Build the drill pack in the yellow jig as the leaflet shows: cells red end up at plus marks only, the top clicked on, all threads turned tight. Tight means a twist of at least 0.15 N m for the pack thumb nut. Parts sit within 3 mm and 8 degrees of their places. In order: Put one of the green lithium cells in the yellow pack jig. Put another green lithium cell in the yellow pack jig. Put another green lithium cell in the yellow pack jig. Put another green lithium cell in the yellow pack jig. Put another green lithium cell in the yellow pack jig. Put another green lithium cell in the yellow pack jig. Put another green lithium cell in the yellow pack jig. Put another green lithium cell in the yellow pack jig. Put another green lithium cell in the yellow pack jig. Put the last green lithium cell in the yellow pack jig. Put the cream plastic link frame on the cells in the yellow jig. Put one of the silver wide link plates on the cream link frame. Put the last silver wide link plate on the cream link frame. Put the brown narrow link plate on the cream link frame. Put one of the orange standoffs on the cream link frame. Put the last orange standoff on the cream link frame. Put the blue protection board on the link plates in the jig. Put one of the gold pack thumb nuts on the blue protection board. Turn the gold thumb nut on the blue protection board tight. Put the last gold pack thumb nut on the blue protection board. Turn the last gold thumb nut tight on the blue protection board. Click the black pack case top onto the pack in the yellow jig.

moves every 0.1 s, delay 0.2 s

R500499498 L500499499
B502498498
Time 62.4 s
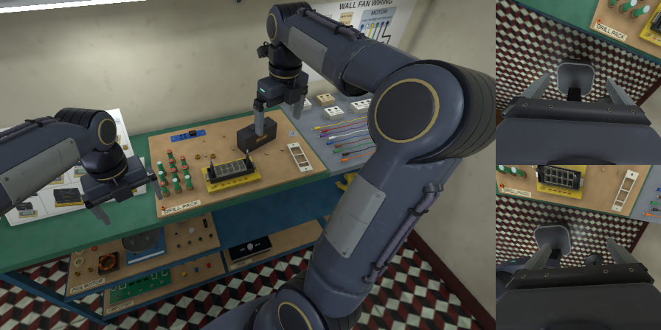C546 R517595376500600500582500557110e545535302 L432620328500600500583500556110e423539254

B508492494
B517483488
B526474482
B534466476
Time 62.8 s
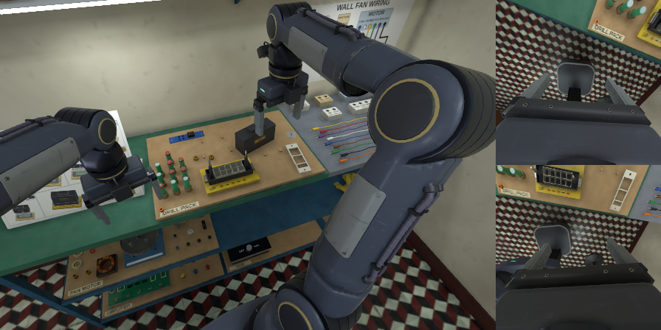C546 R517595376500600500582500557110e545535303 L432620329500600500583500556110e423539253

B539460471
L501500500 B542456469
B546451466
R501500500 B547451466
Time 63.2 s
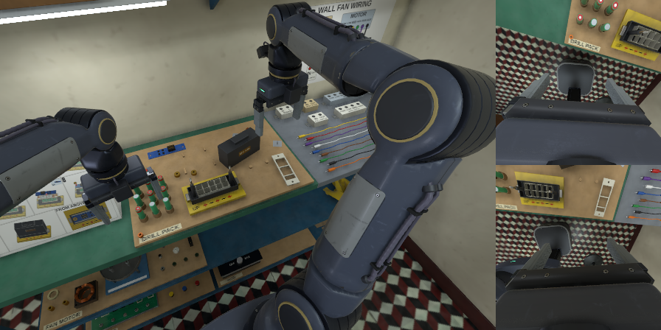C546 R517595376500600500582500557110e544535300 L432620329500600500583500556110e423539250

B548450465
B545454467
B542457469
B536463473
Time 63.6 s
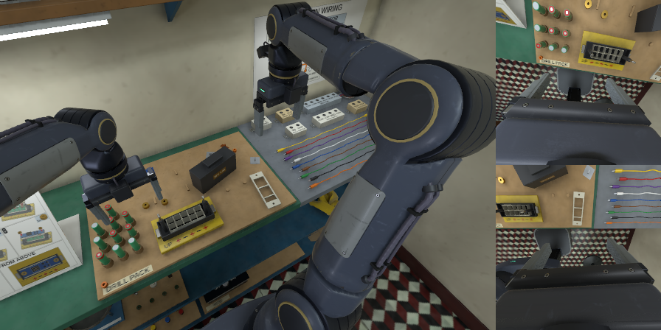C546 R517596376500600500582500557110e544535299 L432620328500600500583500557110e422539249

B528471479
B522478484
B512488492
hold
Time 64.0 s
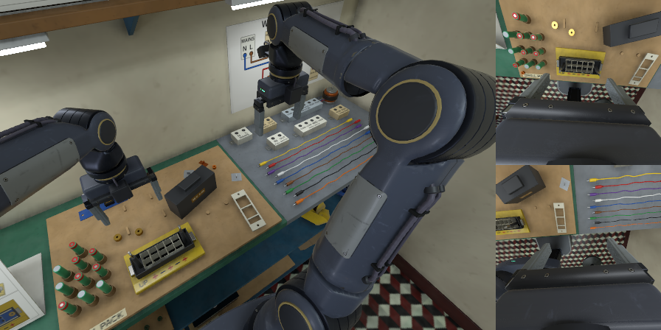C546 R517596375500600500582500557110e544535300 L432620328500600500583500556110e423539250

hold
hold
hold
hold
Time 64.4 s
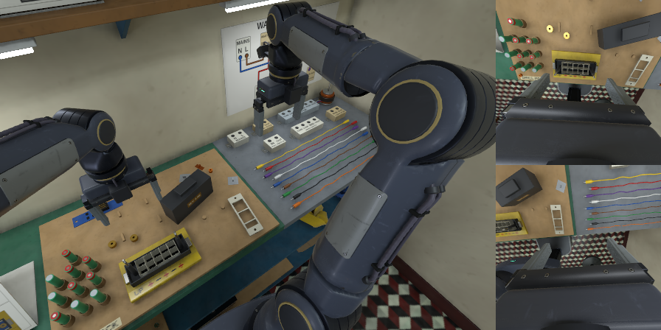C546 R517595375500600500582500557110e545535302 L432620328500600500582500557110e423539253

hold
hold
L495502495500500500460
L489506491500500500460
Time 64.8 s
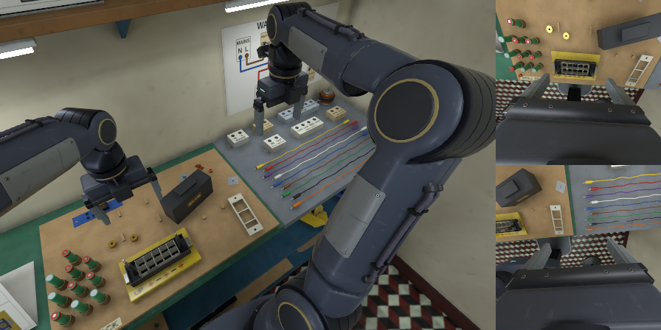C546 R517596376500600500582500557110e545535302 L432620328500600500583500556110e423539254

L479512484500500500460
L471517478
L465520474500499500460
L461522471500499500460
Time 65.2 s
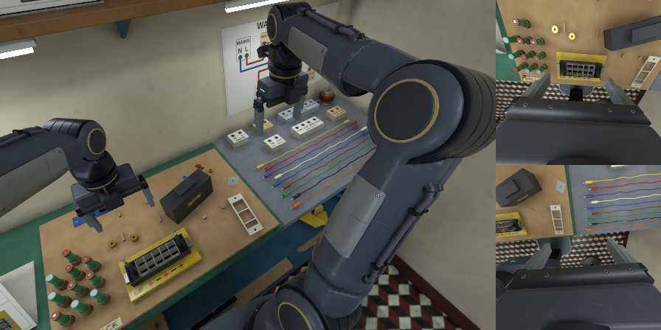C546 R517596376500600500582500557110e545535302 L426624324500600499583500556100e421538251

L461523471501500500460
L460525471501500500466
L464528474
L470532477
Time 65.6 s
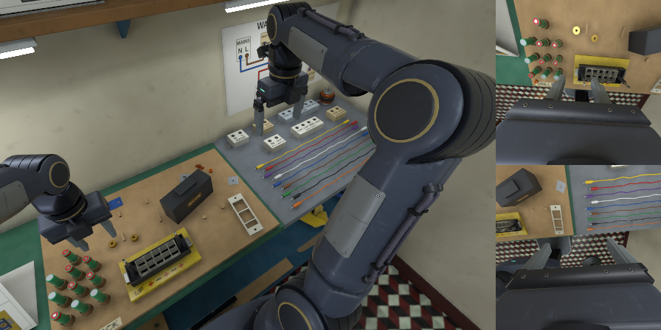C546 R517595376500600500582500557110e545535302 L411633313500600500582500557043e416538244

L477536482
L487535489
L494527495
L498517498
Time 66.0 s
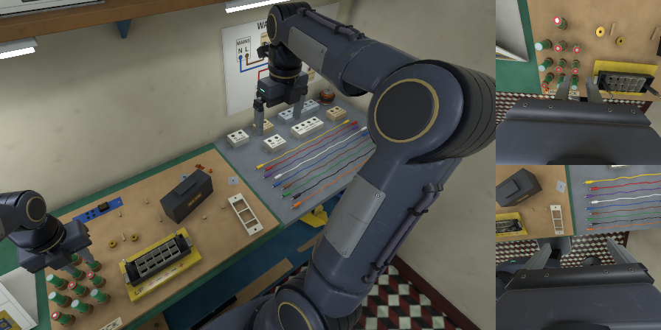C546 R517595376500600500582500557110e545535303 L399647305500600500582499557030e410540243

L500510499
L501507499
hold
L500501499
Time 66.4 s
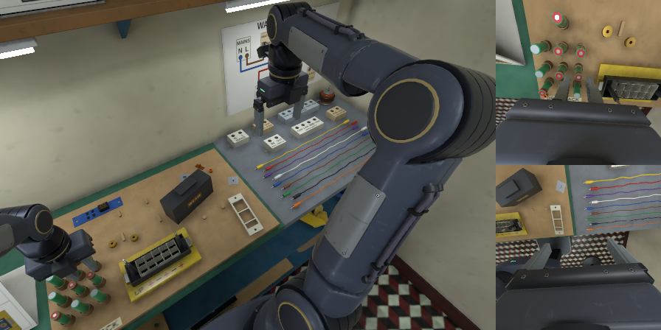C546 R517595376500600500582500557110e545535302 L398654304500600500582500557030e408542247

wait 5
L501499499
hold
hold
hold
L500502499500499500500
L500506499
L500513499
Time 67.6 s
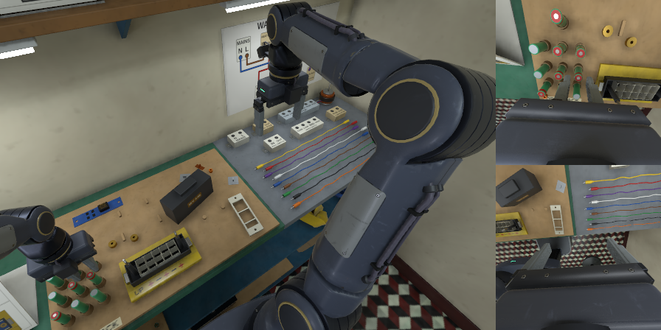C546 R517595376500600500582500557110e545535302 L399655304500600500582500557030e408542247

L500516499
L500514499
L500509499
L500504499
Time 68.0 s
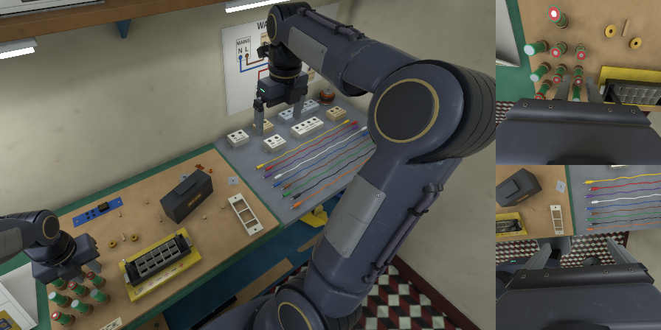C546 R517595376500600500582500557110e545535302 L399660304500600500582500558030e407544251

hold
hold
L500500499500500500470
hold
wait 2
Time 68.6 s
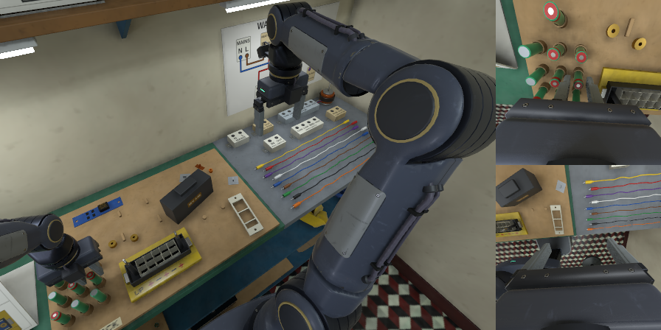C546 R517595376500600500582500557110e545535302 L399662304500600500582500558030e407545252

hold
hold
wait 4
L500493499
L501484499
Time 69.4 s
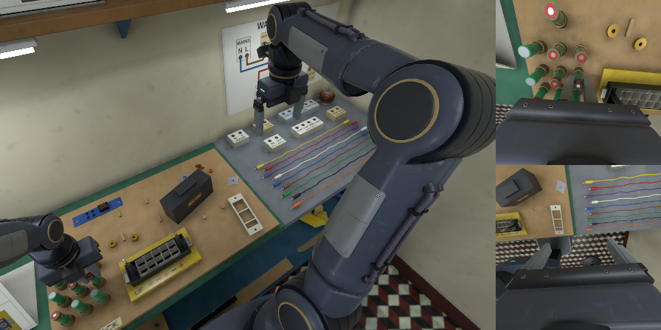C546 R517595376500600500582500557110e545535302 L399662304500600500582500558017e407545252

L502471500
L505461501500501500500
L514454504500504500500
L525454507499509500500
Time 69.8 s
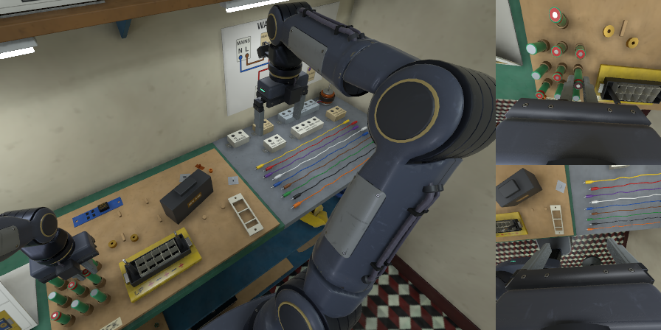C546 R517595376500600500582500557110e545535302 L399654304500600500582500558017e408543249

L534460511499515500500
L540467514500519500500
L543474515500519500500
L540483513500515500500
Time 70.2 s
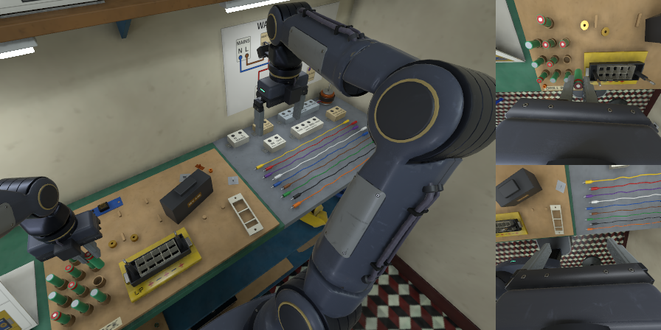C546 R517595376500600500582500557110e545535303 L410637308500600500590500544017e413538241

L531500510500510500500
L521516506
L510521502
L504516500
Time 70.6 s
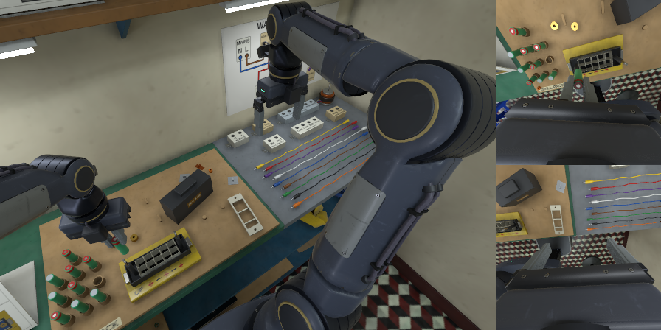C546 R517595376500600500582500557110e545535303 L424633314499600500596501527017e417537244

L500511499
L499507499
L499504499500501500500
hold
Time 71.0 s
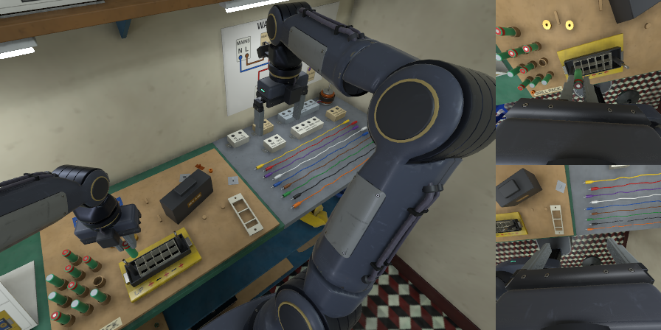C546 R517595376500600500582500557110e545535302 L426640314500600500596501527017e417539248

hold
hold
L500503498
L500507498
L499513498
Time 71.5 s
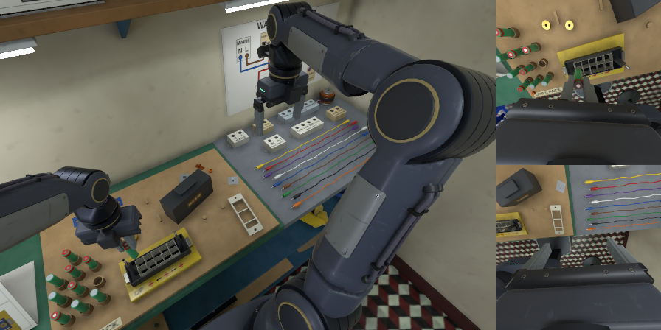C546 R517595376500600500582500557110e545535302 L426640314500600500597501526017e417539249

L499518499
L500521499
L500522498
L500521498
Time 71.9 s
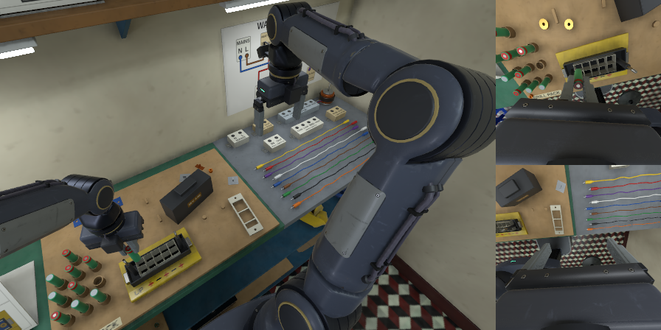C546 R517595376500600500582500557110e545535302 L426647314500600499597501526017e417540252

L500520499
L500516499
L500510498500500499510
L500504498500500500508
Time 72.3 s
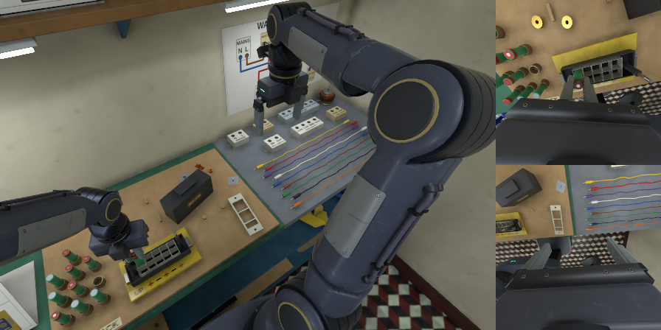C546 R517595376500600500582500557110e545535302 L426656314499600500597501526017e417543257

hold
L501499499500500500500
L500499499
hold
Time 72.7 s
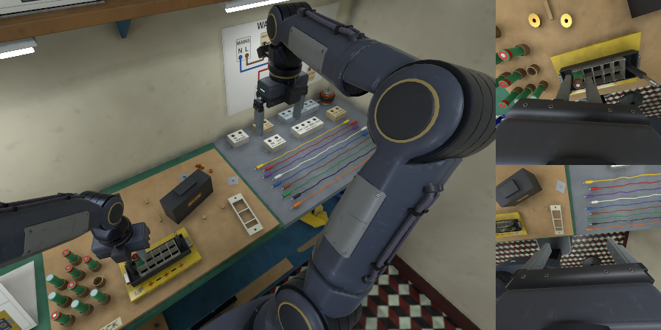C546 R517595376500600500582500557110e545535302 L426658314499600500597501526027e417544259

hold
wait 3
L500493499
L499485499
L497473499
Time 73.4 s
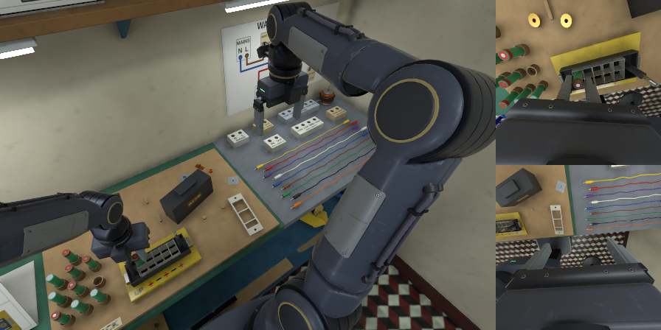C546 R517595376500600500582500557110e545535302 L426657314500600499597500526025e416544259

L493464499500499500505
L480465499500495500500
L466472499500491500500
L455485499500485500500
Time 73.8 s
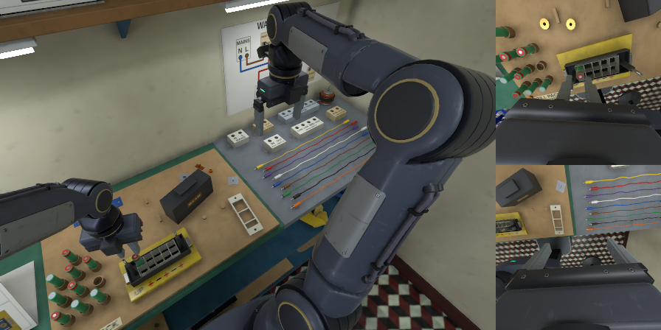C546 R517595376500600500582500557110e545535302 L424646314500600500596500527025e416541253

L450496499500481500500
L448506499500481500500
L452514499501485500500
L465523499501491500500
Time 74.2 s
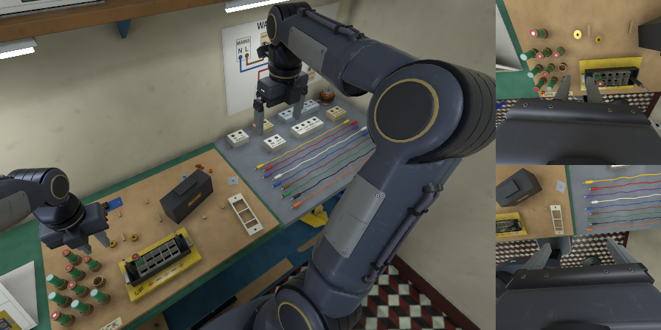C546 R517595376500600500582500557110e545535303 L405641314500600500588500548030e413540248

L478529498500496500500
L491525499
L497516499
L500510499
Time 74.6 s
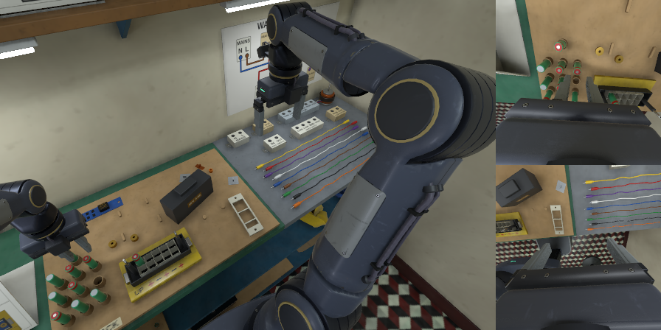C546 R517595376500600500582500557110e545535302 L392651314501600500582500557030e407545252

L500507499
hold
L500501499
hold
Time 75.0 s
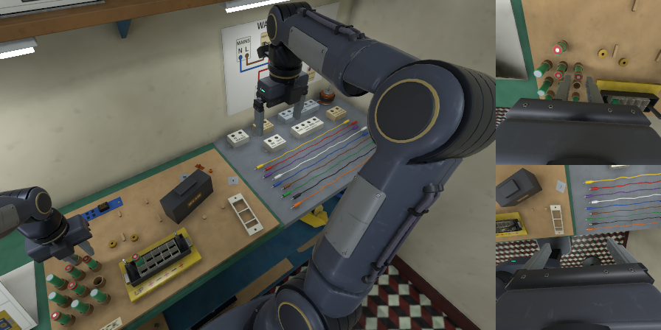C546 R517595376500600500582500557110e545535302 L392655314500600500582500557030e406547254

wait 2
L501502499
L501506499
L500512499
L499515499
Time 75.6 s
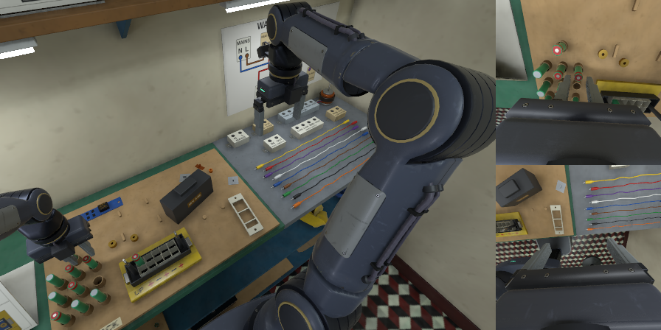C546 R517595376500600500582500557110e545535302 L392656314500600500582500557030e406547255

L500514499
L500509499
hold
L500501499
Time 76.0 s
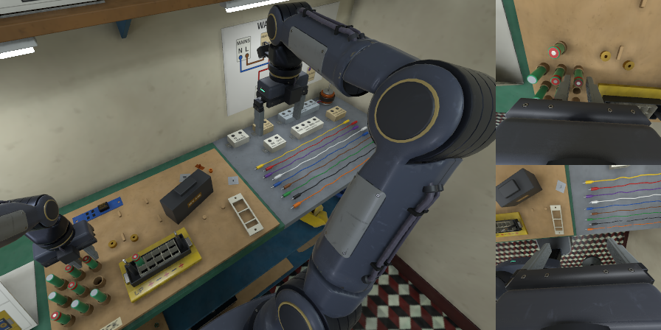C546 R517595376500600500582500557110e545535302 L392662314500600500582500557030e405549257

hold
L500500499500500501470
hold
hold
hold
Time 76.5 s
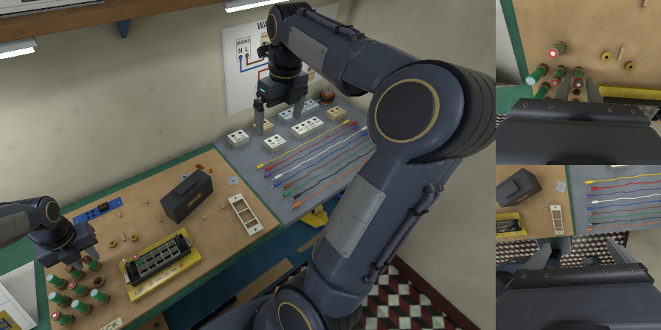C546 R517595376500600500582500557110e545535302 L392662314500600500582500557030e405550258

hold
hold
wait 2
L501492499
L501484499
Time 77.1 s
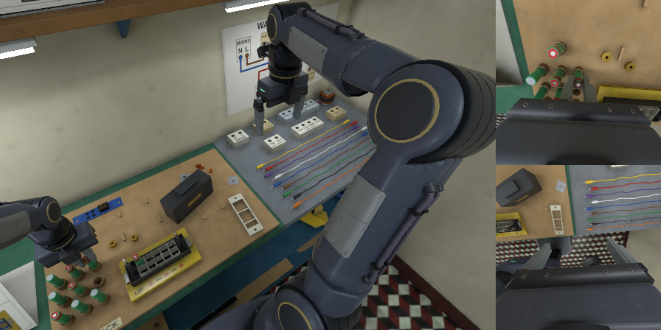C546 R517595376500600500582500557110e545535302 L392662314499600500582501557017e405550258

L503470500
L506461500
L517456502
L529457503
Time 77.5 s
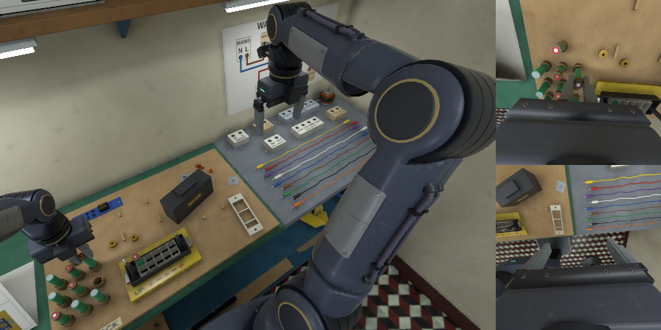C546 R517595376500600500582500557110e545535302 L392654314499600500582501557017e406547255

L541465505
L547474505500499499500
L551477506
L552478506
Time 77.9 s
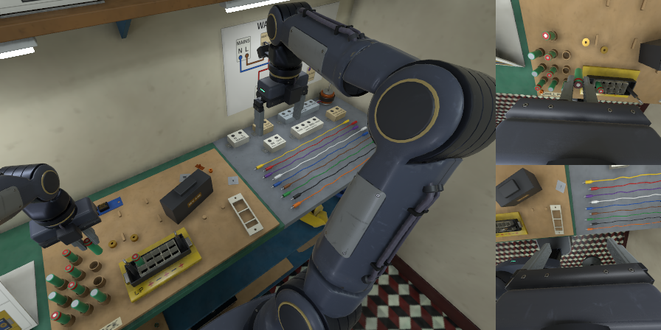C546 R517595376500600500582500557110e545535302 L405638316499600500582501557017e413541249

L551482506
L547490505
L536506503
L524519502
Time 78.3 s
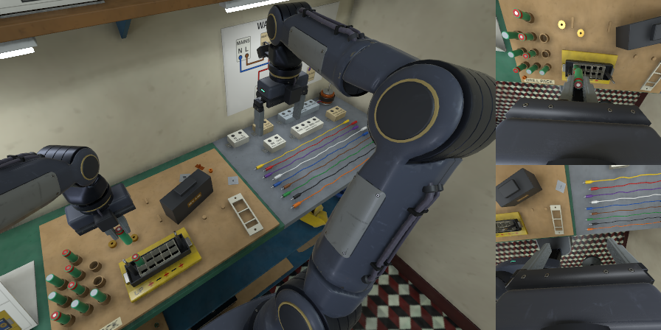C546 R517595376500600500582500557110e545535302 L426631319500600500582500558017e420538248

L511522501
L504517499
L500511498
L499507498
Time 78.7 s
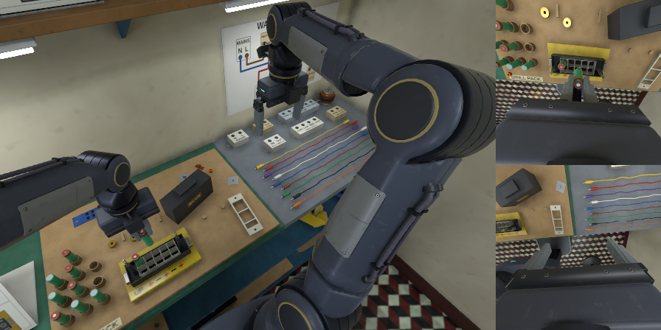C546 R517596376500600500582500557110e545535302 L435637320500600500582500558017e424538253

L499504499
hold
L500500499
hold
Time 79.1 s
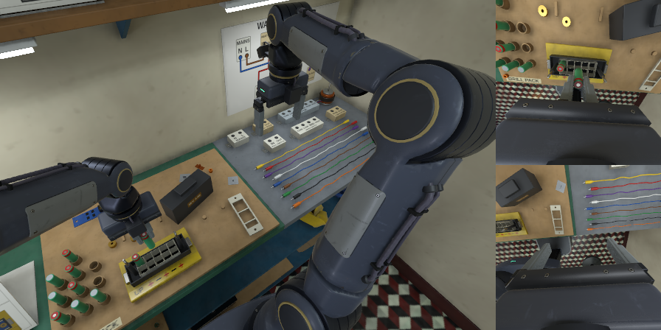C546 R517595376500600500582500557110e545535302 L435640320500600500582500558017e424539255

hold
L500503498
L500507498
L500513498
L500517499
L499521499
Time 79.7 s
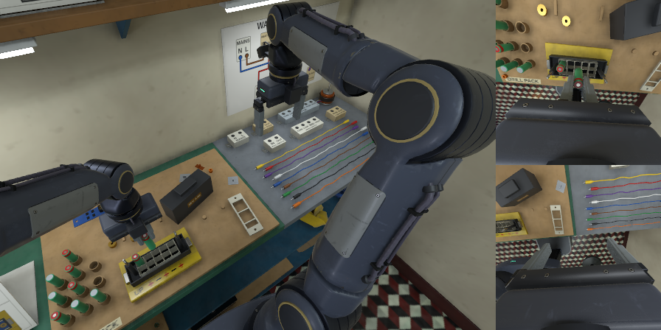C546 R517595376500600500582500557110e545535302 L435642320500600500582500558017e424540256

L500522498
L500521498e496508512
L500520499
L500516498
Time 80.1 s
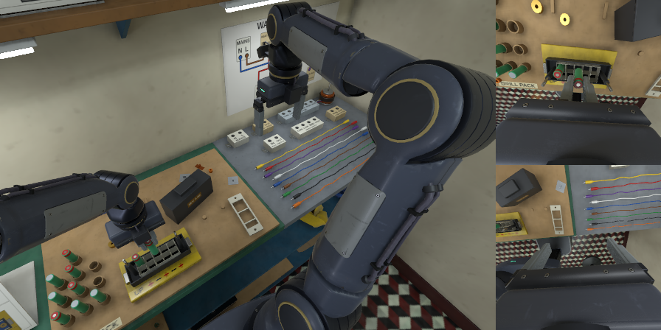C546 R517596376500600500582500557110e545535302 L435650320500600500582500558017e424542260

L500511498500500500510
L500504499500500500508
hold
hold
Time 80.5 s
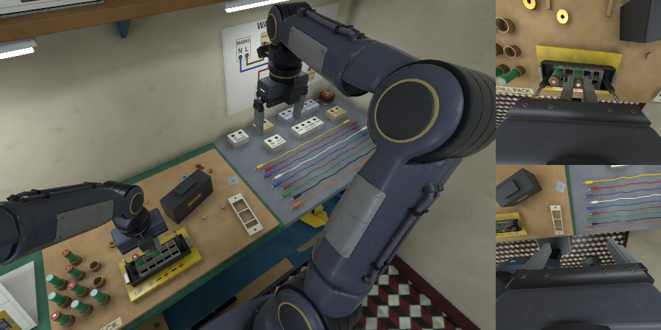C546 R517596376500600500582500557110e545535302 L435657320500600500582500558017e423545264

hold
hold
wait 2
L500493498
L500484498
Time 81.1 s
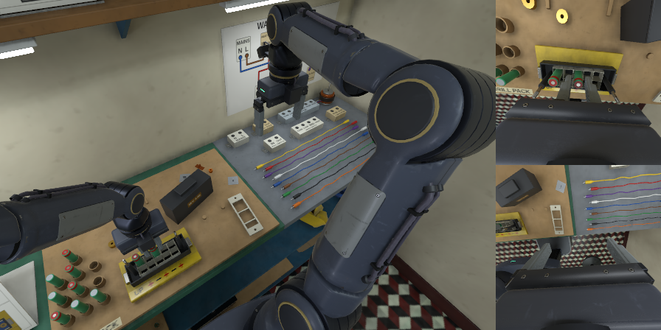C546 R517596376500600500582500557110e545535302 L435658320500600500582500558025e423545264

L497470497
L492462495501500500505
L479465489
L466474482
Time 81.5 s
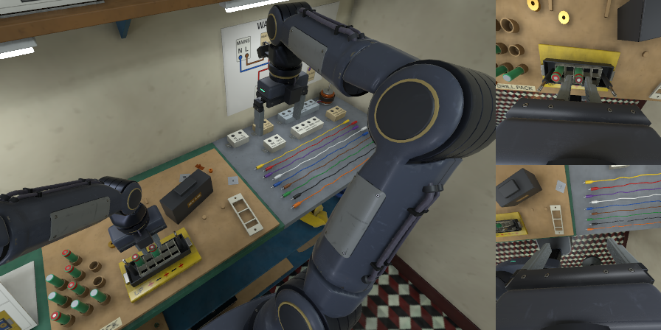C546 R517596376500600500582500557110e545535302 L435651319500600500582500558025e423542260

L455486477
L451496475499501500500
L449500474
L449501474
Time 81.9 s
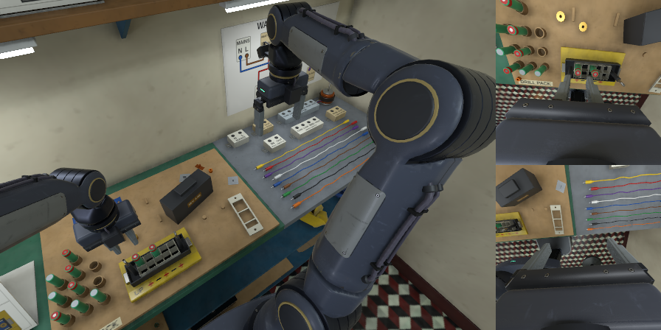C546 R517596376500600500582500557110e545535303 L422640313500600501582499558030e418538248

L449504474
L453510476
L464521482
L476530488
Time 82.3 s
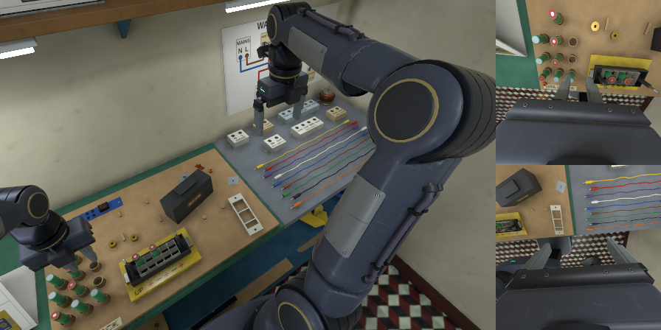C546 R517595376500600500582500557110e545535303 L402641303500600500582500557030e412538239

L489527494
L496518497
L500511498
L500508499
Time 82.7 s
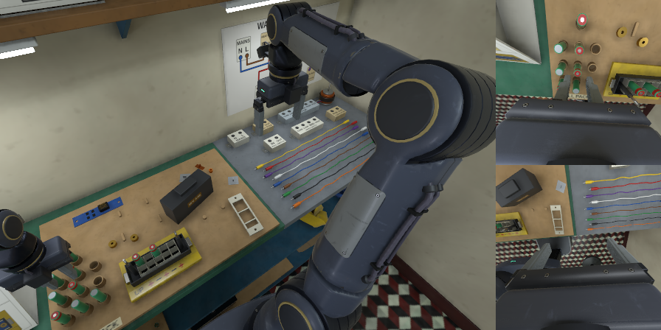C546 R517595376500600500582500557110e545535302 L391651298501600500582500557030e407541241

L500504499
hold
hold
hold
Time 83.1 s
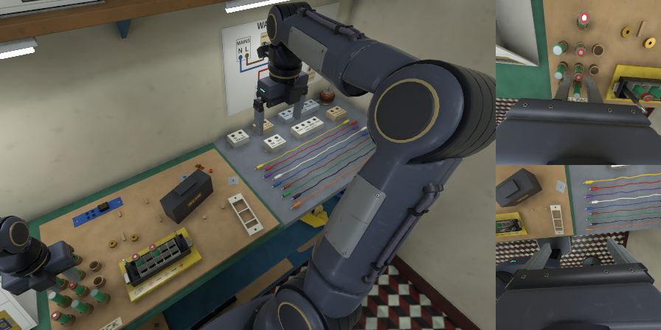C546 R517595376500600500582500557110e545535302 L390655297500600500582500557030e406542243

L500503500
L500507500
L500512499
L501515499
L501513499
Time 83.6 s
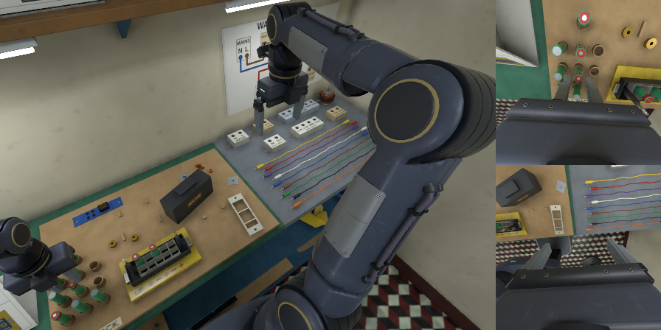C546 R517595376500600500582500557110e545535303 L390657298500600500582500557030e405543244

L501509499
L500504499
hold
hold
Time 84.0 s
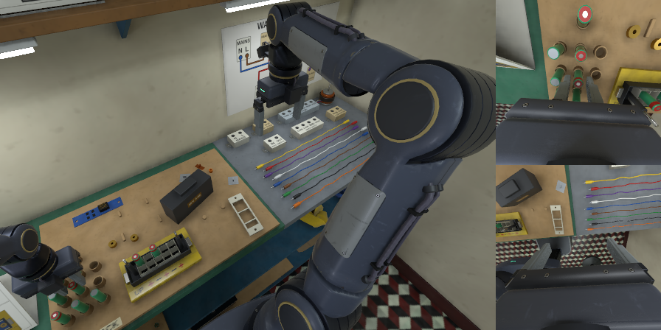C546 R517595376500600500582500557110e545535302 L390662298500600500582500557030e404545247

L500499499500500500470
hold
hold
L500500499
hold
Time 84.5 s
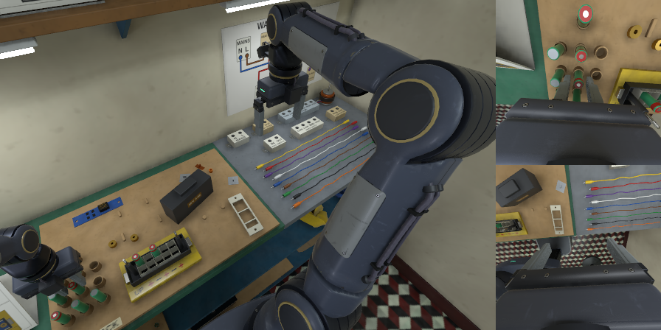C546 R517595376500600500582500557110e545535302 L390662298500600500582500557023e404545248

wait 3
L500493499
L501485499
L501472499
L502461500
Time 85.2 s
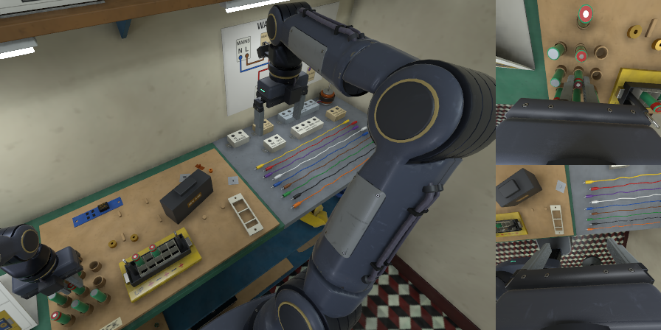C546 R517596376500600500582500557110e545535302 L390662297500600500582500557017e404544247

L508453504500498500500
L517453508500495500500
L529460514500491500500
L538469519500488500500
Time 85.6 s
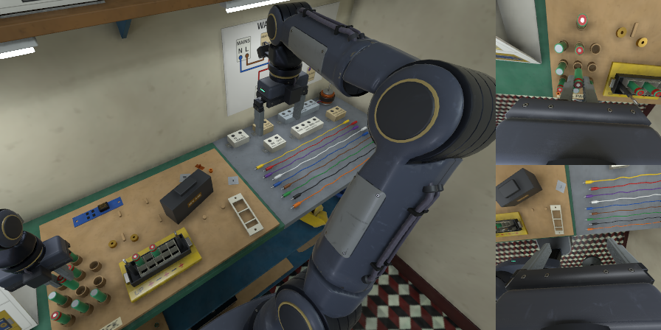C546 R517595376500600500582500557110e545535303 L391647298500600500582500558017e408540239

L544479522500486500500
L546485524500485500500
L549487524500484500500
L548487524500484500500
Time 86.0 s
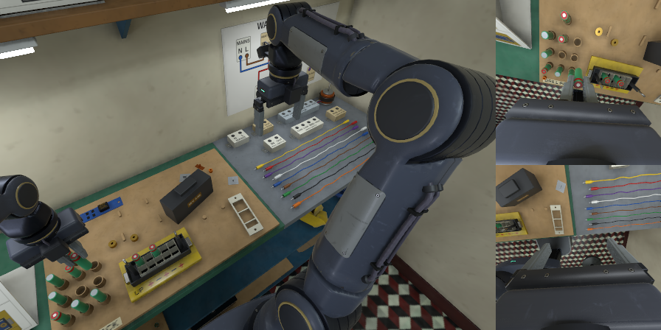C546 R517595376500600500582500557110e545535303 L405634306500600500572500570017e415536238

L548487524501484500500
L546489523501485499500
L545495523500488499500
L542505521500492499500
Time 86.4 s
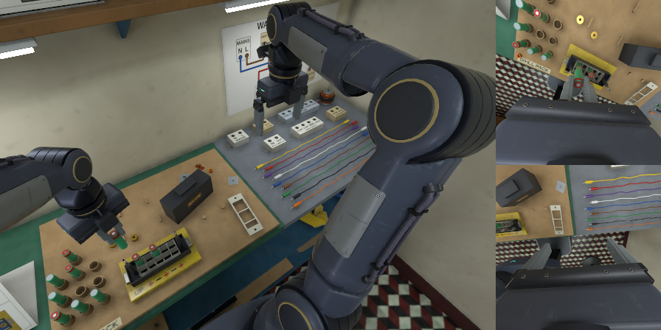C546 R517595376500600500582500557110e545535302 L425628316499600500554501584017e422536245

L530519515500496500500
L519529508
L508526503
L502518500
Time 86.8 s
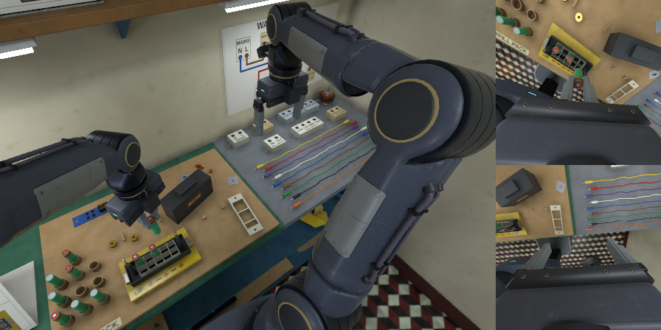C546 R517596376500600500582500557110e545535302 L442631325500600499542501591017e430538256

L499510499
L499507499501500500500
hold
L500502498
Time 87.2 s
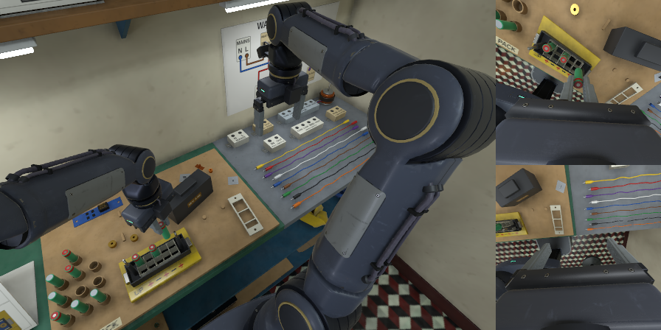C546 R517596376500600500582500557110e545535302 L444639326500600500542500591017e431540260

hold
hold
hold
hold
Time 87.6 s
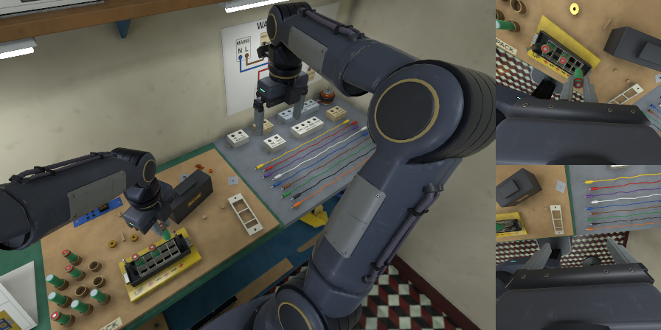C546 R517596376500600500582500557110e545535302 L444641326500600500542500591017e431541261

hold
L499499498
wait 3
L500502499
L500506499
L499513498
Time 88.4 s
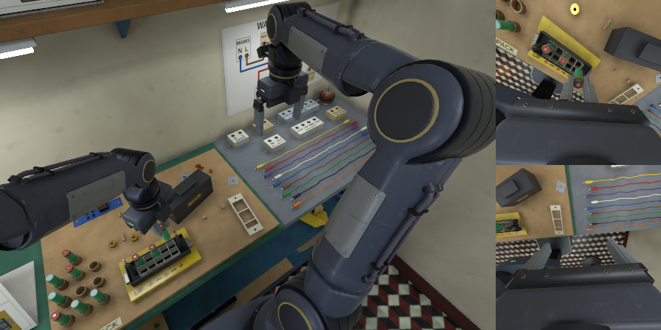C546 R517596376500600500582500557110e545535302 L444641326500600500542500591017e431541260

L499518498
L500521499
L500522499
L500522498
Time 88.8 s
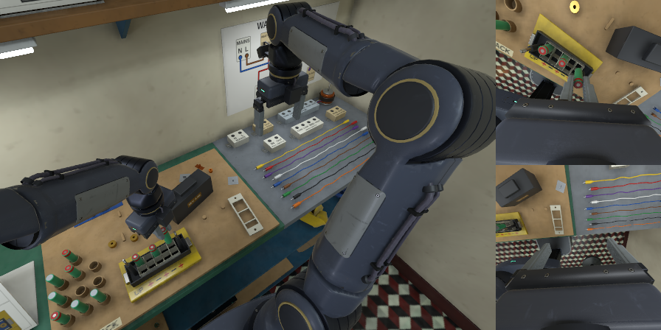C546 R517596376500600500582500557110e545535302 L444647326500600500542500591017e431542263

L499519498
L500515499
L500510499500500500510
L500505498500500500508
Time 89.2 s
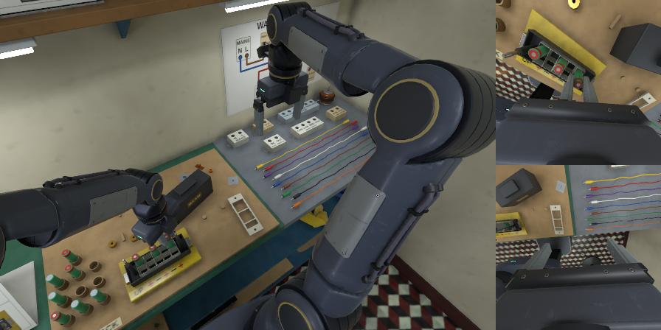C546 R517596376500600500582500557110e545535302 L444655326500600500542500591017e432545268

hold
hold
hold
hold
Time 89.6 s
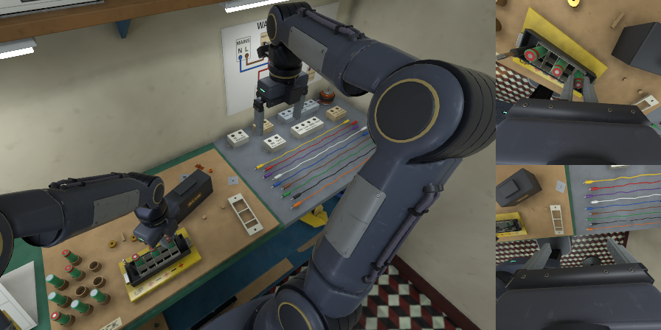C546 R517596376500600500582500557110e545535302 L444657326500600500542500591023e432546269

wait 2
L500492499
L499483499
L496470498
L490462496500501500505
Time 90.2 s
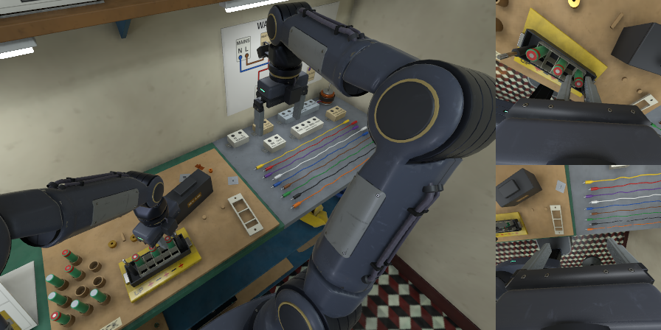C546 R517596376500600500582500557110e545535302 L444656326500600500542500591025e432546269

L476464492500502500500
L462475487500504500500
L452488484500508500500
L448496483500510500500
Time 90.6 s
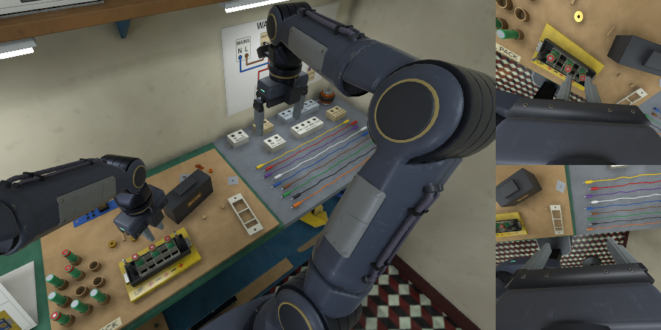C546 R517596376500600500582500557110e545535302 L437642324500600500544500590028e429541260

L446500482499511500500
L446500482500512500500
L444500482500512500500
L446500482500511500500
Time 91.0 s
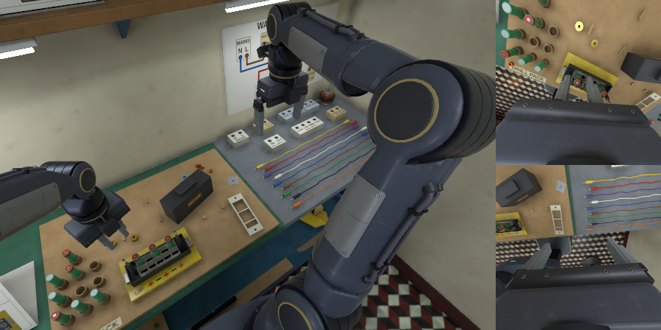C546 R517596376500600500582500557110e545535302 L415640317500600500557500582030e419539252

L447504483500510501500
L451509484500508501500
L460521487
L474529491500502500500
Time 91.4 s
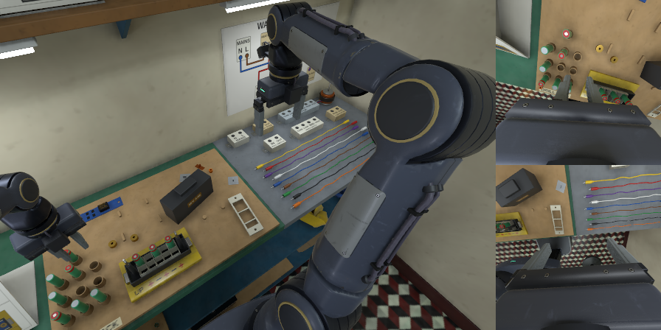C546 R517595376500600500582500557110e545535302 L393641310500600500569500573030e410541246

L487528495
L496519498
L500511499
L500507499
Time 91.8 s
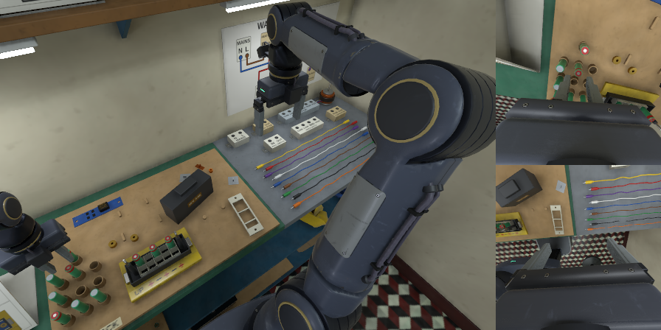C546 R517595376500600500582500557110e545535302 L383652307500600500571500570030e404545248

L500504499
hold
hold
hold
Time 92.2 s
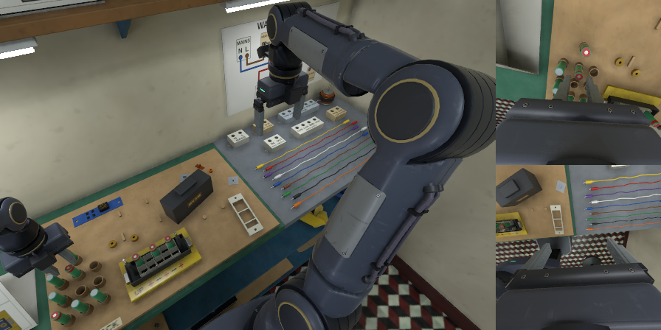C546 R517595376500600500582500557110e545535302 L383655307500600500571500571030e403546250

hold
hold
L501500500
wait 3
L501502499
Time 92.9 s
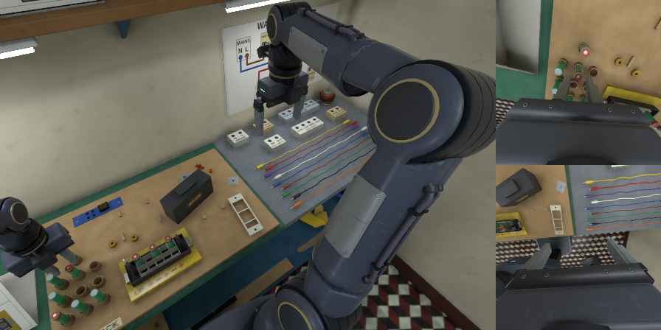C546 R517595376500600500582500557110e545535302 L384655307500600500571500571030e404546250

L501506499
L501512499
L500515499
L500513499
L500509499
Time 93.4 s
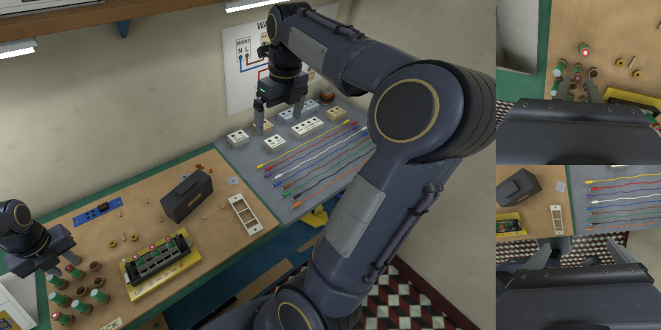C546 R517595376500600500582500557110e545535302 L384658308500600500571500571030e403547252

L501504499e496503502
Le497502500
hold
L500499499500500500470
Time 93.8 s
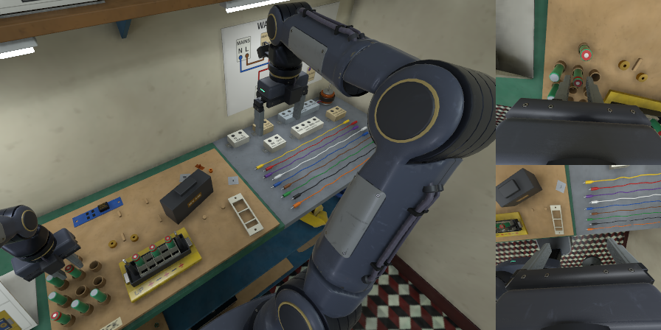C546 R517596376500600500582500557110e545535302 L384662308500600500571500571030e402549254

hold
L500500499
hold
hold
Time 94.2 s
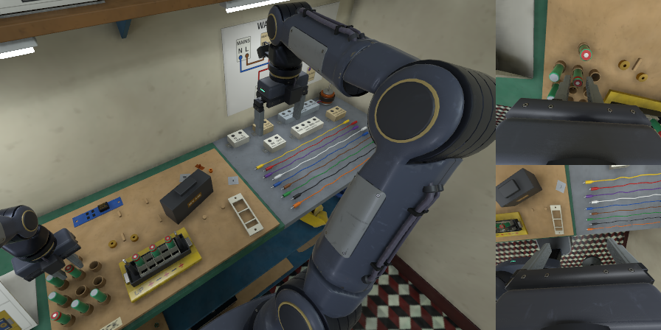C546 R517595376500600500582500557110e545535302 L384662308500600500571500570026e401549254

hold
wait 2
L500493499
L501483499
L502469500
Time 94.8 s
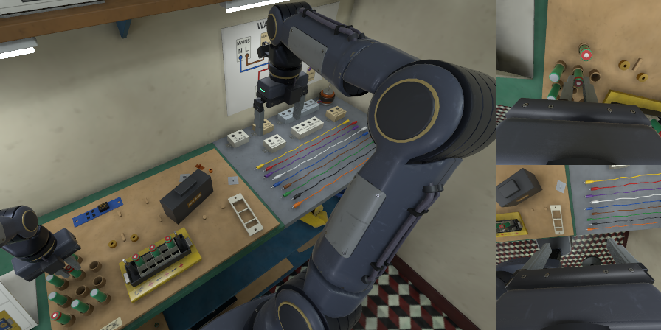C546 R517595376500600500582500557110e545535302 L384662307500600500571500571017e401549254

L506459500500499500500
L517453500500498500500
L529455500500497500500
L541464500500496500500
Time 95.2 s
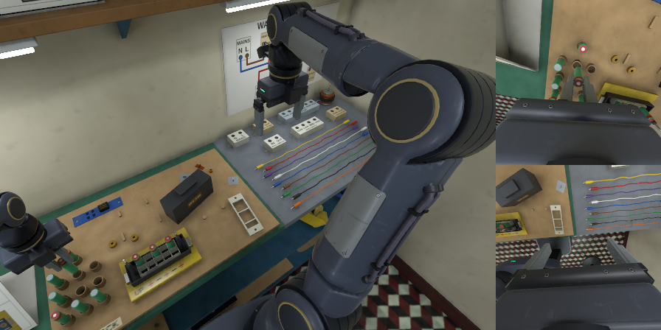C546 R517595376500600500582500557110e545535302 L386649308500600500570500571017e404545248

L549473500500494500500
L553479500500493500500
L555481500500492500500
L555484500500493500500
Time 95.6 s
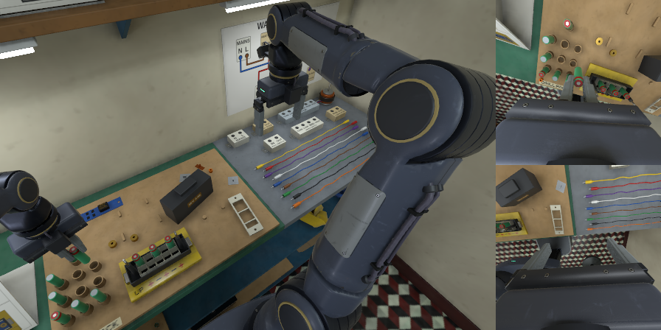C546 R517595376500600500582500557110e545535302 L403635308500600500565500576017e413538241

L551491499499495499500
L540506499500497499500
L527520500
L513523500500499500500
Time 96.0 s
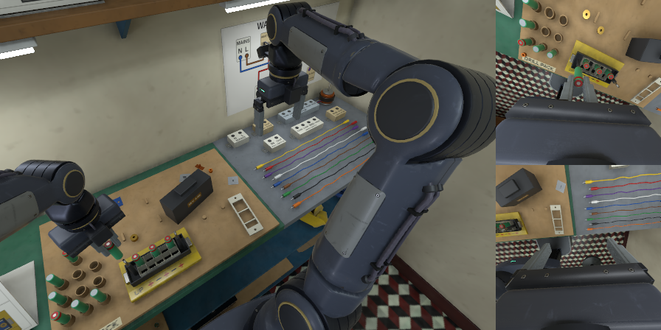C546 R517595376500600500582500557110e545535303 L425630309500600500558500581017e420535239

L505517499
L501512498
L500508498
L499504499
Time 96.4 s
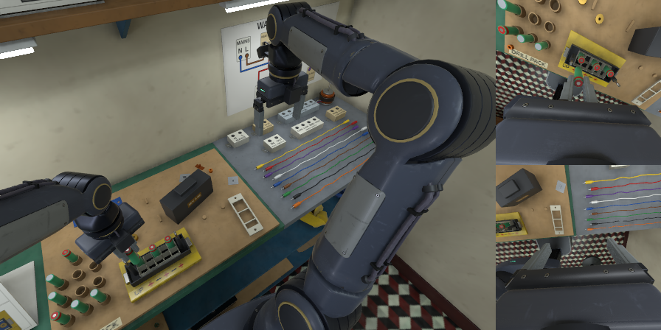C546 R517596376500600500582500557110e545535302 L430638309499600500557501582017e422536244

hold
L500500499
hold
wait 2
L500503499
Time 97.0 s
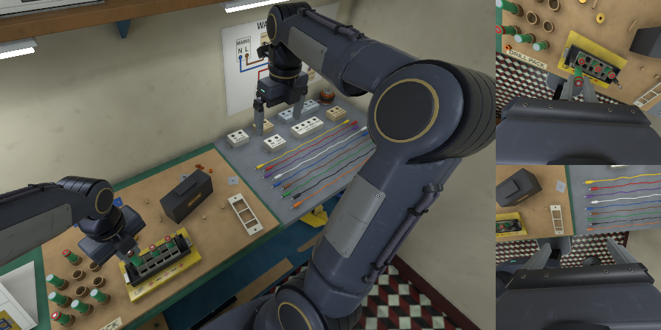C546 R517596376500600500582500557110e545535302 L430640309500600500557500582017e422536246

L500507499
L499513499
L500518499
L500521499
L500521499
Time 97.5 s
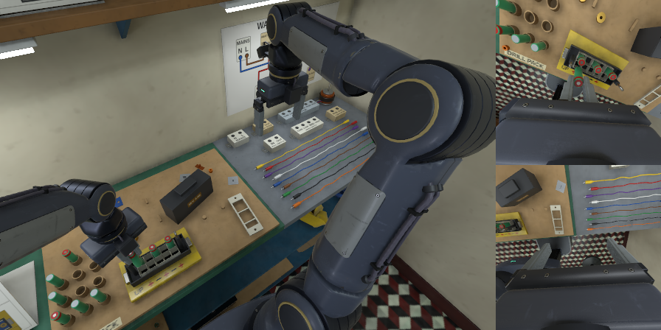C546 R517595376500600500582500557110e545535303 L430643309500600500557500582017e422537248

L500521498
L500520498
L500515499
L500510499500500500510
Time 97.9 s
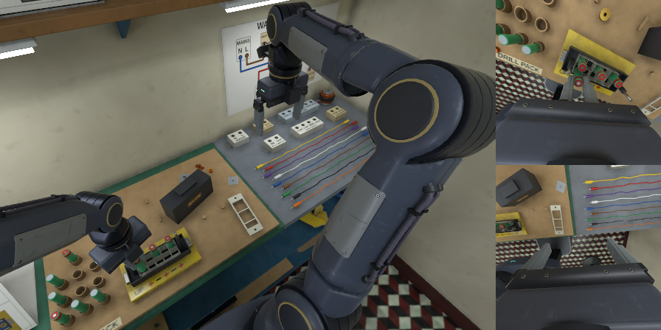C546 R517596376500600500582500557110e545535302 L430652309500600500557501582017e422539253

L500504499500500500508
hold
L500500499
hold
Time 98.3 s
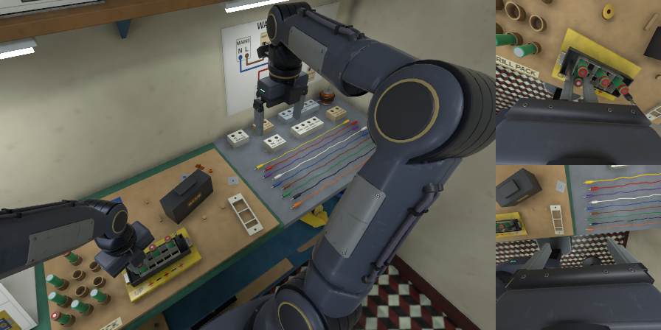C546 R517596376500600500582500557110e545535302 L430657309499600500557501582021e422541257

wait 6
L499499498
hold
hold
L500500499
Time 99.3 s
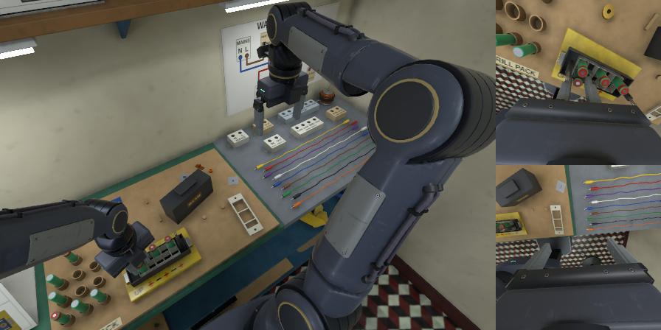C546 R517596376500600500582500557110e545535302 L430657309500600500557501582025e422541257

hold
L500499499
L500493499
L500484499
L499471499
L497460499501501500505
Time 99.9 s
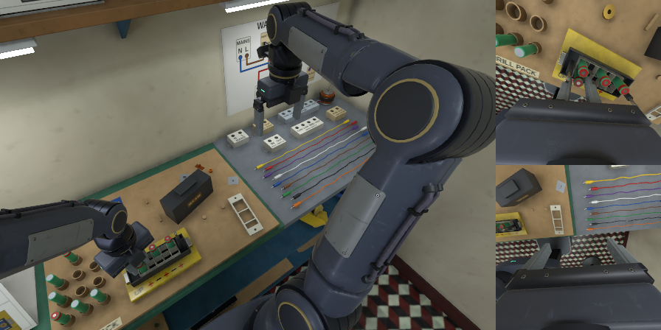C546 R517596376500600500582500557110e545535302 L430657309500600499557501582025e422541256

L488457501501502500500
L476461503500504500500
L461475506499507500500
L452491507500510500500
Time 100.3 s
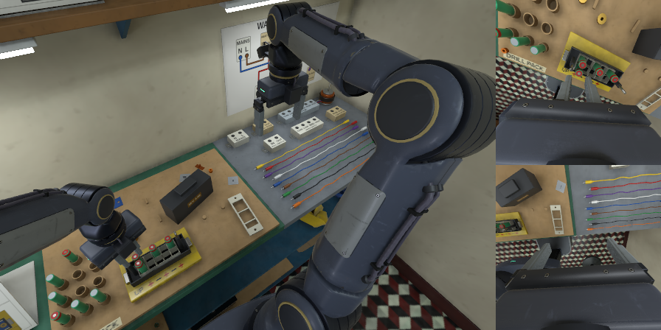C546 R517595376500600500582500557110e545535303 L428642309499600501558500581030e421537246

L447502508500512500500
L446505508500512500500
L446507508500512500500
L447508508500512500500
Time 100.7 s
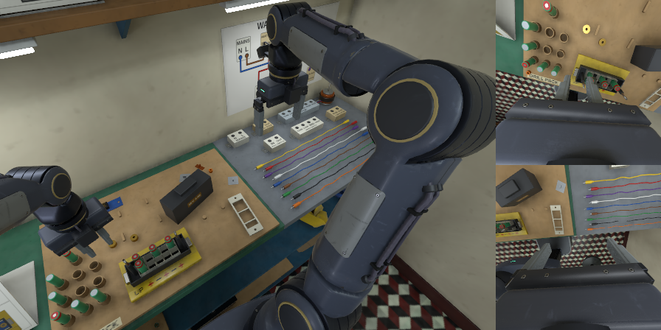C546 R517596376500600500582500557110e545535303 L409636312500600500568500573030e415538244

L448511508500510500500
L452517508501507501500
L463526506501505501500
L477532503
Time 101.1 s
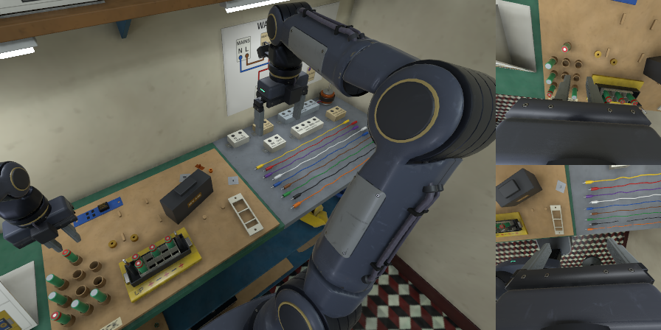C546 R517595376500600500582500557110e545535302 L387640316501600500579500561030e406544249

L490528501
L496519500
L500510499
L501507499
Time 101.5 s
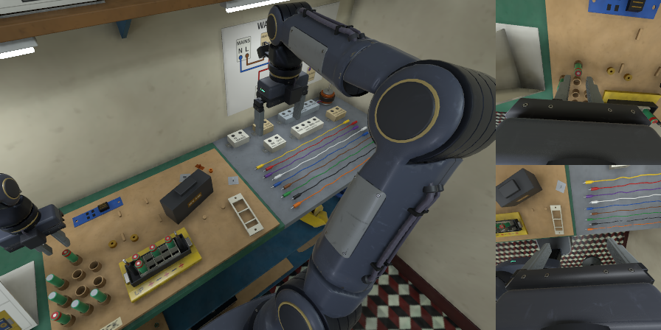C546 R517595376500600500582500557110e545535302 L376652318500600500582500557030e400551255

hold
L500501499
L500500499
hold
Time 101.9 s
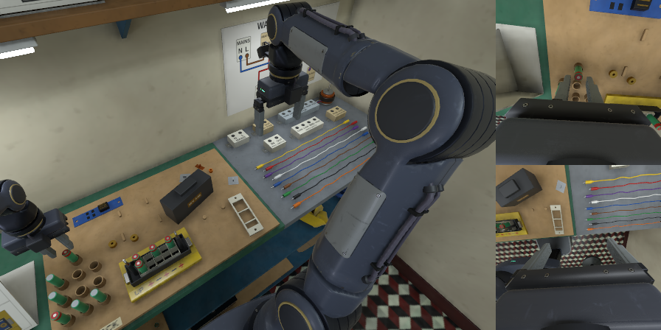C546 R517595376500600500582500557110e545535302 L376655318500600500582500557030e399553257

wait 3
L500502499
L500506499
L500512499
L501515499
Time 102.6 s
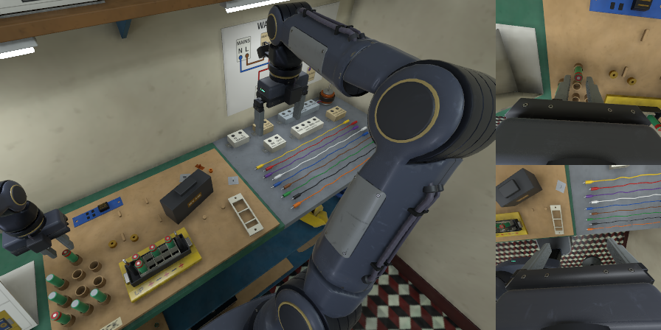C546 R517595376500600500582500557110e545535302 L376656318500600500582500557030e399553257

L501513499
L500509499
hold
L500501499
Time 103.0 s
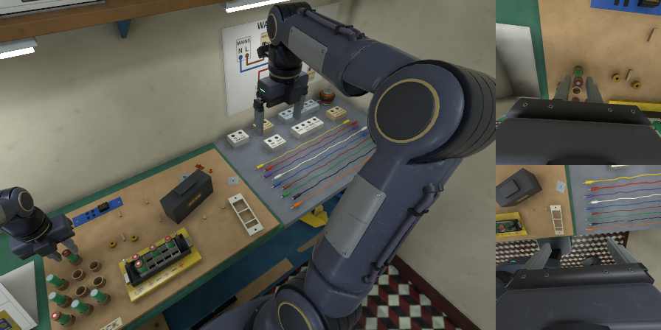C546 R517595376500600500582500557110e545535302 L376661318500600500582500557030e398555259

hold
L500500499500500500470
hold
hold
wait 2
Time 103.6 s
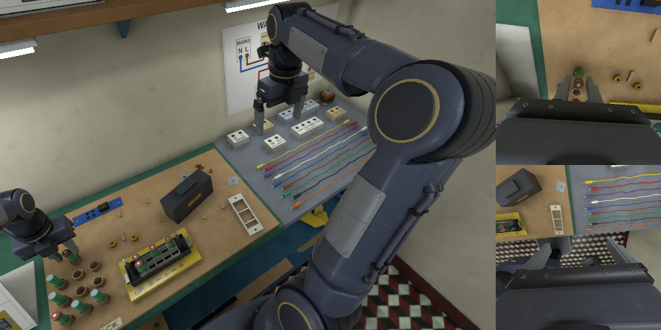C546 R517595376500600500582500557110e545535302 L376662318500600500582500557030e398556260

hold
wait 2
L501492499
L501482499
L504468499
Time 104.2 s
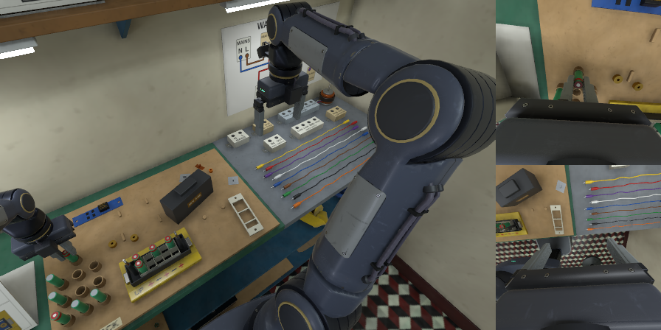C546 R517595376500600500582500557110e545535302 L376662318500600500582500557017e398556260

L509459499
L522457499e513482483
L536462497
L548470497
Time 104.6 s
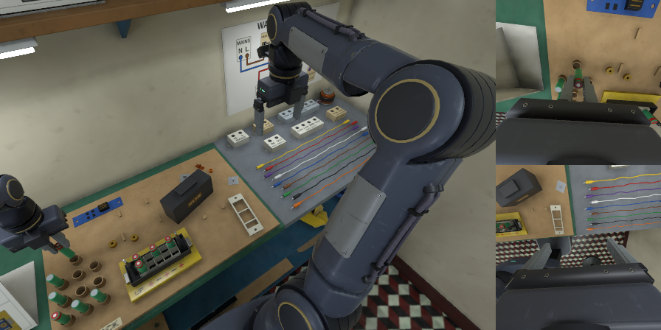C546 R517595376500600500582500557110e545535302 L378649318500600501582500557017e401550255

L554479497
L556483496
L557483496
L555483496
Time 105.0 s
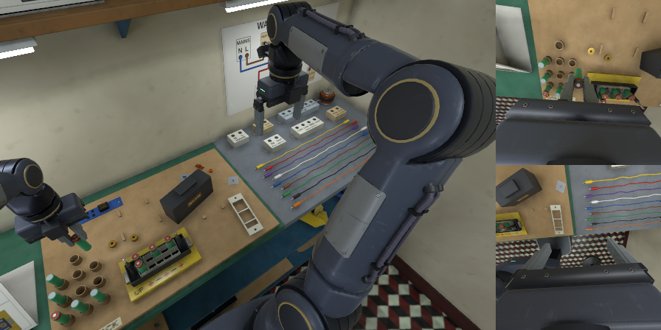C546 R517595376500600500582500557110e545535302 L398637317500600500582500557017e409543249

L557483497
L555486496
L554491496
L544506497
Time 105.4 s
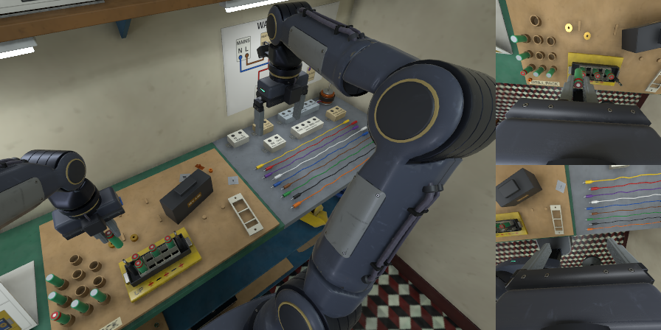C546 R517595376500600500582500557110e545535302 L421631316500600500582500557017e417538246

L529521498
L515524498
L505518498
L501512498
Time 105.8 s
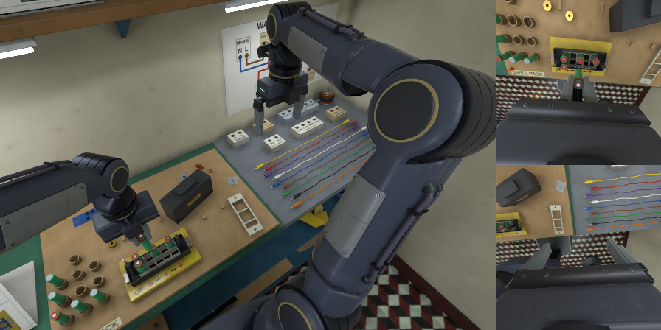C546 R517595376500600500582500557110e545535302 L437635316500600500582500557017e422537249

L499508499
L499504499
L500502499
hold
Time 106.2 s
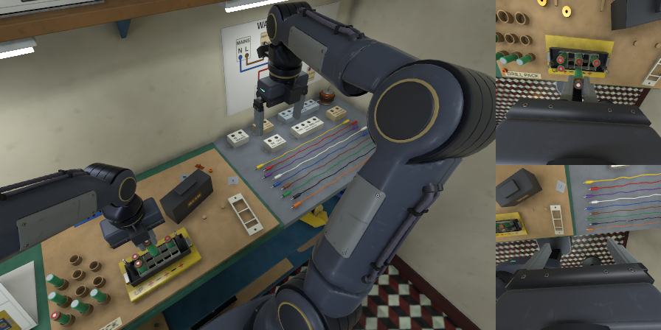C546 R517595376500600500582500557110e545535302 L438640316500600500582500557017e423538251

hold
hold
L500502498
L500507498
L499513498
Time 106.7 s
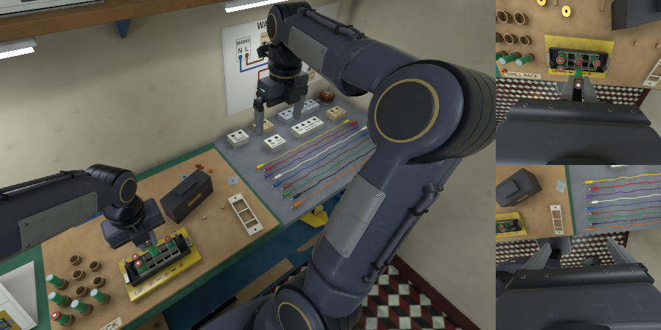C546 R517595376500600500582500557110e545535302 L438640316500600500582500557017e423538252

L499518499
L500521499
L500522498
L500521498
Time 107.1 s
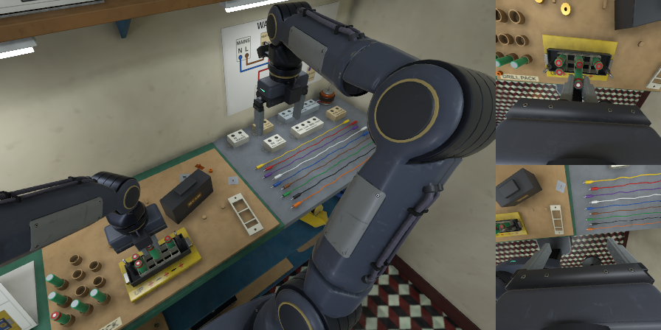C546 R517595376500600500582500557110e545535302 L438647316500600500582500557017e423539255

L500520499
L500515499
L500510498500500500510
L500504498500500500508
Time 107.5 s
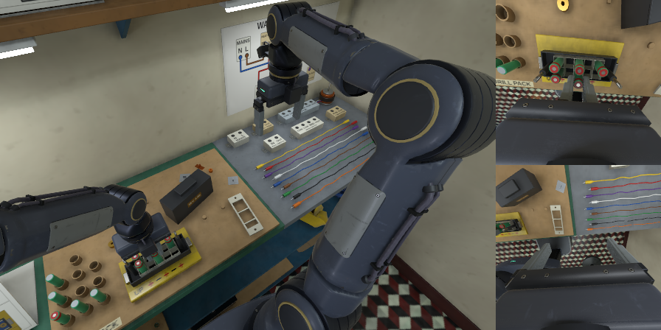C546 R517595376500600500582500557110e545535302 L438656315500600500582500557017e423542260

hold
hold
L500500499
hold
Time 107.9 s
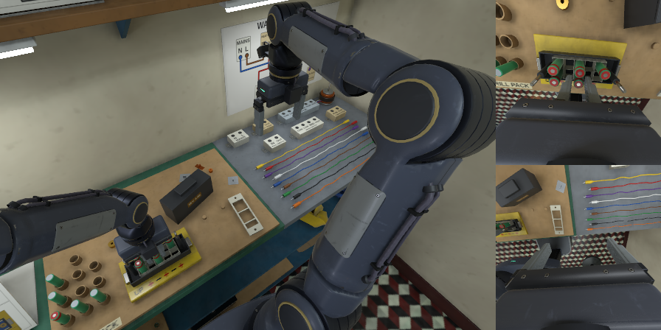C546 R517595376500600500582500557110e545535302 L438657315500600500582500557027e423543262

hold
L500499499
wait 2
L500492499
L499484498
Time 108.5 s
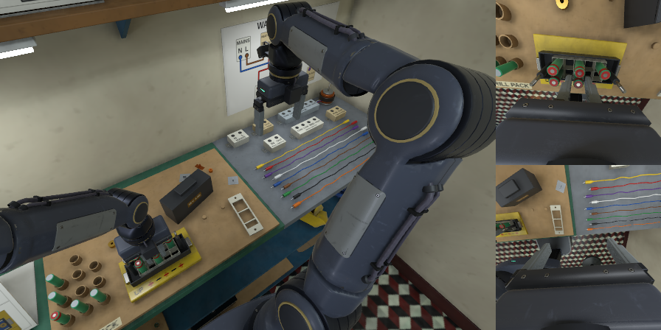C546 R517595376500600500582500557110e545535302 L438658315500600500582500557025e423543262

L497471497
L493463494500500500505
L482465486
L470472478
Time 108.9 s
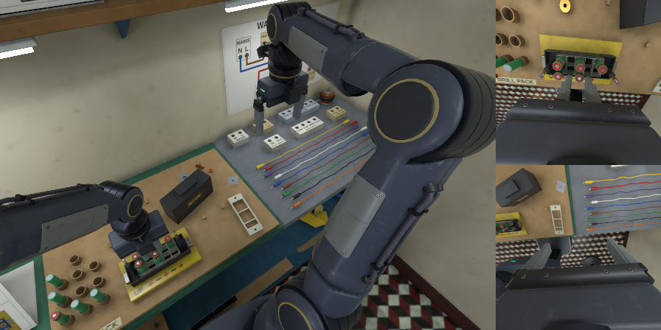C546 R517595376500600500582500557110e545535302 L437649315500600500582500557025e423541258

L460485471
L456495469
L453500467
L454500467
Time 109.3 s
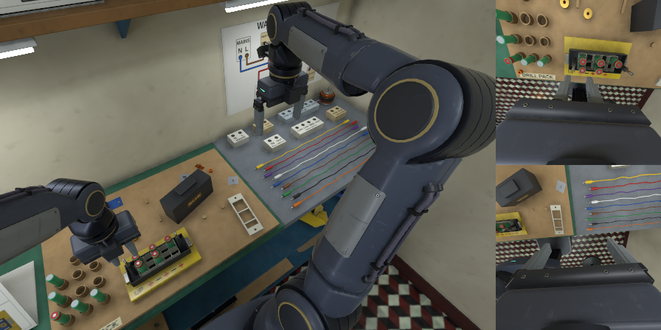C546 R517595376500600500582500557110e545535303 L425640306500600500582500557030e419537244

L454500466
L454501467
L455505467
L459511470
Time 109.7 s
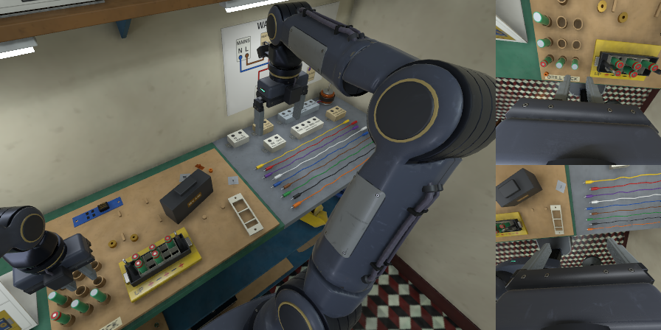C546 R517595376500600500582500557110e545535303 L406640293500600500582500557030e414535231

L469521478
L480529485
L490527492
L497518497
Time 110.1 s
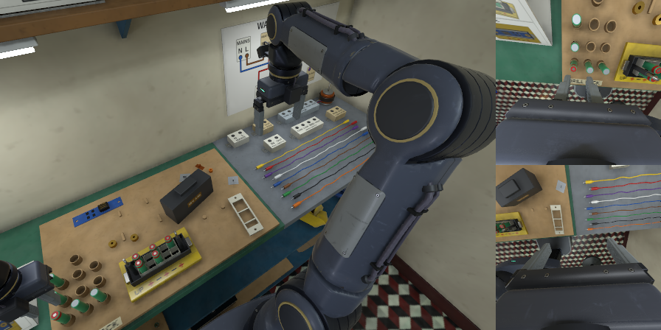C546 R517595376500600500582500557110e545535303 L391647282500600500582500557030e411536226

L500511499
L501508499
hold
L500501499
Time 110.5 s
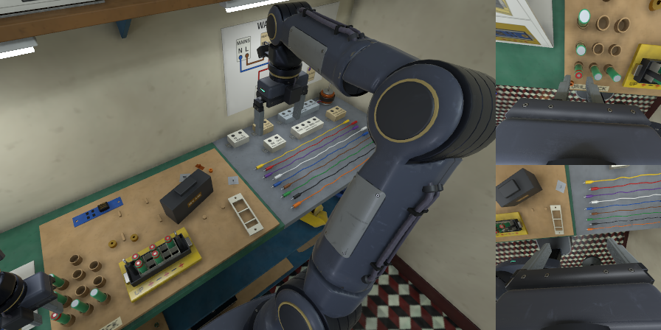C546 R517595376500600500582500557110e545535303 L389654281500600500582500557030e408538230

hold
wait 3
L501503500
L501506500
L500512500
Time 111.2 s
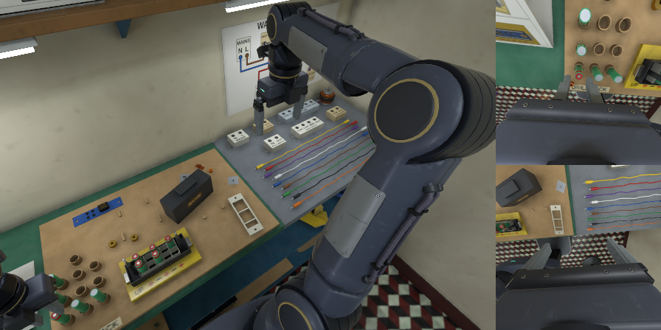C546 R517595376500600500582500557110e545535303 L389655281500600500582500557030e408538231

L500515500
L500514499
L500509499
L500504499
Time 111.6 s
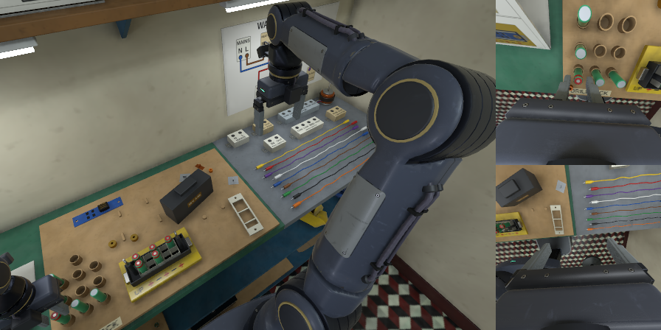C546 R517595376500600500582500557110e545535303 L389660281500600500582500557030e406540235

L501501499
hold
L500499499500500500470
hold
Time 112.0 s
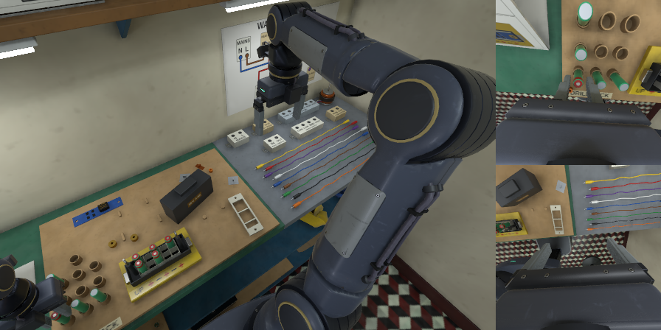C546 R517595376500600500582500557110e545535303 L389662281500600500582500557030e405541237

L500500499
hold
hold
hold
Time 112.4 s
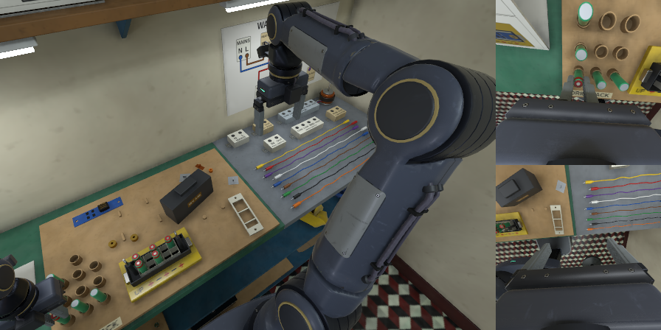C546 R517595376500600500582500557110e545535303 L389662281500600500582500557017e405541237

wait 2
L501492499
L501483499
L501468500
L503457501
L511450507500502500500
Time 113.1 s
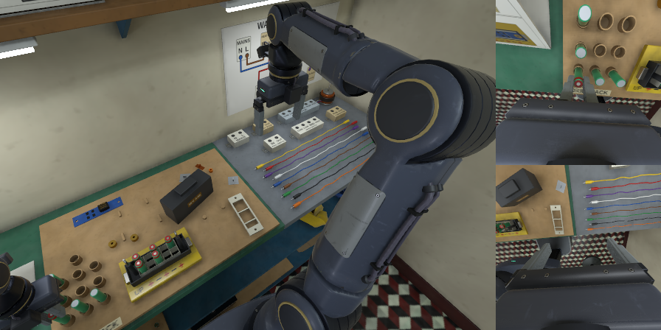C546 R517595376500600500582500557110e545535303 L389658281500600500582500557017e406540234

L521452514500504500500
L533463522500506499500
L542475527500507499500
L546483530500509500500
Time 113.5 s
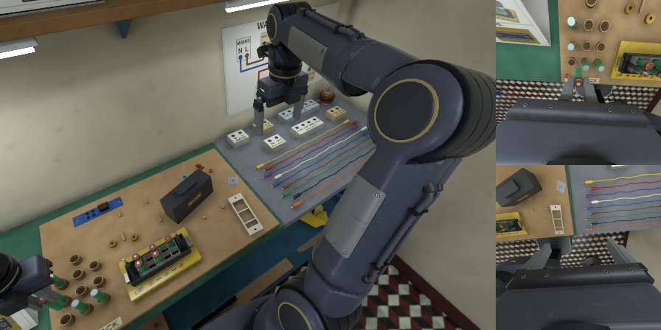C546 R517595376500600500582500557110e545535303 L395638285499600500584500554017e413535224

L548486532500510500500
L548488531500510499500
L549488532500510499500
L548488532501509500500
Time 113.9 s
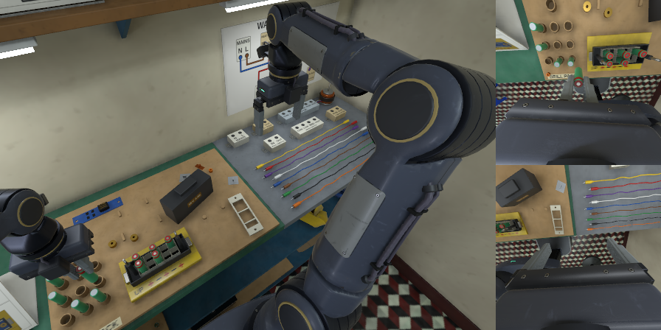C546 R517595376500600500582500557110e545535303 L414631298500600500590500543017e415535228

L548488532501509500500
L547492531501508500500
L544500529500506500500
L534516523500504500500
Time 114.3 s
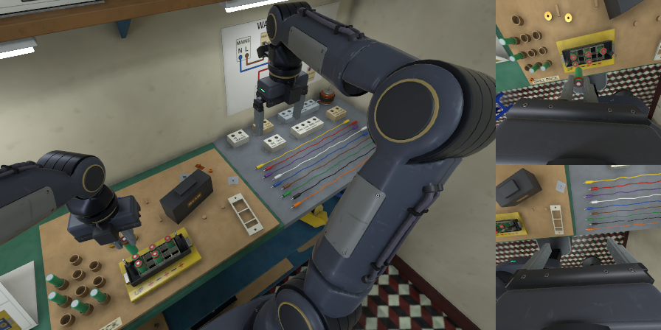C546 R517595376500600500582500557110e545535302 L434627312500600500595500531017e419535240

L523529515
L512529507
L504521502
L500512499
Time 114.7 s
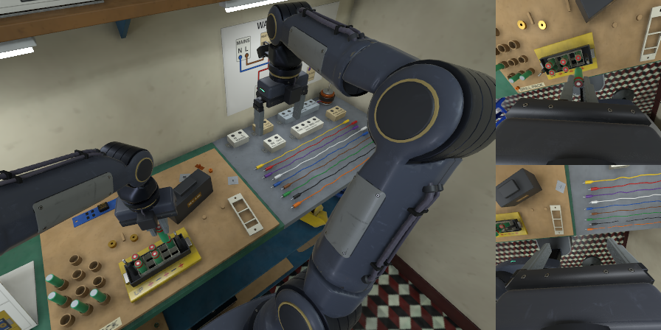C546 R517595376500600500582500557110e545535302 L447634321500600499597501526017e424539254

L500508498
L500504498
hold
L499500499
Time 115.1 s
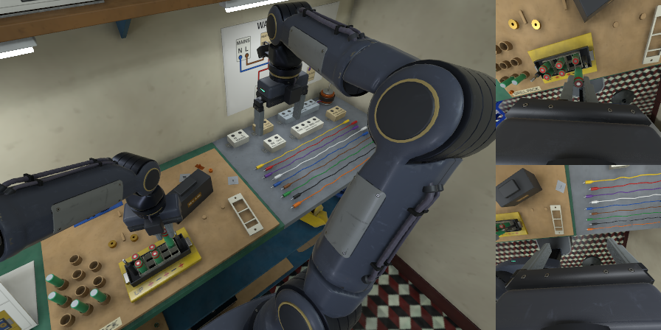C546 R517595376500600500582500557110e545535302 L447640321500600500597500526017e425541258

hold
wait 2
L500503498
L500507498
L499513498
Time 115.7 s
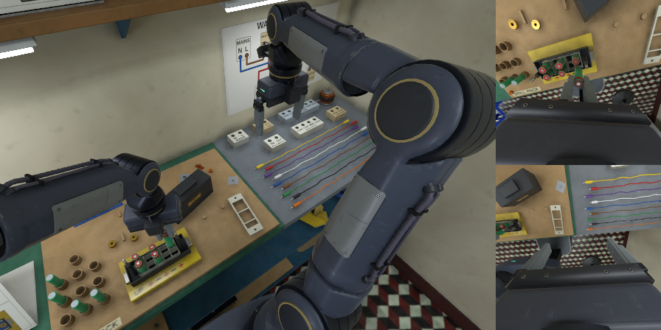C546 R517595376500600500582500557110e545535302 L447640321500600500597500526017e425541258

L499518499
L499522499
L500522499
L500522498
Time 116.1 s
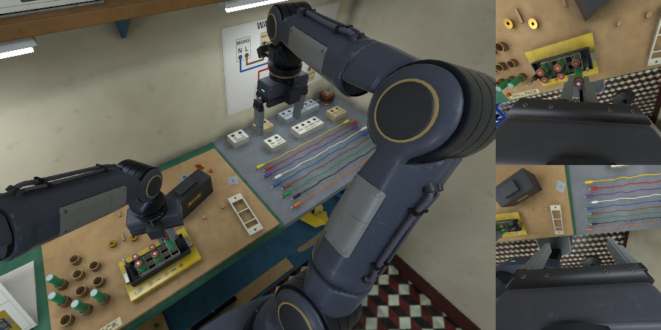C546 R517595376500600500582500557110e545535302 L447645321500600500597500526017e425542261

L500520498e497508511
L500515498
L500509499500500499510
L500504499500500500508
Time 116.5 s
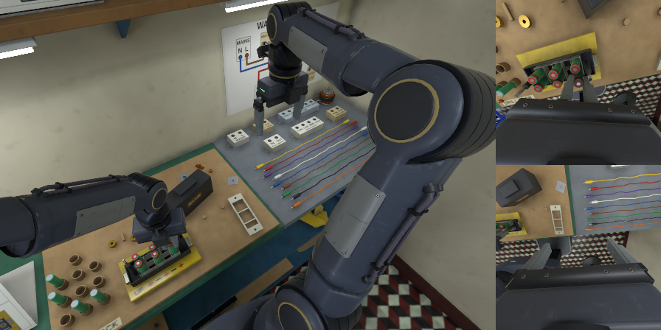C546 R517595376500600500582500557110e545535302 L447655321500600500597500526017e425545266

hold
L500499499501500500500
hold
hold
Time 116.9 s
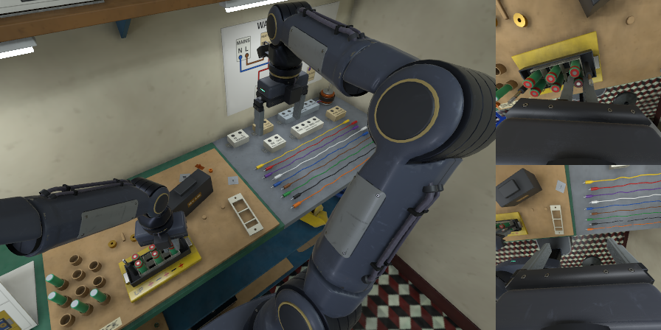C546 R517595376500600500582500557110e545535302 L447657321500600500597500526021e425546267

hold
hold
L500493499
L499484498
L497470497
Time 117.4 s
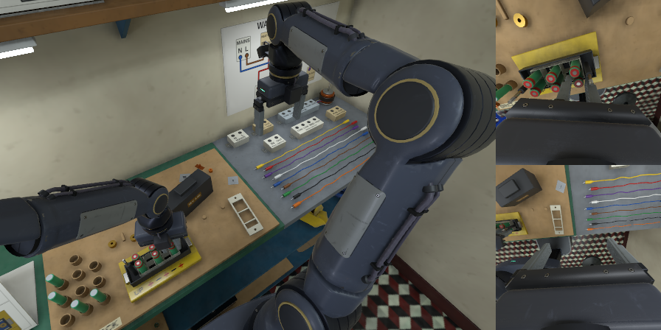C546 R517595376500600500582500557110e545535302 L447657321500600500597500526025e425546267

L492462494500501500505
L480465486500503500500
L468475477500506500500
L458486471500510500500
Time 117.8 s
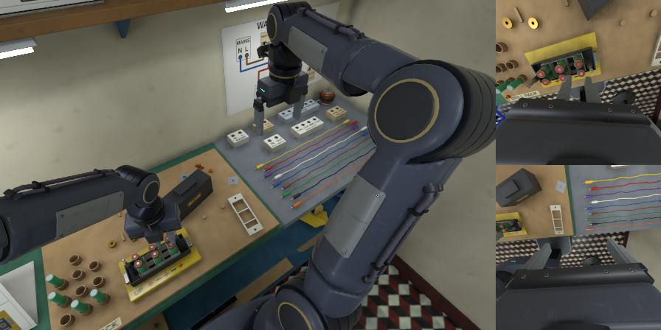C546 R517595376500600500582500557110e545535302 L445645320500600501597500525025e423542260

L456496469499513500500
L453500467499515500500
L453501467500516500500
L455505468500513501500
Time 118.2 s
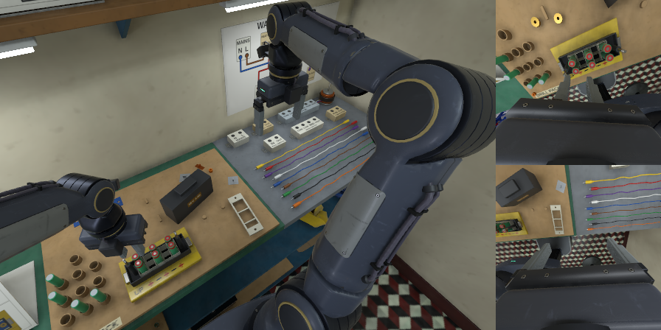C546 R517595376500600500582500557110e545535303 L428640308500600500600500510030e416538246

L458511470500510501500
L467521477500506500500
L479529485499503500500
L490527492
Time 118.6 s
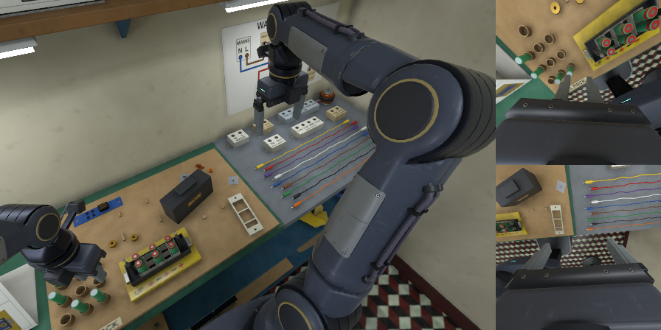C546 R517595376500600500582500557110e545535303 L410643296500600501600500493030e410537234

L497519496
L500511499
L500508499
hold
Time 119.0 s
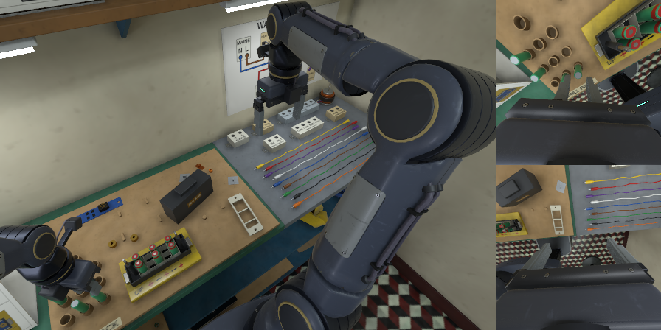C546 R517595376500600500582500557110e545535303 L406653293500600499600500491030e407540237

L500501499
L500500499
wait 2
L500503499
L500506499501500500500
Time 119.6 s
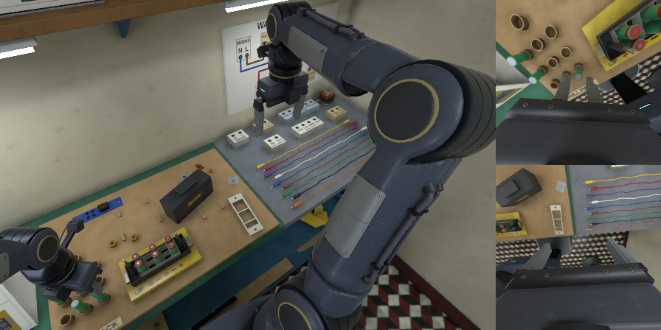C546 R517595376500600500582500557110e545535303 L406655293500600500600500491030e406540238

L500512499
L500515500
L501514500
L501509499
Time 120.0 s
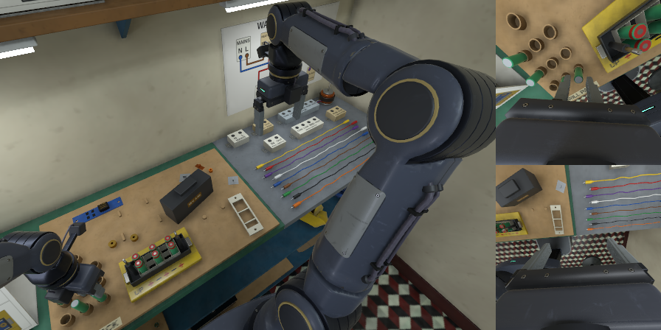C546 R517595376500600500582500557110e545535303 L406659293500600500600500491030e406541240

L500504499
hold
hold
L500499499500500500470
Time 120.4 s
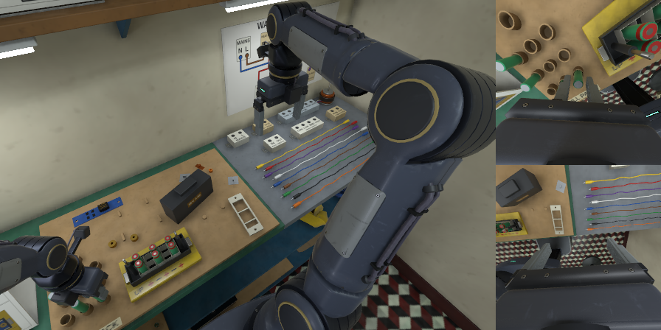C546 R517595376500600500582500557110e545535303 L406662293500600500600500491030e405543243

hold
hold
L500500499
hold
hold
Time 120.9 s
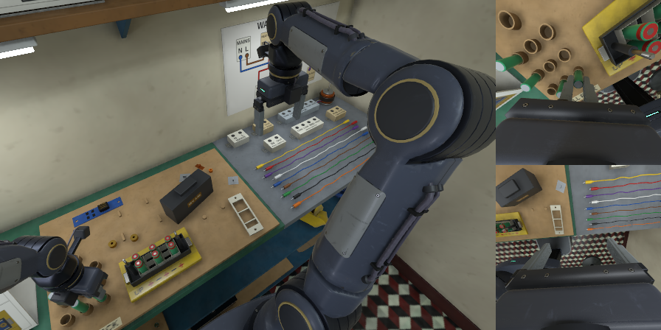C546 R517595376500600500582500557110e545535303 L406662293500600500600500491017e404543243

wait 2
L500493499
L500484499
L501470500
L502460501500501500500
L506455504500506500500
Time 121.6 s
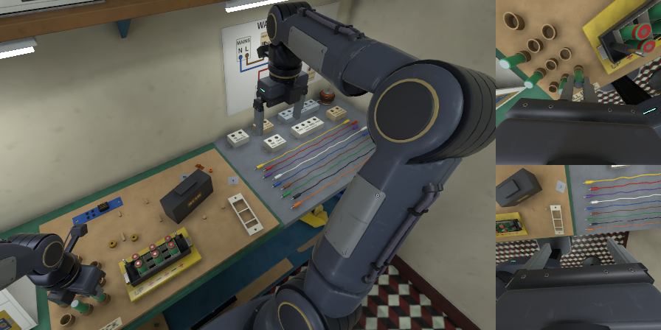C546 R517595376500600500582500557110e545535302 L406658293500600500600500491017e405542241

L511455509500513500500
L518459516500524500500
L524465522500534500500
L529473526500539500500
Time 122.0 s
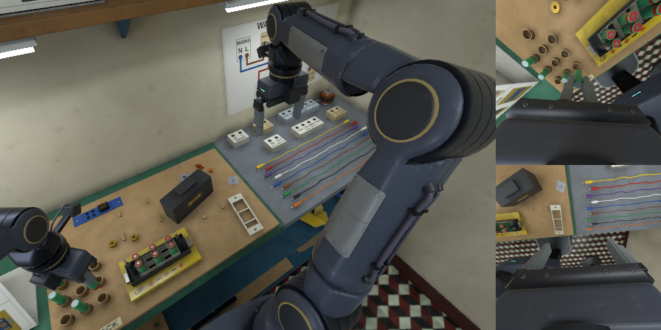C546 R517595376500600500582500557110e545535303 L409640297500600501598500478017e409538232

L532479529500540500500
L534487530500534500500
L532495529500526500500
L526511523501515500500
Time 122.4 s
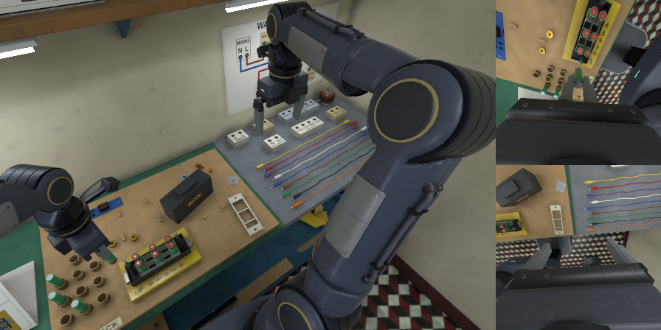C546 R517595376500600500582500557110e545535303 L421629308500600500572500431017e410538236

L517524515501507500500
L508525507
L503519502
L501512499
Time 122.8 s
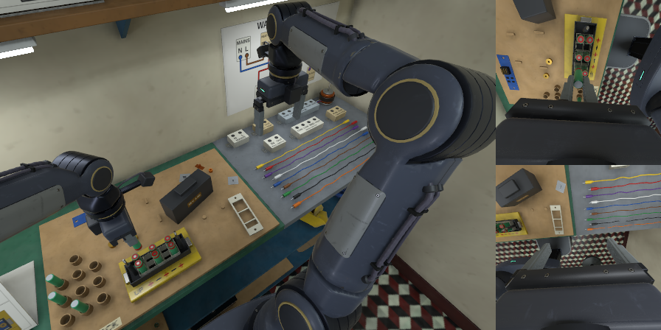C546 R517595376500600500582500557110e545535302 L430635317500600500557500418017e411541248

L500508498
L499504498
hold
L500500499
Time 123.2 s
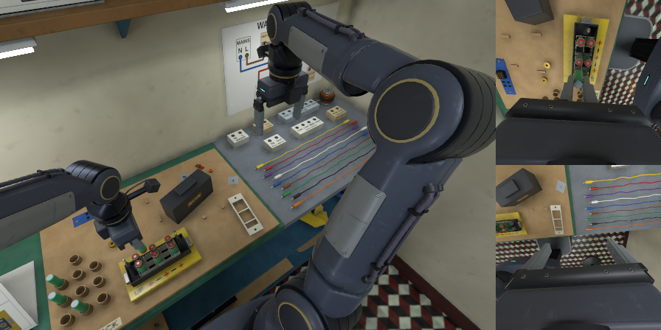C546 R517595376500600500582500557110e545535302 L431640317500600500558500418017e410543251

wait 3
L500502499
L499507499
L499513498
L499518498
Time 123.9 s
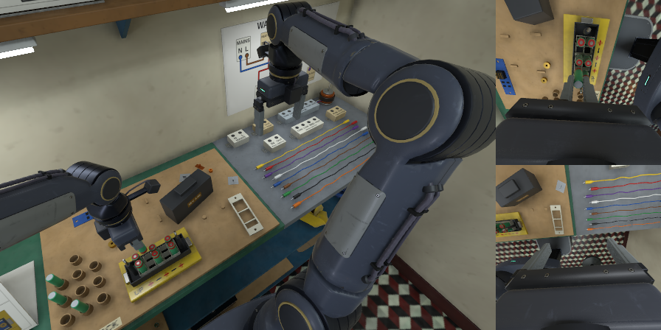C546 R517595376500600500582500557110e545535302 L431641317500600500558500418017e410543252

L500521498
L500522499
L500522499
L500520499
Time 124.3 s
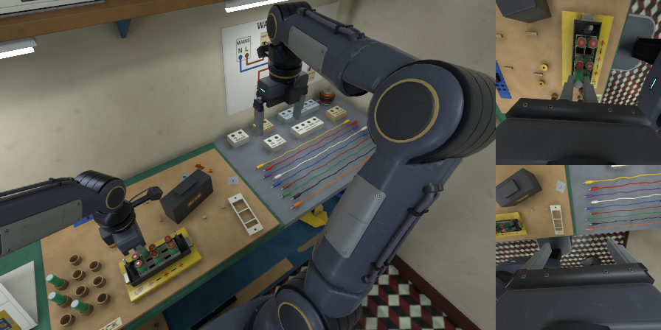C546 R517595376500600500582500557110e545535302 L430648317500600500558500418017e410545255

L500515498
L500510498500500500510
L500504499500500500508
hold
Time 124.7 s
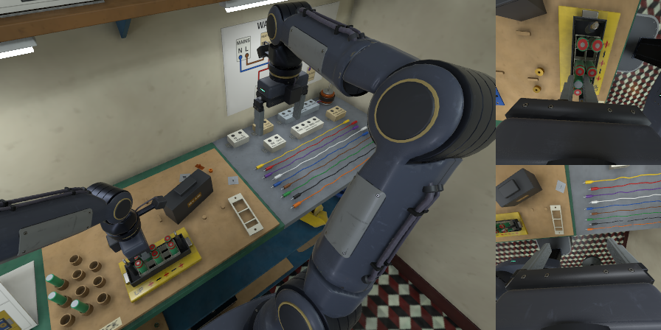C546 R517595376500600500582500557110e545535302 L430656317500600500558500418017e409548260

hold
hold
hold
hold
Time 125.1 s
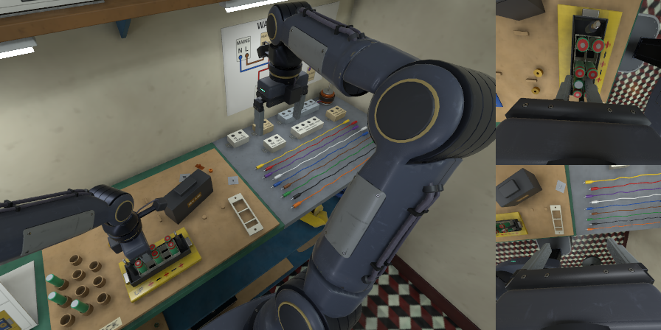C546 R517595376500600500582500557110e545535302 L430657317500600500558500418025e409548260

hold
L500493499
L500485498
L498473497
L495465494500500500505
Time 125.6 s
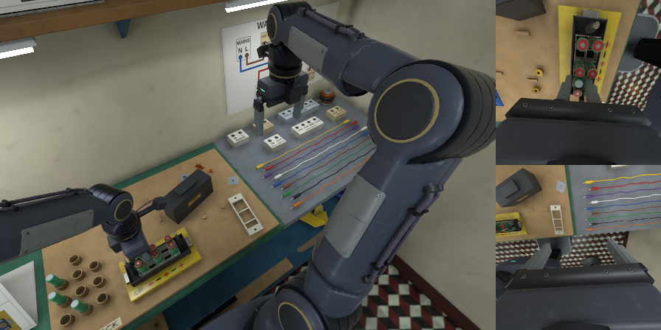C546 R517595376500600500582500557110e545535302 L430656317500600500558500418025e409548260

L485465486500499500500
L475473477500497500500
L467484469500495500500
L463494466500493500500
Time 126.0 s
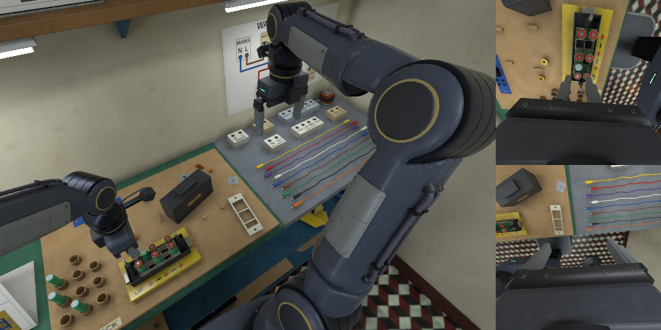C546 R517595376500600500582500557110e545535302 L426643313500600500558501419030e409543251

L460499464499492500500
L460501463499492500500
L462507465500493500500
L465514468500495500500
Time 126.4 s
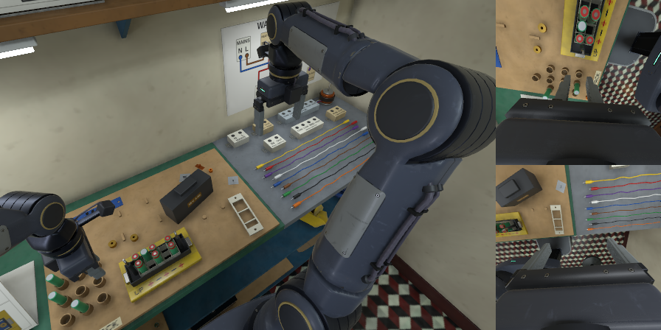C546 R517595376500600500582500557110e545535303 L411640299500600500566500425030e407539235

L475523477
L485528486
L494525493
L498516497500499501500
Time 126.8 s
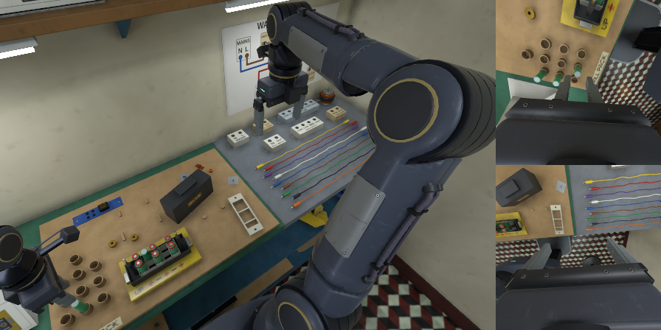C546 R517595376500600500582500557110e545535303 L399647288500600500570500429030e406539227

L500510498
L501506499
L500504499
hold
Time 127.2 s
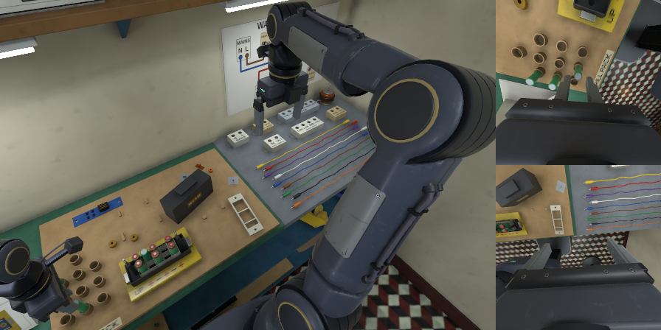C546 R517595376500600500582500557110e545535303 L397654287500600500571500430030e403541231

L500500499
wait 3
L500502500
L500506500
L500512500
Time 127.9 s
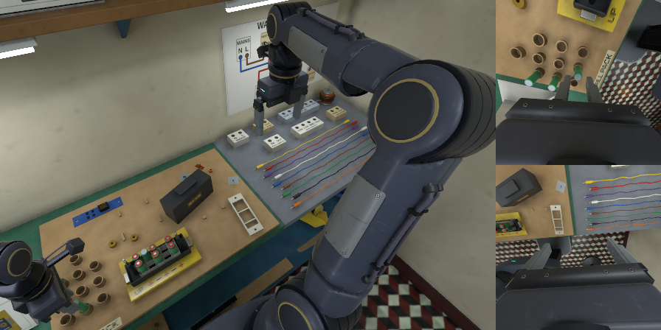C546 R517595376500600500582500557110e545535303 L397655287500600500571500430030e402541232

L501515499
L501514499
L500509499
hold
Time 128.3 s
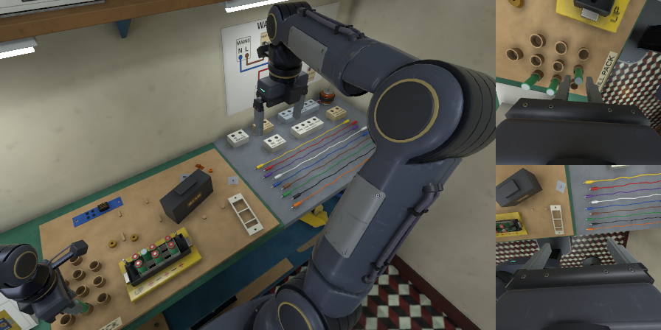C546 R517595376500600500582500557110e545535303 L397659287500600500571500430030e401543235

L500501499
hold
L501500499500500499470
hold
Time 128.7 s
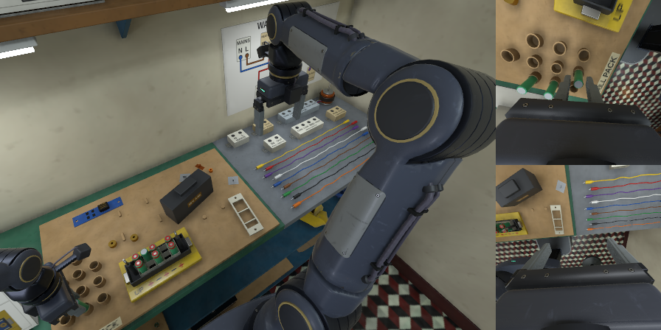C546 R517595376500600500582500557110e545535303 L397662287500600500571500430030e400544237

L500500499
hold
hold
hold
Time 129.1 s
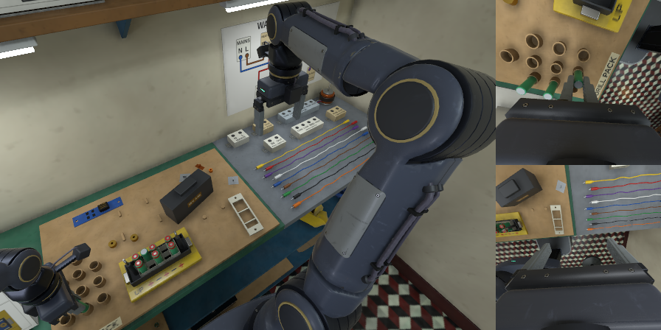C546 R517595376500600500582500557110e545535303 L397662287501600500571499430017e400544236

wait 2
L500492499
L500483499
L501469500
L503458501
L510450507500501500500
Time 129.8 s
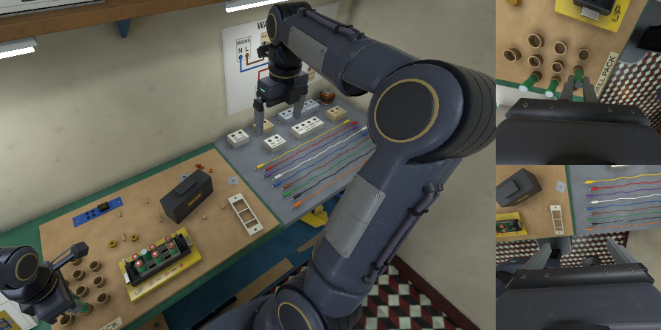C546 R517595376500600500582500557110e545535302 L397659287501600500571500430017e401543234

L518451513500503500500
L528461522500504500500
L536472529500505500500
L541480534500506500500
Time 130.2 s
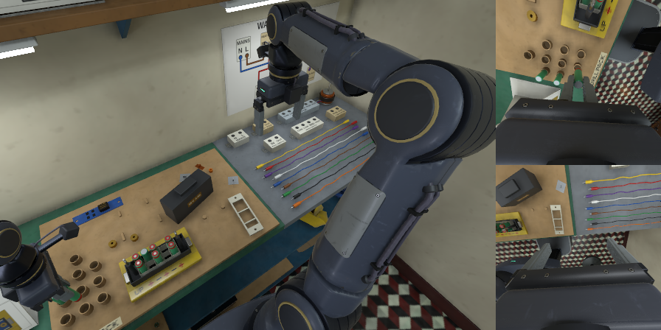C546 R517595376500600500582500557110e545535303 L401641290500600500570500428017e407538226

L543483536500506500500
L544485535501506500500
L543487534501506500500
L542491534501505500500
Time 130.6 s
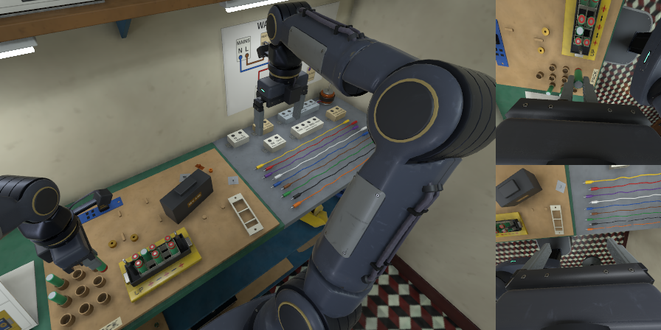C546 R517595376500600500582500557110e545535303 L417631304500600500564500423017e409538234

L540499532500504500500
L531515525
L520527516
L510527507501500499500
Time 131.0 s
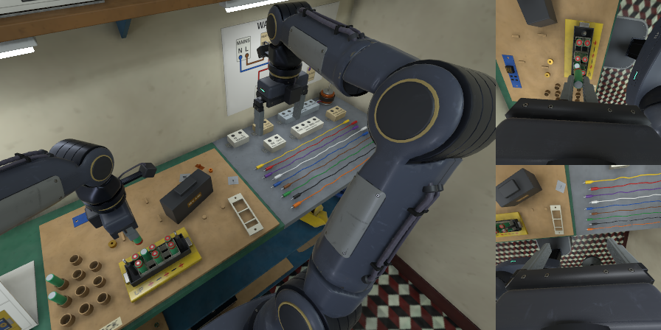C546 R517595376500600500582500557110e545535302 L434628318499600500558500419017e413541249

L503520501
L500513499
L500508499
L500504499
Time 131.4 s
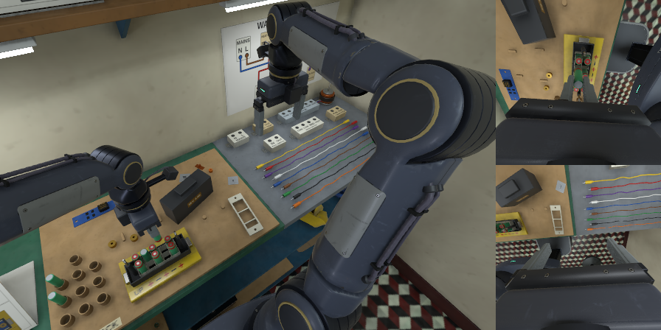C546 R517595376500600500582500557110e545535302 L440638323500600500558500418017e414544257

hold
L499500498
hold
hold
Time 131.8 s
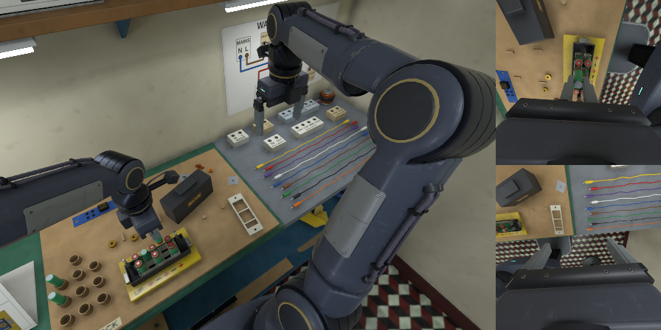C546 R517595376500600500582500557110e545535302 L440640323500600500558500418017e414545258

hold
L500503499
L500507499
L499513498
L499518498
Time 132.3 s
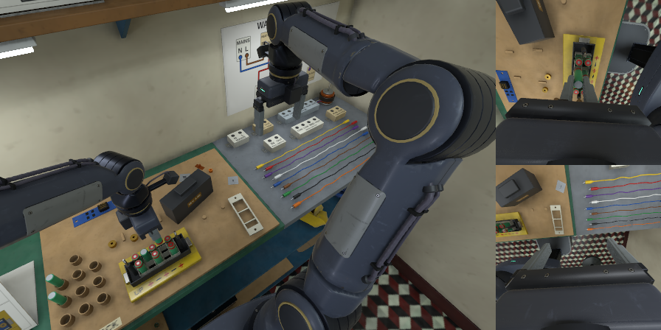C546 R517595376500600500582500557110e545535302 L440641323500600500558500418017e414545259

L499521499
L500522499
L500521499
L500520499
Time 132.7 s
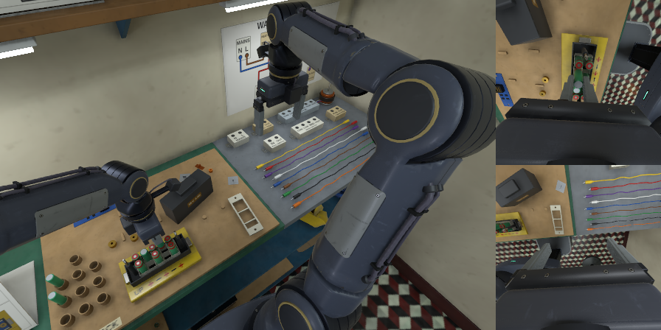C546 R517595376500600500582500557110e545535302 L439648323500600500558500418017e413547262

L500515499
L500510498500501500510
L500504499500501500508
hold
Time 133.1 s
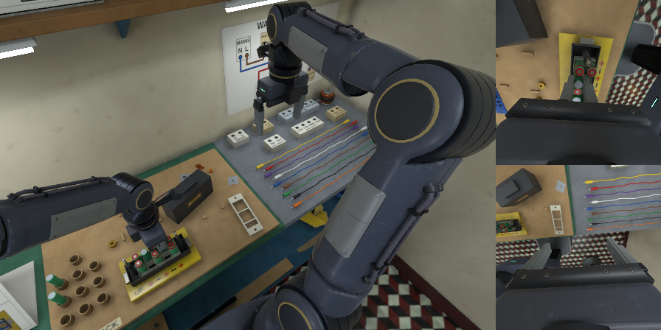C546 R517595376500600500582500557110e545535302 L439656323500600500558500418017e413550266

hold
hold
hold
hold
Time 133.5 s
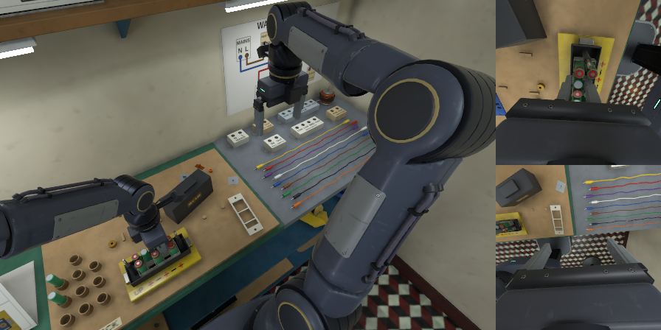C546 R517595376500600500582500557110e545535302 L439657323500600500557500418025e413551267

hold
L500492498
L499483498
L496469497501499500500
L490460494501497500505
L477464486500492500500
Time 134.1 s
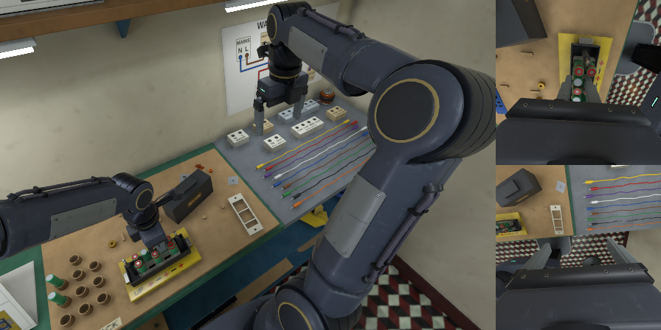C546 R517595376500600500582500557110e545535302 L439654323500600500557500418025e413549265

L464477479499486500500
L453488474500477500500
L449496471500470500500
L448500470500466500500
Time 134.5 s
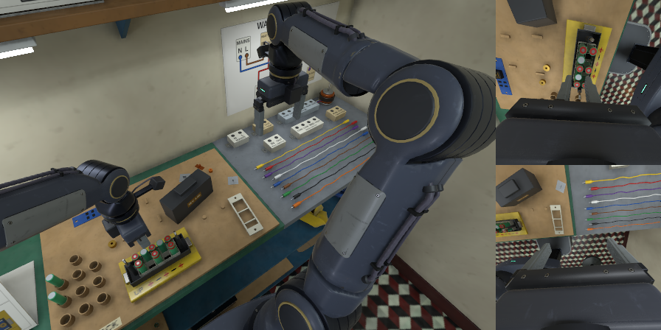C546 R517595376500600500582500557110e545535302 L431641318500600500566500424025e411543253

L448500471500465500500
L449500471500466500500
L449500471499466500500
L450503472499471500500
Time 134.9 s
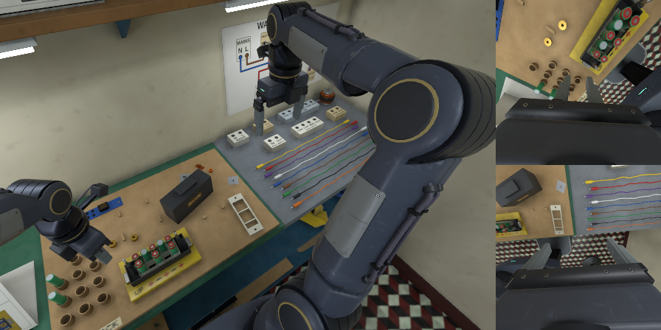C546 R517595376500600500582500557110e545535303 L410640307500600501592500461030e408540240

L451508473500477500500
L461520478500485500500
L473530484500493501500
L487529492500498501500
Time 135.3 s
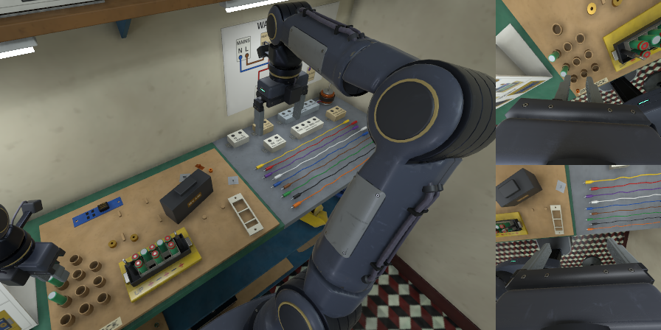C546 R517595376500600500582500557110e545535303 L389642295500600500600500502030e406539232

L496519497
L500512499
L500508499
L500505499
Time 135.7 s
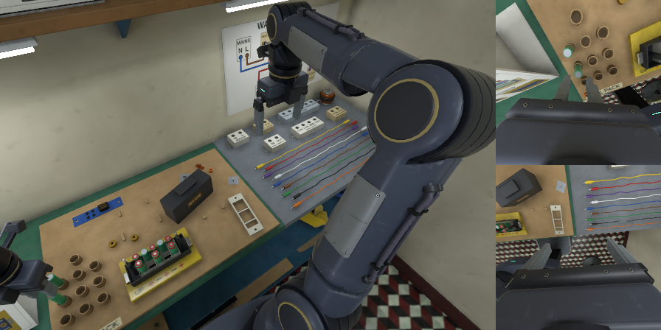C546 R517595376500600500582500557110e545535303 L382653291500600500600500509030e402542235

hold
hold
hold
hold
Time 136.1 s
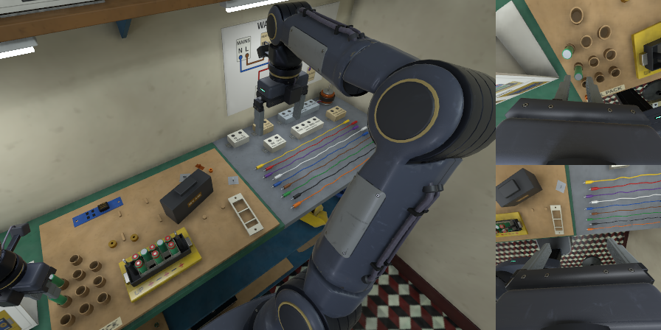C546 R517595376500600500582500557110e545535303 L382655291500600500600500509030e401543237

hold
L501499500
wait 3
L500503500e495503502
L500507500
L500510500
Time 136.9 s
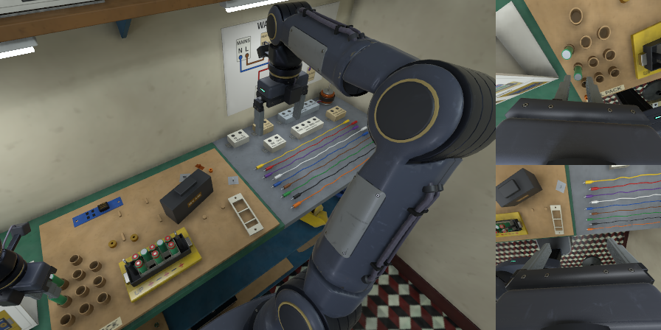C546 R517595376500600500582500557110e545535303 L382655291500600500600500509030e401543237

L501509500
hold
hold
hold
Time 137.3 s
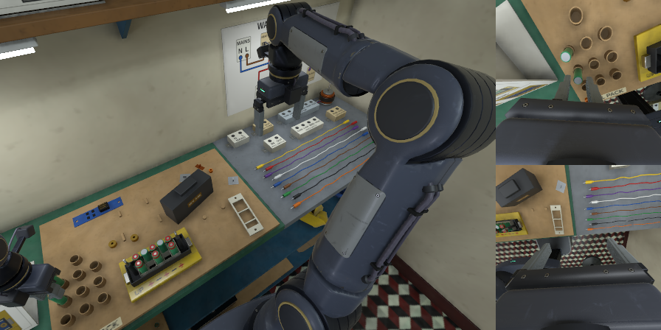C546 R517596376500600500582500557110e545535303 L382659292500600500600500509030e399545239

L500500499500500500470
hold
hold
hold
hold
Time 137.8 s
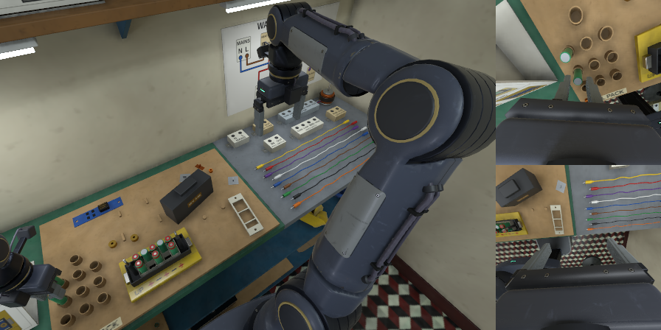C546 R517596376500600500582500557110e545535303 L382659292500600500600500509026e399545239

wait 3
L501493499
L501484499
L502471500
L505461502
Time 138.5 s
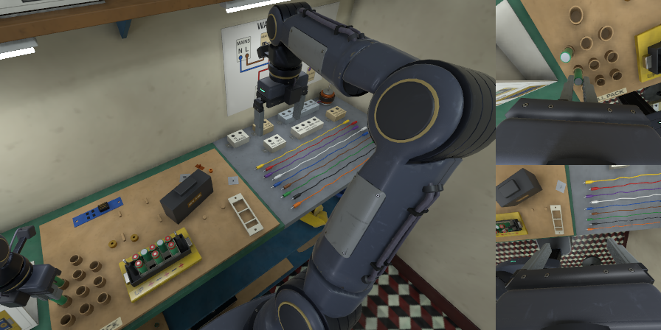C546 R517596376500600500582500557110e545535302 L382658292500600500600500509017e399545238

L515455506500497500500
L526457509499494500500
L538465514500490500500
L545475517500486499500
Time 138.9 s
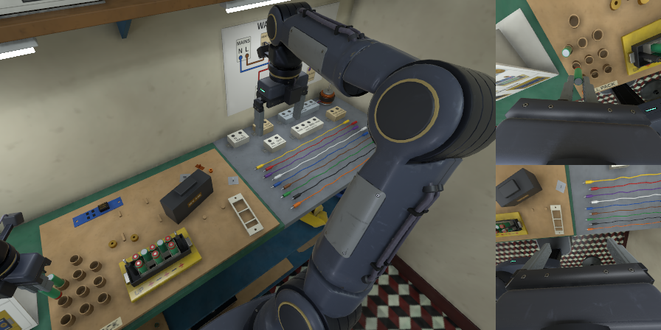C546 R517595376500600500582500557110e545535303 L385644293500600500599500511017e405540232

L549482518500483499500
L551483519500481500500
L550485518500481500500
L549485518500482500500
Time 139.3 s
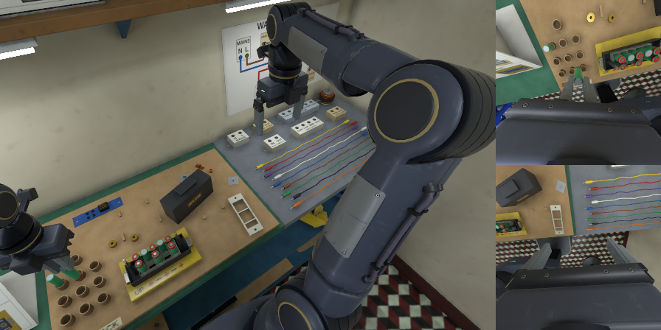C546 R517596376500600500582500557110e545535303 L402632300500600500596500529017e411537231

L548489518500485499500
L546495517500489499500
L537510513501493500500
L525522509501496500500
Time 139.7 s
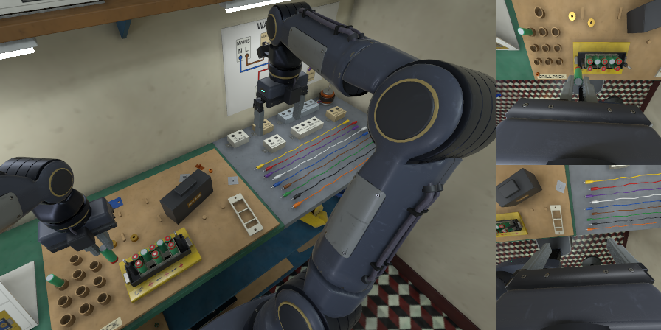C546 R517596376500600500582500557110e545535303 L422627308499600500586501552017e416536237

L511523503
L504518500
L500511498
L499507499
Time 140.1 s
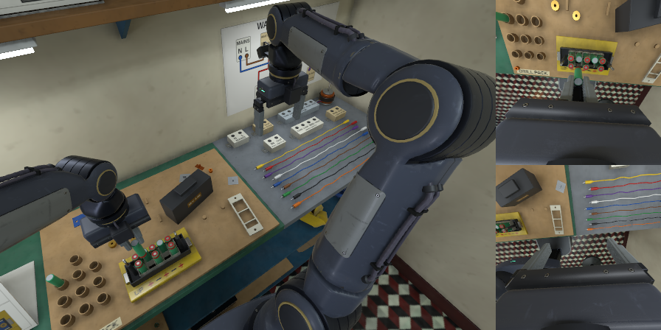C546 R517596376500600500582500557110e545535302 L433633313500600500582500558017e419537245

L499504499
hold
hold
hold
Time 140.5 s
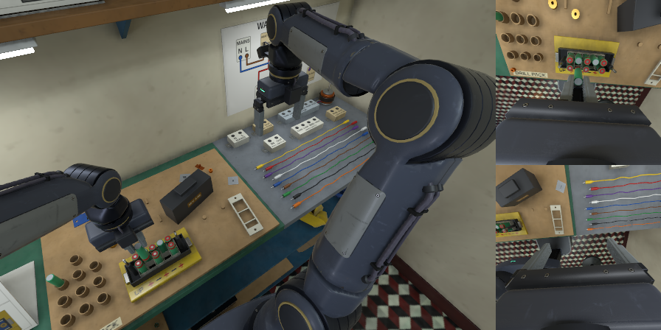C546 R517596376500600500582500557110e545535302 L433637313500600500582500558017e419538247

hold
hold
L500500498
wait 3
L500503499
L500509499
L500517498
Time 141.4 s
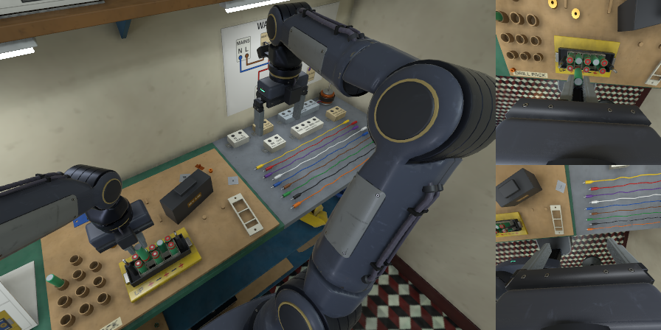C546 R517596376500600500582500557110e545535302 L433637312500600500582500558017e419538247

L500522498
L500525498
L500525499
L500519499
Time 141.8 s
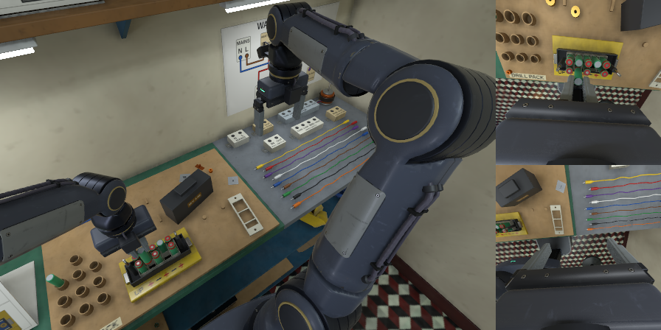C546 R517596376500600500582500557110e545535302 L434644312500600500582500558017e419539251

L500513499500500500510
L500506498500500500508
hold
hold
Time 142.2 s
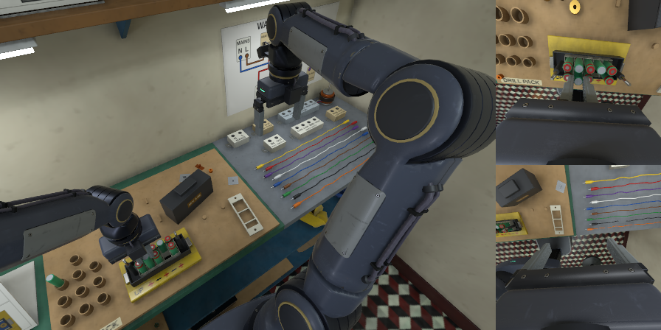C546 R517596376500600500582500557110e545535302 L434652312500600500582500558017e419541256

L500499499
hold
hold
hold
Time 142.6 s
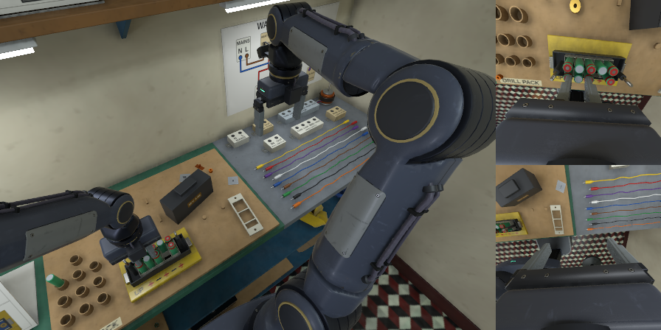C546 R517596376500600500582500557110e545535302 L433653312500600500582500558025e419541256

L499492499
L497483499500500500505
L488472497
L476469494
L460476492
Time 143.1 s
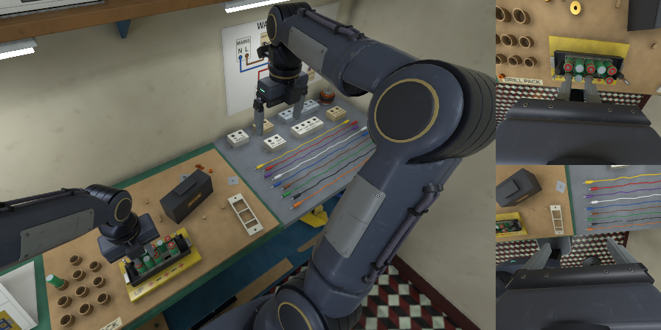C546 R517596376500600500582500557110e545535302 L433650312500600500582500558025e419540254

L448488490
L442497489500500500500
L441500489
L442500489
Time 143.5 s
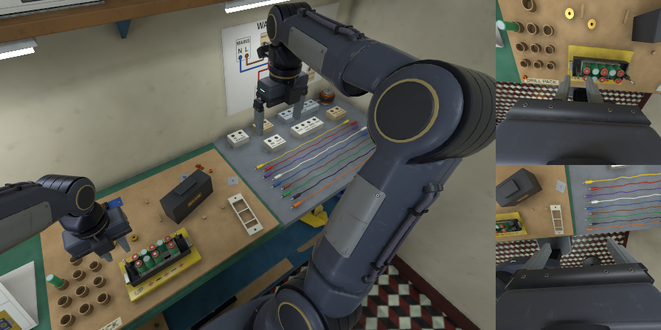C546 R517596376500600500582500557110e545535303 L418640310500600500582500558030e414538244

L443500489
L442503488
L447508489
L457520492
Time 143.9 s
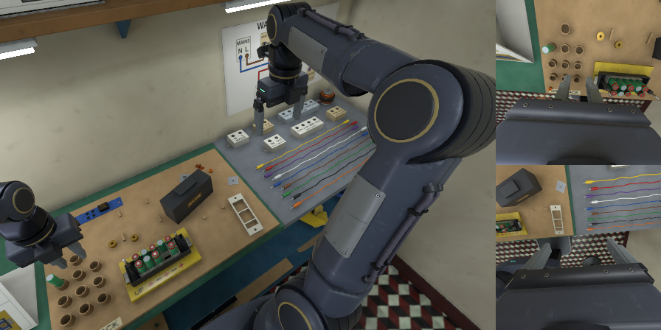C546 R517596376500600500582500557110e545535303 L394640305500600500582500558030e408540240

L469530494
L485528497
L495519498
L500513499
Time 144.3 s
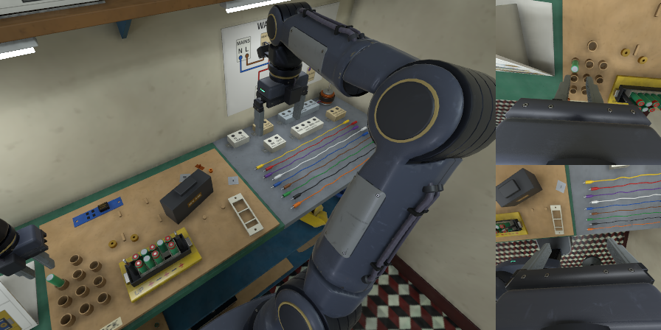C546 R517596376500600500582500557110e545535303 L376648302501600500582500558030e401545242

L500508499
L501504499
L501502499
hold
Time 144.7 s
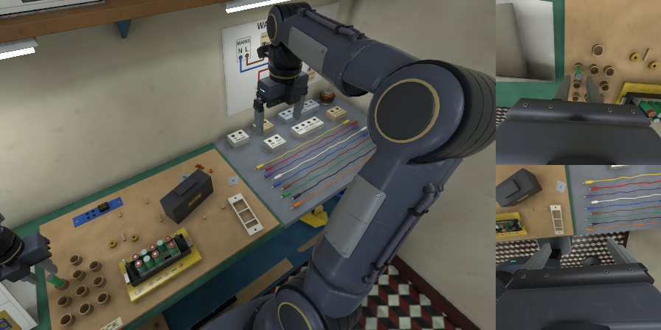C546 R517596376500600500582500557110e545535302 L374655302500600500582500557030e399547245

hold
hold
L501503499
L501506499
L501509498
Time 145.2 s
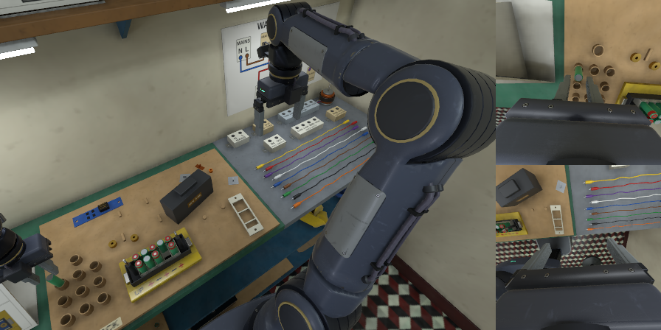C546 R517596376500600500582500557110e545535302 L374655302500600500582500558030e398548245

L501508498
L501505499
hold
hold
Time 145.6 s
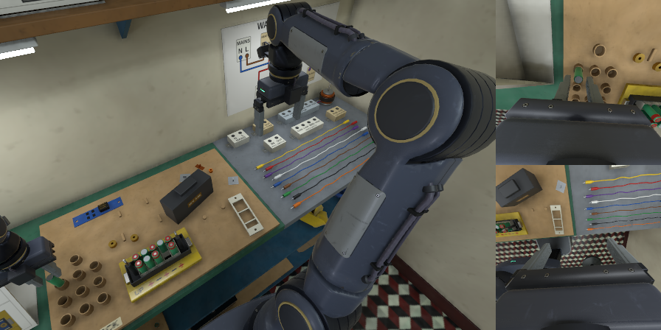C546 R517596376500600500582500557110e545535302 L375659301500600500582500558030e398549247

L500499499500500500470
hold
hold
hold
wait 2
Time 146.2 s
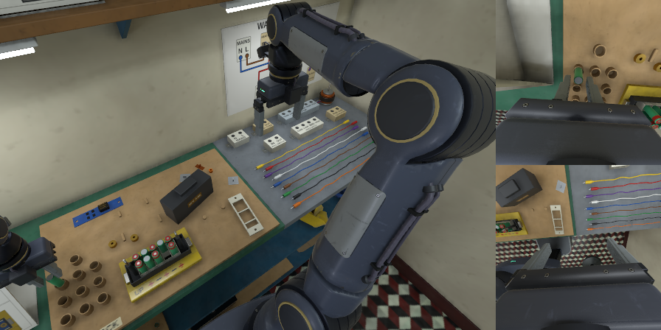C546 R517596376500600500582500557110e545535302 L375659301500600500582500558028e398549247

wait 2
L500492499
L501483500
L503469500
L507460501
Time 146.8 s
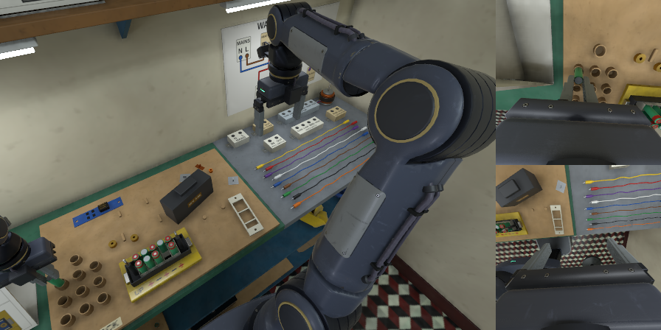C546 R517596376500600500582500557110e545535302 L375658301500600500582500558017e398548246

L518455503
L530457506
L542467509e515489490
L550476511
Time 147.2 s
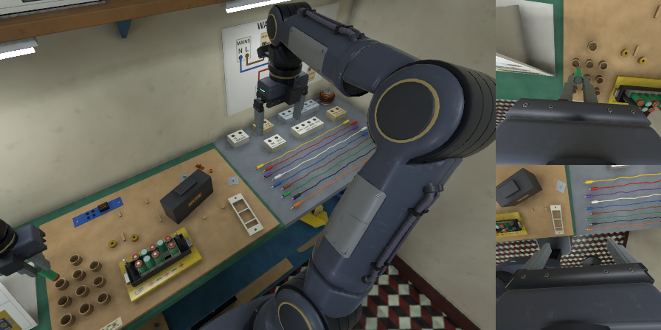C546 R517596376500600500582500557110e545535302 L378643303500600500582500558017e403543240

L554483512
L554485512
L554485511
L554485512
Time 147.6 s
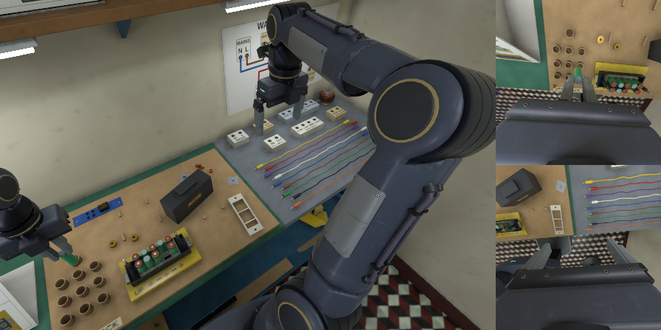C546 R517596376500600500582500557110e545535303 L397632307500600500582500558017e409539238

L554485512
L555486512
L553491511
L551500511
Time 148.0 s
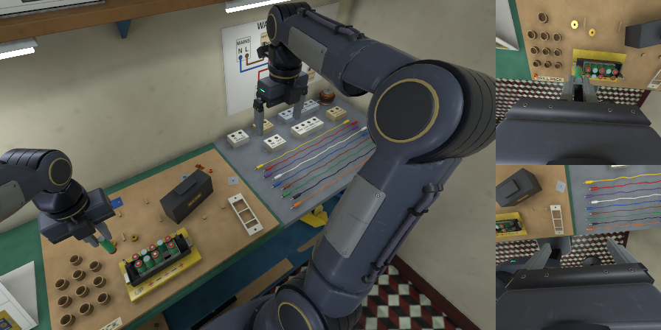C546 R517596376500600500582500557110e545535303 L420626313500600500582500558017e416537241

L539516508
L524527505
L512527502
L504520500
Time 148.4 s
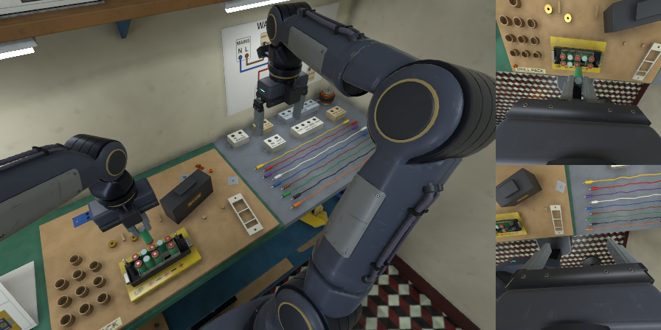C546 R517596376500600500582500557110e545535302 L439627318499600500582501558017e421537248

L500512499
L499508498
L499504498
hold
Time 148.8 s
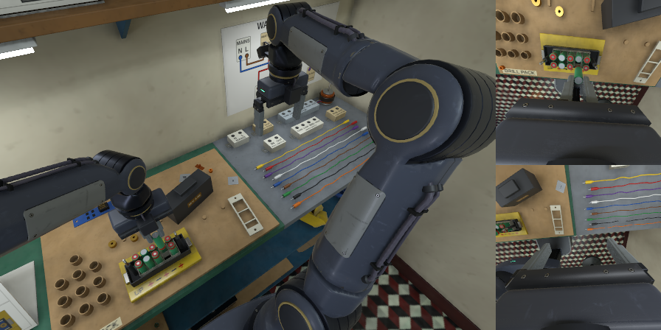C546 R517596376500600500582500557110e545535302 L443636319500600500582500558017e422539253

L500500499
hold
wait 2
L500503499
L500509499
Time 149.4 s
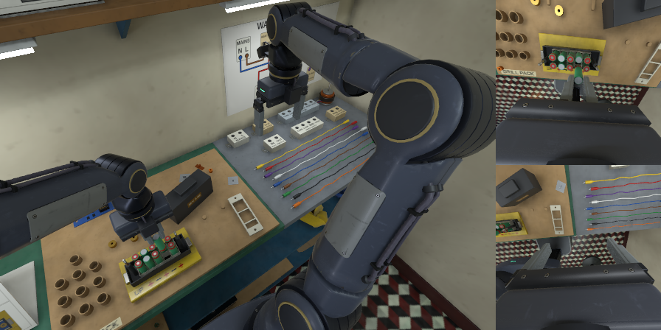C546 R517596376500600500582500557110e545535302 L443637318500600500582500558017e422539254

L500517498
L500522498
L500525498
L500524499
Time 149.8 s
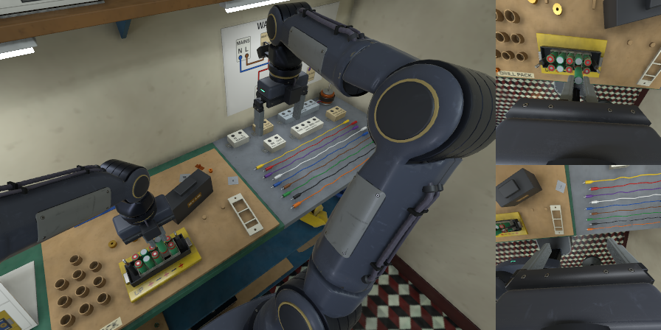C546 R517596376500600500582500557110e545535302 L443642318500600500582500558017e423540256

L500520499
L500513499500501500510
L500506499501501500508
hold
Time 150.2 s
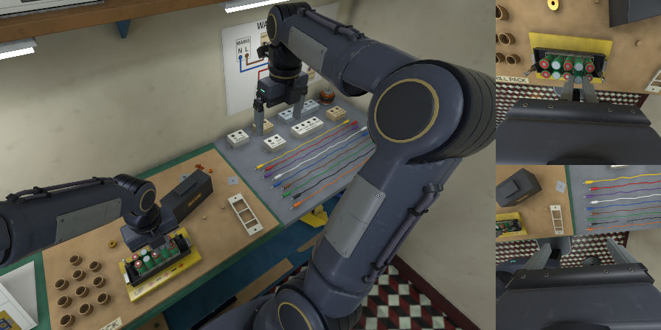C546 R517596376500600500582500557110e545535302 L443652318500600500582500558017e423543261

hold
hold
hold
hold
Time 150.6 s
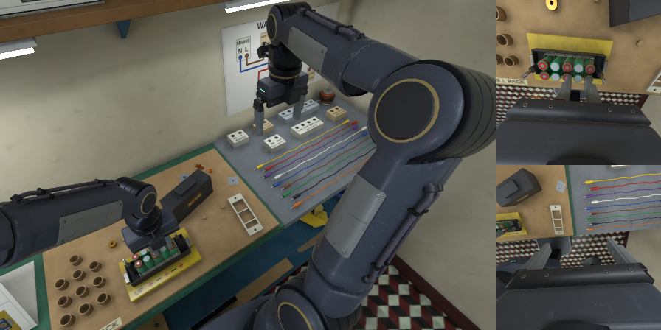C546 R517596376500600500582500557110e545535302 L443653318500600500582500557025e423543262

hold
R497506496500500500460 L499493498
R494515494501501500460 L498485497500500500503
R488527489501501500460 L492474494
R484538485502501501460 L485468488
R480547483502502501473 L472471479
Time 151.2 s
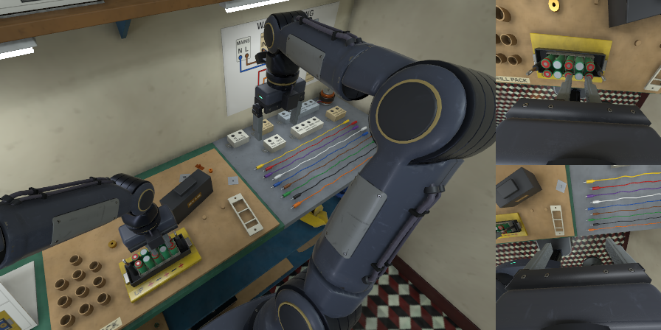C546 R516600374500600500583500556097e545535302 L442649318500600500582500557025e423542260

R480550482502502501500 L463481472
R479550482502502501500 L458490468499499500500
R479551482502502501500 L456494467
R480550482502502501500 L457495467
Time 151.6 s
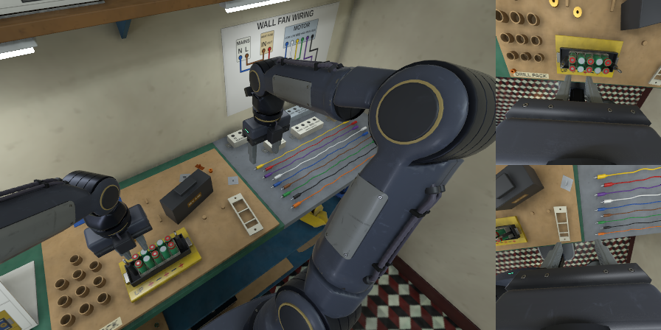C546 R508620368499600503584499554063e545534302 L430639309500600501582500557028e418538247

R481550483502501501500 L457495467
R483552484502501501500 L456495467
R485552487 L456496468
R490551491501501501500 L457496468
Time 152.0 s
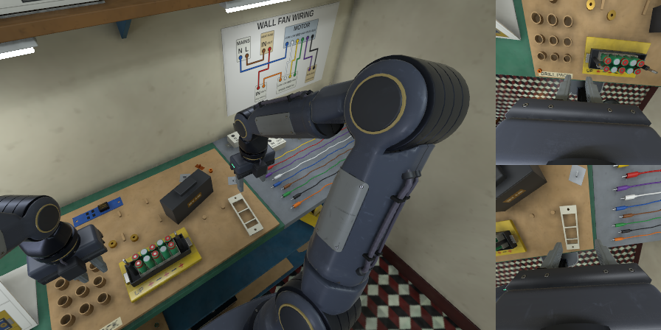C546 R499642361498600505585499552063e540535308 L412637296500600500582500557028e414535232

R494548494 L457495467
R497537496 L459495468
R499524498 L463495471
R500513499 L472497479
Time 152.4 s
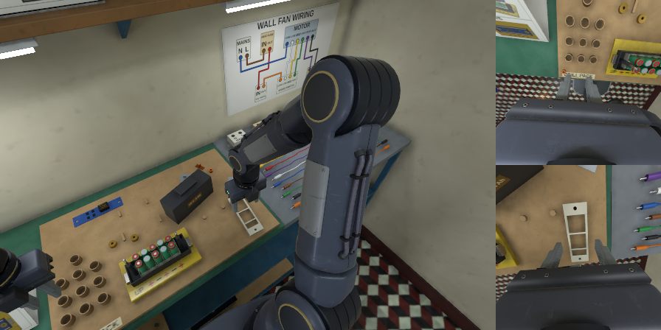C546 R496662358498600506586499551063e530540319 L395635283500600500582500558028e414535220

R501508499 L483498487
R501505499 L492499493
hold
L500499499
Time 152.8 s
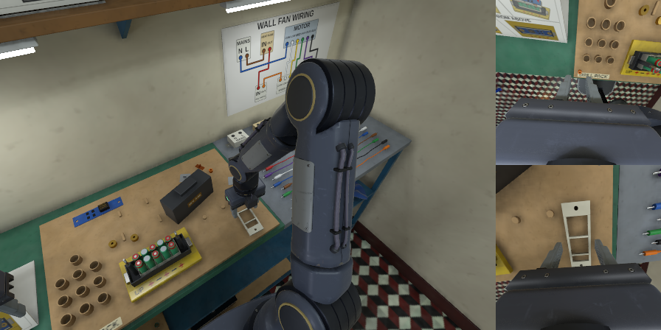C546 R495668358497600506586499551063e525543324 L384634275500600500582500557028e414535215

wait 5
R501499499 L501500500
hold
L501499500
hold
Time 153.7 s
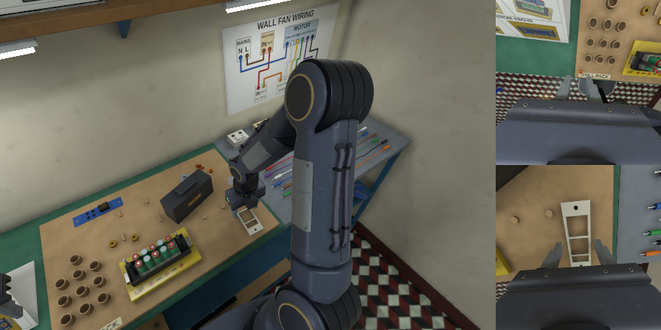C546 R495668358497600506586499551063e525543324 L384634275500600500582500558028e414535215

hold
R501503500
R501507501
R501509501500500501500
R501509500
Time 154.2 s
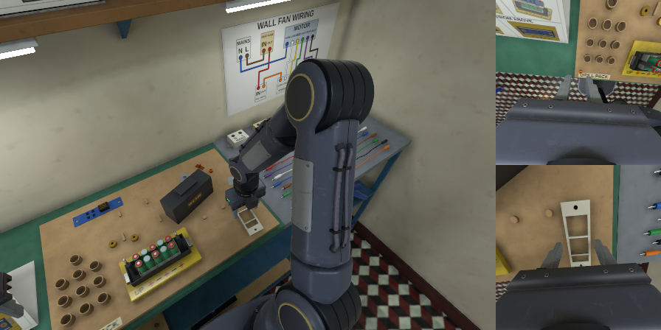C546 R496669358497600506586499551063e525543324 L384634275500600500582500558028e414535215

hold
hold
R500499499
R500500499500500500460
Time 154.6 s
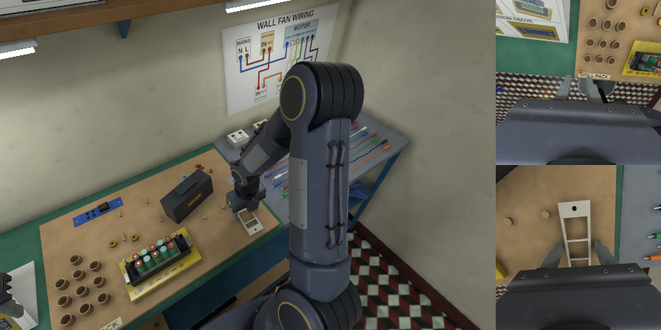C546 R496672358496600506586500551063e524545327 L384634275500600500582500558028e414535215

R500500499500500500460
R501500500500500500460
hold
R501500499500500500460
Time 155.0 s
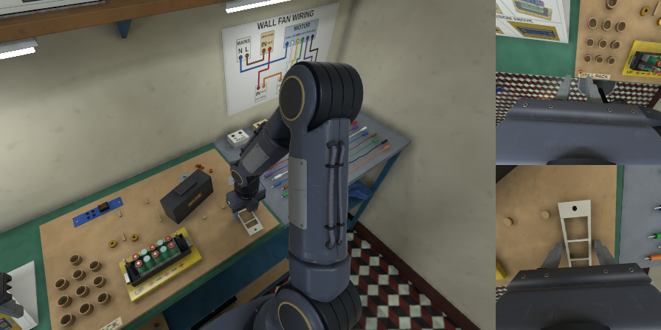C546 R496672358497600506586500551055e523545327 L384634275500600500582500558028e414535215

R500499499500500500490
R500499499500500500490
R500499499500500500490
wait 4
R501500500
hold
hold
hold
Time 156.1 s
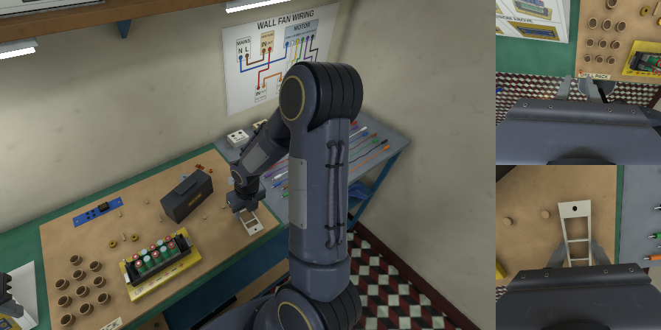C546 R496672358497600506586500551049e523545327 L384634275500600500582500558028e414535215

R500492499
R499483498
R494468495500498500500
R488459491500494500500
R477457484500485500500
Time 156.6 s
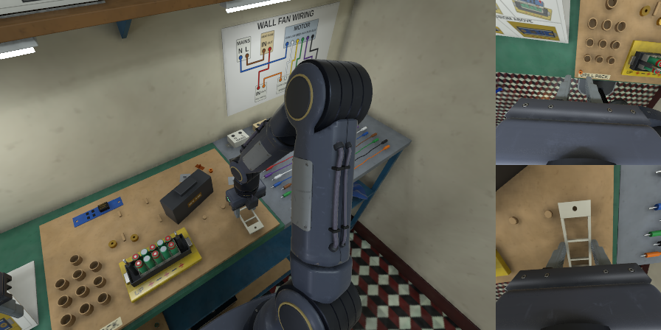C546 R495668358497600506586500551049e525544325 L384634275500600500582500558028e414535215

R467463477499476499500
R459470472499467499500
R456476470499461499500
R455479469499457498500
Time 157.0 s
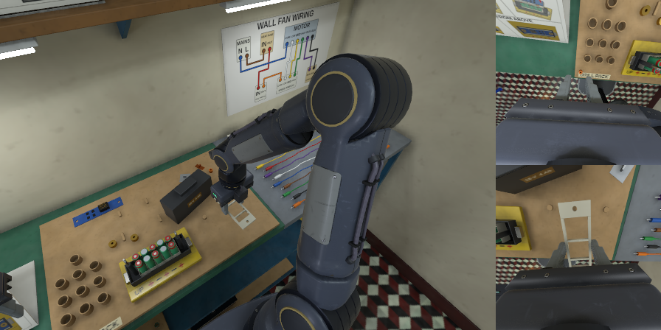C546 R485652351496600505570499571049e531538315 L384634275500600500582500558028e414535215

R456480469499457498500
R457479470499457498500
R456478470499457499500
R456479470499458499500
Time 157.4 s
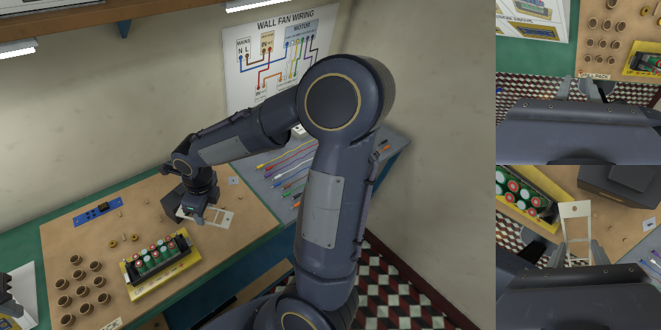C546 R466643338497600501517499599049e527537314 L384634275500600500582500558028e414535215

R456481470500460499500
R457485470501466499500
R460492473501475499500
R471507480500486500500
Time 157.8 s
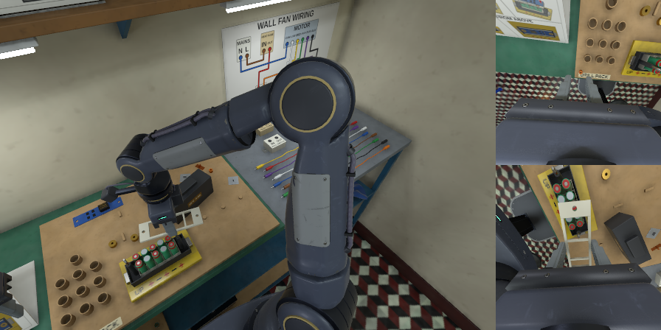C546 R448635326499600500459500591049e518539316 L384634275500600500582500558028e414535215

R481520486500493500500
R492522493
R499515498
R502508500
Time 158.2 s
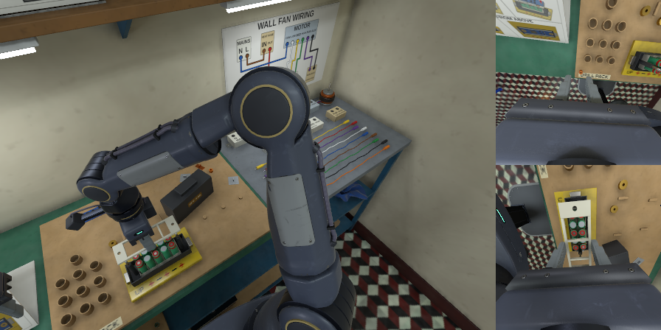C546 R437639318501600500442500582049e506542317 L384634275500600500582500558028e415535215

R502505500
R501504500
R501503500
R501502500
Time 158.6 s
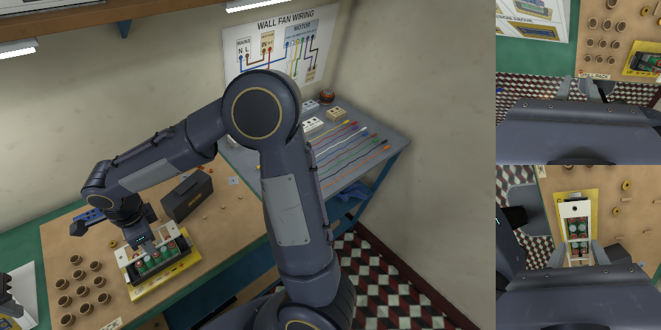C546 R437643318500600500442500582049e504543318 L384634275500600500582500558028e415535215

hold
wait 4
R501500500
R501501500499500501500
R501503500
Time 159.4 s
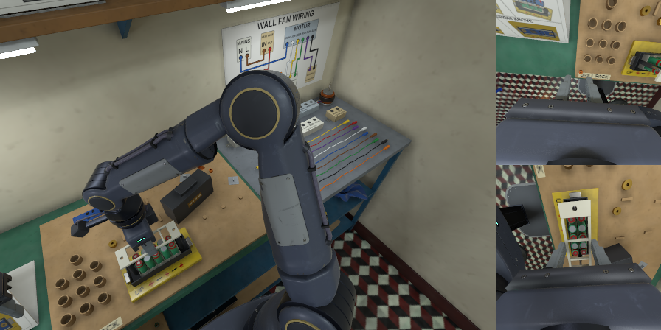C546 R437643318500600500443500582049e503544318 L384634275500600500582500558028e415535215

R501505499
R502506499
R502505499
R501505500
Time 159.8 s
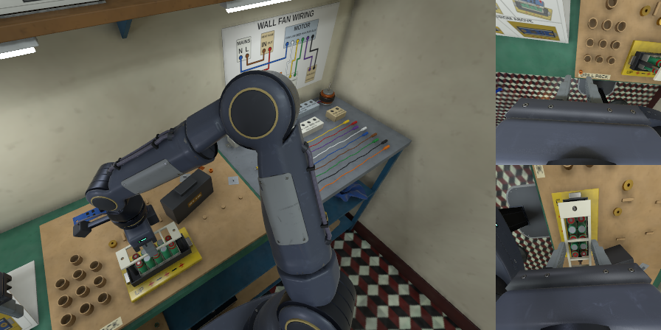C546 R437645318500600499443500582049e503544319 L384634275500600500582500558028e415535215

R501505500
R501506500
R501505499
R501505499
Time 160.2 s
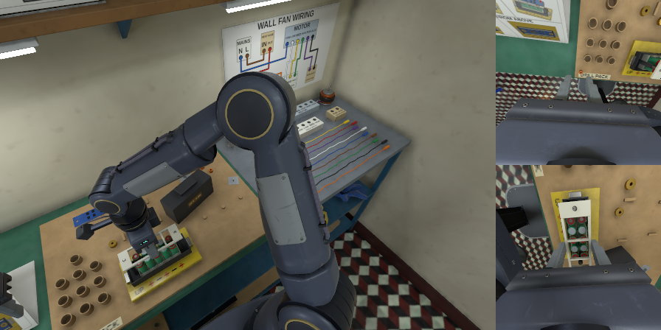C546 R437648318500600499443500582049e502545319 L384634275500600500582500558028e415535215

R501505499
R501505500
R501505500
R501505500
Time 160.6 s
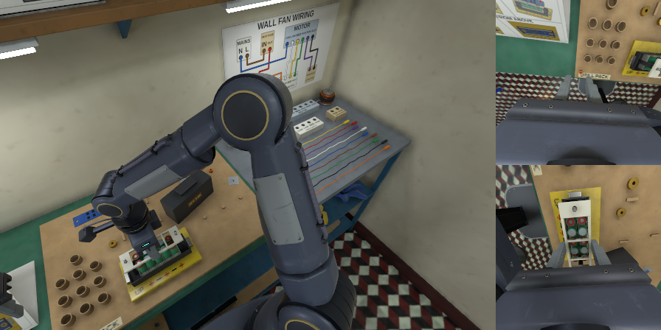C546 R437650318500600499443500582049e501546320 L384634275500600500582500558028e415535215

R501505499500500500510
R501503499500500500509
hold
hold
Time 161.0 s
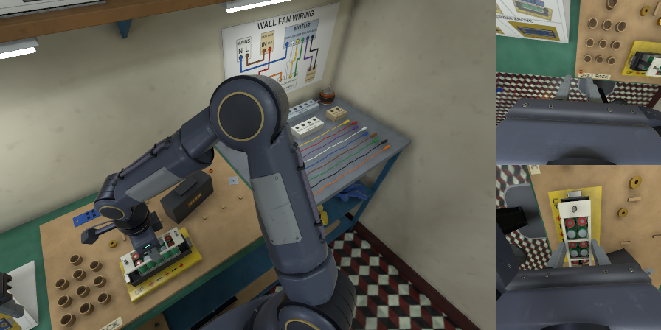C546 R437652318500600499443500582049e500546320 L384634275500600500582500558028e415535215

hold
hold
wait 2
R501493500
R501485501500500500460
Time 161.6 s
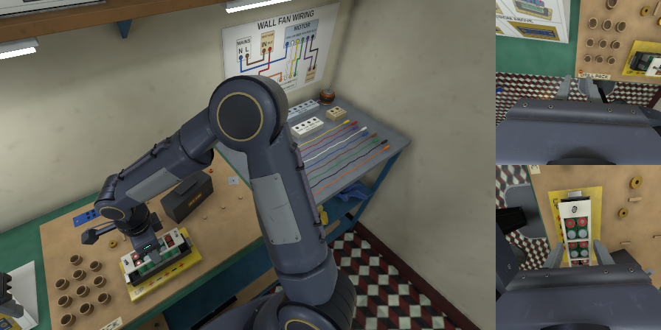C546 R437653318500600499443500582058e500547320 L384634275500600500582500558028e415535215

R501473507
R502468516500501500500
R502475531500504500500
R503488543500506500500
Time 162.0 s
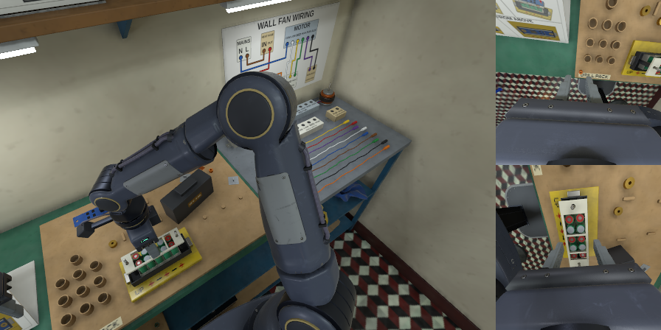C546 R437645320500600499443500582058e502545320 L384634275500600500582500558028e415535215

R503498551500509500500
R503503554501511500500
R503505553501511500500
R503506553501511500500
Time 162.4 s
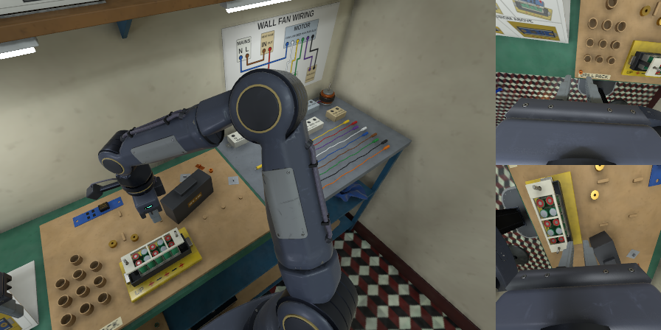C546 R437641338500600499451501587018e506546323 L384634275500600500582500558028e415535215

R503506554500512500500
R503506554500512500500
R503505554501512500500
R503505553501511500500
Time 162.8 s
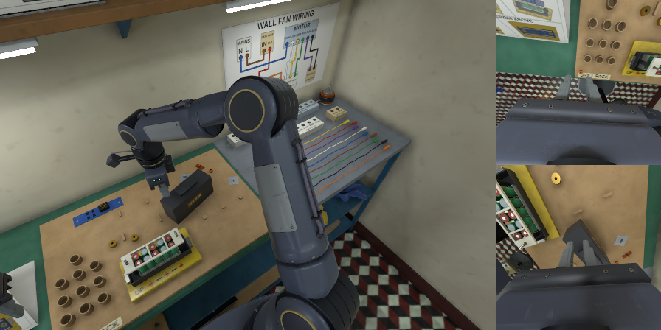C546 R438643361500600499466501594018e504552330 L384634275500600500582500558028e415535215

R503507554501511500500
R502511552501510501500
R502520546501508500500
R503531539501506500500
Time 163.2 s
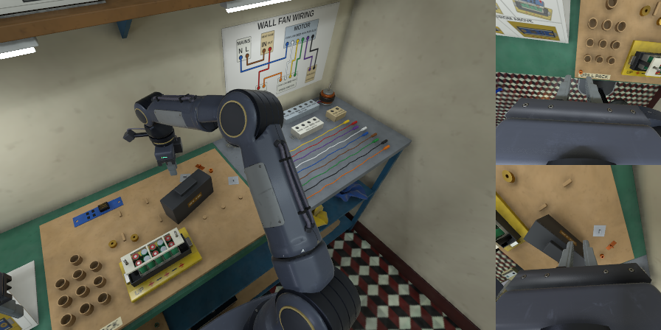C546 R439646383500600500482500598018e500562338 L384634275500600500582500558028e415535215

R501538524
R501539512
R501530503
R501520500500501500500
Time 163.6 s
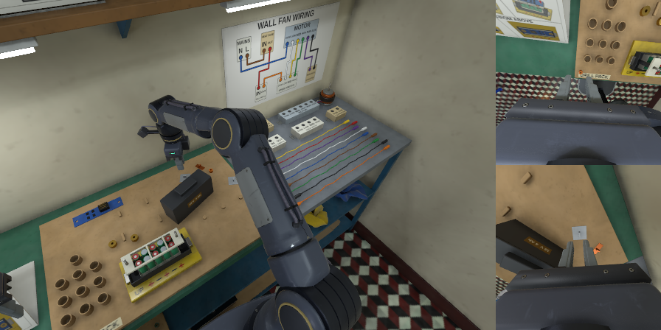C546 R439659396500600500489500599018e494576345 L384634275500600500582500558028e415535215

R500511499
R500507499
R501503500
R501501499
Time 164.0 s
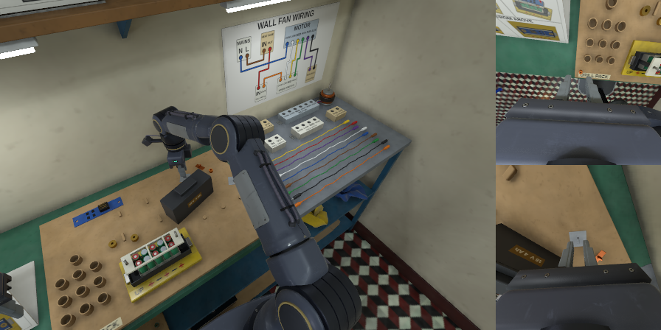C546 R439667397500600500490500599018e493581347 L384634275500600500582500558028e415535215

hold
hold
hold
R501503499
R501508499500500501500
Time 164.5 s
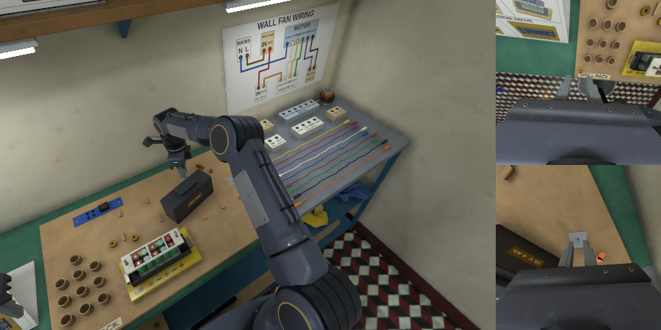C546 R439668397500600500490500599018e493582347 L384634275500600500582500558028e415535215

R501511499
R501510499
R501506499
hold
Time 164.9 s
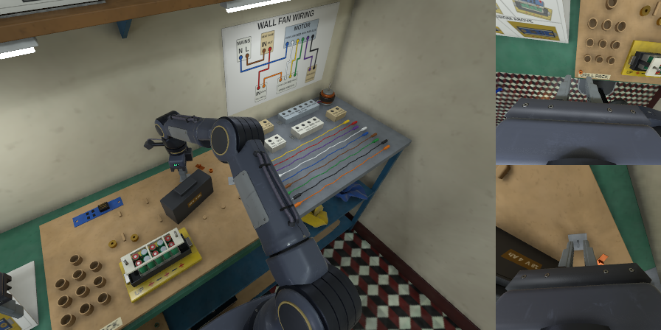C546 R439671397500600500490500599018e493583347 L384634275500600500582500558028e415535215

hold
R500499499501500500482
hold
hold
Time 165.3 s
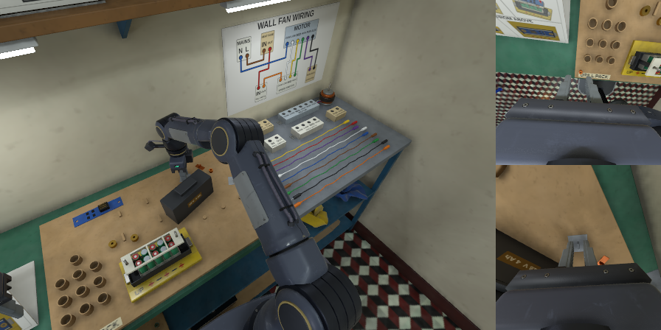C546 R439673397500600500490500599018e493584348 L384634275500600500582500558028e415535215

hold
R501500500
hold
hold
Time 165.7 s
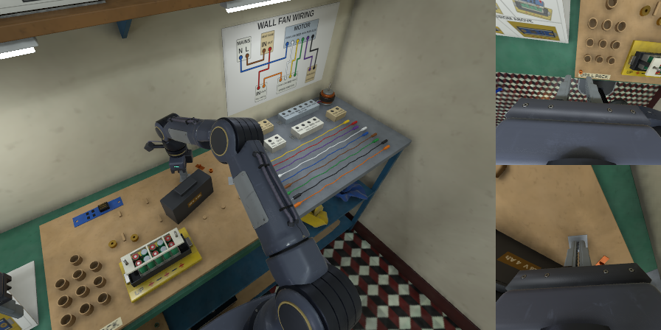C546 R439673397500600501490499599003e492583348 L384634275500600500582500558028e415535215

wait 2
R501493499
R501484499
R501469498
R501458495500499500500
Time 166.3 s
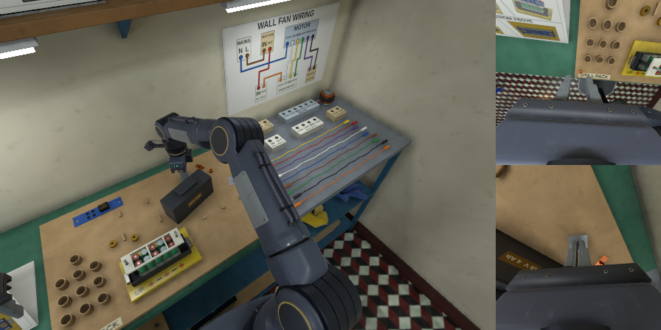C546 R439671397500600501490499599003e493583347 L384634275500600500582500558028e415535215

R499451487500497500500
R497453475499494500500
R496465462499492500500
R495474453500491500500
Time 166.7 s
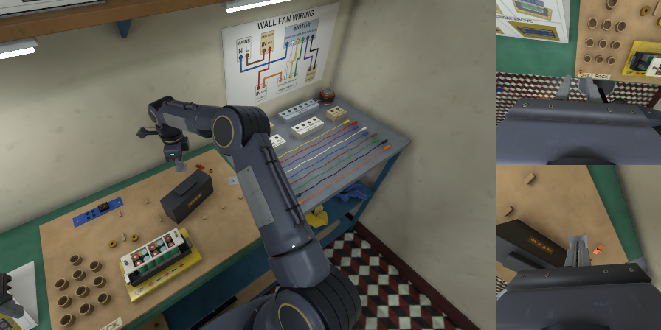C546 R439654394499600501487499599003e495574344 L384634275500600500582500558028e415535215

R495482447500490500500
R495486447499490500500
R495488446499490500500
R495488446500490499500
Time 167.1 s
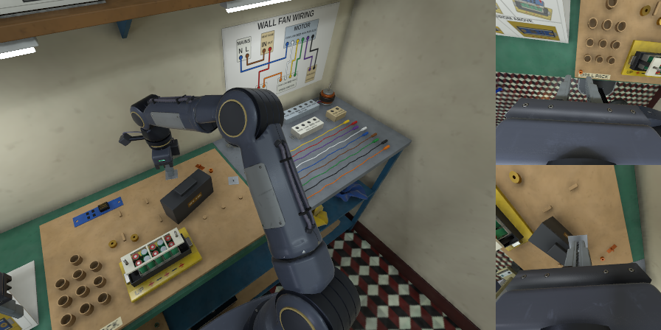C546 R436644374499600501473499596003e499560336 L384634275500600500582500558028e415535215

R494487445500489500500
R494487444499489500500
R495487445499490500500
R495488446500490500500
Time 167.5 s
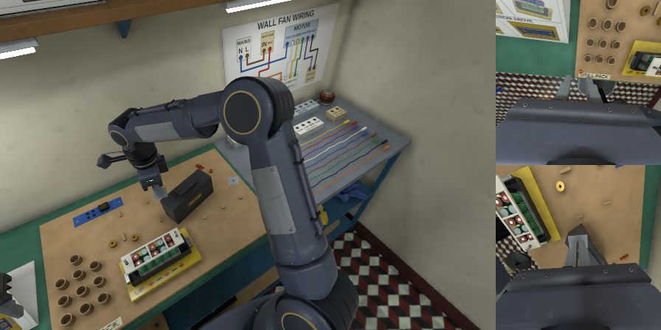C546 R434640352499600501459499591003e502551328 L384634275500600500582500558028e415535215

R495488447500491500500
R494490446499491500500
R495500451499493500500
R496511455
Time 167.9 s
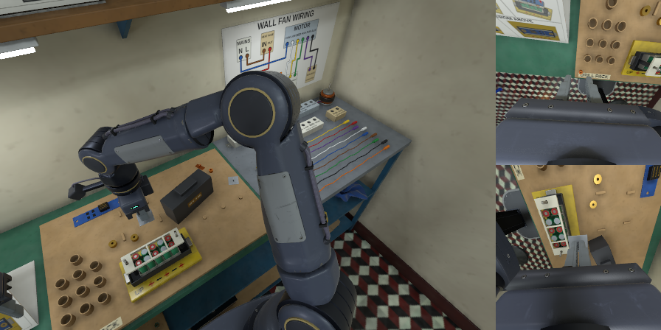C546 R432635330499600500447499585003e503545320 L384634275500600500582500558028e415535215

R498523468500498500500
R499528483
R500523494
R501514498
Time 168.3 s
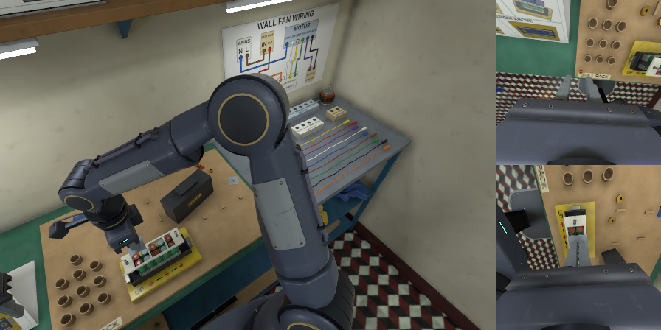C546 R430641314500600500442500582003e500544316 L384634275500600500582500558028e415535215

R501507499500500500500
R501505499
R501503500
R501503500
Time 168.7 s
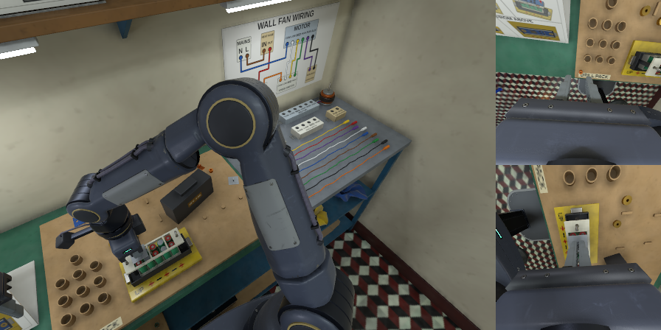C546 R430647313500600500442500582003e496546317 L384634275500600500582500558028e415535215

hold
hold
hold
R501500499
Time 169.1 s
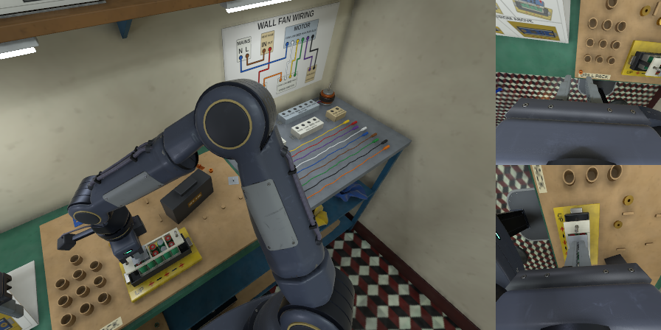C546 R430648313500600500442500582003e495546317 L384634275500600500582500558028e415535215

hold
R502502499500501500500
R502503500
R501505500
R501505500
R501505500
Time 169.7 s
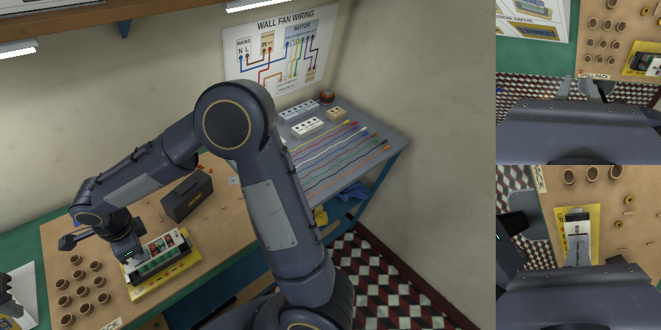C546 R430649313500600500443500582003e495546317 L384634275500600500582500558028e415535215

R501504500
R501503500500500501510
hold
R501500499
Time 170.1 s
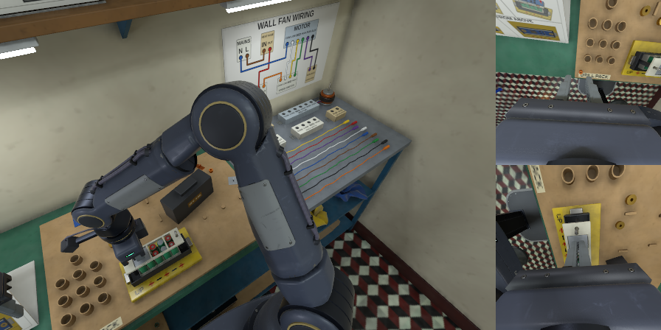C546 R430651313500600500443500582003e494547317 L384634275500600500582500558028e415535215

hold
hold
hold
hold
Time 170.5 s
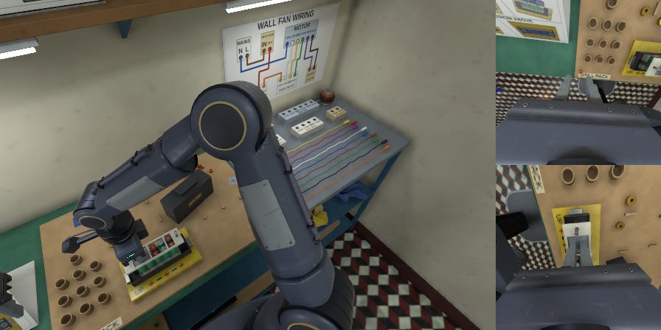C546 R430652313499600500443500582013e494547317 L384634275500600500582500558028e415535215

hold
R502492500
R502484502500500500505
R506474508500499500500
R512470516500497500500
R521478528500492500500
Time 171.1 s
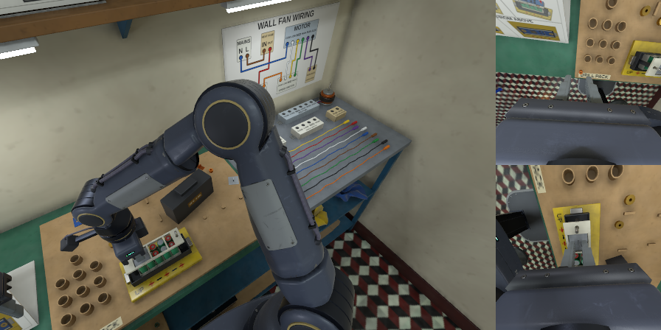C546 R430649313499600500443500582013e496546317 L384634275500600500582500558028e415535215

R528491538500487500500
R531502544500484499500
R532504545500481500500
R532506545501479500500
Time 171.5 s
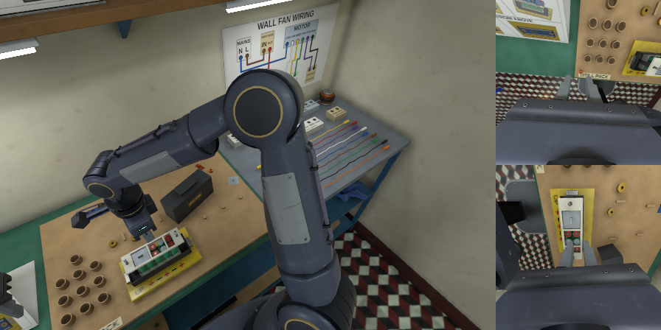C546 R437641324499600500435500576018e506544320 L384634275500600500582500558028e415535215

R533506546501479500500
R532507545500479500500
R532507545500479500500
R532507546501479500500
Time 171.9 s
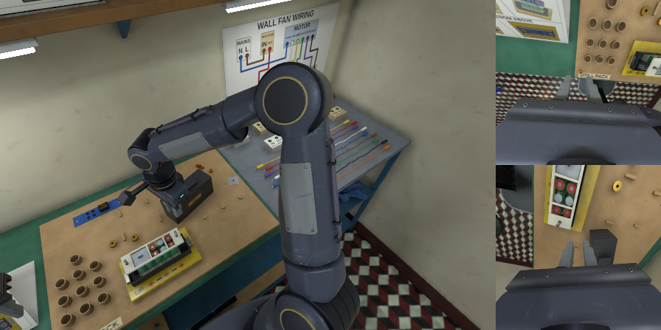C546 R450643343500600500416500554018e516546326 L384634275500600500582500558028e415535215

R531506544501480500500
R532506545501479500500
R533507546500479500500
R532507545500480500500
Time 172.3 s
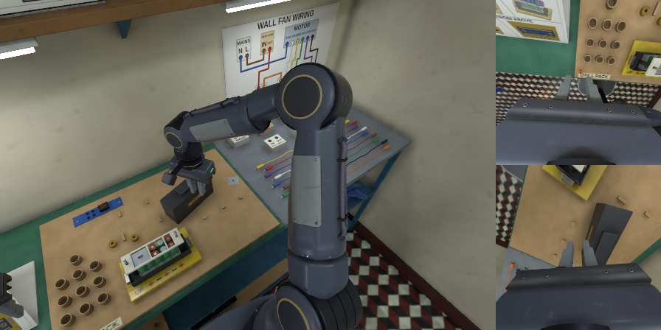C546 R462646362500600500404500528018e524549332 L384634275500600500582500558028e414535215

R530508544501481500500
R530514543501484500500
R527522538501489500500
R520532528501494500500
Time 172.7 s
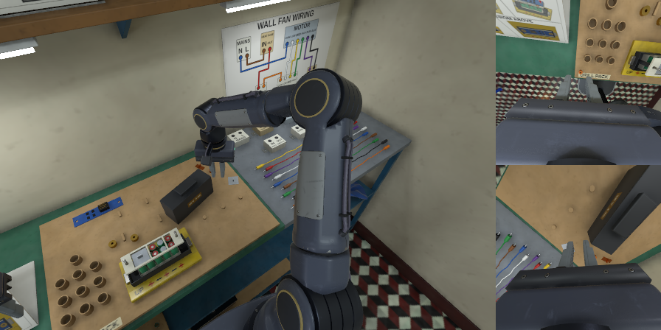C546 R475649381500600500400500499018e531555338 L384634275500600500582500558028e414535215

R512535516
R506529507500499500500
R503519502
R500510499
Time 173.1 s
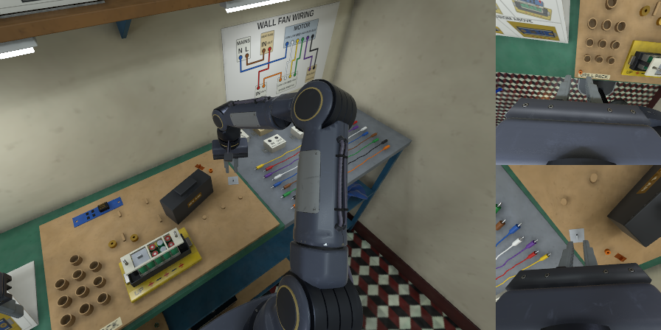C546 R484661394500600500401500488018e532564345 L384634275500600500582500558028e414535215

R500507498
R500504499
hold
hold
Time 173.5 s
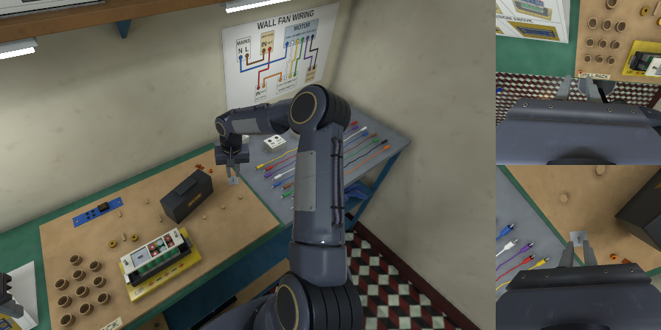C546 R484668394500600500401500488018e532567348 L384634275500600500582500558028e414535215

R500499499
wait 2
R500502499
R500504498
R500508498
R500509498
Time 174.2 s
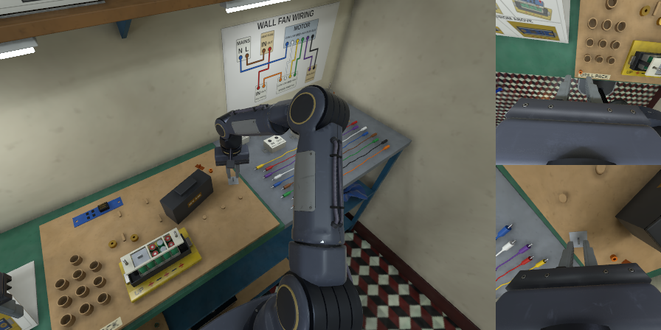C546 R484669394500600500401500488018e532568348 L384634275500600500582500558028e414535215

R500509498
R500506499
hold
hold
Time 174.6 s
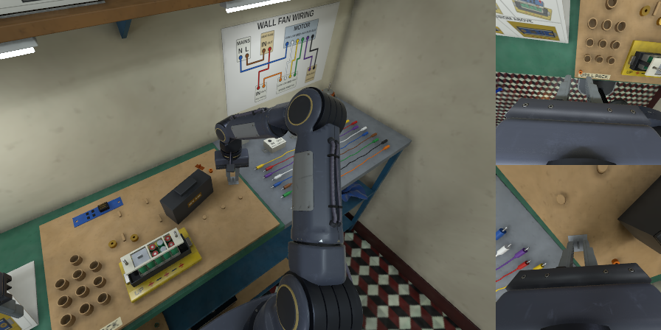C546 R484672394500600500401500488018e531569349 L384634275500600500582500558028e414535215

R501499499501500500482
hold
hold
hold
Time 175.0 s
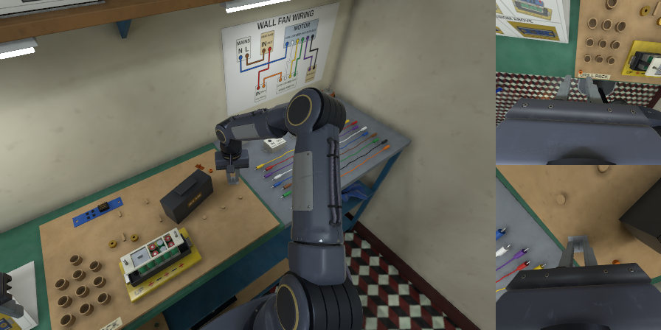C546 R484673394500600500401500488018e531569349 L384634275500600500582500558028e414535215

hold
hold
hold
hold
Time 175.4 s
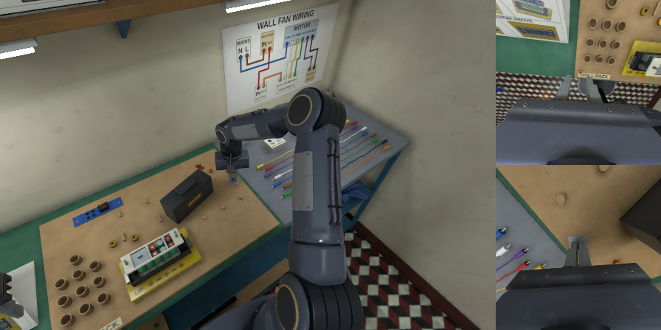C546 R484673394500600500401500488003e531569349 L384634275500600500582500558028e414535215

R500493499
R500484499
R499469498500501500500
R498457496500503500500
R493453488500507500500
R487454477499511499500
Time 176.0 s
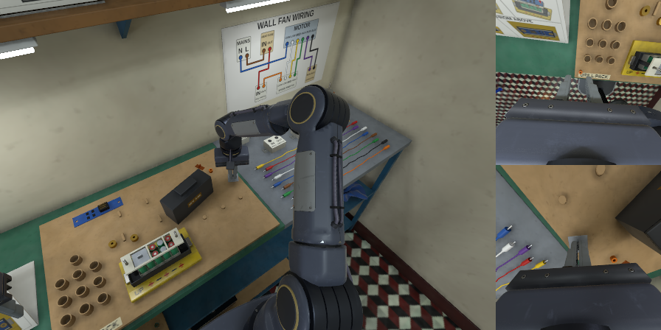C546 R484667394500600501401500488003e532566347 L384634275500600500582500558028e414535215

R480466465499516499500
R475477459500519500500
R472485455500520500500
R472488453500521500500e490486485
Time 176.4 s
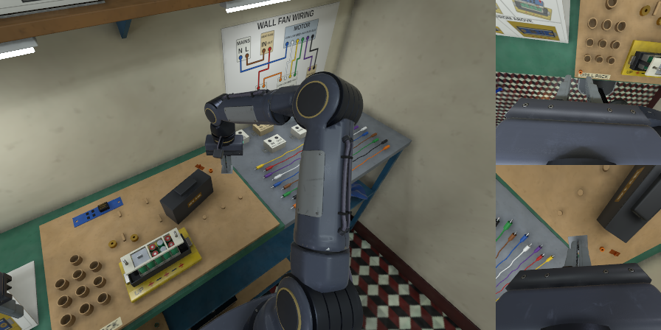C546 R479649386500600500400500503003e531556339 L384634275500600500582500558028e414535215

R472489453499521500500
R472489452499522500500
R472489453500521500500
R471490453500521500500
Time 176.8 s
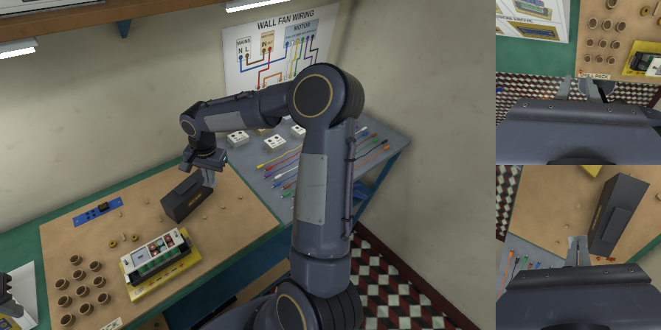C546 R467644367500600501405500532003e527549332 L384634275500600500582500558028e414535215

R472490454500521500500
R471490452500522500500
R472489453500520500500
R472491453499519500500
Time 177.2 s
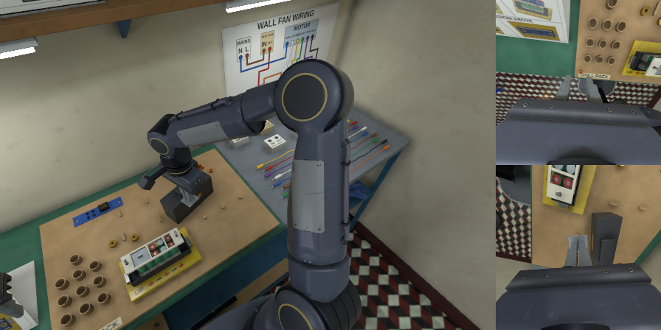C546 R455640347501600501420500560003e521544325 L384634275500600500582500558028e414535215

R474497456499515501500
R476505460500511501500
R483517471500506500500
R490525482
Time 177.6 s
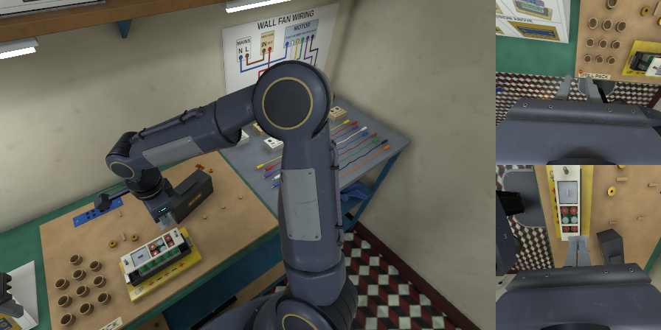C546 R444637328501600500438500578003e513542320 L384634275500600500582500558028e415535215

R497522492
R500513498500500501500
R501507500
R501505500
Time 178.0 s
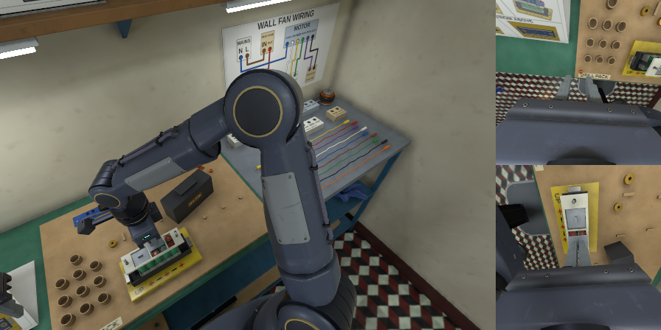C546 R439645320501600500442501582003e504544319 L384634275500600500582500558028e415535215

R501504500
R501503500
hold
R501500499
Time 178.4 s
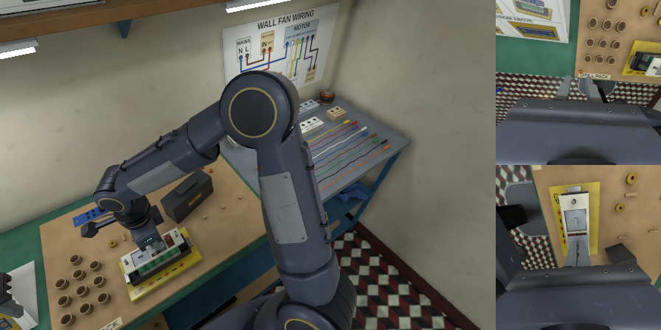C546 R439648320501600500442500582003e503545320 L384634275500600500582500558028e415535215

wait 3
R502500500
R502501499
R502502499
R501503499
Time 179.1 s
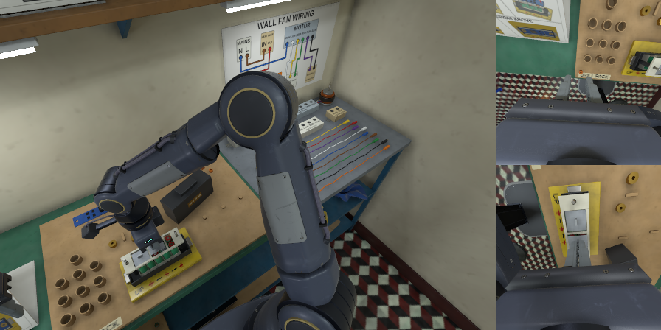C546 R439648320501600500442500582003e503545320 L384634275500600500582500558028e415535215

R501504499
R501504499
R501505499
R501505500
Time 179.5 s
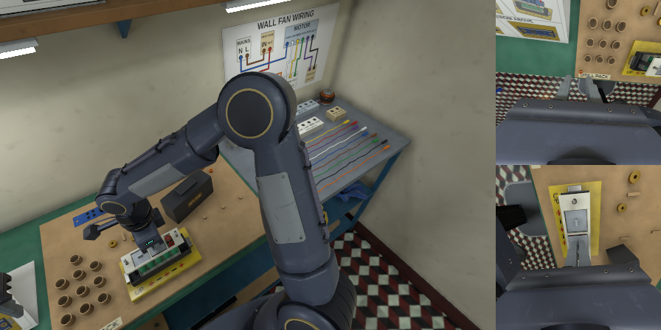C546 R439650319501600500442500582003e502545320 L384634275500600500582500558028e415535215

R501503500500500500510
R501501500
hold
hold
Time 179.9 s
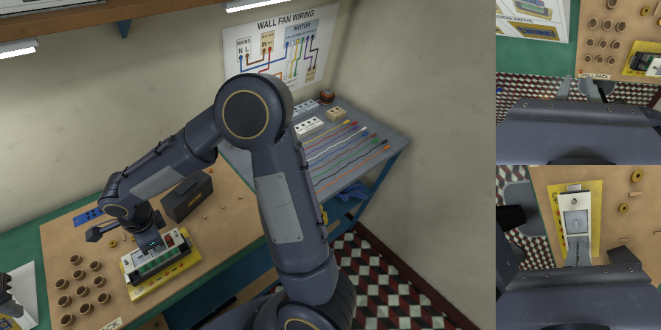C546 R439652319501600500442500582003e501546321 L384634275500600500582500558028e415535215

hold
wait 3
R501493499
R501485501500500500505
R502474508
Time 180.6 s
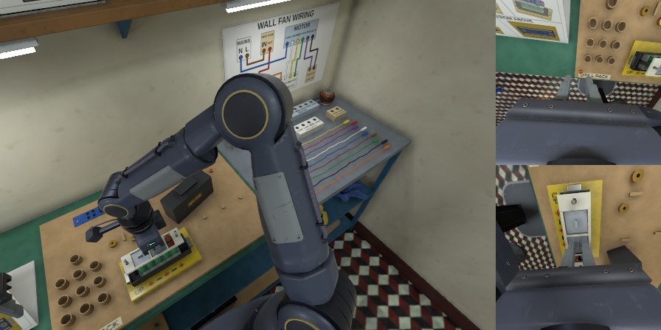C546 R439652319501600500442500582013e501546321 L384634275500600500582500558028e415535215

R504469518500499500500
R506475532500497501500
R507487544500495500500
R509498552500494500500
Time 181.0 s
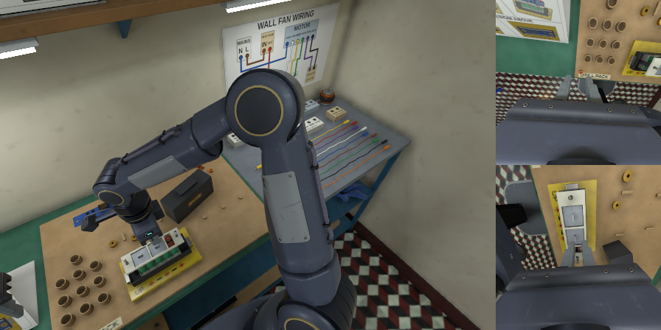C546 R439643323501600500442500581018e506544320 L384634275500600500582500558028e415535215

R508504553500493500500
R509505554500492500500
R508505554501492500500
R509505554501492500500
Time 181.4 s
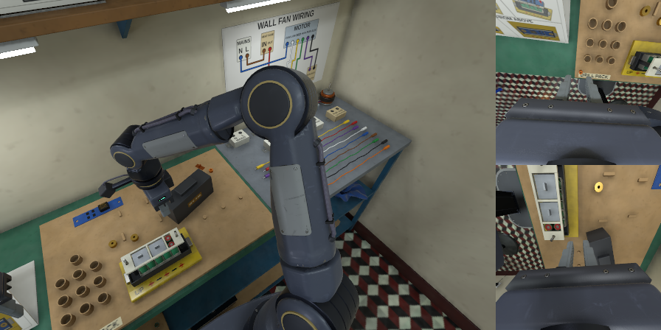C546 R442641343500600500435500576018e510547326 L384634275500600500582500558028e415535215

R509505554501492501500
R509505553500492501500
R508505554500492500500
R508505552500492500500
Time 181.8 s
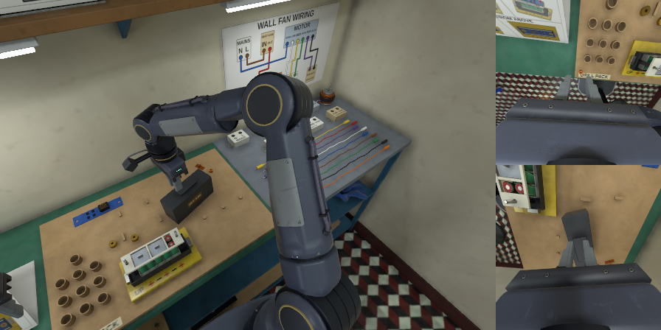C546 R445643365500600500427500568018e510554334 L384634275500600500582500558028e415535215

R508505553501492500500
R508506553501492501500
R508509551501493500500
R508519547501494500500
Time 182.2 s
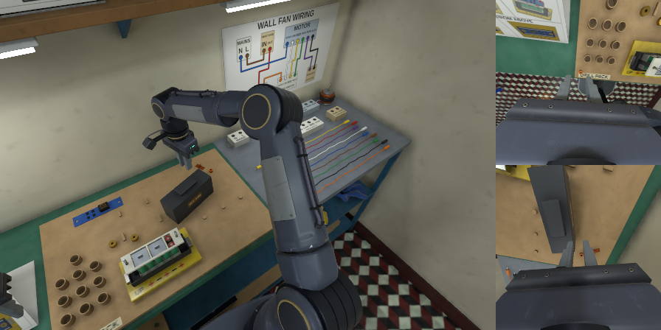C546 R448645388500600499419500559018e508564343 L384634275500600500582500558028e415535215

R506530540501496500500
R504538526
R502539512501499500500
R501530503
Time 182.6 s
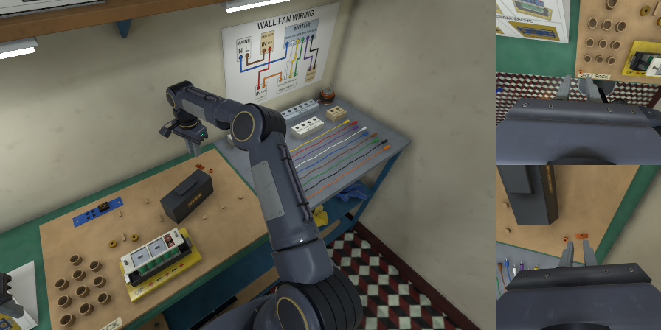C546 R451653407500600500415500552018e503580351 L384634275500600500582500558028e415535215

R500519500
R500510499
R500507499
R500504499
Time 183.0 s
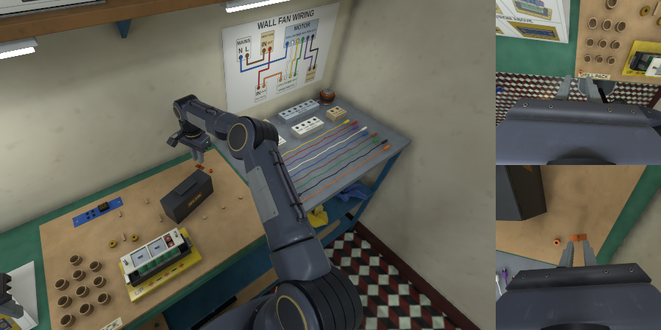C546 R451666411500600500414500551018e501588353 L384634275500600500582500558028e415535215

hold
R501500499
hold
hold
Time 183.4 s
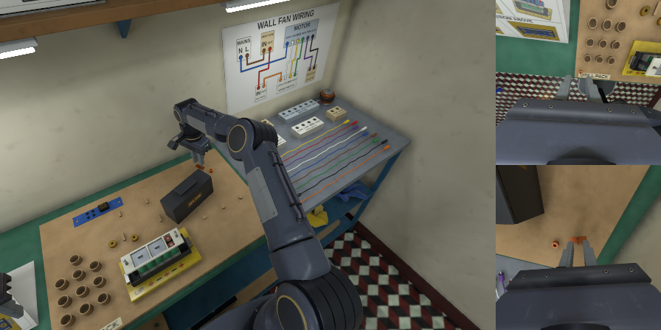C546 R451668411500600500414500551018e501589353 L384634275500600500582500558028e415535215

R501503499
R501507499499499500500
R501509499
R501508499
R501505499
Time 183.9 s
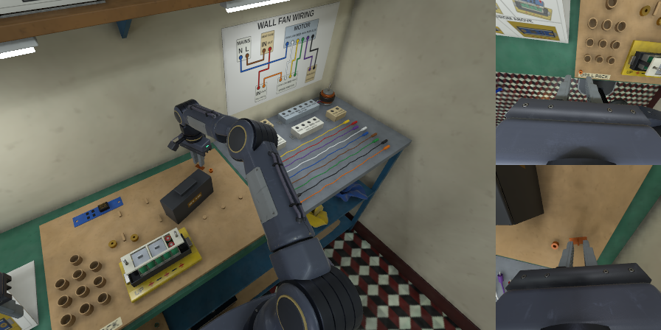C546 R451670411500600500414500551018e500590354 L384634275500600500582500558028e415535215

hold
hold
R500499499501500501482
hold
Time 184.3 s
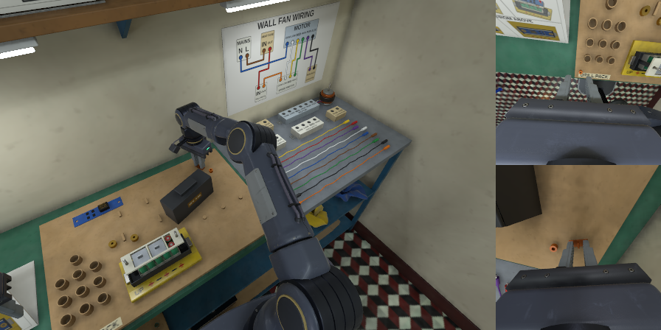C546 R451672411500600499414500551018e500592354 L384634275500600500582500558028e415535215

R501499499500500500500
hold
hold
hold
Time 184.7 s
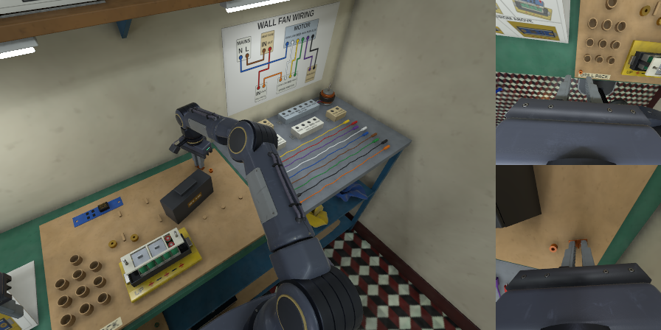C546 R451672411500600500414500551004e501591354 L384634275500600500582500558028e415535215

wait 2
R501493499
R501484499
R500468498
R500456495500501500500
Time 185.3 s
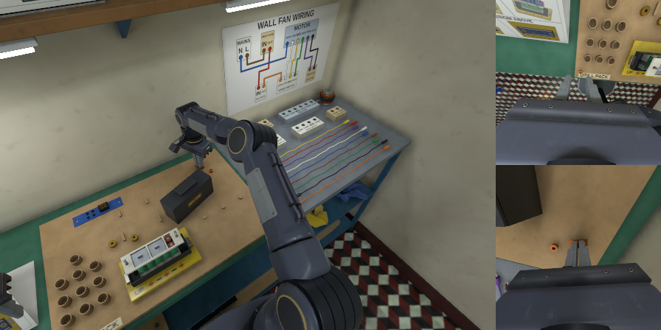C546 R451671411500600500414500550003e501591354 L384634275500600500582500558028e415535215

R499452485500503500500
R499455473500505500500
R499465461500506500500
R498475452500507500500
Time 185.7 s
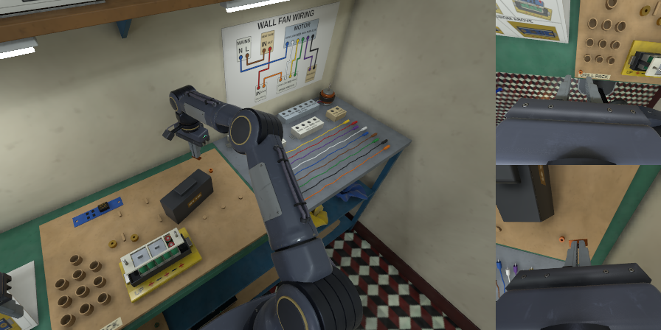C546 R450654407500600500415500553003e502582351 L384634275500600500582500558028e415535215

R497484447499508500500
R497486444499509500500e514469481
R497488445499509500500
R497488445499508500500
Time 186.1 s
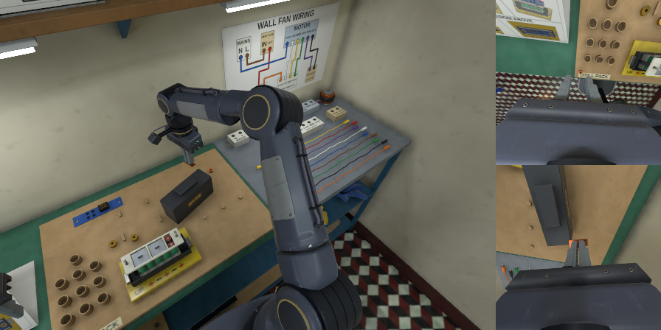C546 R450644387500600500421499562003e509564343 L384634275500600500582500558028e415535215

R496488444499508500500
R497487444500509500500
R497487445500509500500
R497487445499508500500
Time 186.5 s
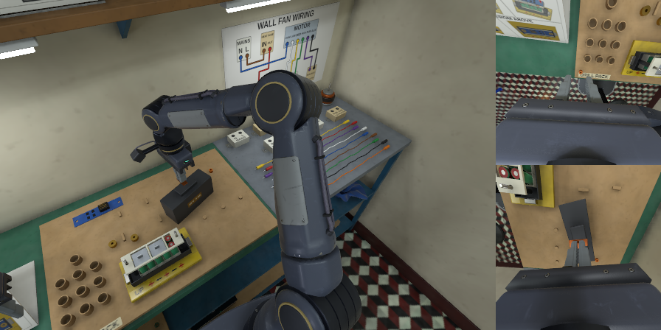C546 R448639365499600500430500571003e514553334 L384634275500600500582500558028e415535215

R497488444499508500500
R497491446499507500500
R497499448500505500500
R498509455500504500500
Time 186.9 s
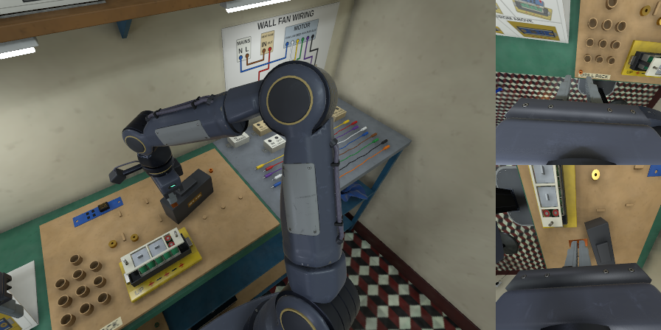C546 R447635342499600500439500579003e516544324 L384634275500600500582500558028e415535215

R499522467
R500529480
R500524492
R500514497
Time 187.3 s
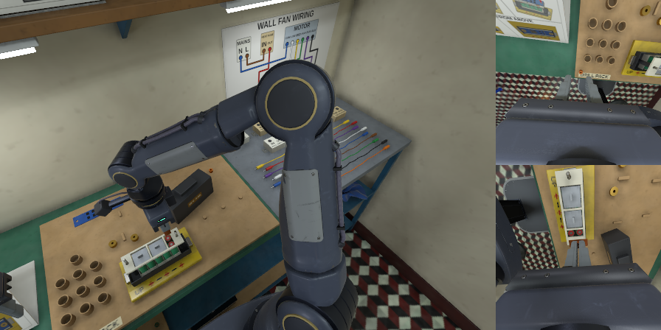C546 R446640326500600500443500582003e514541320 L384634275500600500582500558028e414535215

R501507499
R501505499500500500500
R501504500
R501503500
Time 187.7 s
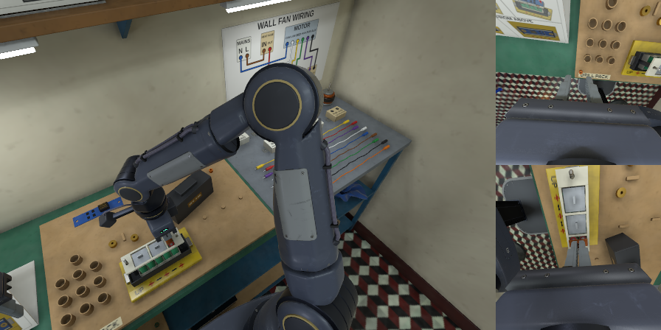C546 R446646324499600500443500582003e511543321 L384634275500600500582500558028e415535215

R501502500
R501501499
hold
hold
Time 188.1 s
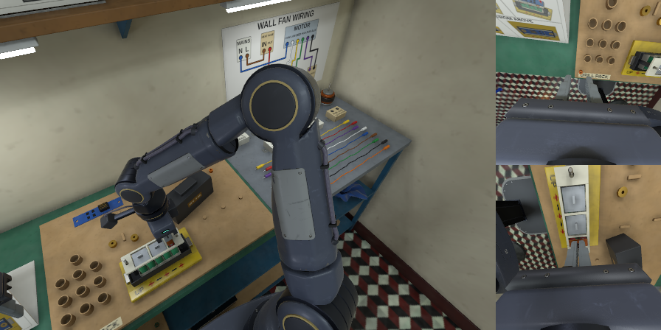C546 R446648325500600500443500582003e510544321 L384634275500600500582500558028e415535215

hold
R501500499
R501502499
R501504499
R501504499
R501504499
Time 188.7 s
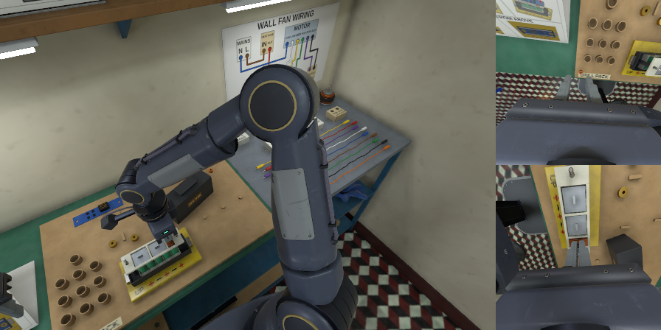C546 R446648324500600500443500582003e510544321 L384634275500600500582500558028e415535215

R501504500
R501505500
R501504500500500500510
hold
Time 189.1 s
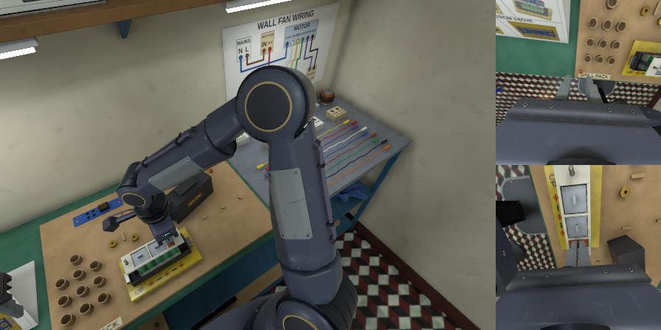C546 R446651324500600500442500582003e509544322 L384634275500600500582500558028e415535215

hold
hold
hold
hold
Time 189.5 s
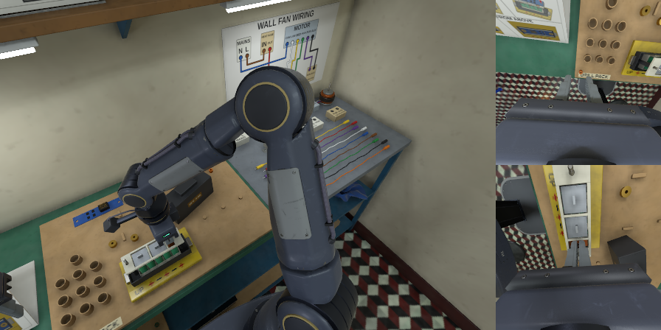C546 R446651324500600500442500582007e508545322 L384634275500600500582500558028e415535215

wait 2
R501492500
R501484502500500500515
R503475509
R505471519
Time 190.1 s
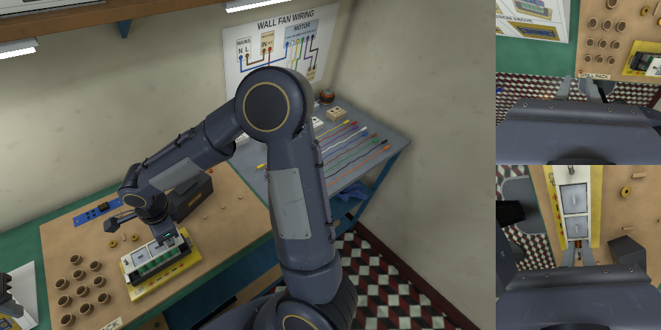C546 R446651324500600500442500582013e509544322 L384634275500600500582500558028e415535215

R508479534
R511492545
R513501553
R512504553
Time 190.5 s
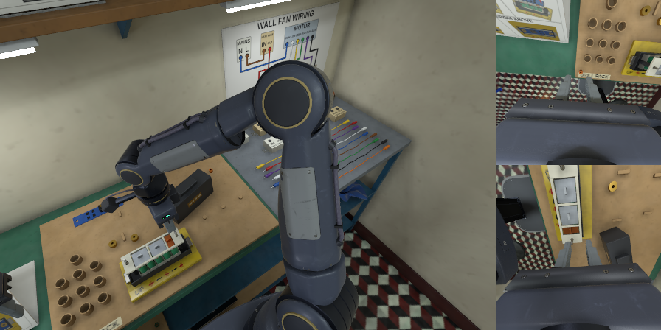C546 R447641332500600500442500582028e514543322 L384634275500600500582500558028e414535215

R512506554
R513506554
R513506553
R512506553
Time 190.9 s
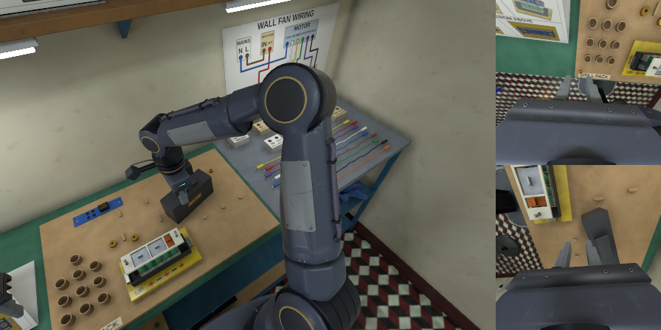C546 R452642354500600499442500582028e516547329 L384634275500600500582500558028e415535215

R512506554
R512506553
R512507552
R512511552
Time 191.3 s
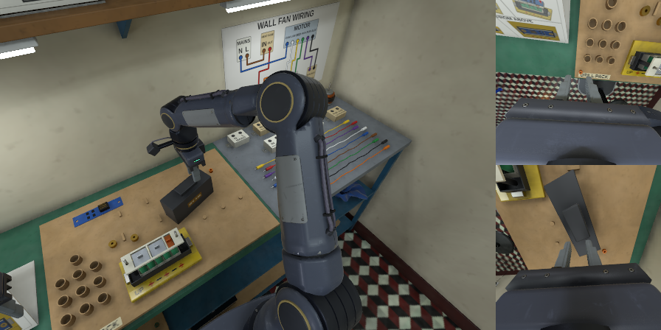C546 R456645377500600499442501582028e516555337 L384634275500600500582500558028e415535215

R511520546
R509531539
R505538524
R503539512
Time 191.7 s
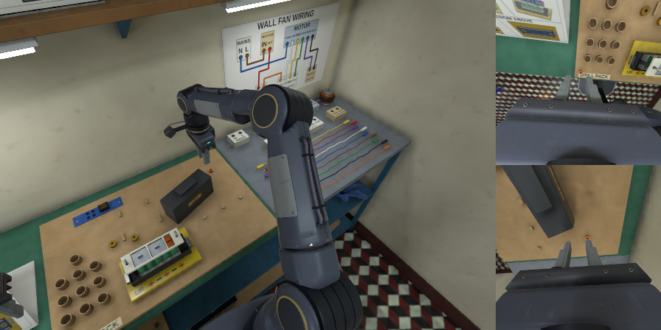C546 R461650398500600499442501582028e513566346 L384634275500600500582500558028e415535215

R501530503
R501520500
R500510499
R500507499
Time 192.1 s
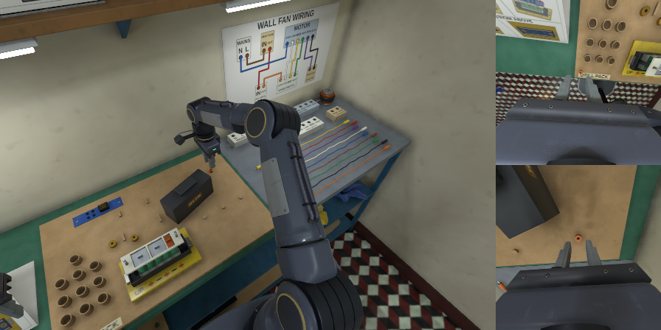C546 R462665405500600499442501582028e511577351 L384634275500600500582500558028e415535215

hold
R500501499
hold
hold
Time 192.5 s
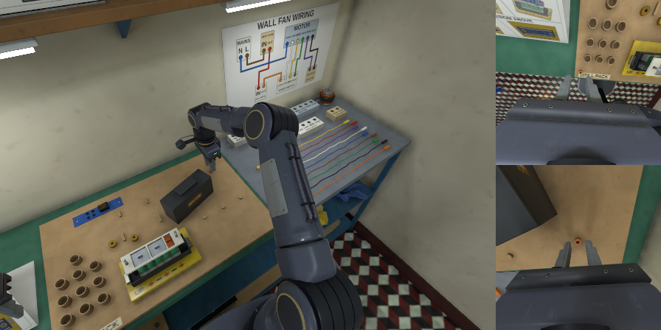C546 R462669405500600500442500582028e510578352 L384634275500600500582500558028e415535215

R501504498
R501508498
R501510499
R500509499
R501506499
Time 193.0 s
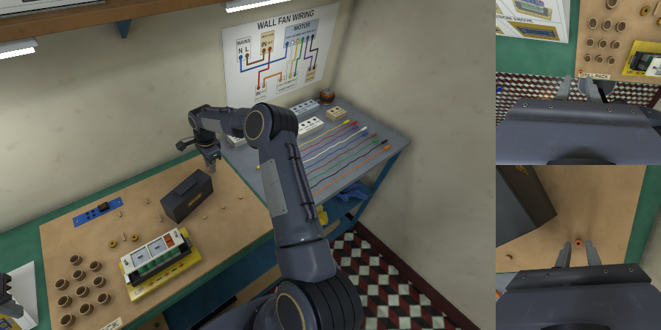C546 R462671405500600500442500582028e510579352 L384634275500600500582500558028e415535215

R501501499
hold
R500499499501500500472
hold
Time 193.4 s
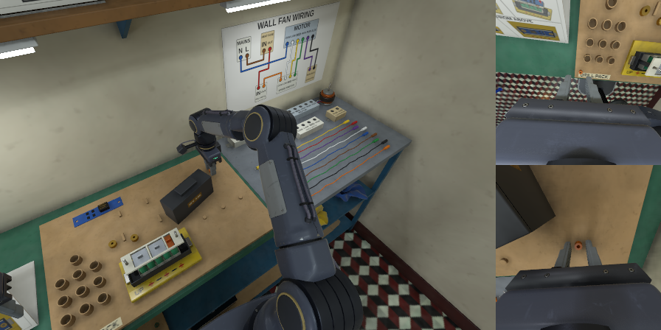C546 R462674405500600500442500582028e510580353 L384634275500600500582500558028e415535215

hold
hold
hold
hold
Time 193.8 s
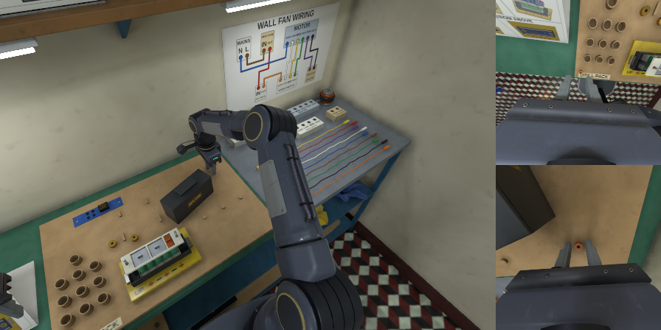C546 R462674405500600500442500582027e510580353 L384634275500600500582500558028e415535215

hold
hold
R501492499
R501483499
R500467498
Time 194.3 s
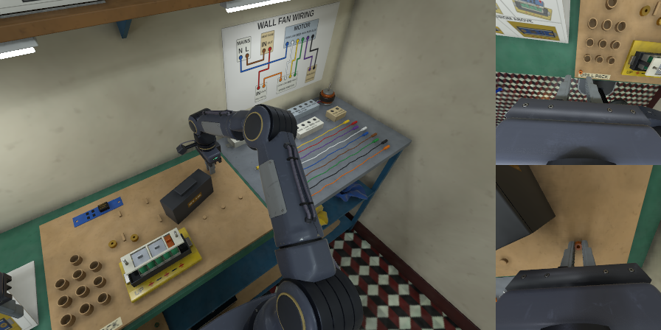C546 R462673405500600500442500582013e510580353 L384634275500600500582500558028e415535215

R499456495499501500500
R498450485
R497454473500502500500
R494464460500503500500
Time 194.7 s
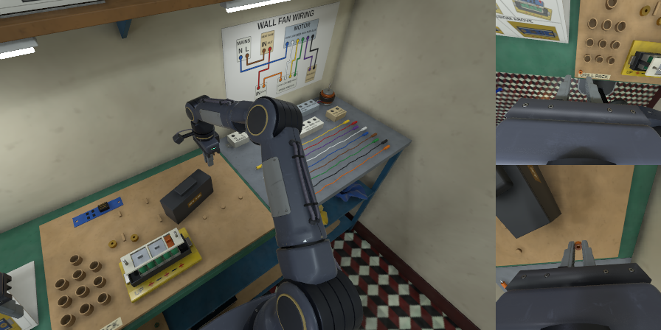C546 R462659404500600500443500582013e511574350 L384634275500600500582500558028e415535215

R493474451499504500500
R492481446499504500500
R492483444500504500500
R492484444500504499500
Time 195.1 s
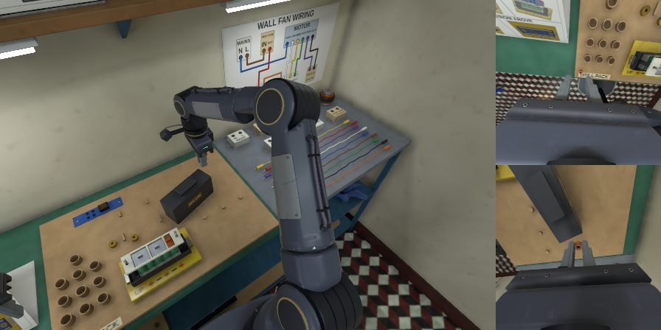C546 R459645387499600500447499585013e515559341 L384634275500600500582500558028e415535215

R491484444499504499500
R491485445499504500500
R492485446499503500500
R492484444499503500500
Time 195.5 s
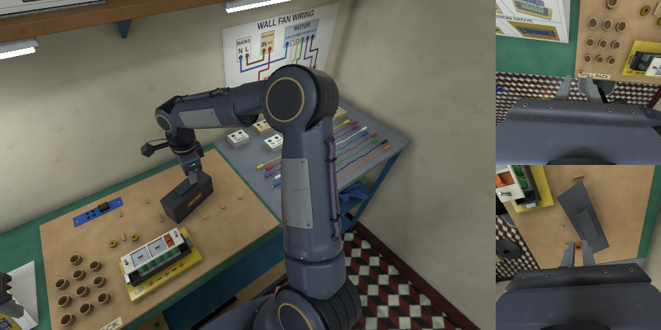C546 R456639364500600500452500588013e518548330 L384634275500600500582500558028e415535215

R491485445500504500500
R491490447500503500500
R493497451499502500500
R495511462499501500500
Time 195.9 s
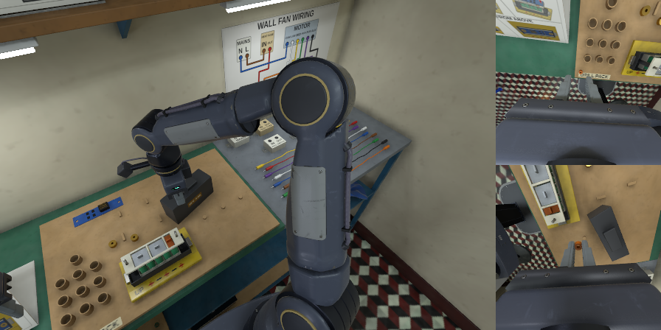C546 R452633342500600501457499590013e520541321 L384634275500600500582500558028e414535215

R497523475
R499523489
R500515496
R501508499
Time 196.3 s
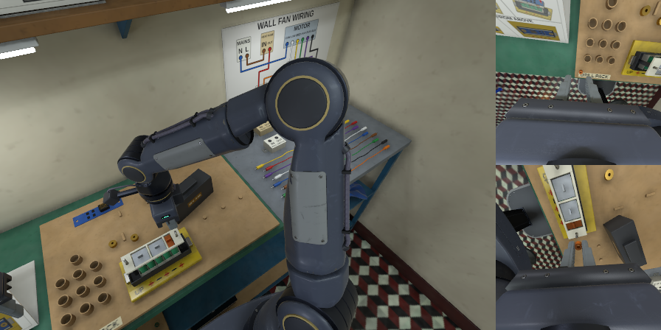C546 R450639328500600500458500591013e517540318 L384634275500600500582500558028e415535215

R501505499
R501504499
R501503500
R501502500
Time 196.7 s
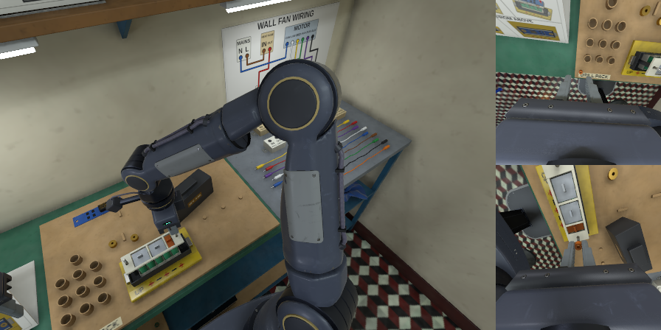C546 R450642328500600500458500591013e515541319 L384634275500600500582500558028e415535215

hold
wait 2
R501500499
R501501499
R501502499
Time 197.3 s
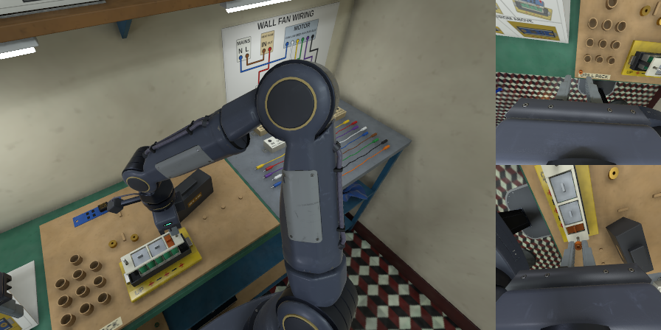C546 R450643328500600500458500591013e515541319 L384634275500600500582500558028e415535215

R500504500
R501505500
R501506500
R501505499
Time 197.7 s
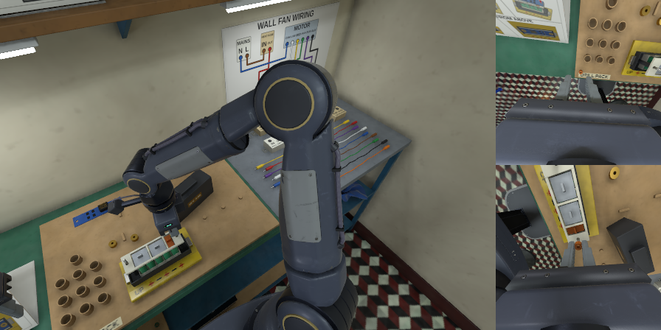C546 R450645328500600500457500591013e514541319 L384634275500600500582500558028e415535215

R501505499
R501505499
R501506500
R501505500
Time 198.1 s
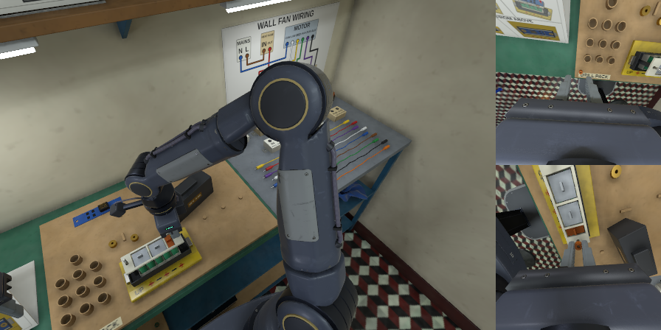C546 R450647328500600500458500591013e513542320 L384634275500600500582500558028e415535215

R501505499
R501505499
R501506499
R501504500500500500510
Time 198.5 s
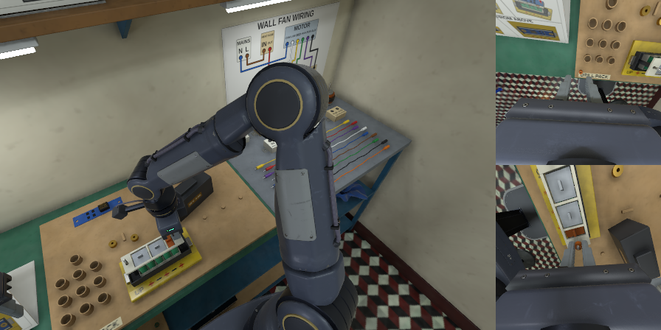C546 R450650328500600500457500591013e512543321 L384634275500600500582500558028e415535215

R501502500500500500508
hold
hold
hold
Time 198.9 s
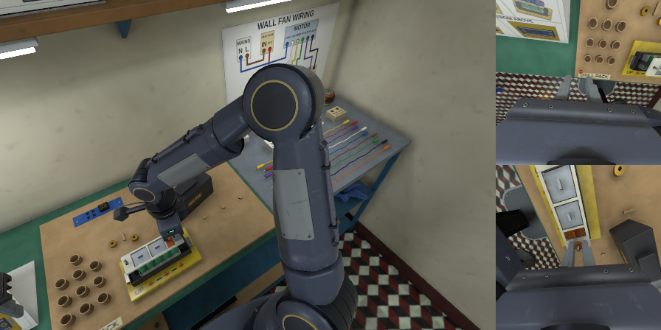C546 R450651328500600500457500590013e511543321 L384634275500600500582500558028e415535215

hold
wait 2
R500493499
R501484500
R502472505500501500500
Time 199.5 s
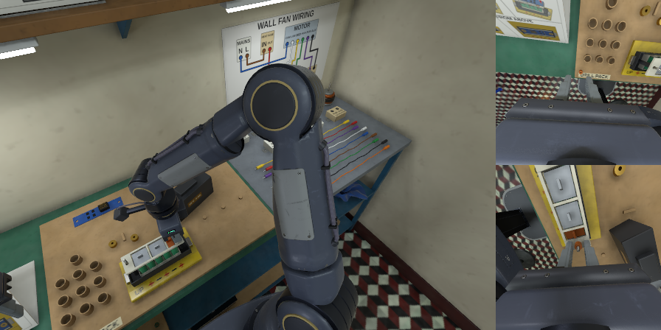C546 R450651328500600500457500591021e511543321 L384634275500600500582500558028e415535215

R505465512500504500540 L502500499
R508469525500511500540 L504505497
R512478536500520500540 L507511494
R514489543500529500540 L512523490
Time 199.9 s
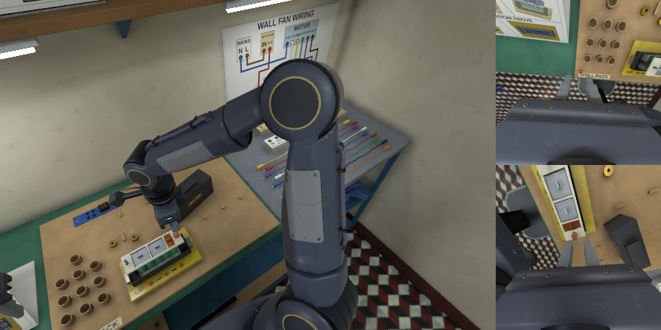C546 R451639331500600500461500592021e516541319 L384634275500600500582500558028e415535215

R515494546500537500540 L517534486
R515498546500540500540 L517543486
R515498547500542500534 L515547487
R515498546501541500500 L511545491
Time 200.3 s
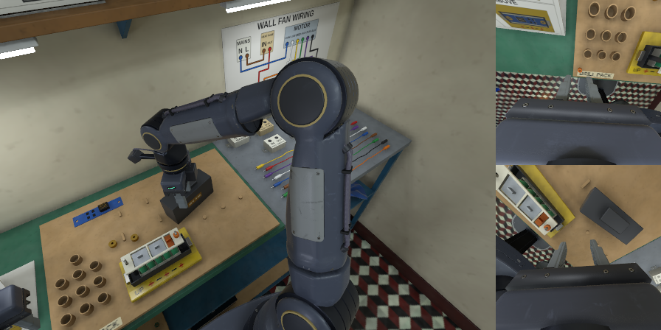C546 R456635349500600499505501600053e520541320 L389646271500600500582500558028e414535216

R515499546501541500500 L508541494
R514498544500538500500 L504529497
R513498542500533500500 L502519498
R511498532501524500500 L501511499
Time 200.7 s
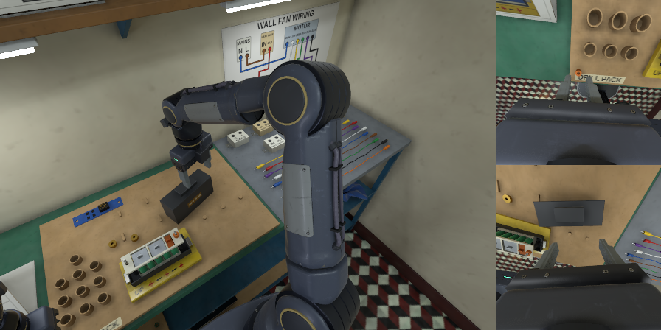C546 R462635369500600500560500580080e518543323 L393664268500600500582500558028e407538227

R507499519501514500500 L501506499
R504499509501507500500 L500503499
hold
R500499500500500500500 L500500500
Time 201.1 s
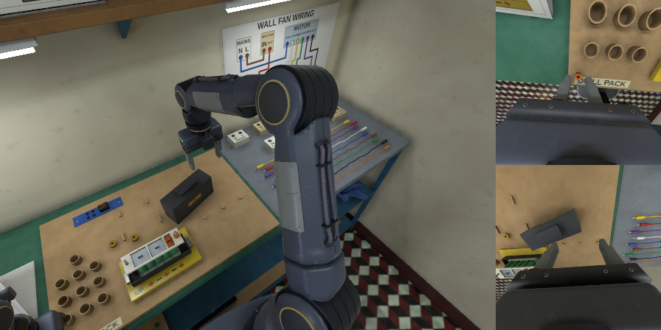C546 R466634381500600500582500558080e516546327 L394669267500600500582500558028e404540232

hold
hold
hold
L501504499
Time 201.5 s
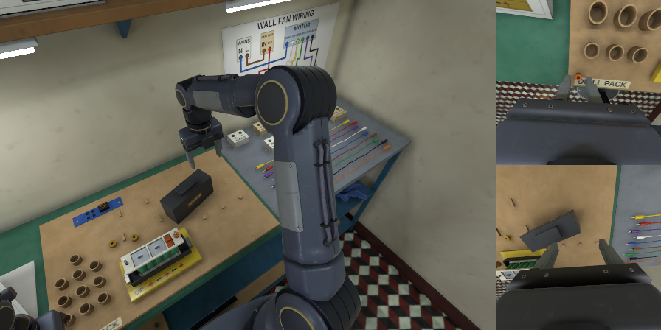C546 R466634381500600500582500557080e515547327 L394669267500600500582500558028e404541233

L501508499
L501510499
L500509500
L500506500
hold
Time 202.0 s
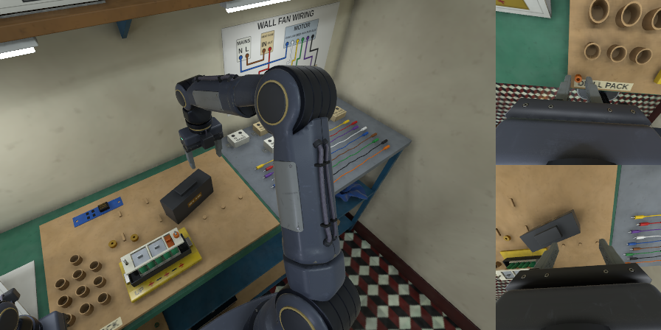C546 R466634381500600500582500557080e515547327 L394672267500600500582500558028e403542235

hold
L501499499501500500472
hold
hold
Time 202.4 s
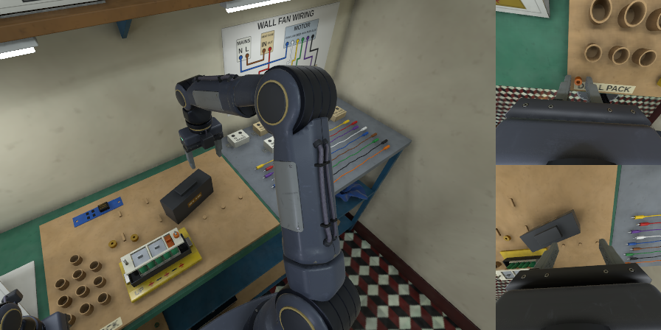C546 R466634381500600500582500557080e515547327 L393673268500600500582500558028e402543237

hold
hold
hold
hold
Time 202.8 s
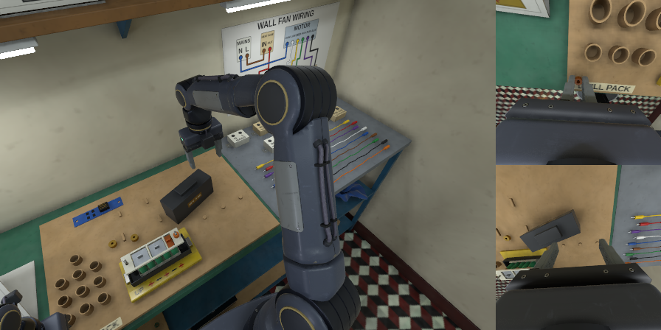C546 R466634381500600500582500557080e515547327 L394673267500600501582500558014e402543237

hold
L501493500
L501485501
L504472504
L508461510
L516458519
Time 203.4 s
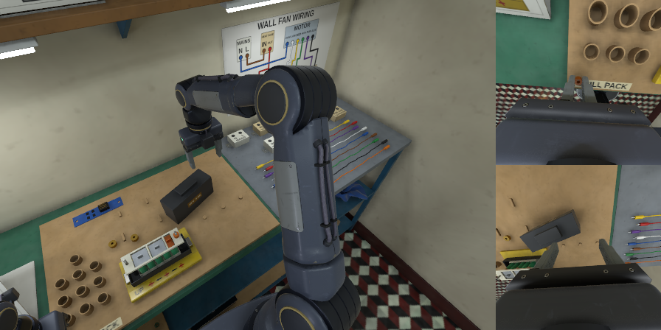C546 R466634381500600500582500557080e515547327 L394669268500600500582500557014e403541234

L522462527
L526466534
L527469537
L528471537
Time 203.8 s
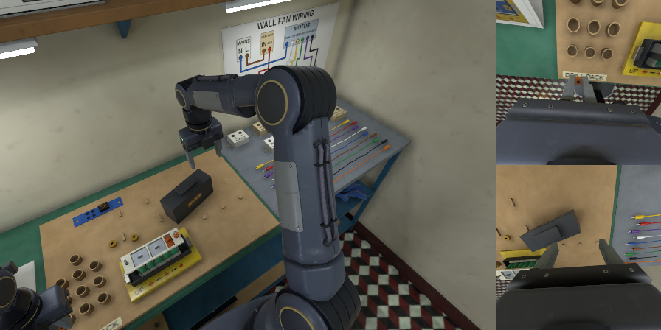C546 R466634381500600500582500557080e515547327 L400653277500600501582500558014e411536225

L529471537500500500500
L529471537
L528474536
L526481534
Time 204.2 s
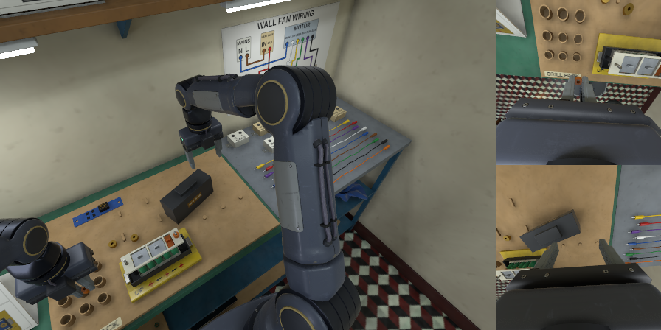C546 R466634381500600500582500557080e515547327 L412641293499600500582500558014e414535229

L523491530
L517507522
L509519512
L504520504
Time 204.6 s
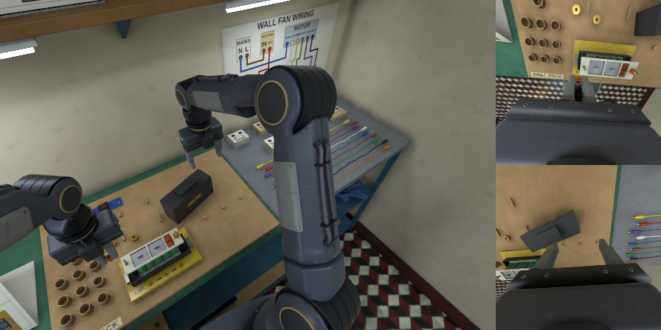C546 R466634381500600500582500557080e515547327 L422635306500600500582500558014e416536237

L501512500
L500506499
L500505499
L500504499
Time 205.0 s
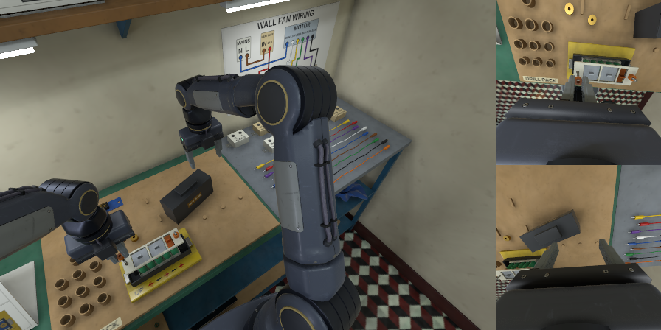C546 R466634381500600500582500557080e515547327 L423641308500600500582500558014e417538244

L500503499
L501502499
hold
hold
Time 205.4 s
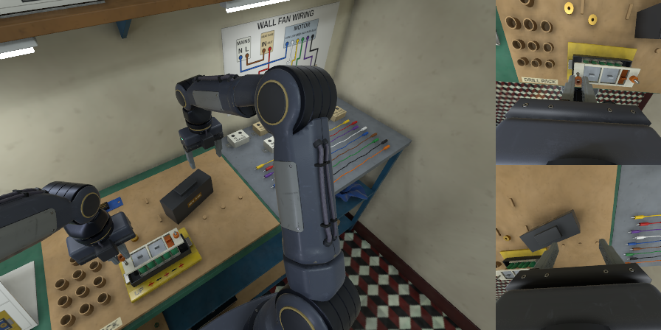C546 R466634381500600500582500557080e515547327 L423643309500600500582500558014e416538245

L500499499
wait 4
L500500499
L500501499
L500503498
L500505498
L500505499
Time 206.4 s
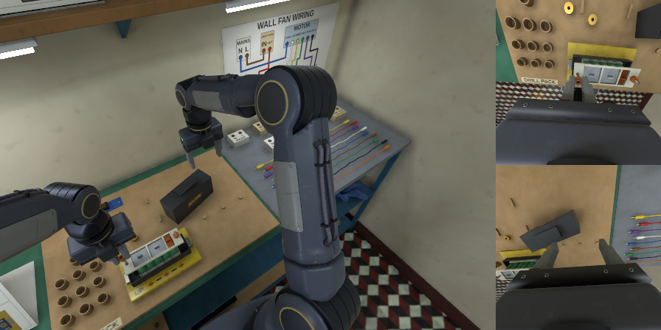C546 R466634381500600500582500557080e515547327 L423644309500600500582500558014e416538246

L500505499e495504504
L500505499e495504504
L500505499e498503505
L501505499
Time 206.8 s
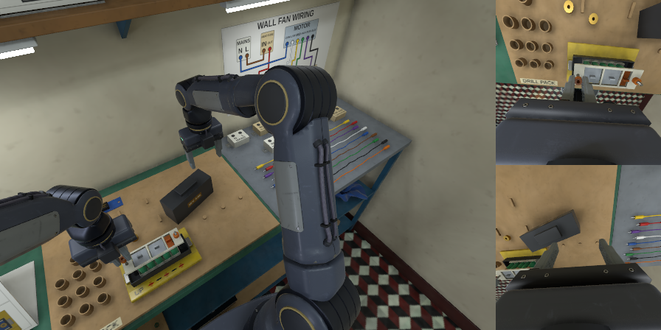C546 R466634381500600500582500557080e515547327 L423646308500600500582500557014e415539247

L501505499
L500505499
L500505499
L500505499
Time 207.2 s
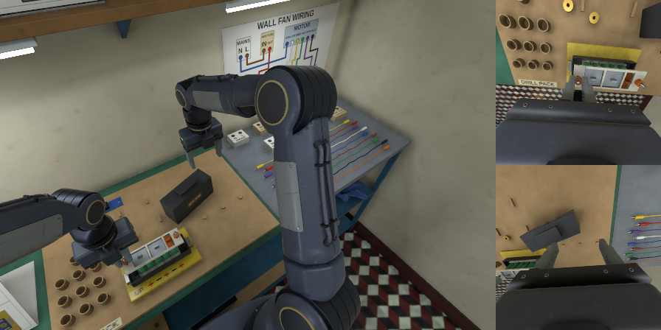C546 R466634381500600500582500557080e515547327 L423648308500600500582500558014e415540248

L500505499500500500510
L500503499500500500508
hold
hold
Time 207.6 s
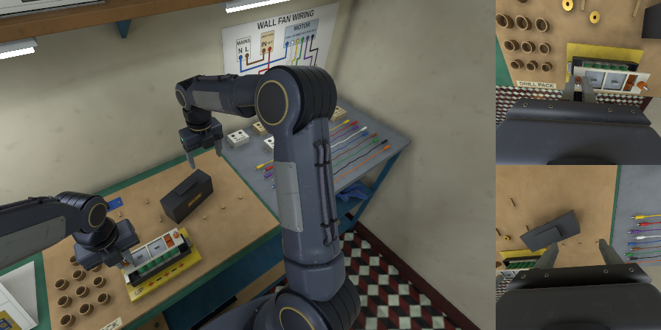C546 R466634381500600500582500557080e515547327 L423651308500600500582500558014e415540250

hold
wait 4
L500492499
L500484500
L497473504
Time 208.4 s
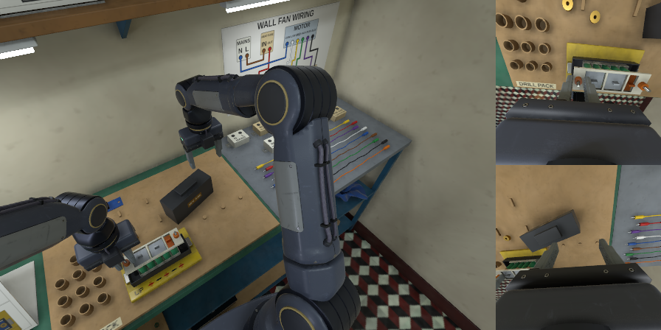C546 R466634381500600500582500557080e515547327 L423651308500600500582500558022e415540250

L491469510500500500523
L482477521
L474490531
L469503537
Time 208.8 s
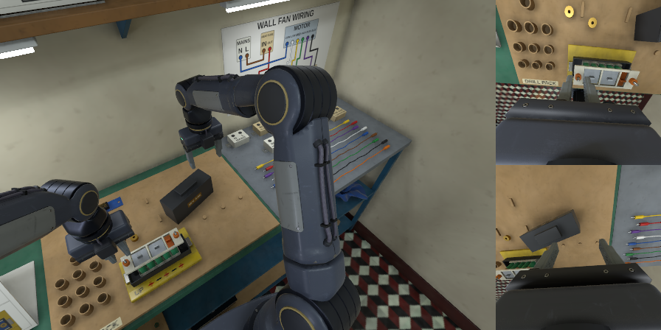C546 R466634381500600500582500557080e515547327 L421641311500600500582500558022e415539246

L467509539
L466512539
L466513540
L467512539
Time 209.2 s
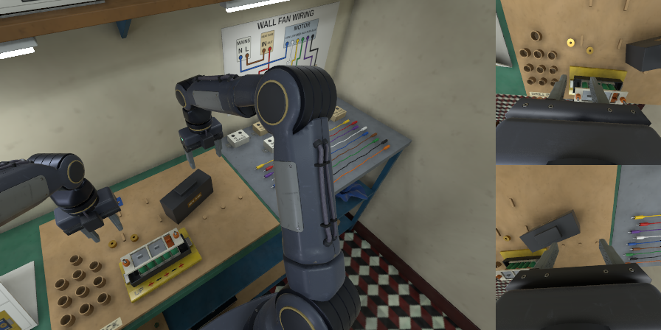C546 R466634381500600500582500557080e515547327 L409641325500600500582500557045e411545256

L466512540
L466512540
L467513539
L468517538
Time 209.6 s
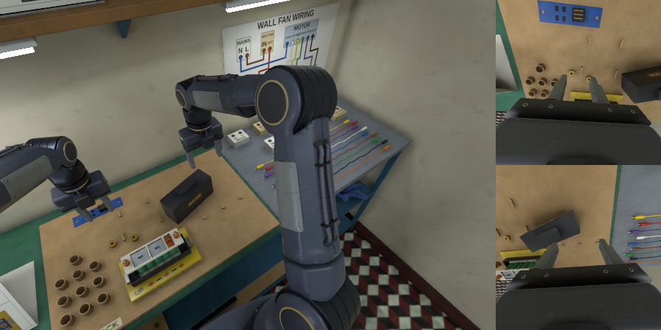C546 R466634381500600500582500557080e515546327 L395646342500600500582500557045e407557270

L471523535
L479530526
L487534516
L494527507
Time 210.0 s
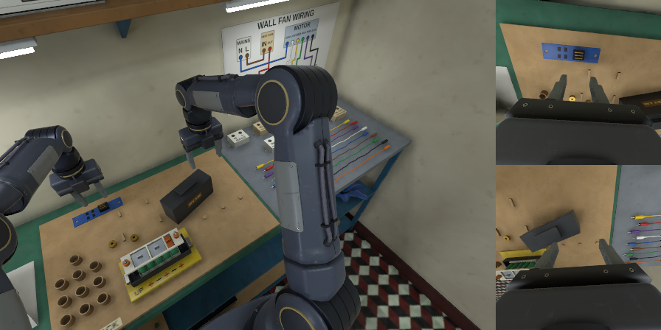C546 R466634381500600500582500557080e515546327 L381653358500600500582500557045e404578284

L498518502
L500510499
L500508498
L500504499
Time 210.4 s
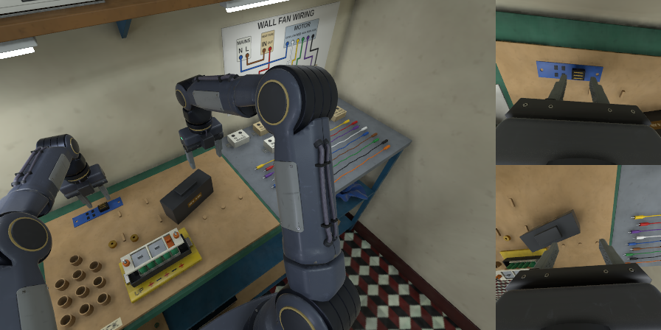C546 R466634381500600500582500557080e516546327 L378664362500600500582500557045e404590290

hold
hold
hold
hold
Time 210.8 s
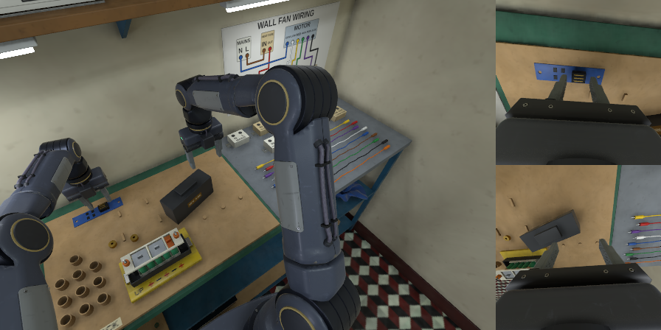C546 R466634381500600500582500557080e515546327 L377667362500600500582500558045e404591290

hold
L501499498
hold
L500499498
L500499498
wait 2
L501502499
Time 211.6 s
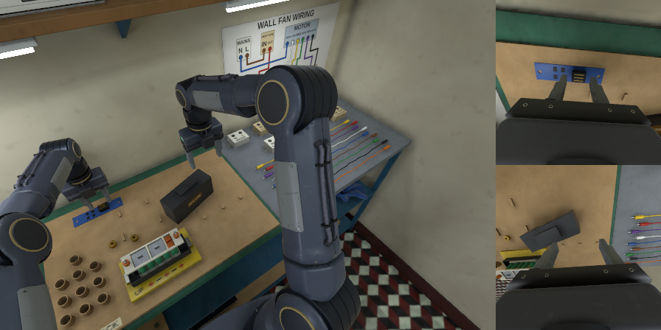C546 R466634381500600500582500557080e515546327 L377667362500600500582500557045e404591290

L501504498
L501508498
L500510498
L501510498
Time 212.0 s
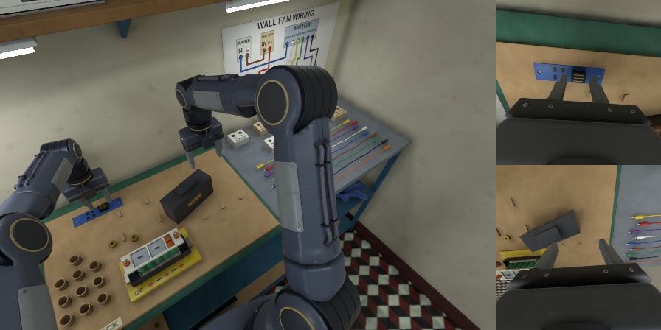C546 R466634381500600500582500557080e515546327 L378668362500600500582500557045e404591290

L500507499
hold
hold
hold
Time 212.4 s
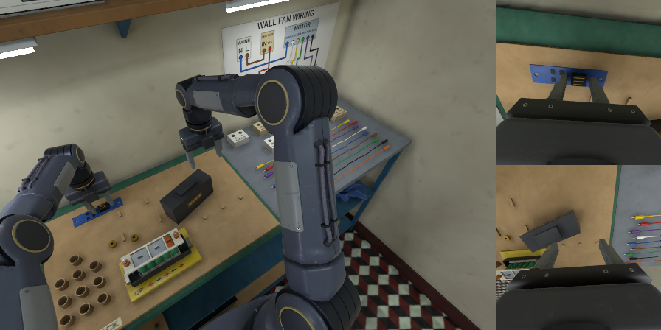C546 R466634381500600500582500557080e515546327 L378672362500600500582500558045e403593290

L501499498500500500460
L501500498500500500460
L501500499500500500460
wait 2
L500499498500500500466
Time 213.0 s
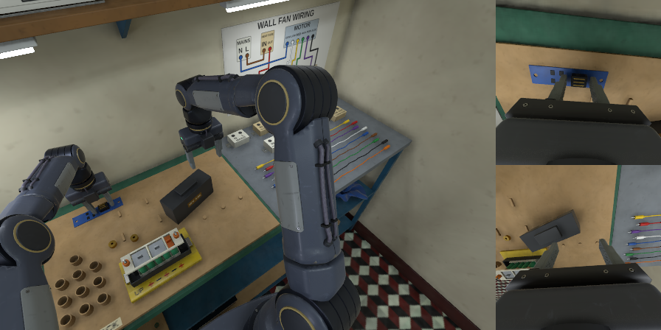C546 R466634381500600500582500557080e515546327 L378672362500600500582500558045e403593290

hold
hold
L501499499
hold
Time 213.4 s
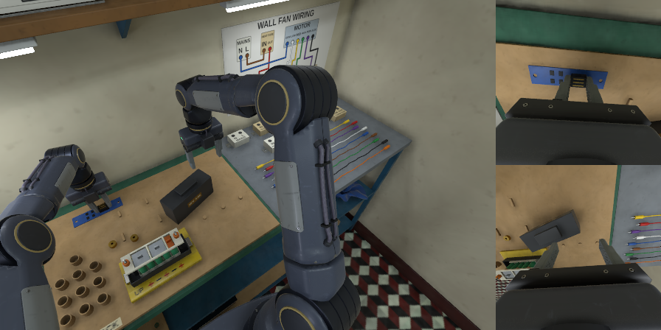C546 R466634381500600500582500557080e515546327 L378672362500600500582500558029e403593290

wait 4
L500491498
L501483498
L504473495500503500500
L509468492500509500500
L513468488500519500500
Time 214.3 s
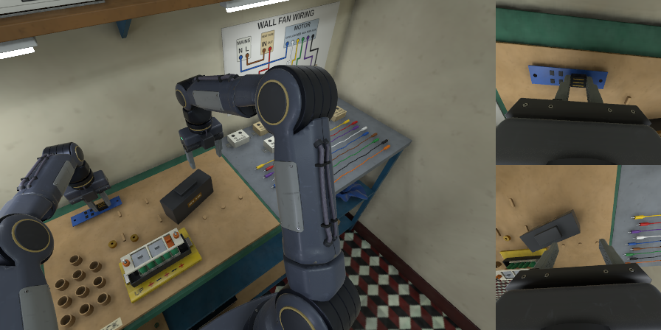C546 R466634381500600500582500557080e516546327 L378669362500600500582500558029e404591290

L517472484500529500500
L520478480500538500500
L523481478500544500500e494471478
L525484477499546500500
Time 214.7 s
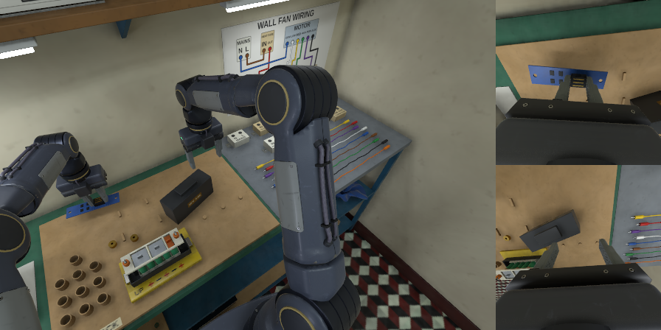C546 R466634381500600500582500557080e515546327 L383657358500600500593500536029e404578284

L525485478499546500500
L525485478500546499500
L524485477500545499500
L524485477500545500500
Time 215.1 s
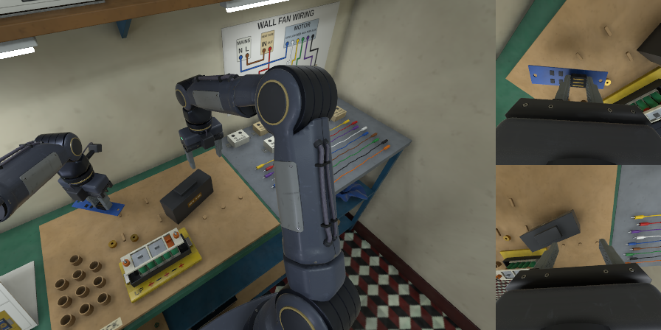C546 R466634381500600500582500557080e515546327 L393651349499600500596501472029e402566275

L525485478500545500500
L525485478500546500500
L525485478499546500500
L524485477499546500500
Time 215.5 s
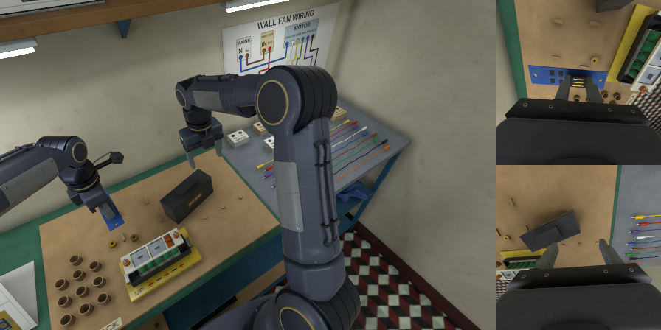C546 R466634381500600500582500557080e515546327 L403645340500600501559501420029e401559266

L524485478500545500500
L525485477500546500500
L525485477500546500500
L524486478500545500500e494496486
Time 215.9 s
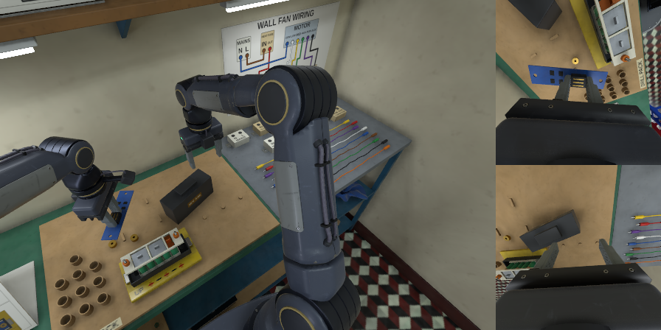C546 R466634381500600500582500557080e515546327 L413639332500600500498500400029e400554259

L525486478500543499500
L525489477500537500500
L525495477500528500500
L521509481499516500500
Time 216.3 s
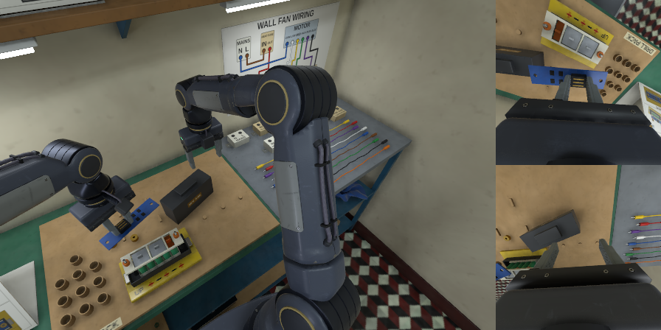C546 R466634381500600500582500557080e515547327 L423633323500600501438500422029e398551252

L516520486499508499500
L509522492
L503515496
L501509498
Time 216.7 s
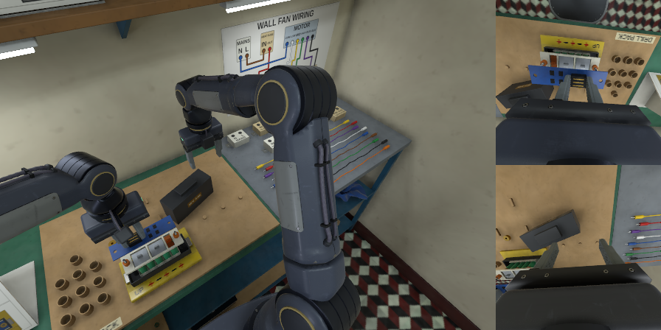C546 R466634381500600500582500557080e515547327 L432636316500600500418500442029e398550250

L501506499
L500504499
L500503499
L500502499
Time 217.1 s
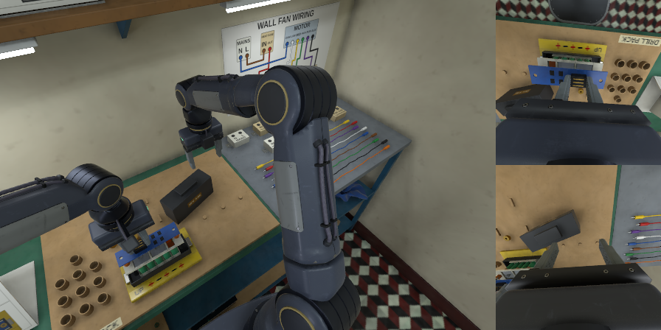C546 R466634381500600500582500557080e515547327 L433641315500600500418500443029e398551252

hold
hold
hold
hold
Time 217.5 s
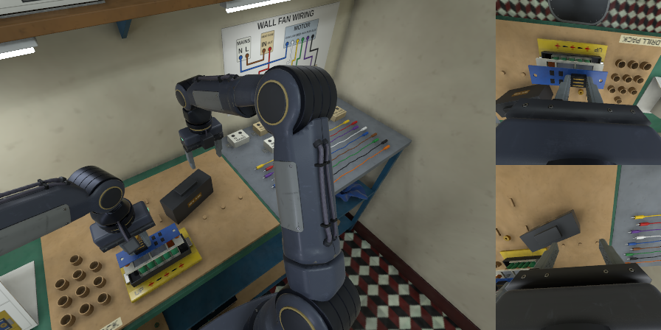C546 R466634381500600500582500557080e515547327 L432642315500600500418500443029e398551252

L500500499
L501502499500500499500
L501504499
L500504499
L500504499
L500504499
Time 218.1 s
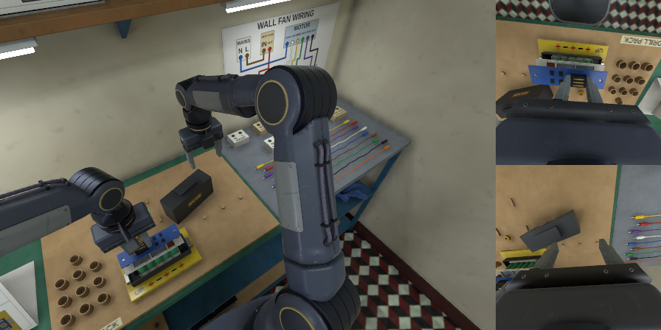C546 R466634381500600500582500557080e515547327 L433643315501600500418501443029e397552253

L501504499
L501504499
L501504499
L500504499
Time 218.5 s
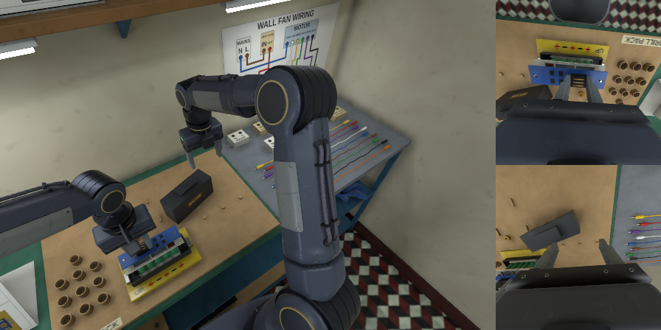C546 R466634381500600500582500557080e515547327 L432645315501600500418501442029e397552253

L500504499
L500503499500500500510
hold
L500499499
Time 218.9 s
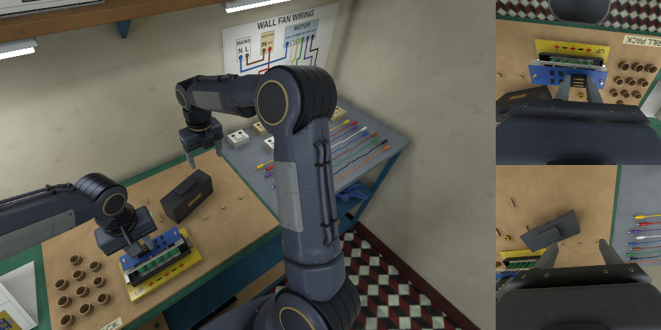C546 R466634381500600500582500557080e515547327 L433647315501600500418501443029e397553254

hold
L500499499
hold
hold
hold
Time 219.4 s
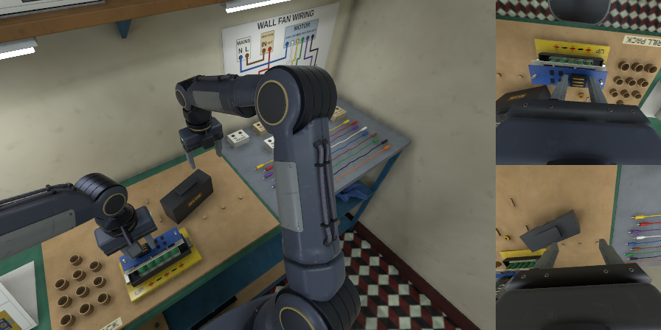C546 R466634381500600500582500557080e515547327 L432647315501600500418501443039e397553254

L501492499
L500484499
L498476500500499500500
L494474502500497500495
L488479505500490500500
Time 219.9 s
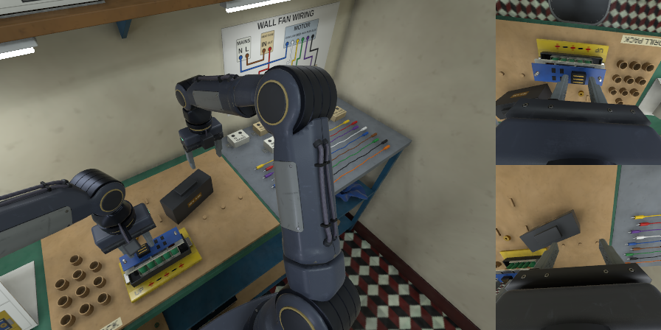C546 R466634381500600500582500557080e515547327 L432643315501600500418501442039e397552253

L482489507500481500500
L479499509500470500500
L478506510500461500500
L479511509500458501500
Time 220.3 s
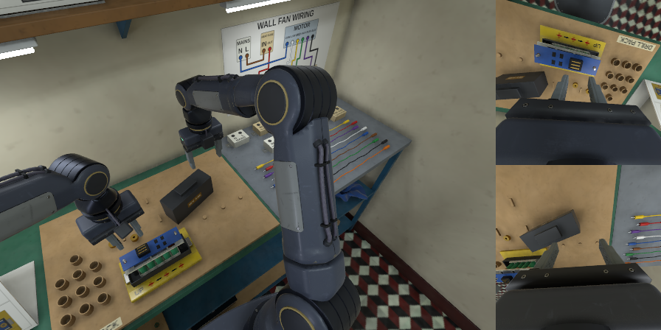C546 R466634381500600500582500557080e515547327 L426636317502600500431501427034e398550250

L480512508500457501500
L480513508500455501500
L480512508500456501500
L479512508500455500500
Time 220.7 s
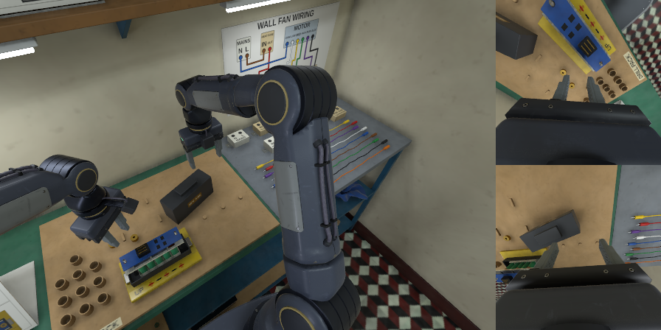C546 R466634381500600500582500557080e515547327 L418641321501600500485500401034e399550251

L480512508500456500500
L480512508500456501500
L481513508500456501500
L481515508500456500500
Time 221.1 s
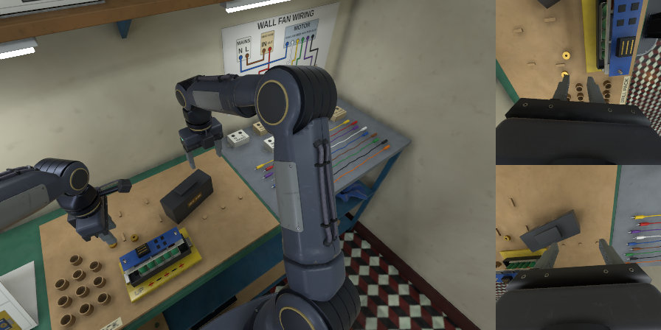C546 R466634381500600500582500557080e515547327 L409646325501600500547500412034e400551255

L483516507500459500500
L485519506500464500500
L488520505500473500500
L490524503500484500500
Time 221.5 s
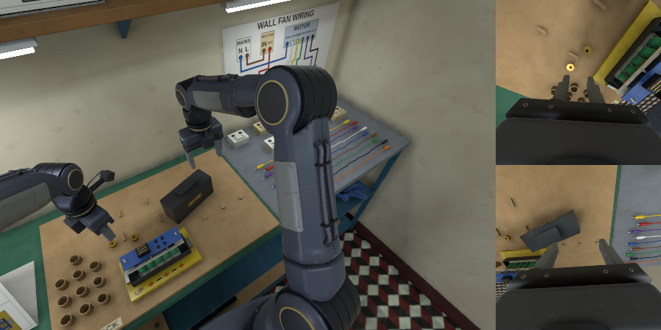C546 R466634381500600500582500557080e515546327 L402653328500600500589500454034e402553260

L493525502501493501500
L496523501
L499517500500500500500
L500512499
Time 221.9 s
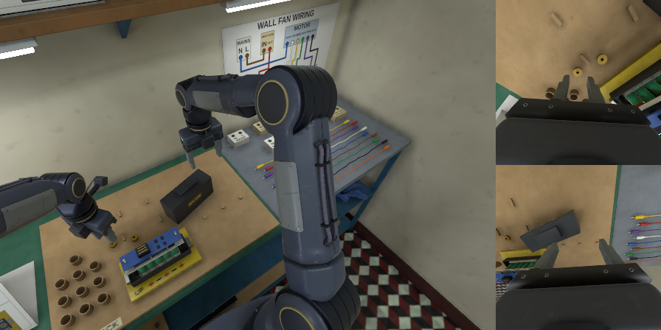C546 R466634381500600500582500557080e515546327 L398663330500600500597500474034e401558266

L500508499
L500504499
hold
hold
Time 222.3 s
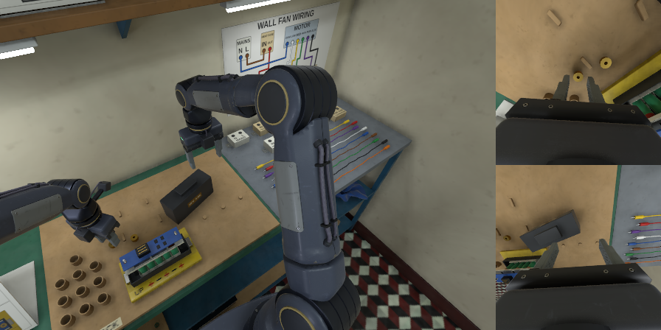C546 R466634381500600500582500557080e515546327 L398668330500600500597500474034e400561268

hold
L500502499
L500504499
L500508499
L501510499
L501509499
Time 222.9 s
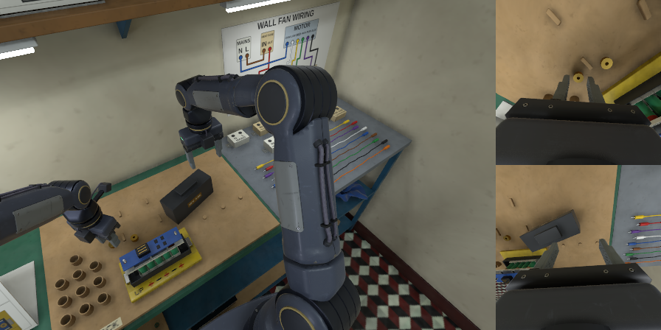C546 R466634381500600500582500557080e515546327 L397669330500600500597500474034e400561269

L500506499
hold
hold
hold
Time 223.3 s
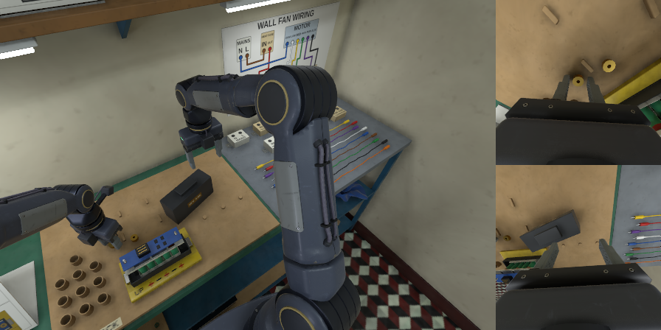C546 R466634381500600500582500557080e515546327 L397673330500600500597500474034e399563270

L501500499501500500466
Le497503500
hold
hold
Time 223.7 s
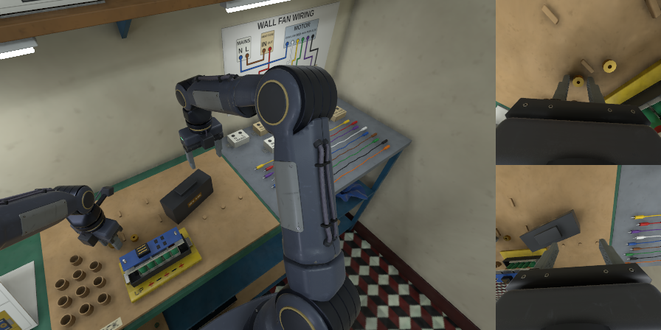C546 R466634381500600500582500557080e515546327 L397673330500600500597500474034e399563270

hold
hold
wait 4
L500492499
L501484499500499500500
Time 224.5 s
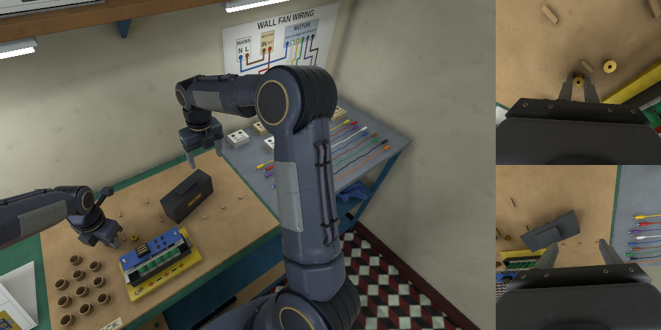C546 R466634381500600500582500557080e515546327 L397673330500600500597500474021e399564270

L502476498500498500500
L504474497500495500500
L505474495500486500500
L506476494500475500500
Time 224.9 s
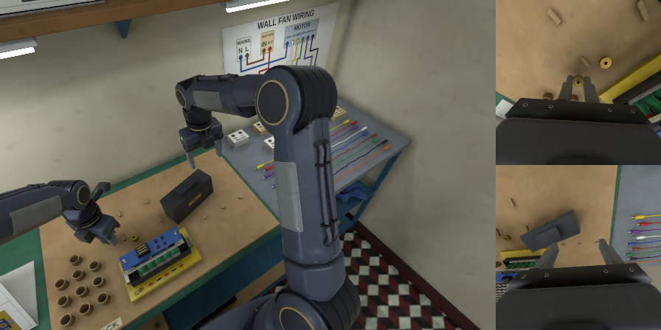C546 R466634381500600500582500557080e515546327 L398666330500600500597500476021e400561268

L507477493500465500500
L508479492499458500500
L510479491499455500500
L511481490500455500500
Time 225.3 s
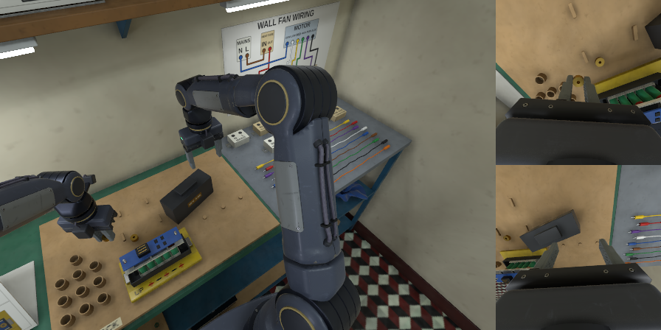C546 R466634381500600500582500557080e515546327 L400657328500600500599500516021e404554264

L512481489500454500500
L513483488500455500500
L514483488500453500500
L514484487500453500500
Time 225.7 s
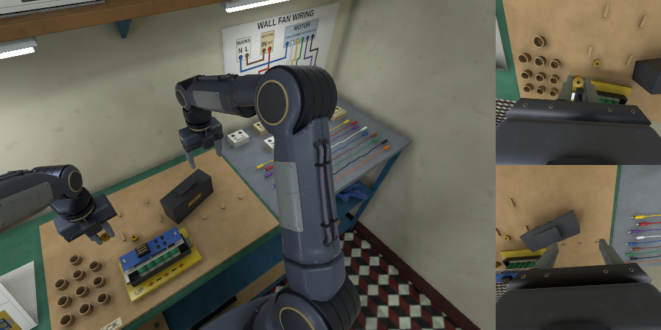C546 R466634381500600500582500557080e515546327 L405649324500600500570500572021e412547260

L514484487500453500500
L514484487500454500500
L514484487500454500500
L514484487500455500500
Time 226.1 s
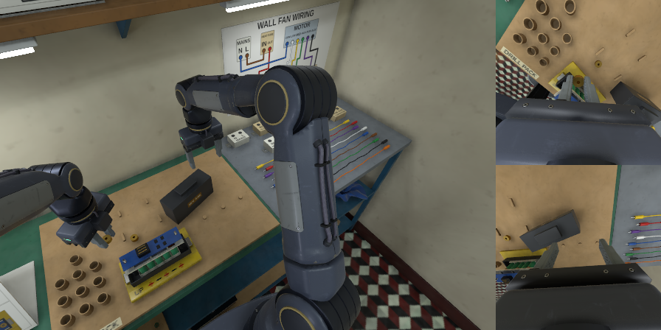C546 R466634381500600500582500557080e515547327 L411643319500600500509500600021e421541255

L514484487500455500500
L514486487500458500500
L515489486500466500500e510493487
L516494486500475500500
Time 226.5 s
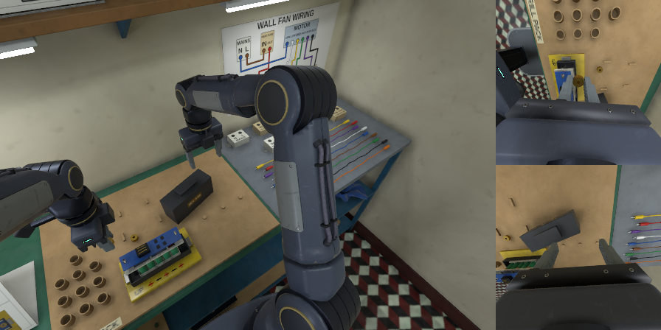C546 R466634381500600500582500557080e515547327 L416636314500600500447500585021e428536250

L513505487500485500500
L510516490
L506518494
L503514498500500500500
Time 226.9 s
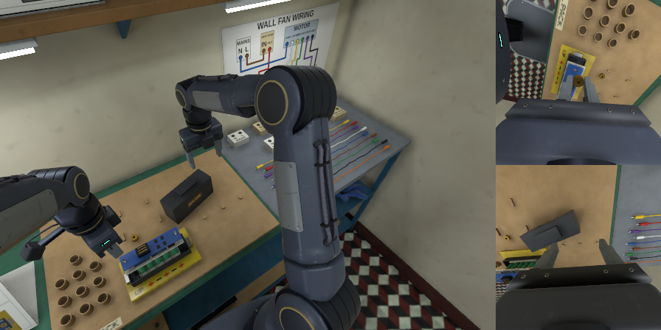C546 R466634381500600500582500557080e515547327 L422636309500600500423500564021e432534245

L501509499
L500506499
L500504499
L500503499
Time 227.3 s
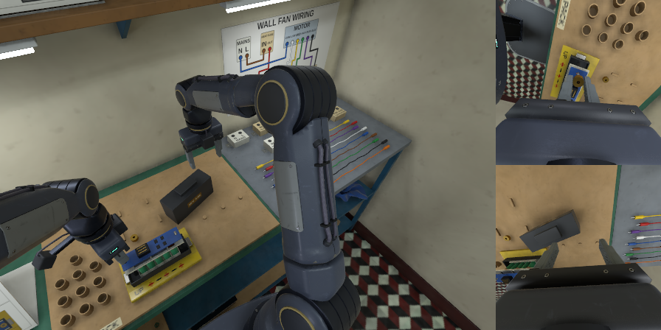C546 R466634381500600500582500557080e515547327 L423642308500600500423500564021e433534248

hold
hold
L500500499
hold
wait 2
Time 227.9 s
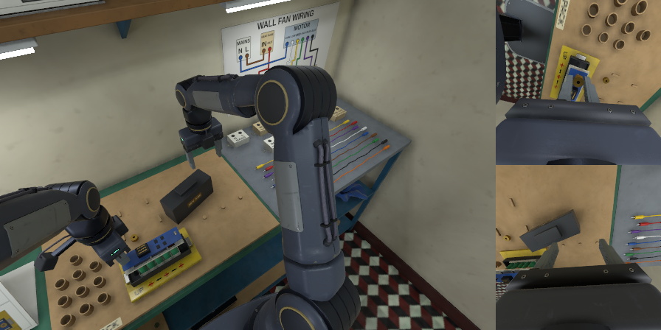C546 R466634381500600500582500557080e515547327 L423643309500600500423500564021e433535249

hold
L501500498
L500502498
L500504499
L500505499
L501504499
L500504499
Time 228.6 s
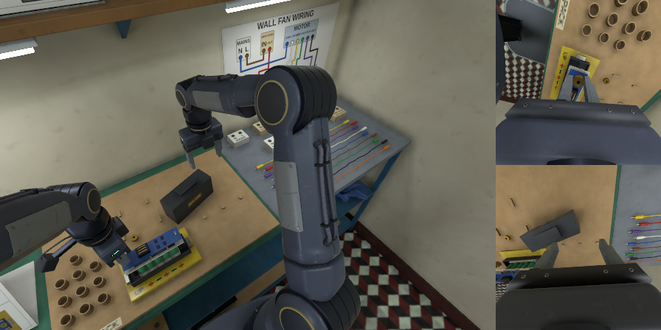C546 R466634381500600500582500557080e515547327 L423644308500600500423500564021e433535249

L500505499
L500504499
hold
L500499499
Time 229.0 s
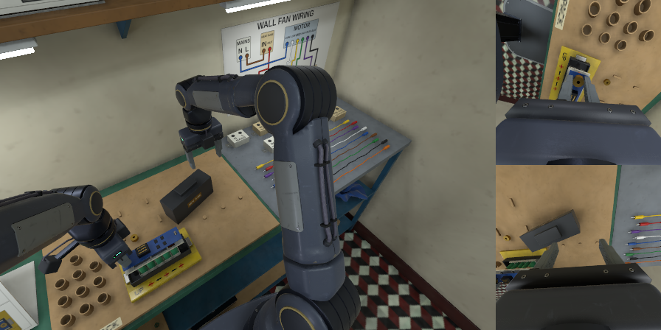C546 R466634381500600500582500557080e515547327 L423646308500600500423500564021e433536251

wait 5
L500499499500522501500
L500499499500544501500
L500499499500555500500
L500499499500556500500
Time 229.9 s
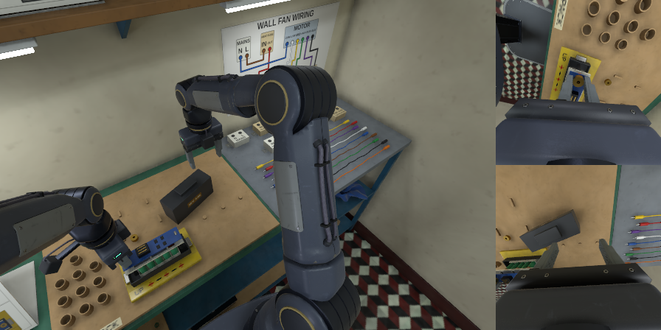C546 R466634381500600500582500557080e515547327 L423647308500600499430500571021e432536251

L501499499500556500500
L501499499500554500500
L501499499500555500500
L500499499500556500500
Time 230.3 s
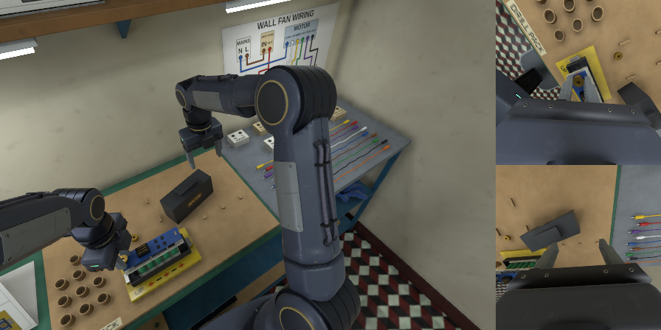C546 R466634381500600500582500557080e515547327 L423647308499600500502500600021e426537249

L500499499499555500500
L500499499499555500500
L500499499500555500500
L500499499500555500500
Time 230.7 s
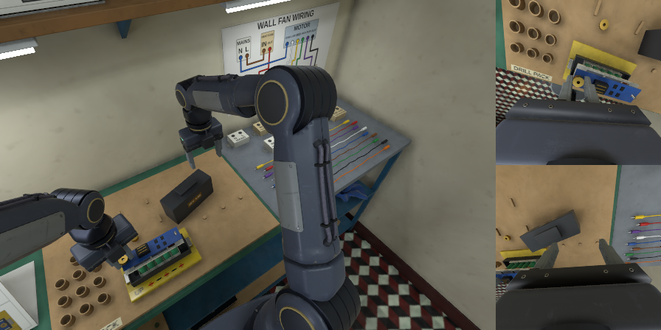C546 R466634381500600500582500557080e515547327 L423647308499600500572500569021e419538248

L500499499500555500500
L500499499500556500500
L500499499500556500500
L500499499500555500500
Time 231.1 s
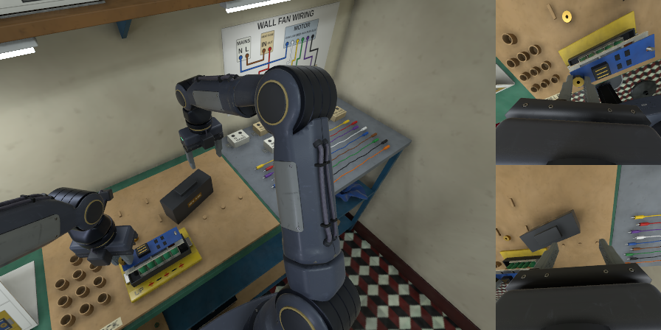C546 R466634381500600500582500557080e515547327 L423647308500600501600500497021e413540247

L500499499500556500500
L500499499500555500500
L500499499500556501500
L500499499500555501500
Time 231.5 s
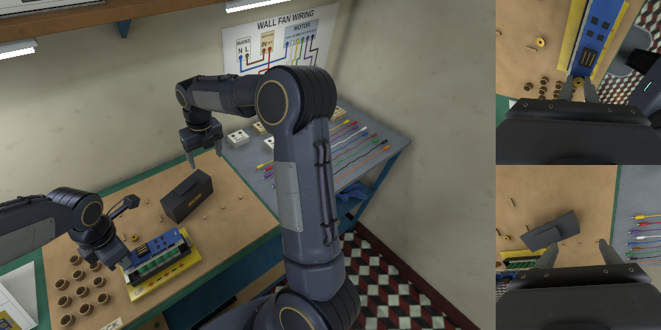C546 R466634381500600500582500557080e515547327 L423647308500600501568500427021e408542246

L500499499500556500500
L500499499500554500500
L501499499500554500500
L501499499500556500500
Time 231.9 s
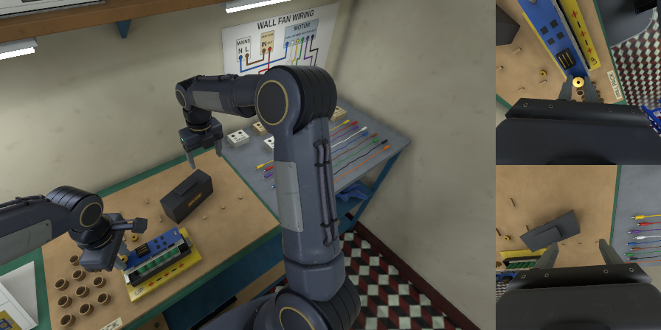C546 R466634381500600500582500557080e515547327 L423647308500600500495500400021e402545246

L501499499500555500500
L501499499500552500500
L501499499500541500500
L500499499500528500500
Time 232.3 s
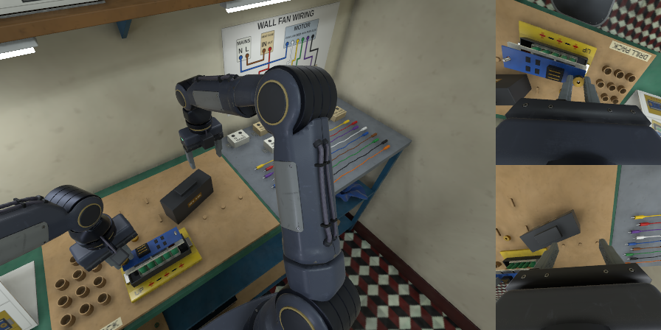C546 R466634381500600500582500557080e515547327 L423647308500600500426500433021e397549246

L500499499500514500500
hold
hold
L500499499500500500510
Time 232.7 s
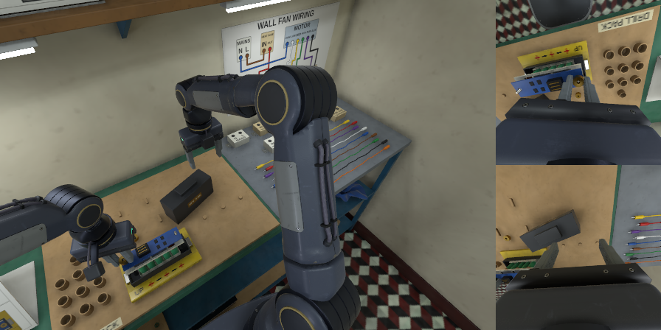C546 R466634381500600500582500557080e515546327 L423647308500600500404500471021e394551246

L500499499500500500508
hold
hold
hold
L501500499
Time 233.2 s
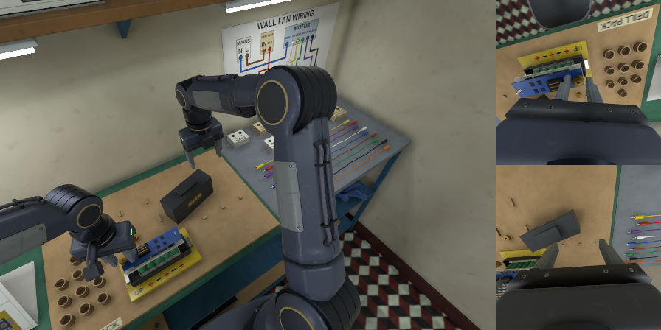C546 R466634381500600500582500557080e515547327 L423647308500600500404500471030e394551246

L501500499500495500500
L501500499500475501500e503498502
L501499499500453501500
L501499499500441500500
L501499499500438500500
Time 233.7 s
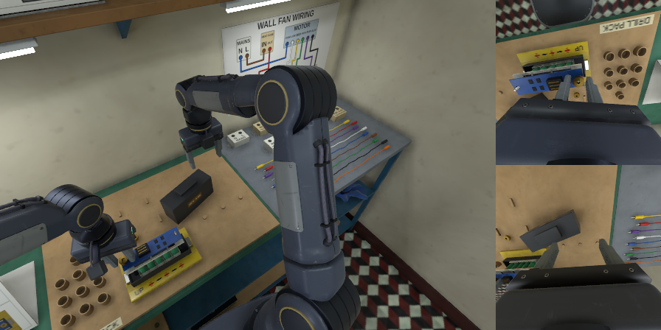C546 R466634381500600500582500557080e515547327 L423647308500600500409500458029e395551246

L500499499500436500500
L500499499500438500500
L500499499500439500500
L500500499500438501500
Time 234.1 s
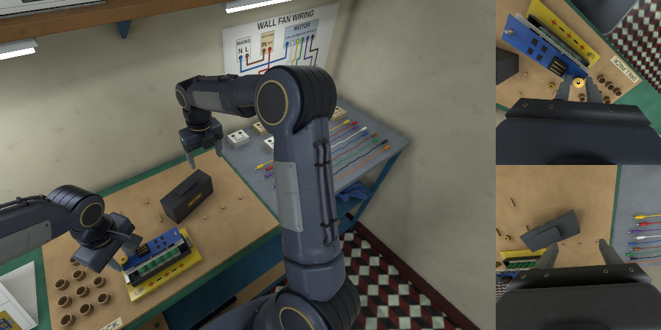C546 R466634381500600500582500557080e515547327 L423647308500600500474500403029e401546246

L500499499500438501500
L501499499500438500500
L501499499500438500500
L500500499500437500500
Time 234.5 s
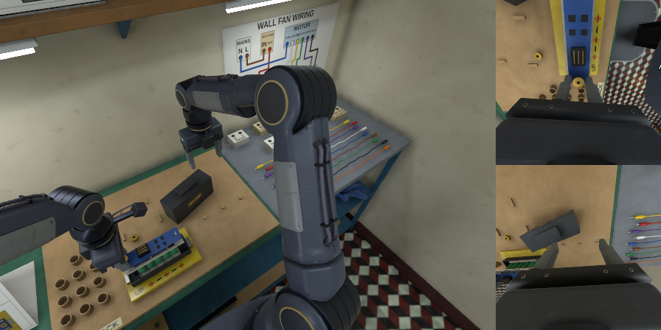C546 R466634381500600500582500557080e515547327 L423647308500600500559500419029e407543247

L500500499500438500500
L500499499500439500500
L501499499500438501500
L501499499500437501500
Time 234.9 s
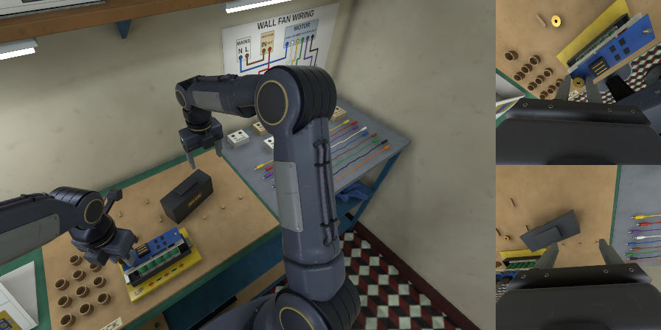C546 R466634381500600500582500557080e515547327 L423647308500600500600500495029e413540247

L501500499501437500500
L500499499501438500500
L500499499500438500500
L500499499500441500500
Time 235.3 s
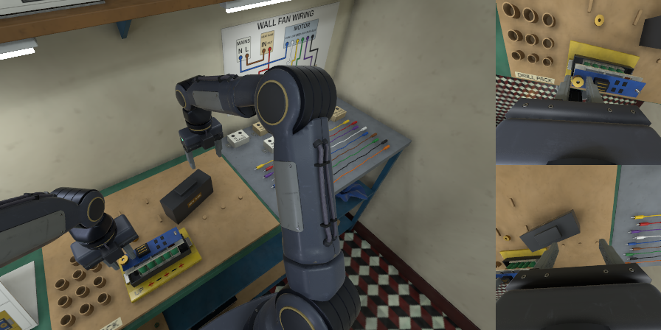C546 R466634381500600500582500557080e515547327 L423647308500600500566500575029e420538248

L500500499500450500500
L500500499500465500500
L500500499500479500500
L500499499500490501471
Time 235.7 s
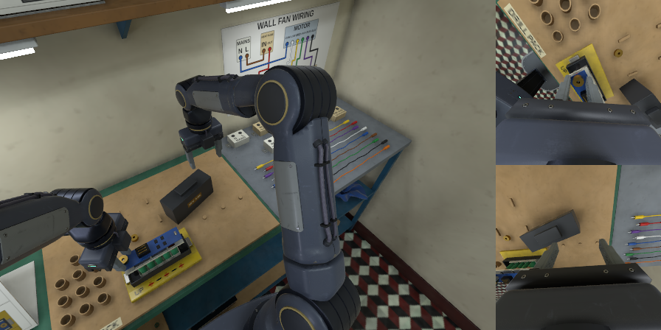C546 R466634381500600500582500557080e515547327 L423647308500600500491500600029e426536250

hold
L501499499500499500500
hold
hold
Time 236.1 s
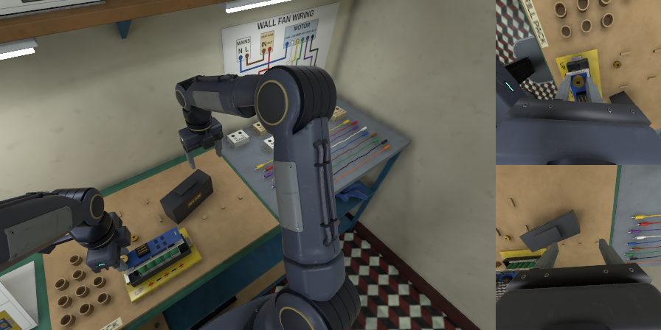C546 R466634381500600500582500557080e515547327 L423647308499600499471500596029e428536250

hold
hold
hold
L500500499500521500500
L500500499500543500500
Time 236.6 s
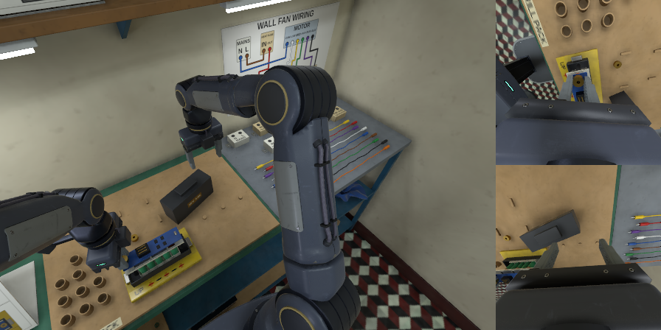C546 R466634381500600500582500557080e515547327 L423647308500600499470501596021e428536250

L500500499500553500500
L500500499500553500500
L500500499500553500500
L500500499500553500500
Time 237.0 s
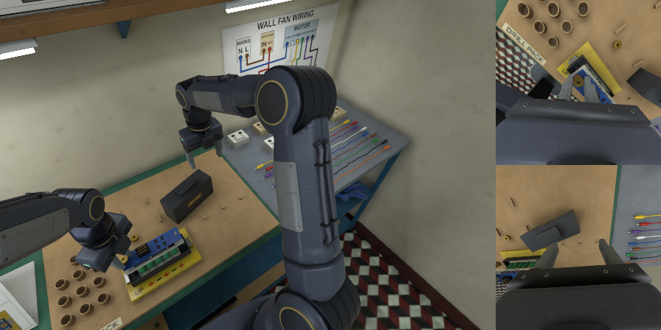C546 R466634381500600500582500557080e515547327 L423647308499600500527501596021e424537249

L500500499500552500500
L500500499500554500500
L500500499500553500500
L500500499500553500500
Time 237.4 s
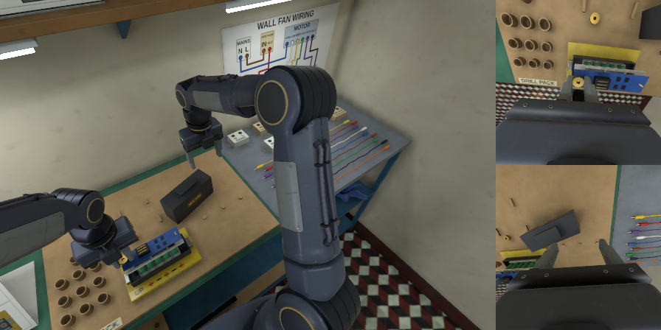C546 R466634381500600500582500557080e515547327 L423647308499600500586501551021e418538248

L500500499500553500500
L500500499500553500500
L500500499500554500500
L500500499500553500500
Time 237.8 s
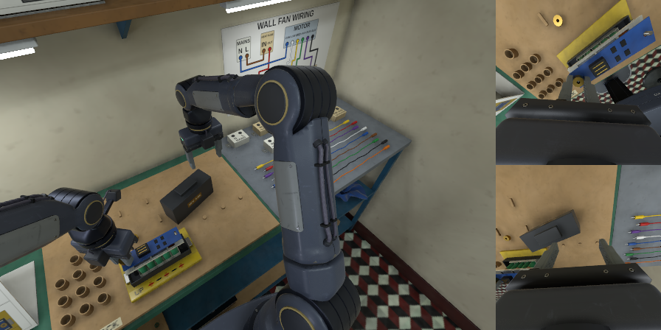C546 R466634381500600500582500557080e515547327 L423647308500600501597500477021e413540247

L500500499500553500500
L500500499500554500500
L500500499500552500500
L500500499500552500500
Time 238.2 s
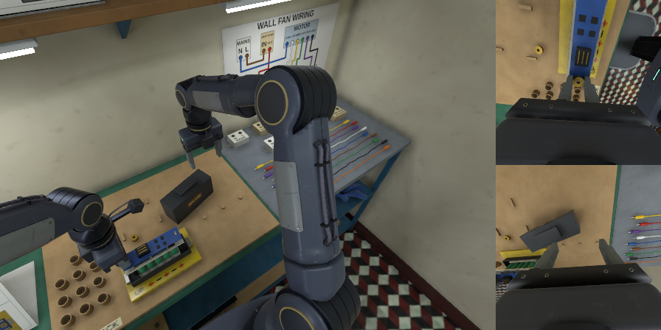C546 R466634381500600500582500557080e515547327 L423647308500600501554500416021e407542246

L500500499500554500500e484510500
L501500499500553500500
L501500499500554500500
L501500499500554500500
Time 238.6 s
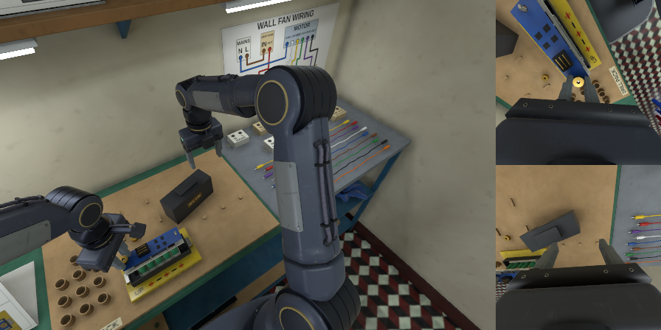C546 R466634381500600500582500557080e515547327 L423647308501600500482500402021e402545246

L501500499500552500500
L501500499500551500500
L501500499500540500500
L500500499500526500500
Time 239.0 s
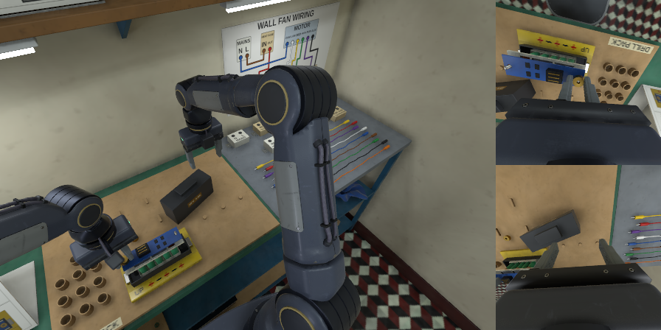C546 R466634381500600500582500557080e515547327 L423647308501600500419500441021e397549246

L500500499500512500500
L500500499500504500500
hold
hold
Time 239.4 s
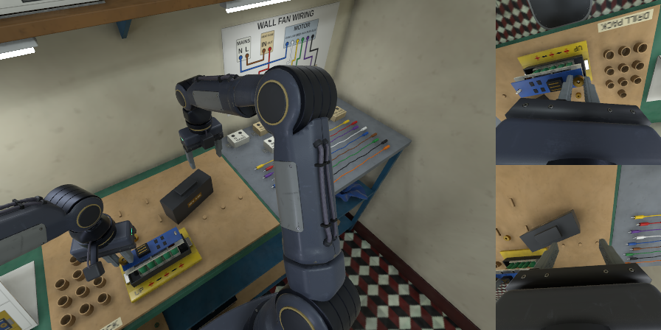C546 R466634381500600500582500557080e515547327 L423647308501600500404500471021e394551246

L500500499500500500510
L500500499500500500508
hold
hold
L501499499501496500500
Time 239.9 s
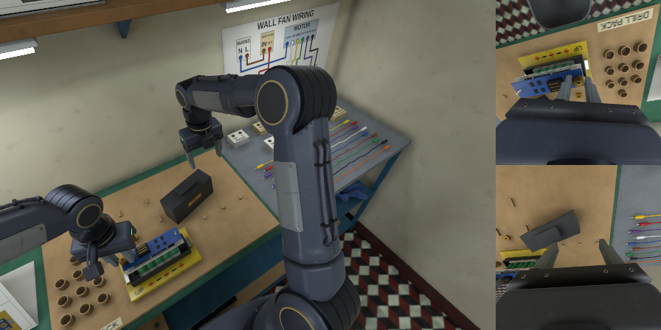C546 R466634381500600500582500557080e515547327 L423647308500600500404500471031e394552246

L501499499501475501500
L501499499500452501500
L501499499500440500500
L501499499500438500500
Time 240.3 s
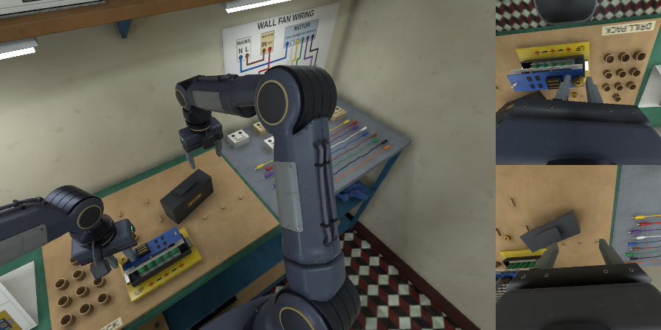C546 R466634381500600500582500557080e515547327 L423647308500600500413500450029e395551246

L500499499500438500500
L500499499500437500500
L500499499500439500500
L501499499500439500500
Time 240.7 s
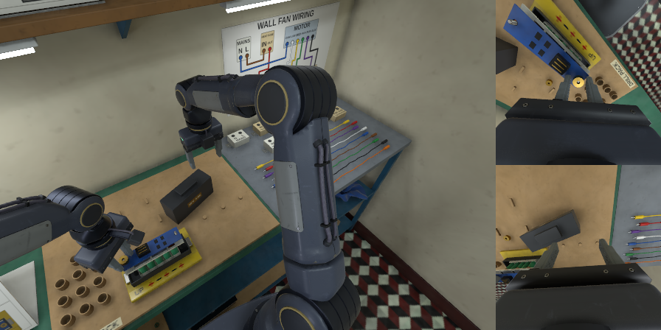C546 R466634381500600500582500557080e515547327 L423647308500600500485500401029e401546246

L500499499500438500500
L500500499500436500500
L500500499500437500500
L501499499500437500500
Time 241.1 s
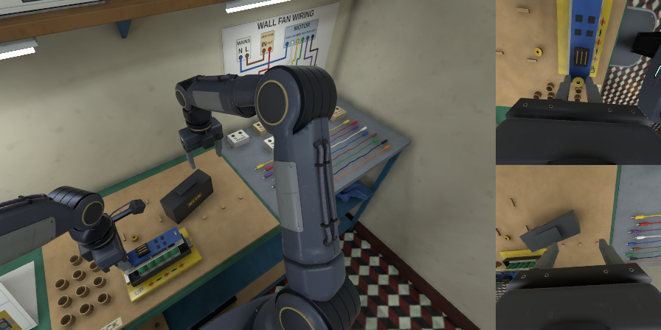C546 R466634381500600500582500557080e515547327 L423647308500600500567500425029e407543247

L501499499500439500500
L500499499500437500500
L500499499500437500500
L500499499500438500500
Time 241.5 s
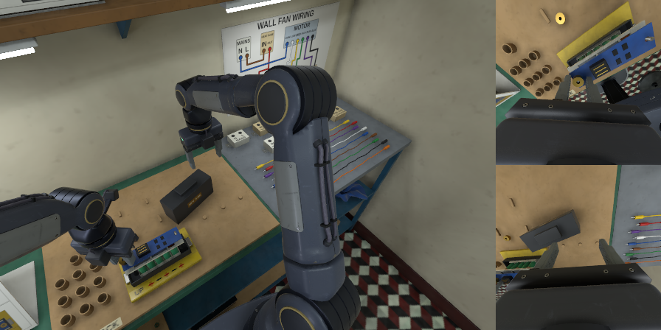C546 R466634381500600500582500557080e515547327 L423647308500600500600500506029e414540247

L501500499500439500500e512497503
L501500499500438500500
L500500499500438500500
L500499499501439501500
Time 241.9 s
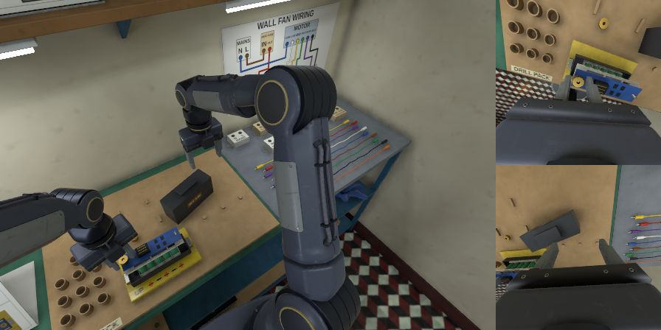C546 R466634381500600500582500557080e515547327 L423647308500600500558500581029e420538248

L500499499501451501500
L500499499500465500500
L500500499500480500500
L500500499500490500471
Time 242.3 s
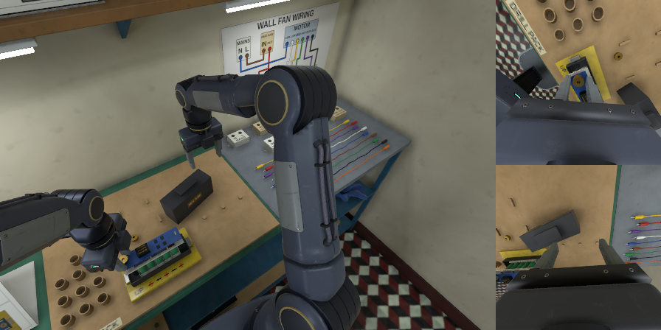C546 R466634381500600500582500557080e515547327 L423647308499600500485500599029e426536249

L501500499500496500500
L500499499
hold
hold
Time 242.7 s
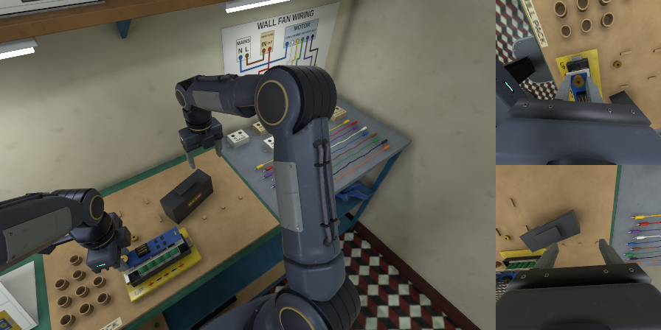C546 R466634381500600500582500557080e515547327 L423647308500600500471500596025e428536250

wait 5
L499499499
hold
hold
L499499499500521500500
L499499499500542500500
L499499499500552500500
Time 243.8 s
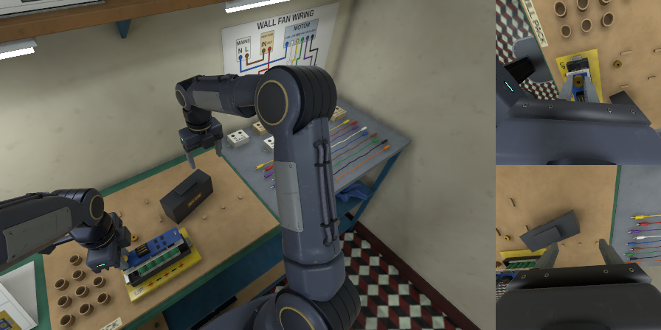C546 R465634381500600500582500557080e515547327 L423647308500600500473500596021e428536250

L499499499500555500500
L499499499500554500500
L499499499500554500500
L499499499500554500500
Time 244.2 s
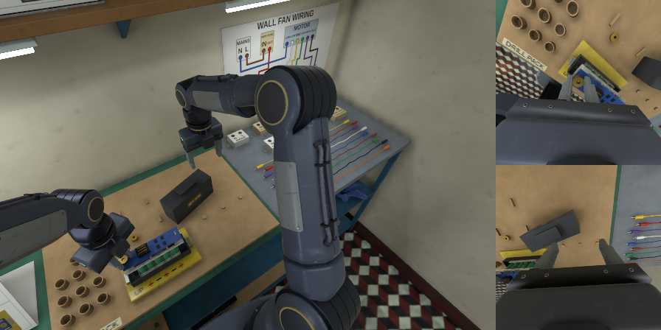C546 R465634381500600500582500557080e515547327 L423647308500600500544500590021e422537249

L499499499500555500500
L499499499500554500500
L499499499500554500500
L499499499500554500500
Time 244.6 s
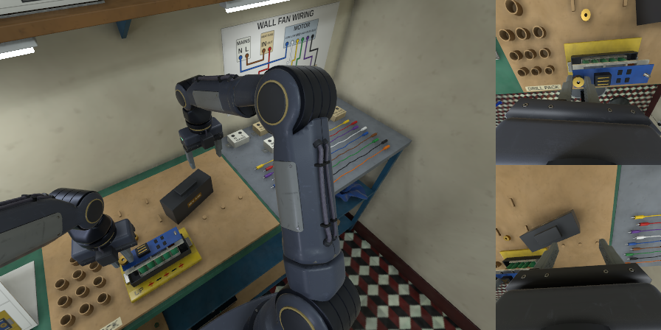C546 R465634381500600500582500557080e515547327 L423647308500600500594500534021e416539248

L499499499500555500500
L499499499500554500500
L499499499500554500500
L499499499500553500500
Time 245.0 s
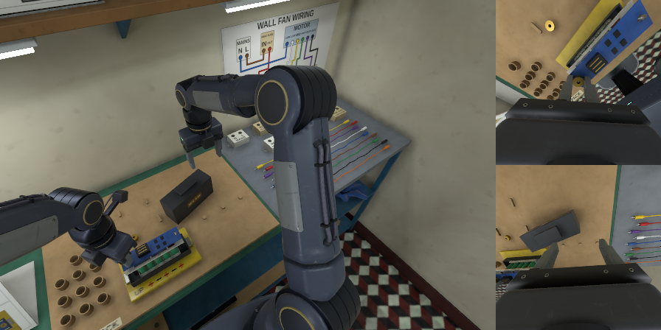C546 R466634381500600500582500557080e515547327 L423647308500600500592500460021e411541247

L499499499500554500500
L499499499500555500500
L499499499500554500500
L500499499500555500500
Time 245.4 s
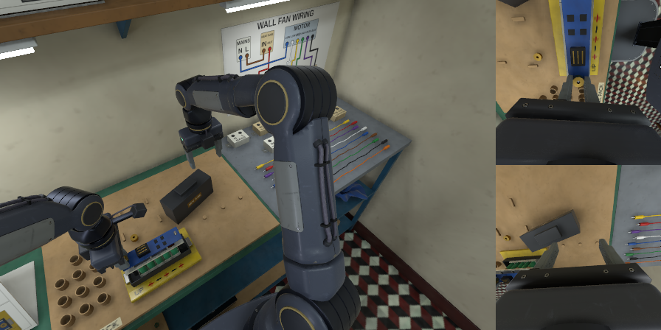C546 R466634381500600500582500557080e515547327 L423647308500600500539500408021e406543246

L500499499500554500500
L500499499500554500500
L500499499500553500500
L500499499500553500500
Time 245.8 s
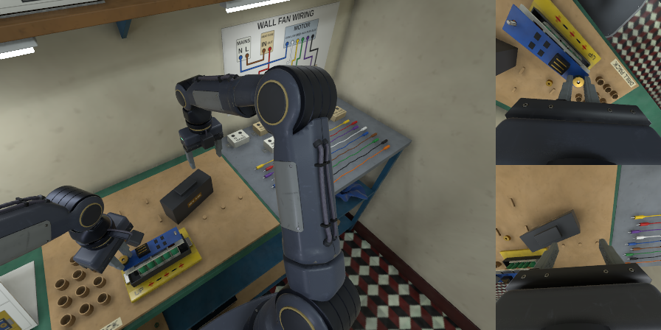C546 R466634381500600500582500557080e515547327 L423647308500600500464500407021e401546246

L500499499500551500500
L500499499500540500500e487510500
L500499499500526500500
L499499499500513500500
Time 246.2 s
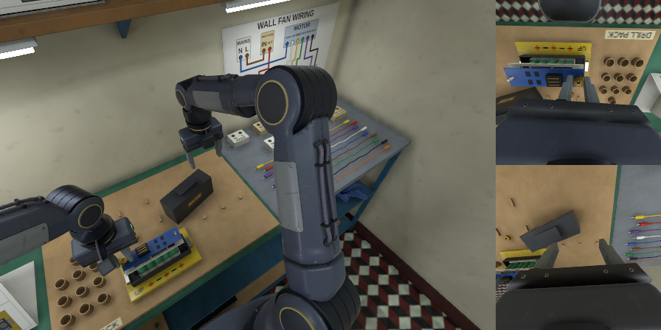C546 R466634381500600500582500557080e515547327 L423647308500600500411500455021e396550246

hold
hold
hold
L500499499500500500500
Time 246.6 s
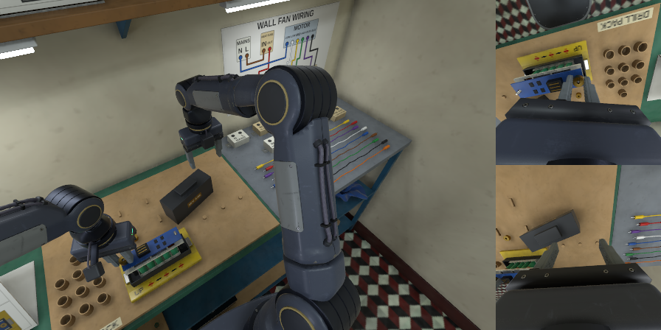C546 R466634381500600500582500557080e515547327 L423647308500600500404500472021e393552246

hold
hold
hold
L500499499500500500500
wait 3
L500499499500499500510
L500499499500499500508
hold
hold
L501500499500494500500
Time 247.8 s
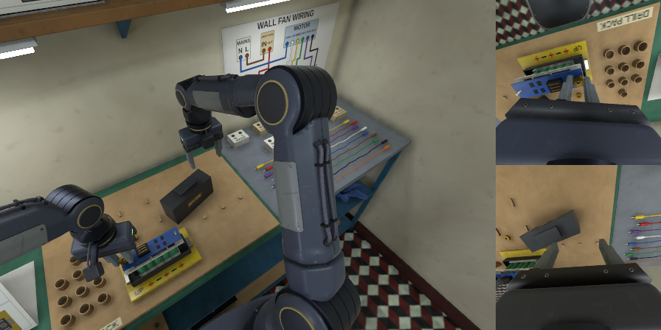C546 R466634381500600500582500557080e515547327 L423647308500600500404500472027e393552246

L501500499500472500500
L501499498500450500500
L500499498500439500500
L500499499500437500500
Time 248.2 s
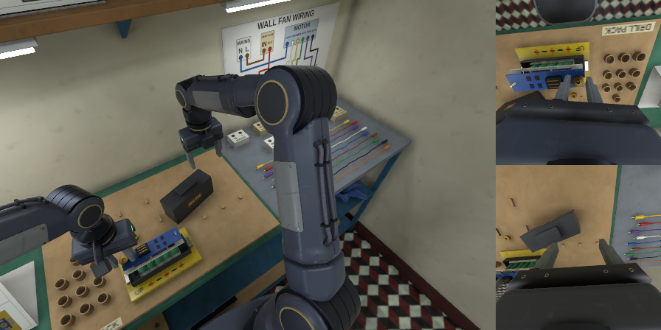C546 R466634381500600500582500557080e515547327 L423648308500600500414500449029e394551246

L500499499500437500500
L500499500500438501500
L501499499500438501500
L501499499500438500500
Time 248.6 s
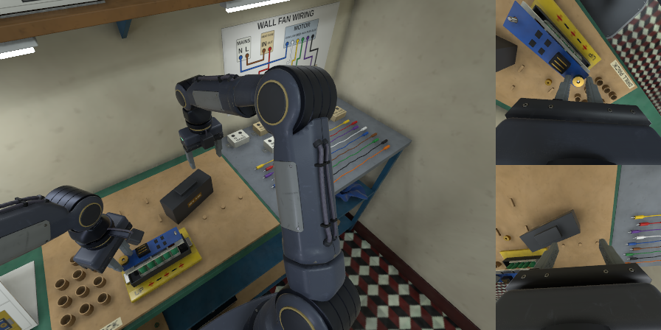C546 R466634381500600500582500557080e515547327 L423647308500600500487500401029e401546246

L500499499501437500500
L500500499500437500500
L501500499500438500500
L500499499500438500500
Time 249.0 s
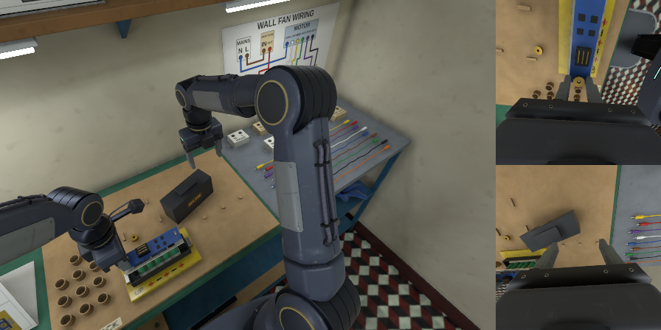C546 R466634381500600500582500557080e515547327 L423647308500600500569500428029e407543246

L500499499500437500500
L500499499500438500500
L501499499500437500500
L501499499500439500500
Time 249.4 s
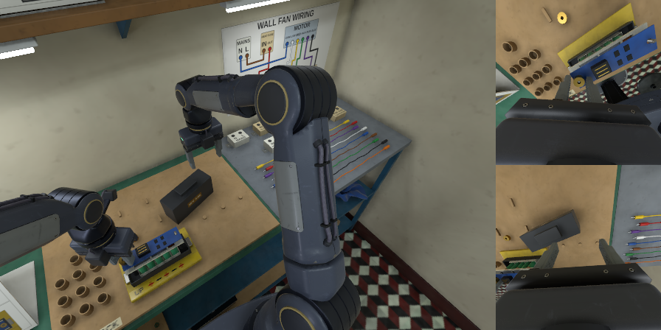C546 R466634381500600500582500557080e515547327 L423647308500600500600500509029e413540247

L500499499500438500500
L500500499500437500500
L500500499500438500500
L500499499500442500500
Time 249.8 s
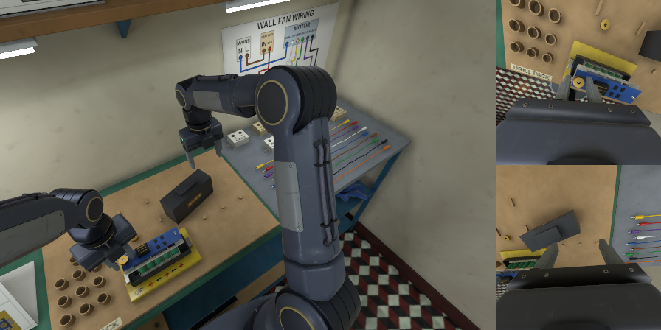C546 R466634381500600500582500557080e515547327 L423647308500600500555500583029e420538248

L501499499501452500500
L501500499500467501500
L500500499500480500500
L500499499500491500471
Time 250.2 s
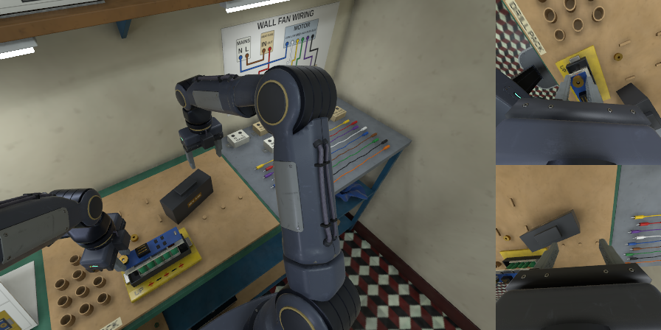C546 R466634381500600500582500557080e515547327 L423647308500600500484500599029e426536250

hold
L501499499500499500500
hold
L500500499
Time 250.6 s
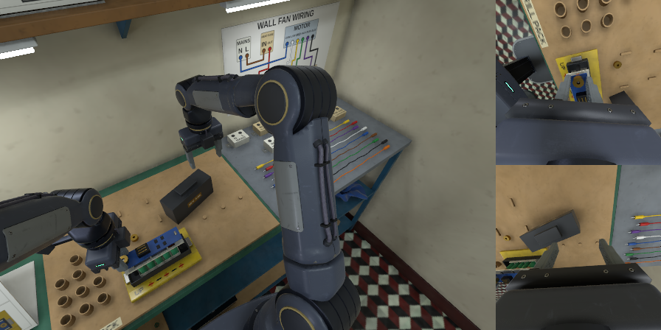C546 R466634381500600500582500557080e515547327 L423647308500600500471500596029e428536250

hold
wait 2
L500500499500523500500
L500500499500546500500
L500500499500558500500
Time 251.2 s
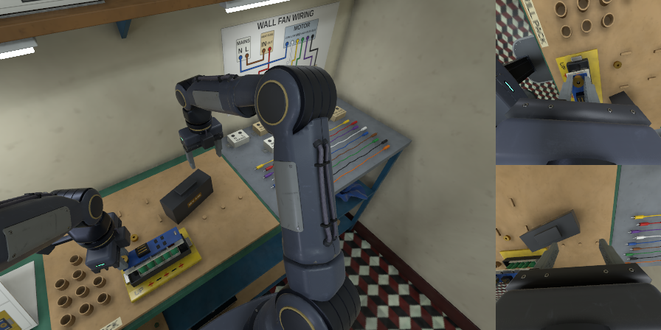C546 R466634381500600500582500557080e515547327 L423647308500600500470500596021e428536250

L500500499500558500500
L500500499500558500500
L500500499500558500500
L500500499500558500500
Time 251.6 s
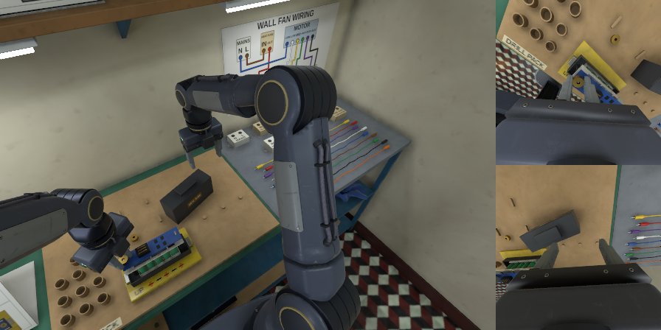C546 R466634381500600500582500557080e515547327 L423647308500600500541500591021e422537249

L500500499500558500500
L500500499500558500500e482507498
L500500499500558500500
L500500499500558500500
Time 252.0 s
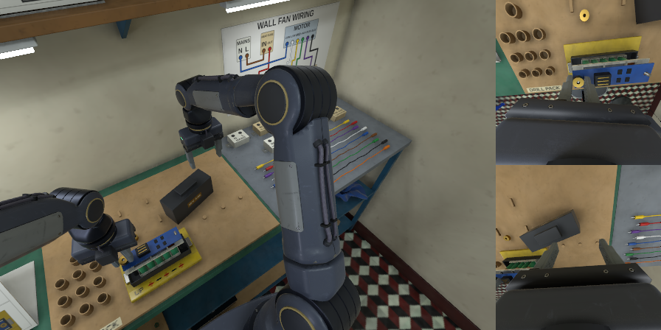C546 R466634381500600500582500557080e515547327 L423647308500600500595500531021e416539248

L500500499500558500500
L500500499500557500500
L500500499500558500500
L499500499500558500500
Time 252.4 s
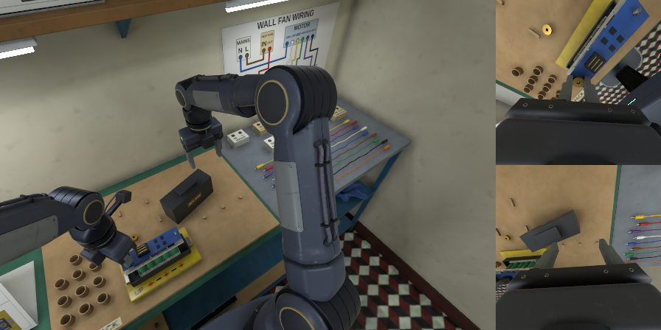C546 R466634381500600500582500557080e515546327 L423647308500600500587500451021e409542247

L499500499500558500500
L499500499500559501500
L499500499500557501500
L499500499500558500500
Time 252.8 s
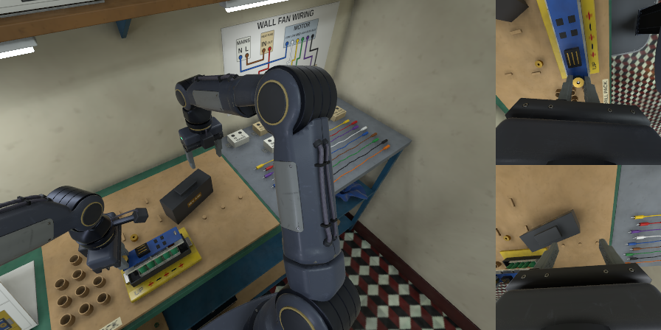C546 R465634381500600500582500557080e515546327 L423647308500600500522500402021e404544246

L499500499500556500500
L499500499500548500500
L500500499500539500500
L500500499500528500500
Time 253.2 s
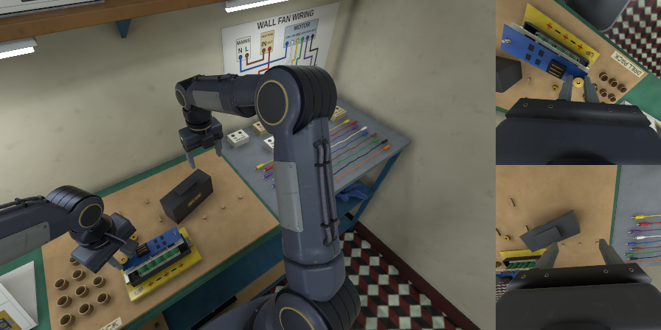C546 R465634381500600500582500557080e515547327 L423647308500600500444500417021e398548246

L500500499500519500500
L500500499500512500500
L500500499500507500500
hold
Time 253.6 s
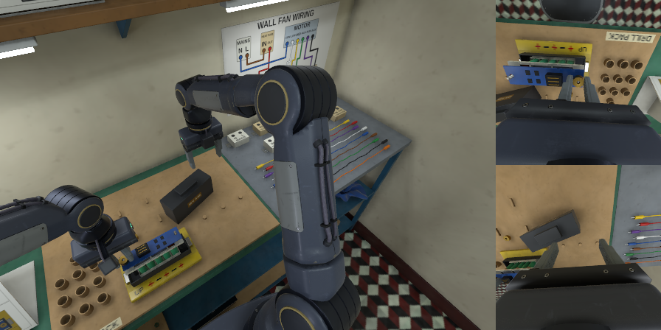C546 R466634381500600500582500557080e515547327 L423647308500600500415500448021e395550246

hold
L500500499500505501500
L500500499500509501500
L500500499500511500500
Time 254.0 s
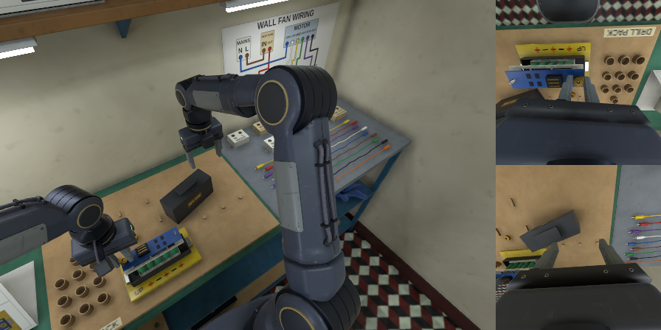C546 R466634381500600500582500557080e515546327 L423647308500600500412500453021e395550246

L500500499500510500500
L500500499500507500500
L500500498500504500500
hold
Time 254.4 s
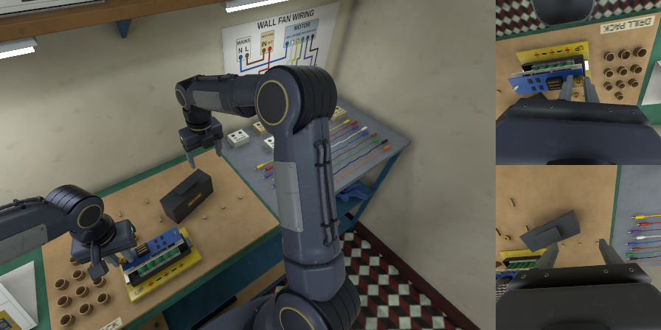C546 R466634381500600500582500557080e515546327 L423647308500600500406500465021e394551246

hold
L500500499500507500500
L500500499500514500500
L500500499500517500500
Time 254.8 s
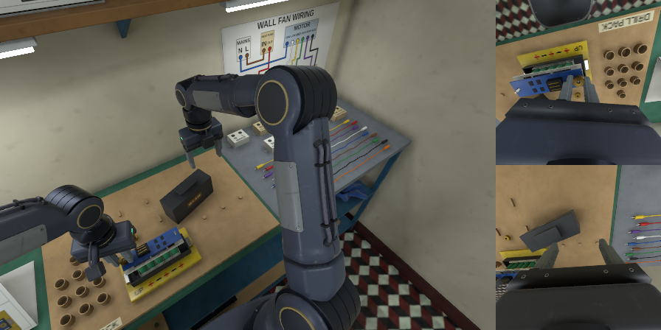C546 R466634381500600500582500557080e515546327 L423647308500600500405500468021e394551246

L500500499500516500500
L500500499500512500500
L500500499500508500500
hold
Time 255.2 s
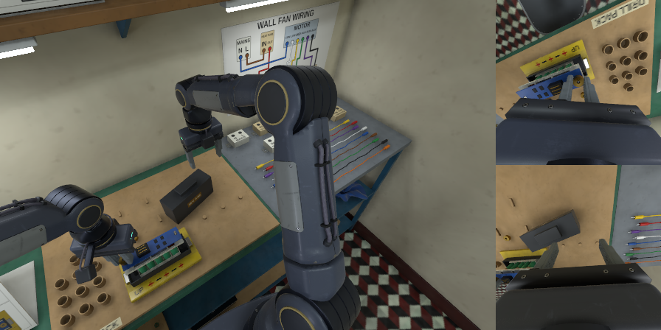C546 R466634381500600500582500557080e515546327 L423647308500600500401500488020e393552246

hold
L500500499500501500510
L500500499500501500509
hold
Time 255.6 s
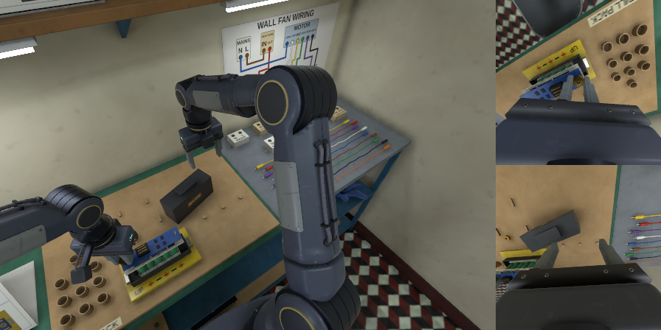C546 R466634381500600500582500557080e515546327 L423647308500600500400500495020e392553246

hold
L501498499
L501492499
L500485499
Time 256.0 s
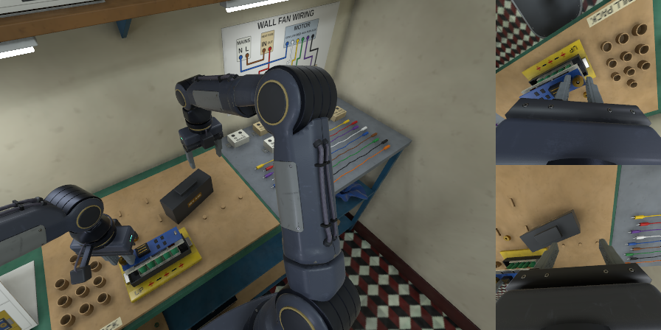C546 R466634381500600500582500557080e515546327 L423647308500600500400500495029e392553246

L500478501
L499475503501498500506
L497479508500492500500
L495488512500484500500
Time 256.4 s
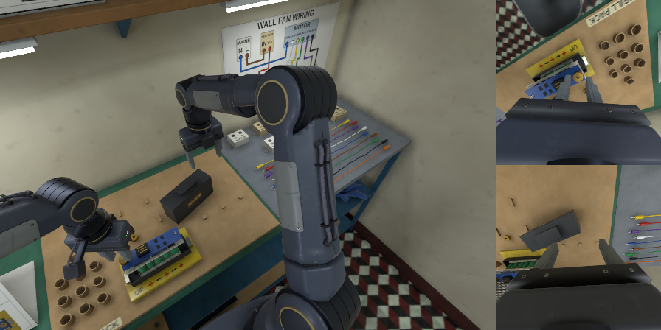C546 R466634381500600500582500557080e515546327 L423641309500600500400500495029e393551244

L494498515500473500500
L494504515500464500500
L495508516500458500500
L495510515500457500500
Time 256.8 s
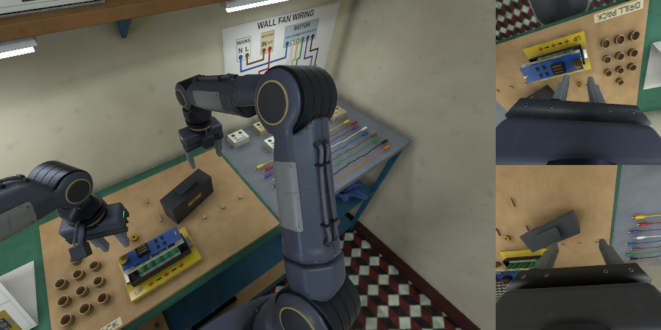C546 R466634381500600500582500557080e515546327 L421637314500600500406500467035e395550244

L494511514500456500500e503504516
L494511514500456500500e504505516
L494512514500455501500e506504516
L495511514501456501500
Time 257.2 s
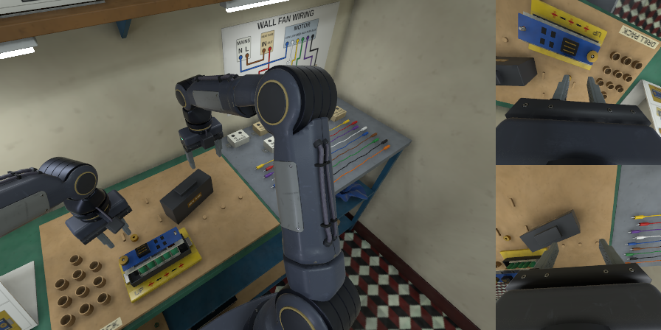C546 R466634381500600500582500557080e515547327 L418642321500600500442500418035e397551251

L495511514501457500500
L494512513500456500500
L494512513500456500500
L495513512500455500500
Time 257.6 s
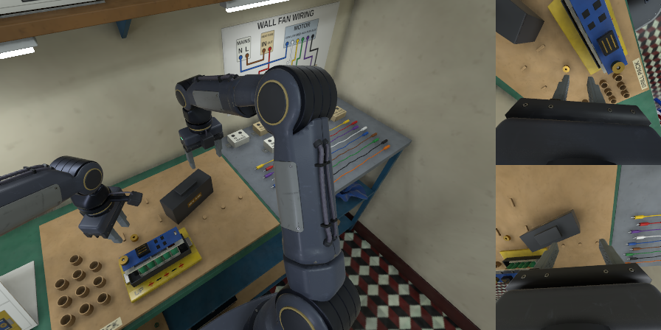C546 R466634381500600500582500557080e515546327 L416647327500600500501500400035e400552257

L496514511501457500500
L496516509501460500500
L497517508500467500500
L497518506500476500500
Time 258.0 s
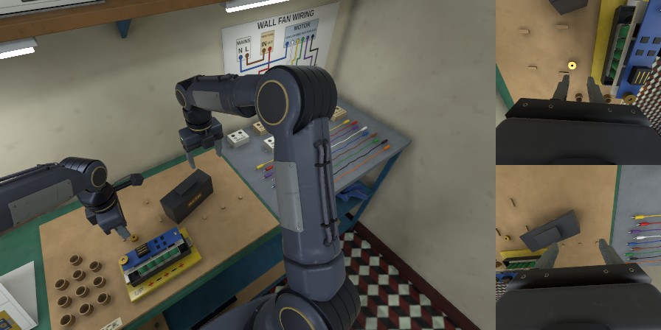C546 R466634381500600500582500557080e515546327 L413653332500600500560500420035e403554264

L498520505500486500500
L498521504500494500500
L499520502
L499516500
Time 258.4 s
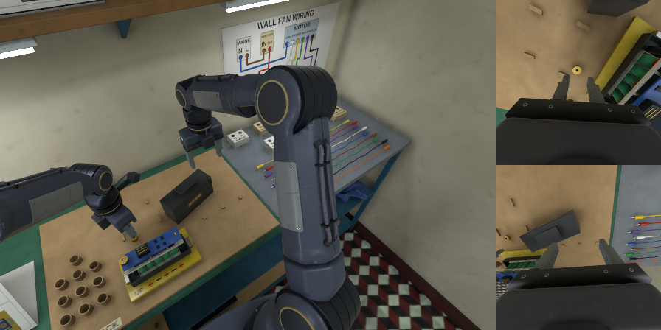C546 R466634381500600500582500557080e515546327 L412661335500600500581500442035e405557269

L500512499
L500508499
L500504499
L500501499
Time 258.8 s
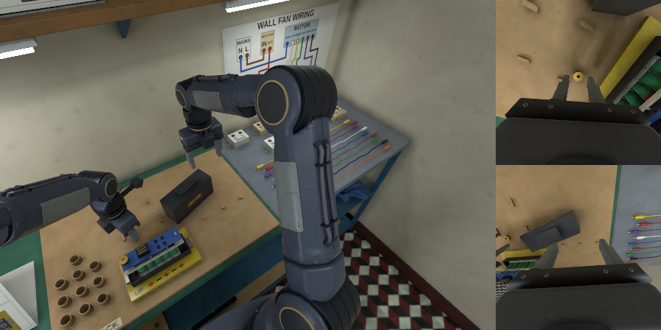C546 R466634381500600500582500557080e515546327 L412667335500600500581500442035e405561273

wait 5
L501500499
hold
hold
hold
L500501499500499501500
L500504499
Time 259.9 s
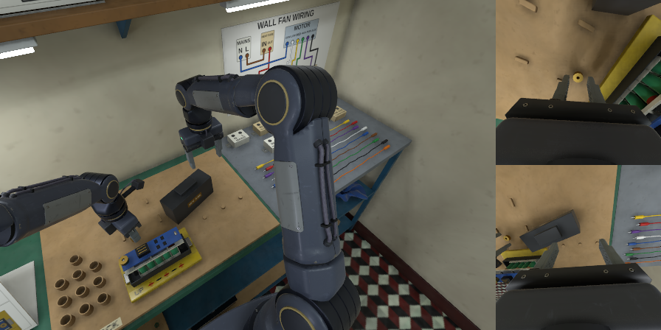C546 R466634381500600500582500557080e515546327 L412668335500600500581500442035e405562273

L501508499
L500510499
L500508499
L500506499
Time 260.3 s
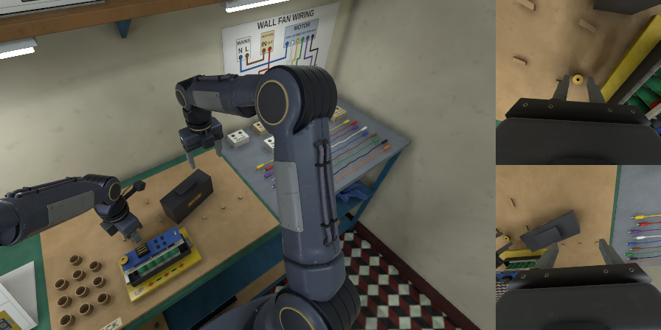C546 R466634381500600500582500557080e515546327 L412671335499600500582500443035e405562274

hold
hold
hold
L500499499501500500466
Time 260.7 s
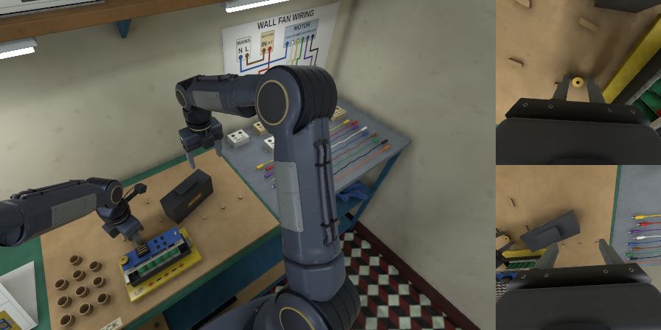C546 R466634381500600500582500557080e515546327 L412673335499600500582500443035e405564275

hold
L500500499
hold
hold
hold
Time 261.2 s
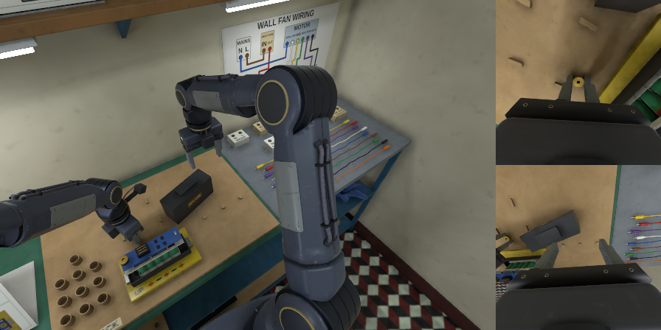C546 R466634381500600500582500557080e515546327 L412673335499600501582501443021e405564275

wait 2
L500492499
L501484499500499500500
L503476499500498500500
L505473498500494500500
L507472498500485500500
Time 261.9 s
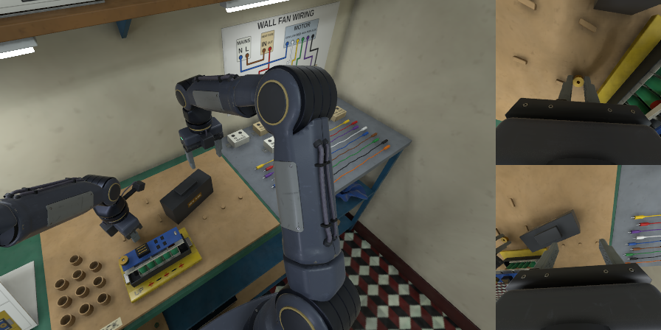C546 R466634381500600500582500557080e515546327 L412669335499600500582501443021e405562274

L509475497500475500500
L511477496499465500500
L514477496500457499500
L516479496500455500500
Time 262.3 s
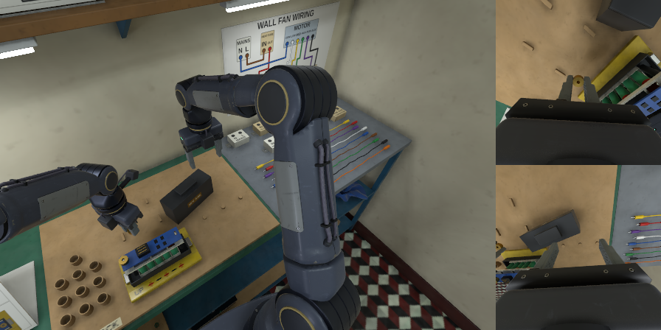C546 R466634381500600500582500557080e515546327 L415658335499600500594501467021e409556270

L517481495500454500500
L518482495500453500500
L519483495500453500500
L520484495500453500500
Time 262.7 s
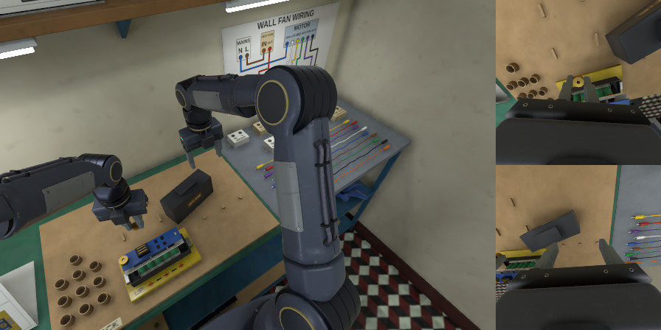C546 R466634381500600500582500557080e515546327 L422650333499600500595501530021e418549268

L520484494500454500500
L520484494500454500500
L520484494500453500500e519491493
L521484495500453500500
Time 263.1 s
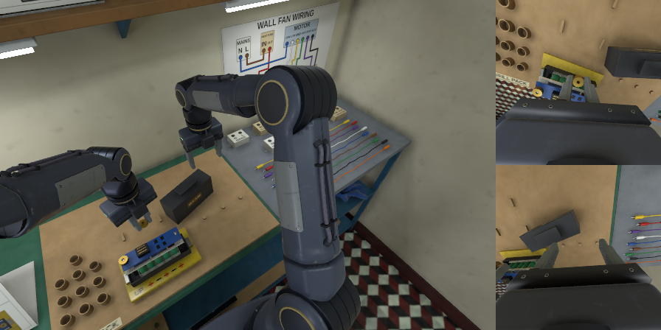C546 R466634381500600500582500557080e515546327 L430644331499600500557501582021e427544265

L520484495500453500500
L521485495501454500500
L521485494501455500500
L521489493500464500500
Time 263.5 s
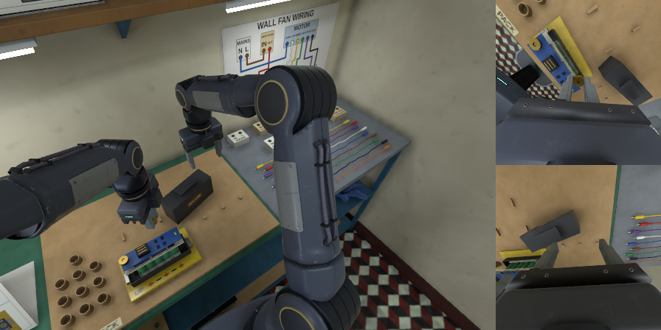C546 R466634381500600500582500557080e515547327 L438637330500600499493501600021e436541262

L521494494500473500500
L519506495500484500500
L514516496500493500500
L508518497
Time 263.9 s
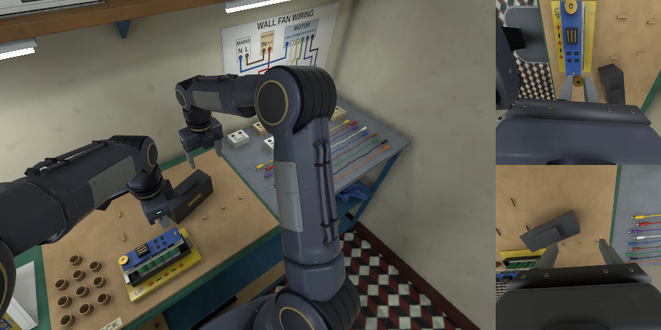C546 R465634381500600500582500557080e515547327 L447634328500600500448500585021e445538259

L503514498
L501509498
L500506498
L500504499
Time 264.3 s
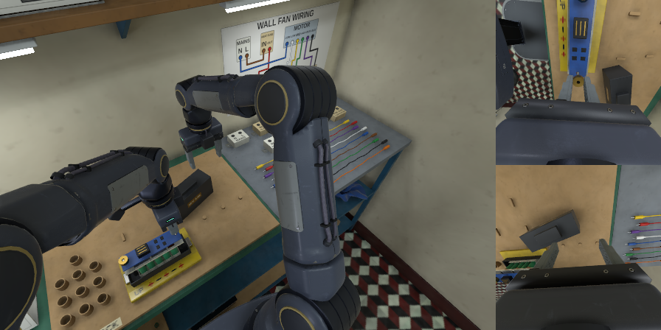C546 R465634381500600500582500557080e515547327 L450641327500600500445500584021e448540261

L499503499
L499502499
hold
L500500499
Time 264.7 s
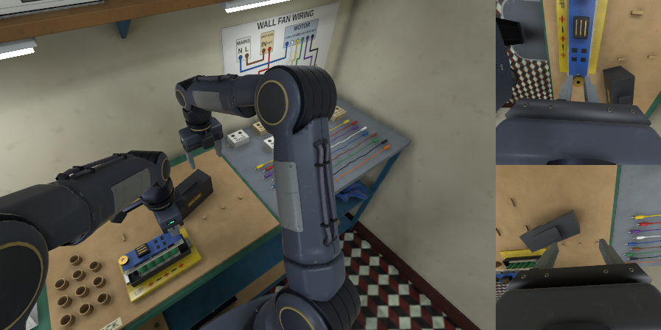C546 R465634381500600500582500557080e515547327 L450643327500600500445500584021e448540262

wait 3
L500499498
L500500497
L500502498
L499503498
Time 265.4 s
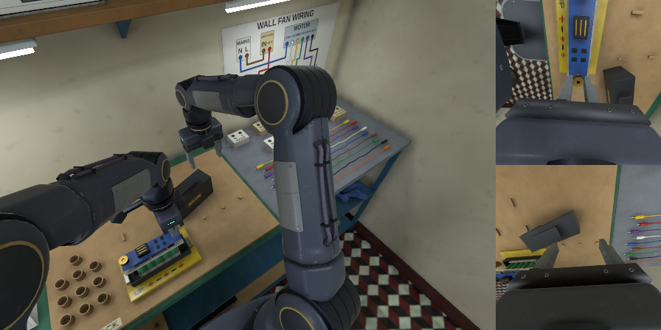C546 R465634381500600500582500557080e515547327 L450643327500600500445500584021e448540262

L499504499
L500505499
L500505499
L500505498
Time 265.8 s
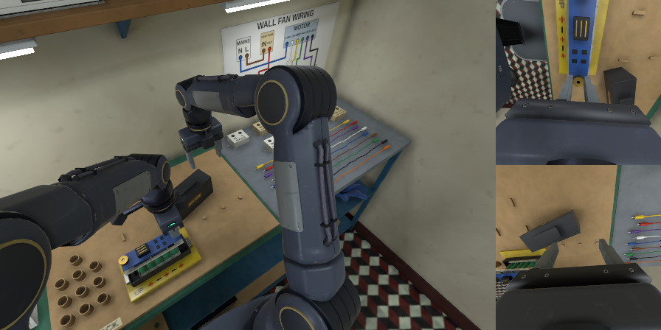C546 R465634381500600500582500557080e515547327 L450645327500600500445500584021e448541263

L500503498
L500501499
hold
hold
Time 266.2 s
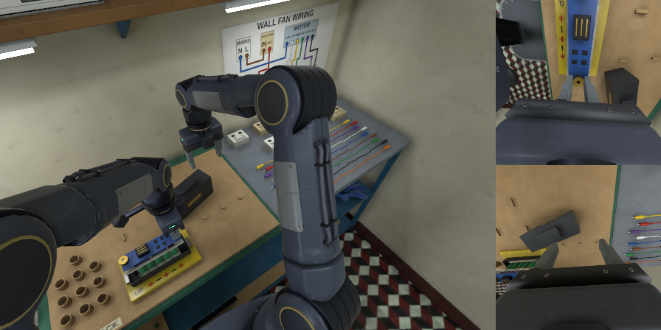C546 R465634381500600500582500557080e515547327 L450647327500600500445500584021e448541264

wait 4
L500499499500521500500
L500499499500544500500
L500499499500555500500
L500499498500555500500
L500499498500554500500
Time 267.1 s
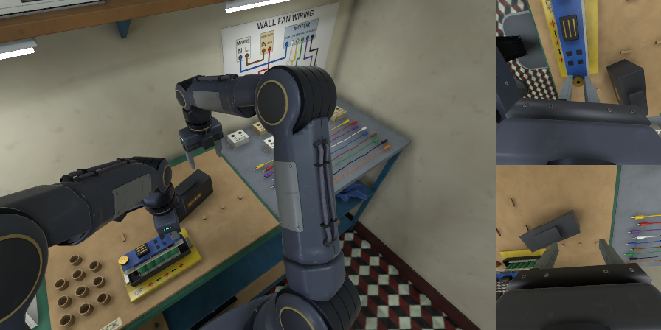C546 R465634381500600500582500557080e515547327 L450647327500600500472500596021e445541264

L500499498500554500500
L500499498500555500500
L500499498500555500500
L500499498499555500500
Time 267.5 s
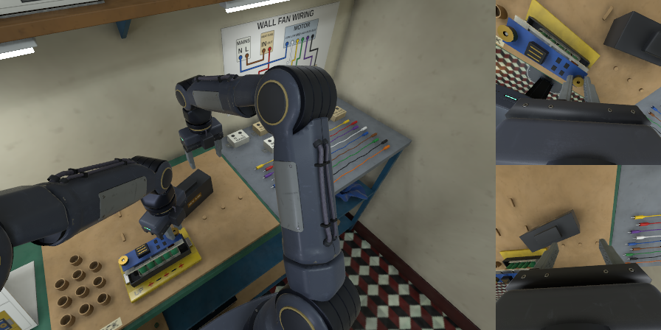C546 R466634381500600500582500557080e515547327 L450647327499600500548500588021e437542264

L500499498499555500500
L500499498500555500500
L500499498500556500500
L500499498500555500500
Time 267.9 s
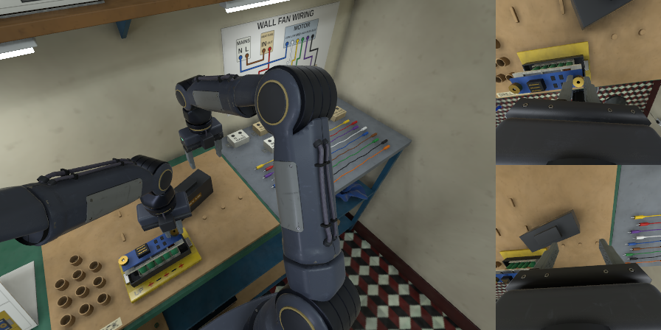C546 R466634381500600500582500557080e515546327 L450647327500600500596500528021e429544265

L500499498500555500500
L500499498500555500500
L500499498500555500500
L500499498500556500500
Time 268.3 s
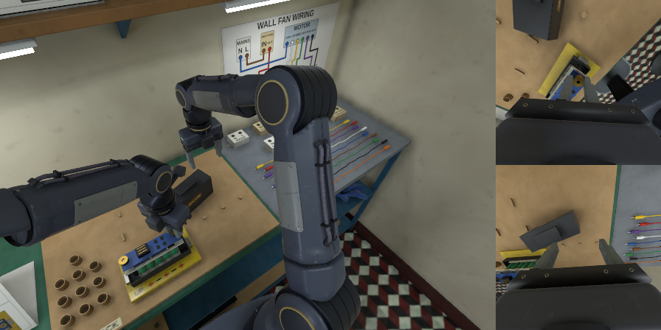C546 R466634381500600500582500557080e515546327 L450647327500600501587500451021e422547266

L500499498500556500500
L500499498500556500500
L500499498500556500500
L500499498500555500500
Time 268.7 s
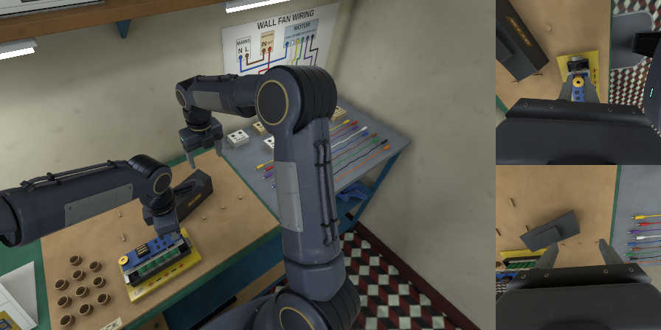C546 R466634381500600500582500557080e515546327 L450647327500600501527500404021e415550267

L500499498500555500500
L500499498500555500500e483515505
L500499498500556500500
L500499499500555500500
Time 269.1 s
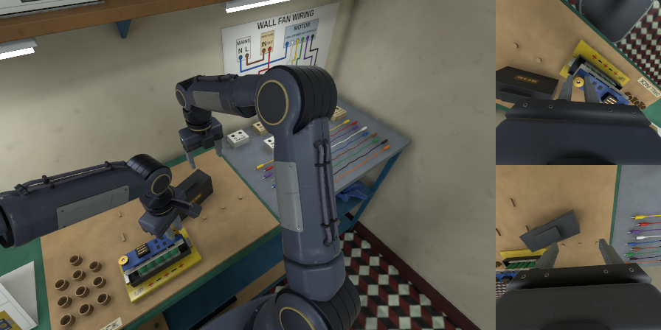C546 R466634381500600500582500557080e515546327 L450647327500600500450500414021e409554268

L500499499500553500500
L500499499500541500500
L500499499500526500500
L500499499500513500500
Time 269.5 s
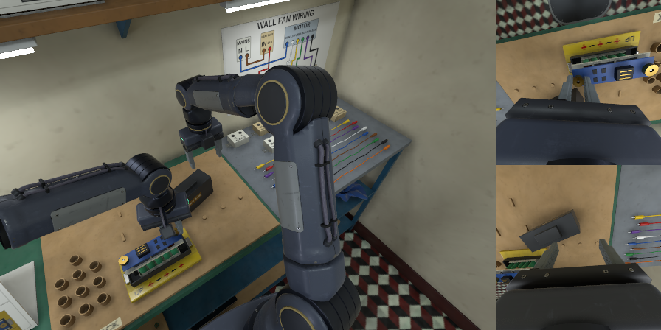C546 R466634381500600500582500557080e515546327 L450647327500600500403500475021e403560270

hold
hold
L500499499500500500510
L500499499500500500508
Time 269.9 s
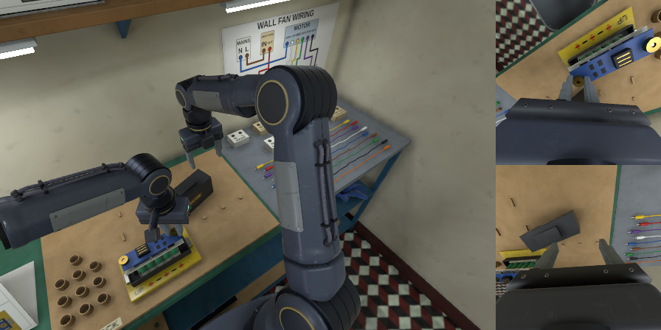C546 R466634381500600500582500557080e515546327 L450647327500600500400500499021e402562271

hold
hold
L500500498500496500500
L500500498500475500500
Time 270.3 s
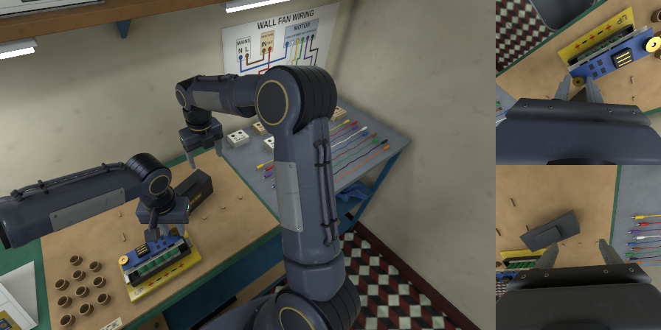C546 R466634381500600500582500557080e515547327 L450647327500600500400500499029e402562271

L500499498500453501500
L500499499500441501500
L500499499500438500500
L500499500501437500500
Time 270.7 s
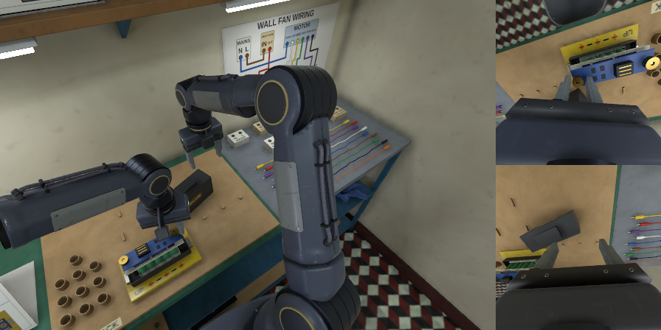C546 R466634381500600500582500557080e515547327 L450647327500600500406500466029e404559270

L500499499500437500500e513489497
L500499499500438500500
L500500499500438500500
L500499499500437500500
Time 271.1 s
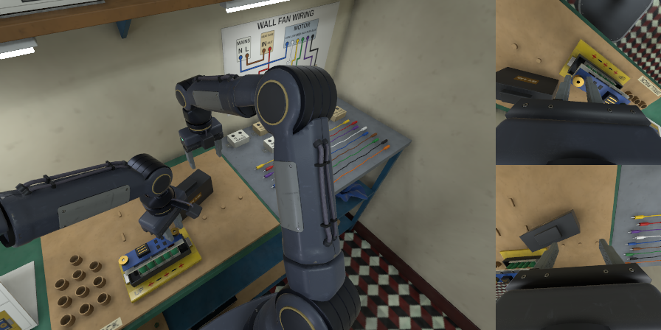C546 R466634381500600500582500557080e515547327 L450647327500600500468500405029e411554269

L500499499500437500500
L500499499500438500500
L501499499500439500500
L500499498500438500500
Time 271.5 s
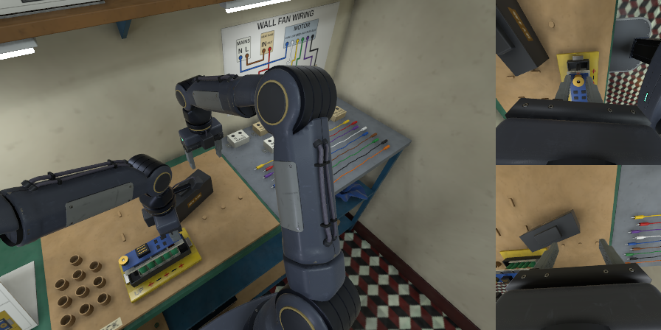C546 R466634381500600500582500557080e515547327 L450647327500600500554500416029e417549267

L500499499500439500500
L500500499500438500500
L500500499500437500500
L500499498500438500500
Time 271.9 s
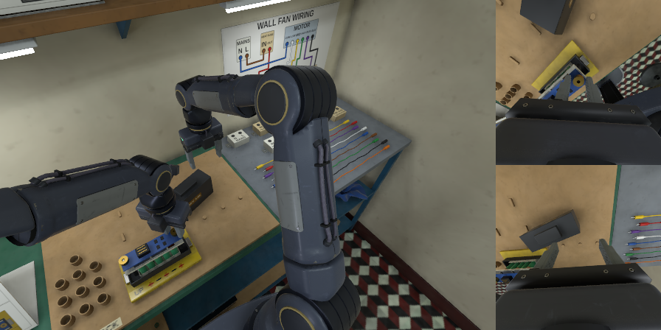C546 R466634381500600500582500557080e515547327 L450647327500600500599500487029e425545266

L500499498500438500500
L500499499500438500500
L500500499500440500500
L500499499500450500500
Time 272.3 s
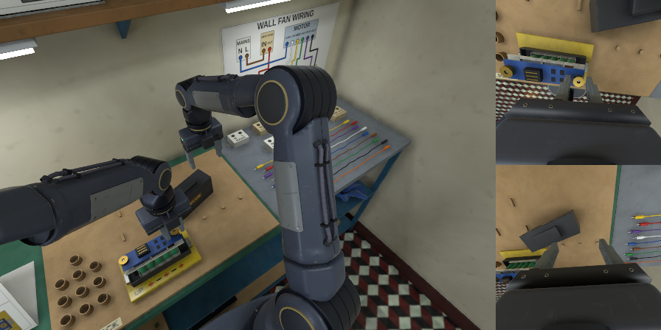C546 R466634381500600500582500557080e515547327 L450647327500600500571500570029e434543265

L500499499500464500500e510500500
L500499499500479501500
L499500499500490500471
L500499499500497500500
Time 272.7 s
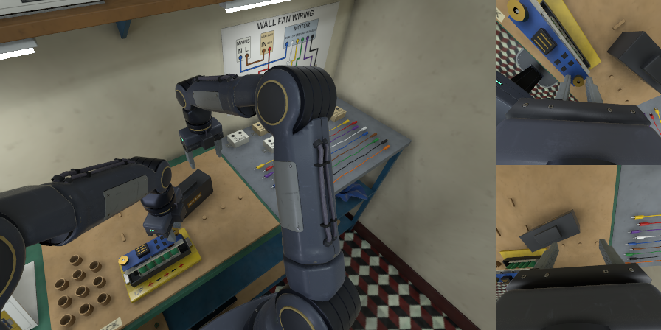C546 R465634381500600500582500557080e515547327 L450647327500600500509500600029e441542264

hold
hold
L500499498501500500500
hold
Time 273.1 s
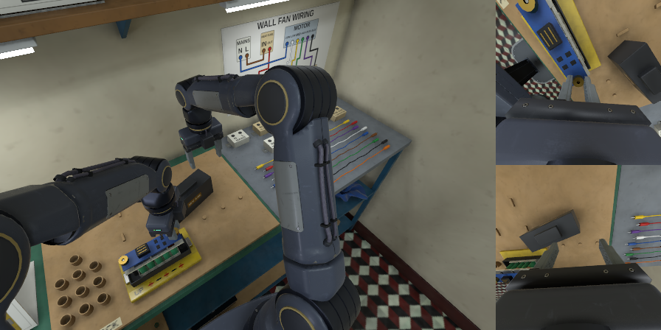C546 R466634381500600500582500557080e515547327 L450647327500600499499501600021e442542264

hold
hold
L500500498500521500500
L500500498500543500500
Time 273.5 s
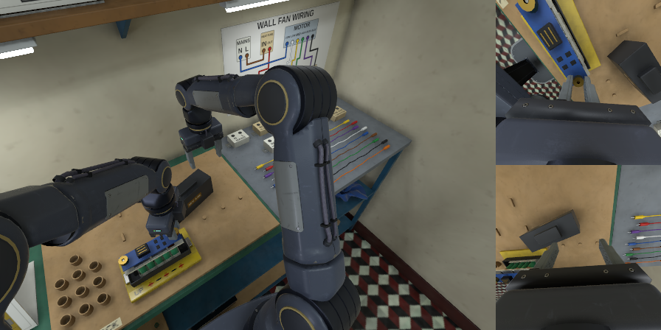C546 R466634381500600500582500557080e515547327 L450647327500600500499500600021e442541264

L500500498500553500500
L500500498500552500500
L500500498500554500500
L500500498499554500500
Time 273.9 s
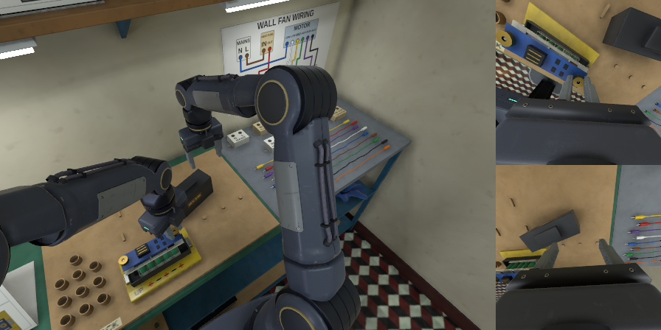C546 R466634381500600500582500557080e515546327 L450647327500600500553500585021e437542264

L500500498499552500500
L500500498499552500500
L500500498500554500500
L500500498500554500500
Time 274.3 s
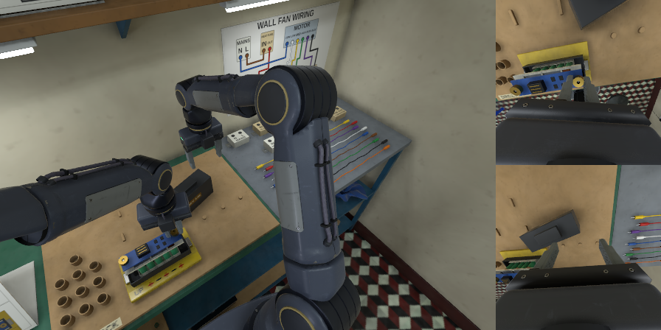C546 R466634381500600500582500557080e515546327 L450647327500600500597500525021e430544265

L500500498500554500500
L500500498499553500500
L500500498499553500500
L500500498500553500500
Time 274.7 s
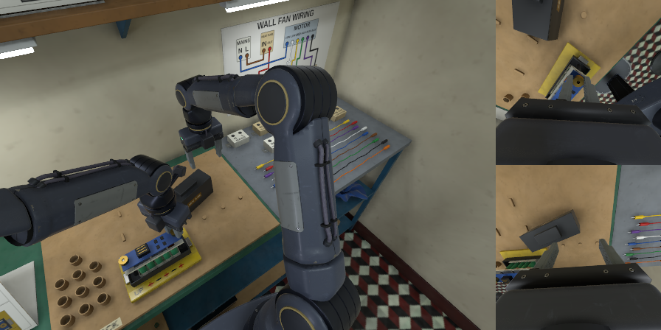C546 R466634381500600500582500557080e515546327 L450647327500600500587500450021e423546266

L500500498500554500500
L500500498500554500500
L500500498500553500500
L500500498500553500500e482513505
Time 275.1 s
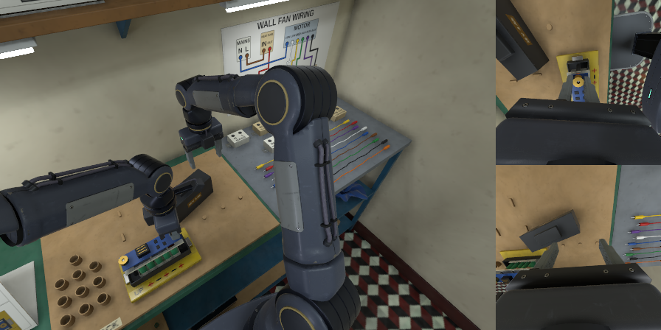C546 R466634381500600500582500557080e515546327 L450647327500600500529500404021e416550267

L500500498500553500500
L500500498499553500500
L500500498499553500500
L500500498500553500500
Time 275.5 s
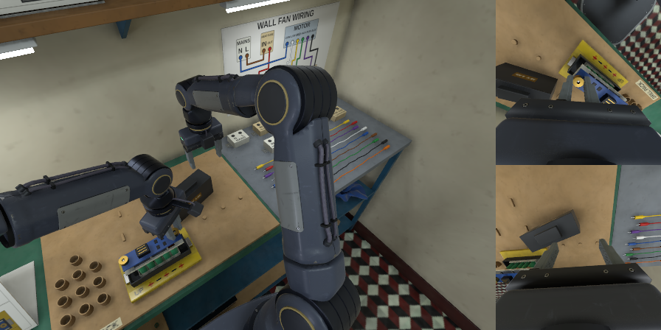C546 R466634381500600500582500557080e515546327 L450647327500600500454500411021e410554269

L500500499500553500500
L500500499500550500500
L500500499500539500500
L500500499500526500500
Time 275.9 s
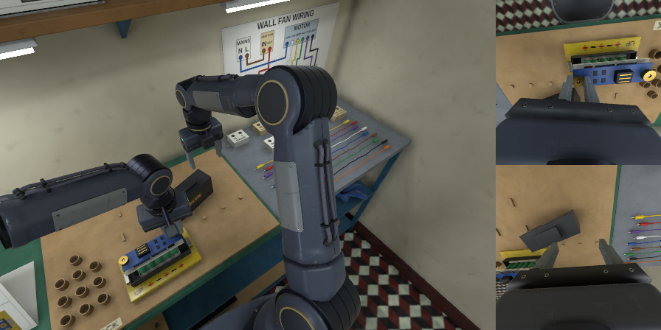C546 R466634381500600500582500557080e515546327 L450647327500600500406500467021e404559270

L500500499500514500500
hold
hold
L500500499500500500510
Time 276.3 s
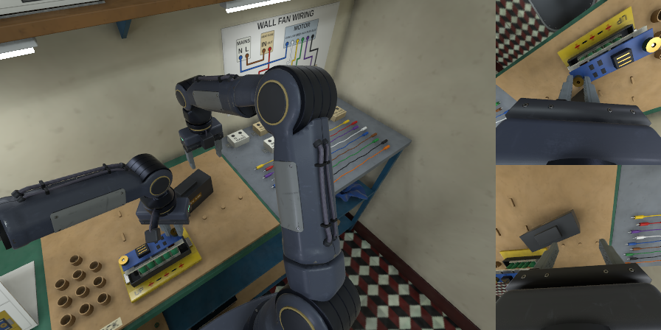C546 R466634381500600500582500557080e515547327 L450647327500600500400500500021e402562271

L500500499500500500508
hold
hold
L500499499500496500500
L500499498500475500500
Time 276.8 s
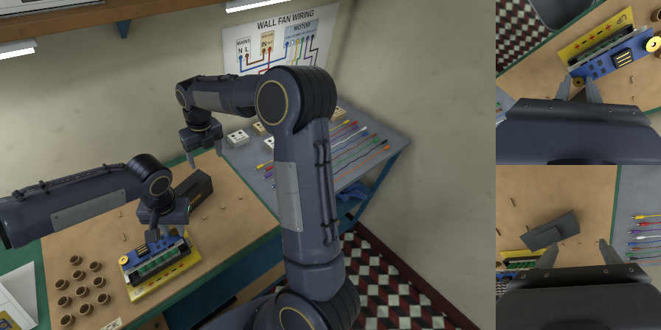C546 R466634381500600500582500557080e515547327 L450647327500600500400500500031e402562271

L500499499500452500500
L500499499500441500500
L500499499500437500500e512488497
L500499499500437500500
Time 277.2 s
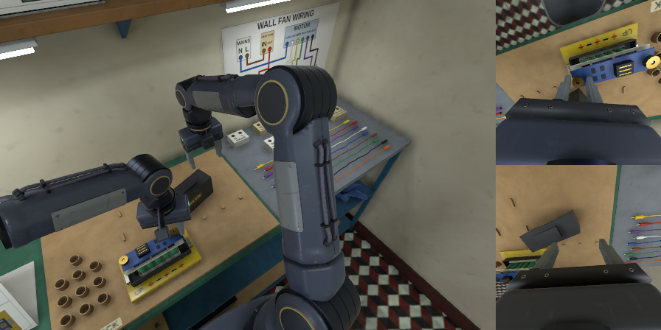C546 R466634381500600500582500557080e515546327 L450647327500600500406500467029e404559270

L500499499500437500500
L501499499500438500500
L500499499500437500500
L500499499500437501500
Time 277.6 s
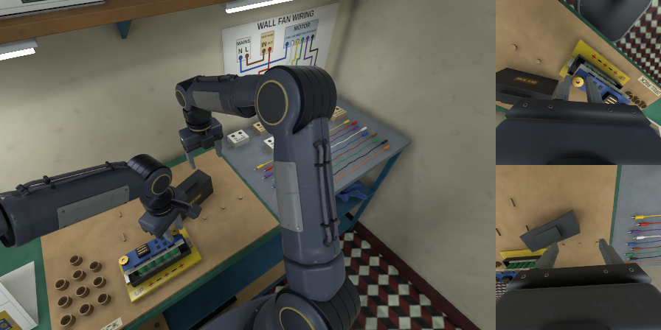C546 R466635381500600500582500557080e515547327 L450647327500600500467500406029e410554269

L500499499500437501500
L500499499500439500500
L500500499500438500500
L500499499500437500500
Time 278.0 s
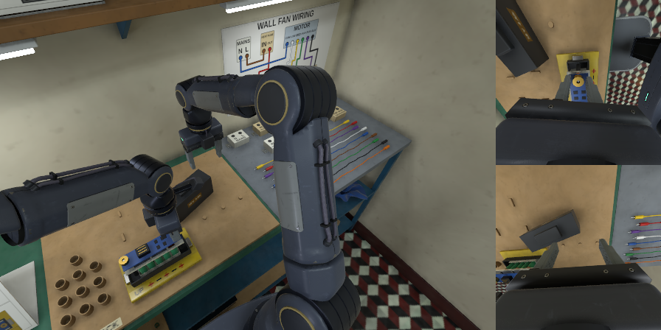C546 R466635381500600500582500557080e515547327 L450647327500600500553500415029e418549268

L500499499500439500500
L500499499500437500500
L500500498500438500500
L500499499500437501500
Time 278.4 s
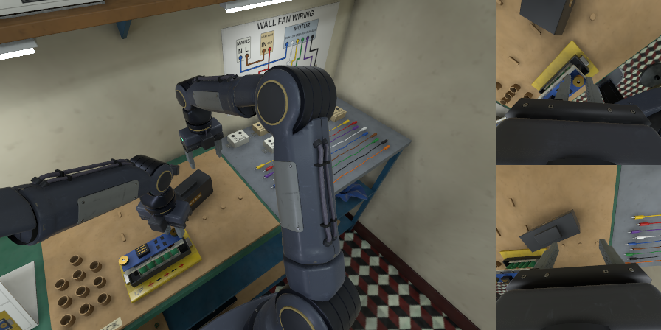C546 R466635381500600500582500557080e515547327 L450647327500600500599500488029e425545266

L500499498500438501500
L500499499500437500500e518497498
L500500499501440500500
L500500499500452500500
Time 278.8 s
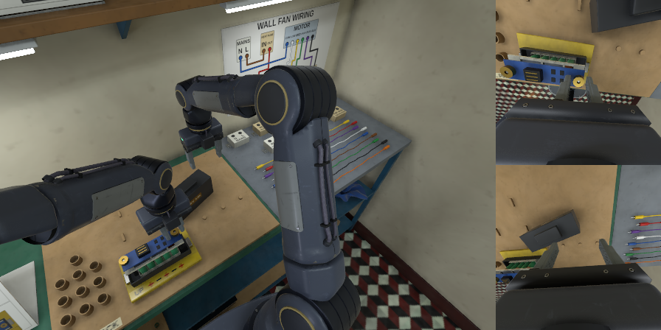C546 R466635381500600500582500557080e515547327 L450647327500600499571501570029e434543265

L500499498500466500500
L500499499500479500500
L500499499500490500471
hold
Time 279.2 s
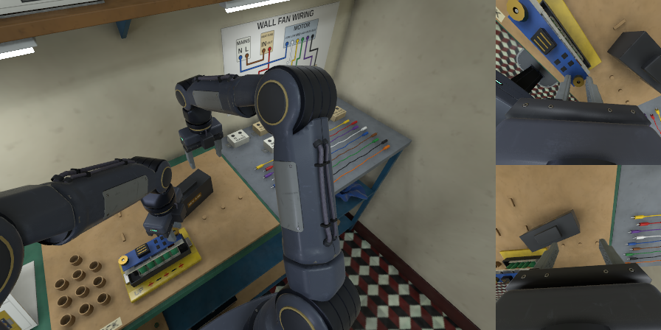C546 R465634381500600500582500557080e515547327 L450647327500600500508500600029e441542264

hold
hold
hold
hold
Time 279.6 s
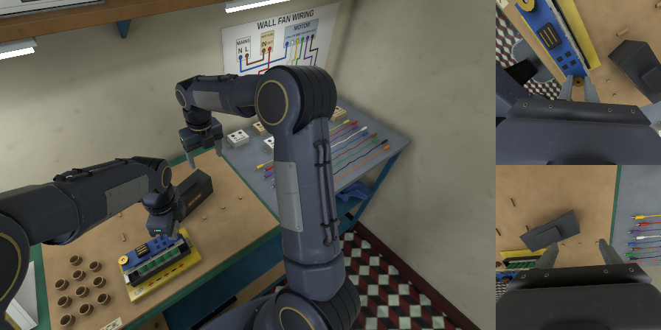C546 R465634381500600500582500557080e515547327 L450647327500600499499501600021e442542265

L500500498500521500500
L500500498500542500500
L500500498500552500500
L500500498500553500500
L500500498500554500500
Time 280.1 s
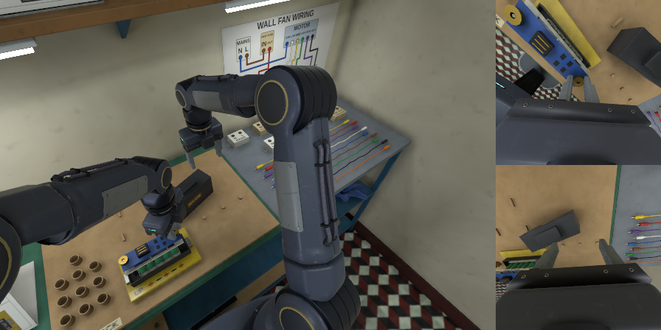C546 R466634381500600500582500557080e515547327 L450647327500600499528501596021e439542265

L500500498500553500500
L500500498500554500500
L500500498500553500500
L500500498500553500500
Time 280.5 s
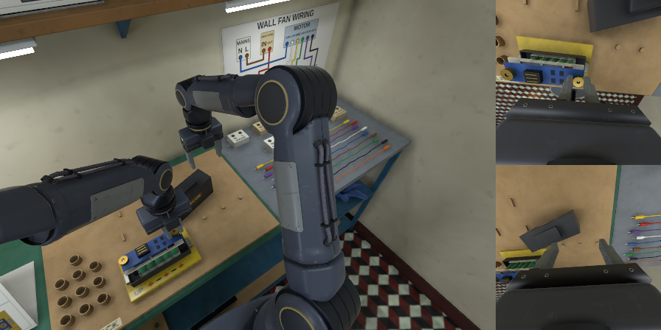C546 R466634381500600500582500557080e515546327 L450647327499600500586501551021e431543265

L500500498499553500500
L500500498499553500500
L500500498500553500500
L500500498500553500500
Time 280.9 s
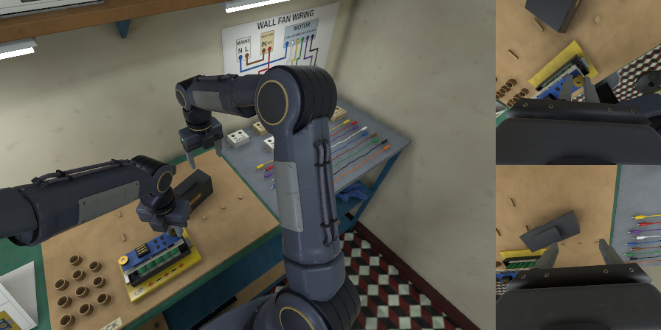C546 R466634381500600500582500557080e515546327 L450647327499600500597501477021e424546266

L500500498500552500500
L500500498500553500500
L500500498500554500500
L500500498500554500500e482512505
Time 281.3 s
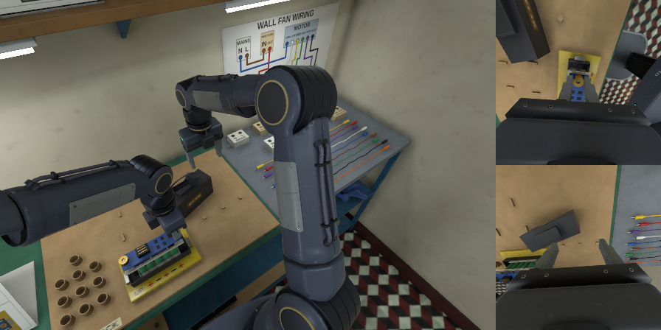C546 R466634381500600500582500557080e515546327 L450647327500600501555501417021e418549267

L500500498500554500500
L500500498500553500500
L500500498500553500500
L500500498500554500500
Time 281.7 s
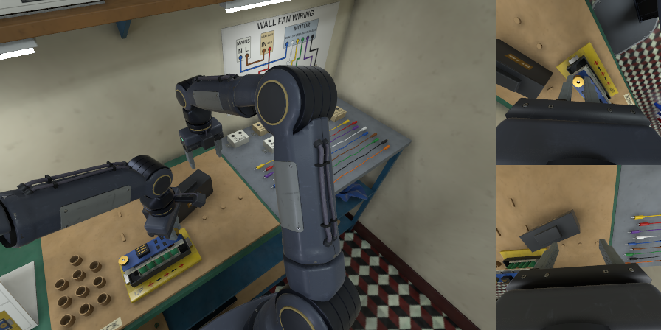C546 R466634381500600500582500557080e515547327 L450647327500600501482501402021e411553268

L500500499500554500500
L500500499500553500500
L500500499500550501500
L500500499500539501500
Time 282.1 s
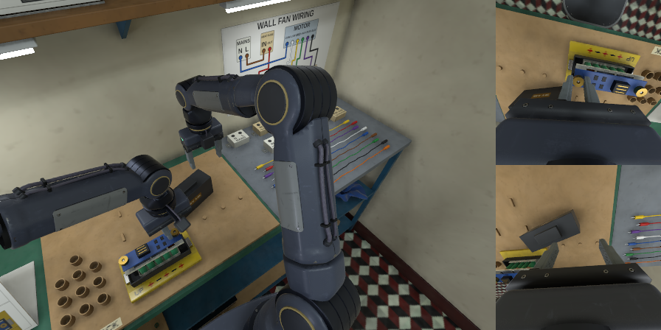C546 R466634381500600500582500557080e515547327 L450647327500600501418501442021e405558270

L500500499500527500500
L500500499500513500500
hold
hold
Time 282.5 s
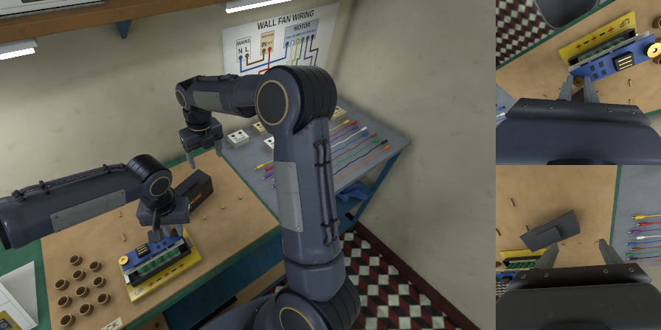C546 R466634381500600500582500557080e515547327 L450647327500600501400500496021e402562271

L500500499500500500510
L500500499500500500508
hold
hold
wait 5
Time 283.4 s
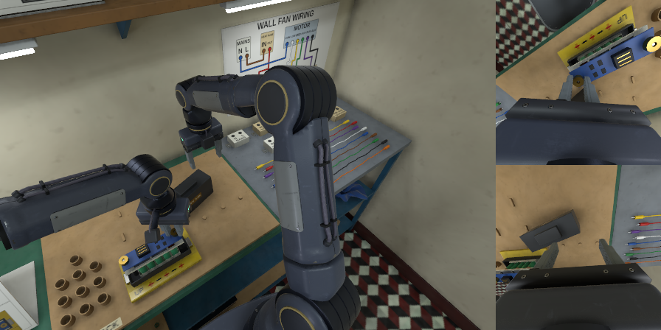C546 R466634381500600500582500557080e515547327 L450647327500600500400500500021e402562271

L500499498
L500499498500496500500
L500499499500475500500e503498499
L500499499500452500500
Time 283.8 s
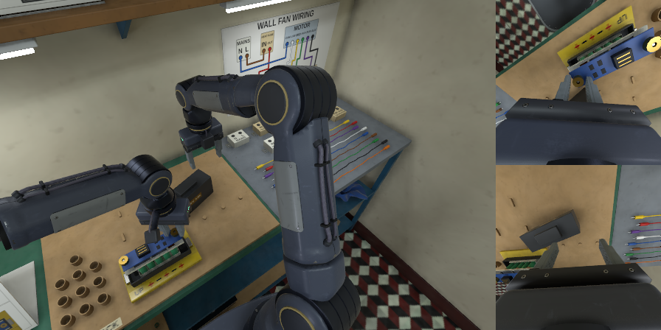C546 R466634381500600500582500557080e515547327 L450647327500600500400500499029e402562271

L500499499500440500500
L501499499500437500500
L500499499500438500500
L500499499500438500500
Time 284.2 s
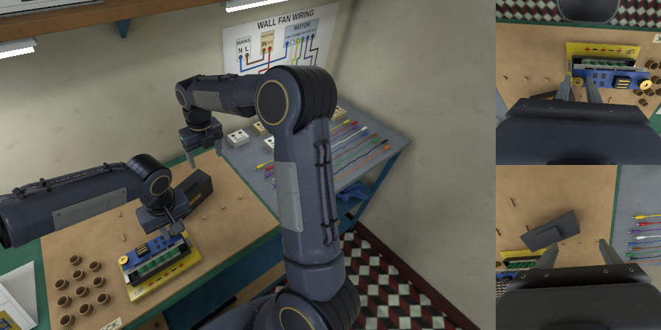C546 R466634381500600500582500557080e515546327 L450647327500600500422500437029e405558270

L500499499500438500500
L500499499500438500500
L500499499500438500500
L500499499500438500500
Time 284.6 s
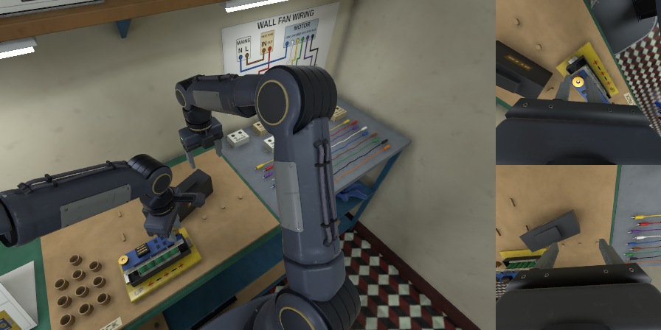C546 R466634381500600500582500557080e515546327 L450647327500600500500500400029e412552268

L500499499500438500500
L500499499500438500500
L500499499500438500500
L500500499500438500500
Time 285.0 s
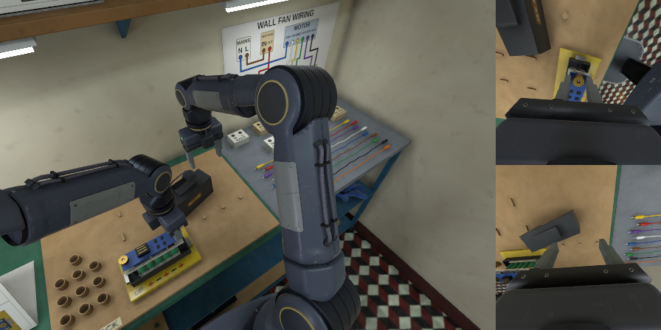C546 R466634381500600500582500557080e515546327 L450647327500600500578500437029e419548267

L500500498500438500500e516494499
L500499498500438500500
L500499499500438500500
L500499499500437500500
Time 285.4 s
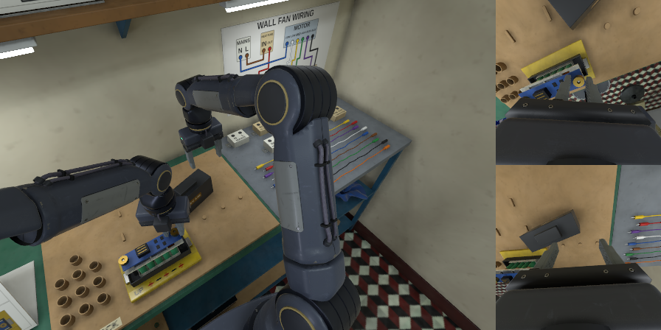C546 R465634381500600500582500557080e515547327 L450647327500600500598500521029e427545266

L500500499500438500500
L500500499500440500500
L500499499500451500500
L500499499500465500500
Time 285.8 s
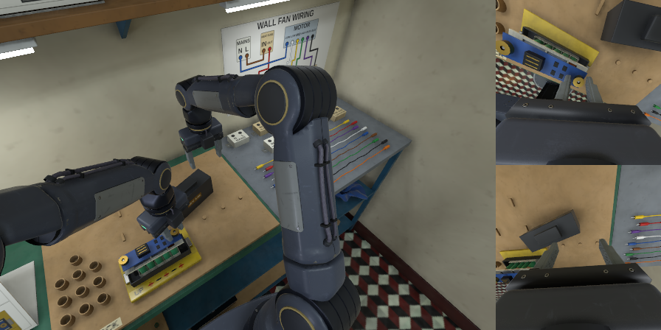C546 R466634381500600500582500557080e515547327 L450647327500600500545500590029e435542265

L500499498500479500500
L500500498500489500472
hold
L500499499
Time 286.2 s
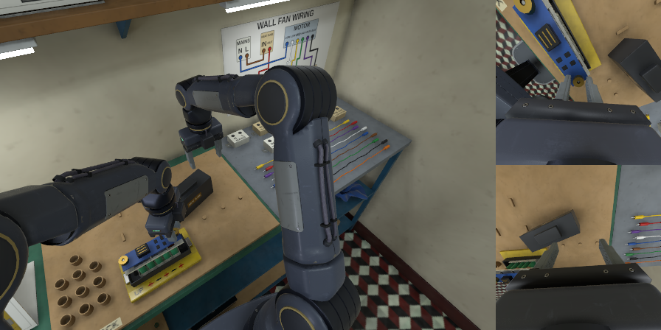C546 R465634381500600500582500557080e515547327 L450647327500600500501500600029e441542264

hold
hold
hold
L500499498500523500500
L500499498500546500500
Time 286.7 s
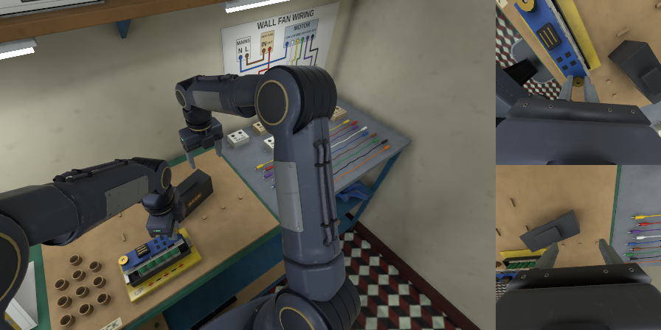C546 R466634381500600500582500557080e515547327 L450647327500600500499500600021e441542264

L500499498500557500500
L500499498500558500500
L500499498500559500500
L500499498500558500500
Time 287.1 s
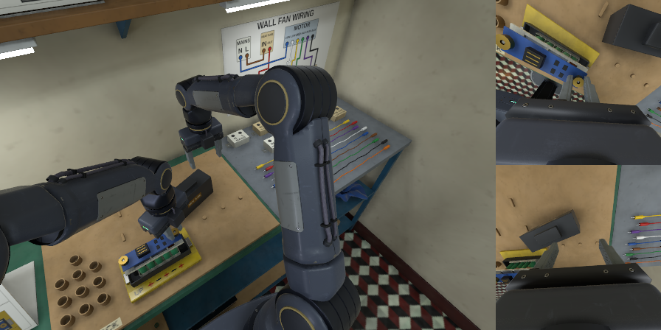C546 R466634381500600500582500557080e515547327 L450647327500600500557500582021e436542265

L500499498499558500500
L500499498499557500500
L500499498500557500500
L500499498500557500500
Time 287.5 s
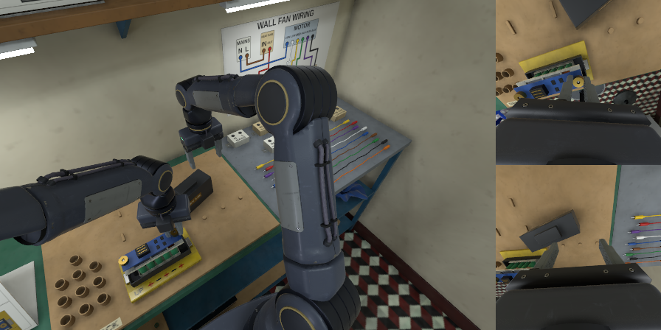C546 R466634381500600500582500557080e515546327 L450647327500600500599500512021e428544266

L500499498500558500500
L500499498499557500500
L500499498499557500500
L500499498500559500500
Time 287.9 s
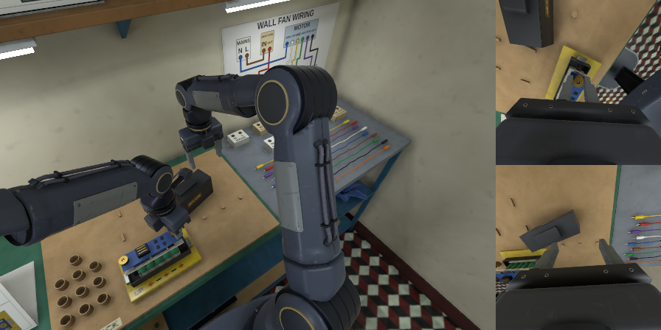C546 R466634381500600500582500557080e515546327 L450647327500600500576500435021e421547267

L499499498500559500500e480512504
L499499498500557500500
L499499498500558500500
L499499498500558500500
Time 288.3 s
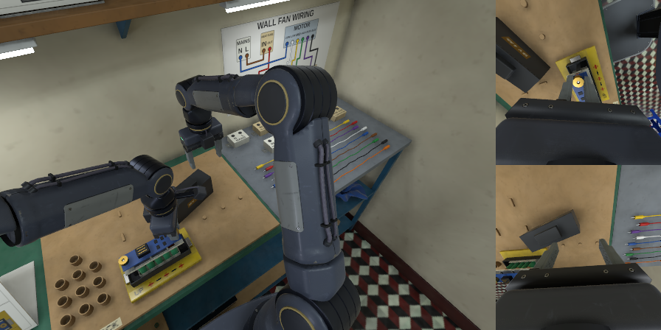C546 R466634381500600500582500557080e515547327 L450647327499600500503500400021e414551268

L499499498500557500500
L499499498500556500500
L499499498500549500500
L500499499500539500500
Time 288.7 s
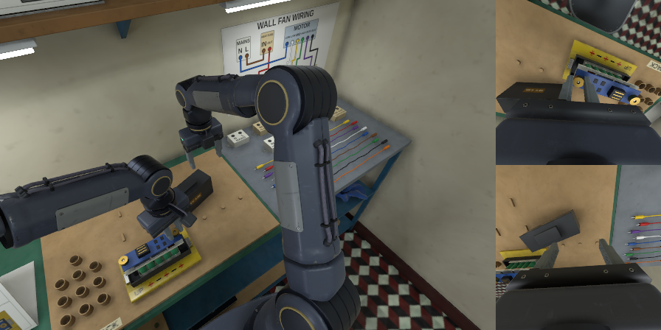C546 R466634381500600500582500557080e515546327 L450647327500600500429500430021e407556269

L500499499500528500500
L500499499500519500500
L500499499500512500500
L500499499500508500500
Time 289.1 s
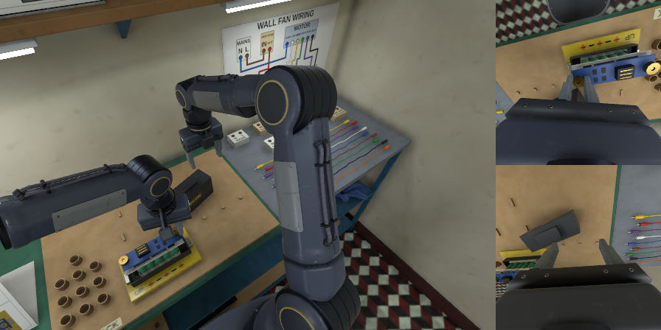C546 R466634381500600500582500557080e515547327 L450647327500600500404500472021e404560271

hold
hold
hold
L500499498500501500510
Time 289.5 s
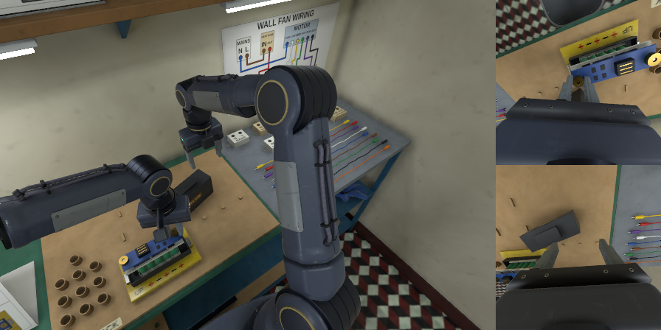C546 R466634381500600500582500557080e515547327 L450647327500600500402500481021e403561271

L500499498500501500508
hold
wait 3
L500496499
L500490499
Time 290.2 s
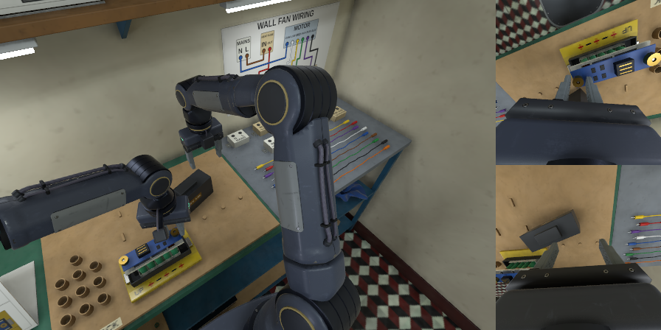C546 R466634381500600500582500557080e515547327 L450647327500600500402500482029e403561271

L498480499
L493469498500498500500e497492488
R498499497500503500500 L484467496500493500500e494490482
R493498494500508500500 L473474493500486500500e491489477
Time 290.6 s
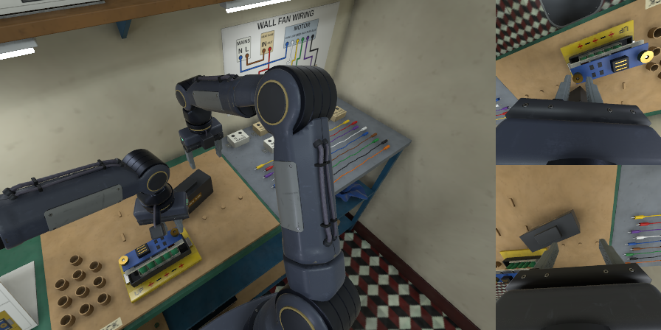C546 R466634381500600500582500557080e515547327 L449642327500600500402500482029e403559269

R488498491500518500500 L464485491500476500500
R485497489500529500500 L460493490500467500500
R483497487500538500500 L458499490500461500500
R484498487500543500500 L459501490500459500500
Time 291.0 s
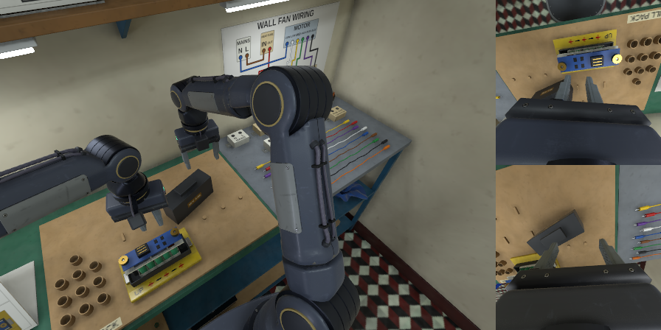C546 R462634379500600500591500542080e513546326 L438632324500600500410500457029e400554260

R484500487500545500500 L459501490500458500500
R484502488500547500500 L458500490500457501500
R485505489500542500500 L459500490500458500500
R487508490500534500500 L459501490500458500500
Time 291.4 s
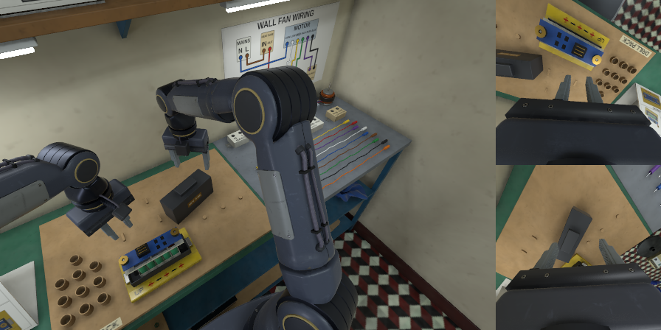C546 R455634374500600500598500481080e507545322 L420633320500600501449501414029e398550250

R489513491500523500500 L458501491500458500500
R491518493500512500500 L458501490499457500500
R494520495500504500500 L459500490500460500500
R498518497 L459500490500463501500
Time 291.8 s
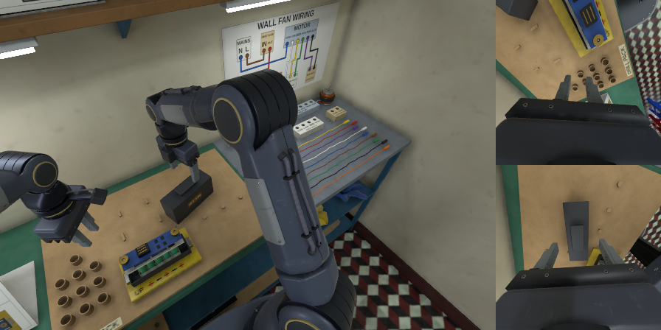C546 R450638370500600500581500442080e501546320 L403633317500600500507500400029e397548243

R500514498 L467500492500472501500
R501510499 L476500494500481500500
R500506499 L486500496500490500500
R501503499 L494500498
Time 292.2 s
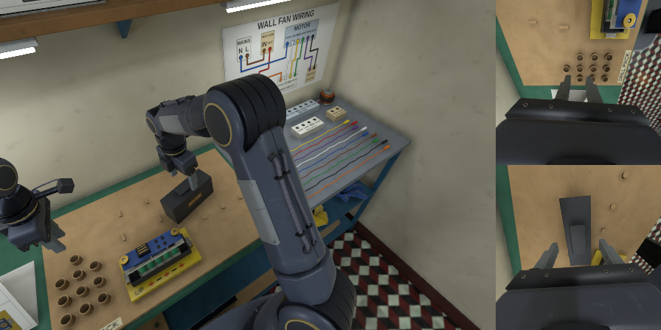C546 R449645369500600500580500440080e497548321 L388634313500600500552500415029e397547240

hold
hold
hold
hold
hold
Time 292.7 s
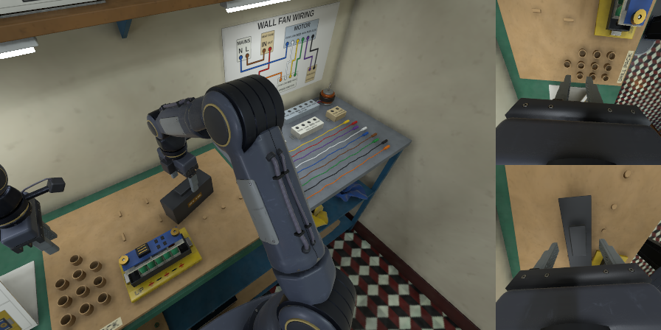C546 R449647369500600500580500441080e497548321 L385634312500600500557500418029e396547240

hold
L502499500
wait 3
R500504499
R500509499500501501500
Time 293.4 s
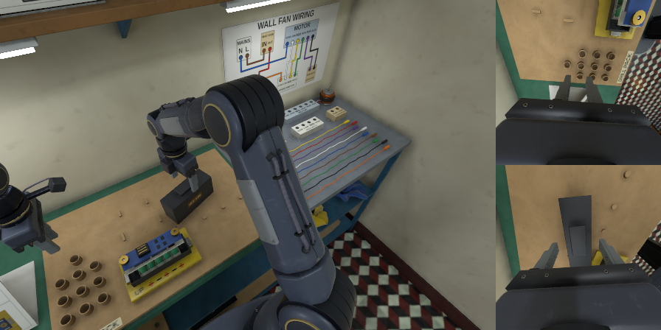C546 R449647369500600500580500441080e497548321 L386634313500600500557500418029e396547240

R501516499
R501520499
R501523499
R501523499
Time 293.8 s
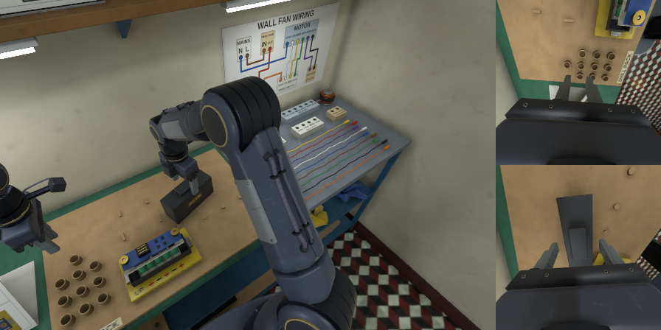C546 R449652369500600500580500440080e496550322 L386634313500600500557500418029e396547240

R501518499
R501511499
R501505500501500500500
hold
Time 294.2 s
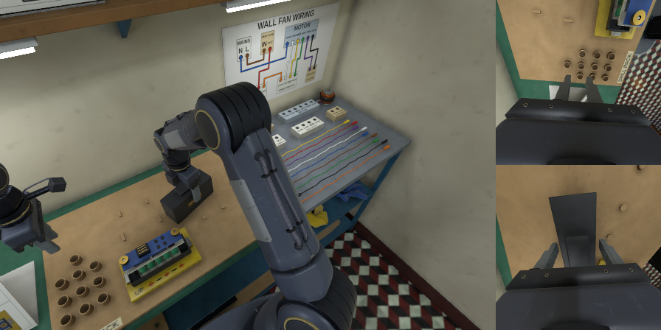C546 R449660369500600500580500440080e493553325 L386634313500600500557500418029e396547240

R500500499
R500499499500500500460
R500500499500500500460
R501500500500500500460
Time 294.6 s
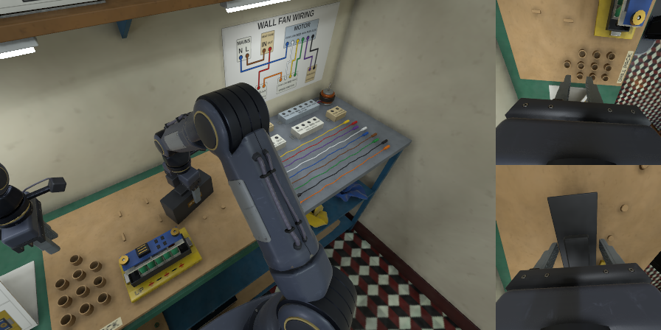C546 R449661369500600500580500440080e492554325 L386634313500600500557500418029e396547240

R501500499500500500460
R501499499500500500460
R501499499500500500490
R501499500500500500490
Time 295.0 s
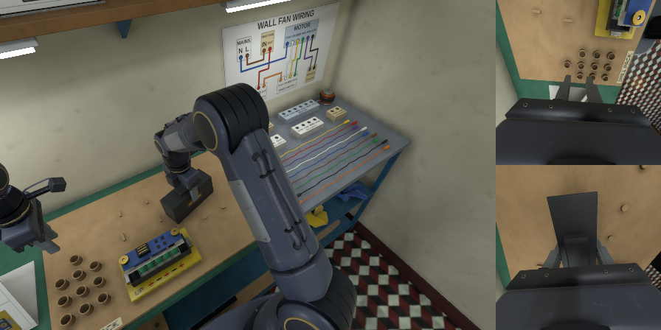C546 R449661369500600500580500440059e492554325 L386634313500600500557500418029e396547240

R501499500500500500490
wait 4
R500492499
R500483498
R500468496
R499457492500501500500
R497452483500504500500
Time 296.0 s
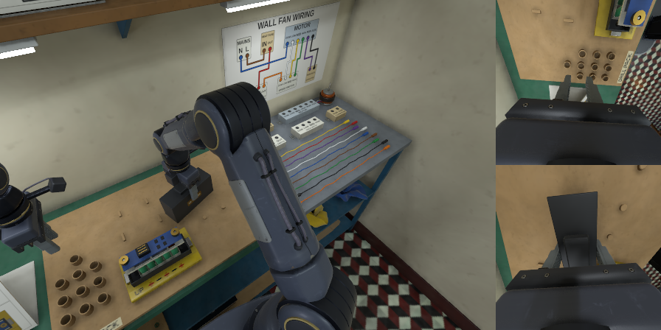C546 R449658369500600500580500440059e493552324 L386634313500600500557500418029e396547240

R494455473500506500500
R492462462500508500500
R490469455500509500500
R489473452500510500500
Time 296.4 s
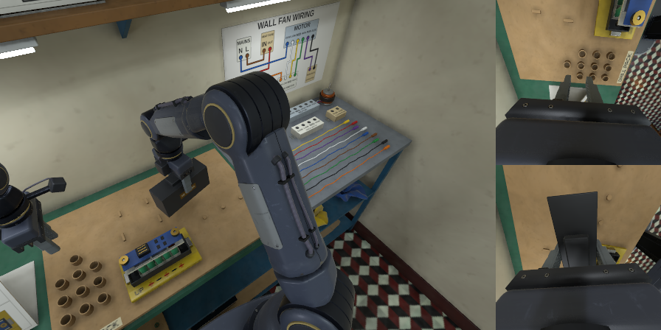C546 R447641362500600500577500436059e499544316 L386634313500600500557500418029e396547240

R489474451499510500500
R489475452499510500500
R489476450500509500500
R489480451500508500500
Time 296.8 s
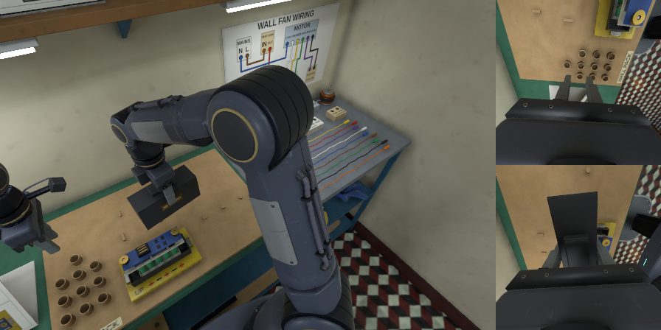C546 R443629344500600500567501426059e503537304 L386634313500600500557500418029e396547240

R490487455500506500500
R492503466
R496518478499501500500
R498521489
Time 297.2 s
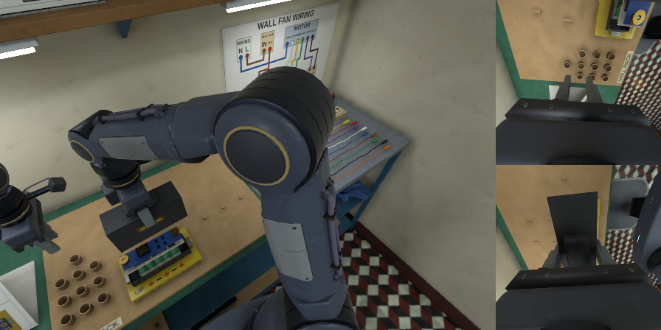C546 R438621324500600501558501419059e506534294 L385634313500600500557500418029e396548240

R500516496
R501510499
R502507499
R501503499
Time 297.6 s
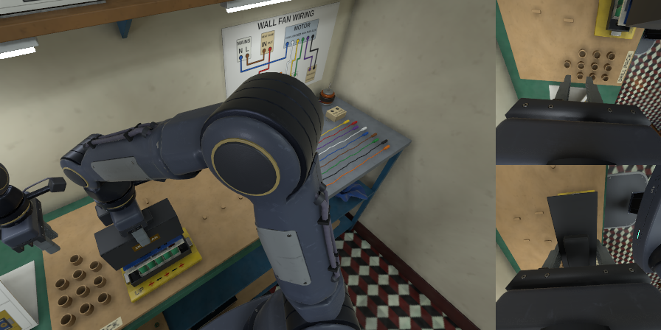C546 R437628318500600500558500418059e502535293 L385634313500600500557500418029e396548240

R501501500
hold
hold
hold
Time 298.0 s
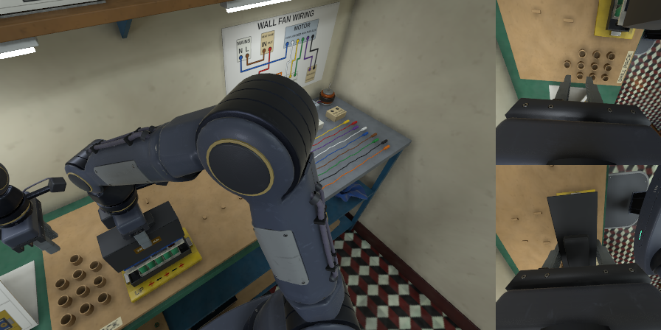C546 R437631318500600500558500418059e502535293 L386634313500600500557500418029e396548240

R501504499
R501508499
R501511500
R501511500
R501511500
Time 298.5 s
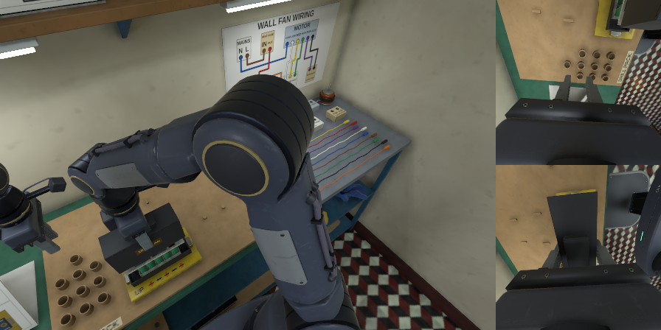C546 R437633318500600500558500418059e501535293 L386634313500600500557500418029e396548240

R502512499
R501512500
R501513500
R501517500
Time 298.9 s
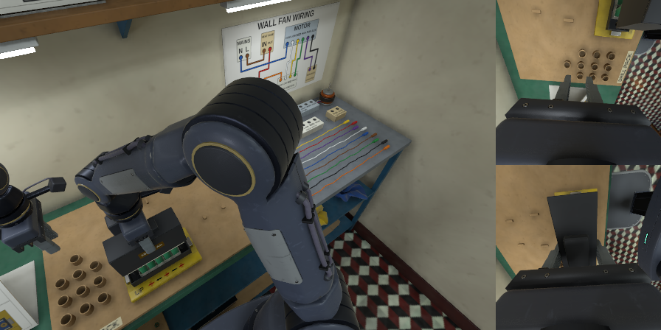C546 R437638318500600500558500418059e498536294 L386634313500600500557500418029e396548240

R501521499501500500500
R501520499
R501517500
R501512500
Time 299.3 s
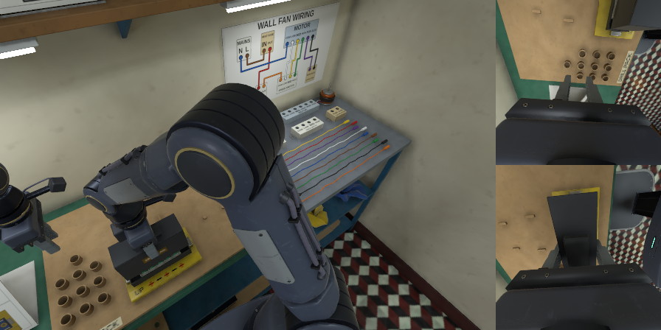C546 R437646318500600500558500418059e494538295 L386634313500600500557500418029e396548240

R501508500
R501506499
R501506500
R501508500
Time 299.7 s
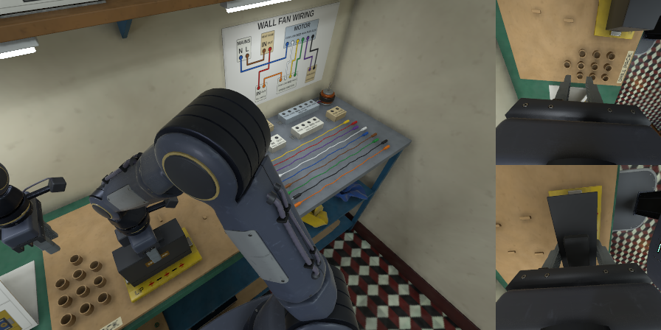C546 R437651318500600500557500418059e491540296 L385634313500600500557500418029e396548240

R501509500
R501510500
hold
hold
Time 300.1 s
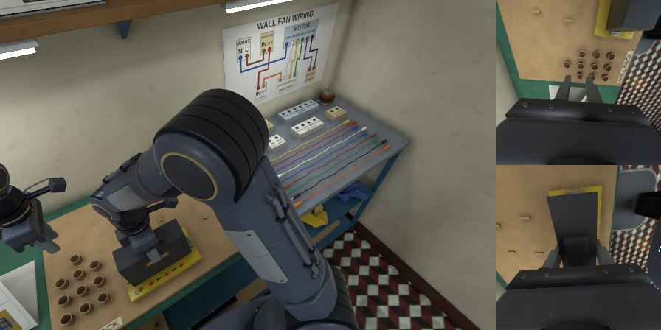C546 R436651318500600500557500418059e490540296 L385634313500600500557500418029e396548241

R501504500
R501500500
R501497500
R501496500
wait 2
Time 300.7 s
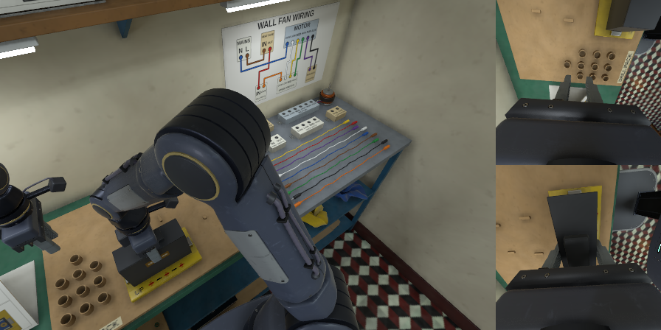C546 R437651318500600500557500418059e491540295 L385634313500600500557500418029e396548240

hold
R501499499
hold
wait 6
R501499500500500500513
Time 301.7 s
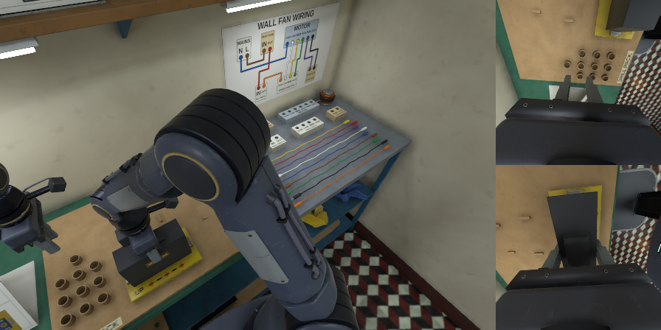C546 R437651318500600500557500418059e491540295 L386634313500600500557500418029e396547240

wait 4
R501500499
R501499499
R501493500
R502485500
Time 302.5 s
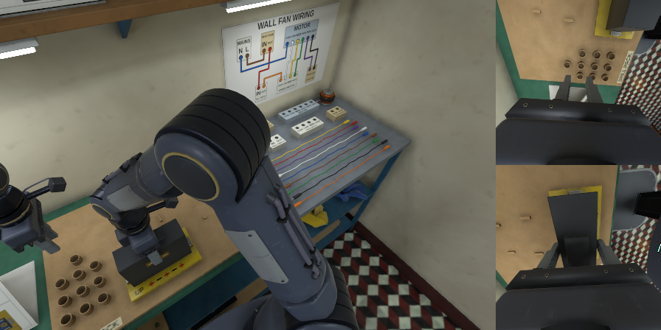C546 R437651318500600500557500418072e491540295 L386634313500600500557500418029e396548240

R502476500
R501469500
R500466500
R501467500
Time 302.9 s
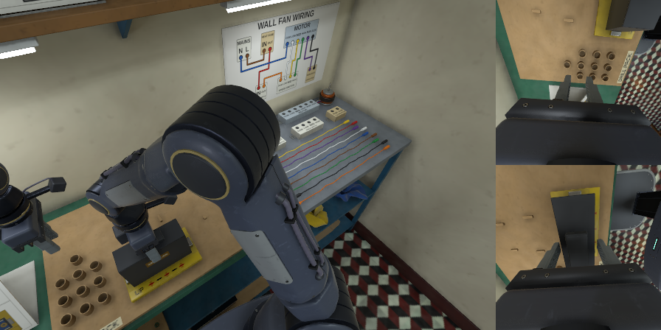C546 R437646318500600500557500418072e494538295 L386634313500600500557500418029e396548240

R501476500
R501485499
R501493499
hold
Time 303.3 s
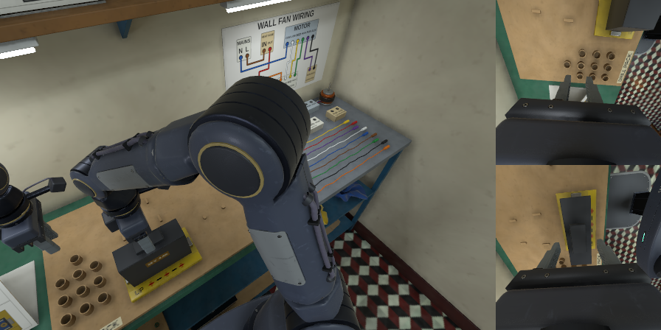C546 R437633318500600500558500418072e500535293 L385634313500600500557500418029e396548240

hold
hold
hold
hold
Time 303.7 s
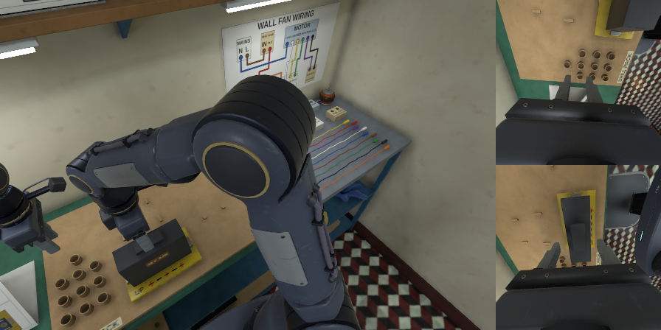C546 R437632318500600500558500418072e501535293 L385634313500600500557500418029e396548240

hold
hold
hold
hold
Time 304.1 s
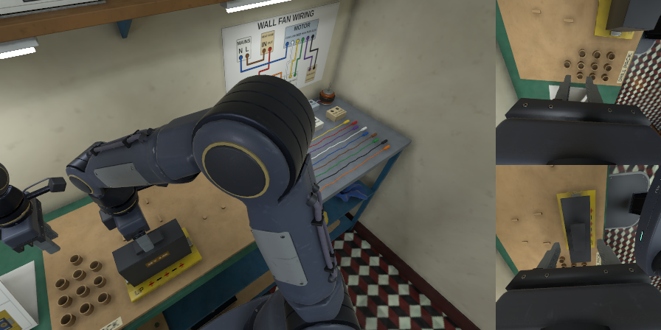C546 R437632318500600500557500418072e501535293 L386634313500600500557500418029e396548240

hold
hold
hold
hold
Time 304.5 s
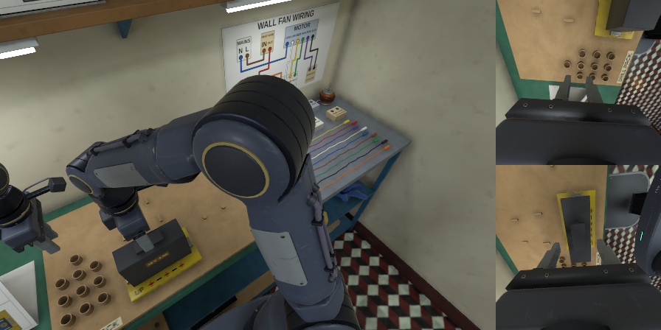C546 R437632318500600500557500418072e501535293 L386634313500600500557500418029e396548240

done
